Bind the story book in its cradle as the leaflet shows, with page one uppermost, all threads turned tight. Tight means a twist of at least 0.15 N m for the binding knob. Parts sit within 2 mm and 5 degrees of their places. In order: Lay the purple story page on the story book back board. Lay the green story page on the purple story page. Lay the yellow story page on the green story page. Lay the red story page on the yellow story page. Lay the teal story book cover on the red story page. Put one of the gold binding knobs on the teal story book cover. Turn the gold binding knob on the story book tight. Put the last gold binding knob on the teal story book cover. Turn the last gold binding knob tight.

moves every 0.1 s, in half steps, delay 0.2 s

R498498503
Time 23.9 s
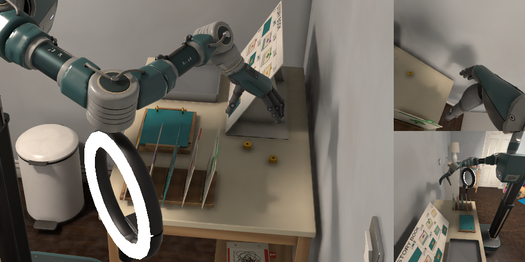C535 R540716582500600500599500485096t515488623i521606624m504606625r487607622l472604602e462668521

hold
Ri501500500r500489501l500498501
Ri502500500m501500500r500458494l502476507
Rm502500500r502436467l506446496
Rm502500500r503448447l507439468
Ri501500500r502476456l504462454
R499500502l502488463
Rl500500483
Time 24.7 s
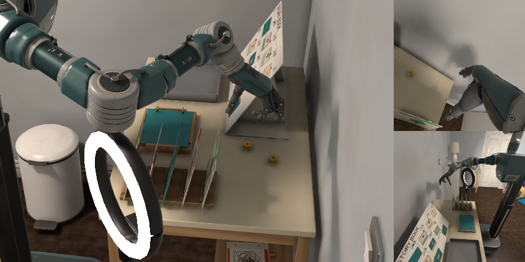C535 R540716582500600500599500485096t515488623i523606624m506606625r490540581l478542587e462668521

Rr500501495l501500495
Rr500501496 B500503502
Rl500500499 B501512509
Rl500500499 B502525517
B502538526
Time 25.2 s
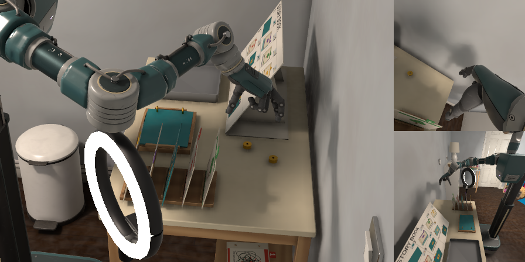C535 R540716583500600500599500486096t515488623i524605624m506606625r490540567l479539560e463668524

B502548533
B502555539
B502560542
B502562543
B502561543
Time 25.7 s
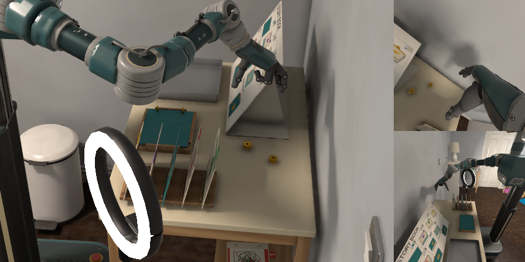C535 R547716625500600500600500497096t515488623i524605624m506606625r490540567l479539560e478668560

B502558541
B502553537
B502546532
B502536525
B502524517
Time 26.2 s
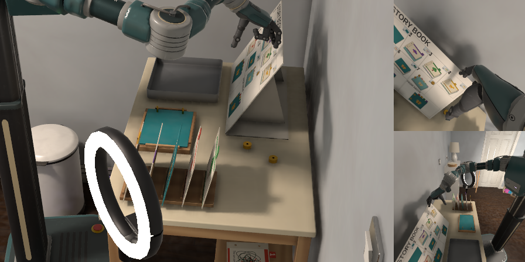C535 R548716679500600500599500512096t515488623i524605624m506606625r490540567l479539560e489668602

B501511508
hold
hold
R476502462502504501500t500504501i500493501m500496500 B500500500
R456506432502506504500t500509501i500488501m500491500
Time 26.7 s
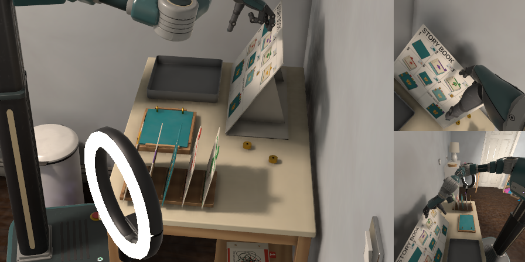C535 R546716694500600500599500516096t515488623i524605624m506606625r490540567l479539560e491668612

R447508414502506507500t500511501i500486501m500488500
R448508413502506507500t500513500i500488500m500488500
R449508411502508507500t500512500i500489500m500488500e450492417
R449508411502508507500t500513500i500489500m500488500e445486418
R449508411501508506500t500514500i500489500m500488500
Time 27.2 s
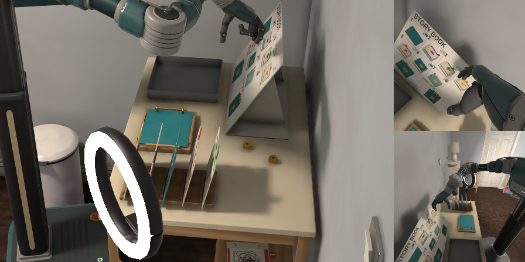C535 R535718675496600502599503511073t515502624i524588626m506592625r490540567l479539560e480668591

R448508413501506506500t500512500i500488500m500488500
R448508413502506507500t500510500i500488500m500488500
R449506411502506507500t500509500i500487500m500488500
R449508411501506506500t500509500i500492500m500488500
R451508412501506506500t500510500i500494500m500492500
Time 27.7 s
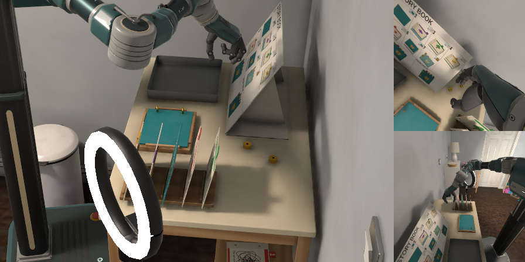C535 R522720651491600505600508505037t515520624i524570626m506574625r490540567l479539560e461664571

R448508413502506507500t500509500i500496500m500495500
R448508413504506505500t500504500m500496500
R448510413502508504500t500500499m500499500
R449510411501508506500t500504499i500497499m500496499r500500498l500500499
R451510412502508507500t500501500i500500499m500499500r500500499l501500500
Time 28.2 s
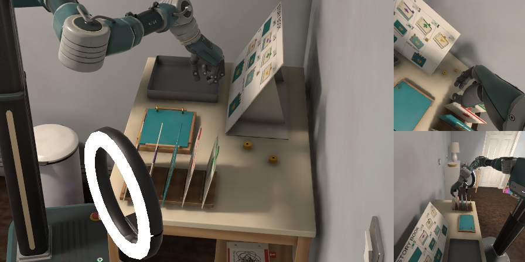C535 R510722629487599508599513500016t515531624i524562626m506563626r490540567l479539560e442657560

R451512412502508507500i500501500
R451512412502508507500r500500501l500500501
R451514412502506507500e418460495
R451518412502506504500e426466502
R452522418500504503500e436468504
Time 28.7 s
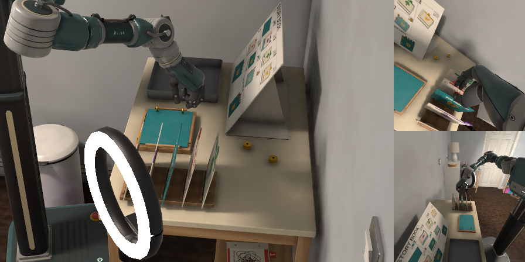C535 R495726603482598511598519492014t515532624i524562626m506561625r490540566l479539560e414644555

R459522431500502503500
R470518450
R479514464
R485510476
R491506488
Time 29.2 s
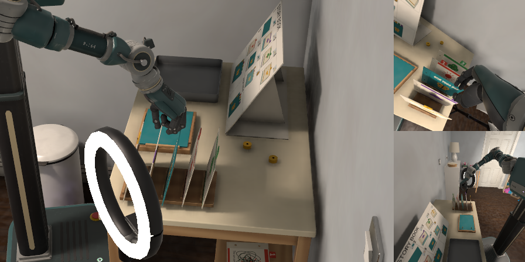C535 R485731584480597513597521490014t515532624i524562626m506561625r490540566l478539560e403637556

hold
hold
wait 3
R499498504
R500498507
R500500507
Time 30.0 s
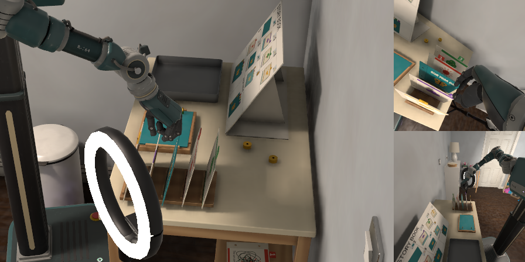C535 R483732582480597513597521490014t515532624i524562626m506561625r490540566l478539560e402637556

R498500506
hold
hold
R494518495
R488536489498502499500
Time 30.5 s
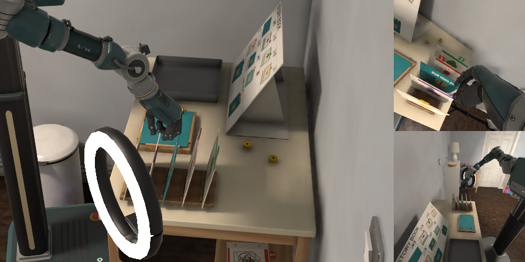C535 R483732582480597513597521490014t515532624i524562626m506561625r490540566l478539560e402637556

R486546492
R487548498
R488548503
R489548504
R489546504
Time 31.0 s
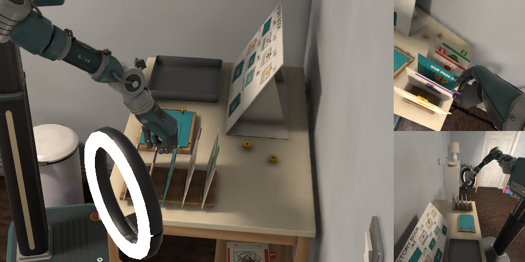C535 R480744580481597512597521489014t515532624i524562626m506561625r490540566l478539560e406639555

R490544503
R490536503
R493526502
R495518504
R496512502
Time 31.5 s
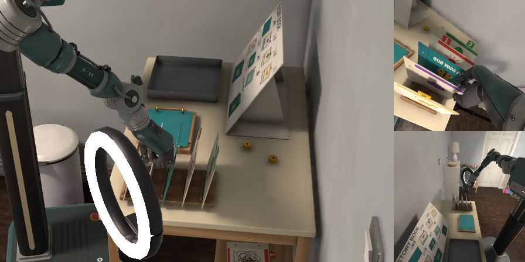C535 R478754581481597512597521490014t515532624i524562626m506561625r490540566l478539560e410643555

hold
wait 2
Rt500505500i500494500m500495500
hold
Rt500505500i500494500m500495500
Rt500505500i500494500m500494500
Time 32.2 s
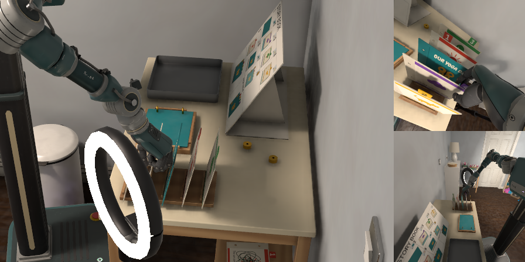C535 R478756581481597512597521490010t515534624i524559626m506559626r490540566l478539560e411644555

Rt500504500i500494500m500495500
Rt500504500m500496499
Rt500504499i499497499
Rt501511496i498495497m500496497r500500498l501500498
Rt502517493i498492496m500493496r500500497
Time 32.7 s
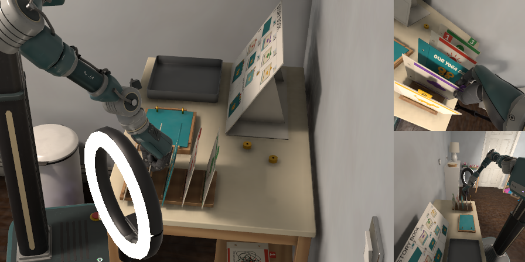C535 R478756581481597512597520490000t515538625i524552626m506553626r490540566l478539560e411644555

Rt502517493i498491496l501501497
Rt502517493m499492496r500500497l501501497
R500492503r500500497
R503478502r500500497l500500498
R508460509r500500497l500500498e486488502
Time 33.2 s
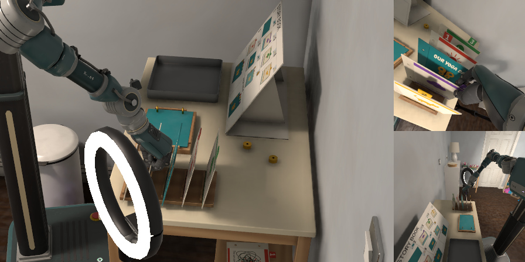C535 R478756581481597512597521489000t516540624i524552626m507552625r490540563l479540556e411644555

R514446521500500503500e486488502
R520448546501500508500i497490496r500501497l500501498e504502501
R525464577502500514500
R531482599502500517500
R533496608501500521500r500501498l500501498
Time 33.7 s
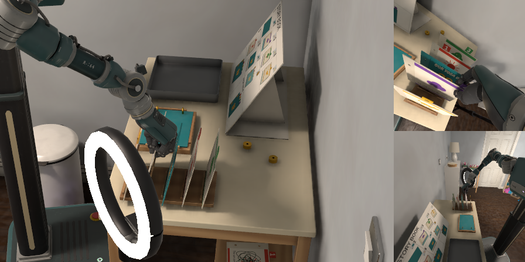C535 R481746585478597512597523489000t516540624i524552626m506552625r490540559l479540554e409642555

R530504609501500521500
R526506608501500518500
R522504607502500514500r500501499
R518502609502500511500
R515502596501500516500
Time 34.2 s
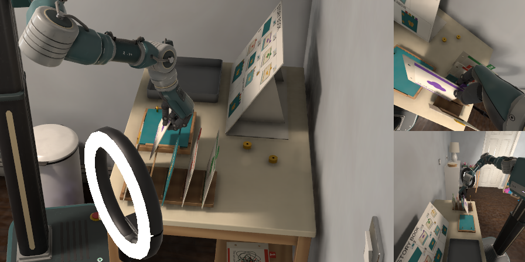C535 R489745615461591514591541490000t516540624i524552626m506552625r490542556l478542551e435656558

R514504574499502524500
R512504550500504533500e571522539
R509502532499504537500
R506500522498502539500
R505502519498502539500
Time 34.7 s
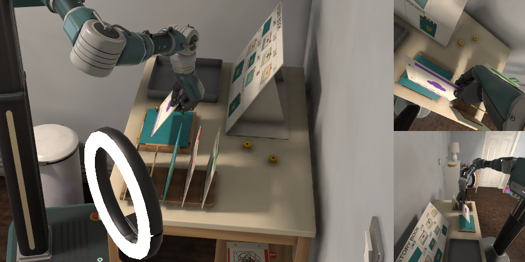C535 R493745635442580516579559488000t516540624i524552626m506552625r490542556l478542551e456664568

R508504519499504537500
R507506518498504536500
R505510514497504538500
R503514510497504538500
R502516507498504539500
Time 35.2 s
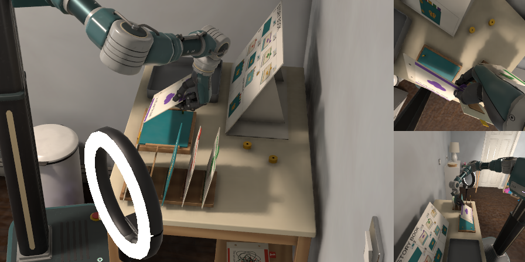C535 R494746639419556517554583485000t516540624i524552626m506552625r490542556l478542551e468670579

R502516507498504539500
R502516507498504536500
R502514507497502533500
R501512506498502529500
R499510504499502522500
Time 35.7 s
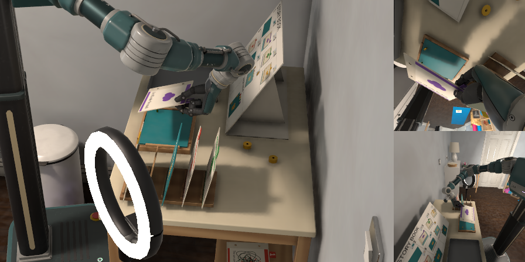C535 R495749641405525520521596481000t516540624i524552626m506552625r490542556l478542551e477678591

R498506503499502514500
R499504502499502512500
R499502502500500507500
R498502503499500504500
R498500503500500503500
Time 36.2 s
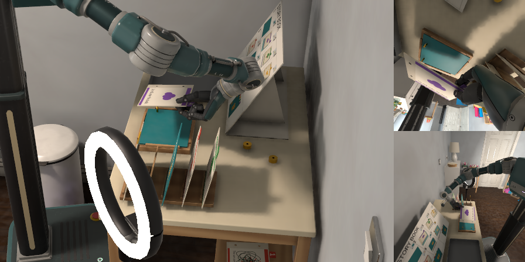C535 R496750642403508522504598480000t516540624i524552626m506552625r490542556l478542551e479682598

hold
hold
hold
hold
hold
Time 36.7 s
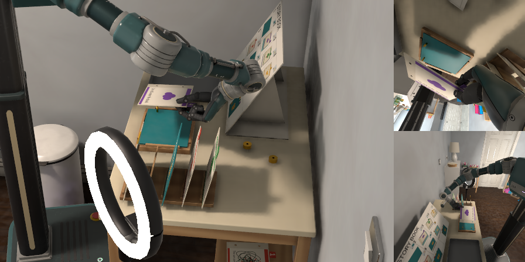C535 R496751642403507521502598481000t516540624i524552626m506552625r490542556l478542551e480683599

Rm499493497r499501500
hold
R496498499
hold
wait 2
R498530503499500502500e507512523
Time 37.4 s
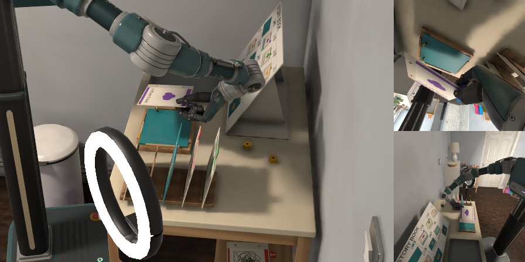C535 R496751642403507521503598481000t516540624i524552626m506552625r490543556l478542551e479683598

R498560503497498500500
R498562506
R496544505
R496528502
R496520502
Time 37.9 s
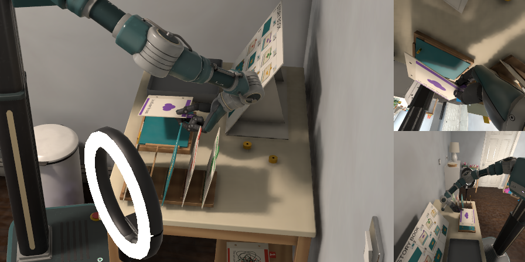C535 R496762642402506520502598479000t515540624i524552626m506552625r490543556l478542551e481688606

R499514502
R499510502
hold
R496500502
hold
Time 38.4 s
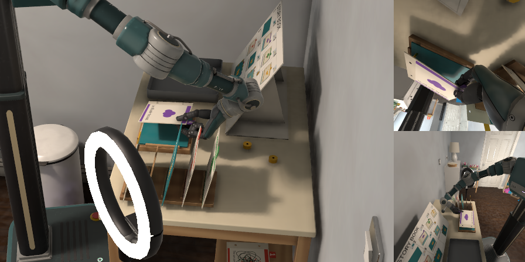C535 R496766642402507520502598479000t515540624i524552626m506552625r490543556l478542551e480691608

hold
hold
R499504502497498500500
R499510502
R498512503
R498508503
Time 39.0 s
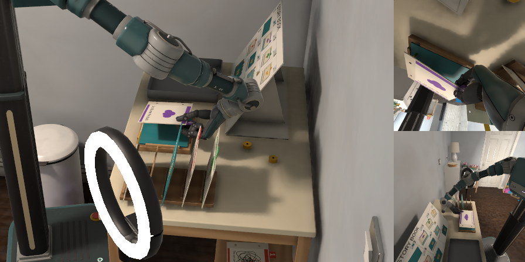C535 R496767642402507520502598478000t515540624i524552626m506552625r490543556l478542551e481691610

R498506503
R498506503
R496508505
R496506505
R496504502
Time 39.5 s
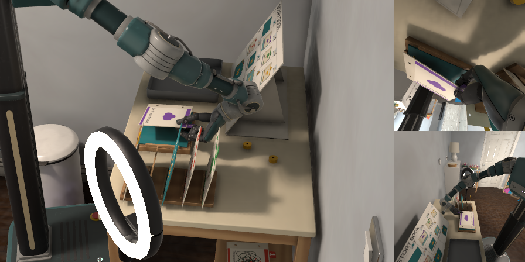C535 R496769642402507519502598478000t515540624i524552626m506552625r490543556l478542551e481693612

hold
hold
R499498502
hold
hold
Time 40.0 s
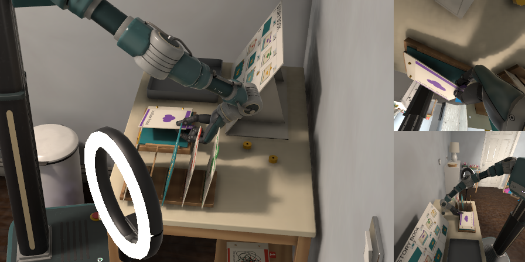C535 R496770643402507519502598478000t515540624i524552626m506552625r490543556l478542551e481694613

hold
Rt500509497i498495498m500497498
R496498499t501500500i500499500m500499500
R495498496498496499500t500499500i500501500m500501500
R494498495496494499500t500499500i500502500m500502500
R493498490494488498500t499499500i500502500m500502500
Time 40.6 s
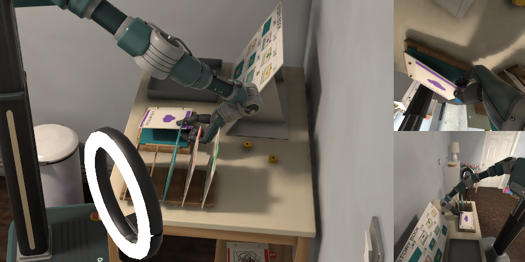C535 R496770642402507518503597478000t516538624i525553626m506553626r490543556l478542551e481693613

R491500483493482500500t499498500i500503500m500503500
R489504479490480500500t500494500i500507500m500507500r500498503l500499503
R487506480489480502500t500496500r500497504
R489504482490482503500r500498507l501498506
R491500483492488501500i499501500l501500503
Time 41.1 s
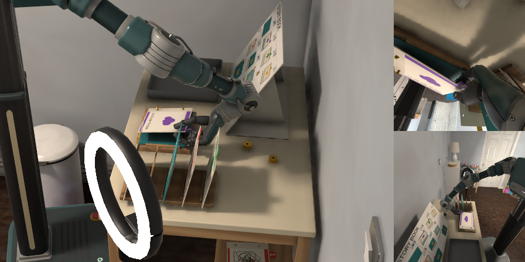C535 R494771637400508503507596471011t515533624i524560626m506560626r490541559l478541553e481693614

R491500486493494500500m501500500r500500504l500500503
R491502486494498501500l500500502
R493502490r500500502
R496500495497500500500r500500502
Rl501500501
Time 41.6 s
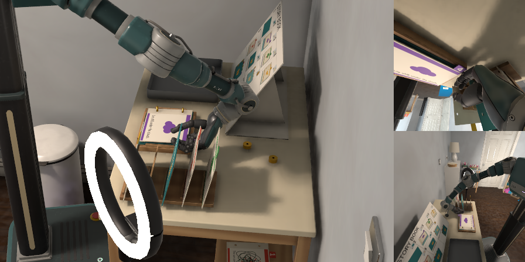C535 R492772632400506497507594466013t515533624i523561626m507561626r490540564l478540558e481693613

hold
hold
R499480504504500485500l500499501e502466461
R501460508507498468500
R502450507509498462500
R502452507509500462500
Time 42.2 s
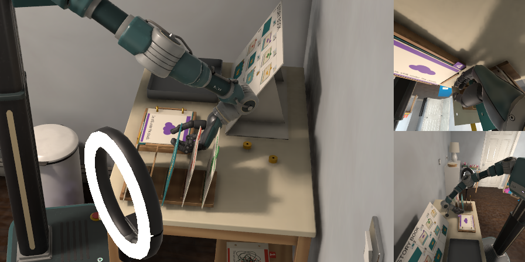C535 R493770633401514497514593467013t515533624i523561626m507561626r490540566l479539559e481686605

R508456506508500463500
R516458505509500464500
R524462501509500464500
R528464499509500462500
R528466496508498463500
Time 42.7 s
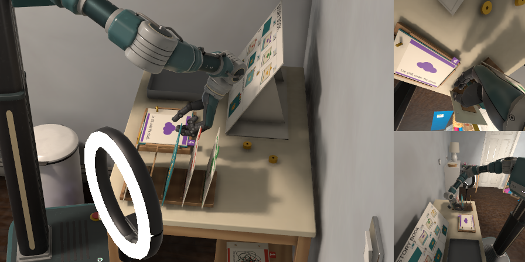C535 R496759634412547498546585475013t515533624i523561626m507561626r490540566l478539560e475674588

R528464496509498464500
R528466496509498464500
R530466497509500462500
R528466499509500462500
R528466493508498463500
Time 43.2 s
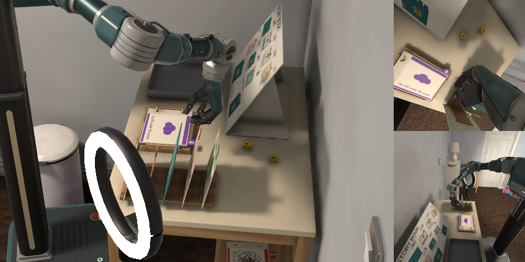C535 R505752633432574502572567482013t515533624i523561626m507561626r490540566l478539560e468667577

R529464482509498464500e462472464
R534462465509500464500
R538458443509500464500
R540458425508500466500
R533462410507498470500
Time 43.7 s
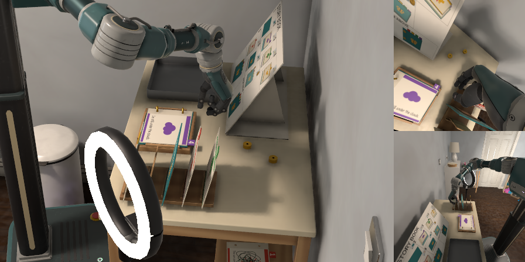C535 R516743627461592508591540487013t515533624i523561626m507561626r490540566l478539560e456661567

R525470404505498476500
R512484398502500484500
R497496395
R490500394
R489500399
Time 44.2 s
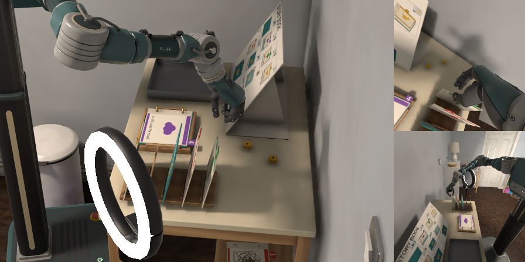C535 R523736602481597512597520490013t515533624i523561626m507561626r490540566l478539560e439656559

R490500417
R490500437
R493502457500500500500
R495500471
R495498486
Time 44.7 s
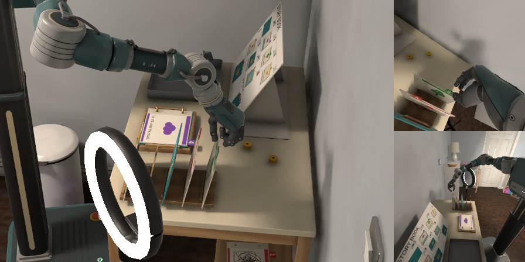C535 R521736579481597512597520490013t515533624i523561626m507561626r490540566l478539560e431653557

R497498498
hold
hold
hold
R495520504
R491542506
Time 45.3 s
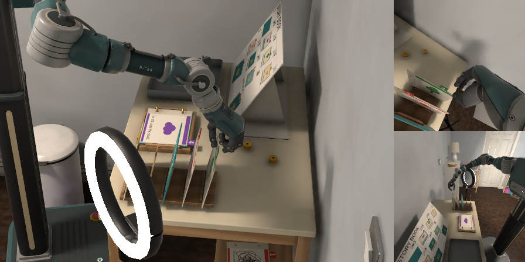C535 R521736576481597512597520490013t515533624i523561626m507561626r490540566l478539560e430653556

R488552503499500502500
R488548503
R485546503
R486544505
R490534503
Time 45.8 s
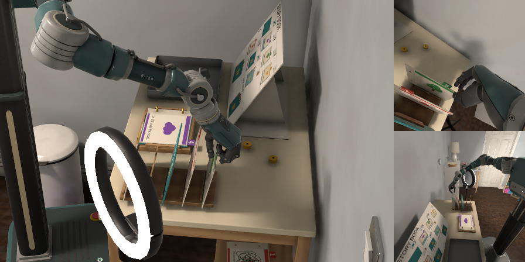C535 R519747576480597512597521490013t515533624i523561626m507561626r490540566l478539560e434655557

R493524502
R493518502
R493512502
hold
hold
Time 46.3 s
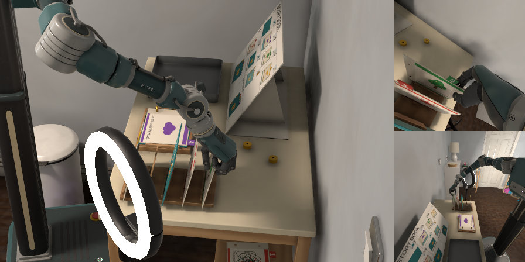C535 R517755576480597512597521490013t515533624i523561626m507561626r490540566l478539560e435657558

R498498503t500503500i500496500m500496500
Rt500505500i500494500m500494500
Rt500505500i500493500m500494500
Rt500505500i500493500m500494500
Rt500505500i500494499m500495499
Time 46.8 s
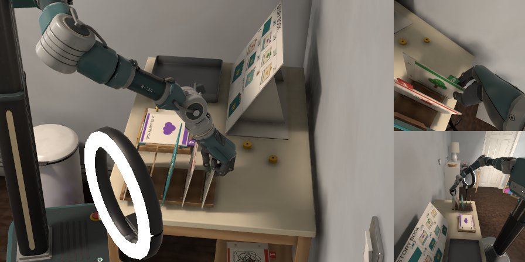C535 R517756576480597512597521490004t515537625i523556626m507556626r490540566l478539560e435657558

Rt500505500
Rt500506497i499495498m499497498r500500499l501500499
Rt501513495i498493497m499495497r500500497l501500497
Rt502518492i497490496m499492496
Rr500500497l501500497
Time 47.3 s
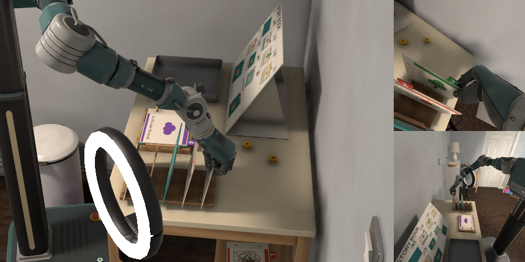C535 R517756576480597512597521490000t515539624i524552626m506552625r490540565l479539559e435657558

Rr500500497l501501497
hold
Rr500500497l500500498
R498496503r500501497l500500498
R500484503
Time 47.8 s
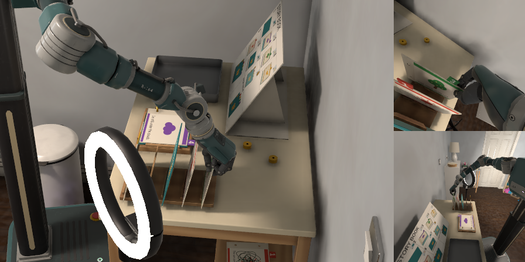C535 R517756576480597512597521490000t515540624i523552626m507552625r490540561l479540554e435657558

R505468504
R510450513502500501500r500501498l500501498
R517442531502500504500
R524452561500500510500e530500507
R529472590501500516500r500501499l500501499e558510519
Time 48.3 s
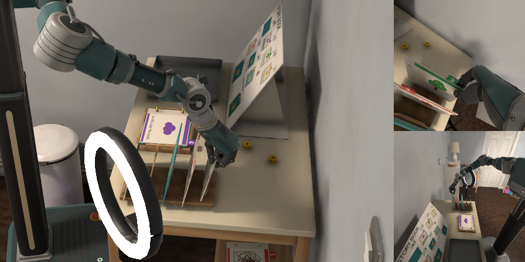C535 R519747579479597513597522490000t515540624i523552626m507552625r490541557l478540552e434656557

R533490605503500520500
R530502606501500521500
R524504607500500520500
R520504609502500517500
R518502609503500512500
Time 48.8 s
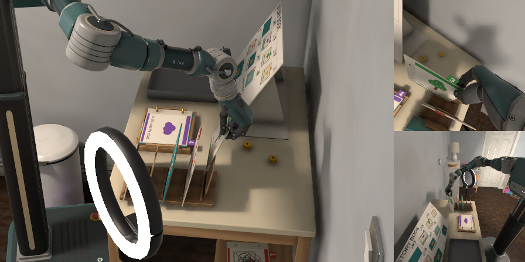C535 R527744605463592514592538490000t515540624i523552626m507552625r490542556l478541551e453660565

R513502605502500511500e565514550
R493504588498502519500e558508546
R475506566498502529500
R460508545498504536500
R456508532499504537500
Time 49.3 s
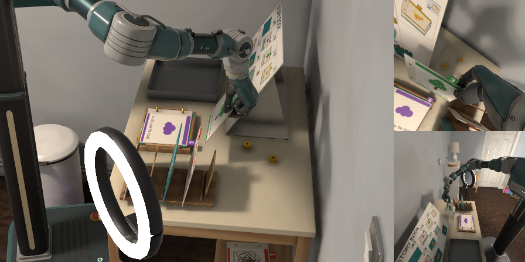C535 R528745629448584515584554489000t515540624i523552626m507552625r490542556l478541551e469664577

R452510526498504539500
R453510525498502539500
R456516525498502539500
R457522520498504539500
R458530516497504538500
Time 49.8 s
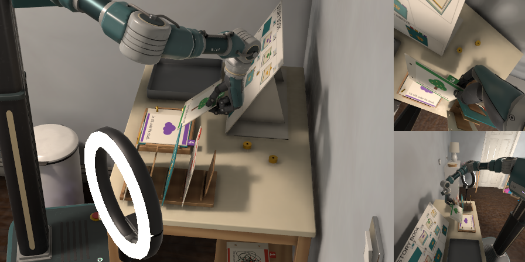C535 R515748637422561516559579485000t515540624i523552626m507552625r490542556l478541551e476668586

R460536513498504536500
R459540511498504539500
R459540511498504539500
R460538513498504536500
R463534512499502532500
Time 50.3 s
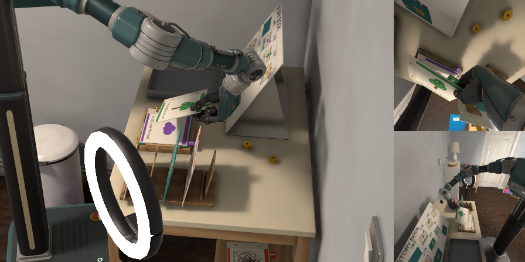C535 R504756640407531519527594482000t515540624i523552626m507552625r490542556l478541551e480678596

R470526510499502524500e509528542
R478518506498502519500e506522535
R485512503498502513500
R486510502498500509500
R490506503501500506500
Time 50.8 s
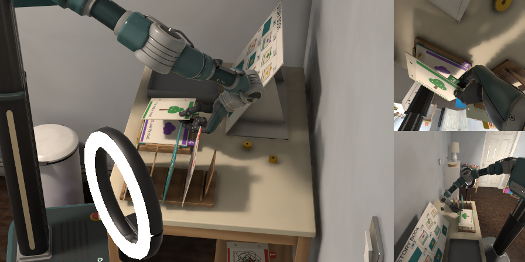C535 R497762642403510521506598480000t516540624i523552626m507552625r490542556l478541551e482686606

R492504504t501517494m499494497r500501499
R495500504500500503500
hold
hold
hold
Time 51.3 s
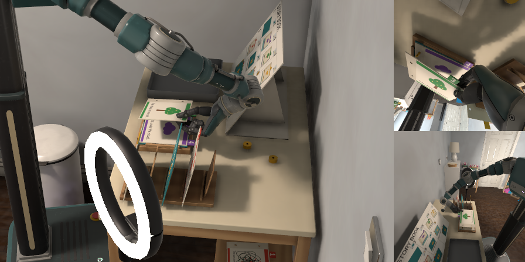C535 R496763642402506521502598481000t515540624i523552626m506552625r490543556l478541551e482688607

hold
R497512500500502497500
R496522499
R496520499500502500500
R497512500
R497510500
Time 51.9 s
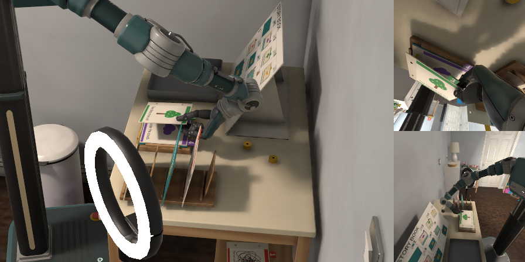C535 R496767642403507522503598481000t515540624i523552626m506552625r490543556l478541551e481690609

R496508502
R495508504
R496506505
R498506503
R496506502
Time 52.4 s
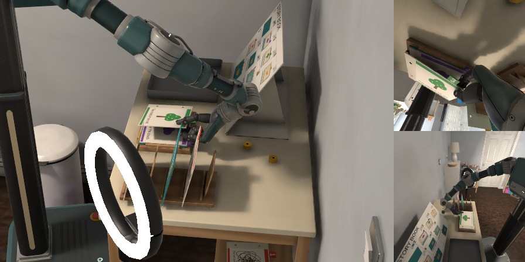C535 R496769642403507522503598481000t515540624i523552626m506552625r490543556l478541551e481691611

R496504502
hold
R499500502
hold
hold
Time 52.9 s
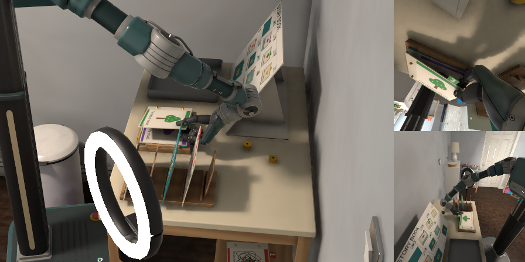C535 R496771643403507522503598481000t515540624i523552626m506552625r490543556l478541551e481692612

R496498502
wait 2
R497498500t500513495i499492497m500496498
R496498499498498499500t500504498i500497499m500498499
R497498498499496502500t500499500i500501500m500501500
R496498495498494503500t500499500m500501500
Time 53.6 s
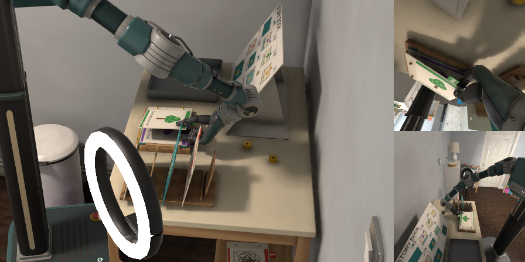C535 R496771642403507521503598480000t515539624i524552626m506552625r490543556l478541551e481692612

R493500490494488505500t500499500i500502500m500502500
R491500483491482506500t500498500i500503500m500502500
R490500480491478506500t500495500i499507500m500507500r500499501l500499501
R489500479491476506500r500499502
R490498480490480503500i500505500r500498506l500499504
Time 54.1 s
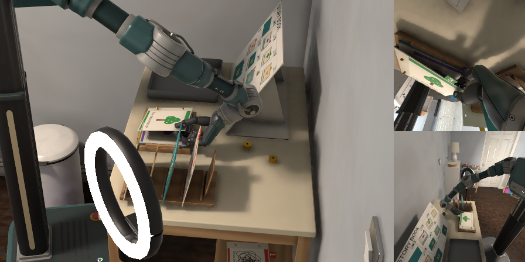C535 R495771638400504509501597475005t515536624i524557626m506556625r490543556l478541551e482693616

R489498484492486501500i501501499r500499504l501499504
R491498486494494501500r500497505l501499506
R492500487494498501500r500498504
R494498491l500499504
R495498496497500500500l500500502
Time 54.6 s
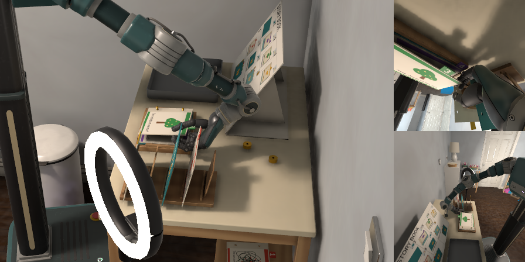C535 R493771633400502498502595469013t515533624i524561625m506561626r490540562l479539556e483693617

R496498499r500501501
Rr500501501
R497498500
Rr500501501
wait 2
R499482504502500484500i500501500m500501500e505466461
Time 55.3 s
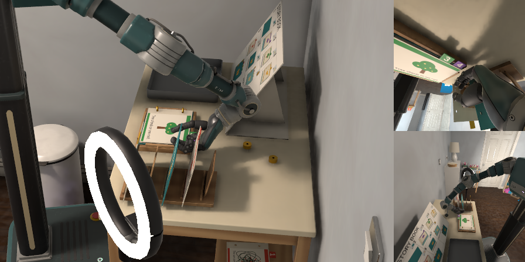C535 R493771632400501498502595467013t515533625i524561625m506561626r490540566l479539559e482693616

R502464507506500469500
R502454507508500463500
R500456507507500465500
R502456507507500465500
R502460507508500463500
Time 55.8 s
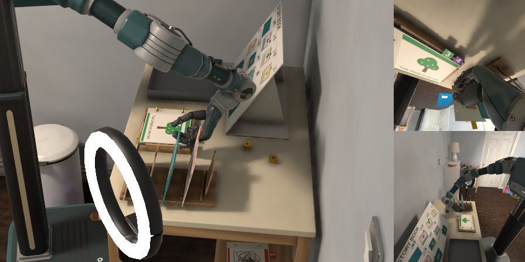C535 R493764633403525498525593472014t515533625i524562625m506562626r490541566l479539559e481680599

R502464504508500463500
R502466501508498466500
R500468500508498466500
R500470500507500465500e466466452
R500468500507500465500e465468456
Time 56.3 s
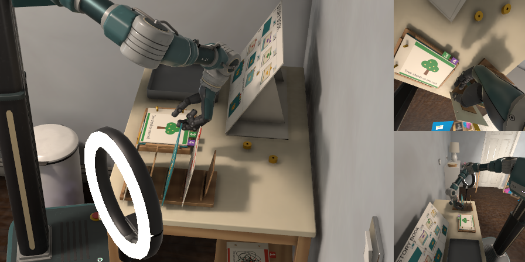C535 R495756634417555500554581479014t515533625i524562625m506562626r490541566l479539559e473669584

R500468500508500463500e461474458
R500470500509500464500
R498472499508500466500
R498470496507500465500
R494468491508500463500
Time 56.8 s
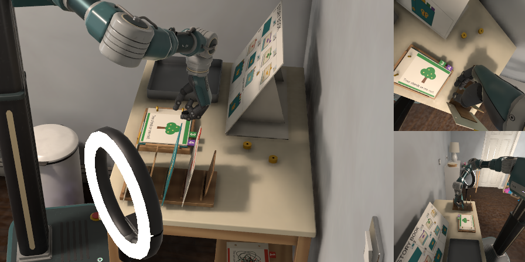C535 R496749634439579504578561484014t515533625i524562625m506562626r490541566l479539559e463662572

R488464473508498463500
R479460451507498465500
R469458431508500466500
R462460421509500469500
R454470415505500476500
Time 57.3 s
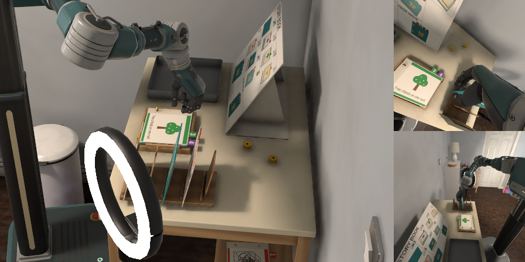C535 R494740624468594510594533488014t515533625i524562625m506562626r490541566l479539559e440656559

R450482414502500484500e365464480
R447494414
R444500415
R443502414
R446502416500500500500
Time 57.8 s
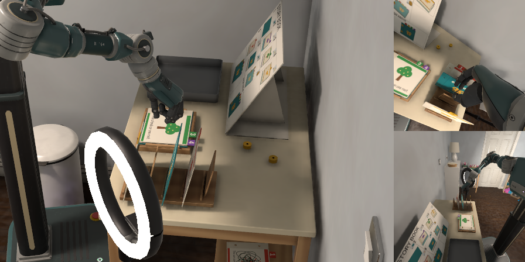C535 R481736600481597512597521489014t515533625i524562625m506562626r490541566l479539559e406646555

R455502430
R466500449e458476513
R477500465
R484500475
R491500488
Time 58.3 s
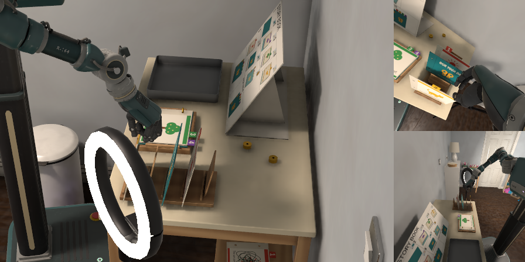C535 R470736583481597512597520489014t515533625i524562625m506562626r490541566l479539559e390638558

hold
hold
hold
R500500503
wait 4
R501502506
hold
R502502504
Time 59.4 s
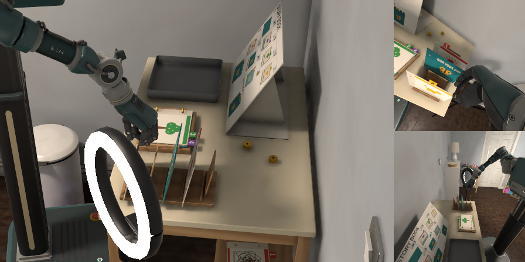C535 R469736581481597512597521489014t515533625i524562625m506562626r490541566l479539559e389637559

hold
hold
R495520504500498500500
R491542506
R489554504
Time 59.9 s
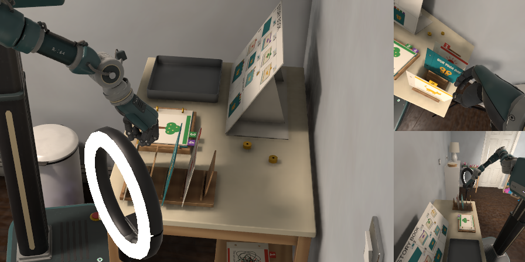C535 R469737582481597512597521489014t515533625i524562625m506562626r490541566l479539559e390637558

R489554502
R489550502
R490544503
R492534504
R493526502
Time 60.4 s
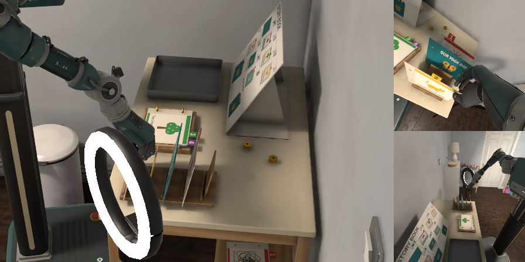C535 R466750582480597512597521490014t515533625i524562625m506562626r490541566l479539559e395643556

R495518504
R498512503
R499506502
R499502502
hold
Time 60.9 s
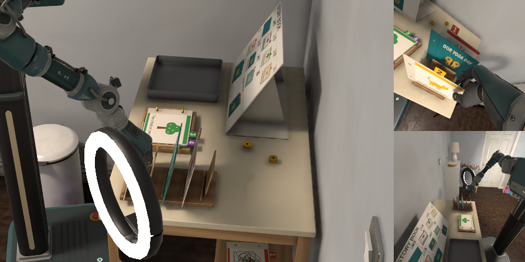C535 R465756582481597512597521490014t515533625i524562625m506562626r490541566l479539559e397646556

Rt500503500i500498500m500497500
Rt500505500i500496500m500494500
Rt500505500i500496500
Rt499505500i500496500m500494500
Rt499505500i500496500m500494500
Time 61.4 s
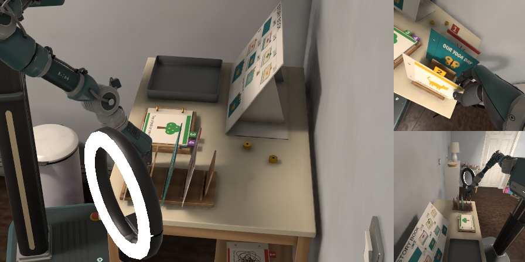C535 R465756582481597512597521490006t516537625i524558625m506557626r490541566l479539559e396646556

Rt500505500i500495500
Rt500500499i500495500m500499499
Rt500503499i500498500m500497499
Rt501510497i499498499m499494497r500500499
Rt502517494i498496497m499492496r500500497l500500497
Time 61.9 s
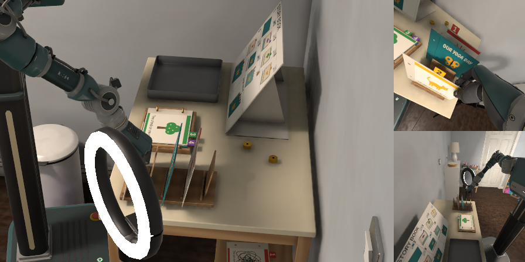C535 R465756582480597512597521490000t515538625i524553626m507553626r490541566l479539559e396646556

Rt502521492i498494497m499491495l501500497
R500498503t502519493m499490495r499500497
R503484502r499500497l501501498e492494501
R506468505i498493497l501501498
R512452514499500502500r500500497l500500498
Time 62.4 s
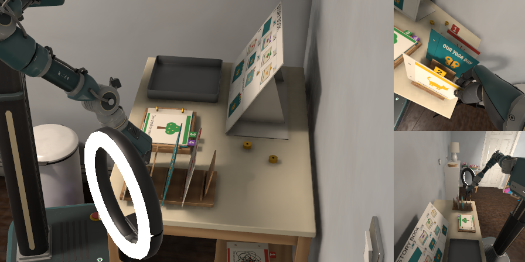C535 R465755582480597512597521490000t515541624i524554625m506553626r490541562l479540556e396646556

R517446531499500504500r500501497l500500498
R526456562502500511500
R531474591502500517500t502517493r500501497l500501498
R533492605503500520500
R532502607501500521500
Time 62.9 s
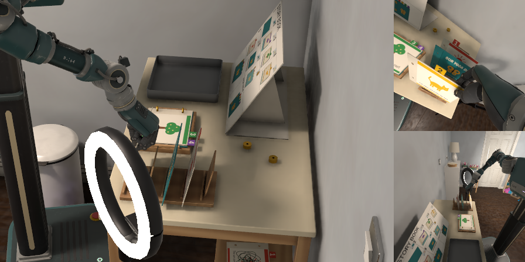C535 R470744594474596512596528490000t515541624i523554625m505552626r490541558l478540553e401644555

R529506607501500518500t501517493r500501499l500501499
R526506608501500516500
R520504609502500514500
R517504606502500511500
R520506586501502518500e608524540
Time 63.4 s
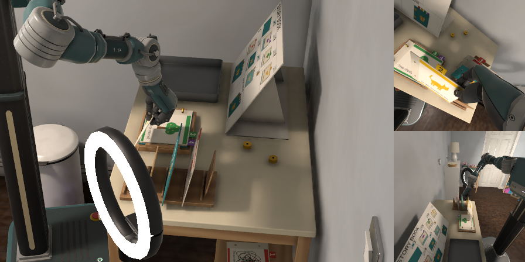C535 R478745622459590514590543490000t515541624i523555625m505552626r490542556l478542551e432654557

R526510562500502530500e597518541
R528508539499504534500e578514539
R523510525499504537500e565510537
R524508518499504537500e561512542
R525510517499504537500
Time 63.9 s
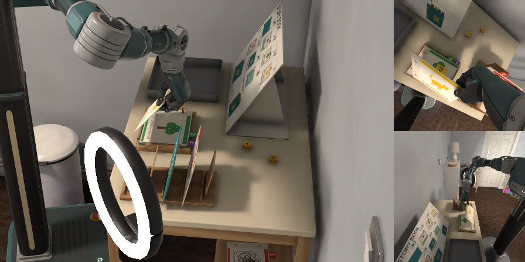C535 R484747637437576515575565488000t515541624i523555625m505552626r490542556l478542551e456660567

R523516515499504537500
R522524514499504537500t500517493i499491497m500492496r500501499
R522530511499502537500
R520536507499502537500
R518538506499504537500
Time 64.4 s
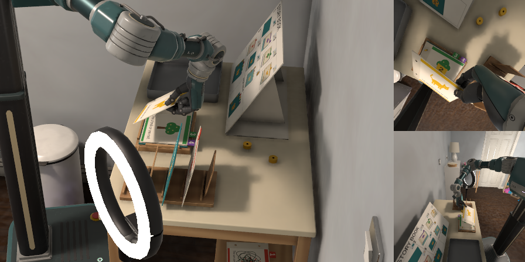C535 R490751641415550517548586485000t515541624i524554625m506552626r490543556l478542551e471666580

R516540505499504537500
R516538505498504536500
R514534505499504532500
R509526504499502524500
R506518502499500517500
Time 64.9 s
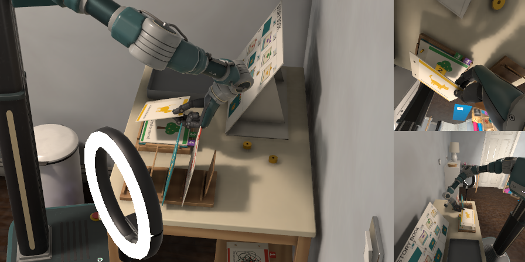C535 R495760642404519521516597484000t515541624i524554625m506552626r490543556l478542551e481679598

R503512502499500512500
R500508503498502509500
R500506503500502507500
R499504502
R499502502
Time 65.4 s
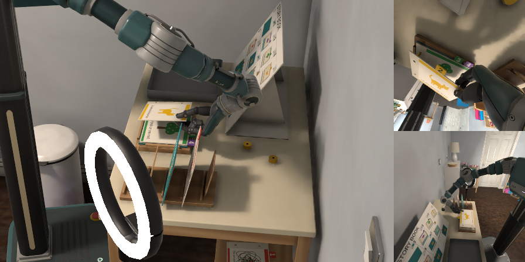C535 R496763642403508522504599483000t515541624i524554625m506552626r490543556l478542551e483685607

hold
hold
Rt499518493
hold
hold
hold
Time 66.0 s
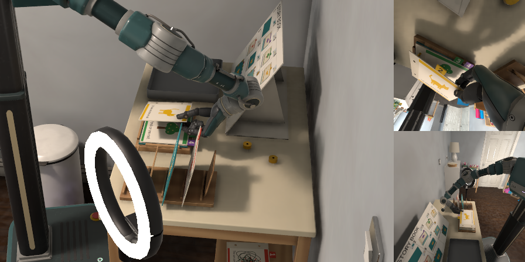C535 R496764642403507522504599483000t515541624i524554625m506552626r490543556l478542551e483685607

R497498500500500503500
R496496499
R494496501500500500500
hold
hold
hold
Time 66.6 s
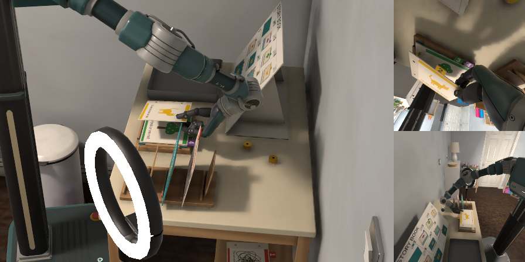C535 R496764642403507522503599483000t515541624i524554625m506552626r490543556l478542551e483685607

R497512500504500501500
R498524499509502502500
R497524500507502500500
R499514502
R498508503
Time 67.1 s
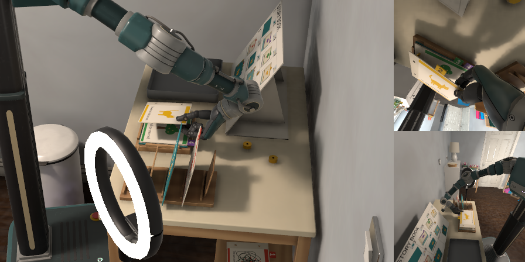C535 R496767642403505523502599487000t515541624i524554625m506552626r490543556l478542551e482689609

R496508502
R496508502
R498506503
R496504505
R495504504
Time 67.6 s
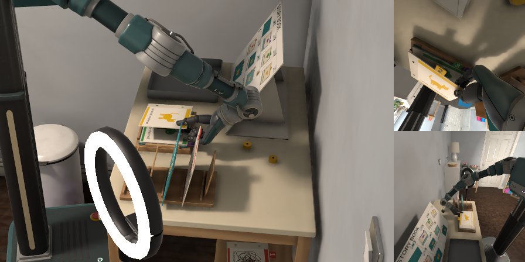C535 R496770642403505523502599488000t515541624i524554625m506552626r490543556l478542551e482691612

R496502502
R499502502
hold
hold
hold
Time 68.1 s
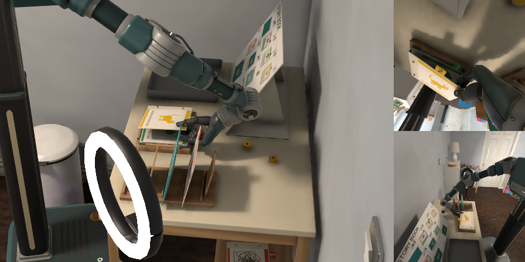C535 R496771642403505523502599488000t515541624i524554625m506552626r490543556l478542551e482692613

Rt499513495i498493497m500495497
R496498499t500505498i499498499m500498499
R495498496497496500500t500499500i500501500m500501500
R495498494496492502500t500499500i500502500
R494498488495486504500t499498500i500502500m500502500
R493498482494482505500t499498500i500502500m500502500e510500530
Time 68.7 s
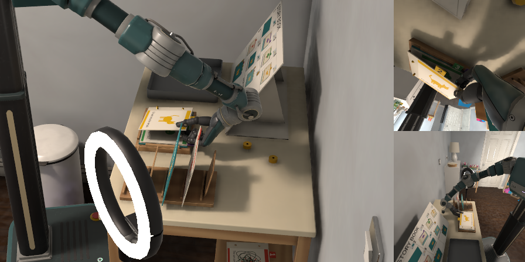C535 R496771642402505521502599486000t515539625i524555625m506553626r490543556l478542551e482692613

R490498480491476506500t500495499i500505500m500507499r500499501l500499501
R489498479489474504500t500495500r500499502l500500503
R489498482490480503500r500498506l501498505
R491496483492486501500r500499504l501499503
R489498484494492501500r500497504l501498504
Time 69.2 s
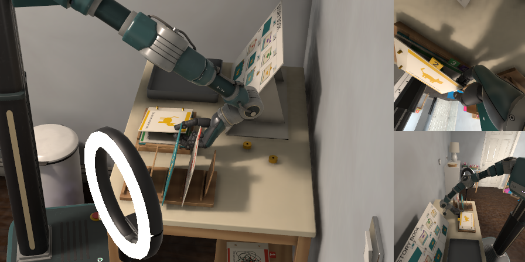C535 R494771636400502502501598479011t514534624i524560625m506560625r490542557l478541553e484691618

R491498486494498501500r500498503
R493498490r500499503l501499503
R495498496497500500500r500500502l500500502
Rr500500502
Rr500500502
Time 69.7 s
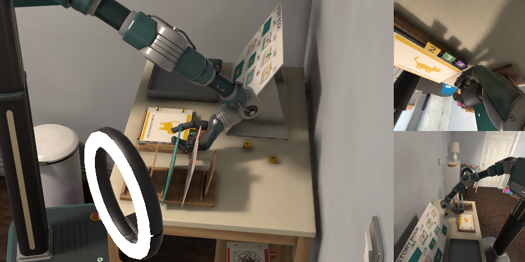C535 R493770632400501498501597475013t514533625i524561625m506561625r490539564l479539558e484691617

Rr500501501
Rr500501501
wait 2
R500482503502500484500
R502464507503500470500
R504452505506502462500
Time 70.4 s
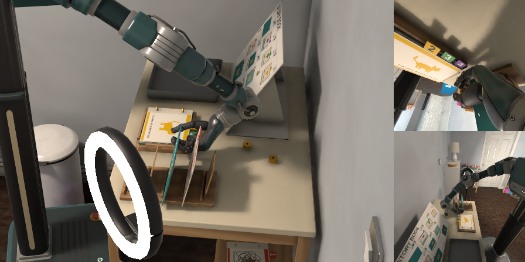C535 R493771632400501498502597474013t514533625i524561625m506561625r490540566l479539559e484688614

R501452508506502462500
R504454508506502462500
R507460508506500462500e479442439
R510464503506500462500
R513466500506500462500
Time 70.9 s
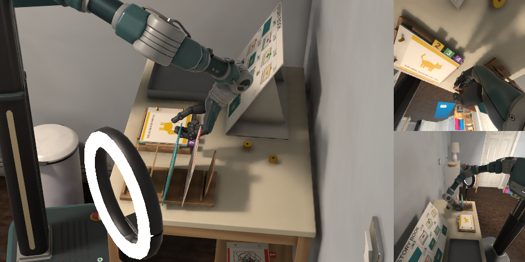C535 R495760633406535499535591479013t514533625i524561625m506561625r490540566l479539559e480670592

R513468500508502463500
R513470500508502463500
R513470500506500462500
R513470500506500462500
R512470501506500462500
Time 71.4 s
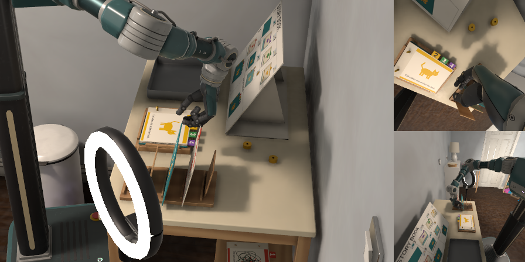C535 R499753633424565502564575484013t514533625i524561625m506561625r490540566l479539559e471662579

R513470500506500462500
R513470490506502462500
R517466475506502462500
R520460450506500462500
R523456427508500463500
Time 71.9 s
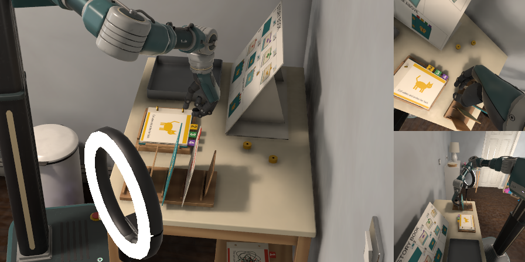C535 R505746632452587507586549487013t514533625i524561625m506561625r490540566l479539559e459658569

R521460410507500468500
R515468401505500474500
R505480398502500484500
R494492395500502493500
R490498394
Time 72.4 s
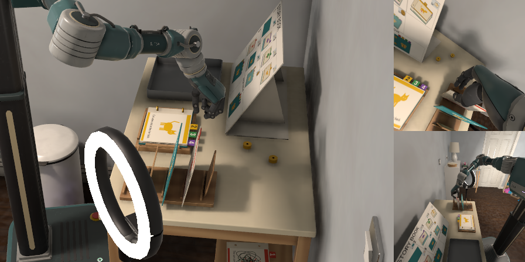C535 R511737609478597512597523490013t514533625i524561625m506561625r490540566l479539559e434654557

R489502396
R489502412
R492500434
R493498457
R495498471498500499500
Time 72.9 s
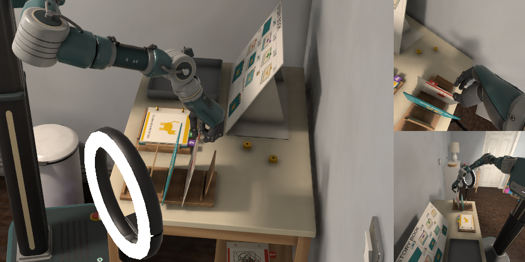C535 R509737583480597512597521489013t514533625i524561625m506561625r490540566l479539559e422652555

R497500485
hold
hold
R498498503
hold
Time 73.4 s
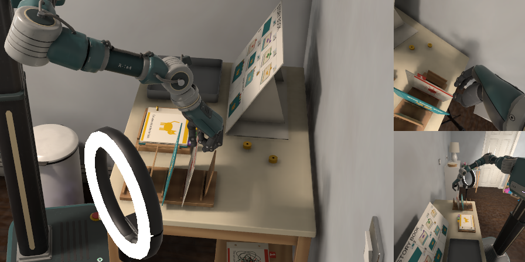C535 R508737577480597511597521489013t514533625i524561625m506561625r490540566l479539559e420651555

hold
R492518504
R486540505502498501500
R484550505
R485548503
R488546503
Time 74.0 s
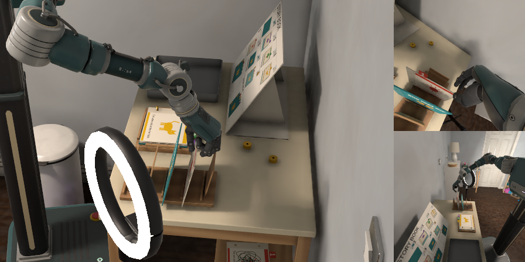C535 R506744578479597512597522490013t514533625i524561625m506561625r490540566l479539559e422652555

R488544503
R490534503
R492524501
R495516504
R495512504
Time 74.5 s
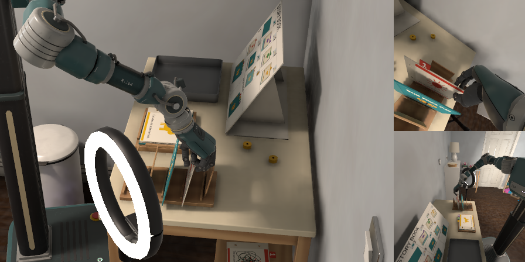C535 R504754578480597512597522490013t514533625i524561625m506561625r490540566l479539559e426653556

hold
R496500502
hold
Rt501506500i500496500m500495500
hold
Rt500506500i500495500m500495500
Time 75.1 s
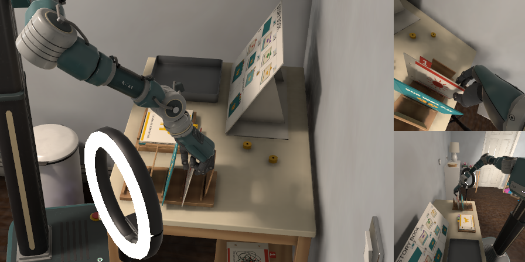C535 R504756578480597512597522490013t514533625i524561625m506561625r490540566l479539559e427653556

Rt500506500i500495500m500495500
Rt500505500i500495500m500495500
Rt500503500i500495500m500495500
Rt501508497i499498499m500498498
Rt501515494i498496497m500496496r500500497l500501498
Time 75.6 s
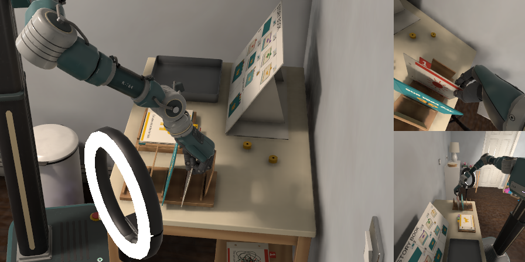C535 R504756578480597512597522490000t515539626i524554626m506554626r490540566l479539559e426653556

Rt502521491i498493496m499494495l501500497
Rt502518493m499492496l501501497
Ri498491497r500500497l501501498
Rt502516494l500500498
Rr500500497l500500498
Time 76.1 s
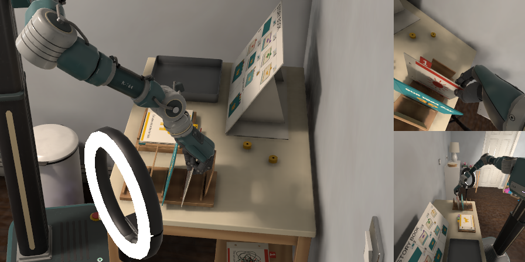C535 R504756578480597512597522490000t515542624i524555625m506555625r490540563l479540556e426653556

hold
Rt502517493r500500497l500501498
hold
hold
R498500503r499501498l500501498
hold
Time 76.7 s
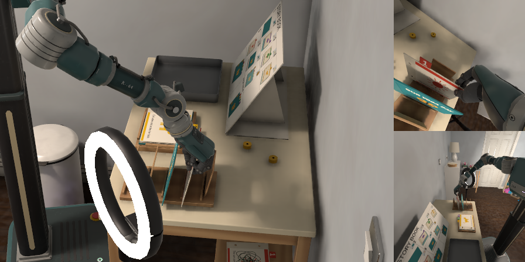C535 R504756578480597512597521490000t515542624i524554625m506554625r490540558l479541552e426653556

hold
Rr500502499
hold
R498496503
R500484503
R505468504
R511450516
R517442531500500503500
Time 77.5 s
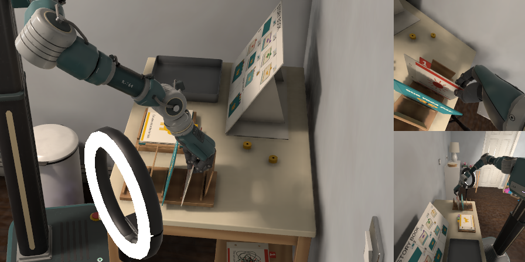C535 R504753578480597512597522490000t515542624i524554625m506554625r490542556l478542551e425653555

R524454561500500510500
R528472589502500517500
R533490605503500520500
R532502607501500521500
R526506608501500518500
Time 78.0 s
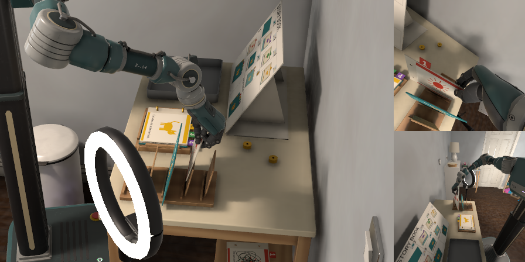C535 R511743595470594513594531490000t515542624i524554625m506554625r490542556l478542551e435655558

R522506607502500517500e588514539
R517504606500500513500
R514502604502500511500
R499504590501502518500
R488506569501502528500
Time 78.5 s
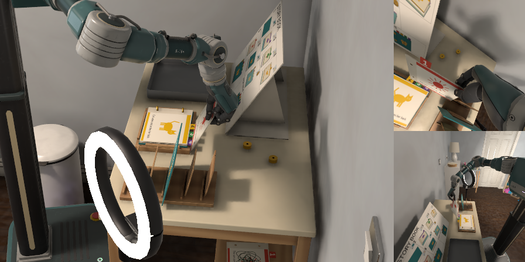C535 R517745623457589514589545490000t515542624i524555625m506554625r490542556l478542551e458659568

R479508544501502536500
R474510528501502538500
R472510524501504538500
R472510524502504537500
R471516521502502537500
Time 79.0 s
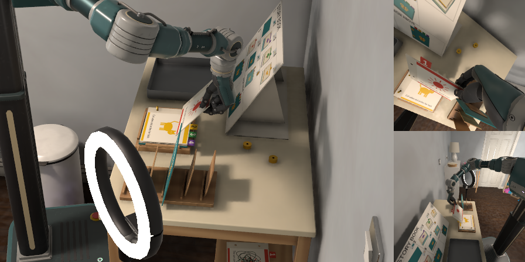C535 R512747635434573516573568489000t515542624i524555625m506554625r490542556l478542551e468662576

R472524517499502537500
R475532513499502537500t501516494i498491496m500493497
R476536512501502538500e531534549
R474540511501502538500
R474540508499502537500
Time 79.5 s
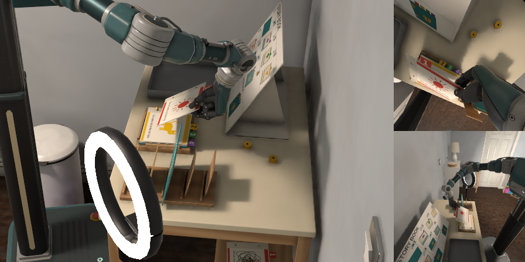C535 R504753640412543519541590488000t515542624i524554625m506554625r490542556l478542551e477671589

R474538508501502536500
R477534507500502533500
R481528508501502526500
R485520506499502517500
R488512503500502513500
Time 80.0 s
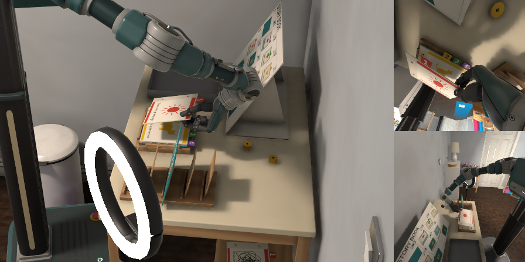C535 R498762642403514521512599488000t515542624i524554625m506554625r490542556l478542551e482683602

R490508503501500508500
R493506502501500506500
R495504504499500504500
hold
hold
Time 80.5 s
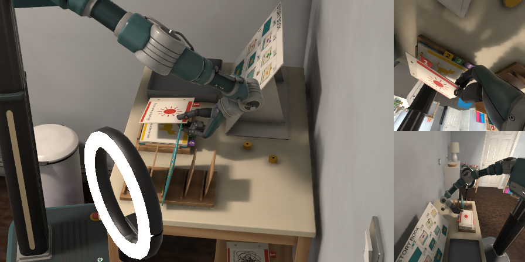C535 R497764642403506522503599488000t515542624i524554625m506554625r490542556l478542551e482687606

hold
hold
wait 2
R496502502498500503500
R496506502494500505500
R496508502494498505500
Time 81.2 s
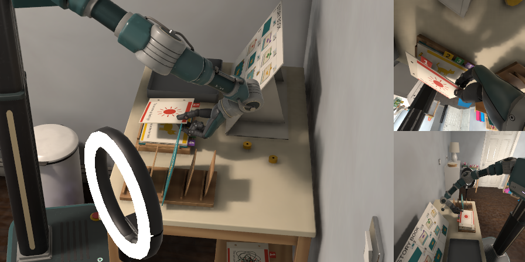C535 R496764642403505522502599487000t515542624i524554625m506554625r490542556l478542551e482687607

R496506502495498504500
R496504502496498502500
R496502502496500502500
hold
hold
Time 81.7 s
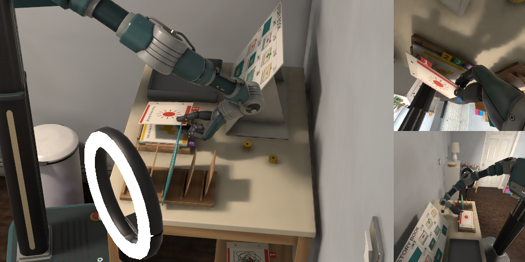C535 R496766642402503521499598483000t515542624i524554625m506554625r490542556l478542551e483689611

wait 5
R497498500
hold
R497498500
hold
hold
R497504500
R500508500
R499510502
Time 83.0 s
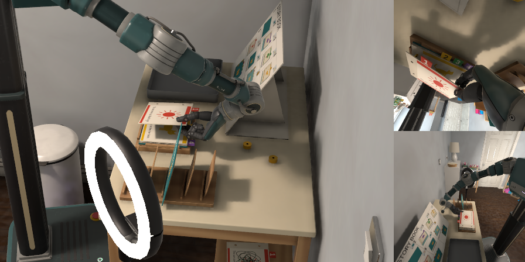C535 R496766642402503521499598482000t515542624i524554625m506554625r490542556l478542551e483690612

R498508503
R495508504
R496506502
R496504502
R495502504
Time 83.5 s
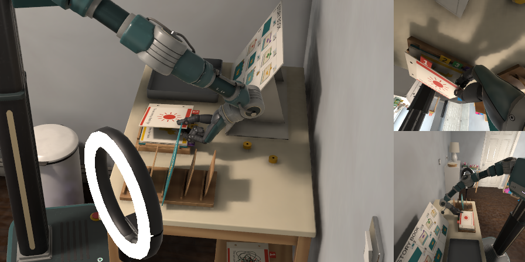C535 R496769642402502521499598482000t515542624i524554625m506554625r490542556l478542551e483692614

R496502505
R498502503
hold
R497498500
hold
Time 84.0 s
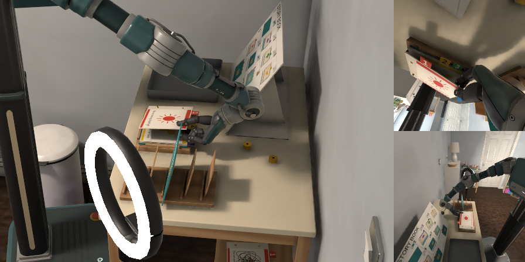C535 R496770642402502521499598482000t515541624i524554625m506554625r490542556l478542551e482692615

hold
R497498500500498500500t501513495i498494497m499495497
Rt500504498i499498499m500498499
R495498496498496499500t500499500i500501500m500501500
R495498494497494500500t500499500m500501500
R492498487494488501500t500498500i500502500m500502500
R491498483492482501500t500498500i500502500m500502500
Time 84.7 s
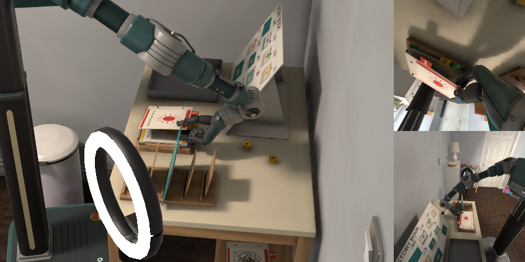C535 R496770642402503519499598482000t515540625i524555625m506555625r490542556l478542551e483692615

R490496480490478503500t500493500i500506500m500506500r500499501l500499501
R487498480490476503500i500505500r500497503l500498504
R489498482490480503500i500503500r500498506l500499503e507496518
R489498484492486501500m500501500l501499505
R492498487494494501500r500500503l501499504
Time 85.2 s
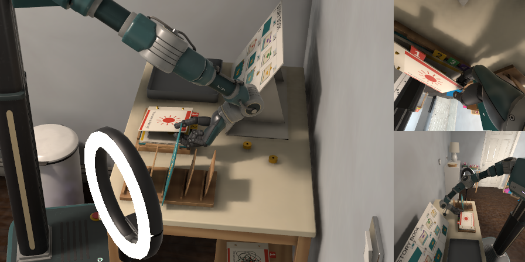C535 R494770636400501502501597474013t515533625i524561625m506561625r490540558l478540553e484691618

R491498486494498501500m500499500r500500502l501499504
R493498490r500500502l500500502
R496498495497500500500r500500502l500500502
Rr500500502
Rr500500502
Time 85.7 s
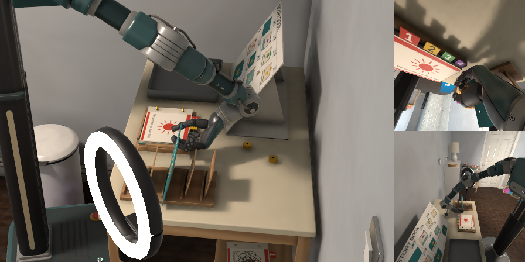C535 R493769632400500497501595470013t515532625i524561625m506561625r490540563l479539558e484690617

hold
hold
R499482504502500484500m500501500
R502464507505500471500
R502454507507500465500
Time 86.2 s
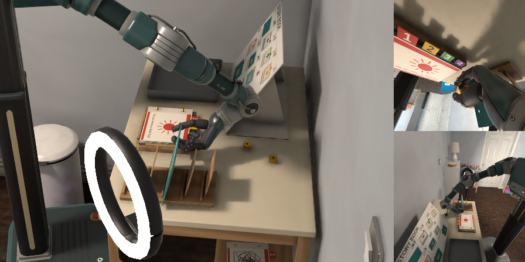C535 R493769632400504497504595469013t515532625i524561625m506561625r490540566l479539560e484688614

R500456507508500463500
R502458507508500463500
R502462507507500465500e482450444
R502466504508500466500e480456450
R500470503508500466500e475462451
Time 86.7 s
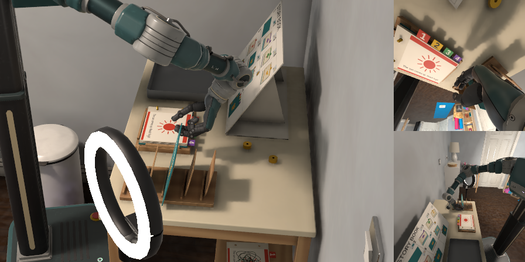C535 R494759634407536498536590476014t515532625i524561625m506562625r490540566l479539560e480672594

R500472500507500465500
R500472500507500465500
R500472500507500465500
R502472501508500466500
R500472503508500466500
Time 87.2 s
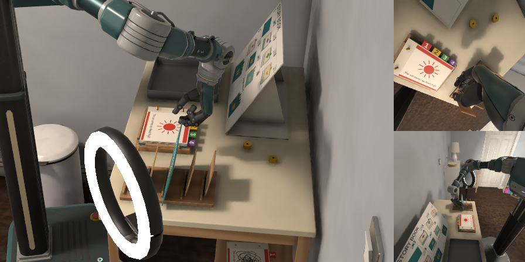C535 R496753634423564500563575481014t515532625i524561625m506562625r490540566l479539560e472663580

R499474502507500465500
R498474499507500465500
R499472494507500465500
R499468482507500465500
R498466463508500466500
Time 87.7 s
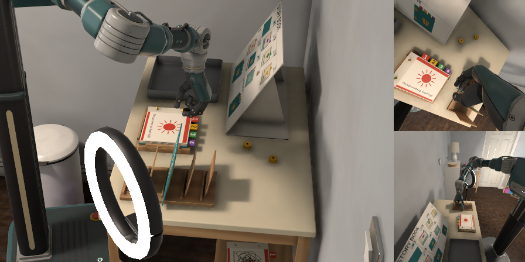C535 R497747634445583505582555486014t515532625i524561625m506562625r490540566l479539560e463659572

R498460440508498466500
R495458424507498468500
R494464412506500472500
R493474407504500478500
R493486404502500487500e401486482
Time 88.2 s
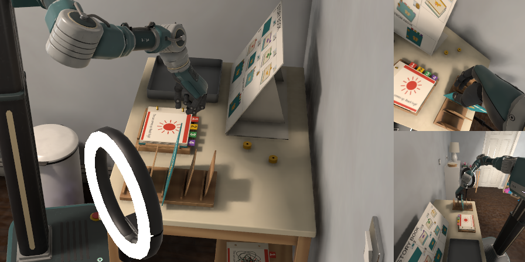C535 R498737616475596511596526489014t515532625i524561625m506562625r490540566l479539560e433654557

R491496403e417492487
R491500400e430492492
R488500403e442494496
R489500419
R492500438
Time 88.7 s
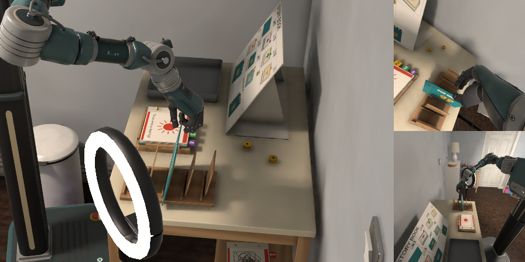C535 R496736590481597512597521490014t515532625i524561625m506562625r490540566l479539560e412651554

R494500458
R496498472
R498498486
hold
hold
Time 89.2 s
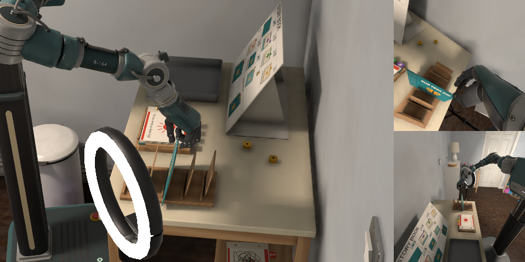C535 R495736579481597512597521490014t515532625i524561625m506562625r490540566l479539560e407650554

hold
hold
R498500503
hold
R499502504
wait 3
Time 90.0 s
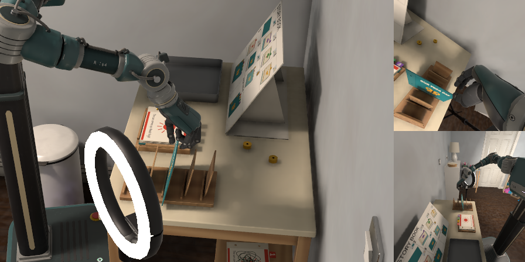C535 R495736579481597512597521490014t515532625i524561625m506562625r490540566l479539560e408650554

R494520505
R491544506
R489554504
R489552504
R488550503
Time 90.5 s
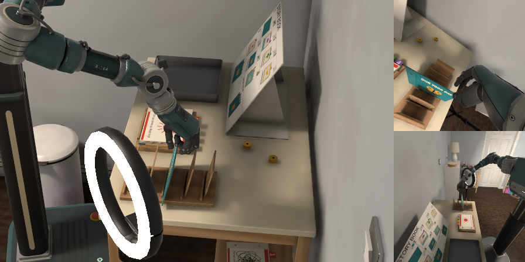C535 R494744579480597512597521490014t515532625i524561625m506562625r490540566l479539560e411650554

R488544503
R490534503
R492524504
R493518502
R496512502
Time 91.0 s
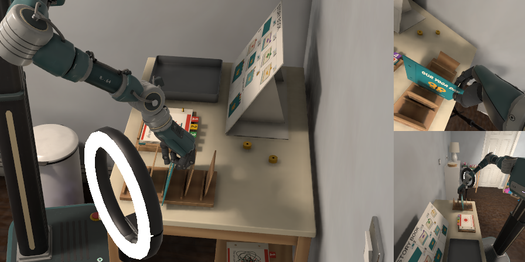C535 R491754579480597512597521490014t515532625i524561625m506562625r490540566l479539560e415651554

R496506502
hold
hold
Rt500504500i500498500m500497500
Rt500506500i500496500m500495500
Rm500495500
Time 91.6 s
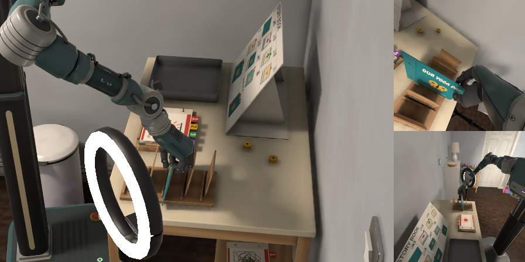C535 R491756579480597512597521490014t515533625i524561625m506562625r490540566l479539560e416651554

Rt500505500i500496500m500495500
Rt500505500i500496500m500495500
Rt500505500i500496500m500495500
Rt500501499i500495500m500500499
Rt500503499i500499500m500498499
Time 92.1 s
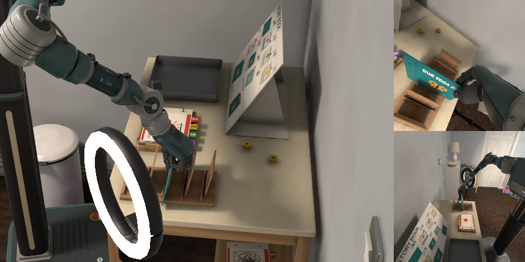C535 R491756579481597512597521490001t515539625i524556625m506555626r490540566l479539560e416651554

Rt500510496i499497498m500495497r500500499l500500499
Rt501517494i498495497m499492497r500500497l501500497
Rt502520492i498493497m499491496
Rr500500497
Rt502518493r500500497l501500497
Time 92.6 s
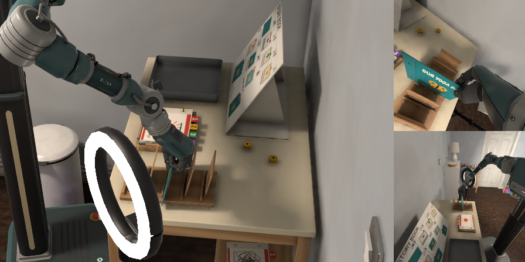C535 R491756579481597512597521490000t515541624i524554625m506554625r490540564l479539558e416651554

Ri498492497
Rr500500497
R499496502r500500497l500500498
R502484501
R506468505e484500498
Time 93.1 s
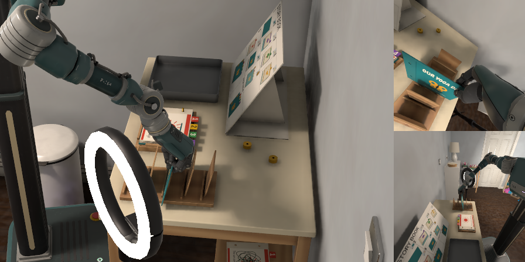C535 R491756579481597512597521490000t515541624i523554625m506554625r490540560l480539555e416651554

R511452516500502503500r500501498l500501498e484502498
R519444532501500506500
R524454561500500510500
R529472590501500516500r499502499l500501499
R533490605503500520500
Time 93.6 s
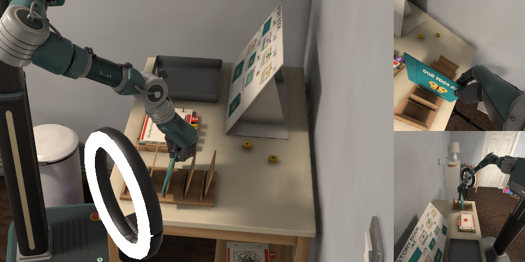C535 R494746583478597512597523489000t515541624i523554625m506554625r491540557l479540552e416651554

R532502607501500521500
R526506608503500520500
R522506610502500517500
R518504609500500513500e597512538
R514502606502500511500e592508545
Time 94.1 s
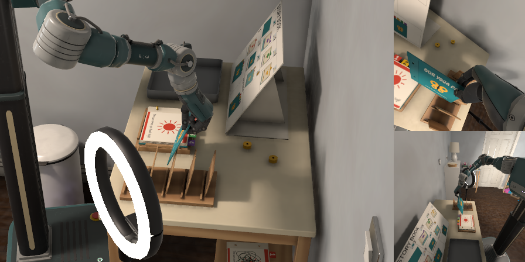C535 R502744611462591514591540490000t515541624i523555625m506553625r490542556l478541551e442656560

R507504586501500518500e579504542
R499508564501502528500
R494508541501502536500
R491508528504502538500
R489510522504502538500
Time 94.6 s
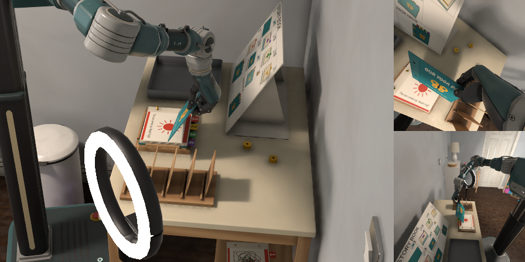C535 R504746634445582515582557489000t516541624i523555625m506553625r490542556l478541551e463658572

R488510519501502538500
R489514517501502538500
R489522517501502538500
R490530513501502538500
R488534509501502538500
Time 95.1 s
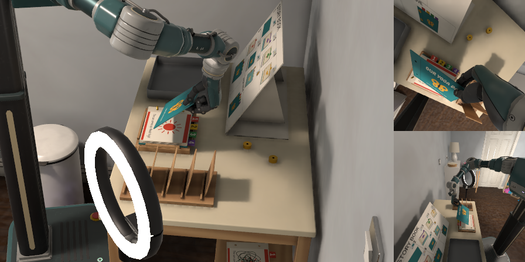C535 R501749639420557518556582489000t516541624i523555625m506553625r490542556l478541551e473663582

R487536508502502537500t500517493r500501500l500501500
R488536509501502536500
R490534507501502536500
R490532507500502533500
R491526506501502526500
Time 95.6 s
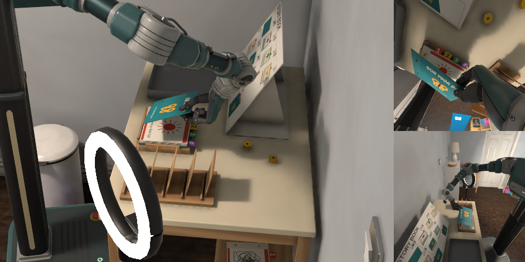C535 R498757641406526520525596489000t516541624i523555625m506553625r490543556l478542551e481675596

R492518504501500518500m499494497
R493510502500500513500
R495508504498500509500
R495506504499500504500
R495504504499500504500
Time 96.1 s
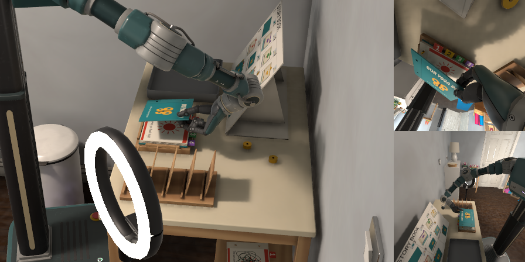C535 R497762642403507521505599490000t515541624i523555625m505553625r490543556l478542551e483684605

R497500500500500503500e505502514
hold
hold
hold
hold
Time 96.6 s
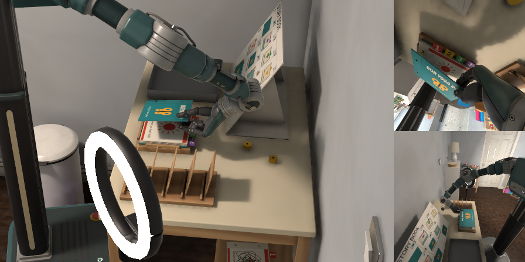C535 R496762642402504521502599490000t515541624i523555625m505553625r490543556l478542551e483684607

hold
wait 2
R496496499
hold
R497498500
Rt499517493i499490496
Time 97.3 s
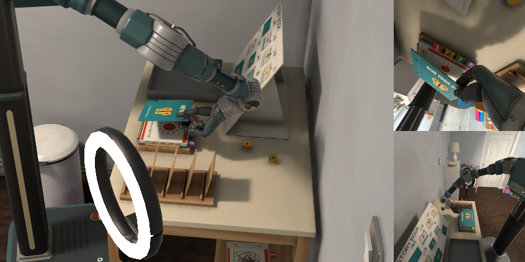C535 R496762642402505521502599490000t515541624i523555625m505553625r490543556l478542551e483684606

R498500503
R495506504502502501500
R495512504503502502500
R496516502505502504500
R496516505505504504500
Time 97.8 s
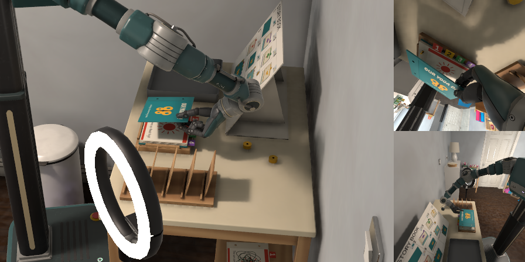C535 R496764642403503522501600491000t515540624i525554625m505553625r490543556l478542551e483685608

R496514505503504502500
R498508503
R496504502502500501500
hold
hold
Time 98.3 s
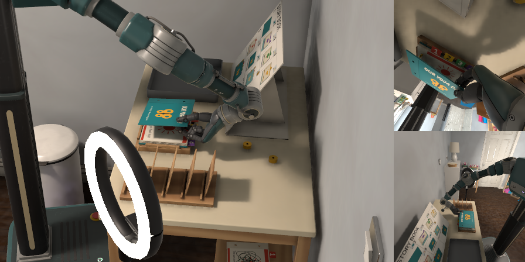C535 R496767642403501524499600494000t515540624i525554625m505553625r490543556l478542551e482689611

hold
hold
R497498500497500500500
R498498499493498502500
R497498500492498504500
R496498502493498502500
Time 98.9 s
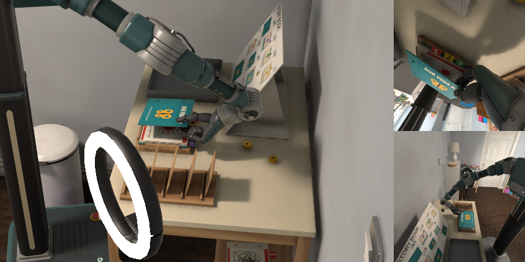C535 R496767642403500524498600492000t515540624i525554625m505553625r490543556l478542551e483689612

R496498502496500502500
R497496500496500502500
hold
hold
hold
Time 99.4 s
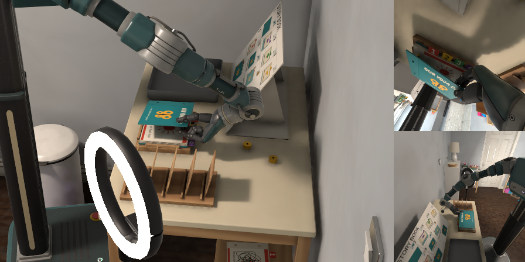C535 R496767642403499523496599487000t515540624i525554625m505553625r490543556l478542551e483690613

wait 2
R498506503500498500500
R498512503
R498512503
R496510502i497490496m501495498
R496508502
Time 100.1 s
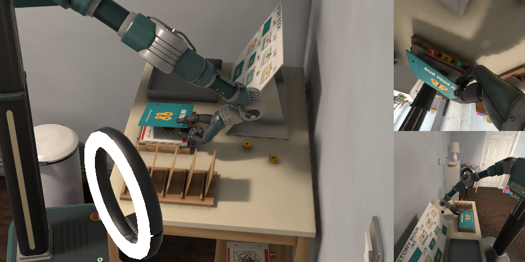C535 R496769642403499522496599487000t515540624i525554625m505553625r490543556l478542551e483692616

R495506504
R495504504
R495504504
R495504504
R495504504
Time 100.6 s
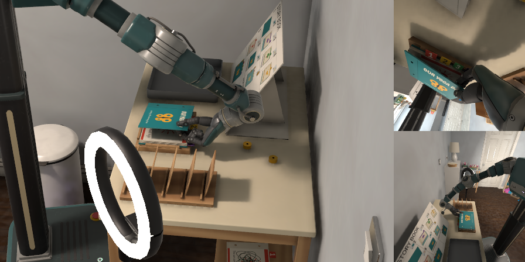C535 R496770642403499522496599487000t515540625i524553625m507552625r490543556l478542551e483693618

hold
hold
Rt501519493i498492496
hold
hold
R493500502500500503500
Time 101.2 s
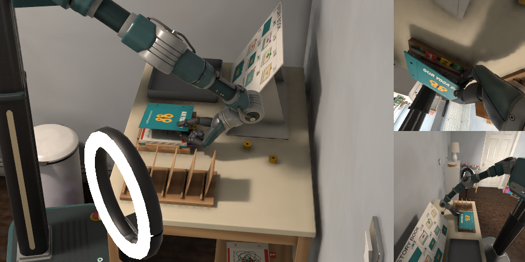C535 R496771643402500522497599487000t515540625i524553624m507552626r490543556l478542551e483693618

R493500502
R492502501
R490502503
R490504503
hold
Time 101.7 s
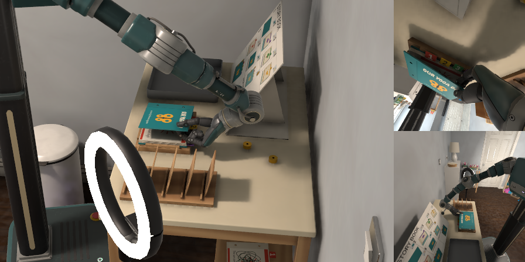C535 R496771643402499522496599486000t515540625i524553624m507552626r490543556l478542551e483694619

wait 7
R493504502502498501500
hold
hold
R492504501t502519493i498493498
R490506503
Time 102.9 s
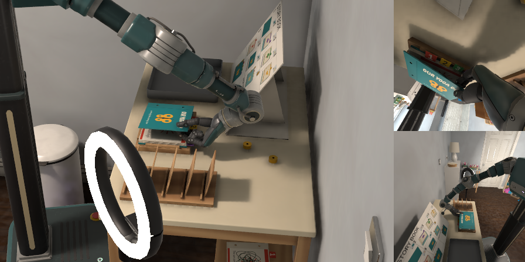C535 R496771643402500521497599486000t515539625i524553624m507551626r490543556l478542551e483694619

hold
R490506503
hold
hold
hold
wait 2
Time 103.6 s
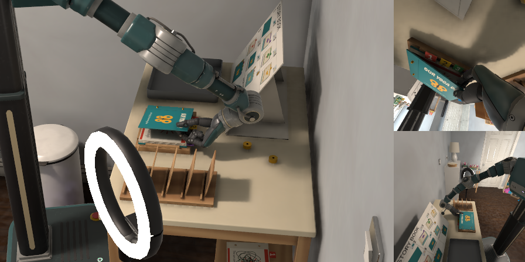C535 R496772643402500521497599486000t515539625i523552625m507550625r490543556l478542551e483694619

hold
R497498500500500500500
hold
Rt501520492
hold
R496498502500500500500
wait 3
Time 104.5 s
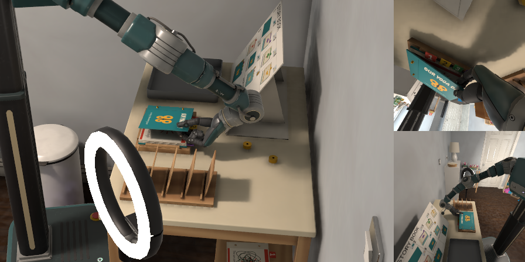C535 R497771643402501521498599486000t516540625i523554625m507553626r490543556l478542551e483693618

Ri498492496m499494497
R496498502500500500500
hold
R497498500
hold
R494500501t500511496i499495498m499496498
R492504501500498503500t500502500i500499500m500499500
R490506500502498504500t500499500i500501500m500501500
R488506499500496503500t500499500i500502500m500503500
R488504493497492500500t500500499i500503500m500505500
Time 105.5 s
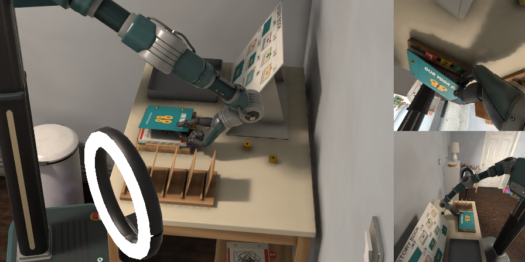C535 R496772642402500520497599486000t515538625i523554625m506552626r490543556l478542551e483694620

R485502486493484500500t500500499i500504500m500506501
R483502477490480500500t499496499i500506500m501513501r500499502l500499502
R482502471490478503500m500515501r500497504
R482502471490478503500t499496499i500502501m500516502r500498506l501498505
R479504474489482504500t499499500m500517504r500499504l500499503
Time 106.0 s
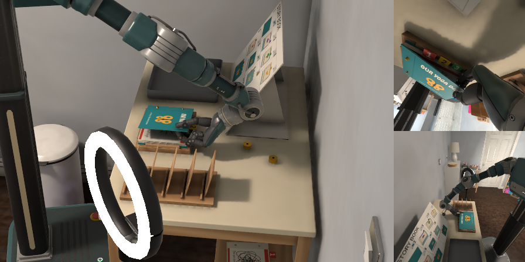C535 R495772639400502509501598481006t516534625i523560625m506551623r490542557l478541552e484692619

R482500481491490506500i501503501m500506501l501498504
R485500483492496504500t500501500i501505501m500497500r500500502l501499503
R487500485493498502500i501506501m500494499r500500502l501499503
R488502486i501508502r500500502
R490500493498500503500r500500502l500500502
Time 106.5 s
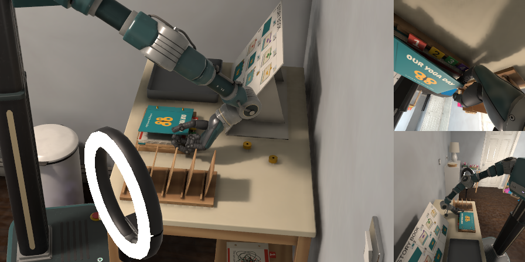C535 R493772633400501498502597475013t515532624i523556624m506565626r490540563l479539558e484691618

Ri500501500m500499500r500500502
Ri500498499
hold
hold
Ri500499500
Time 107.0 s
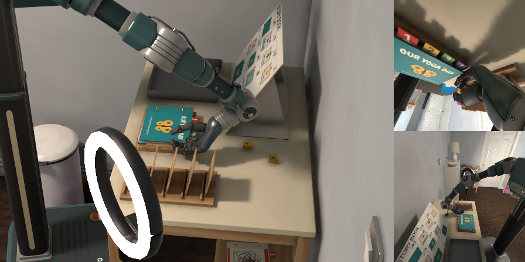C535 R492772632400500498500596473014t515533624i524562625m506561625r490540566l479539560e484692618

hold
R503492502499500494500t500495500i500505500m500505500
R514472505502498481500t500489500i500510500m500510500
R524458505504498468500t500490500e513430437
R530460507503498462500
R531472509503498462500
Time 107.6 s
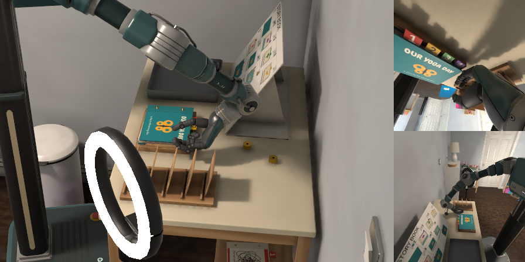C535 R495768632401512496513596474030t515524624i524569625m506569625r490540566l479539560e485683610

R536482512503498462500
R537488511503498462500
R538490509505498464500
R537490508504498465500
R537490508502498464500
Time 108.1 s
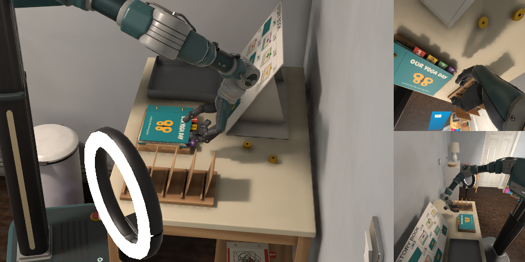C535 R506764634411545495545587478034t515522624i524571625m506571625r490540566l479539560e484672600

R538490509503498462500
R536490509503498462500e495474481
R536490509503498462500
R536492509505498464500
R536494509505496464500
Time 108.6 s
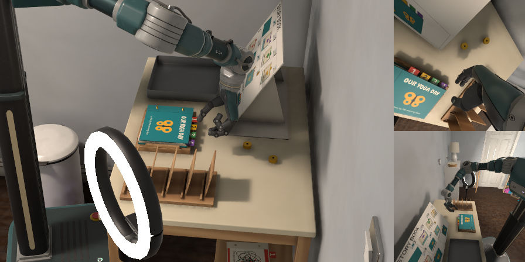C535 R517763636431572495572567482034t515522624i524571625m506571625r490540566l479539560e483665594

R534492508503496462500
R534492508503498462500
R534492508503498462500
R537496508503498462500
R538502509505498464500e495502494
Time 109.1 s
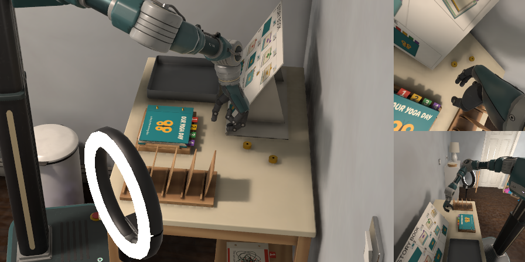C535 R528762638459591496591540486034t515522624i524571625m506571625r490540566l479539560e480663589

R538510509504498465500
R540522510504498465500
R537530511504498468500
R530528507504498475500
R522522507502500481500
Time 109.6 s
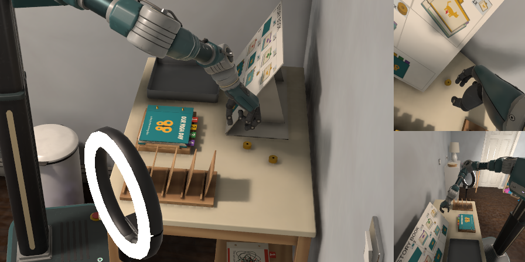C535 R540766640489599499599511489034t515522624i524571625m506571625r490540566l479539560e479668590

R515516504500500487500
R508510503502500491500
R503504502501500496500
hold
hold
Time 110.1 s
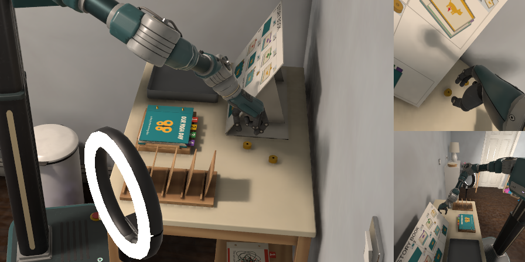C535 R545770641500600500599500490034t515522624i524571625m506571625r490540566l479539560e479672591

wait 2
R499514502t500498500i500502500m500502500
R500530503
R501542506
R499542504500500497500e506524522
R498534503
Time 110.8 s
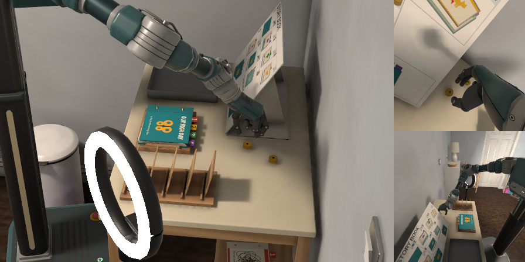C535 R545775641499600500600501490037t515521624i524573625m506573625r490540566l479539560e479676594

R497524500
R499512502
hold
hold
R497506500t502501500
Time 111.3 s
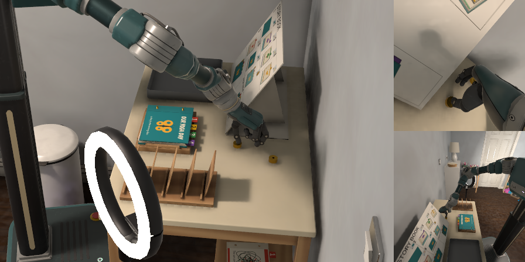C535 R546781642501600500600499490038t514520624i524573625m506573625r490540566l479539560e480679596

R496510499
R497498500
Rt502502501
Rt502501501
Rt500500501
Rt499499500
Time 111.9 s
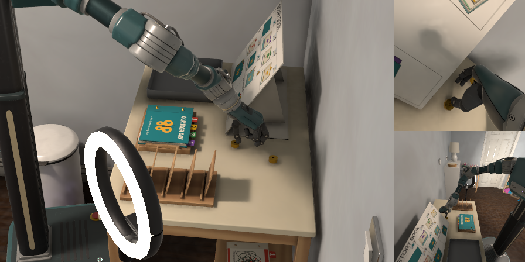C535 R546781642500600500600500490037t516521624i524573625m506573625r490540566l479539560e480679596

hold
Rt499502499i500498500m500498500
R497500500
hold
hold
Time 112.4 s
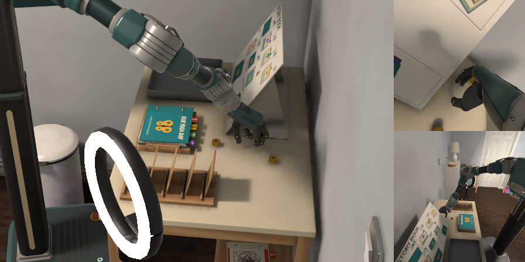C535 R546781642501600500600499490035t515522624i524572625m506572625r490540566l479539560e480679596

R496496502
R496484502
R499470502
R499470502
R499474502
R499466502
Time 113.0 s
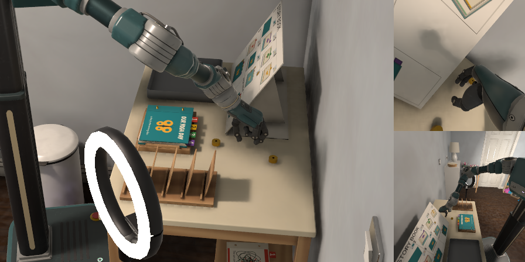C535 R546778642501600500600499490033t515523624i524571625m506571625r490540566l479539560e479677594

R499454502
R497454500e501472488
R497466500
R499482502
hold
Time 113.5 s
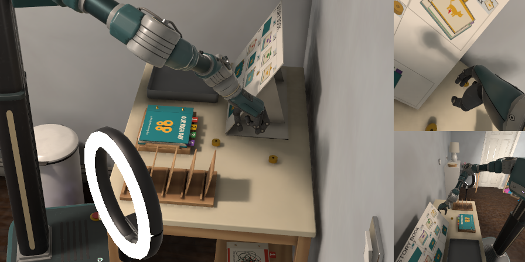C535 R546768642501600500600499490033t515523624i524571625m506571625r490540566l479539560e479671591

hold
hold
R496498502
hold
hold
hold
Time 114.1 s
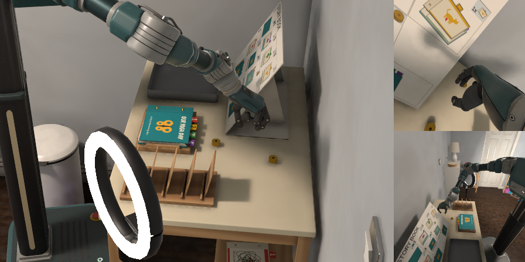C535 R546767642501600500599499490033t515523624i524571625m506571625r490540566l479539560e479670590

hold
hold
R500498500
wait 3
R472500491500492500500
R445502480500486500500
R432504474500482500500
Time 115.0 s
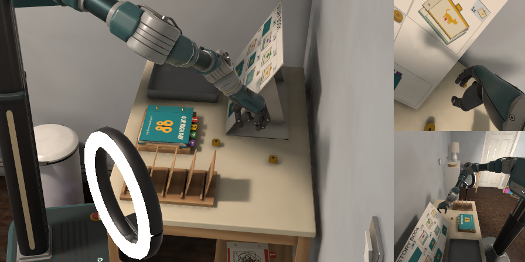C535 R544767641501600500600499492033t515523624i524571625m506571625r490540566l479539560e478670589

R435502480500480500500
R434506498500476500500e473492469
R437510517500472500500
R454510528499474502500
R470508530500480503500
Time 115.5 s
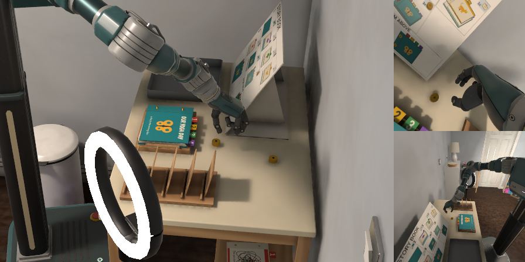C535 R527768638501600500599499513033t515523624i524571625m506571625r490540566l479539560e469669579

R481506525502486501500
R485504519500490500500
hold
hold
hold
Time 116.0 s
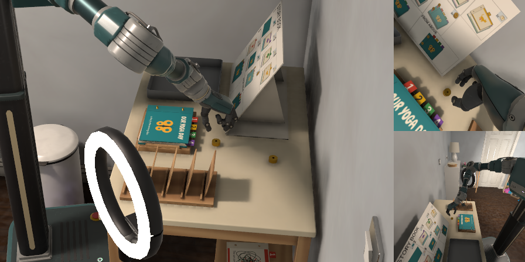C535 R522770644500600500597500525033t515523624i524571625m506571625r490540566l479539560e469670580

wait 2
R498520506
R497542510501500498500
R497552510
R498546506
R498536503e506520515
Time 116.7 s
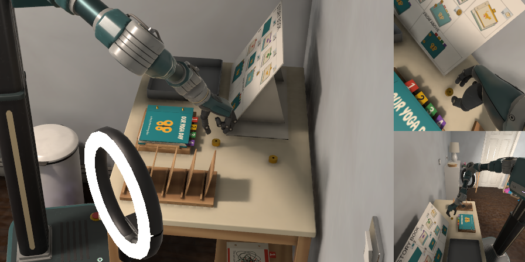C535 R522776645500600500597500525033t515523624i524571625m506571625r490540566l479539560e470675582

R496526502t500502500i500498500m500498500
R499516502m500499500l500500499
R498510503t501508499i499496499m500496499r500500498l500501498
R499506502t500501500i500499500m500499500r500500501l501500500
R497502500i500501500r500500501
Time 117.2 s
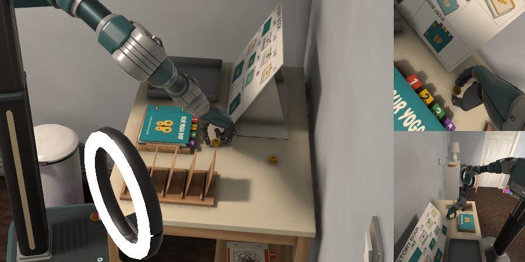C535 R522784645500600500597500525030t515524624i524569625m506570625r490540566l478539560e471679585

Rr500500501l500500501
Rt500501500i500498500m500498500
Rt500504500i500496500m500495500
hold
R499498502t500504500i500496500m500495500
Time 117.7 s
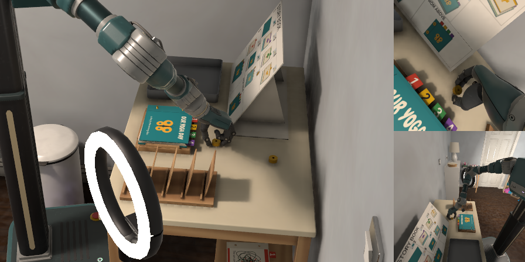C535 R522785645500600500597500525025t515527624i524567625m506567625r490540566l478539560e471679585

Rt500501500i500496500m500501500
Rt500498500i500496500m500501500
Rt500506499i499498500m500496499r500500499l501500499
Rt501513497i499496499m500493498r500500497l501500497
Rt501510498i499499499m500495499
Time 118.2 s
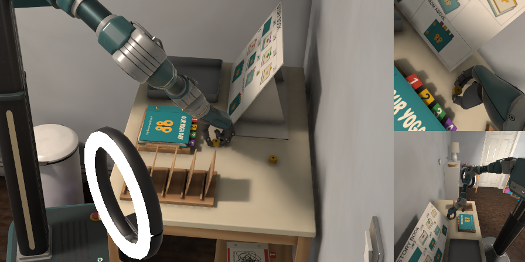C535 R522785645500600500597500525022t515527624i524563625m506565625r490540566l478539560e471679585

Rt501510497i500497498m500495498r500500497
Rt501511497i499495498m500494498r500500497l501500498
Rt501512496l501500498
Rt501513496m499493497r500500497l500500498
Ri499494499r500500497l500500498
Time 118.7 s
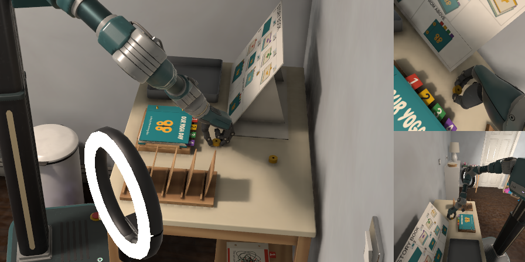C535 R522785645500600500597500525018t515530624i523563625m507564625r490540561l479539556e471679585

Rt501512497l500500498
Rr500501497l500501498
hold
hold
Rt500512497r499501499l500501499e486512492
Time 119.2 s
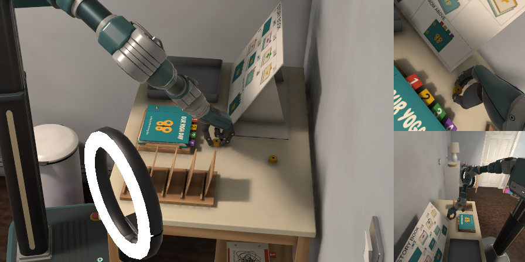C535 R522785645500600500597500525018t515530624i523563625m506563625r490540558l479540553e471679585

Re472526487
Re467532485
Rr500502499l500501499e465534486
R499498502e466534489
Re464534491
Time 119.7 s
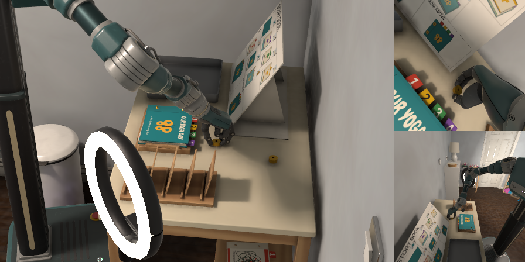C535 R522785645500600500597500525018t515530624i523563625m506563625r490542556l478541551e465686582

Re466532492
Re466534495
R499498502e465534496
Re463536499
Re463536502
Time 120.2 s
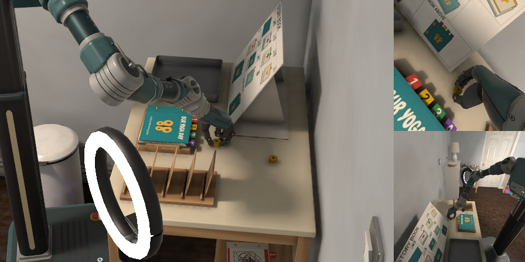C535 R522785645500600500597500525018t515530624i523563625m506563625r490543556l478542551e456695581

Re462536504
R499498502e462536507
Re462538511
Re460540513
R497498500e459540517
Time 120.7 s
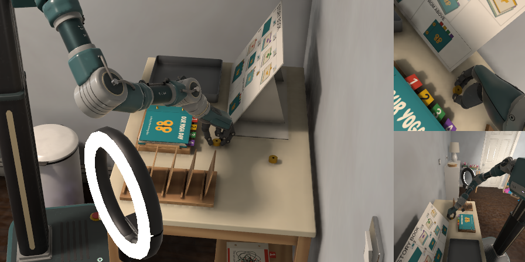C535 R522785645500600500597500525018t515530624i523563625m506563625r490543556l478542551e446705583

R497492500e472526511
R497482500
R498470503
R495458504500498500500
R482444514500492500500
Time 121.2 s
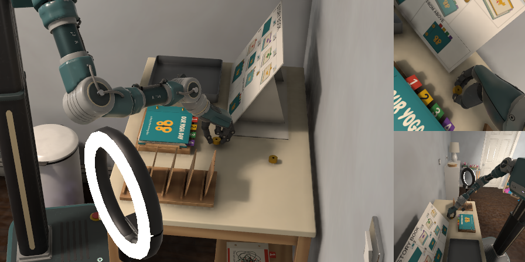C535 R522781645500600500597500525018t515530624i523563625m506563625r490543556l478542551e440709584

R466432525500484500500
R460442530500474500500t501513496
R461466528500468500500t501515495i499493497m500492497
R465484526500464500500t501517495i499492498m500491497
R468490526500462500500t501513496i499494498m500493497
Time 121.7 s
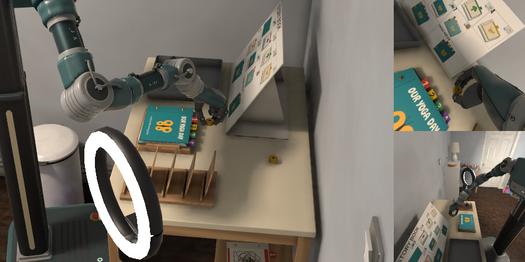C535 R515768650500600500591500541018t515530624i523563625m506563625r490543556l478542551e440702578

R469492524500462500500t501514496
R467492523500462500500t501513496
R467492523502462501500
R467492523502464501500
R468494526500464500500t501515496i499493498m500492497
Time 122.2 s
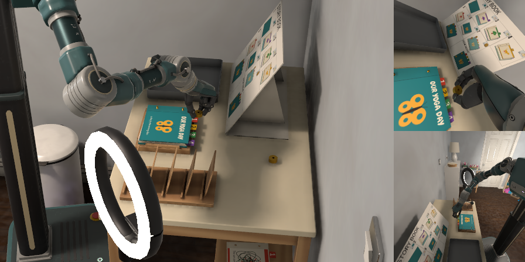C535 R507766657500600500571500570018t515530624i523563625m506563625r490543556l478542551e443696574

R465496526500462500500t500512497i500494499m500493498
R465496526500462500500
R462498527500462500500i499494498
R461500528502462501500t501513496
R461500528502462501500i499495498
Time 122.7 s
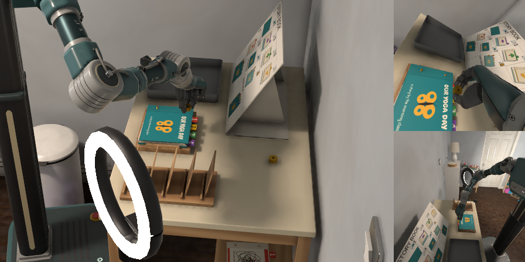C535 R498765663500600500543500590018t514530624i524562625m506563625r490543556l478542551e447693574

R461500528500464500500t502515496i499494498m500492497
R460500530500464500500t502512496i499495498m500493497
R461500531500462500500
R463500529500462500500
R461500528500462500500
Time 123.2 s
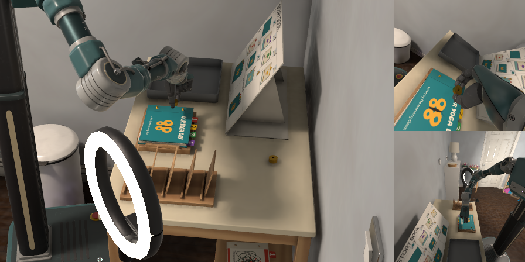C535 R488766670500600500510500600018t515530624i523563625m506563625r490543556l478542551e452694577

R461500528500464500500
R467500523500468500500
R475500519500476500500
R482500514500482500500e513500510
R484500511502488501500
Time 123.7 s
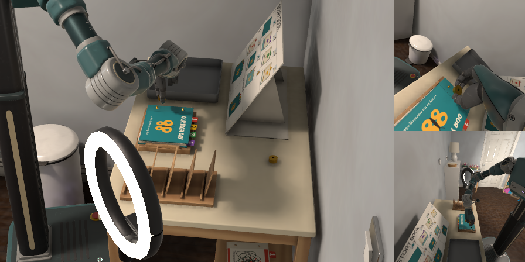C535 R480766677500600500480500598018t515530624i523563625m506563625r490543556l478542551e456697582

R490500507500492500500
R491500506499494502500
hold
R498500503500498500500
hold
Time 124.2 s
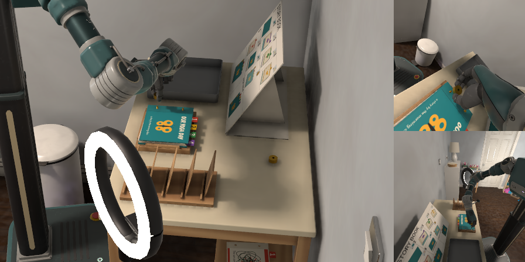C535 R478766678499600500472500596018t515530624i523563625m506563625r490543556l478542551e457697584

hold
hold
R480500470503500500500
R463504437506500499500
R456504419508502499500t501513497m500492497
R457506422508502499500m500493497
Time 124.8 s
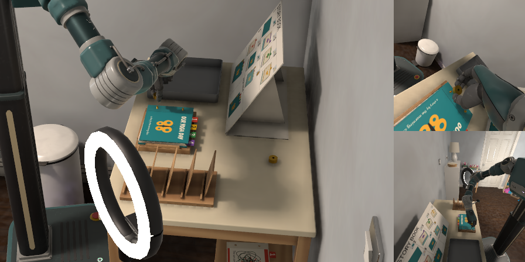C535 R475767674500600501472499596018t515530624i523563625m506563625r490543556l478542551e453694578

R457506425507500500500
R458506426506500499500
R461510425506500499500
R464518428506500499500
R474528442
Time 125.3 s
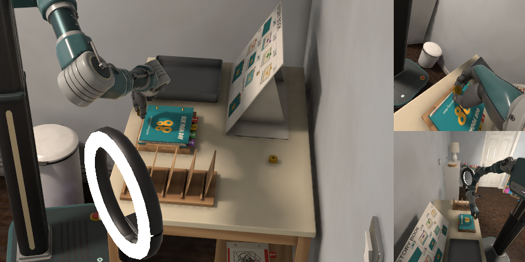C535 R464768653501600508472492596018t515530624i523563625m506563625r490543556l478542551e439680564

R483534459
R493534480
R498530493
R499522502
R498514503
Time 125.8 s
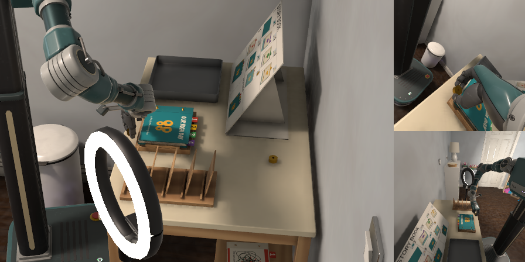C535 R460776641501599511472490596018t515530624i523563625m506563625r490543556l478542551e435679562

hold
R497502500
hold
hold
R498498503
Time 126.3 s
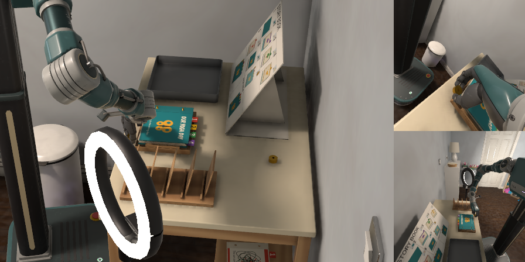C535 R460779641501599510472490596018t515530624i523563625m506563625r490543556l478542551e436680563

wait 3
R503498502
R506498502
R507498500
R504498501
R504498501
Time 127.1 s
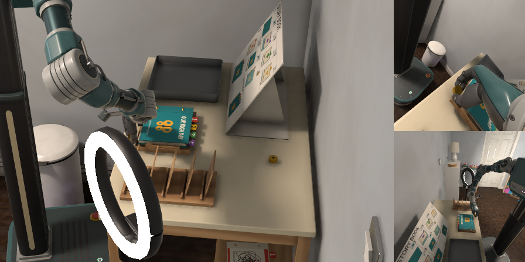C535 R461779641501599510472490596018t515530624i523563625m506563625r490543556l478542551e436680563

R504500501
R503500502
R503498502
hold
hold
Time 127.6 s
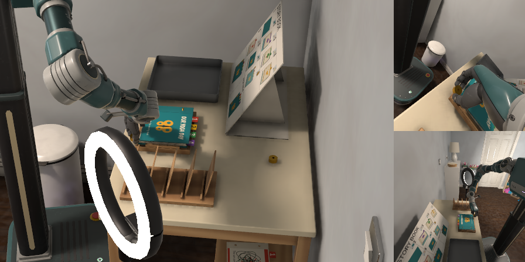C535 R462779641501599510472490596018t515530624i523563625m506563625r490543556l478542551e436681563

hold
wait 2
R493494502
R490488503t500513496i500496499
R490478503
R496470502
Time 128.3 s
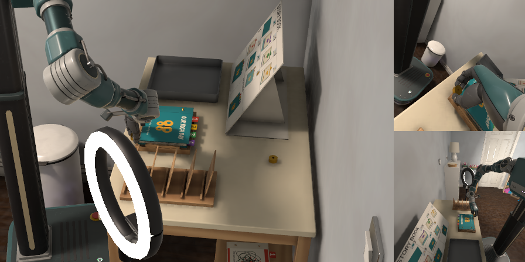C535 R462777641501599510472490596018t515530624i523563625m506563625r490543556l478542551e436680563

R516468499498500499500
R537470498498500496500
R561480496496500495500
R578492494494500495500e526508512
R583496493493500492500
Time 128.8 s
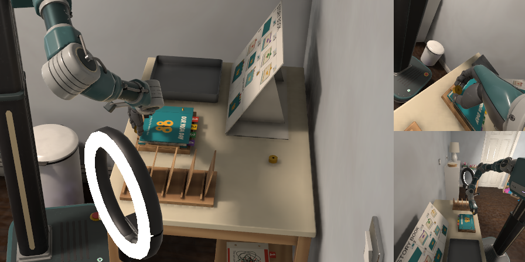C535 R469770640503600509472493596018t515530624i524563625m506563625r490543556l478542551e437677562

R586496493492500491500
R583498493492500491500
R584496491492500491500t501513496i499495499m500492497
R584496491493502492500t501512497
R582500495493502492500
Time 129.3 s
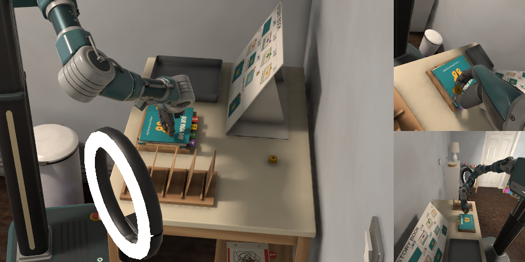C535 R492770637510599502472501596018t515530624i524563625m506563625r490543556l478542551e445681567

R568510496
R550518500
R527524501
R510524500t501513496
R500520500
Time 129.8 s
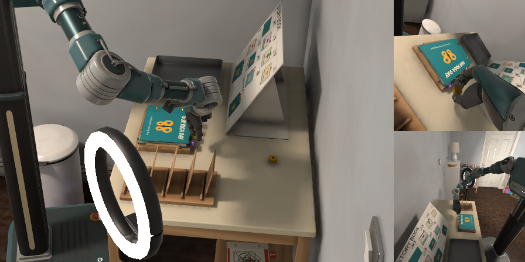C535 R509773636513599499473504596018t515530624i524563625m506563625r490543556l478542551e452688574

R498514503
R496508502498500499500
hold
hold
hold
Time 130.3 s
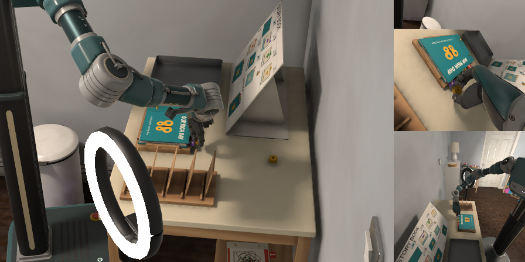C535 R509777636513599499473505596018t515530624i524563625m506563625r490543556l478542551e452690575

R499498502
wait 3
R494502501
R492504501
R490504503
R490500503e501494496
R490500503
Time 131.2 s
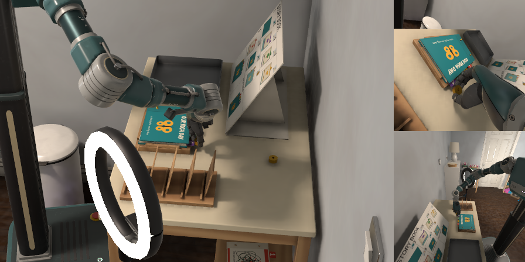C535 R508778636513599499473505596018t515530624i524563625m506563625r490543556l478542551e452690575

R493498502
R493500502
R493498502
hold
hold
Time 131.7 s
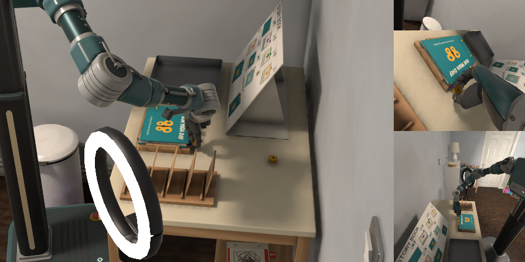C535 R507778636513599499473505596018t515530624i524563625m506563625r490543556l478542551e452689574

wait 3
R496500502
R494500501
R493498502
R493498502
Rt502513497
hold
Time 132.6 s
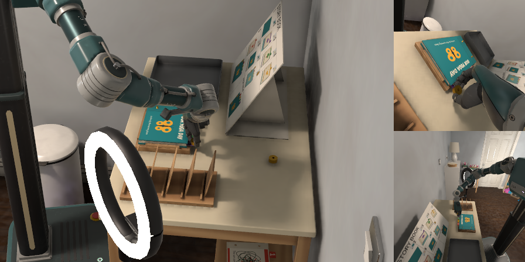C535 R506778636513599499473505596018t515530624i524563625m506563625r490543556l478542551e451689574

hold
hold
hold
hold
hold
R502492501
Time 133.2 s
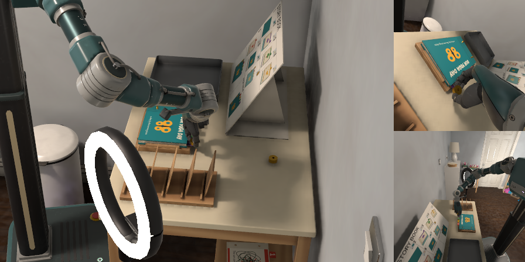C535 R506778636513599499473505596018t516530624i524563625m506563625r490543556l478542551e451689574

R503486502
R503476502
R498470506
R488464519
R476464535500500503500
R466472552501500506500
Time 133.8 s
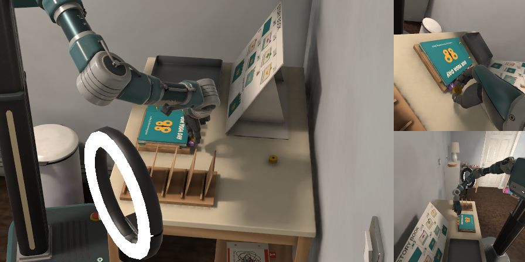C535 R506773637513599498473505596018t516530624i524563625m506563625r490543556l478542551e451686573

R456482565501500508500
R451488571502500511500
R452490569500500510500
R452492569501500508500e515512517
R451494571501500506500
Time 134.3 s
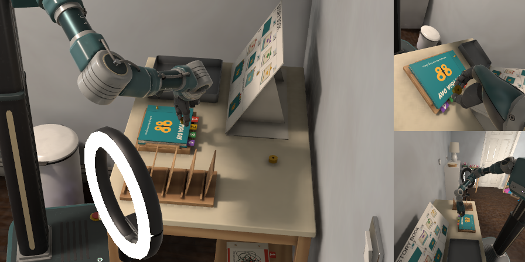C535 R496767652507600499473502596018t516530624i524563625m506563625r490543556l478542551e453688575

R453496572502500504500
R452498569502498504500
R458498561t500512496
R466498552500500503500
R475498539
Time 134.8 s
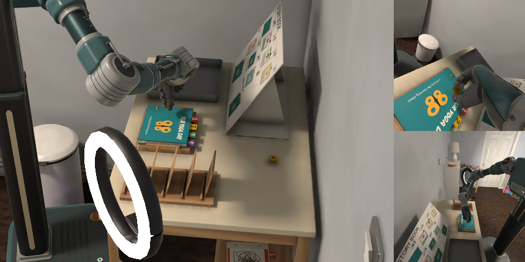C535 R484767670502600500472500596018t516530624i524563625m506563625r490543556l478542551e457694581

R481498528
R485498519500500503500
R489498514
hold
hold
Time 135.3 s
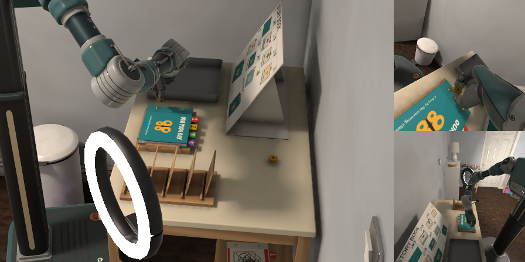C535 R479766678499600500472499596018t515530624i524563625m506563625r490543556l478542551e458697584

hold
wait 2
R492514501
R487528500
R489530502
R494524501
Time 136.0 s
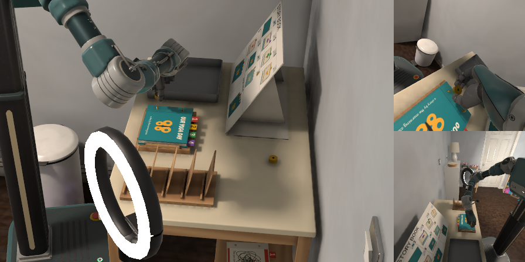C535 R478768679499600500472499596018t515530624i524563625m506563625r490543556l478542551e458698585

R497516500498500499500
R499510502
R501506506
R501506506
R499506504
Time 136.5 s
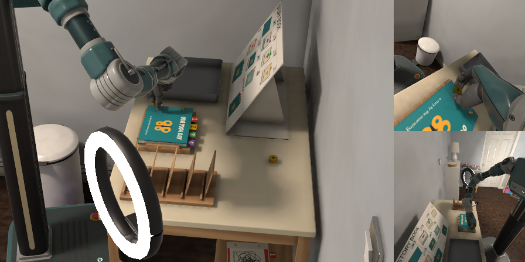C535 R477773679500600500472500596018t515530624i524563625m506563625r490543556l478542551e457700586

R496506502
R497506500
R497504500
hold
hold
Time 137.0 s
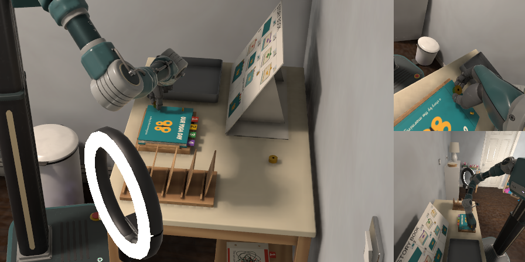C535 R477775679500600500472500596018t515530624i524563625m506563625r490543556l478542551e457700587

R500500500
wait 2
R499500502500538500500t500514496i499494498m499491496e466510482
R498500503500576500500t500511497i499496499m499493497e422534473
R494500501500592500500t500512497i499495499e401546478
R496500502498592499500m500493497
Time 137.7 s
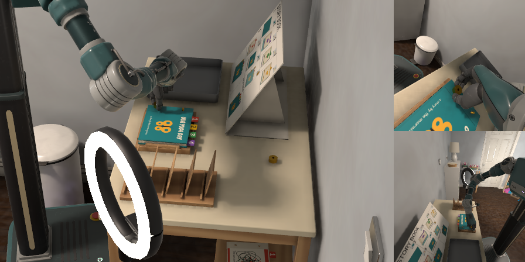C535 R478776679499600500490500599018t515530624i524563625m506563625r490543556l478542551e450704584

R498500503498594499500t502512497m500491497
R499500504498602499500m500491497
R500500503498610499500t502511497m500492497
R500500503498614499500i499496499m500494498
R502500501498614499500t501510497i499497499
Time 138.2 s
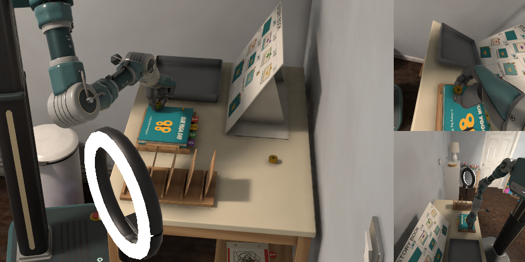C535 R477775680499600501570500571018t515530624i524563625m506563625r490543556l478542551e420721591

R502500501497612500500
R502502501497612500500t500507498i500498499m500496498e440540638
R502502501497612500500t500502500i500499500m500499500e500528608
R502502501497598500500t500499500i500501500m500501500e521518591
R502500501497558500500t500499500i500502500m500502500
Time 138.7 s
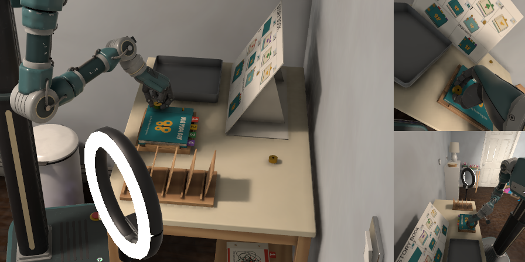C535 R477775680500600501599501487018t515529624i524563625m506563625r490543556l478542551e399733619

Rt501499500i500503500m500503500
Rt501499500i500503500m500504500
Rt501496499i500506500m500506500r500499502l500499501
R499500504r500500504l501498505
Rr500499504l500499503
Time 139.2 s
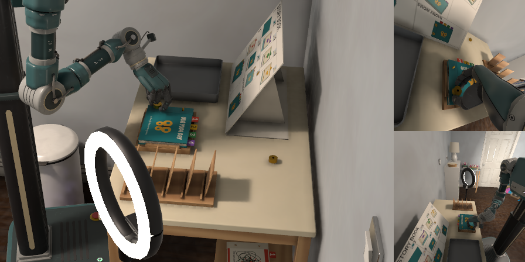C535 R478775680500600500583500444026t514525625i524566625m506566625r490543556l478542551e401735631

Rt500499500r500498506l501499506
Rt500501500r500498505
R499498502500468500500r500500503l501499504
R500498503500424500500r500500502e526486399
R499496502500396500500r500500502
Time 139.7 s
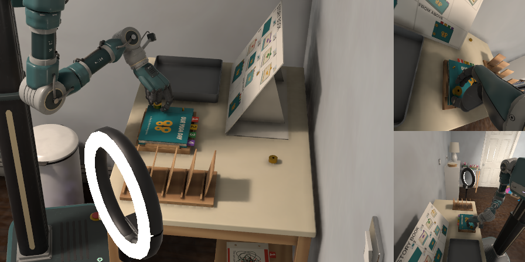C535 R478775681500600500584500446033t515522624i524571625m506570625r490541564l479540558e402735628

R498496503501388498500e563456357
R496496505501388498500l500500501
R496496505502388501500t500499500
R496496505502388501500t500501500e614416396
R495498504503388500500t500506499i499497499m500497499r500500499l500500499
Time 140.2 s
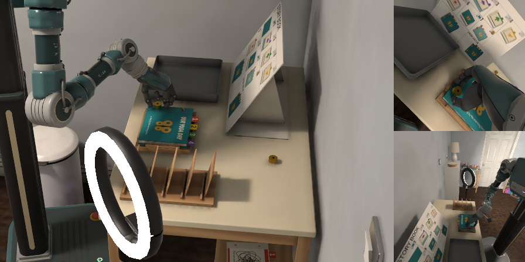C535 R477775681500600499593500537032t515523624i524571625m506570625r490541566l479539559e420723595

R496500499502394501500t500502500i500497500m500497500r500499500l500499500
R497498498503404502500t500502501i500496501m500496501
R500498497503410502500t500497501m500497501
R500498497503414500500i500495500m500496500
R498498499503414500500t500506499m500497499l501501499
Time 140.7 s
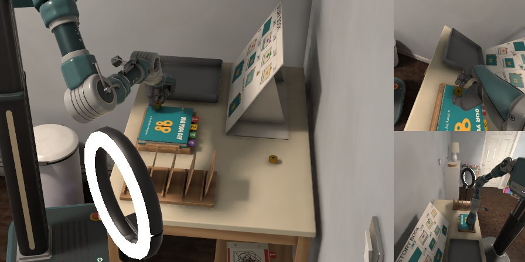C535 R477775680500600499524501597027t515525624i524567626m506567625r490540566l478538560e449703583

R497498500502458501500t500503500m500497500l501501500e528490513
R499498504500526503500t500505500i500498500m501500500e459526491
R496498502499574502500t500505499i499497499m500498499e415548480
R496498502500590500500t501516496i499493498m500494497r500501498l500500498
R499500504500592500500t503522492i498489496m499489495r500500497
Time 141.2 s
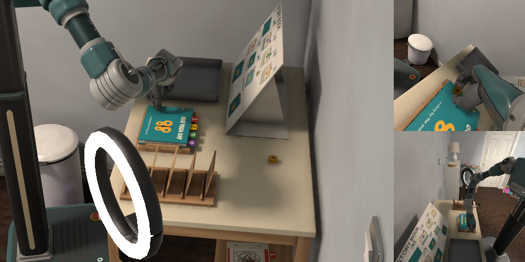C535 R477775680499600500499500600022t515526624i524563625m507564625r490540566l479539560e449703583

R502500507498598499500t502519494i499491497l500500497
R504498505498606499500i499491497m499488496r500500497l501500497
R503498502500612497500i499492498r500500497
R504498501498614499500t501517495i499493498m500490497r500500497l501501498
R503498500498614499500t501516496i499495499m500492497r500500497l500500498
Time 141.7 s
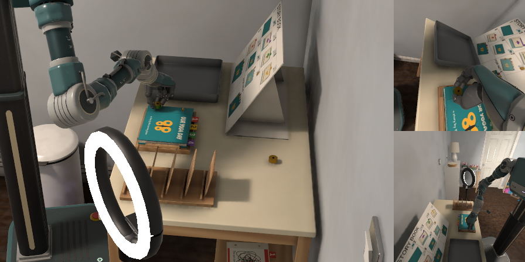C535 R477775681499600501577501564017t515529624i524559624m506563625r490540562l479539556e420722592

R504500498496614499500t500513497i499496499m500493498l500500498
R501500498496614499500t500506499i499498500m500497499r500500499l500499500e447540638
R501500498497610500500t500500499i500500499m499500500r500500502l500500501e502526610
R500500500497546500500t500499500i500501500m500501500r500500502e528510529
R500500500498458499500t500499500i500502500m500502500e524490443
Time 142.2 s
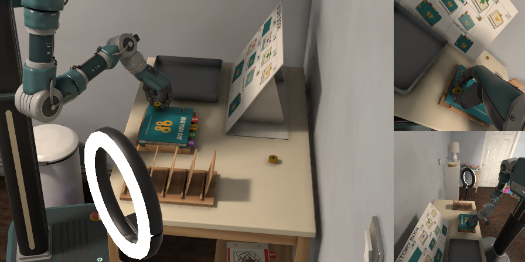C535 R477775681500600501594500467018t515528624i524560625m506563626r491540559l479539554e403735625

R499500502500404500500t500499500i500503500m500502500
R496498502500390500500t500497500i500504500m500504500
R498498503501388498500t499496499i500508500m500506499r500500502l500500502e582440366
R498498506503386500500t499496500m500505500r500501503l500500503
R495498506502386501500t499499500i500505500r500501504
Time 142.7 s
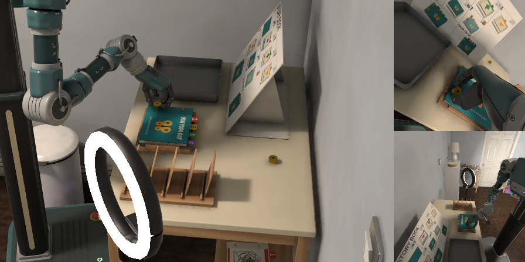C535 R478775680500600499599500516026t516524624i524564625m506567625r491540561l479540555e415727600

R494498505503386500500t500502500i500501500m500499500r499500504l500499503
R494498501504394501500t500504500i500499500r499500502
R497496498503404502500t500501500i500501500m500499500
R498496499503410502500t500504500i500496500m500496500
R499496502504412501500t500504500m500495500
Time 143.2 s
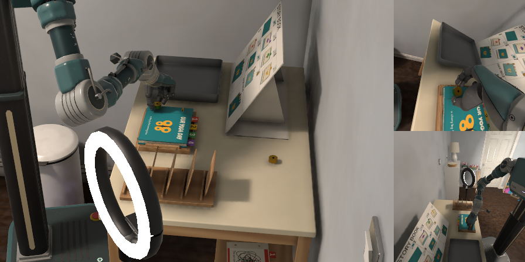C535 R477775680500600499540501592030t515524624i524569625m506569625r490540566l478539559e444706583

R499498502503414500500m500495500
R498496503503434500500t500504500i500496500m500496500e555472524
R496496505503468502500m501500500
Rt500506499i499498500m500497499
Rt501515495i499495498m500493497r500500497l501501498
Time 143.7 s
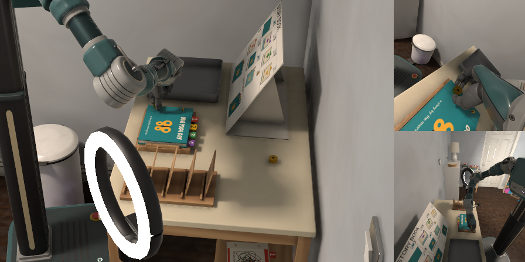C535 R477775680500600500473500596021t515528624i524564625m506564625r490540566l478539559e461696587

Rt502522493i498492497m499490496
Rt502519493i499493497m499491496l501501497
Rt502520494i499492498m499489496r500500497l501500498
R498498503498522499500t502519494m500490496l501500498e477512487
R496498505498558499500t502520494r500500497l500500498e434536475
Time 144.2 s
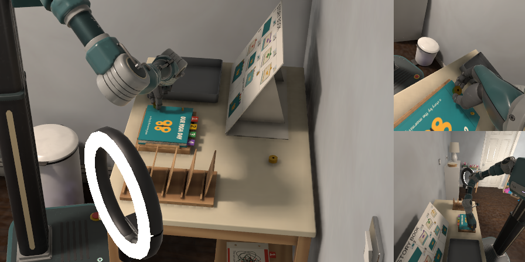C535 R477775680499600500472500596018t515530624i523562624m506563625r490540563l479540557e461697587

R498498503500582500500t502519494m500491497r500500497l500500498e401556475
R498498503500590500500t502518494i499494498m500492497l500500498
R499498504498594499500t502515496i499495499m499493498r500501497l500501498e395562503
R501498506498600499500t502514496i499496499l500501498
R502498504500606497500t502513497m500494498
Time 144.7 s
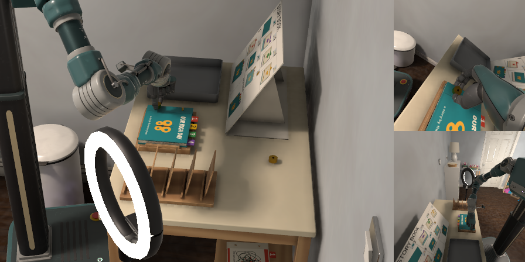C535 R477775680499600500531500595018t515529624i524562625m507563625r490540559l479540553e439710584

R503498502500612497500t502513497i499497499m500495498r500501499l500501499
R504498501498614499500t502512497i499498499l500501499
R504500501498614499500t502512497i500498499m500496498r500501499
R504500501497614498500t502510497i500498499
R503500500497614500500t501505499i500499500m500498499e451536636
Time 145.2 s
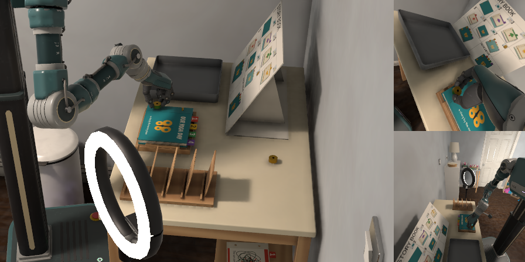C535 R477775681499600501596501528019t515528624i523562625m506562625r490541557l478542551e407730606

R501500498497610500500t500499500i499500500m500500501e507524606
R503500500497548500500i500501500m500501500r500500501e529508527
R502500501498460499500t500498500i500502500m500501500e525490444
R500500500498406499500t500498500i500503500m500502499
R497498500500390497500t500497500i500504500m500504500
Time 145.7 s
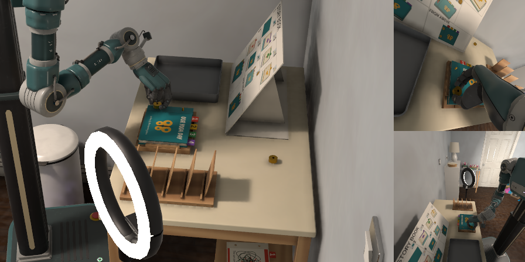C535 R478775681500600501592501460022t514526625i523563625m506564626r490542557l478542551e405734621

R498496503501388498500t500496500i500505500m500506500r500498503l500500503e581442363
R495498504502388501500t500499499i500502500m500502500r500497503
R495500504502388501500t500501500i500502501m500501500r500499506l501497504
R496500502503388500500t500503500m500499500r500500507l501497506
R497498500503392500500t500505500i500497500m500495500
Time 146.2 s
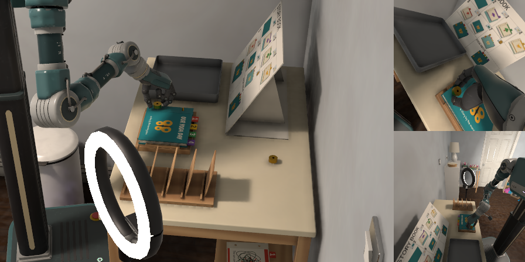C535 R477775681500600499584501555031t515523624i523568625m506569625r490539560l478541554e425719590

R497498498502400501500t500505500i500495500
R500498497502408501500t500505500i500495500m500495500
R500498497502412501500i500499500m500499500
R498498499502416501500t501513496i500496498m500495497r500501498l500501499
R499498502502464501500t502522492i499491496m500490495r500500497l501500497e523490510
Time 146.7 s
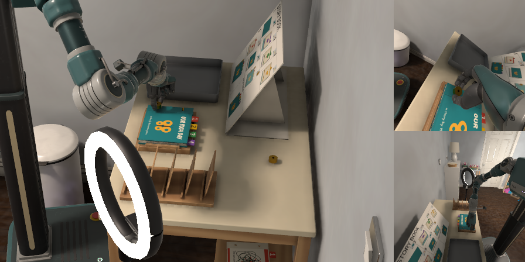C535 R477775680500600499507501600021t515528625i523564626m506564626r490540566l479539559e454700584

R498498503502532501500t501519493i499492497l501501497e453528489
R496496505500578500500t500517494i499494498m499492497r500500497e413548479
R498496506500592500500t500519493i499493498m499491496r500500497l501500498
R501496506500594500500r500500497l500500498e399560504
R502498507500600500500t502520494i499492498m500489496r500500497l500500498
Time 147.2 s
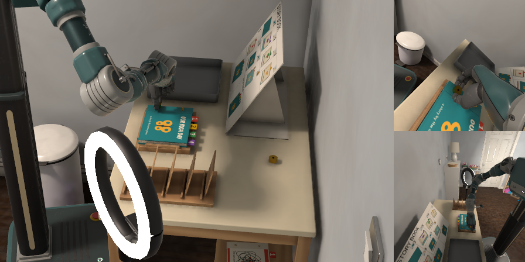C535 R477775680500600499516501599018t515530624i524563624m506564625r490540563l479540556e444706583

R504496505500608497500r500500497l500500498
R505496504500614497500
R506498502500616497500t502519494i499494499m500491497r500501497l500501498
R504498501498614499500t502518495i499496499m500492497e395564629
R504498501498614499500t502514496i499497499m500494498
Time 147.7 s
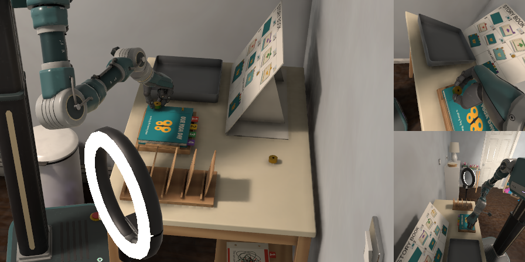C535 R477775681499600500584501554017t514529624i524561624m506563625r491540559l479539553e419723594

R504500498497614500500t501506499i500498499m500497499r500500501e457536633
R501498498497608500500t500500499i500500499m499500500r500499501l500499501e509524604
R503498500497540498500t500499500i500501500m500501500
R502498501497454498500t500498500i500501500m500501500
R498498499498404499500t500498500i500503500m500502499
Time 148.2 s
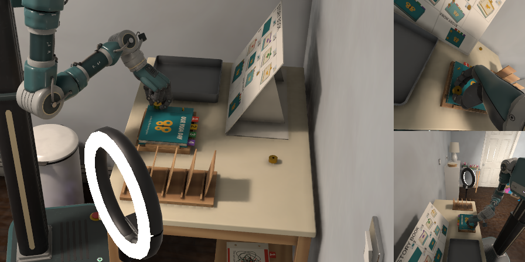C535 R477775681499600501589501454020t514528624i524562624m506564625r491540558l479540552e404735625

R497498500501392498500t500496499i500505500m500504499r500500501
R498498503503388500500t500496500i500506501m500505500r500500502l501500503
R498498506503388500500i500505501m500504501r499501505l501499503e602426379
R498498503503388500500t500499501l501499503
R496498502502390501500t500502500i500500501m500500501r500500506l500500505
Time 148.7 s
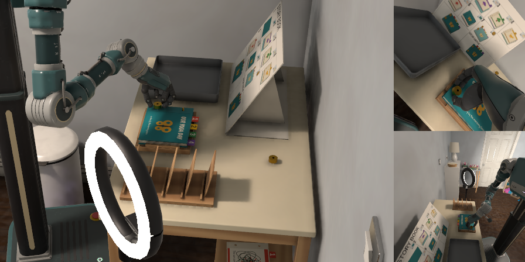C535 R477775681500600499596500529029t514524624i524567625m506568624r491540559l479539553e415727600

R496498499502396501500t501506499i500498499m500498499r500500503l500500503
R498498499502406501500t500502500i500499500m500499500r500500502
R500498497502412501500t500504500i500495500m500495500r500500501l500500501
R498498499504414501500t500503500
R498498499504416501500t500504500i500495500m500495500
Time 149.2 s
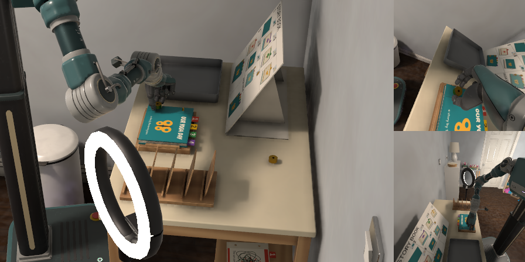C535 R477775680500600499530501595027t515526624i524568625m506569625r490540565l479539559e445706583

R499498502502438501500t500504500i500497500m500497500
Rt500506499i499496499m500496499r500500499e525490514
R496498502t501515495i499493497m500493496r500500497l500500498
Rt501518494i499492497m500492496l501500497
Rt500513496i499494498m500493497r500500497
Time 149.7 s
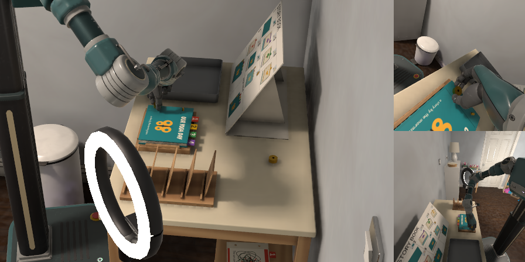C535 R477775680500600500473500596020t515528624i524562625m506564626r490540566l479539560e461697587

R499498504500522500500t500511497i499495499r500500497l501501497e477512490
R499498504500556500500r500500497e434536478
R499498504500580500500t500513497r500500497l500500498e401556478
R499498504498590499500t501515496i499494499m500493498r500500497l500500498
R502498504498594499500i499494498m500492497l500500498e395562503
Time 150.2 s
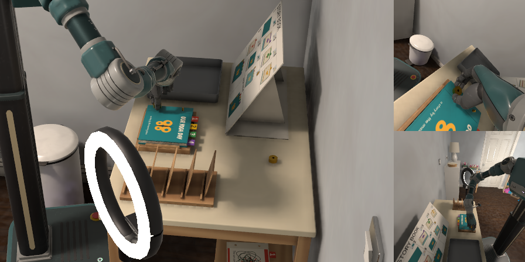C535 R477775680499600500498500600018t515529624i524561625m506564625r490540561l479540555e449703583

R504498505498600499500t502514496i499495498m500492497r500501497l500501498
R504498505498608499500t502512497i499496499m499494498l500501498
R503498502500612497500t502511497i499497499
R504498501500614497500r499501499l500501499
R506500499497614498500t502511497i500498499m500495498
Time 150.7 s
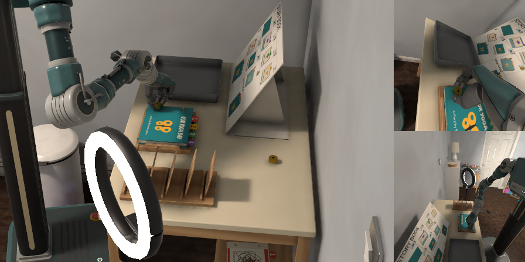C535 R477775681499600500577501564018t514529624i524561625m506563625r491541557l479540552e419723594

R504500498496614499500t502509498e412550642
R502500497497614500500t500504499i500499500m500498499e467534623
R501500498497610500500t499500500i499500500m500501500r501499500e507524603
R501500498497548500500t499499500i499501500
R502498501498460499500t500499500i500502500m500502500
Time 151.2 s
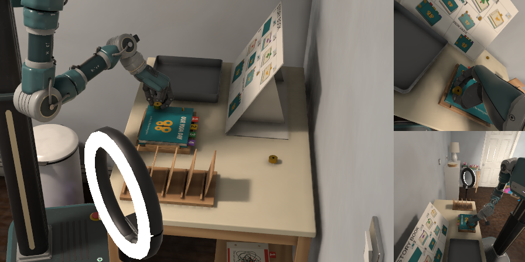C535 R477775681500600501594501467019t515528624i524562625m506564625r490541557l478541551e402735625

R500498500498406499500t501498500i500502500m500503500
R497498500500390497500t500497500i500504500m500504500
R498498503501388498500t500495500i500507500m500505500r500499502l500499501
R496498505502386501500t500499500i500503500m500501500r499501505l500498505
R495500506502386501500i500502500m500501500r499500505l500499504e616418394
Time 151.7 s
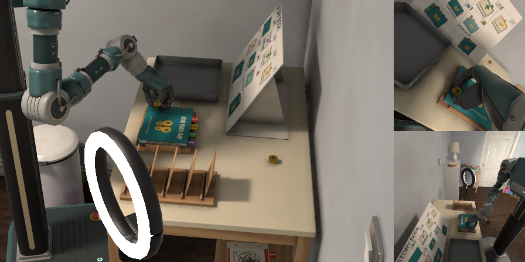C535 R477775680500600500599500517027t515524625i523565625m506568625r491540557l478541551e414727601

R495500504503388500500t500503500m501499500r499500507l501499507e627408416
R496500499503394500500t500507500i500496500m501495500
R497498498502402501500m500495500
R500498497502408501500t500506500m500495500l500500501
R500496497502412501500t500503499i500501500m500499499
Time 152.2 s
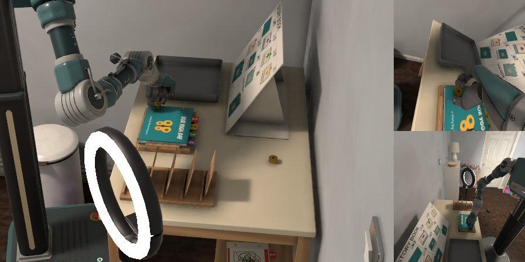C535 R477775681500600499539500592025t515527625i523566625m507566625r490540565l479539559e444706583

R500496500502416501500t501512497i500497499m500495498r500500499l500500498
R498498503502464501500t501519494i499493498m499491496r500500497e519496512
R498498506502532501500t500519493i499492497m499490496l501500497e448532488
R496498505500576500500t499520493i499493498m499490496r500500497e412550481
R499498504500590500500t499519494m500491497r500500497l501501497
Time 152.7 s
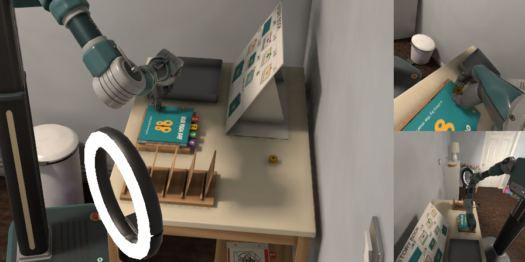C535 R477775680500600499486500599018t517530624i523562624m506564625r490540564l479539558e453701584

R502498507500592500500m500490496
R502498507500600500500t501517495i499495499r500500497l500500498e384574527
R504498505500608497500t501517495i499496499m500490496r500501497l500500498
R506498502500614497500t501516495i500498499m500492497l500500498
R506498502498614499500t501515495i500498499r500501498l500501498
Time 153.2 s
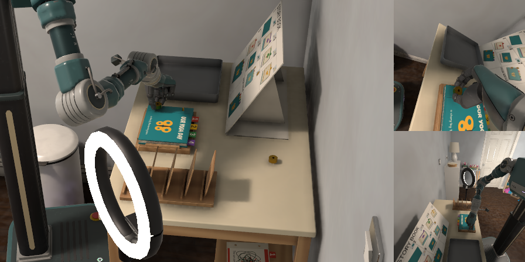C535 R477775681499600500564501577017t515530624i523561624m506564625r490540560l479540554e425719589

R506498499497614500500t501514496m500493498r500501498l500501498e395564629
R504500498496614499500t500512497m500494498
R504500498496614499500t500505499i500499500m500497499r500500501l501500500e457536633
R502500497497608500500t499500500i500501500m499500500l500499501e508524602
R503500500498540499500t500499500m500501500
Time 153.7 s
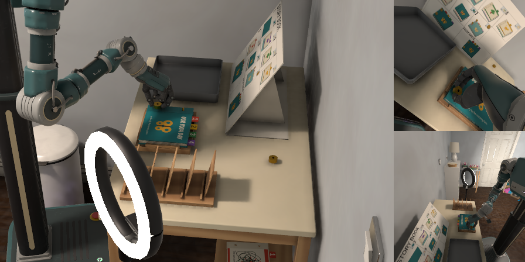C535 R477775681499600501599501485018t515530624i524562624m507564625r490541557l478541551e401734621

R502498501498454499500t500498500i500502500m500502500
R497498500498402499500t501498500i500503500m500502500
R497498500500388497500t500496499i500505500m500504499l501500501
R498498503501388498500t499495500i500505501m500504500r500499503l500500503
R496498505502388501500t499497500i500505501r500498503l501500503e601426381
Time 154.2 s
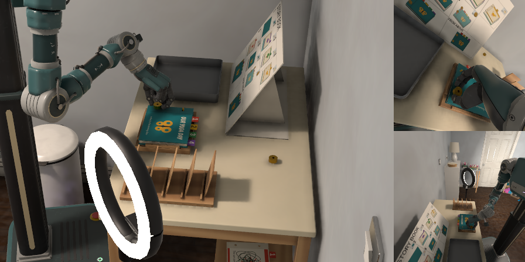C535 R478775681500600500600500499024t516526625i524564624m506567625r490541558l478540553e410730606

R495498506502388501500r500499505
R496498502502388501500t500502500i500501500m500499500r500500505l501499505
R496500499502394501500r500500503l500500502
R498498499503404500500r500500502l500500502
R498498499504412501500t500505500i500497500m500496500r500501501l500500501
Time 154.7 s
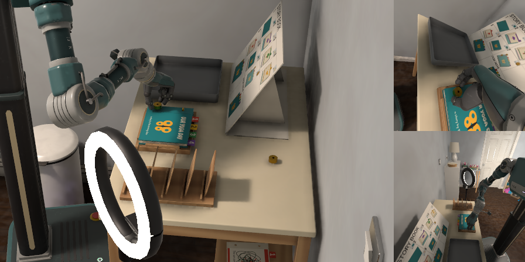C535 R477775681500600499562501579032t515523625i524570625m506570625r490539564l479539557e433714586

R497498500503414502500t500505500i500496500m500495500
R500498500502414501500t500505500m500495500
R499496502502438501500t500501500i500496500m500496500
R499496504502472501500t500501499i500498500m500499500e524488511
Rt500511497i499497499m500496498r500500499l500500499
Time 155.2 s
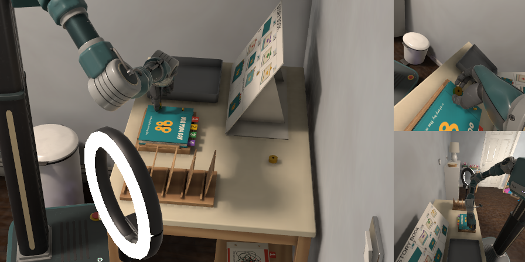C535 R477775680500600500478500598023t516527625i524566625m506564625r490540566l479539559e460697586

Rt501518495i499495498m500494497r500500497l501500497
Rt500511497i500498499m500496498
Rt500510498m500494498r500500497
Rt501512496i499497499m500493497r500500497l501500498
Rt501514496i499496499l500500498
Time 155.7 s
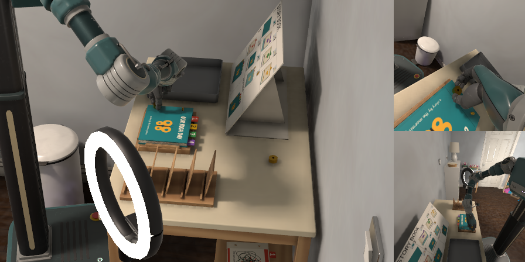C535 R477775680500600500472500596019t516529624i524563624m506564625r490540563l479539556e461697587

Rr500500497l500500498
Rm499492497r500500497l500500498
R496498505l500501498
Rt501515496i499495499r500501497l500501498
R496498505500510500500t501518495i499494499m500491497
R496498505500542500500t501519494l500501499e452526481
R498498506500574500500t501519494m500492497r499501499l500501499e407556474
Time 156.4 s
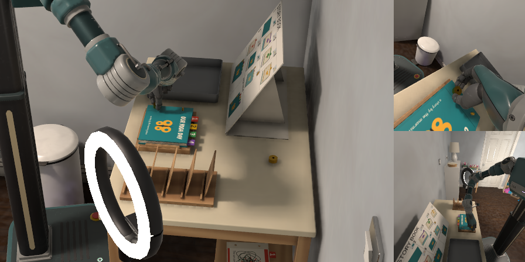C535 R477775680500600500473500596018t516529624i523562624m506563625r491541558l479540552e461697587

R499500504500590500500t501518495i500497499m500494498e391564482
R499500504498592499500t501516496r499501499l500501499
R500500507498596499500t501514496i500498499m500494498r500502499
R502500507500604497500t502513496
R502500504500610497500i499500500m500496498
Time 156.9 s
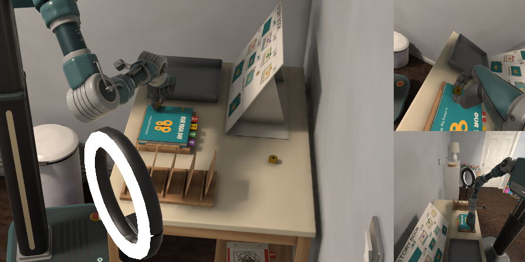C535 R477775680499600500540501592018t515529625i523562624m506563625r490542556l478541551e435712585

R503500502498614499500t503513496
R504500501498614499500t502514496
R504500501498614499500t503516496i500498499m499495498
R503500500497614500500t501510498i500499500m500497499e436540637
R503500500497614500500t500501500m500499500e494528614
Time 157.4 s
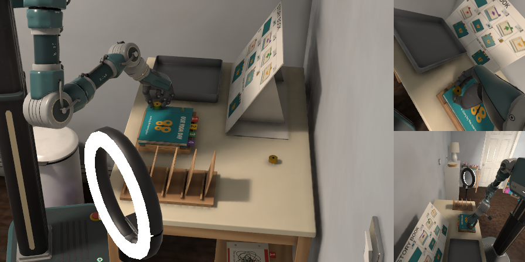C535 R477775681499600501599501516019t515528624i523562625m507563625r490543556l478542551e404731612

R503500500496578499500t500498500i500501500m501500500e518516569
R503500500497494498500t500498500i500501500m500501500
R500500500498424499500t501498500i500503500m500502500
R497500500498394499500t500498500i500503500m500502500
R497498500501388498500t500496500i500505500m500505500r500498502l500499502
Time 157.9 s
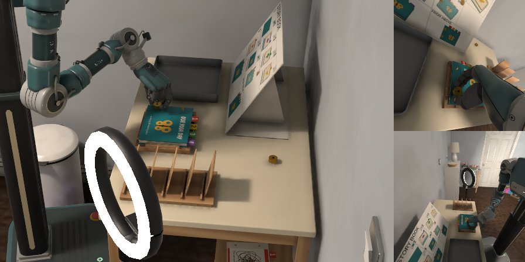C535 R478775681500600500595500470023t515526625i523563625m507565625r490543556l478542551e406733617

R498498503501388498500i500505501m500505500r500499504l500499503
R496498505500388500500t501500500i501502501m500502500r500497505l501498506
R495500504502388501500t500502500r500499506l500500504
R496500499502390501500t500506500i501496500m500495500r500499507l501499506
R498498496502398501500t500506500i500494500m500495500
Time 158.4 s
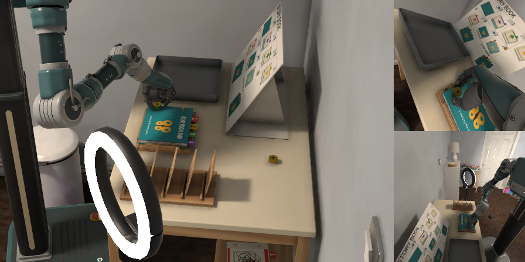C535 R477775681500600499576500565031t515523625i523569626m507570625r490541560l478540555e429717588

R498498496502406501500t500503500m500495500
R500498497503410500500t500504499i500499499m500500499
R501498498503412500500t500510497i499497498m500497498r500500498l500500498
R500498500502440501500t501517495i499495498m499494497r500500497
R499498504502506501500t501522493i499492498m499491497l501500497e482512497
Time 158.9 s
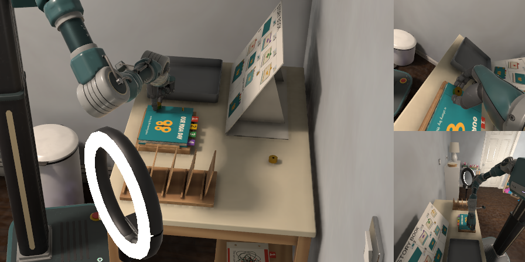C535 R477775680501600499498501600022t516527625i524563625m507565625r490540566l479539560e456700585

R499498504502562501500t500525491i499491497m499490496r500500497l501501497e425544483
R499498504500586500500t500524491r500500497
R501498506500592500500t500523492i499491498m500490497r500500497l500500498e403556499
R504498508498598499500t501521493i499492498r500500497l500500498
R505498506498606499500t500520493i499494498m500491497l500500498
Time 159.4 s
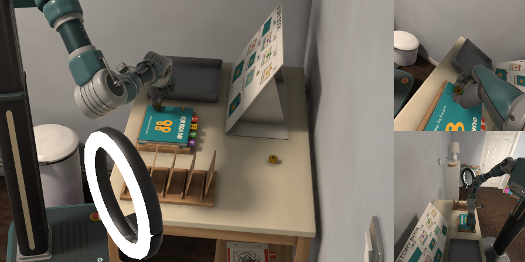C535 R476775680499600500518500598016t516531624i524561624m506564624r490540562l479540556e446706583

R505498504500612497500t500518494i499496498m500493497r500501497l500501498
R506498502500614497500t500515496i499498499m500495498l500501498
R506500499498614499500t500513497i499499500l500501498
R504500498497614500500t501512497m500495498r499501498e405554639
R502500497497614500500t501507498i500499500m500497499r500501499e435540642
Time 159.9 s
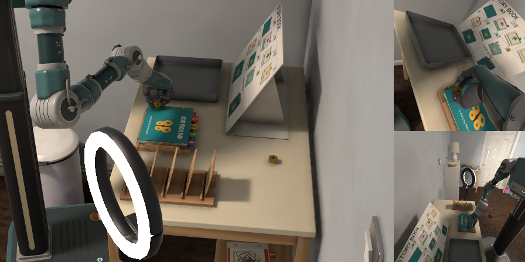C535 R477775681499600501594500534017t515529624i524560624m506563625r490541558l479541552e408729604

R502502497497614500500t500501500m500499500r500500501l500500501e490528618
R501500498496572499500t500499500i500500499m500501500e524514558
R500500500496486499500t500498500i500501500m500501500
R498500499498418499500t500498500i500502500m500502500
R498498499501392498500t500498500i500503500m500503500
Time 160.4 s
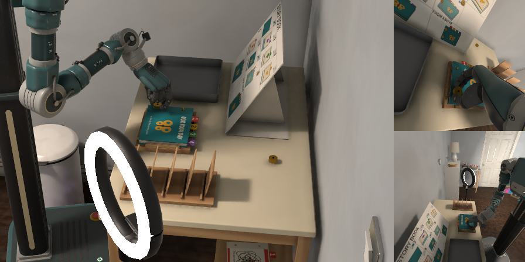C535 R478775681500600501589500455020t515528625i524561624m506565625r490541558l478541552e403735626

R497498500501388498500t499495499i500506500m500505500r500500502l500500502
R496498505500388500500i500507501l500500503
R495498506502388501500i500506501r500497504l501498505
R496498505502388501500t500499500r500498504l500499503
R496500499503392500500t500503500i500499500m500499500r500500505l501498504
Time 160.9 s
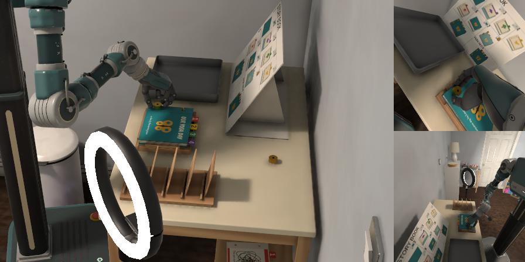C535 R477775681500600499587500550032t515522624i524568625m506570625r490541560l478541555e424721591

R497498498503398500500t501508499i500497499m500497499r500501503l500500501
R498498499502406501500t500504500i500497500m500496500r500501503l501499502
R500498500502410501500t500503501i500496501m500496501l500500501
R498498499503414502500t499497501m500497501
R500496500504430501500i500496500m500496500e561468522
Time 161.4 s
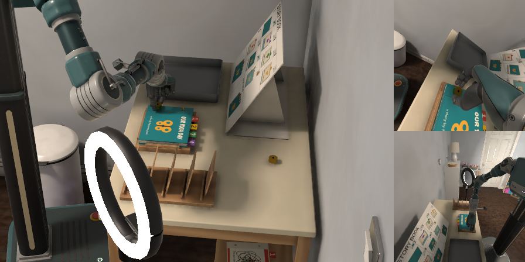C535 R477776680500600499512501599026t516526624i524567625m506567625r490540566l479539559e453701584

R499496502503462500500t500508499i500496499m500496499r500500499l500500499
Rt501518495i499492497m500492497r500500497l500500497
Rt500504500i500499500m500499500r499500500l501500500
Rt501504499i500498500m500497499
R496498505499514502500t502511497i499494498m500493497r500501499l500500499e486508495
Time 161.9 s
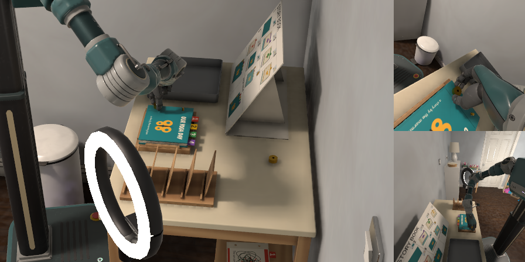C535 R477775680501600500472500596019t515529624i524562625m506563625r490540564l478539558e461697587

R498500506499548502500t502518495i499491497m499491496r500500497l500500497e446530482
R498500506500578500500t502516495i499493498m499493497e404554477
R498498503500592500500r500500497l501501497e391562485
R499498504498594499500t502516496i499495499m500494498r500500497
R501500506498598499500t502515496l501501498
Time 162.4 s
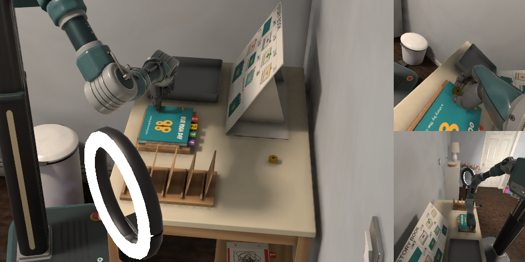C535 R477775680499600500511500599018t514528624i524560625m506562624r490540563l479539556e445706583

R504500505500604497500t502514496r500500497l500500498
R503498502500610497500t502513497i499496499l500500498
R503498502498614499500t502512497i499497499m500496499r500501497l500500498
R504500501498614499500t502511498l500501498
R503500500498614499500t502510498i499498499
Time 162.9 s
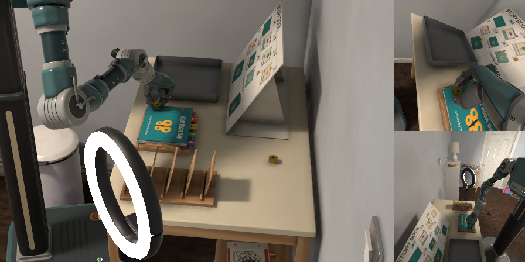C535 R477775681499600501586500551018t514527624i524560625m506562625r490540559l479540553e414726598

R503502500497614500500t501506499i500499500m500498500l500501500e446538634
R503502500497614500500t500501500i501500500m500500499r500499501l500499501e501526611
R502500501496564499500t500499500i500501500m500501500l500499501
R500500503497476498500t500498500m500501500
R499500502498412499500t501498500i500503500m500502500
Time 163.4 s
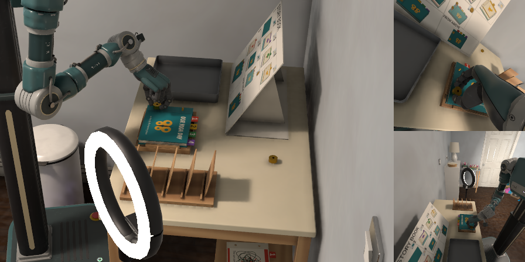C535 R478775681500600501589501455020t513526625i524561625m506563625r490540558l478540552e402735627

R497498500500392500500t501498499i500503500m500502499
R498498503500388500500t501495500i500508500m500507500r500500503l501500502
R496498505503388500500t501497500i500507500r500500504
R496498505503388500500t501500500i500504500m500503500r500499503l501499505e613420388
R496498502502386501500t500503500r500500502l500499503
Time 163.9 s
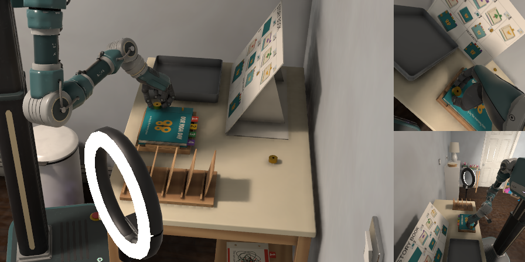C535 R477775681500600499594500533030t515522624i524567625m506568625r490540560l478540553e417725597

R498500499502392501500t500507500i500496500m500495500r500500505l500499505
R498498499502400501500l500500503
R498498499503406500500t500505500i500496500
R498498499504410501500t500499500i500496500m500496500
R501498498502412501500t500508498i500498499m500498499r500501499
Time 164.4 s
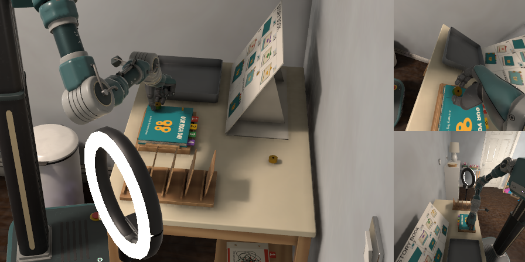C535 R477776681500600499526501596025t515526625i524566625m506566625r490540566l479539559e448704583

R502496501502456501500t501517495i499494498m500494497r500500497l500500498e530486513
R499496504502526501500t502525492i498492497m500491496l501500497e456528492
R496498505500576500500t502524491i498491497m500491496r500500497e412550481
R496498505500592500500i499491497r500500497l501501497
R500498507500594500500t503521492r500500497
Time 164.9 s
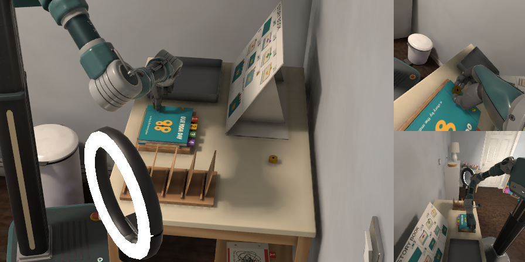C535 R477776680500600500500500600018t515530624i523563624m506562624r490540564l479539557e448704584

R501498508500600500500t503520493r500500497l500500498e383574529
R501498508500608500500t503520494i498493498m499493497r500500497l500500498
R502496507500612497500
R504498505500614497500t503519494i499495498m500495498r499501497l500501498
R505498504498614499500l500501498e392564632
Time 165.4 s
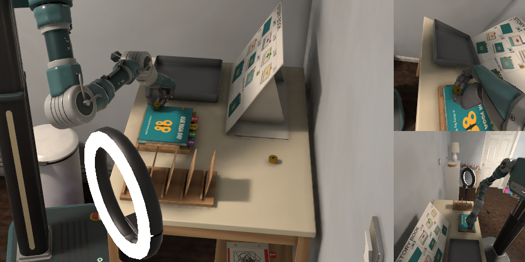C535 R477776681499600500578501562018t514529624i523562624m506562624r491540559l479540554e418723594

R506498502497614500500t503516496i500496499m500496499r500501499e418548641
R504500501497614500500t501506499i499498500m500498500r500500501l500499500e470534625
R503500502498608499500t500499500i499500500m499500500l500499501e509524604
R503500502497540498500t500498500i499500500m500500499r500499501
R502498504498454499500t501498500i500502500m500501500
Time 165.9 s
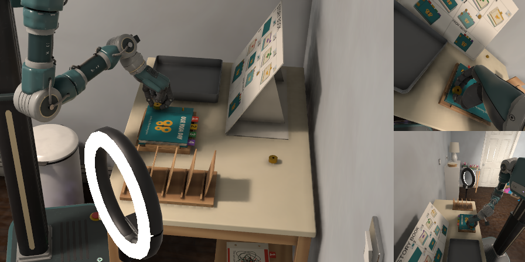C535 R477775681499600501594501466019t514529624i523563625m506563624r490540558l478540552e403735626

R500498500500402500500t501498500i500503500m500502500
R497498500501390498500t500497500i500505500m500504500
R498498503501388498500t500497500i500502500
R496498505501388498500t500497500i500501500r500500501l501500501
R495498506502388501500t500499500i501502501m500502501r500500502l501499502
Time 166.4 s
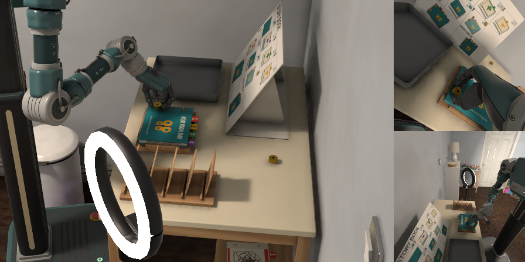C535 R477776681500600500598500519027t514524624i523566624m505567624r490540558l478540553e415727600

R495498504502388501500t501501500m501501501r500501507l500499507
R497498500502394501500m501501501r500500504l500499504
R498498499502402501500r500500503l500500503
R498498499502408501500t500505500i500495500m500496500r500500502l500501502
R498498499503412502500
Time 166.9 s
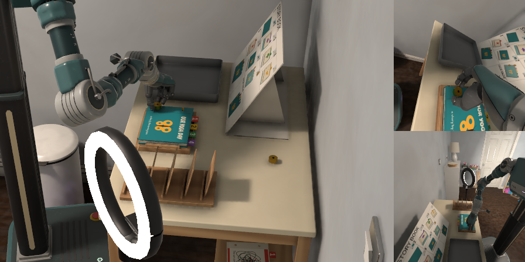C535 R477776681500600499538501593030t515524624i524569625m506569625r490540564l479538558e445706583

R498498499503416502500t500505500i500495500m500495500e579454522
R500498503503442500500t500499500i500495500m500496500
R500498503t499500500i500498500m500501500
R496498502502494501500t500510498i499496499m500497499r500500499l501500499
Rt501522493i499493497m500492496r500500497l501500497
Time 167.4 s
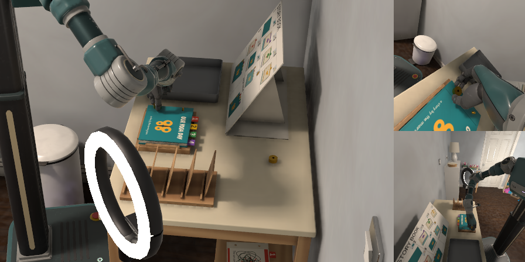C535 R477776680501600500473500596022t516526625i524562626m506564625r490540566l478539560e460697587

Rt503530488i498488495m499487494
R499498504500502500500t503528489i498488495r500500497
R498498506497530500500i498487495m499486494r500500497l500500498e471518488
R500498507497566500500t502527490l500500498e424544477
R500498507500588500500m500487495r500500497l500500498e395560480
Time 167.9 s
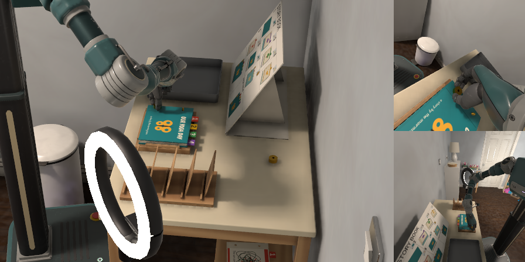C535 R477776680500600500475500597016t516530624i523560624m506563624r491540562l479540557e458699586

R501498506501594498500t501527490i498489497m500488496r500500497l501501498
R501498506500596497500t501526491i498490497m500489496l501501498
R502500507498602499500t501524491i498491497r500501498l500501498
R505500504498610499500t501522492i498492497m500490496l500500498
R506498502498614499500t500521493i499494497m500491496r499501498l500500498
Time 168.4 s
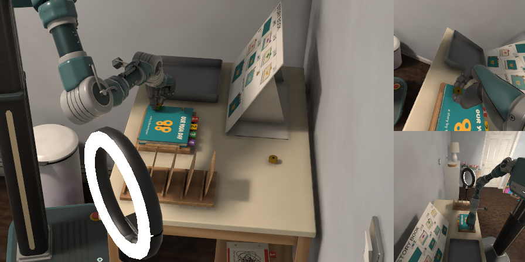C535 R477776681499600500543500590016t516530624i524559625m506563625r491540559l479540554e437711584

R504500501498614499500t500520494i499494498m500492497r499501499l500501498
R504500498498614499500t500519494r499501499
R502500497497614498500t501515496i499496499m500494498e417546643
R502502497496614499500t501505499i500498499m500498499l500499500e476532620
R501502498497598500500t500499500i500500499m500500499r500499500l500499501e511520591
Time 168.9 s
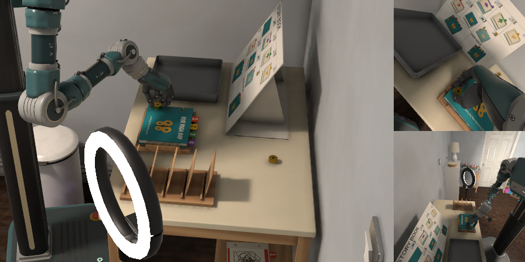C535 R477775681499600501600501502017t515529624i524560625m506563625r490541556l478542551e401733617

R501502498498522499500t500498500i500501500m500501500
R499504502498442499500t500499500i500502500
R497502500498400499500t501498499i500503500m500502500l501500500
R497500500500390500500t500495499i500507500m500505500r500500502l501500501
R498498503501388498500t500495500i500508501m500505500r500500504l501498503
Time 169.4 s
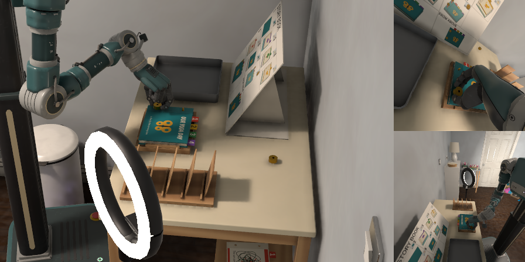C535 R478776681500600500598500482022t515526625i524561624m506565625r490541557l478541552e407732613

R496498505503388500500t500499501i500505501m500502501r500499504l500499505
R496498505502388501500r500500505
R496498502502390501500t500504500i500498500m500498500r500500506l500500505
R497498500503396500500t500507500i500495500m500494500
R497498498504404501500
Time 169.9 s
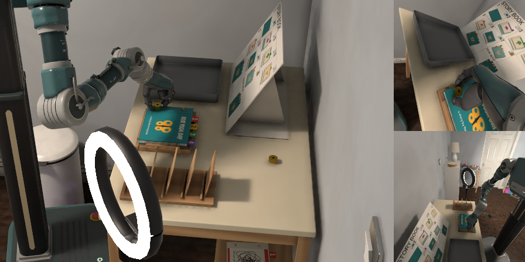C535 R477776681500600499567501574030t515523625i524569625m506569626r490540562l478539557e433715586

R498496499503410502500t500501500i500495500m500495500
R500496500502412501500t499501499i500498500
R500498500503428500500t500513496i499496498m500494497r500500499l501500499
R498498503503490500500t501525492i498491497m499490495r500500497l501500497e497504500
R499498504502554501500t502531489i498488496m499487494e431540485
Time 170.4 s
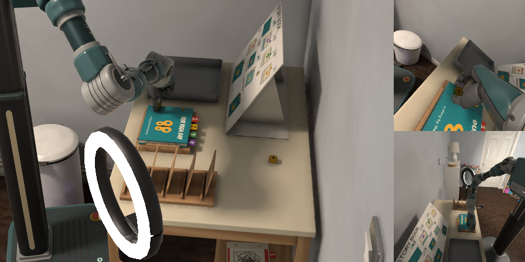C535 R477776680500600499490501599022t516526625i524563625m506563626r490540566l478539560e457699586

R498496503500586500500r500500497
R498498506500592500500m500487494r500500497l501500498e397558500
R501498508500596500500t501526490l501500498
R502498507498604499500t501525491i499491497r500500497l500500498
R504498505498610499500t501523491i499493497m499488495r500500497l500500498
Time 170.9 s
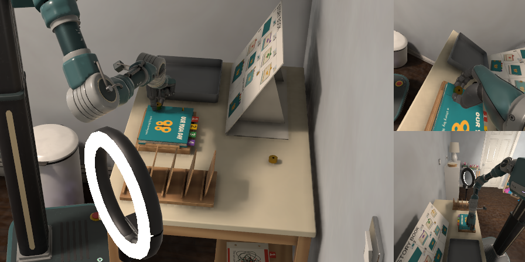C535 R477776680499600500542500591016t516530624i523560624m506563625r490540562l479539556e434713585

R505498504498612499500t501522493i499494498m499489496l500500498
R504498501498612499500t501520493m499490496r500501497l500501498
R506498499498614499500i499495498m500490496l500501498e401554636
R504500498497614498500t500512497i499497499m500494498r500500499l500500499e441540634
R501500498496612499500t500502500i500499500m500499500r500499501l500499501e494528611
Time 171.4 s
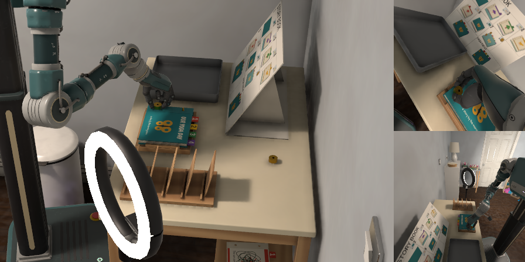C535 R477776681499600501599501515017t516530624i524560624m505563625r490540558l479540553e403731612

R501500498498578499500t500499500i500501500m500501500e516516568
R502500501498496499500t500499500m500501500
R499498502498424499500t501499500i500502500m500502500
R499498502500394500500t501498500i500503500m500503500
R499498502501388498500t500494499i500507500m500506499r500500502l501500502
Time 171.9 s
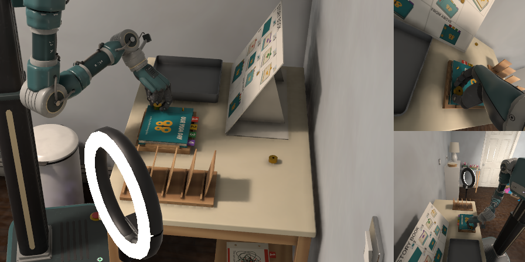C535 R478776681500600500595500469021t516527625i524561624m506565626r490539558l478539553e405733617

R498498503501388498500t499494499i500507500r500500503l501500503
R496496505503388500500t499497500i500505501m501503500r500500503
R495496506502388501500t499500500i500503501
R496498502502392501500t499502500m500501500r500501505l500500504
R497498500503400502500t500507499i500498499m500498499r500501504l500500503
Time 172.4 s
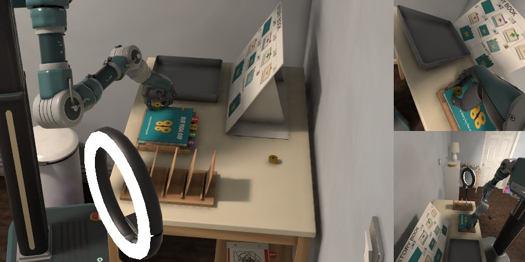C535 R477776681500600499577500564034t516521624i524570625m506571625r490539561l479539556e429717588

R498498499504406501500t500504500i500497500m500496500l500500503
R498496499503410500500t500509500i500495500m500491500
R498496499503414500500t499498501i500494501m500494501e591444516
R499496502502428501500t500506498i499499499m500500499l500500499
R500498503502460501500t501516495i499495498m500497497r500500497l500500498
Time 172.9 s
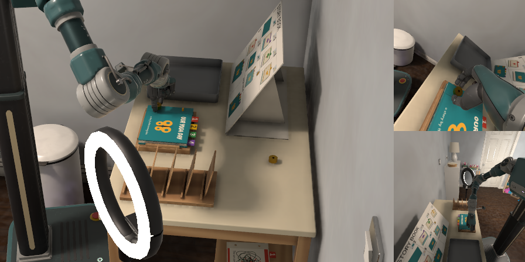C535 R477776680501600499500501600023t516527625i524566625m506565625r490540566l479539560e456699585

R498498503502486501500t503531488i498487495m499487494l501500497
Rt502530489
Rt502527490r500500497l501501497
R497496508500514500500m500487495
R498496509500546500500t502527489r499500497l500500498e448528483
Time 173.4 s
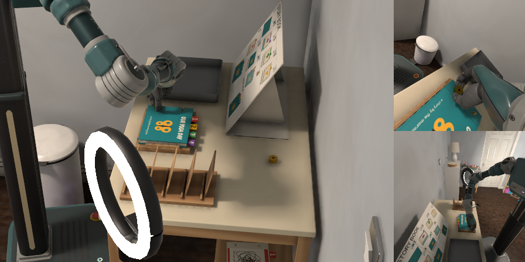C535 R477776679500600500475500597016t516531624i523561624m505564624r491540563l479539557e460698587

R498496509500574500500t502528489r499500497l500500498e409552478
R500496507500588500500e398558485
R501498508501592498500t502528489i499491497m500488495r500501497l500501498
R501496508500598497500
R503496510500604497500t503526490i499493498m500489495l500501498
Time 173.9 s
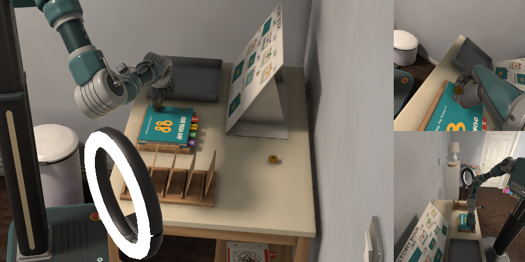C535 R477776680499600499527501596016t515530624i523560624m506564624r490540559l479540553e440709584

R504496508500610497500i498494498r500501499
R506496505500614497500t506525491i498495499l500501499
R508496503500614497500t507524491r500502499e388568621
R507498500498614499500e409554637
R506498499497614500500t505513497i500497499m499493498r500501500e448540631
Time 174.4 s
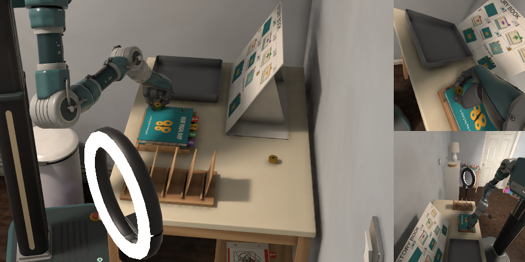C535 R477776682499600500594501533017t512530624i523560624m507565625r490542556l478541551e409729605

R504500498497614500500t501501500i500500499m500499500r500499500e497528613
R500500500500472500500t498498500i500502500m500500499e504492468
Rt498498499i500503500m500500499r500499500
Rt498497500i500504501m500502500
Rt498498499i500504500m500503500
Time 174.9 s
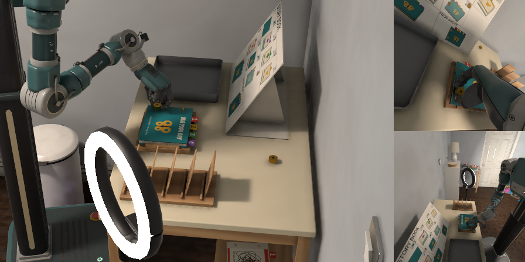C535 R477776682498600500600502492019t514529624i523560624m507566624r490542556l478542551e403732615

R499500504t500494500i500507501m500505501r500499503l501498502
Rt501495500r500499504l501498503
R500500500500496497500t502496501i500506501l500498506
R501500498498494496500i500504500m499501500r500499506
R501500498497494498500t502500500
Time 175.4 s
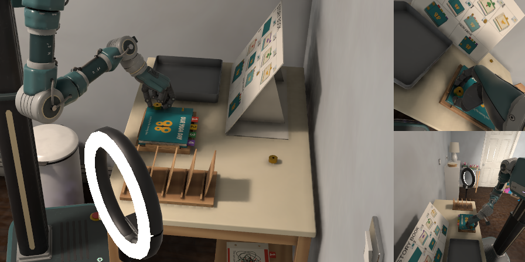C535 R477776682499600501600501495032t513522624i523568625m507571625r490541559l479540553e403732615

R502500501498494499500r500500504l501500502
R500500503500494500500l501500502
R499500502500486500500r500500502
R498500503500454500500
R498498503501422498500l500500501
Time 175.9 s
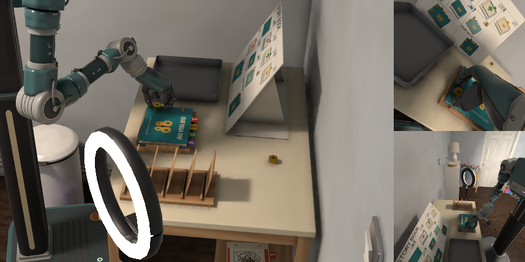C535 R478776681500600500600500502034t515522624i523571625m506571625r490540565l479539559e404732612

R497498500501408498500e591444391
R497498500502406501500
R496500502502406501500
R496500502502414501500
R498498499502448501500
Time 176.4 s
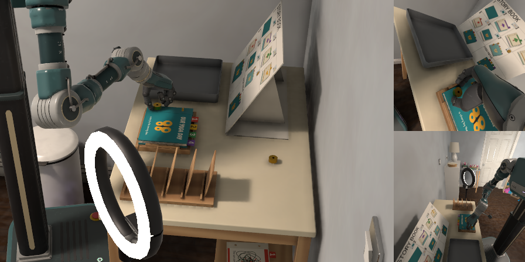C535 R477776681501600499574500567034t515522624i523571625m506571625r491540566l479539560e427718589

hold
hold
hold
hold
hold
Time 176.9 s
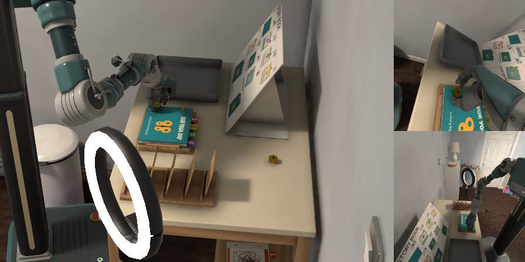C535 R477776681500600500549500587034t515522624i523571625m506571625r491540566l479539560e435712585

hold
Ri500501500
hold
R497500500t500507499i500498500m500497499r500500499l500500499
Rt500501500i500499500m500498500r499500500l501500500
Rt500506500i500494500m500493500l501500500
R499500502t500497501i500490501m500489501l500500501
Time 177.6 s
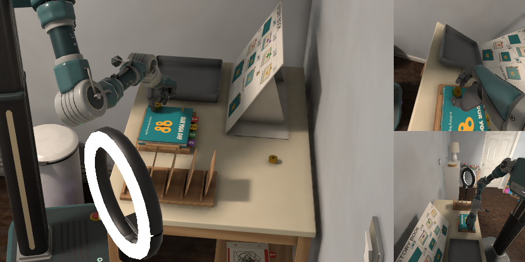C535 R477776681500600500550500587033t515523624i523572625m506571625r491540566l479539560e435712585

R499500502500506500500i500490500m500489500
R500500503500524500500i500495500m500495500
R498500503500542500500t500502500i500497500
R496500502500552500500t501516496i499494498m500494497r500501498l501500498
R497500500498554499500t503529491i498488495m499488494r501500497l501500497
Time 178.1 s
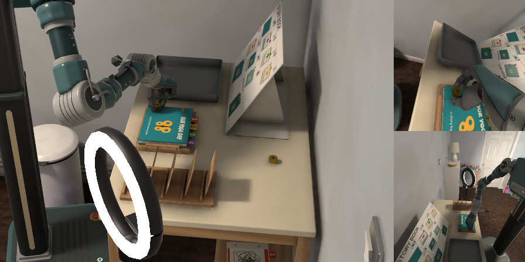C535 R478777681500600500559500581024t515521625i523561625m506560626r490540566l478539560e430716587

R499500502498554499500t504534487i498485493m499483491
R500498503498556499500i498486494r500500497l501500497
R500498500498556499500i498486495m499482491r500500497
R500498500498552499500t509531488l501500498e453528552
R500498500500532500500t512531488i497488495r500500497l500500498
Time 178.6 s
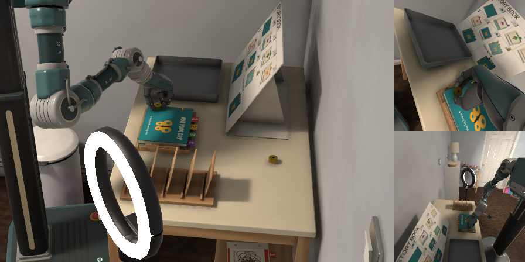C535 R478777681500600500590499543016t510527623i524557624m507560625r490540563l479539556e413726599

R499500502500492500500
Rt514531488m500481490r500500497l500500498
hold
Rt512531488i496485493m502484491r500501498l500501498
Ri496484493m505487493
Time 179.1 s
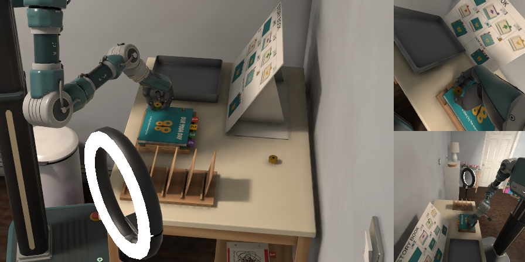C535 R478777681501600501594499534014t511528623i524558625m501557624r491540559l479539553e412727600

Rt509523493i497488495m504489495
Rt503509498i500495498m500496498r500499500l500500501
Rt499500500i501499500m496499500r500499501l500499501
Rt499500500i501500500m496501500
Rt500499500i500501500m498502500
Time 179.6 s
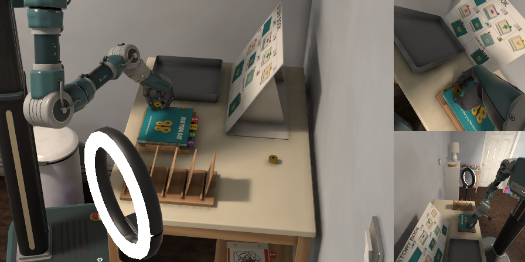C535 R478777681501600500594499533016t512527624i524559625m503557624r491540558l479540552e412727600

Rt501499499i499502499m499502499
Rt502496500i499508500m500508500r500500502l501500502
Rt504496500i499509500m503510500l500500503
Rt504497501i500507501m505509501r499501505l500500503
Rt503501501m504505501
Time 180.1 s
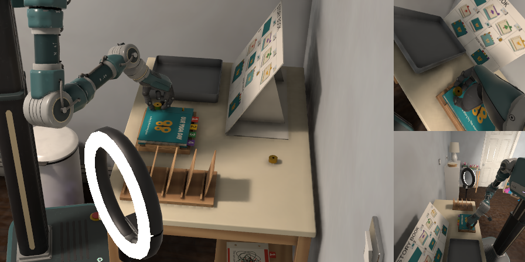C535 R478777681501600500594499533025t511523623i524564625m500562624r491539559l479539554e412727601

Rm503502501r500500502l500500502
Rm502501500r500500502
Rt500502500r500500502l501500502
hold
Rr500500502l501500502
hold
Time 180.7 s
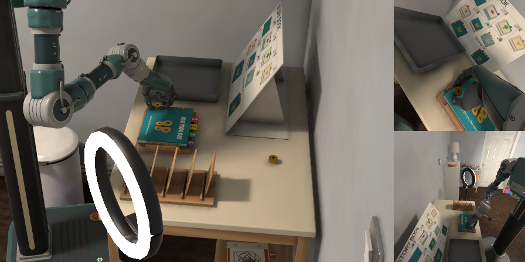C535 R478777681501600500594499533031t515523625i524569625m506570625r490540566l479539559e412727601

Rt500501500l500500501
hold
R500502500
hold
Rt500501499
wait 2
R501486498t500499500i500502500m500502500
R505470496500498500500
R513452492500496500500
R522444484500494500500
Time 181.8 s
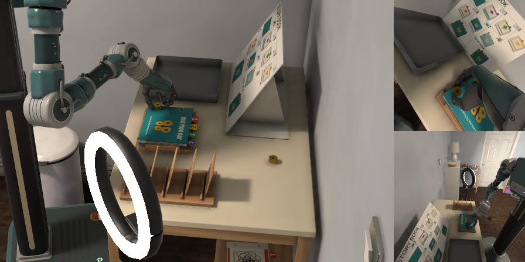C535 R478774680501600500594499534032t515523624i524571625m506571625r490540566l479539560e413727600

R541454469500494500500
R560470455500492500500
R571484446500492500500
R574490443500492500500
R574494443500494500500
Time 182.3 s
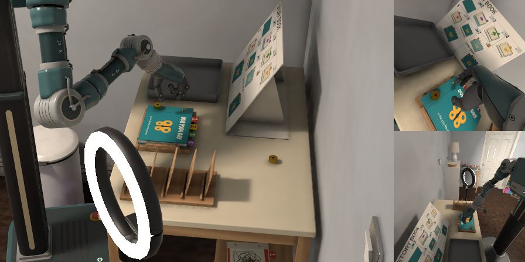C535 R491764671500600500592499539033t515523624i524571625m506572625r490540566l479539560e423720591

R574494443500494500500
R574494443500492500500
R575494441498492499500
R575494441500494497500
R574494443501494498500
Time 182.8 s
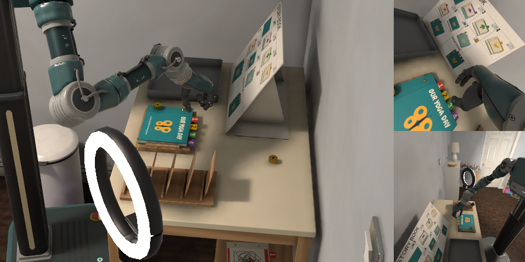C535 R511763654500600500589500546033t515523624i524571625m506572625r490540566l479539560e434710582

R574494443500494500500
R574496443500492500500
R575498444500492500500
R577502448498494499500
R580512455500496497500
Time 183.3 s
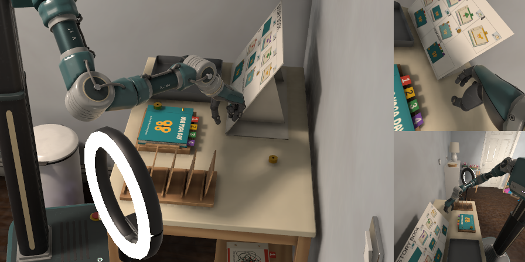C535 R532762638500600500586500551033t515523624i524571625m506572625r490540566l479539560e444703580

R581522463501496498500
R581524466500496500500
R579524469
R561520476498498499500
R543516483
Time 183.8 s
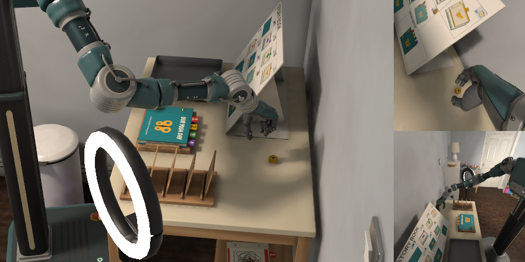C535 R554767627499600501584500554033t515523624i524571625m506572625r490540566l479539560e458703590

R530510487
R520506493500498497500
R510502497
hold
R497498500
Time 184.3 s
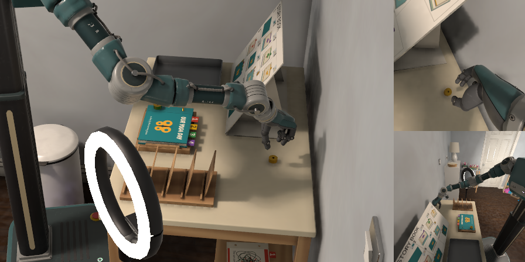C535 R562770624500600500583500556033t515523624i524571625m506572625r490540566l479539560e464703597

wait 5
R496496502
R496494502
R496496502
hold
hold
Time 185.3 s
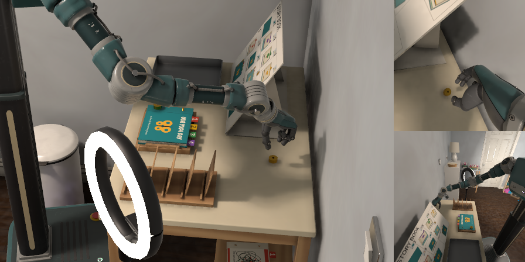C535 R562770624501600500583499555033t515523624i524571625m506572625r490540566l479539560e464703596

R498514506t500497500i500503500m500502500
R497530510499502502500
R497538510
R500534507
R498528503
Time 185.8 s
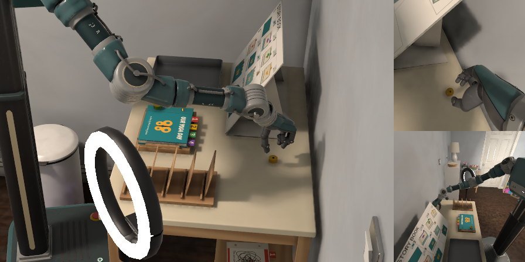C535 R562775625500600500584500555038t515521624i524574626m506574625r490540566l479539560e465704600

R496518502
R496510499
R497502500
hold
hold
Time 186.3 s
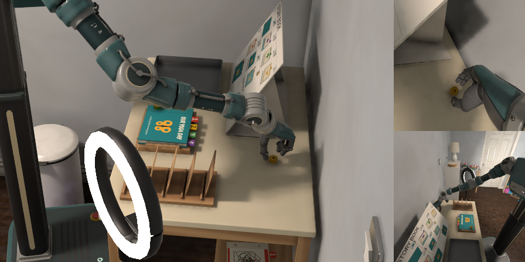C535 R562780625500600500584500555038t515520624i524574626m506574625r490540566l479539560e466706603

hold
R496500502
R498504503
R498506503
R499506502
R497506500
R497506500
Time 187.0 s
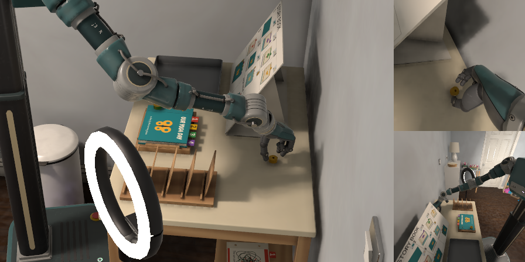C535 R562782626500600500584500555038t515520624i524574626m506574625r490540566l479539560e466706604

R497506500
R498506503
R498508503
R496508502
R496506502
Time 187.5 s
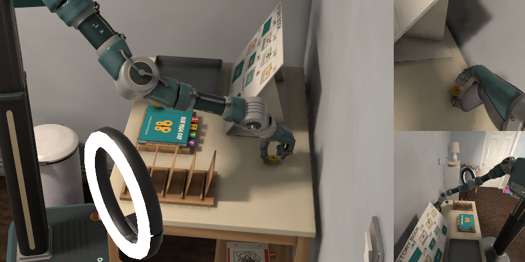C535 R563784625500600500584500555038t515520624i524574626m506574625r490540566l479539560e467706606

R496506502
R496498502
hold
Ri499500500
hold
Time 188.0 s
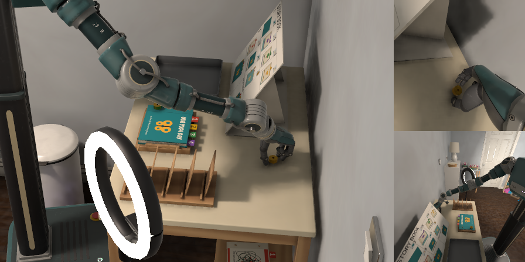C535 R563785626500600500584500555038t515520624i524574625m506574625r490540566l479539560e467707606

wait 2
R497496500t500501500i500498500m500499500
R498494499500498500500t500504500r500500499
Rt501510499i500495499m500496499r500500497l500500498
R499496502t501517497i500492499m500492498l501500497
Rt500500501i500498500m500497500r500500501l500500501
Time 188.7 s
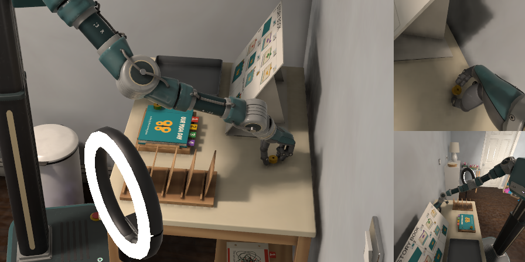C535 R563785625500600500583500556033t515524624i523571625m506572625r490540565l479539559e468706606

Rt500501500i500498500m500499500r500500501l500500501
Rr500501498l500501498
Rt500505499i500496500m500498500r500500497l501500497
Rt501510497i500494499m500495499r500500497l501500497
Rt501515495i499492498m500492498r500500497l500501498
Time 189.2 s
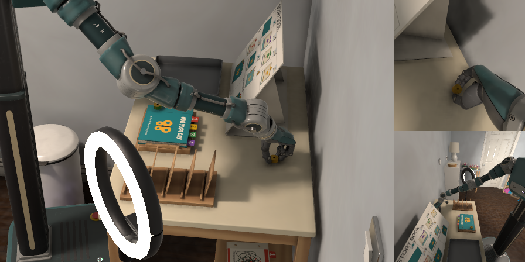C535 R563785625500600500583500556023t516530623i523567625m506568624r490540563l479540557e468706607

Ri499492498l500500498
Rt502514496i499490497m500494498r500500497l500501498
Rr500501497l500501498
Rt501508498i499492498m500497499l500501498
Rr500501498l500501498
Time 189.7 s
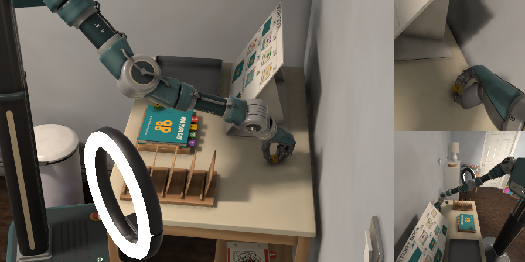C535 R563785625500600500583500556018t515532623i524566625m506564624r490540559l479540553e468706607

Rr499501498l500501498
Rt502509498i499493499
hold
R497496500t502510497i498492498r500502499
R496488499
R494478495t502511497m500496500
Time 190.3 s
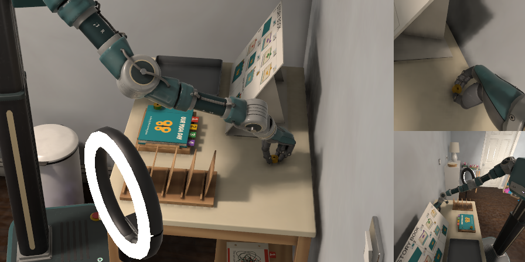C535 R563785625500600500583500556019t515531623i524566626m506564624r490542556l478542551e468706607

R492466491
R485458486
R469444481
R448436483500498500500
R426446499500492500500t501512497i499491498
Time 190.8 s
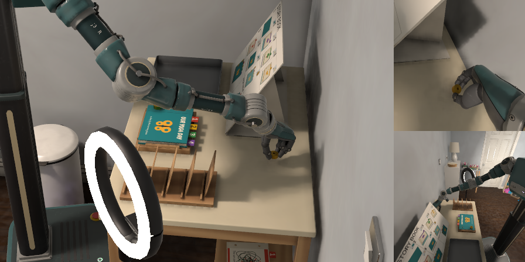C535 R561777623500600500583500556018t516531623i523566625m506564625r490543556l478542551e462705597

R414462520500490500500t501514496i499490497m500495498
R409474537502488501500t502516495i499489497
R411482548502486501500t502517494m500494497
R419490554502480501500t502518494i498488496m500493497
R429494557502474501500
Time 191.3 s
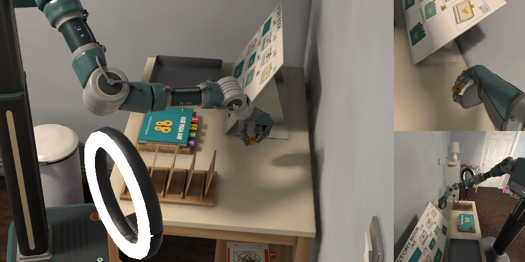C535 R541766626500600500579500562018t516532624i524566625m506563625r490543556l478542551e446701580

R443496555502468501500
R456498552500466500500t502515496i499490498m500496499
R461500551500464500500t502517495i499489497m499495498
R461500551500464500500t502512497i499491498m500497499
R462500549500464500500
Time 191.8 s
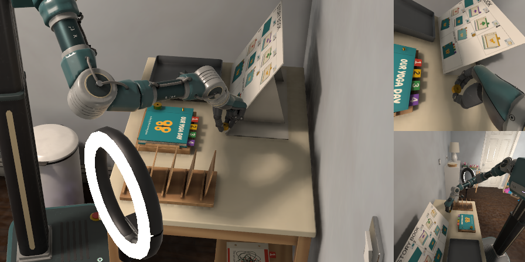C535 R525765640500600500560500580018t516532624i524566626m506563624r490543556l478542551e444701579

R461500551502464501500
R463498552502464501500
R461498551500466500500
R461498551500466500500
R461500551500464500500
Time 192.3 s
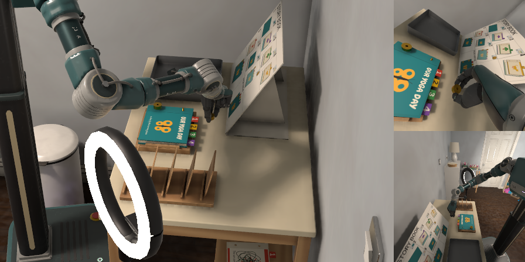C535 R516766653500600500530500595018t516531624i524566626m506563624r490543556l478542551e447704582

R462500549500464500500
R462500549500466500500
R461500551500466500500
R462500549500466500500
R469498541502470501500
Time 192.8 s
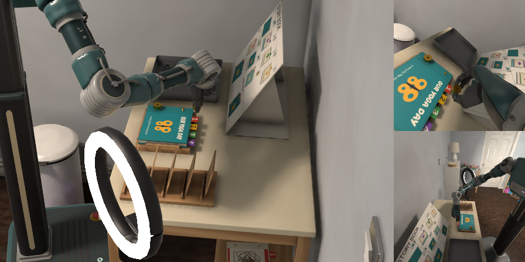C535 R506766666500600500498500600018t516531624i524566626m506563624r490543556l478542551e451707588

R476498532502478501500
R482500524500484500500
R487500518500490500500
R489500512500492500500
R491498508500494500500
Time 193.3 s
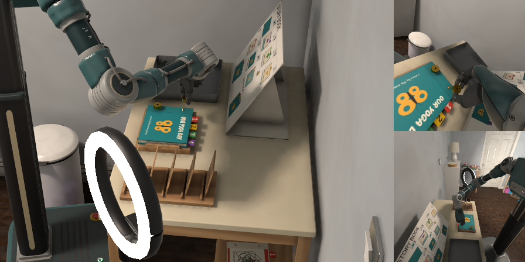C535 R500766675500600500476500597018t516531624i524566626m506563624r490543556l478542551e454709594

hold
hold
R499500502
hold
hold
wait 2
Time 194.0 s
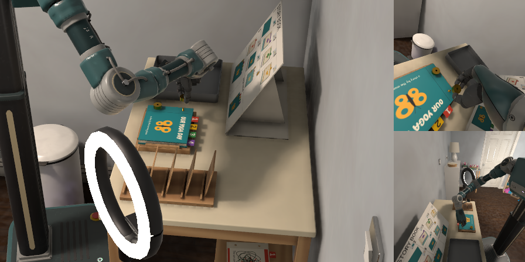C535 R499766677500600500473500596018t516531624i524566626m506563624r490543556l478542551e455709594

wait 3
R496514502
R493528502
R493530502
R496522502
R496514502
R499510502
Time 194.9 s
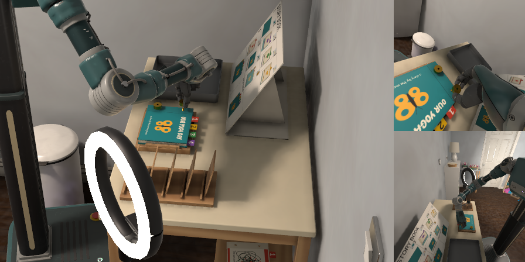C535 R498772677500600500473500596018t516531624i524566626m506563624r490543556l478542551e454711596

R500506503
R499506504
R498504503
R497506500
R497508500t502515496i498489497
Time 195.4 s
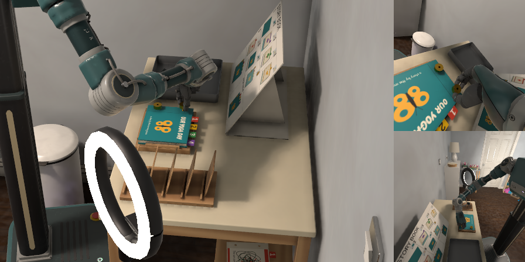C535 R498774677500600500473500596018t516531624i524566626m506563624r490543556l478542551e453712596

R497508500t503517495m500495499
R497508500t503519494i498488496
hold
Rm499495498
hold
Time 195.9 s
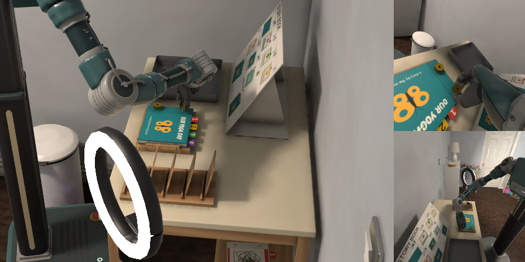C535 R499774677500600501473499596017t516531624i524565625m507562624r490543556l478542551e453712597

hold
R497502500
R497498500
R496498502
hold
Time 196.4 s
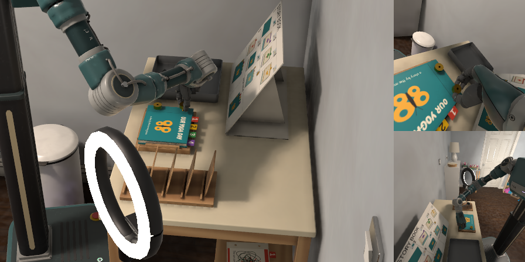C535 R498774677500600500473499596017t516532624i524565625m506562624r490543556l478542551e454712596

R493500502t502513496i499490497m501499500
hold
R496502502
R499504502
R497506500
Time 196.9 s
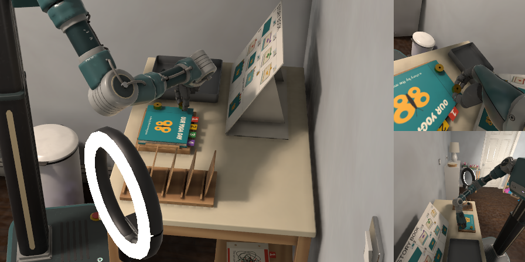C535 R498774677500600500473500596018t516531624i524566625m506563625r490543556l478542551e453712596

R497504500
R497502500
Ri498490497m500496498
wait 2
R497500500498544499500t503514496
R496500502498586499500t503512496
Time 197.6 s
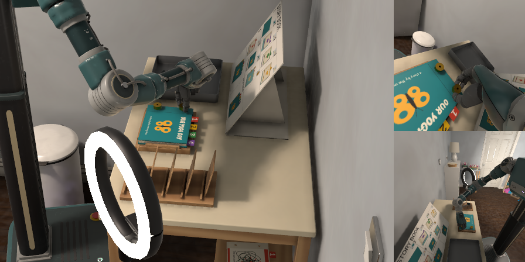C535 R498775677500600500473500596018t516532624i524566625m507564625r490543556l478542551e453712597

R494498501500604500500e414530477
R496500502500606500500t503513496e398550505
R496500505500608500500
R498498506498610499500t503516495i498489497m499495499
R499498504498612499500e380574605
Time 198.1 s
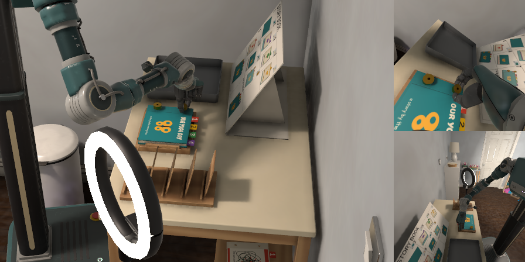C535 R497775677499600500549501587018t516531624i524565625m507564624r490543556l478542551e431721595

R500500503500614497500
R499500502498614499500t503515495i498491497e421544631
R500500503497614500500t503513496i498492498m500498499e481524598
R503502502497612500500t501505499i499497499m500499499e530514570
R503500502497608500500t501500500i501500500m500501500e559508558
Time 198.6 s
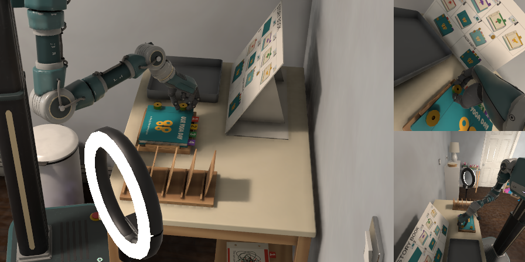C535 R497775678499600501600501505018t515531624i524565625m506563625r490543556l478542551e410735624

R503500502497576500500t501499500i501502500e553502540
R503500502497534500500t501499500i500503500m500502500
Rt501499500i500503500m500503500
Rt501497499i500505500m500505500
Rt501496499m500505500r500499502l500499501
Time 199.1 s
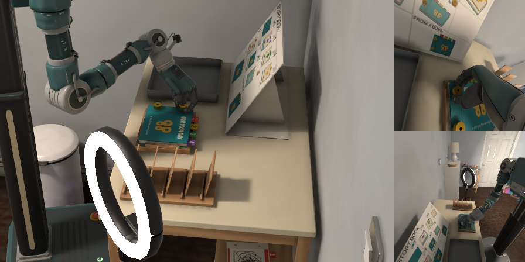C535 R498775678500600500583501444024t515527625i524566625m506564625r490543556l478542551e419736632

Rm500504500r500498506l501498505
R498498503498496499500t500498500r500498504l500498504
R499498502498464499500m501501501r500498506l501498506
R497496500501420498500r500499505e513482397
R497494500501394498500l501500504
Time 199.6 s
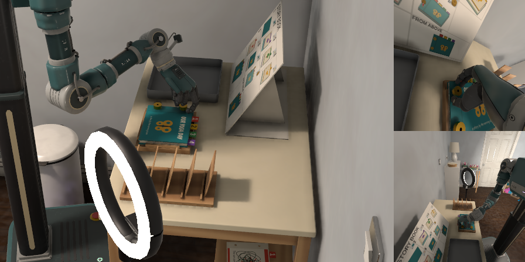C535 R498775679500600500585500447033t515522624i524571625m506570625r490541560l478540555e419735629

R496494502501388498500l500500502
R496496505502388501500r500500502e562434372
R494498505502388501500i500499501m500499500r500500501
R495498504503390500500t500502500i499500500m500498499
R496500502503396500500t500507499i499497499m499496498r500500499l501501499
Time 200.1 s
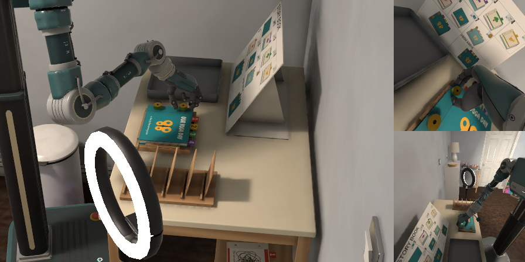C535 R497775678500600499593501538033t515522624i524571625m507570626r490540566l478539559e432722597

R497500500502404501500t500504501i500495500m500495500r500500501l501500500
R498498499502410501500r500500501
R498498499503416500500t500497501m500497501r500500501l500500501
R500498497502418501500t500503500i500498500m500499500
R498498499502416501500t501514497i499493498m499494498r500500498l500500499
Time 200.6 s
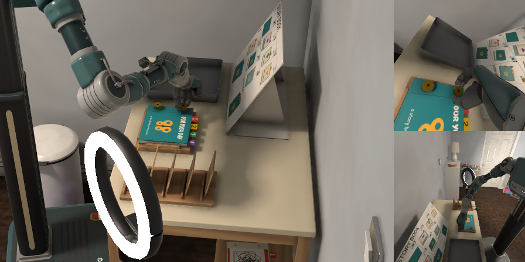C535 R497775678500600499528501596024t515526625i524566626m507565625r490540566l479539559e454703587

R498496503503440502500t502523493i498489497m499490496r500500497l500500497
R498498503502506501500t502523492i498489496m500489495l501500497
R496498505500566500500t501520493i499490497m500491496r500500497e451522475
R495496506500592500500t500518494i499491497m500492497r500500497l501501497e412556481
R496496505500596500500t501515496i499493499m500493498e392576500
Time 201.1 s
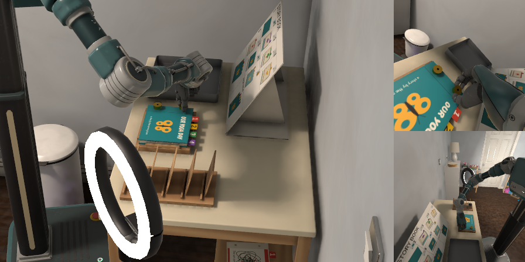C535 R498775678500600499495501600017t516530624i523563625m506563625r490540564l479539557e457702589

R499496504500600500500t502516495i499494498r500500497
R502496504500604500500t504515495m500492497r500500497l500500498e395578543
R502496504500608497500t503512497i499496499m500494498l500500498
R502496501500612497500t503511497i499497499r500501497l500500498
R503496500498614499500t503510497m500495498l500501498
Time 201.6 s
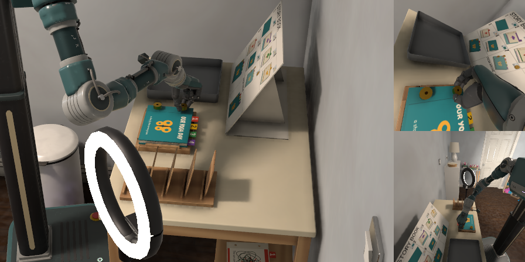C535 R497775678499600500575501566018t514530624i524562625m506563625r490540559l479540554e430723597

R503496500497614500500e431556634
R501498498497614500500t501505499i500498500m500498499e471536621
R500498497497614500500t499500500i500500501m500500501r500499501l500499501e522518590
R501496498497564498500t499499500i500501500m500501500e544502528
R502496501497478498500t499499500i500501500m500502500
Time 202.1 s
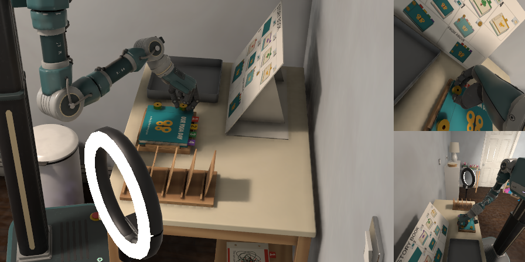C535 R497775678499600501596502471019t515529624i524563625m507563625r490541557l479541551e418735626

R500498500498414499500t500499500i500503500m500503500
R497498500500390500500t500499500i500503500m500503500
R498498503501388498500t500496500i500506500m500506500r500500503l500500502
R498498506501388498500r500500504l501498503e573424384
R495498506503390500500t501498500r500499503l500499505
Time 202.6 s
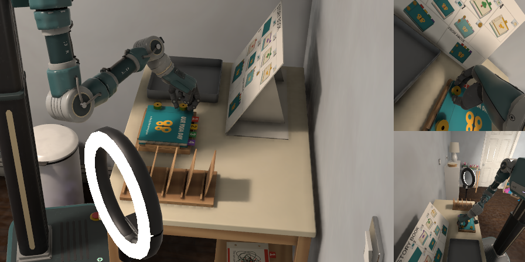C535 R497775678500600499599501512026t514526625i524566626m507567626r491540558l478540552e427727603

R496500502502394501500r500500502
R496500502502400501500t501502500i500499500m500498500r500500502l500501503
R497498500503408500500t500502500r500500502l501500502
R498498499503414500500m500499500r499501504l501500502
R500498497502416501500t500505500i500494500m500494500e575444507
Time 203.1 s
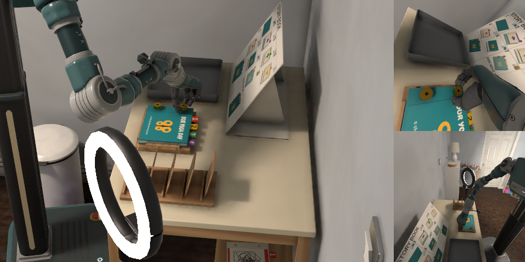C535 R497775678500600499547501588031t515524625i524570626m507570626r491540563l478539558e450706587

R500498500502416501500t500505500
R502496501503420500500t500505500i499494500m500494500
R498496503504448501500t500502499i499498499m500499499
Rt501509497i499496498m499497498r500500498l500500498
Rt501516495i499494498m499494497r500500497l500500497
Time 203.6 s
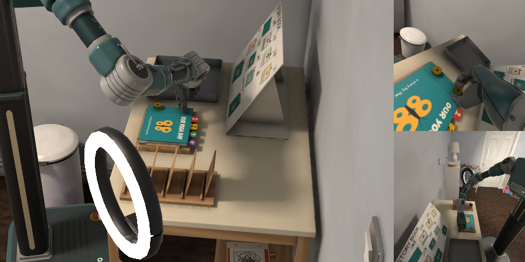C535 R498775678501600500476500597021t515528625i524564626m507564626r490540566l479539560e464699592

Rl501500497
Rt500513497r500500497l501501497
Rr500500497
R498498503498506499500m500495498l500500498
R498498503497538500500t500511497r500500497l500500498
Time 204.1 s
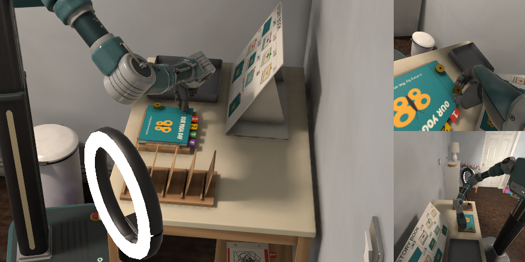C535 R497775678500600501473499596018t516530624i523563625m506563625r490540562l479540556e464699592

R498498503499574502500e446524469
R499496504500592500500i499496499m500496499r500501497l500501498e411556475
R499496504500594500500m500497499r500501497l500501498e394574494
R499498504498596499500l500501498e395576513
R500498503498600499500t502513496m500496498r500501498
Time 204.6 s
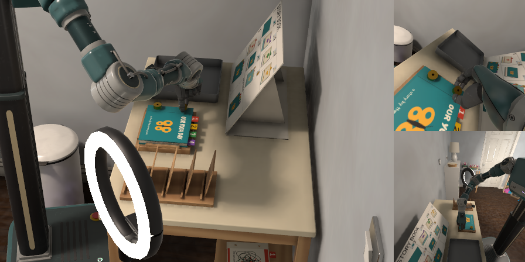C535 R497775678499600500525500597018t514529624i523562625m506563625r490541559l478540553e448708588

R502498501498606499500t502514496i500494498m500494498l500501499
R503496500498610499500r500501499
R503496500497612498500r500502499
R503496500497612498500
R502498497496612499500t501509498i499497499m500497499r500501500e442548639
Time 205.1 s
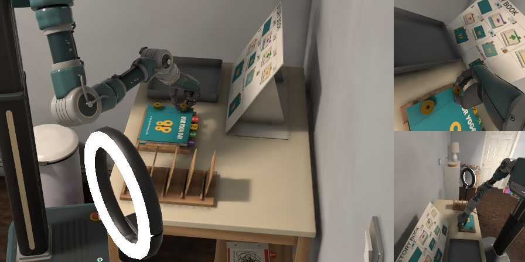C535 R497775678499600501593501537018t514529624i524562625m506563625r490542556l478542551e423729605

R501498496496612502500t500502500i500499500m500499500r500499500e494528614
R500498497497586500500t500499500i500501500m500501500e528510566
R500498500497504500500i500502500m500502500r500499500
R499498502497428500500t501499500i500503500m500503500
R497498500498394499500t501499499i500503500m500503500
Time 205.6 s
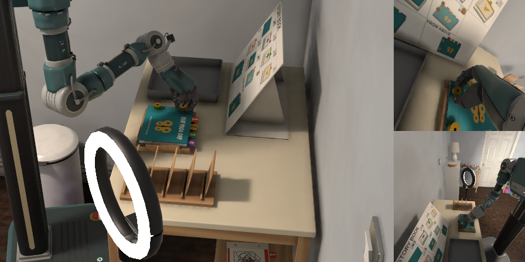C535 R498775678500600501589500454021t513527625i524562625m506564625r490542556l478542551e419735625

R496500502498388499500t500496499i500506500m500505500r500499502l500499501
R498500503500386500500i500506500r500499506l501497503
R496500505502388501500t500499500i500503500m500502500l501498505
R495500504502392501500r500499503l500500504
R494500501502396501500t501503500i499498500m500498500r500499505l500500506
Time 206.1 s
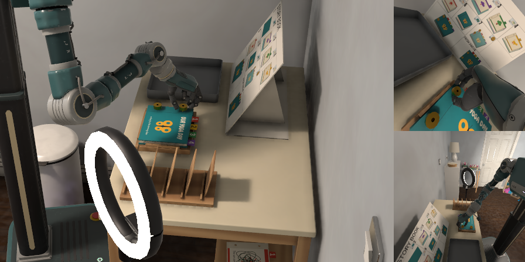C535 R498775678500600499589500545032t514523624i524569625m506570625r490541560l478540553e433721595

R497500498502404501500t501505500i499496500m500495500
R498500496503410500500
R500500497503414500500t500499500i500496500m500495500e576446503
R501500498500414500500i500497500
R500498500502418501500t500503500i500501500m500499500
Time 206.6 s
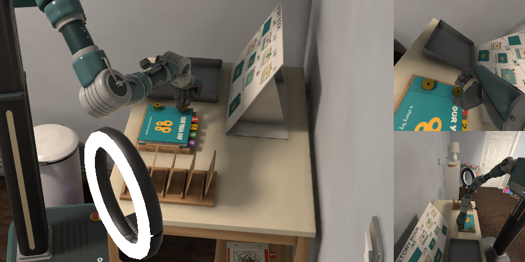C535 R497775678500600500522500598024t515526624i523566625m506565625r491540566l478539560e455703588

R498498503502472501500t501515497i499496499m500495498r500501498l501500498
R496498502502544501500t502526492i499490497m500490495r500500497l501500497e466514482
R493498502500584500500t503528490i498487496m500488495e421544475
R495496504500594500500r500500497l501500497e394572494
R498498503500598500500t504523492r500500497e391578515
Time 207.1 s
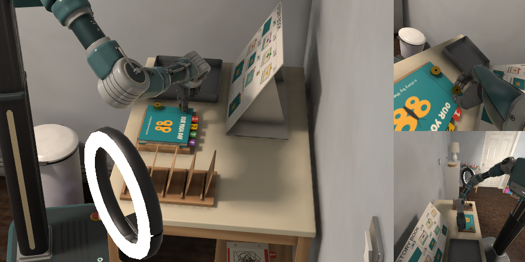C535 R498775678500600500505500600018t514530623i524563625m506562624r491540563l479539558e453705588

R499498504498604499500t504521493i499490497m499490496l500500498
R502498504498608499500t504518494i499491497m499491496r499500497l500500498
R502496501498610499500t504517495i499493498m499493497l500500498
R502496501498612499500t504516496m500494498r500501497l500501498
R502498501498614499500t503515496i499494498m500495498r500501498l500501498
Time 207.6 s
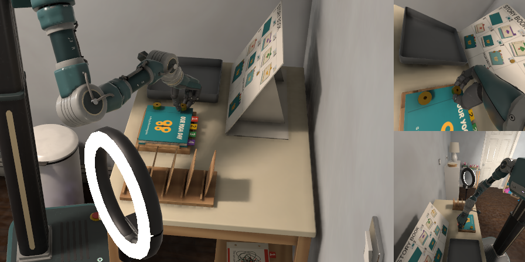C535 R497775678499600500583500556018t515529624i523563625m506561624r490540559l479539554e426726600

R500498500497614500500t502510498i500496499m500497499l500500499e453542628
R500498500497614500500t501503499i500499500m500499500r500500501l500499501e510520596
R500498500497592500500t500499500i500501500m500501500r500499501e540508560
R502498501497512498500i500501500r500499501
R500498503498434499500t501499500i500502500m500502500e531478410
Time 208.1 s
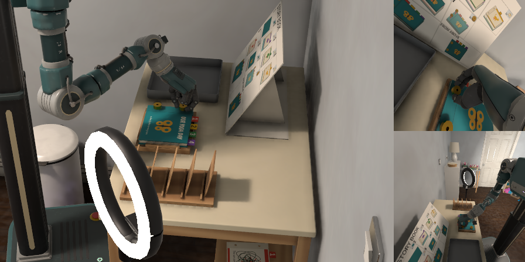C535 R497775678500600501592501460020t515528624i524563625m506562625r490540558l478539553e419735627

R499498502498396499500t501499500i500503500m500502500
R499498502500388500500t500496499i500505500m500507500r500500502l501500501
R498500503500388500500l501500502e566428380
R496498505503388500500t500498500i500504500m500505500r500501504
R495500504502392501500r500501504l500500502
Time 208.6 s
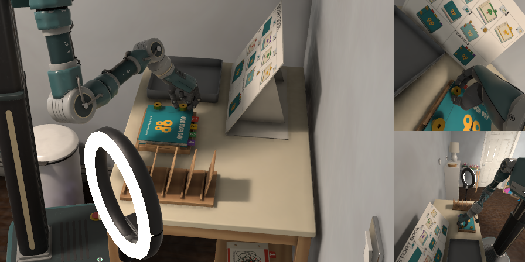C535 R498775678500600499597500524028t515524624i524568625m506567625r490540559l479539554e430724600

R496500502502396501500t500502500i500500501m501500500r500500505l500500504
R498498499503404500500t500503500i500499500m500499500
R500498497503414500500t500502500i500499500
R498500499502418501500t500504500i500498500m500498500e579440502
R498500499502416501500t500499500i500501500m500500501
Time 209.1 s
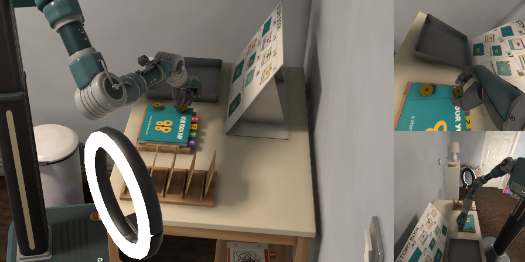C535 R497775678500600499538500592030t515524624i524569625m506569625r491540566l479539559e453704587

R502498497502414501500t500504500i500496500m500496500
R499496502503434500500i500495500m500495500
R498496503503468500500m500495500
Rt500501500i500496500m500497500
Rt500510498i499497499m500497499r500501499l500500499
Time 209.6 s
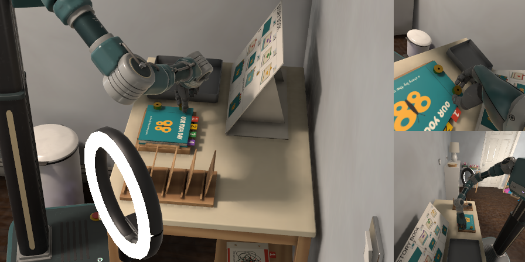C535 R497775678501600500474500596022t515527624i524565625m506565625r491540566l479539559e464699592

Rt501517495i499493498m500493497r500500497l500500497
R499500502499524502500t501515496i499495498m500494497l501500497
R498500503497560500500t501514496i499493498m500492497r500500497e462510474
R496498505498584499500m500493497r500500497l501501498e429538471
R498496506500594500500l500500498e401568485
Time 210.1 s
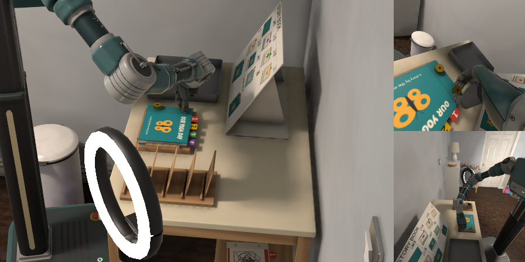C535 R497775678499600500485500599018t515530624i523563625m506563625r491540563l479539556e461699590

R499498504500598500500t502515496r499500497l500500498e392578503
R500498503498602499500r499500497l500500498
R500498503498604499500
R502498501500608497500t503515496i499495499r500501498l500501498
R503498500498612499500
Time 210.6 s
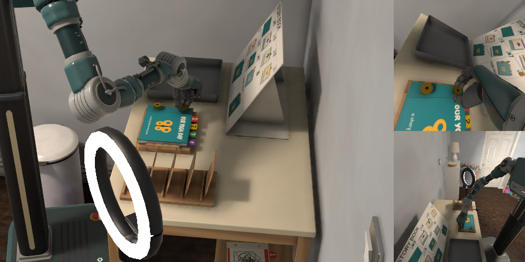C535 R497775678499600500566501575018t514529624i523562625m507563625r490540559l479540553e435718592

R503498500498614499500t503514496m499494498
R501498498496612499500t502511497i500496498m499495498r500501499l500501499
R500498497496612499500t501505499i500498499m500498499e472538627
R500498497497606500500t499500500i500501500m501501500r500499500l500500501e519518595
R500498500497538500500t499499500m501502500r500499501l500499501
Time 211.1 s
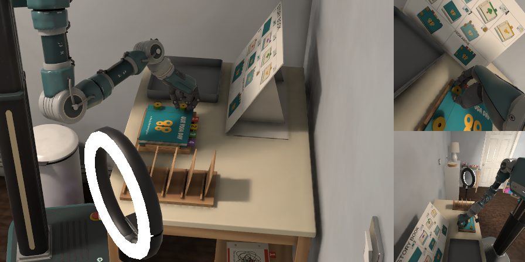C535 R497775678500600501599501484018t515529624i524563625m506562625r490541557l478541552e416735623

R502498501497452500500t500499500i499502500m500502500
R499498502498402499500t501499499i500503500m500503500
R496498502498390499500t500497499i500506500m500505500
R498500503500388500500t499496499i500506500m500505500r500500503l501499503
R498500506502386501500t500499500i500502500m500502500l501499504e580422385
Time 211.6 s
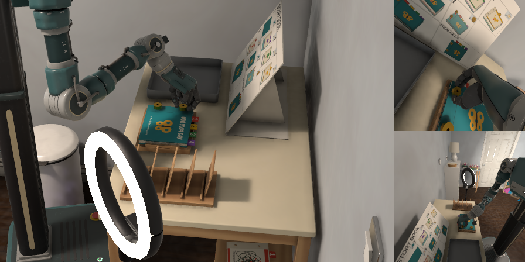C535 R498775678500600500600500498025t515525624i523565625m507566625r490540558l478540552e423730609

R496500505502388501500r500499504l500499503
R496500502502394501500t500500501i500501500m500500501r500500505l500500505
R496500499503402500500t500505500i500496500m500496500r500500505
R497498498503410500500m500496500
R498498499502416501500t500505500m500495500
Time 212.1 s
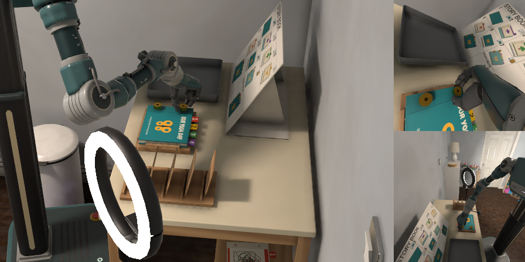C535 R497775679500600499557501582031t515523624i523569625m507569625r490539564l478539558e446709588

R500498500502416501500t500501500i500496500m500496500
R500498500503414500500t500506498i500498499m499498499
R499498502503440500500t501517495i499494498m499494497r500500498l501500498
R498498503502508501500t502526491i499490496m499490495r500500497
R496496505499564502500i499489496l501500497e453520476
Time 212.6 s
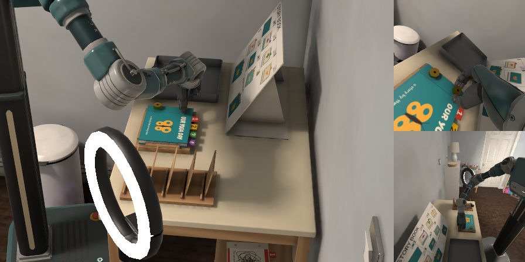C535 R498775678500600500485500599020t516528624i523564625m506564625r490540566l478539560e461701591

R496496505500590500500t502525491i498488497m500489496r500500497e413554482
R498496506500596500500t503524491i498489497r500500497l500500497e393576502
R499496504500600500500t503523492i498490497m500490496r500500497
R501496506498604499500t504521493i499491497r500500497l500500498
R502496504498610499500t504517495i499493498m500492497r500500497l500501498e391582570
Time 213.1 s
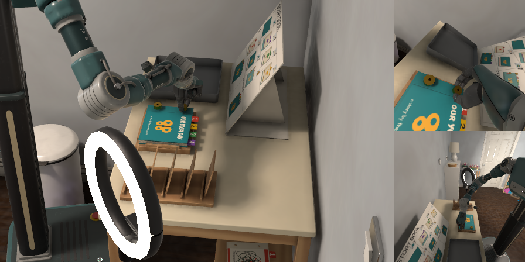C535 R497775678499600500545501589017t514530624i523562625m506563625r490540561l479539556e441714590

R502496501500612497500t504515495i499494498m500493497l500501498
R503496500500614497500t503514496i499495499m500495498r500501498l500501498
R501496498498614499500t502513496l500501498e428556634
R501498498497614500500t501507498i499497499m500498499l500500499e470536623
R501498498497614500500t499500500i500499500m500499500r500499501l500500501e520520596
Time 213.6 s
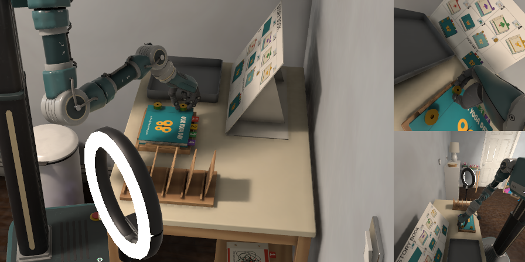C535 R497775678499600501599501511018t515530624i524563625m506563625r491540558l479541552e416733616

R501496498496564499500t500499500i500501500m500501500e535504537
R501496498497478498500t500499500i500501500m500502500
R500498500498414499500t501499500i500503500m500502500
R499498502500392500500t500499500i500503500m500503500
R498498503501388498500t499496500i500505500m500505500r500500502l500500502
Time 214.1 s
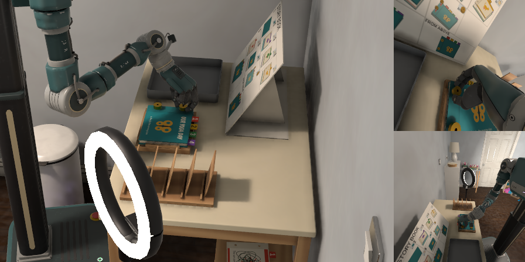C535 R498775678500600500596500472023t515526624i524564625m506564625r491539558l478541553e421733617

R498498506503386500500i500505500
R495498506503388500500t500498500m500504500r500501505l501498503
R496498505503394500500l501498503
R496500502503400500500t501504500i500499500m500500501r499501505l501499504
R498498499502408501500t501508499i500497500m500497500r499501501l500500502
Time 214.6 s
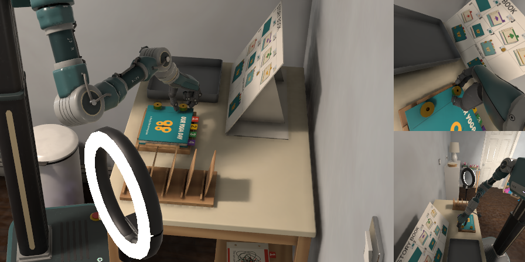C535 R497775678500600499574501567032t515523624i524570625m506570625r491540562l479540556e439715591

R500498497502412501500t500502500i500498500m500497500r500500502l500500502
R500498500502414501500t500504500i500496500m500495500r500500501e578446509
R500498500503412500500t499498500i500496500m500496500
R502496501503422500500i500496500m500495500
R498496503503454502500t500501500i499500500m500499500
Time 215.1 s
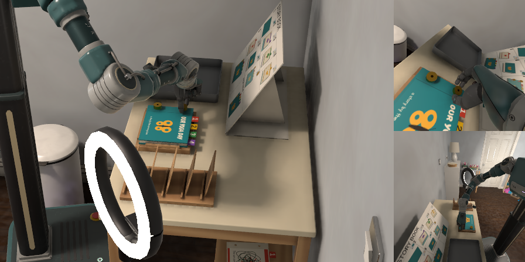C535 R497775678500600499502501600024t515527624i524567625m506567625r490540566l479539559e460700590

R496498502502484501500t501514497i499495499m500495498r500500498l500500499
R497498500t502525493i499491497m499491496r500500497l500500497
Rt502525492i499490497m499490496l501500497
R498498503500510500500t502522493i499489497m499489496r500500497
R498500503499544502500t502520493r500500497l501501497
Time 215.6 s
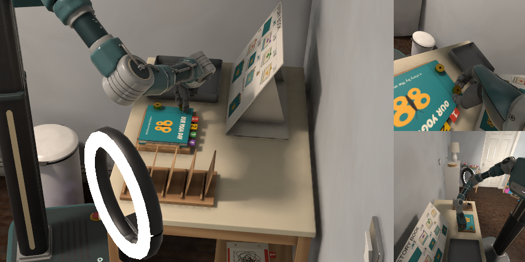C535 R498775678500600500473500596018t515531624i524564625m506564625r490540564l479539557e463700592

R496500505499576502500t502519494i499491497m500491497e449520468
R496498505500592500500t502517494i498492497m501493497r500500497e414552477
R498498506500596500500t502515495i498494498m501495498r500501497l500500498e387580500
R499498504498600499500t502514496i499495499m500495498l500500498e382586523
R499498504498604499500t503514496i499496499r500501498
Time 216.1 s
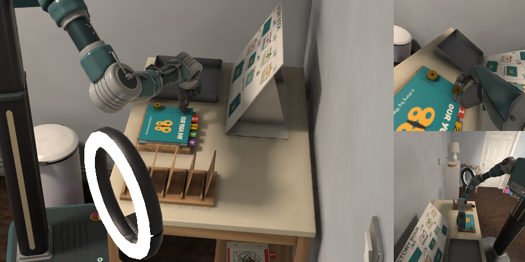C535 R497775678499600500527500596018t514530624i524562625m506562625r490540560l479540554e447710588

R500498503498608499500r500501498l500501499
R502498501498610499500t504513497m500495498l500501499
R503498500498612499500r499501499
R501498498496612499500
R501498498496612499500t501507498i500498499m500498499r500501500e472538619
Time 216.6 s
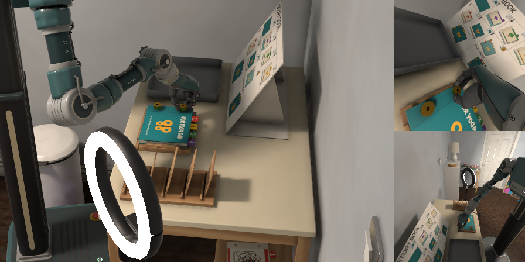C535 R497775678499600501594500533018t514529624i523563625m506562625r490542557l479541552e419730609

R500500500497612500500t499501500i500499500m499500500r501500500e527518586
R501498498497572500500t499499500i500501500m500501500e542504537
R502498501497486500500t500499500i500502500m500502500
R499500502498418499500t501499499i500503500m500503500e530472395
R497498500498392499500t501499499i500503500m500503500
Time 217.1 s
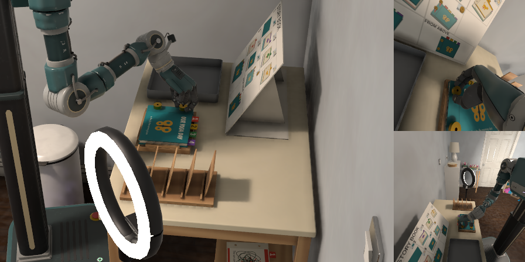C535 R498775678500600501589500455021t513527625i524563625m506563625r491542557l479541551e420734623

R497498500500388500500t500496499i500505500m500506500r500499502l500499502
R496500505500386500500r499499504l500498505e573424384
R495500506500388500500t500499500i500502500m500502500l500499505
R496500502502392501500t501501501r499501504
R496500499502398501500t501504501i500497501m501497501r500499506l501500504
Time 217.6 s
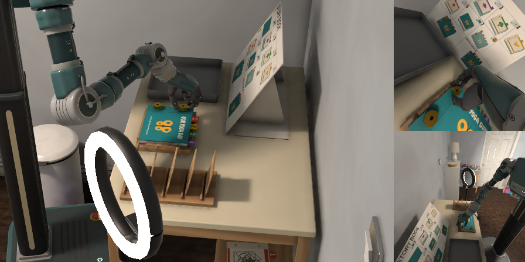C535 R497775678500600499587500548032t514522624i524569625m506570625r490541560l478539555e436718593

R497498498503408500500t501505500i500497500m501496500r500499505
R498498499503416500500t500505500i500496500m500496500
R500500497502420501500t500505500i500495500m500495500l500500501
R501500498502418501500t500499500i500498500m500499500
R500498500503418500500t500506498i500498499m500498499r500500499l500500499
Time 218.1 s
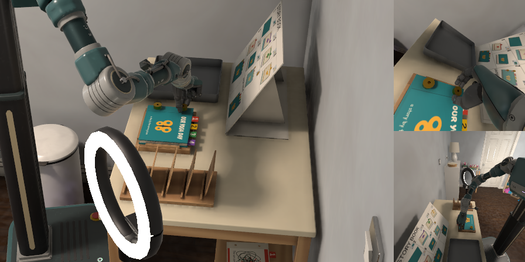C535 R497775678500600499521500598023t515527624i524566625m506565625r490540566l479539559e457701587

R499498502503468500500t501515495i499495498m500494497r500500497l500500497
R498498503500540500500t502522493i498491497m499491496l501500497e469516484
R495496504499582502500t501522492i498491497m499491496r500500497e425544476
R496496505500592500500t501519494m499492497r500500497l501501497e398572493
R498496506500596500500t503521493i499491497m500491496e386584514
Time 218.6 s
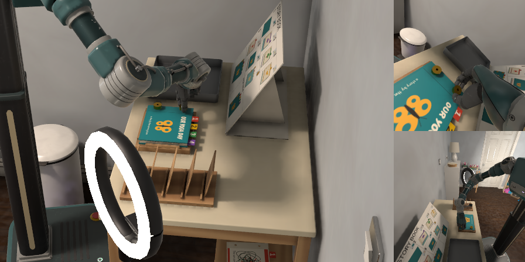C535 R497776678500600500503500600018t515530624i523563625m506563624r490540563l479539557e455704588

R501496506498600499500t503520493r500500497
R502496504498604499500t504519494i499493498m500492497r500501497l500500498e391580558
R503496502500610497500
R503496500498614499500t503517494i499494498m500493497r500501497l500500498
R503496500498614499500m500494498l500501498
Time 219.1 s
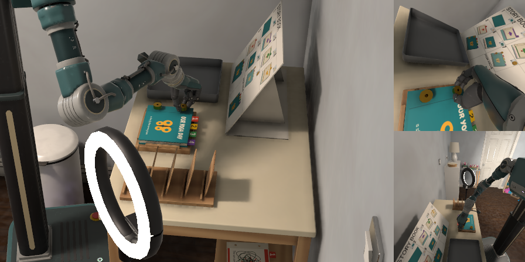C535 R497775678499600500580501560017t515530624i523563625m506563624r490540559l479540554e426725600

R503496500498614499500t501513496i499495498m500495498e448544628
R501498498497614500500t500505499i500498500m500498500r500500501l500500501e503524598
R501498498497602500500t500499500i499500500m500501500e548510562
R501496498497530498500t500499500i500501500
R503496500497446498500t501499500i500502500m500502500
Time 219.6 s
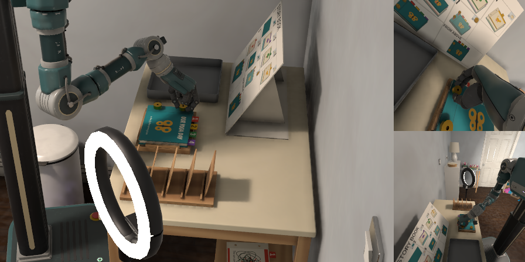C535 R497775678499600501593501463019t515529624i524564625m506564625r490541557l478541552e418735627

R499496502498400499500t501499500i500503500m500503500
R499498502500390500500t500497500i500504500m500504500e548448371
R498498503500388500500
R496498505501388498500
R496498505503390500500i500502500m500502500r500500502l500500502
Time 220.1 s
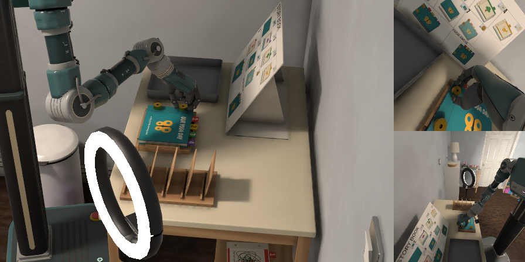C535 R497775678500600499598500520027t516525624i523567625m506567625r490541558l478540553e429725601

R496500502502394501500i500501501m501501501r500499508l501499507
R498500499502404501500
R498498499502412501500t500501500e590422481
R498498499502416501500t500503500i500498500m500497500l500500501
R501498498502416501500t500505500i500494500m500495500e570452513
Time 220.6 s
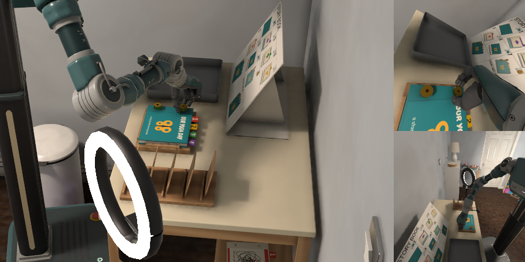C535 R497776678500600499541501591030t515524624i523569626m507569625r490540566l479539559e452705587

R501498498503416500500m500495500
R500496500504430501500t499504500i500495500m500496500
R498498503503462502500t500502499i500498499m500498499
Rt500511497i500494498m499495498r500501498l500500498
Rt501519494i499492497m499492496r500500497
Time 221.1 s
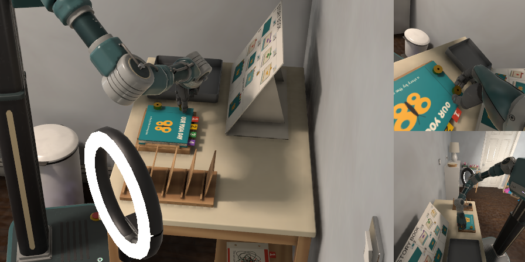C535 R497775678500600501475499597021t516528625i523564626m507564626r490540566l479539560e464699592

R499498502t500515496i499494498m500494498l501500497
R499498502498518499500i499494498r500500497
R498498503498554499500m500494498r500500497l501501497e467508475
R498498503498584499500t500513497e430534470
R496498505500594500500t501512497i499495499r500500497l500500498e402564483
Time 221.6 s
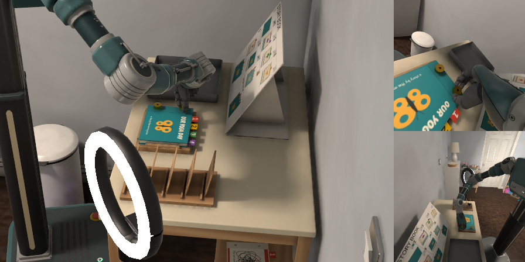C535 R497775678500600500483500599018t516529624i524563625m506563625r490540562l479539557e461699590

R499498504500596500500t502514496i499494499l500500498e393578502
R500498503498600499500t502515495m500493497r500500497l500500498
R500498503498606499500
R502498501498610499500t503513496r499501498l500501498
R503498500498612499500t503513497m500494498
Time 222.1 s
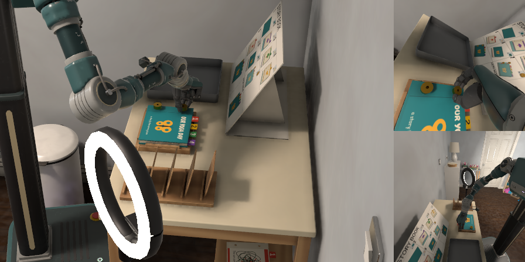C535 R497775678499600500564500577018t514529624i524562625m506563625r491540558l479540553e436718592

R501498498498612499500t503512497
R501498498497612500500t502511498i499495499m500495499r500501499l500501499
R500498497496612502500t500505499i500498500m500498500e465538632
R498498499496610502500t499500500i500501500m500501500r500500501l500500501e514518601
R500498500496548499500t499499499m500501499r500499501l500499501
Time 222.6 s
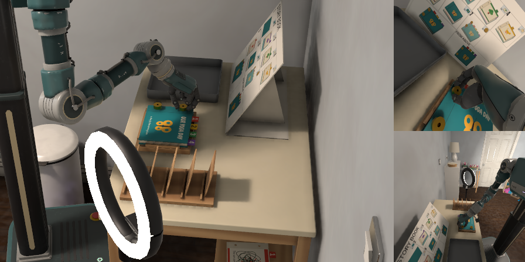C535 R497775678499600502599501486019t516528624i524562626m506562625r490541557l478541551e416735623

R499498502497460498500t500499499i500502499m500502499
R497500500498404499500t501499500i500503500m500503500
R496500502500388500500t500498500i500505500m500504500
R496500505500386500500t500496500i500507500m500505500r500500502l501499502
R498500506500388500500t500499500i500503500m500502500r500501505l501498503
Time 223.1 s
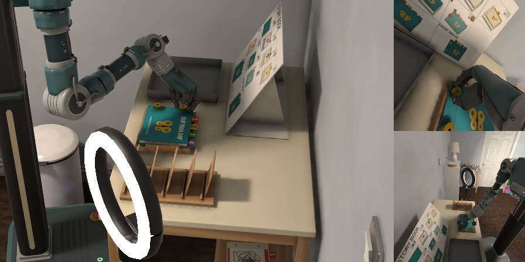C535 R498775678500600500600500496025t515525624i524564625m507566625r490540558l478541552e423730609

R495500506502390501500t500501500i500502500m500501500r500500505l501499505
R495500504502394501500
R496498499502400501500t500505500i500496500m500496500r500500504l500500504
R497498498502408501500t500505500l500500503
R498498499502412501500t500505500i500496500m500496500r500500503e585434494
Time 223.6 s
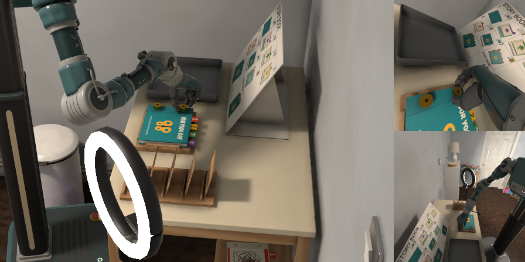C535 R497776678500600499558501581029t515524624i524569625m506569625r490540563l479539557e445710588

R500500500502414501500t500501500i499500500m500501500
R503498500503414500500t500510497i499496499m500497499r500500499l500500499
R499498502504440501500t501520494i499492498m499492497r500500497l500500497
R498498503502506501500t502526490i499488496m499489495l501500497
R495496506499564502500t502523491m499490496r500500497e451526478
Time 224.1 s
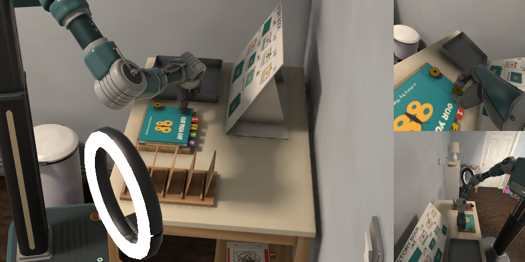C535 R498776677501600500485501599020t516529624i523565625m506564624r490540565l479539559e461701591

R495496506500590500500t502523491i498488496m500490496r500500497l501501498e409560484
R498496506500596500500t502522492l501500498e390576502
R498496506500600500500t503521493i498490497m500491497r500500497l500500498
R501496506498604499500t503520493r500500497l500500498e393578544
R502496504498606499500t504518494i498492498m500492497l500500498
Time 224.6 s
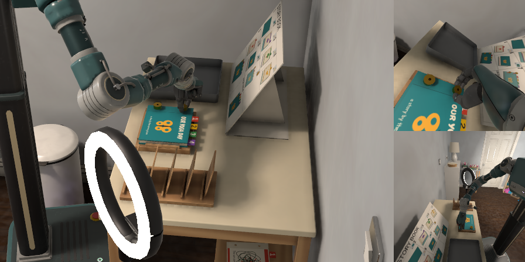C535 R497776678499600500546501589017t514531624i524563625m506563624r490540561l479540555e440714590

R502496501498610499500t503517495i499493498m500494498r500501497l500501498
R502496501498612499500t503515495i499494498l500501498
R503498500498614499500t502514496m500495498e429556637
R501498498497614500500t501508498i499497499m500498499e478534614
R501498498496612502500t500501500i500501500m500501500r500499501l500499501e530516586
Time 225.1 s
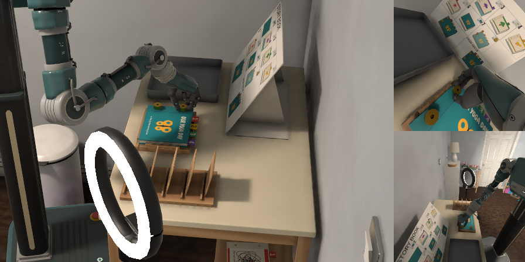C535 R497776678499600501599501511018t515530624i524563625m506563624r491541557l479540552e415733617

R501496498497562500500t500499500i500501500m500501500e543502533
R502496501498476499500t500499500i500502500m500502500
R499498502498414499500t501500499i500503500m500503500e532470391
R498500503498390499500t501500499i500503500m500503500
R498500503499386502500t500497499i500505500m500505500r500500503l500500502
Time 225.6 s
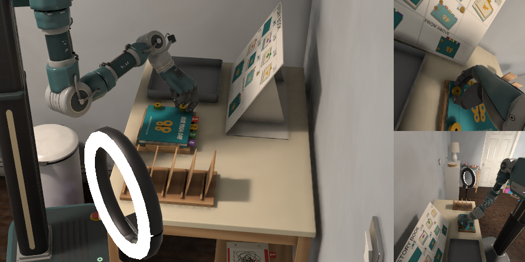C535 R498775678500600501596500472024t515526625i524564625m506564624r491540558l478540553e422732616

R496500505500386500500t499497500m500504501r500500504
R495500506500388500500r500499504l500500504e588414404
R493502502502394501500t500499501i500502501m500502501
R496500499502400501500t500501500m500499500r499500505l501500505
R497500498502410501500t501506499i500498500m500497499r499501503l501500502
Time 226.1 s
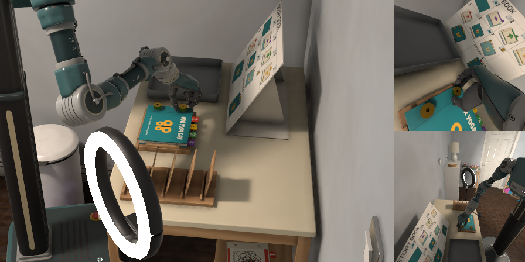C535 R497775679501600499575500566032t515522624i524570625m506570625r491539562l478539556e442713590

R498500499502416501500t500502500i500499500m500499500r500501503l500500502
R498500499502418501500t501508499i499495499m500497499r500501500l500499500e576446510
R501498498500416500500t500502501i500495500m500496501r500500501l500500501
R501498498502418501500t500498500
R498496503504444501500i500496500m500496500
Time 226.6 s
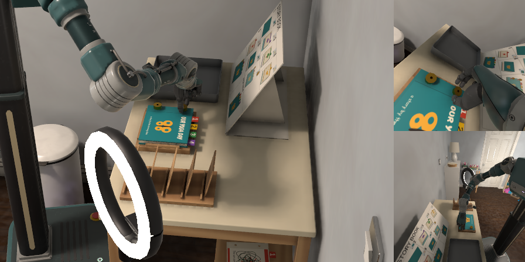C535 R497776678500600499505501600025t516527624i523568625m506567625r490540566l479539559e462698589

R498496503503476500500t499497500i500495500m500495500
Rt500510498i499497499m500496498r500500499l500500499
Rt501522494i499493497m500492496r500500497l500500497
R497500500499504502500t502524493i498491497m499491495l501500497
R499500502499534502500t502519494i499491497r500500497
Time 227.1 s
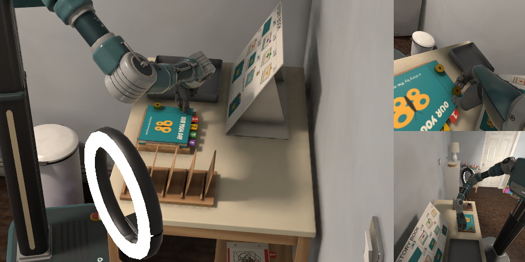C535 R497775678500600501473499596020t515527624i523562625m506562625r490540566l478539559e465698592

R498500503497570500500t501519494i499490497m499490496r500500497l501501498e459510469
R496498505498588499500t502519494l501500498e427538470
R496498505500592500500t502521493i498489496r500500497l500500498e401570488
R498498503500594500500t504524492i498489496m500489495r500500497l500500498e388584508
R500498503498600499500t504526490i498488495m500488494l500500498
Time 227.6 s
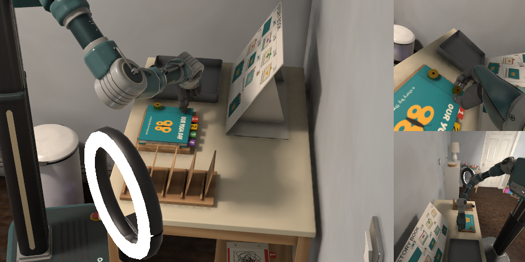C535 R497775678500600500522500598017t514529624i524562625m505562625r490540561l479540555e451706587

R500498503498604499500t505527490i498487495m500486494r500501497l500501498
R502498501500608497500i497488496m500487495l500501498
R502498501498612499500
R501498498497614500500t505526491r500501499l500501499
R501498498497614500500t503519494i499491497m500491496
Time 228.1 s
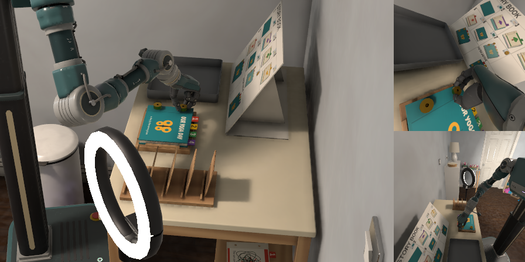C535 R497775678500600501591500541017t514529624i524561625m506561625r490540557l478541552e424727603

R500500497497612500500t501507498i500497499m500497499e480534618
R498500499497598500500t499500500i500501500m500501500r500499501l500499501e522514580
R500500500497522500500t499499500i500501500m500502500
R500502500497440500500t500499500i500502500m500502500
R497502500498398499500t500499500i500503500m500503500
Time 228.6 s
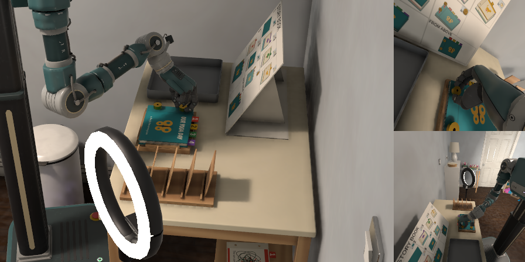C535 R498775678500600501588500452020t514527624i524562625m506562625r491541557l478541552e420735625

R496502502500388500500t500497499i500506500m500507500r500500501l501500501
R498500506500388500500t500496499i500506500m500507500r500500503l501499502
R497500508502388501500t501499500i500503500m501503500r500499504l501498503
R495500506502390501500l501498503
R494500501502394501500m501498500r499501506l500500505
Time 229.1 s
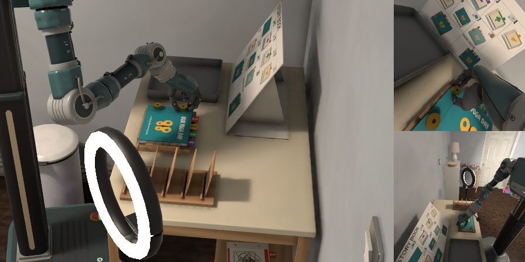C535 R498776678500600499592500540031t514523624i524569625m506569625r491540560l479540554e432722596

R496498499503402500500t500507500i500494500m500495500
R498498499503412500500t500505500i500492500
R498500499502416501500t500504500i500497500m500495500r500500501l500500501e581438499
R501500498502416501500t500499500i500496500m500495500
R503498500502416501500t500507498i500498499m500497498r500500499
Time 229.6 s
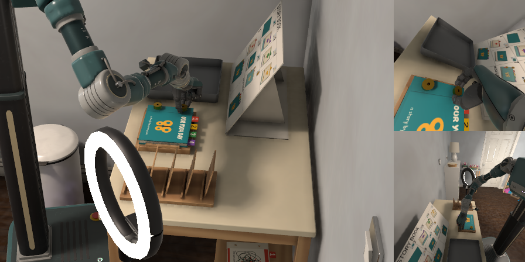C535 R497776678500600499527501596021t515527624i524563625m506565625r490541566l479539559e455703587

R499496502502460501500t501518494i499492497m499492496r500500497l500500497
R496498502502530501500t502528489i498487495m499489494l501500497e475510486
R495496504502578501500t502528490r500500497e431538475
R496496505500594500500i497487496m500489496r500500497l501501497e399570491
R498496506498596499500e390580512
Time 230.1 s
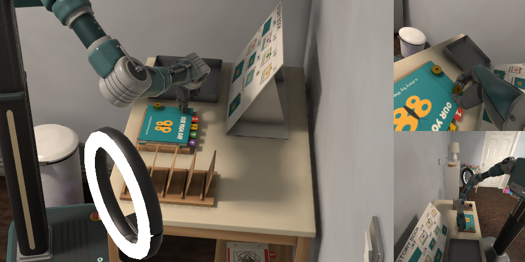C535 R498776678500600500504500600017t514530623i524562625m506562624r490540564l479539557e455704588

R499496504498600499500t505526490m500488495r500500497
R502496504498604499500t506525491r500501497l500500498
R503496502498608499500t506524491i498488496m499489495l500500498
R502496501498612499500t505523492m499490496r500501497l500500498
R502498501498612499500i499489496m500491496l500501498
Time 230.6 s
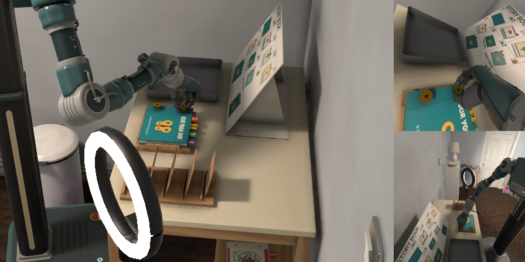C535 R497776678499600500581501559017t514530624i523562625m506562624r490541559l479540554e428724599

R501498498498612499500t502518494i499491497m500493497e436550637
R500498500497612500500t501507498i499497499m500498499r500500501l500500501e487530613
R500498500497602500500t500499500i499501500m500501500e540512573
R502496501497530500500i499501500m500501500
R502496501498446499500t500499500i500502500m500502500
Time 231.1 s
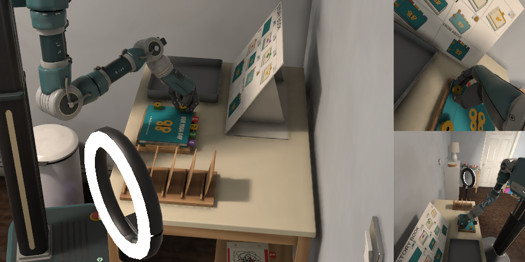C535 R497776678500600501593501463018t515529624i524563625m506562625r490541558l478541552e418735627

R499498502498400499500t501499500i500503500m500502500
R498498503498390499500t500497499i500505500m500505500r500500501
R498500506500388500500t500496499i500505500m500506500r500500503l501499502e568434378
R495500506502388501500t500497500r500500504l500499504
R495500504502390501500i501502501m500503501r500500504
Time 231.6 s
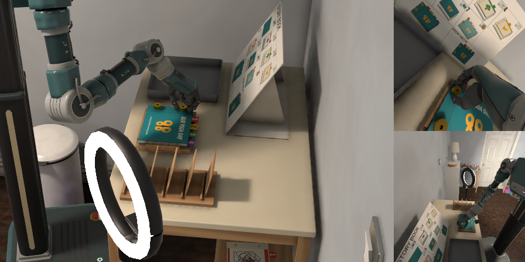C535 R498776678500600499598500519027t515524624i523567625m506566625r490541559l478540553e429726601

R496500502502392501500t500501501i501500501m501500501r500499505l500499505
R497498500502402501500t500503500i500499500l501500503
R498498499503412500500t500501500
R498498499503416500500t500503500i500495500m500497500e581434499
R501498498502416501500t500505500i500495500m500494500
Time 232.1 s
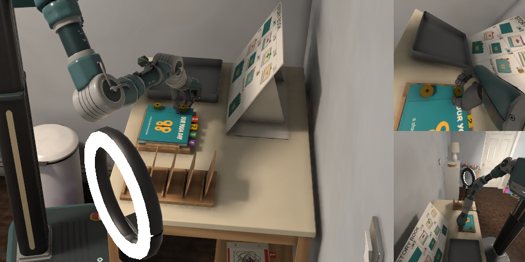C535 R497776678500600499542501591030t515524624i524569626m507570625r490540566l479539559e452705587

R501498498502416501500t500507500i500495500
R498498503503432500500t500504500i500495500m500494500
R498496503503466500500t499500500i500499500m500499500
Rt500511497i499495498m499495497r500500499l500500499
Rt501522492i498491496m499491495r500500497l500500497
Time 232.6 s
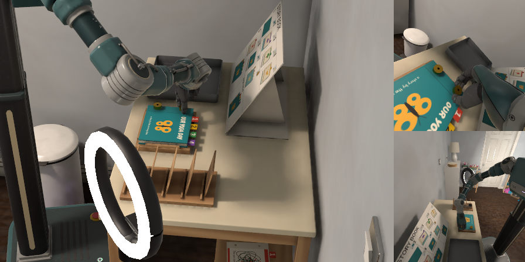C535 R497776678501600500477500597021t516527625i524563626m507563626r490540566l479539559e464699592

Rt502528489i498488495m499488494
R499498502499520502500t501519494i499491498m500492497r500500497
R499498502497554500500i499490497m500491496r500500497l501501498
R498498503498580499500t501520493i499489497m500490496l501501498e445524470
R496498505500590500500t501518494i498490497m500491497r500500497l501501498e409560481
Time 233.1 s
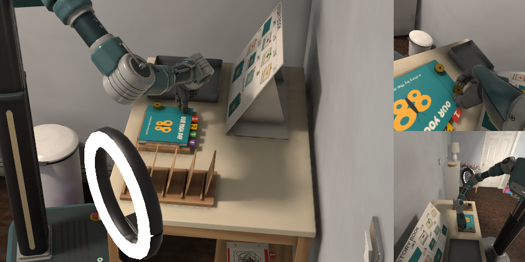C535 R497776678499600500486500599017t516530624i524563625m506563625r490540563l479539557e462699590

R498498506500592500500t502520493m500490496r500500497l500500498e389584504
R499498504498596499500t503522493i498490497m500489496l500500498e388588525
R500498503498602499500t504525491i498490496m499488495r500501497l500500498
R502498501498608499500t504524491l500501498
R503496500498610499500t504523492m499489496
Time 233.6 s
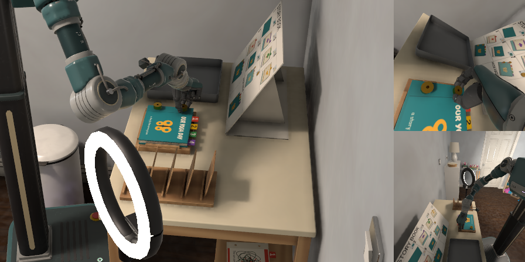C535 R497776678499600500564500577017t514530624i524561625m507563625r491540559l479540553e435718592

R501496498498612499500t504522492i498491497r499501499
R502498497497612500500t504522493m500490496l500501499
R502498497497594500500t503511497i499496499m500495498
R500498497497564500500t501500500i500501500m499500500r501499500l500499500e488516572
R500498497497544500500t503499500i500502500m499501500l500499501e515506534
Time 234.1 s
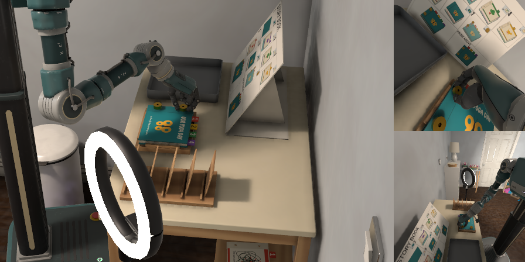C535 R497776679500600501599500489017t512529624i523561625m506563625r490541556l478542551e414735622

R498500499497538500500t503499500i500502500m500501500e523502523
R498498503499536502500t502499500i500502500m500503500e526502522
R498498506499534502500t502499500i500504500m500504500e522502527
R500500507499498502500t503496500i500506500m500506500r500499502l501499502e525496484
R498502506499442502500t504497500i500506501r499500505l501498503e526482419
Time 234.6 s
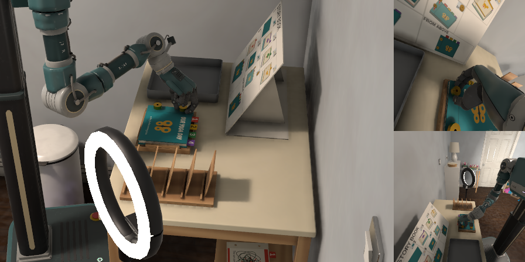C535 R498776677501600501587500451024t512525624i524564625m506565625r491540557l478541552e419735629

R497500500500404500500t502498500r499500505l501499505
R493498502500392500500i500502500m501502500r499500503l500499504e540452372
R494498505500390500500t500501500r500501504l500500503
R495500506502388501500i500499500m500499500r500500504l500500503
R495500506502390501500t500504500i500498500
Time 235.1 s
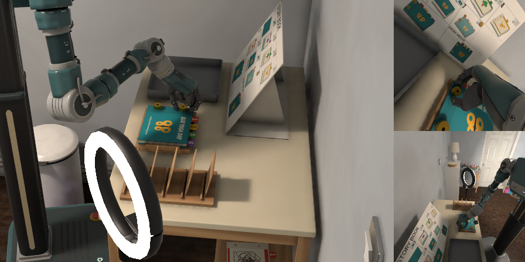C535 R498776678500600499599500512033t515522624i524570625m506571625r490540562l479539557e429726602

R495500504503392500500t500508499i500496500m500496499r500501500l501500500
R494500501504400501500t500505500i500496500m500495500r500500501l500500501
R497498498503412502500t499499500i500495500m500495500
R501498498502420501500t499498500i500495500m500496500l500500501e584428491
R500498500502420501500i500495500m500495500
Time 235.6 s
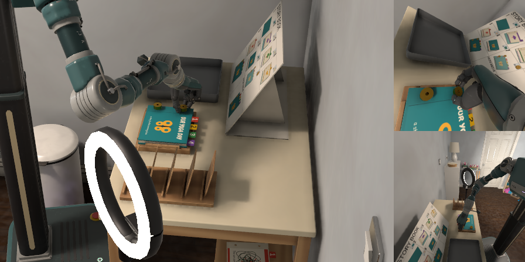C535 R497776678500600499548501588025t516527624i524566625m506566625r490540565l479539559e451706587

R500498500503420500500t500508498i500497499m500497499r500500499l500500499
R497498500503430500500t501520495i499493497m500493497r500500497l500500497
R496498502502488501500t503529490i498488495m499489494l501500497
R495498504500550503500i498487495r500500497e463518482
R495496504500582500500t502527490i498485495m499488494r500500497l501501497e424548477
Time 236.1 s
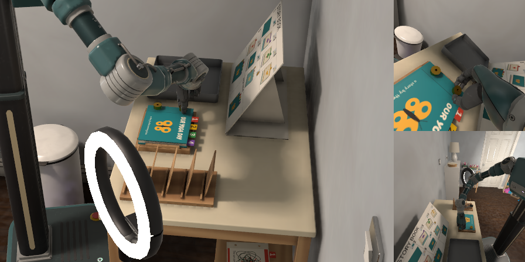C535 R498776678500600500486500599018t516529624i524563625m506562624r490540564l479539558e463698590

R496496505500590500500e399576494
R499496504500594500500t508526491i497488496m500486494r500500497e395582513
R501496506498598499500t512525491i497490496r500500497l500500498
R503496502500598497500t514523492i497491497m500487495l500500498
R502496501500578497500t515521493m500490496r500501497l500500498
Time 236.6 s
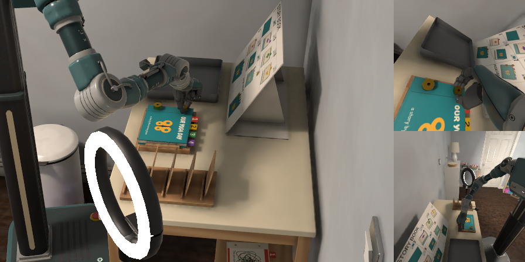C535 R497776678499600500558501582015t507531623i525560625m506562624r490540560l479540555e439715590

R499496502498552499500t516520494i497491497m500492497l500501498
R496498505498540499500t515517495i497489496m500498499
R495498506500538500500t515515496i498491497m500499500r499501499
R494496511500536500500t514513496m500501500l500501499
R496496512500536500500t513512497r499502499
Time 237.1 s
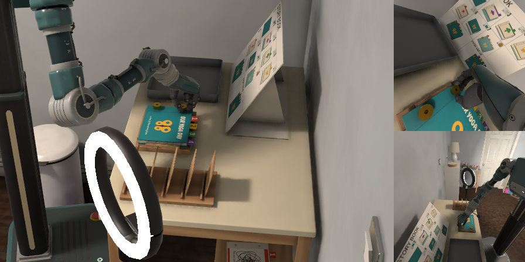C535 R498776677500600500593500537011t510532623i523562625m506555622r490541557l479541552e425726601

R497498510500536500500t512511497i498491497m500501500
R497498510500536500500
R497498510500536500500
R498500503500494500500t513513496
hold
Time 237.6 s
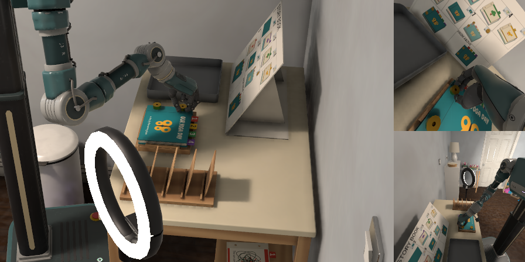C535 R498776677500600500600500505013t510531623i523562625m506556622r490543556l478542551e419732612

hold
hold
hold
R496498515502496501500t507509498i499494498
R497498518502494501500t503503499i500498499
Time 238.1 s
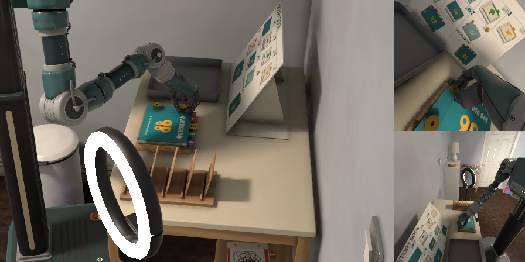C535 R498776676500600499599500511012t514532623i523561625m506556622r490543556l478542551e420731609

R496498522502492501500t500499500i500501500
R496498522502492501500i500501500m500502500
R494498521502492501500t503499500i500502500m500503500
R494498518503488500500t505500500i500502500m500503500
R496498515501464498500t506497500i500506500m500508501r500499501l500499501
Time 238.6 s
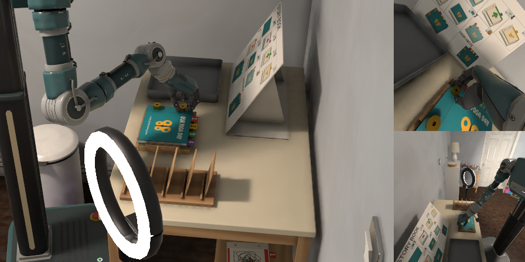C535 R498776678500600500599500515016t508528623i523563625m506557622r490543556l478542551e421730609

R497500510500436500500t506496500i501507500m500511501r501497503
R498500503500424500500t505496500m501512501r500498506l501498505
R498500499500422500500t504496500m500506501l501499503
R497500500502422501500t500499500i500502500m500501501r500500503l501499506
R497498500502426501500t499501501r500500502l500499504
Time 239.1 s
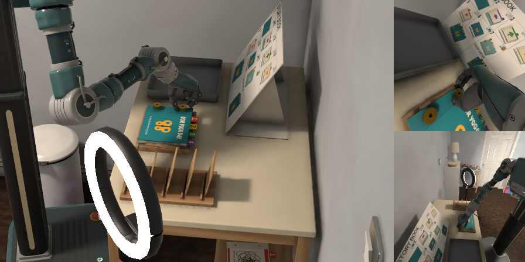C535 R497776680500600500581500558035t516521624i524570625m506572624r490540560l478540554e433721595

R497498500502454501500r500500502l500499504
R497498500502482501500t499501500r500500502l500500502
Rr500500502
Rr500500502
Rr500500502
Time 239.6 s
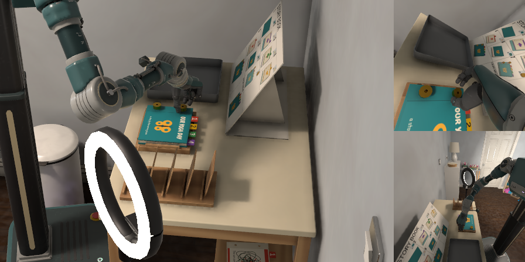C535 R497776680499600500550500586035t516521625i523572625m506572625r490540564l478539559e444713590

hold
R499500502t500502500i500499500m500498500
R498500499t500504500i500497500m500497500
R496502495t500507500i500494500m500494500
R498502493t499499500i500490500m500490500
R498500496t500502499i500501500m500500499
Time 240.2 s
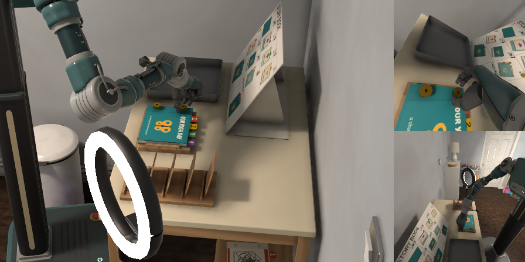C535 R497776679499600500550500586031t516523624i523570625m506570625r490540566l478539559e444712589

R498500499498502499500t501515497i499495499m500494498r500501498l500500498
R497500500498506499500t502529491i499491496m500490495r500500497l501500497
R498498503500522500500t503532487i498485495m500485494r500500497
R499498504500542500500t503529488r500500497l501501497
R499498504500552500500t503530488i498487496r500500497
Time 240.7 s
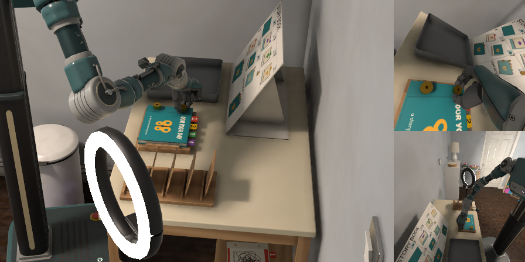C535 R497777678499600500554501584018t516531623i523564624m506563624r490540564l479539557e441714589

R501496506501554498500t505529488m499486494r500500497l500500498
R502498504500556497500t508530487r500500497l500500498e452540536
R502498501498556499500t511530487l500500498
R502496501500556500500t513530487i498490497m498484493r500501497l500501498
R503496500500554500500
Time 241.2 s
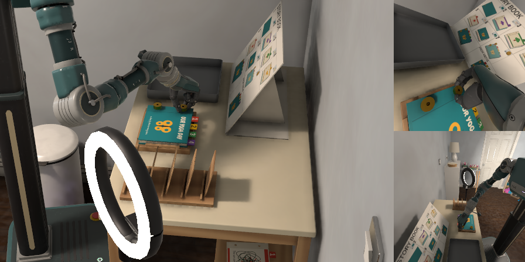C535 R497777678500600501586500552016t508531623i524561624m508564624r490540560l479540554e429724598

R501496498498536499500t515530487l500501498
Rt516530487r500501499
R499498504t515530487i497487495m499487494l500501499
hold
Rt511523492i498489496m499491496
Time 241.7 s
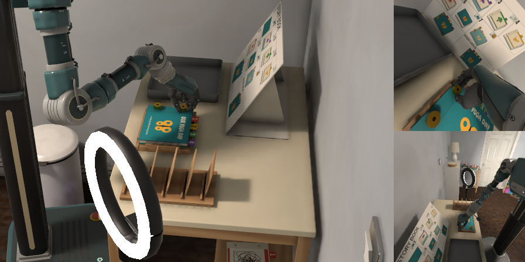C535 R497776678500600501597500524015t510532623i524563625m506561624r490541557l478541551e423729605

R500498507500498500500t504508498i499496499m500497499
R498498509500496500500t500499500i500501500m501500500l500499500
R497498508500494500500i500502500m501502500
R497498508500494500500t501499500i500503500m500502500
R496498505500494500500t502499500i500503500m500502500
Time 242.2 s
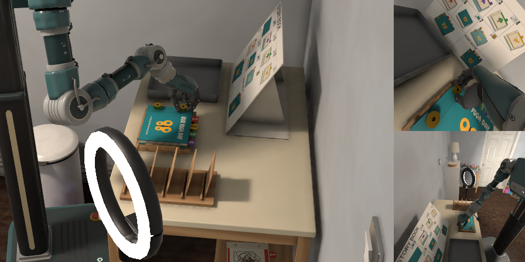C535 R497776678500600500597500526018t509529623i524564625m506562624r490542557l478541551e423728605

R496498505500486500500t503495500i500506500m500506500r500499502l501500501
R496498505501454498500t505493500m500509500r500499504l501498503
R496500502501420498500t506492501m500509501l501499505
R497500498500404500500t503496501i500502501m500504501r499501505
R498500496502408501500t501500501m500500501r500499505l500500502
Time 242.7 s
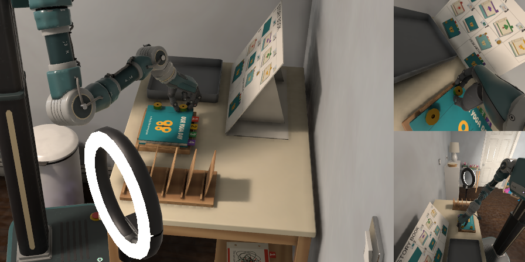C535 R497776679500600500587500549032t513523623i524570625m506570624r490541559l479540553e431722596

R500498497502442501500r500499505l500500502
R498496499503478500500
Rl500500502
Rl500500502
hold
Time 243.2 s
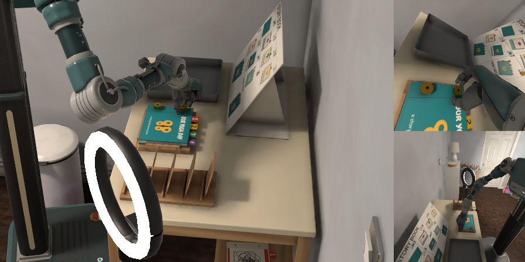C535 R497776678500600501550500586035t515522625i524572626m506572625r490540566l479540557e444711588

hold
R499500502
hold
Rt500502500i500498500
R499500502t501508499i499495499m500497499r500500499
Rt500503500i500497500m500498500r500501500
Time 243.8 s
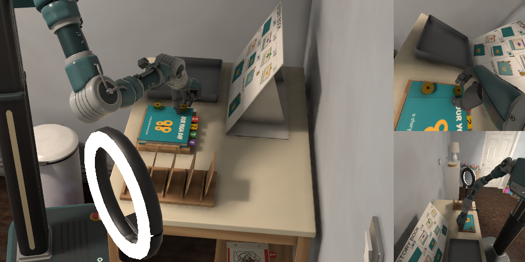C535 R497776678500600501551499586034t515522625i524571626m506572625r490540566l478540559e444711588

Rt500505500i500494500m500493500
Rt500508500i500490500m500489500
Rt500510500i500494500m500489500
R499500502497514500500t500499500i500494500m500498500r500499500
R500500503497534500500t501510497i499496499m500496498r500500499
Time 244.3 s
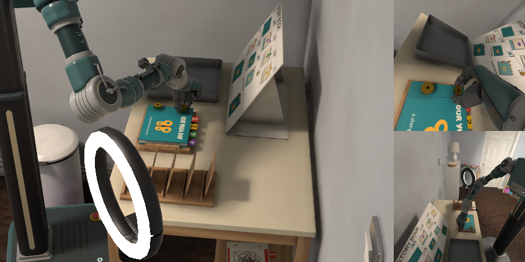C535 R497776678500600501551499586019t515528625i524562626m506564626r490541566l478540559e444711588

R500500503500548500500t502523492i498490496m500490495r500500497l501500498
R499500502500554500500t503529489i498489495m499488494
R502498501498554499500t504526490i498490496r500500497l501500497
R502498501498554499500t506528489i498489496m499486493r500500497
R503498500498556499500t508531487i497487495m500484493l500500498
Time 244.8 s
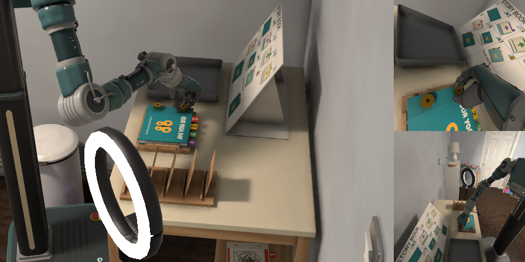C535 R497777679499600501580501559016t512530624i524560625m506563625r490541563l479540557e433721595

R504498501498556499500t510532486m500483492r500500497l500500498
R503498500498542499500t512532486i497487495l500500498
R503496500498522499500t515532486r500500497l500501498
R500500500500500500500t517531487l500501498
R499500502
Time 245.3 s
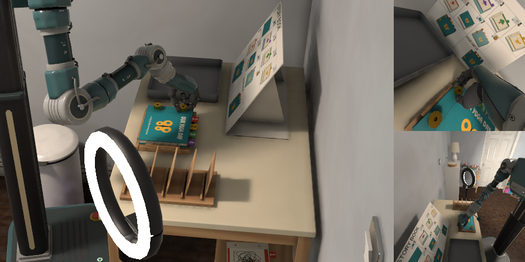C535 R497776679499600501597500524015t507531623i525558624m507564625r491540559l479540554e423729606

Rt517532487r499501498l500501498
hold
Rt518532486
Rt516531487m498483492r500501499
Rt509515496i498494498m499492497r500501500
Rt499500500i500501500m501500500r500500501
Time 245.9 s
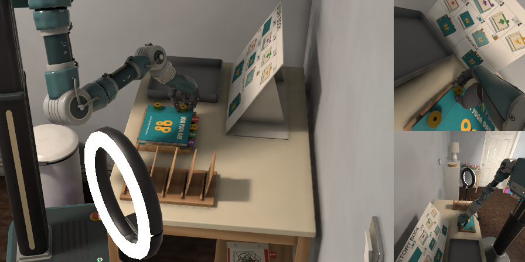C535 R497777679499600501596500527015t509531624i525559625m507564625r490541556l478542551e423728605

Rt499499500m501501500r500499501
Rt500499500i500502500m500502500
Rt501499500i500502500m500502500
Rt501498500i500503500m500504500
Rt504494500i500509500m500508500r500500503l500499501
Rt506495500i499508500m499508500l501498505
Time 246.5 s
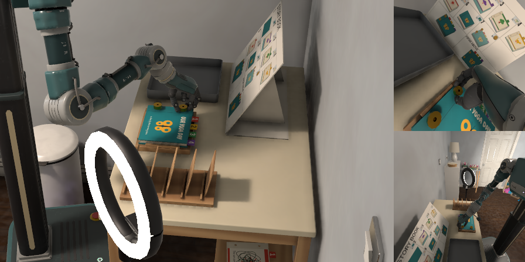C535 R497777679499600501596500527022t508527624i525562625m508567625r490541557l478542551e423729605

Rt505497500m498507500l500499504
Rt503500500r500500505l500499503
Rt502501500l500500502
Rr500500504
Rm500499500r500500502l500500502
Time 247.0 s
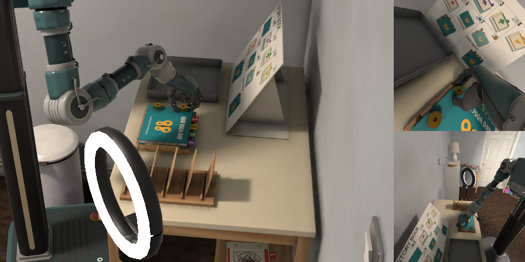C535 R497777679499600501596500527034t514523624i524570625m506575625r490540563l478540556e423729605

Rr500500502
Rt500497500i500503500m500501500l500500502
R497490500t500496500i500504500m500503500
R497478500m501503500l501500501
R496460499m501500500
R494446495m501497500
R484440485m500497500l500499501
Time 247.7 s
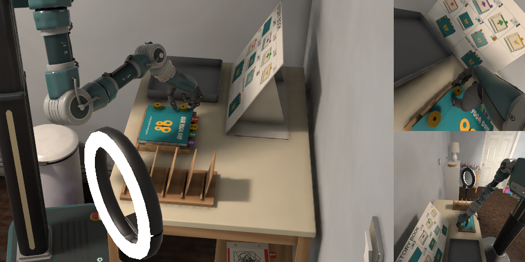C535 R497774679499600501596500527040t515520624i524574625m506577625r490541566l478540559e424728604

R472442474
R464448465
R460454460498500499500
R457456457
R457456457e482464444
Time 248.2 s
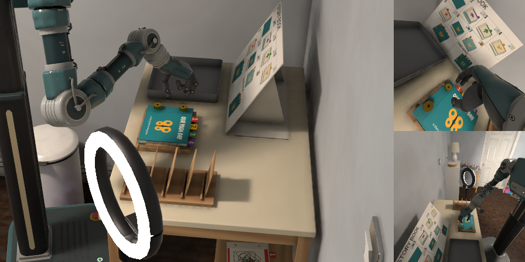C535 R492760673500600501596500527039t515520624i524574625m506574625r490540566l478539560e422725598

R459458459e484460445
R462460461
R469466469497500500500
R474474478
R484484488
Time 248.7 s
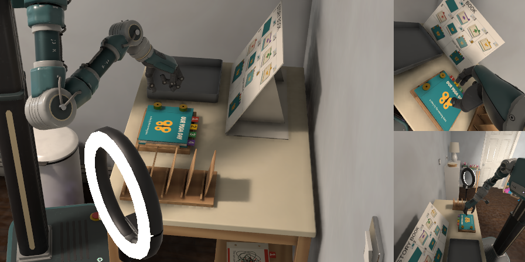C535 R481748661500600501596499526039t515520624i524574625m506574625r490540566l478539560e415715582

R494494495
hold
hold
hold
hold
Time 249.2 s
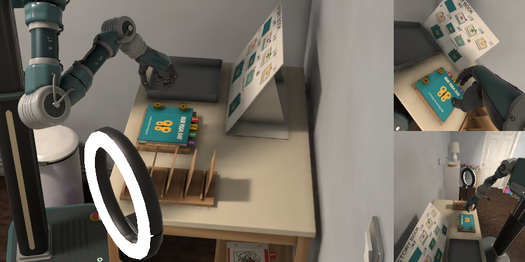C535 R478745658500600500596500526039t515520624i524574625m506574625r490540566l478539560e414713580

hold
hold
hold
hold
hold
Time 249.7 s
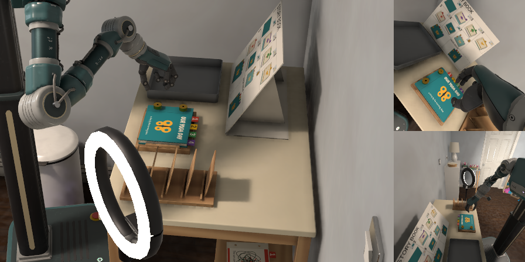C535 R478745658500600500596500526039t515520624i524574625m506574625r490540566l478539560e414713580

hold
hold
hold
hold
hold
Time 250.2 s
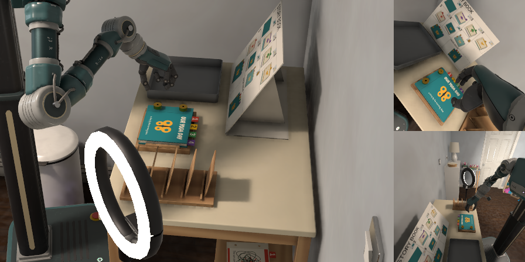C535 R478745658500600500596500526039t515520624i524574625m506574625r490540566l478539560e414713580

done
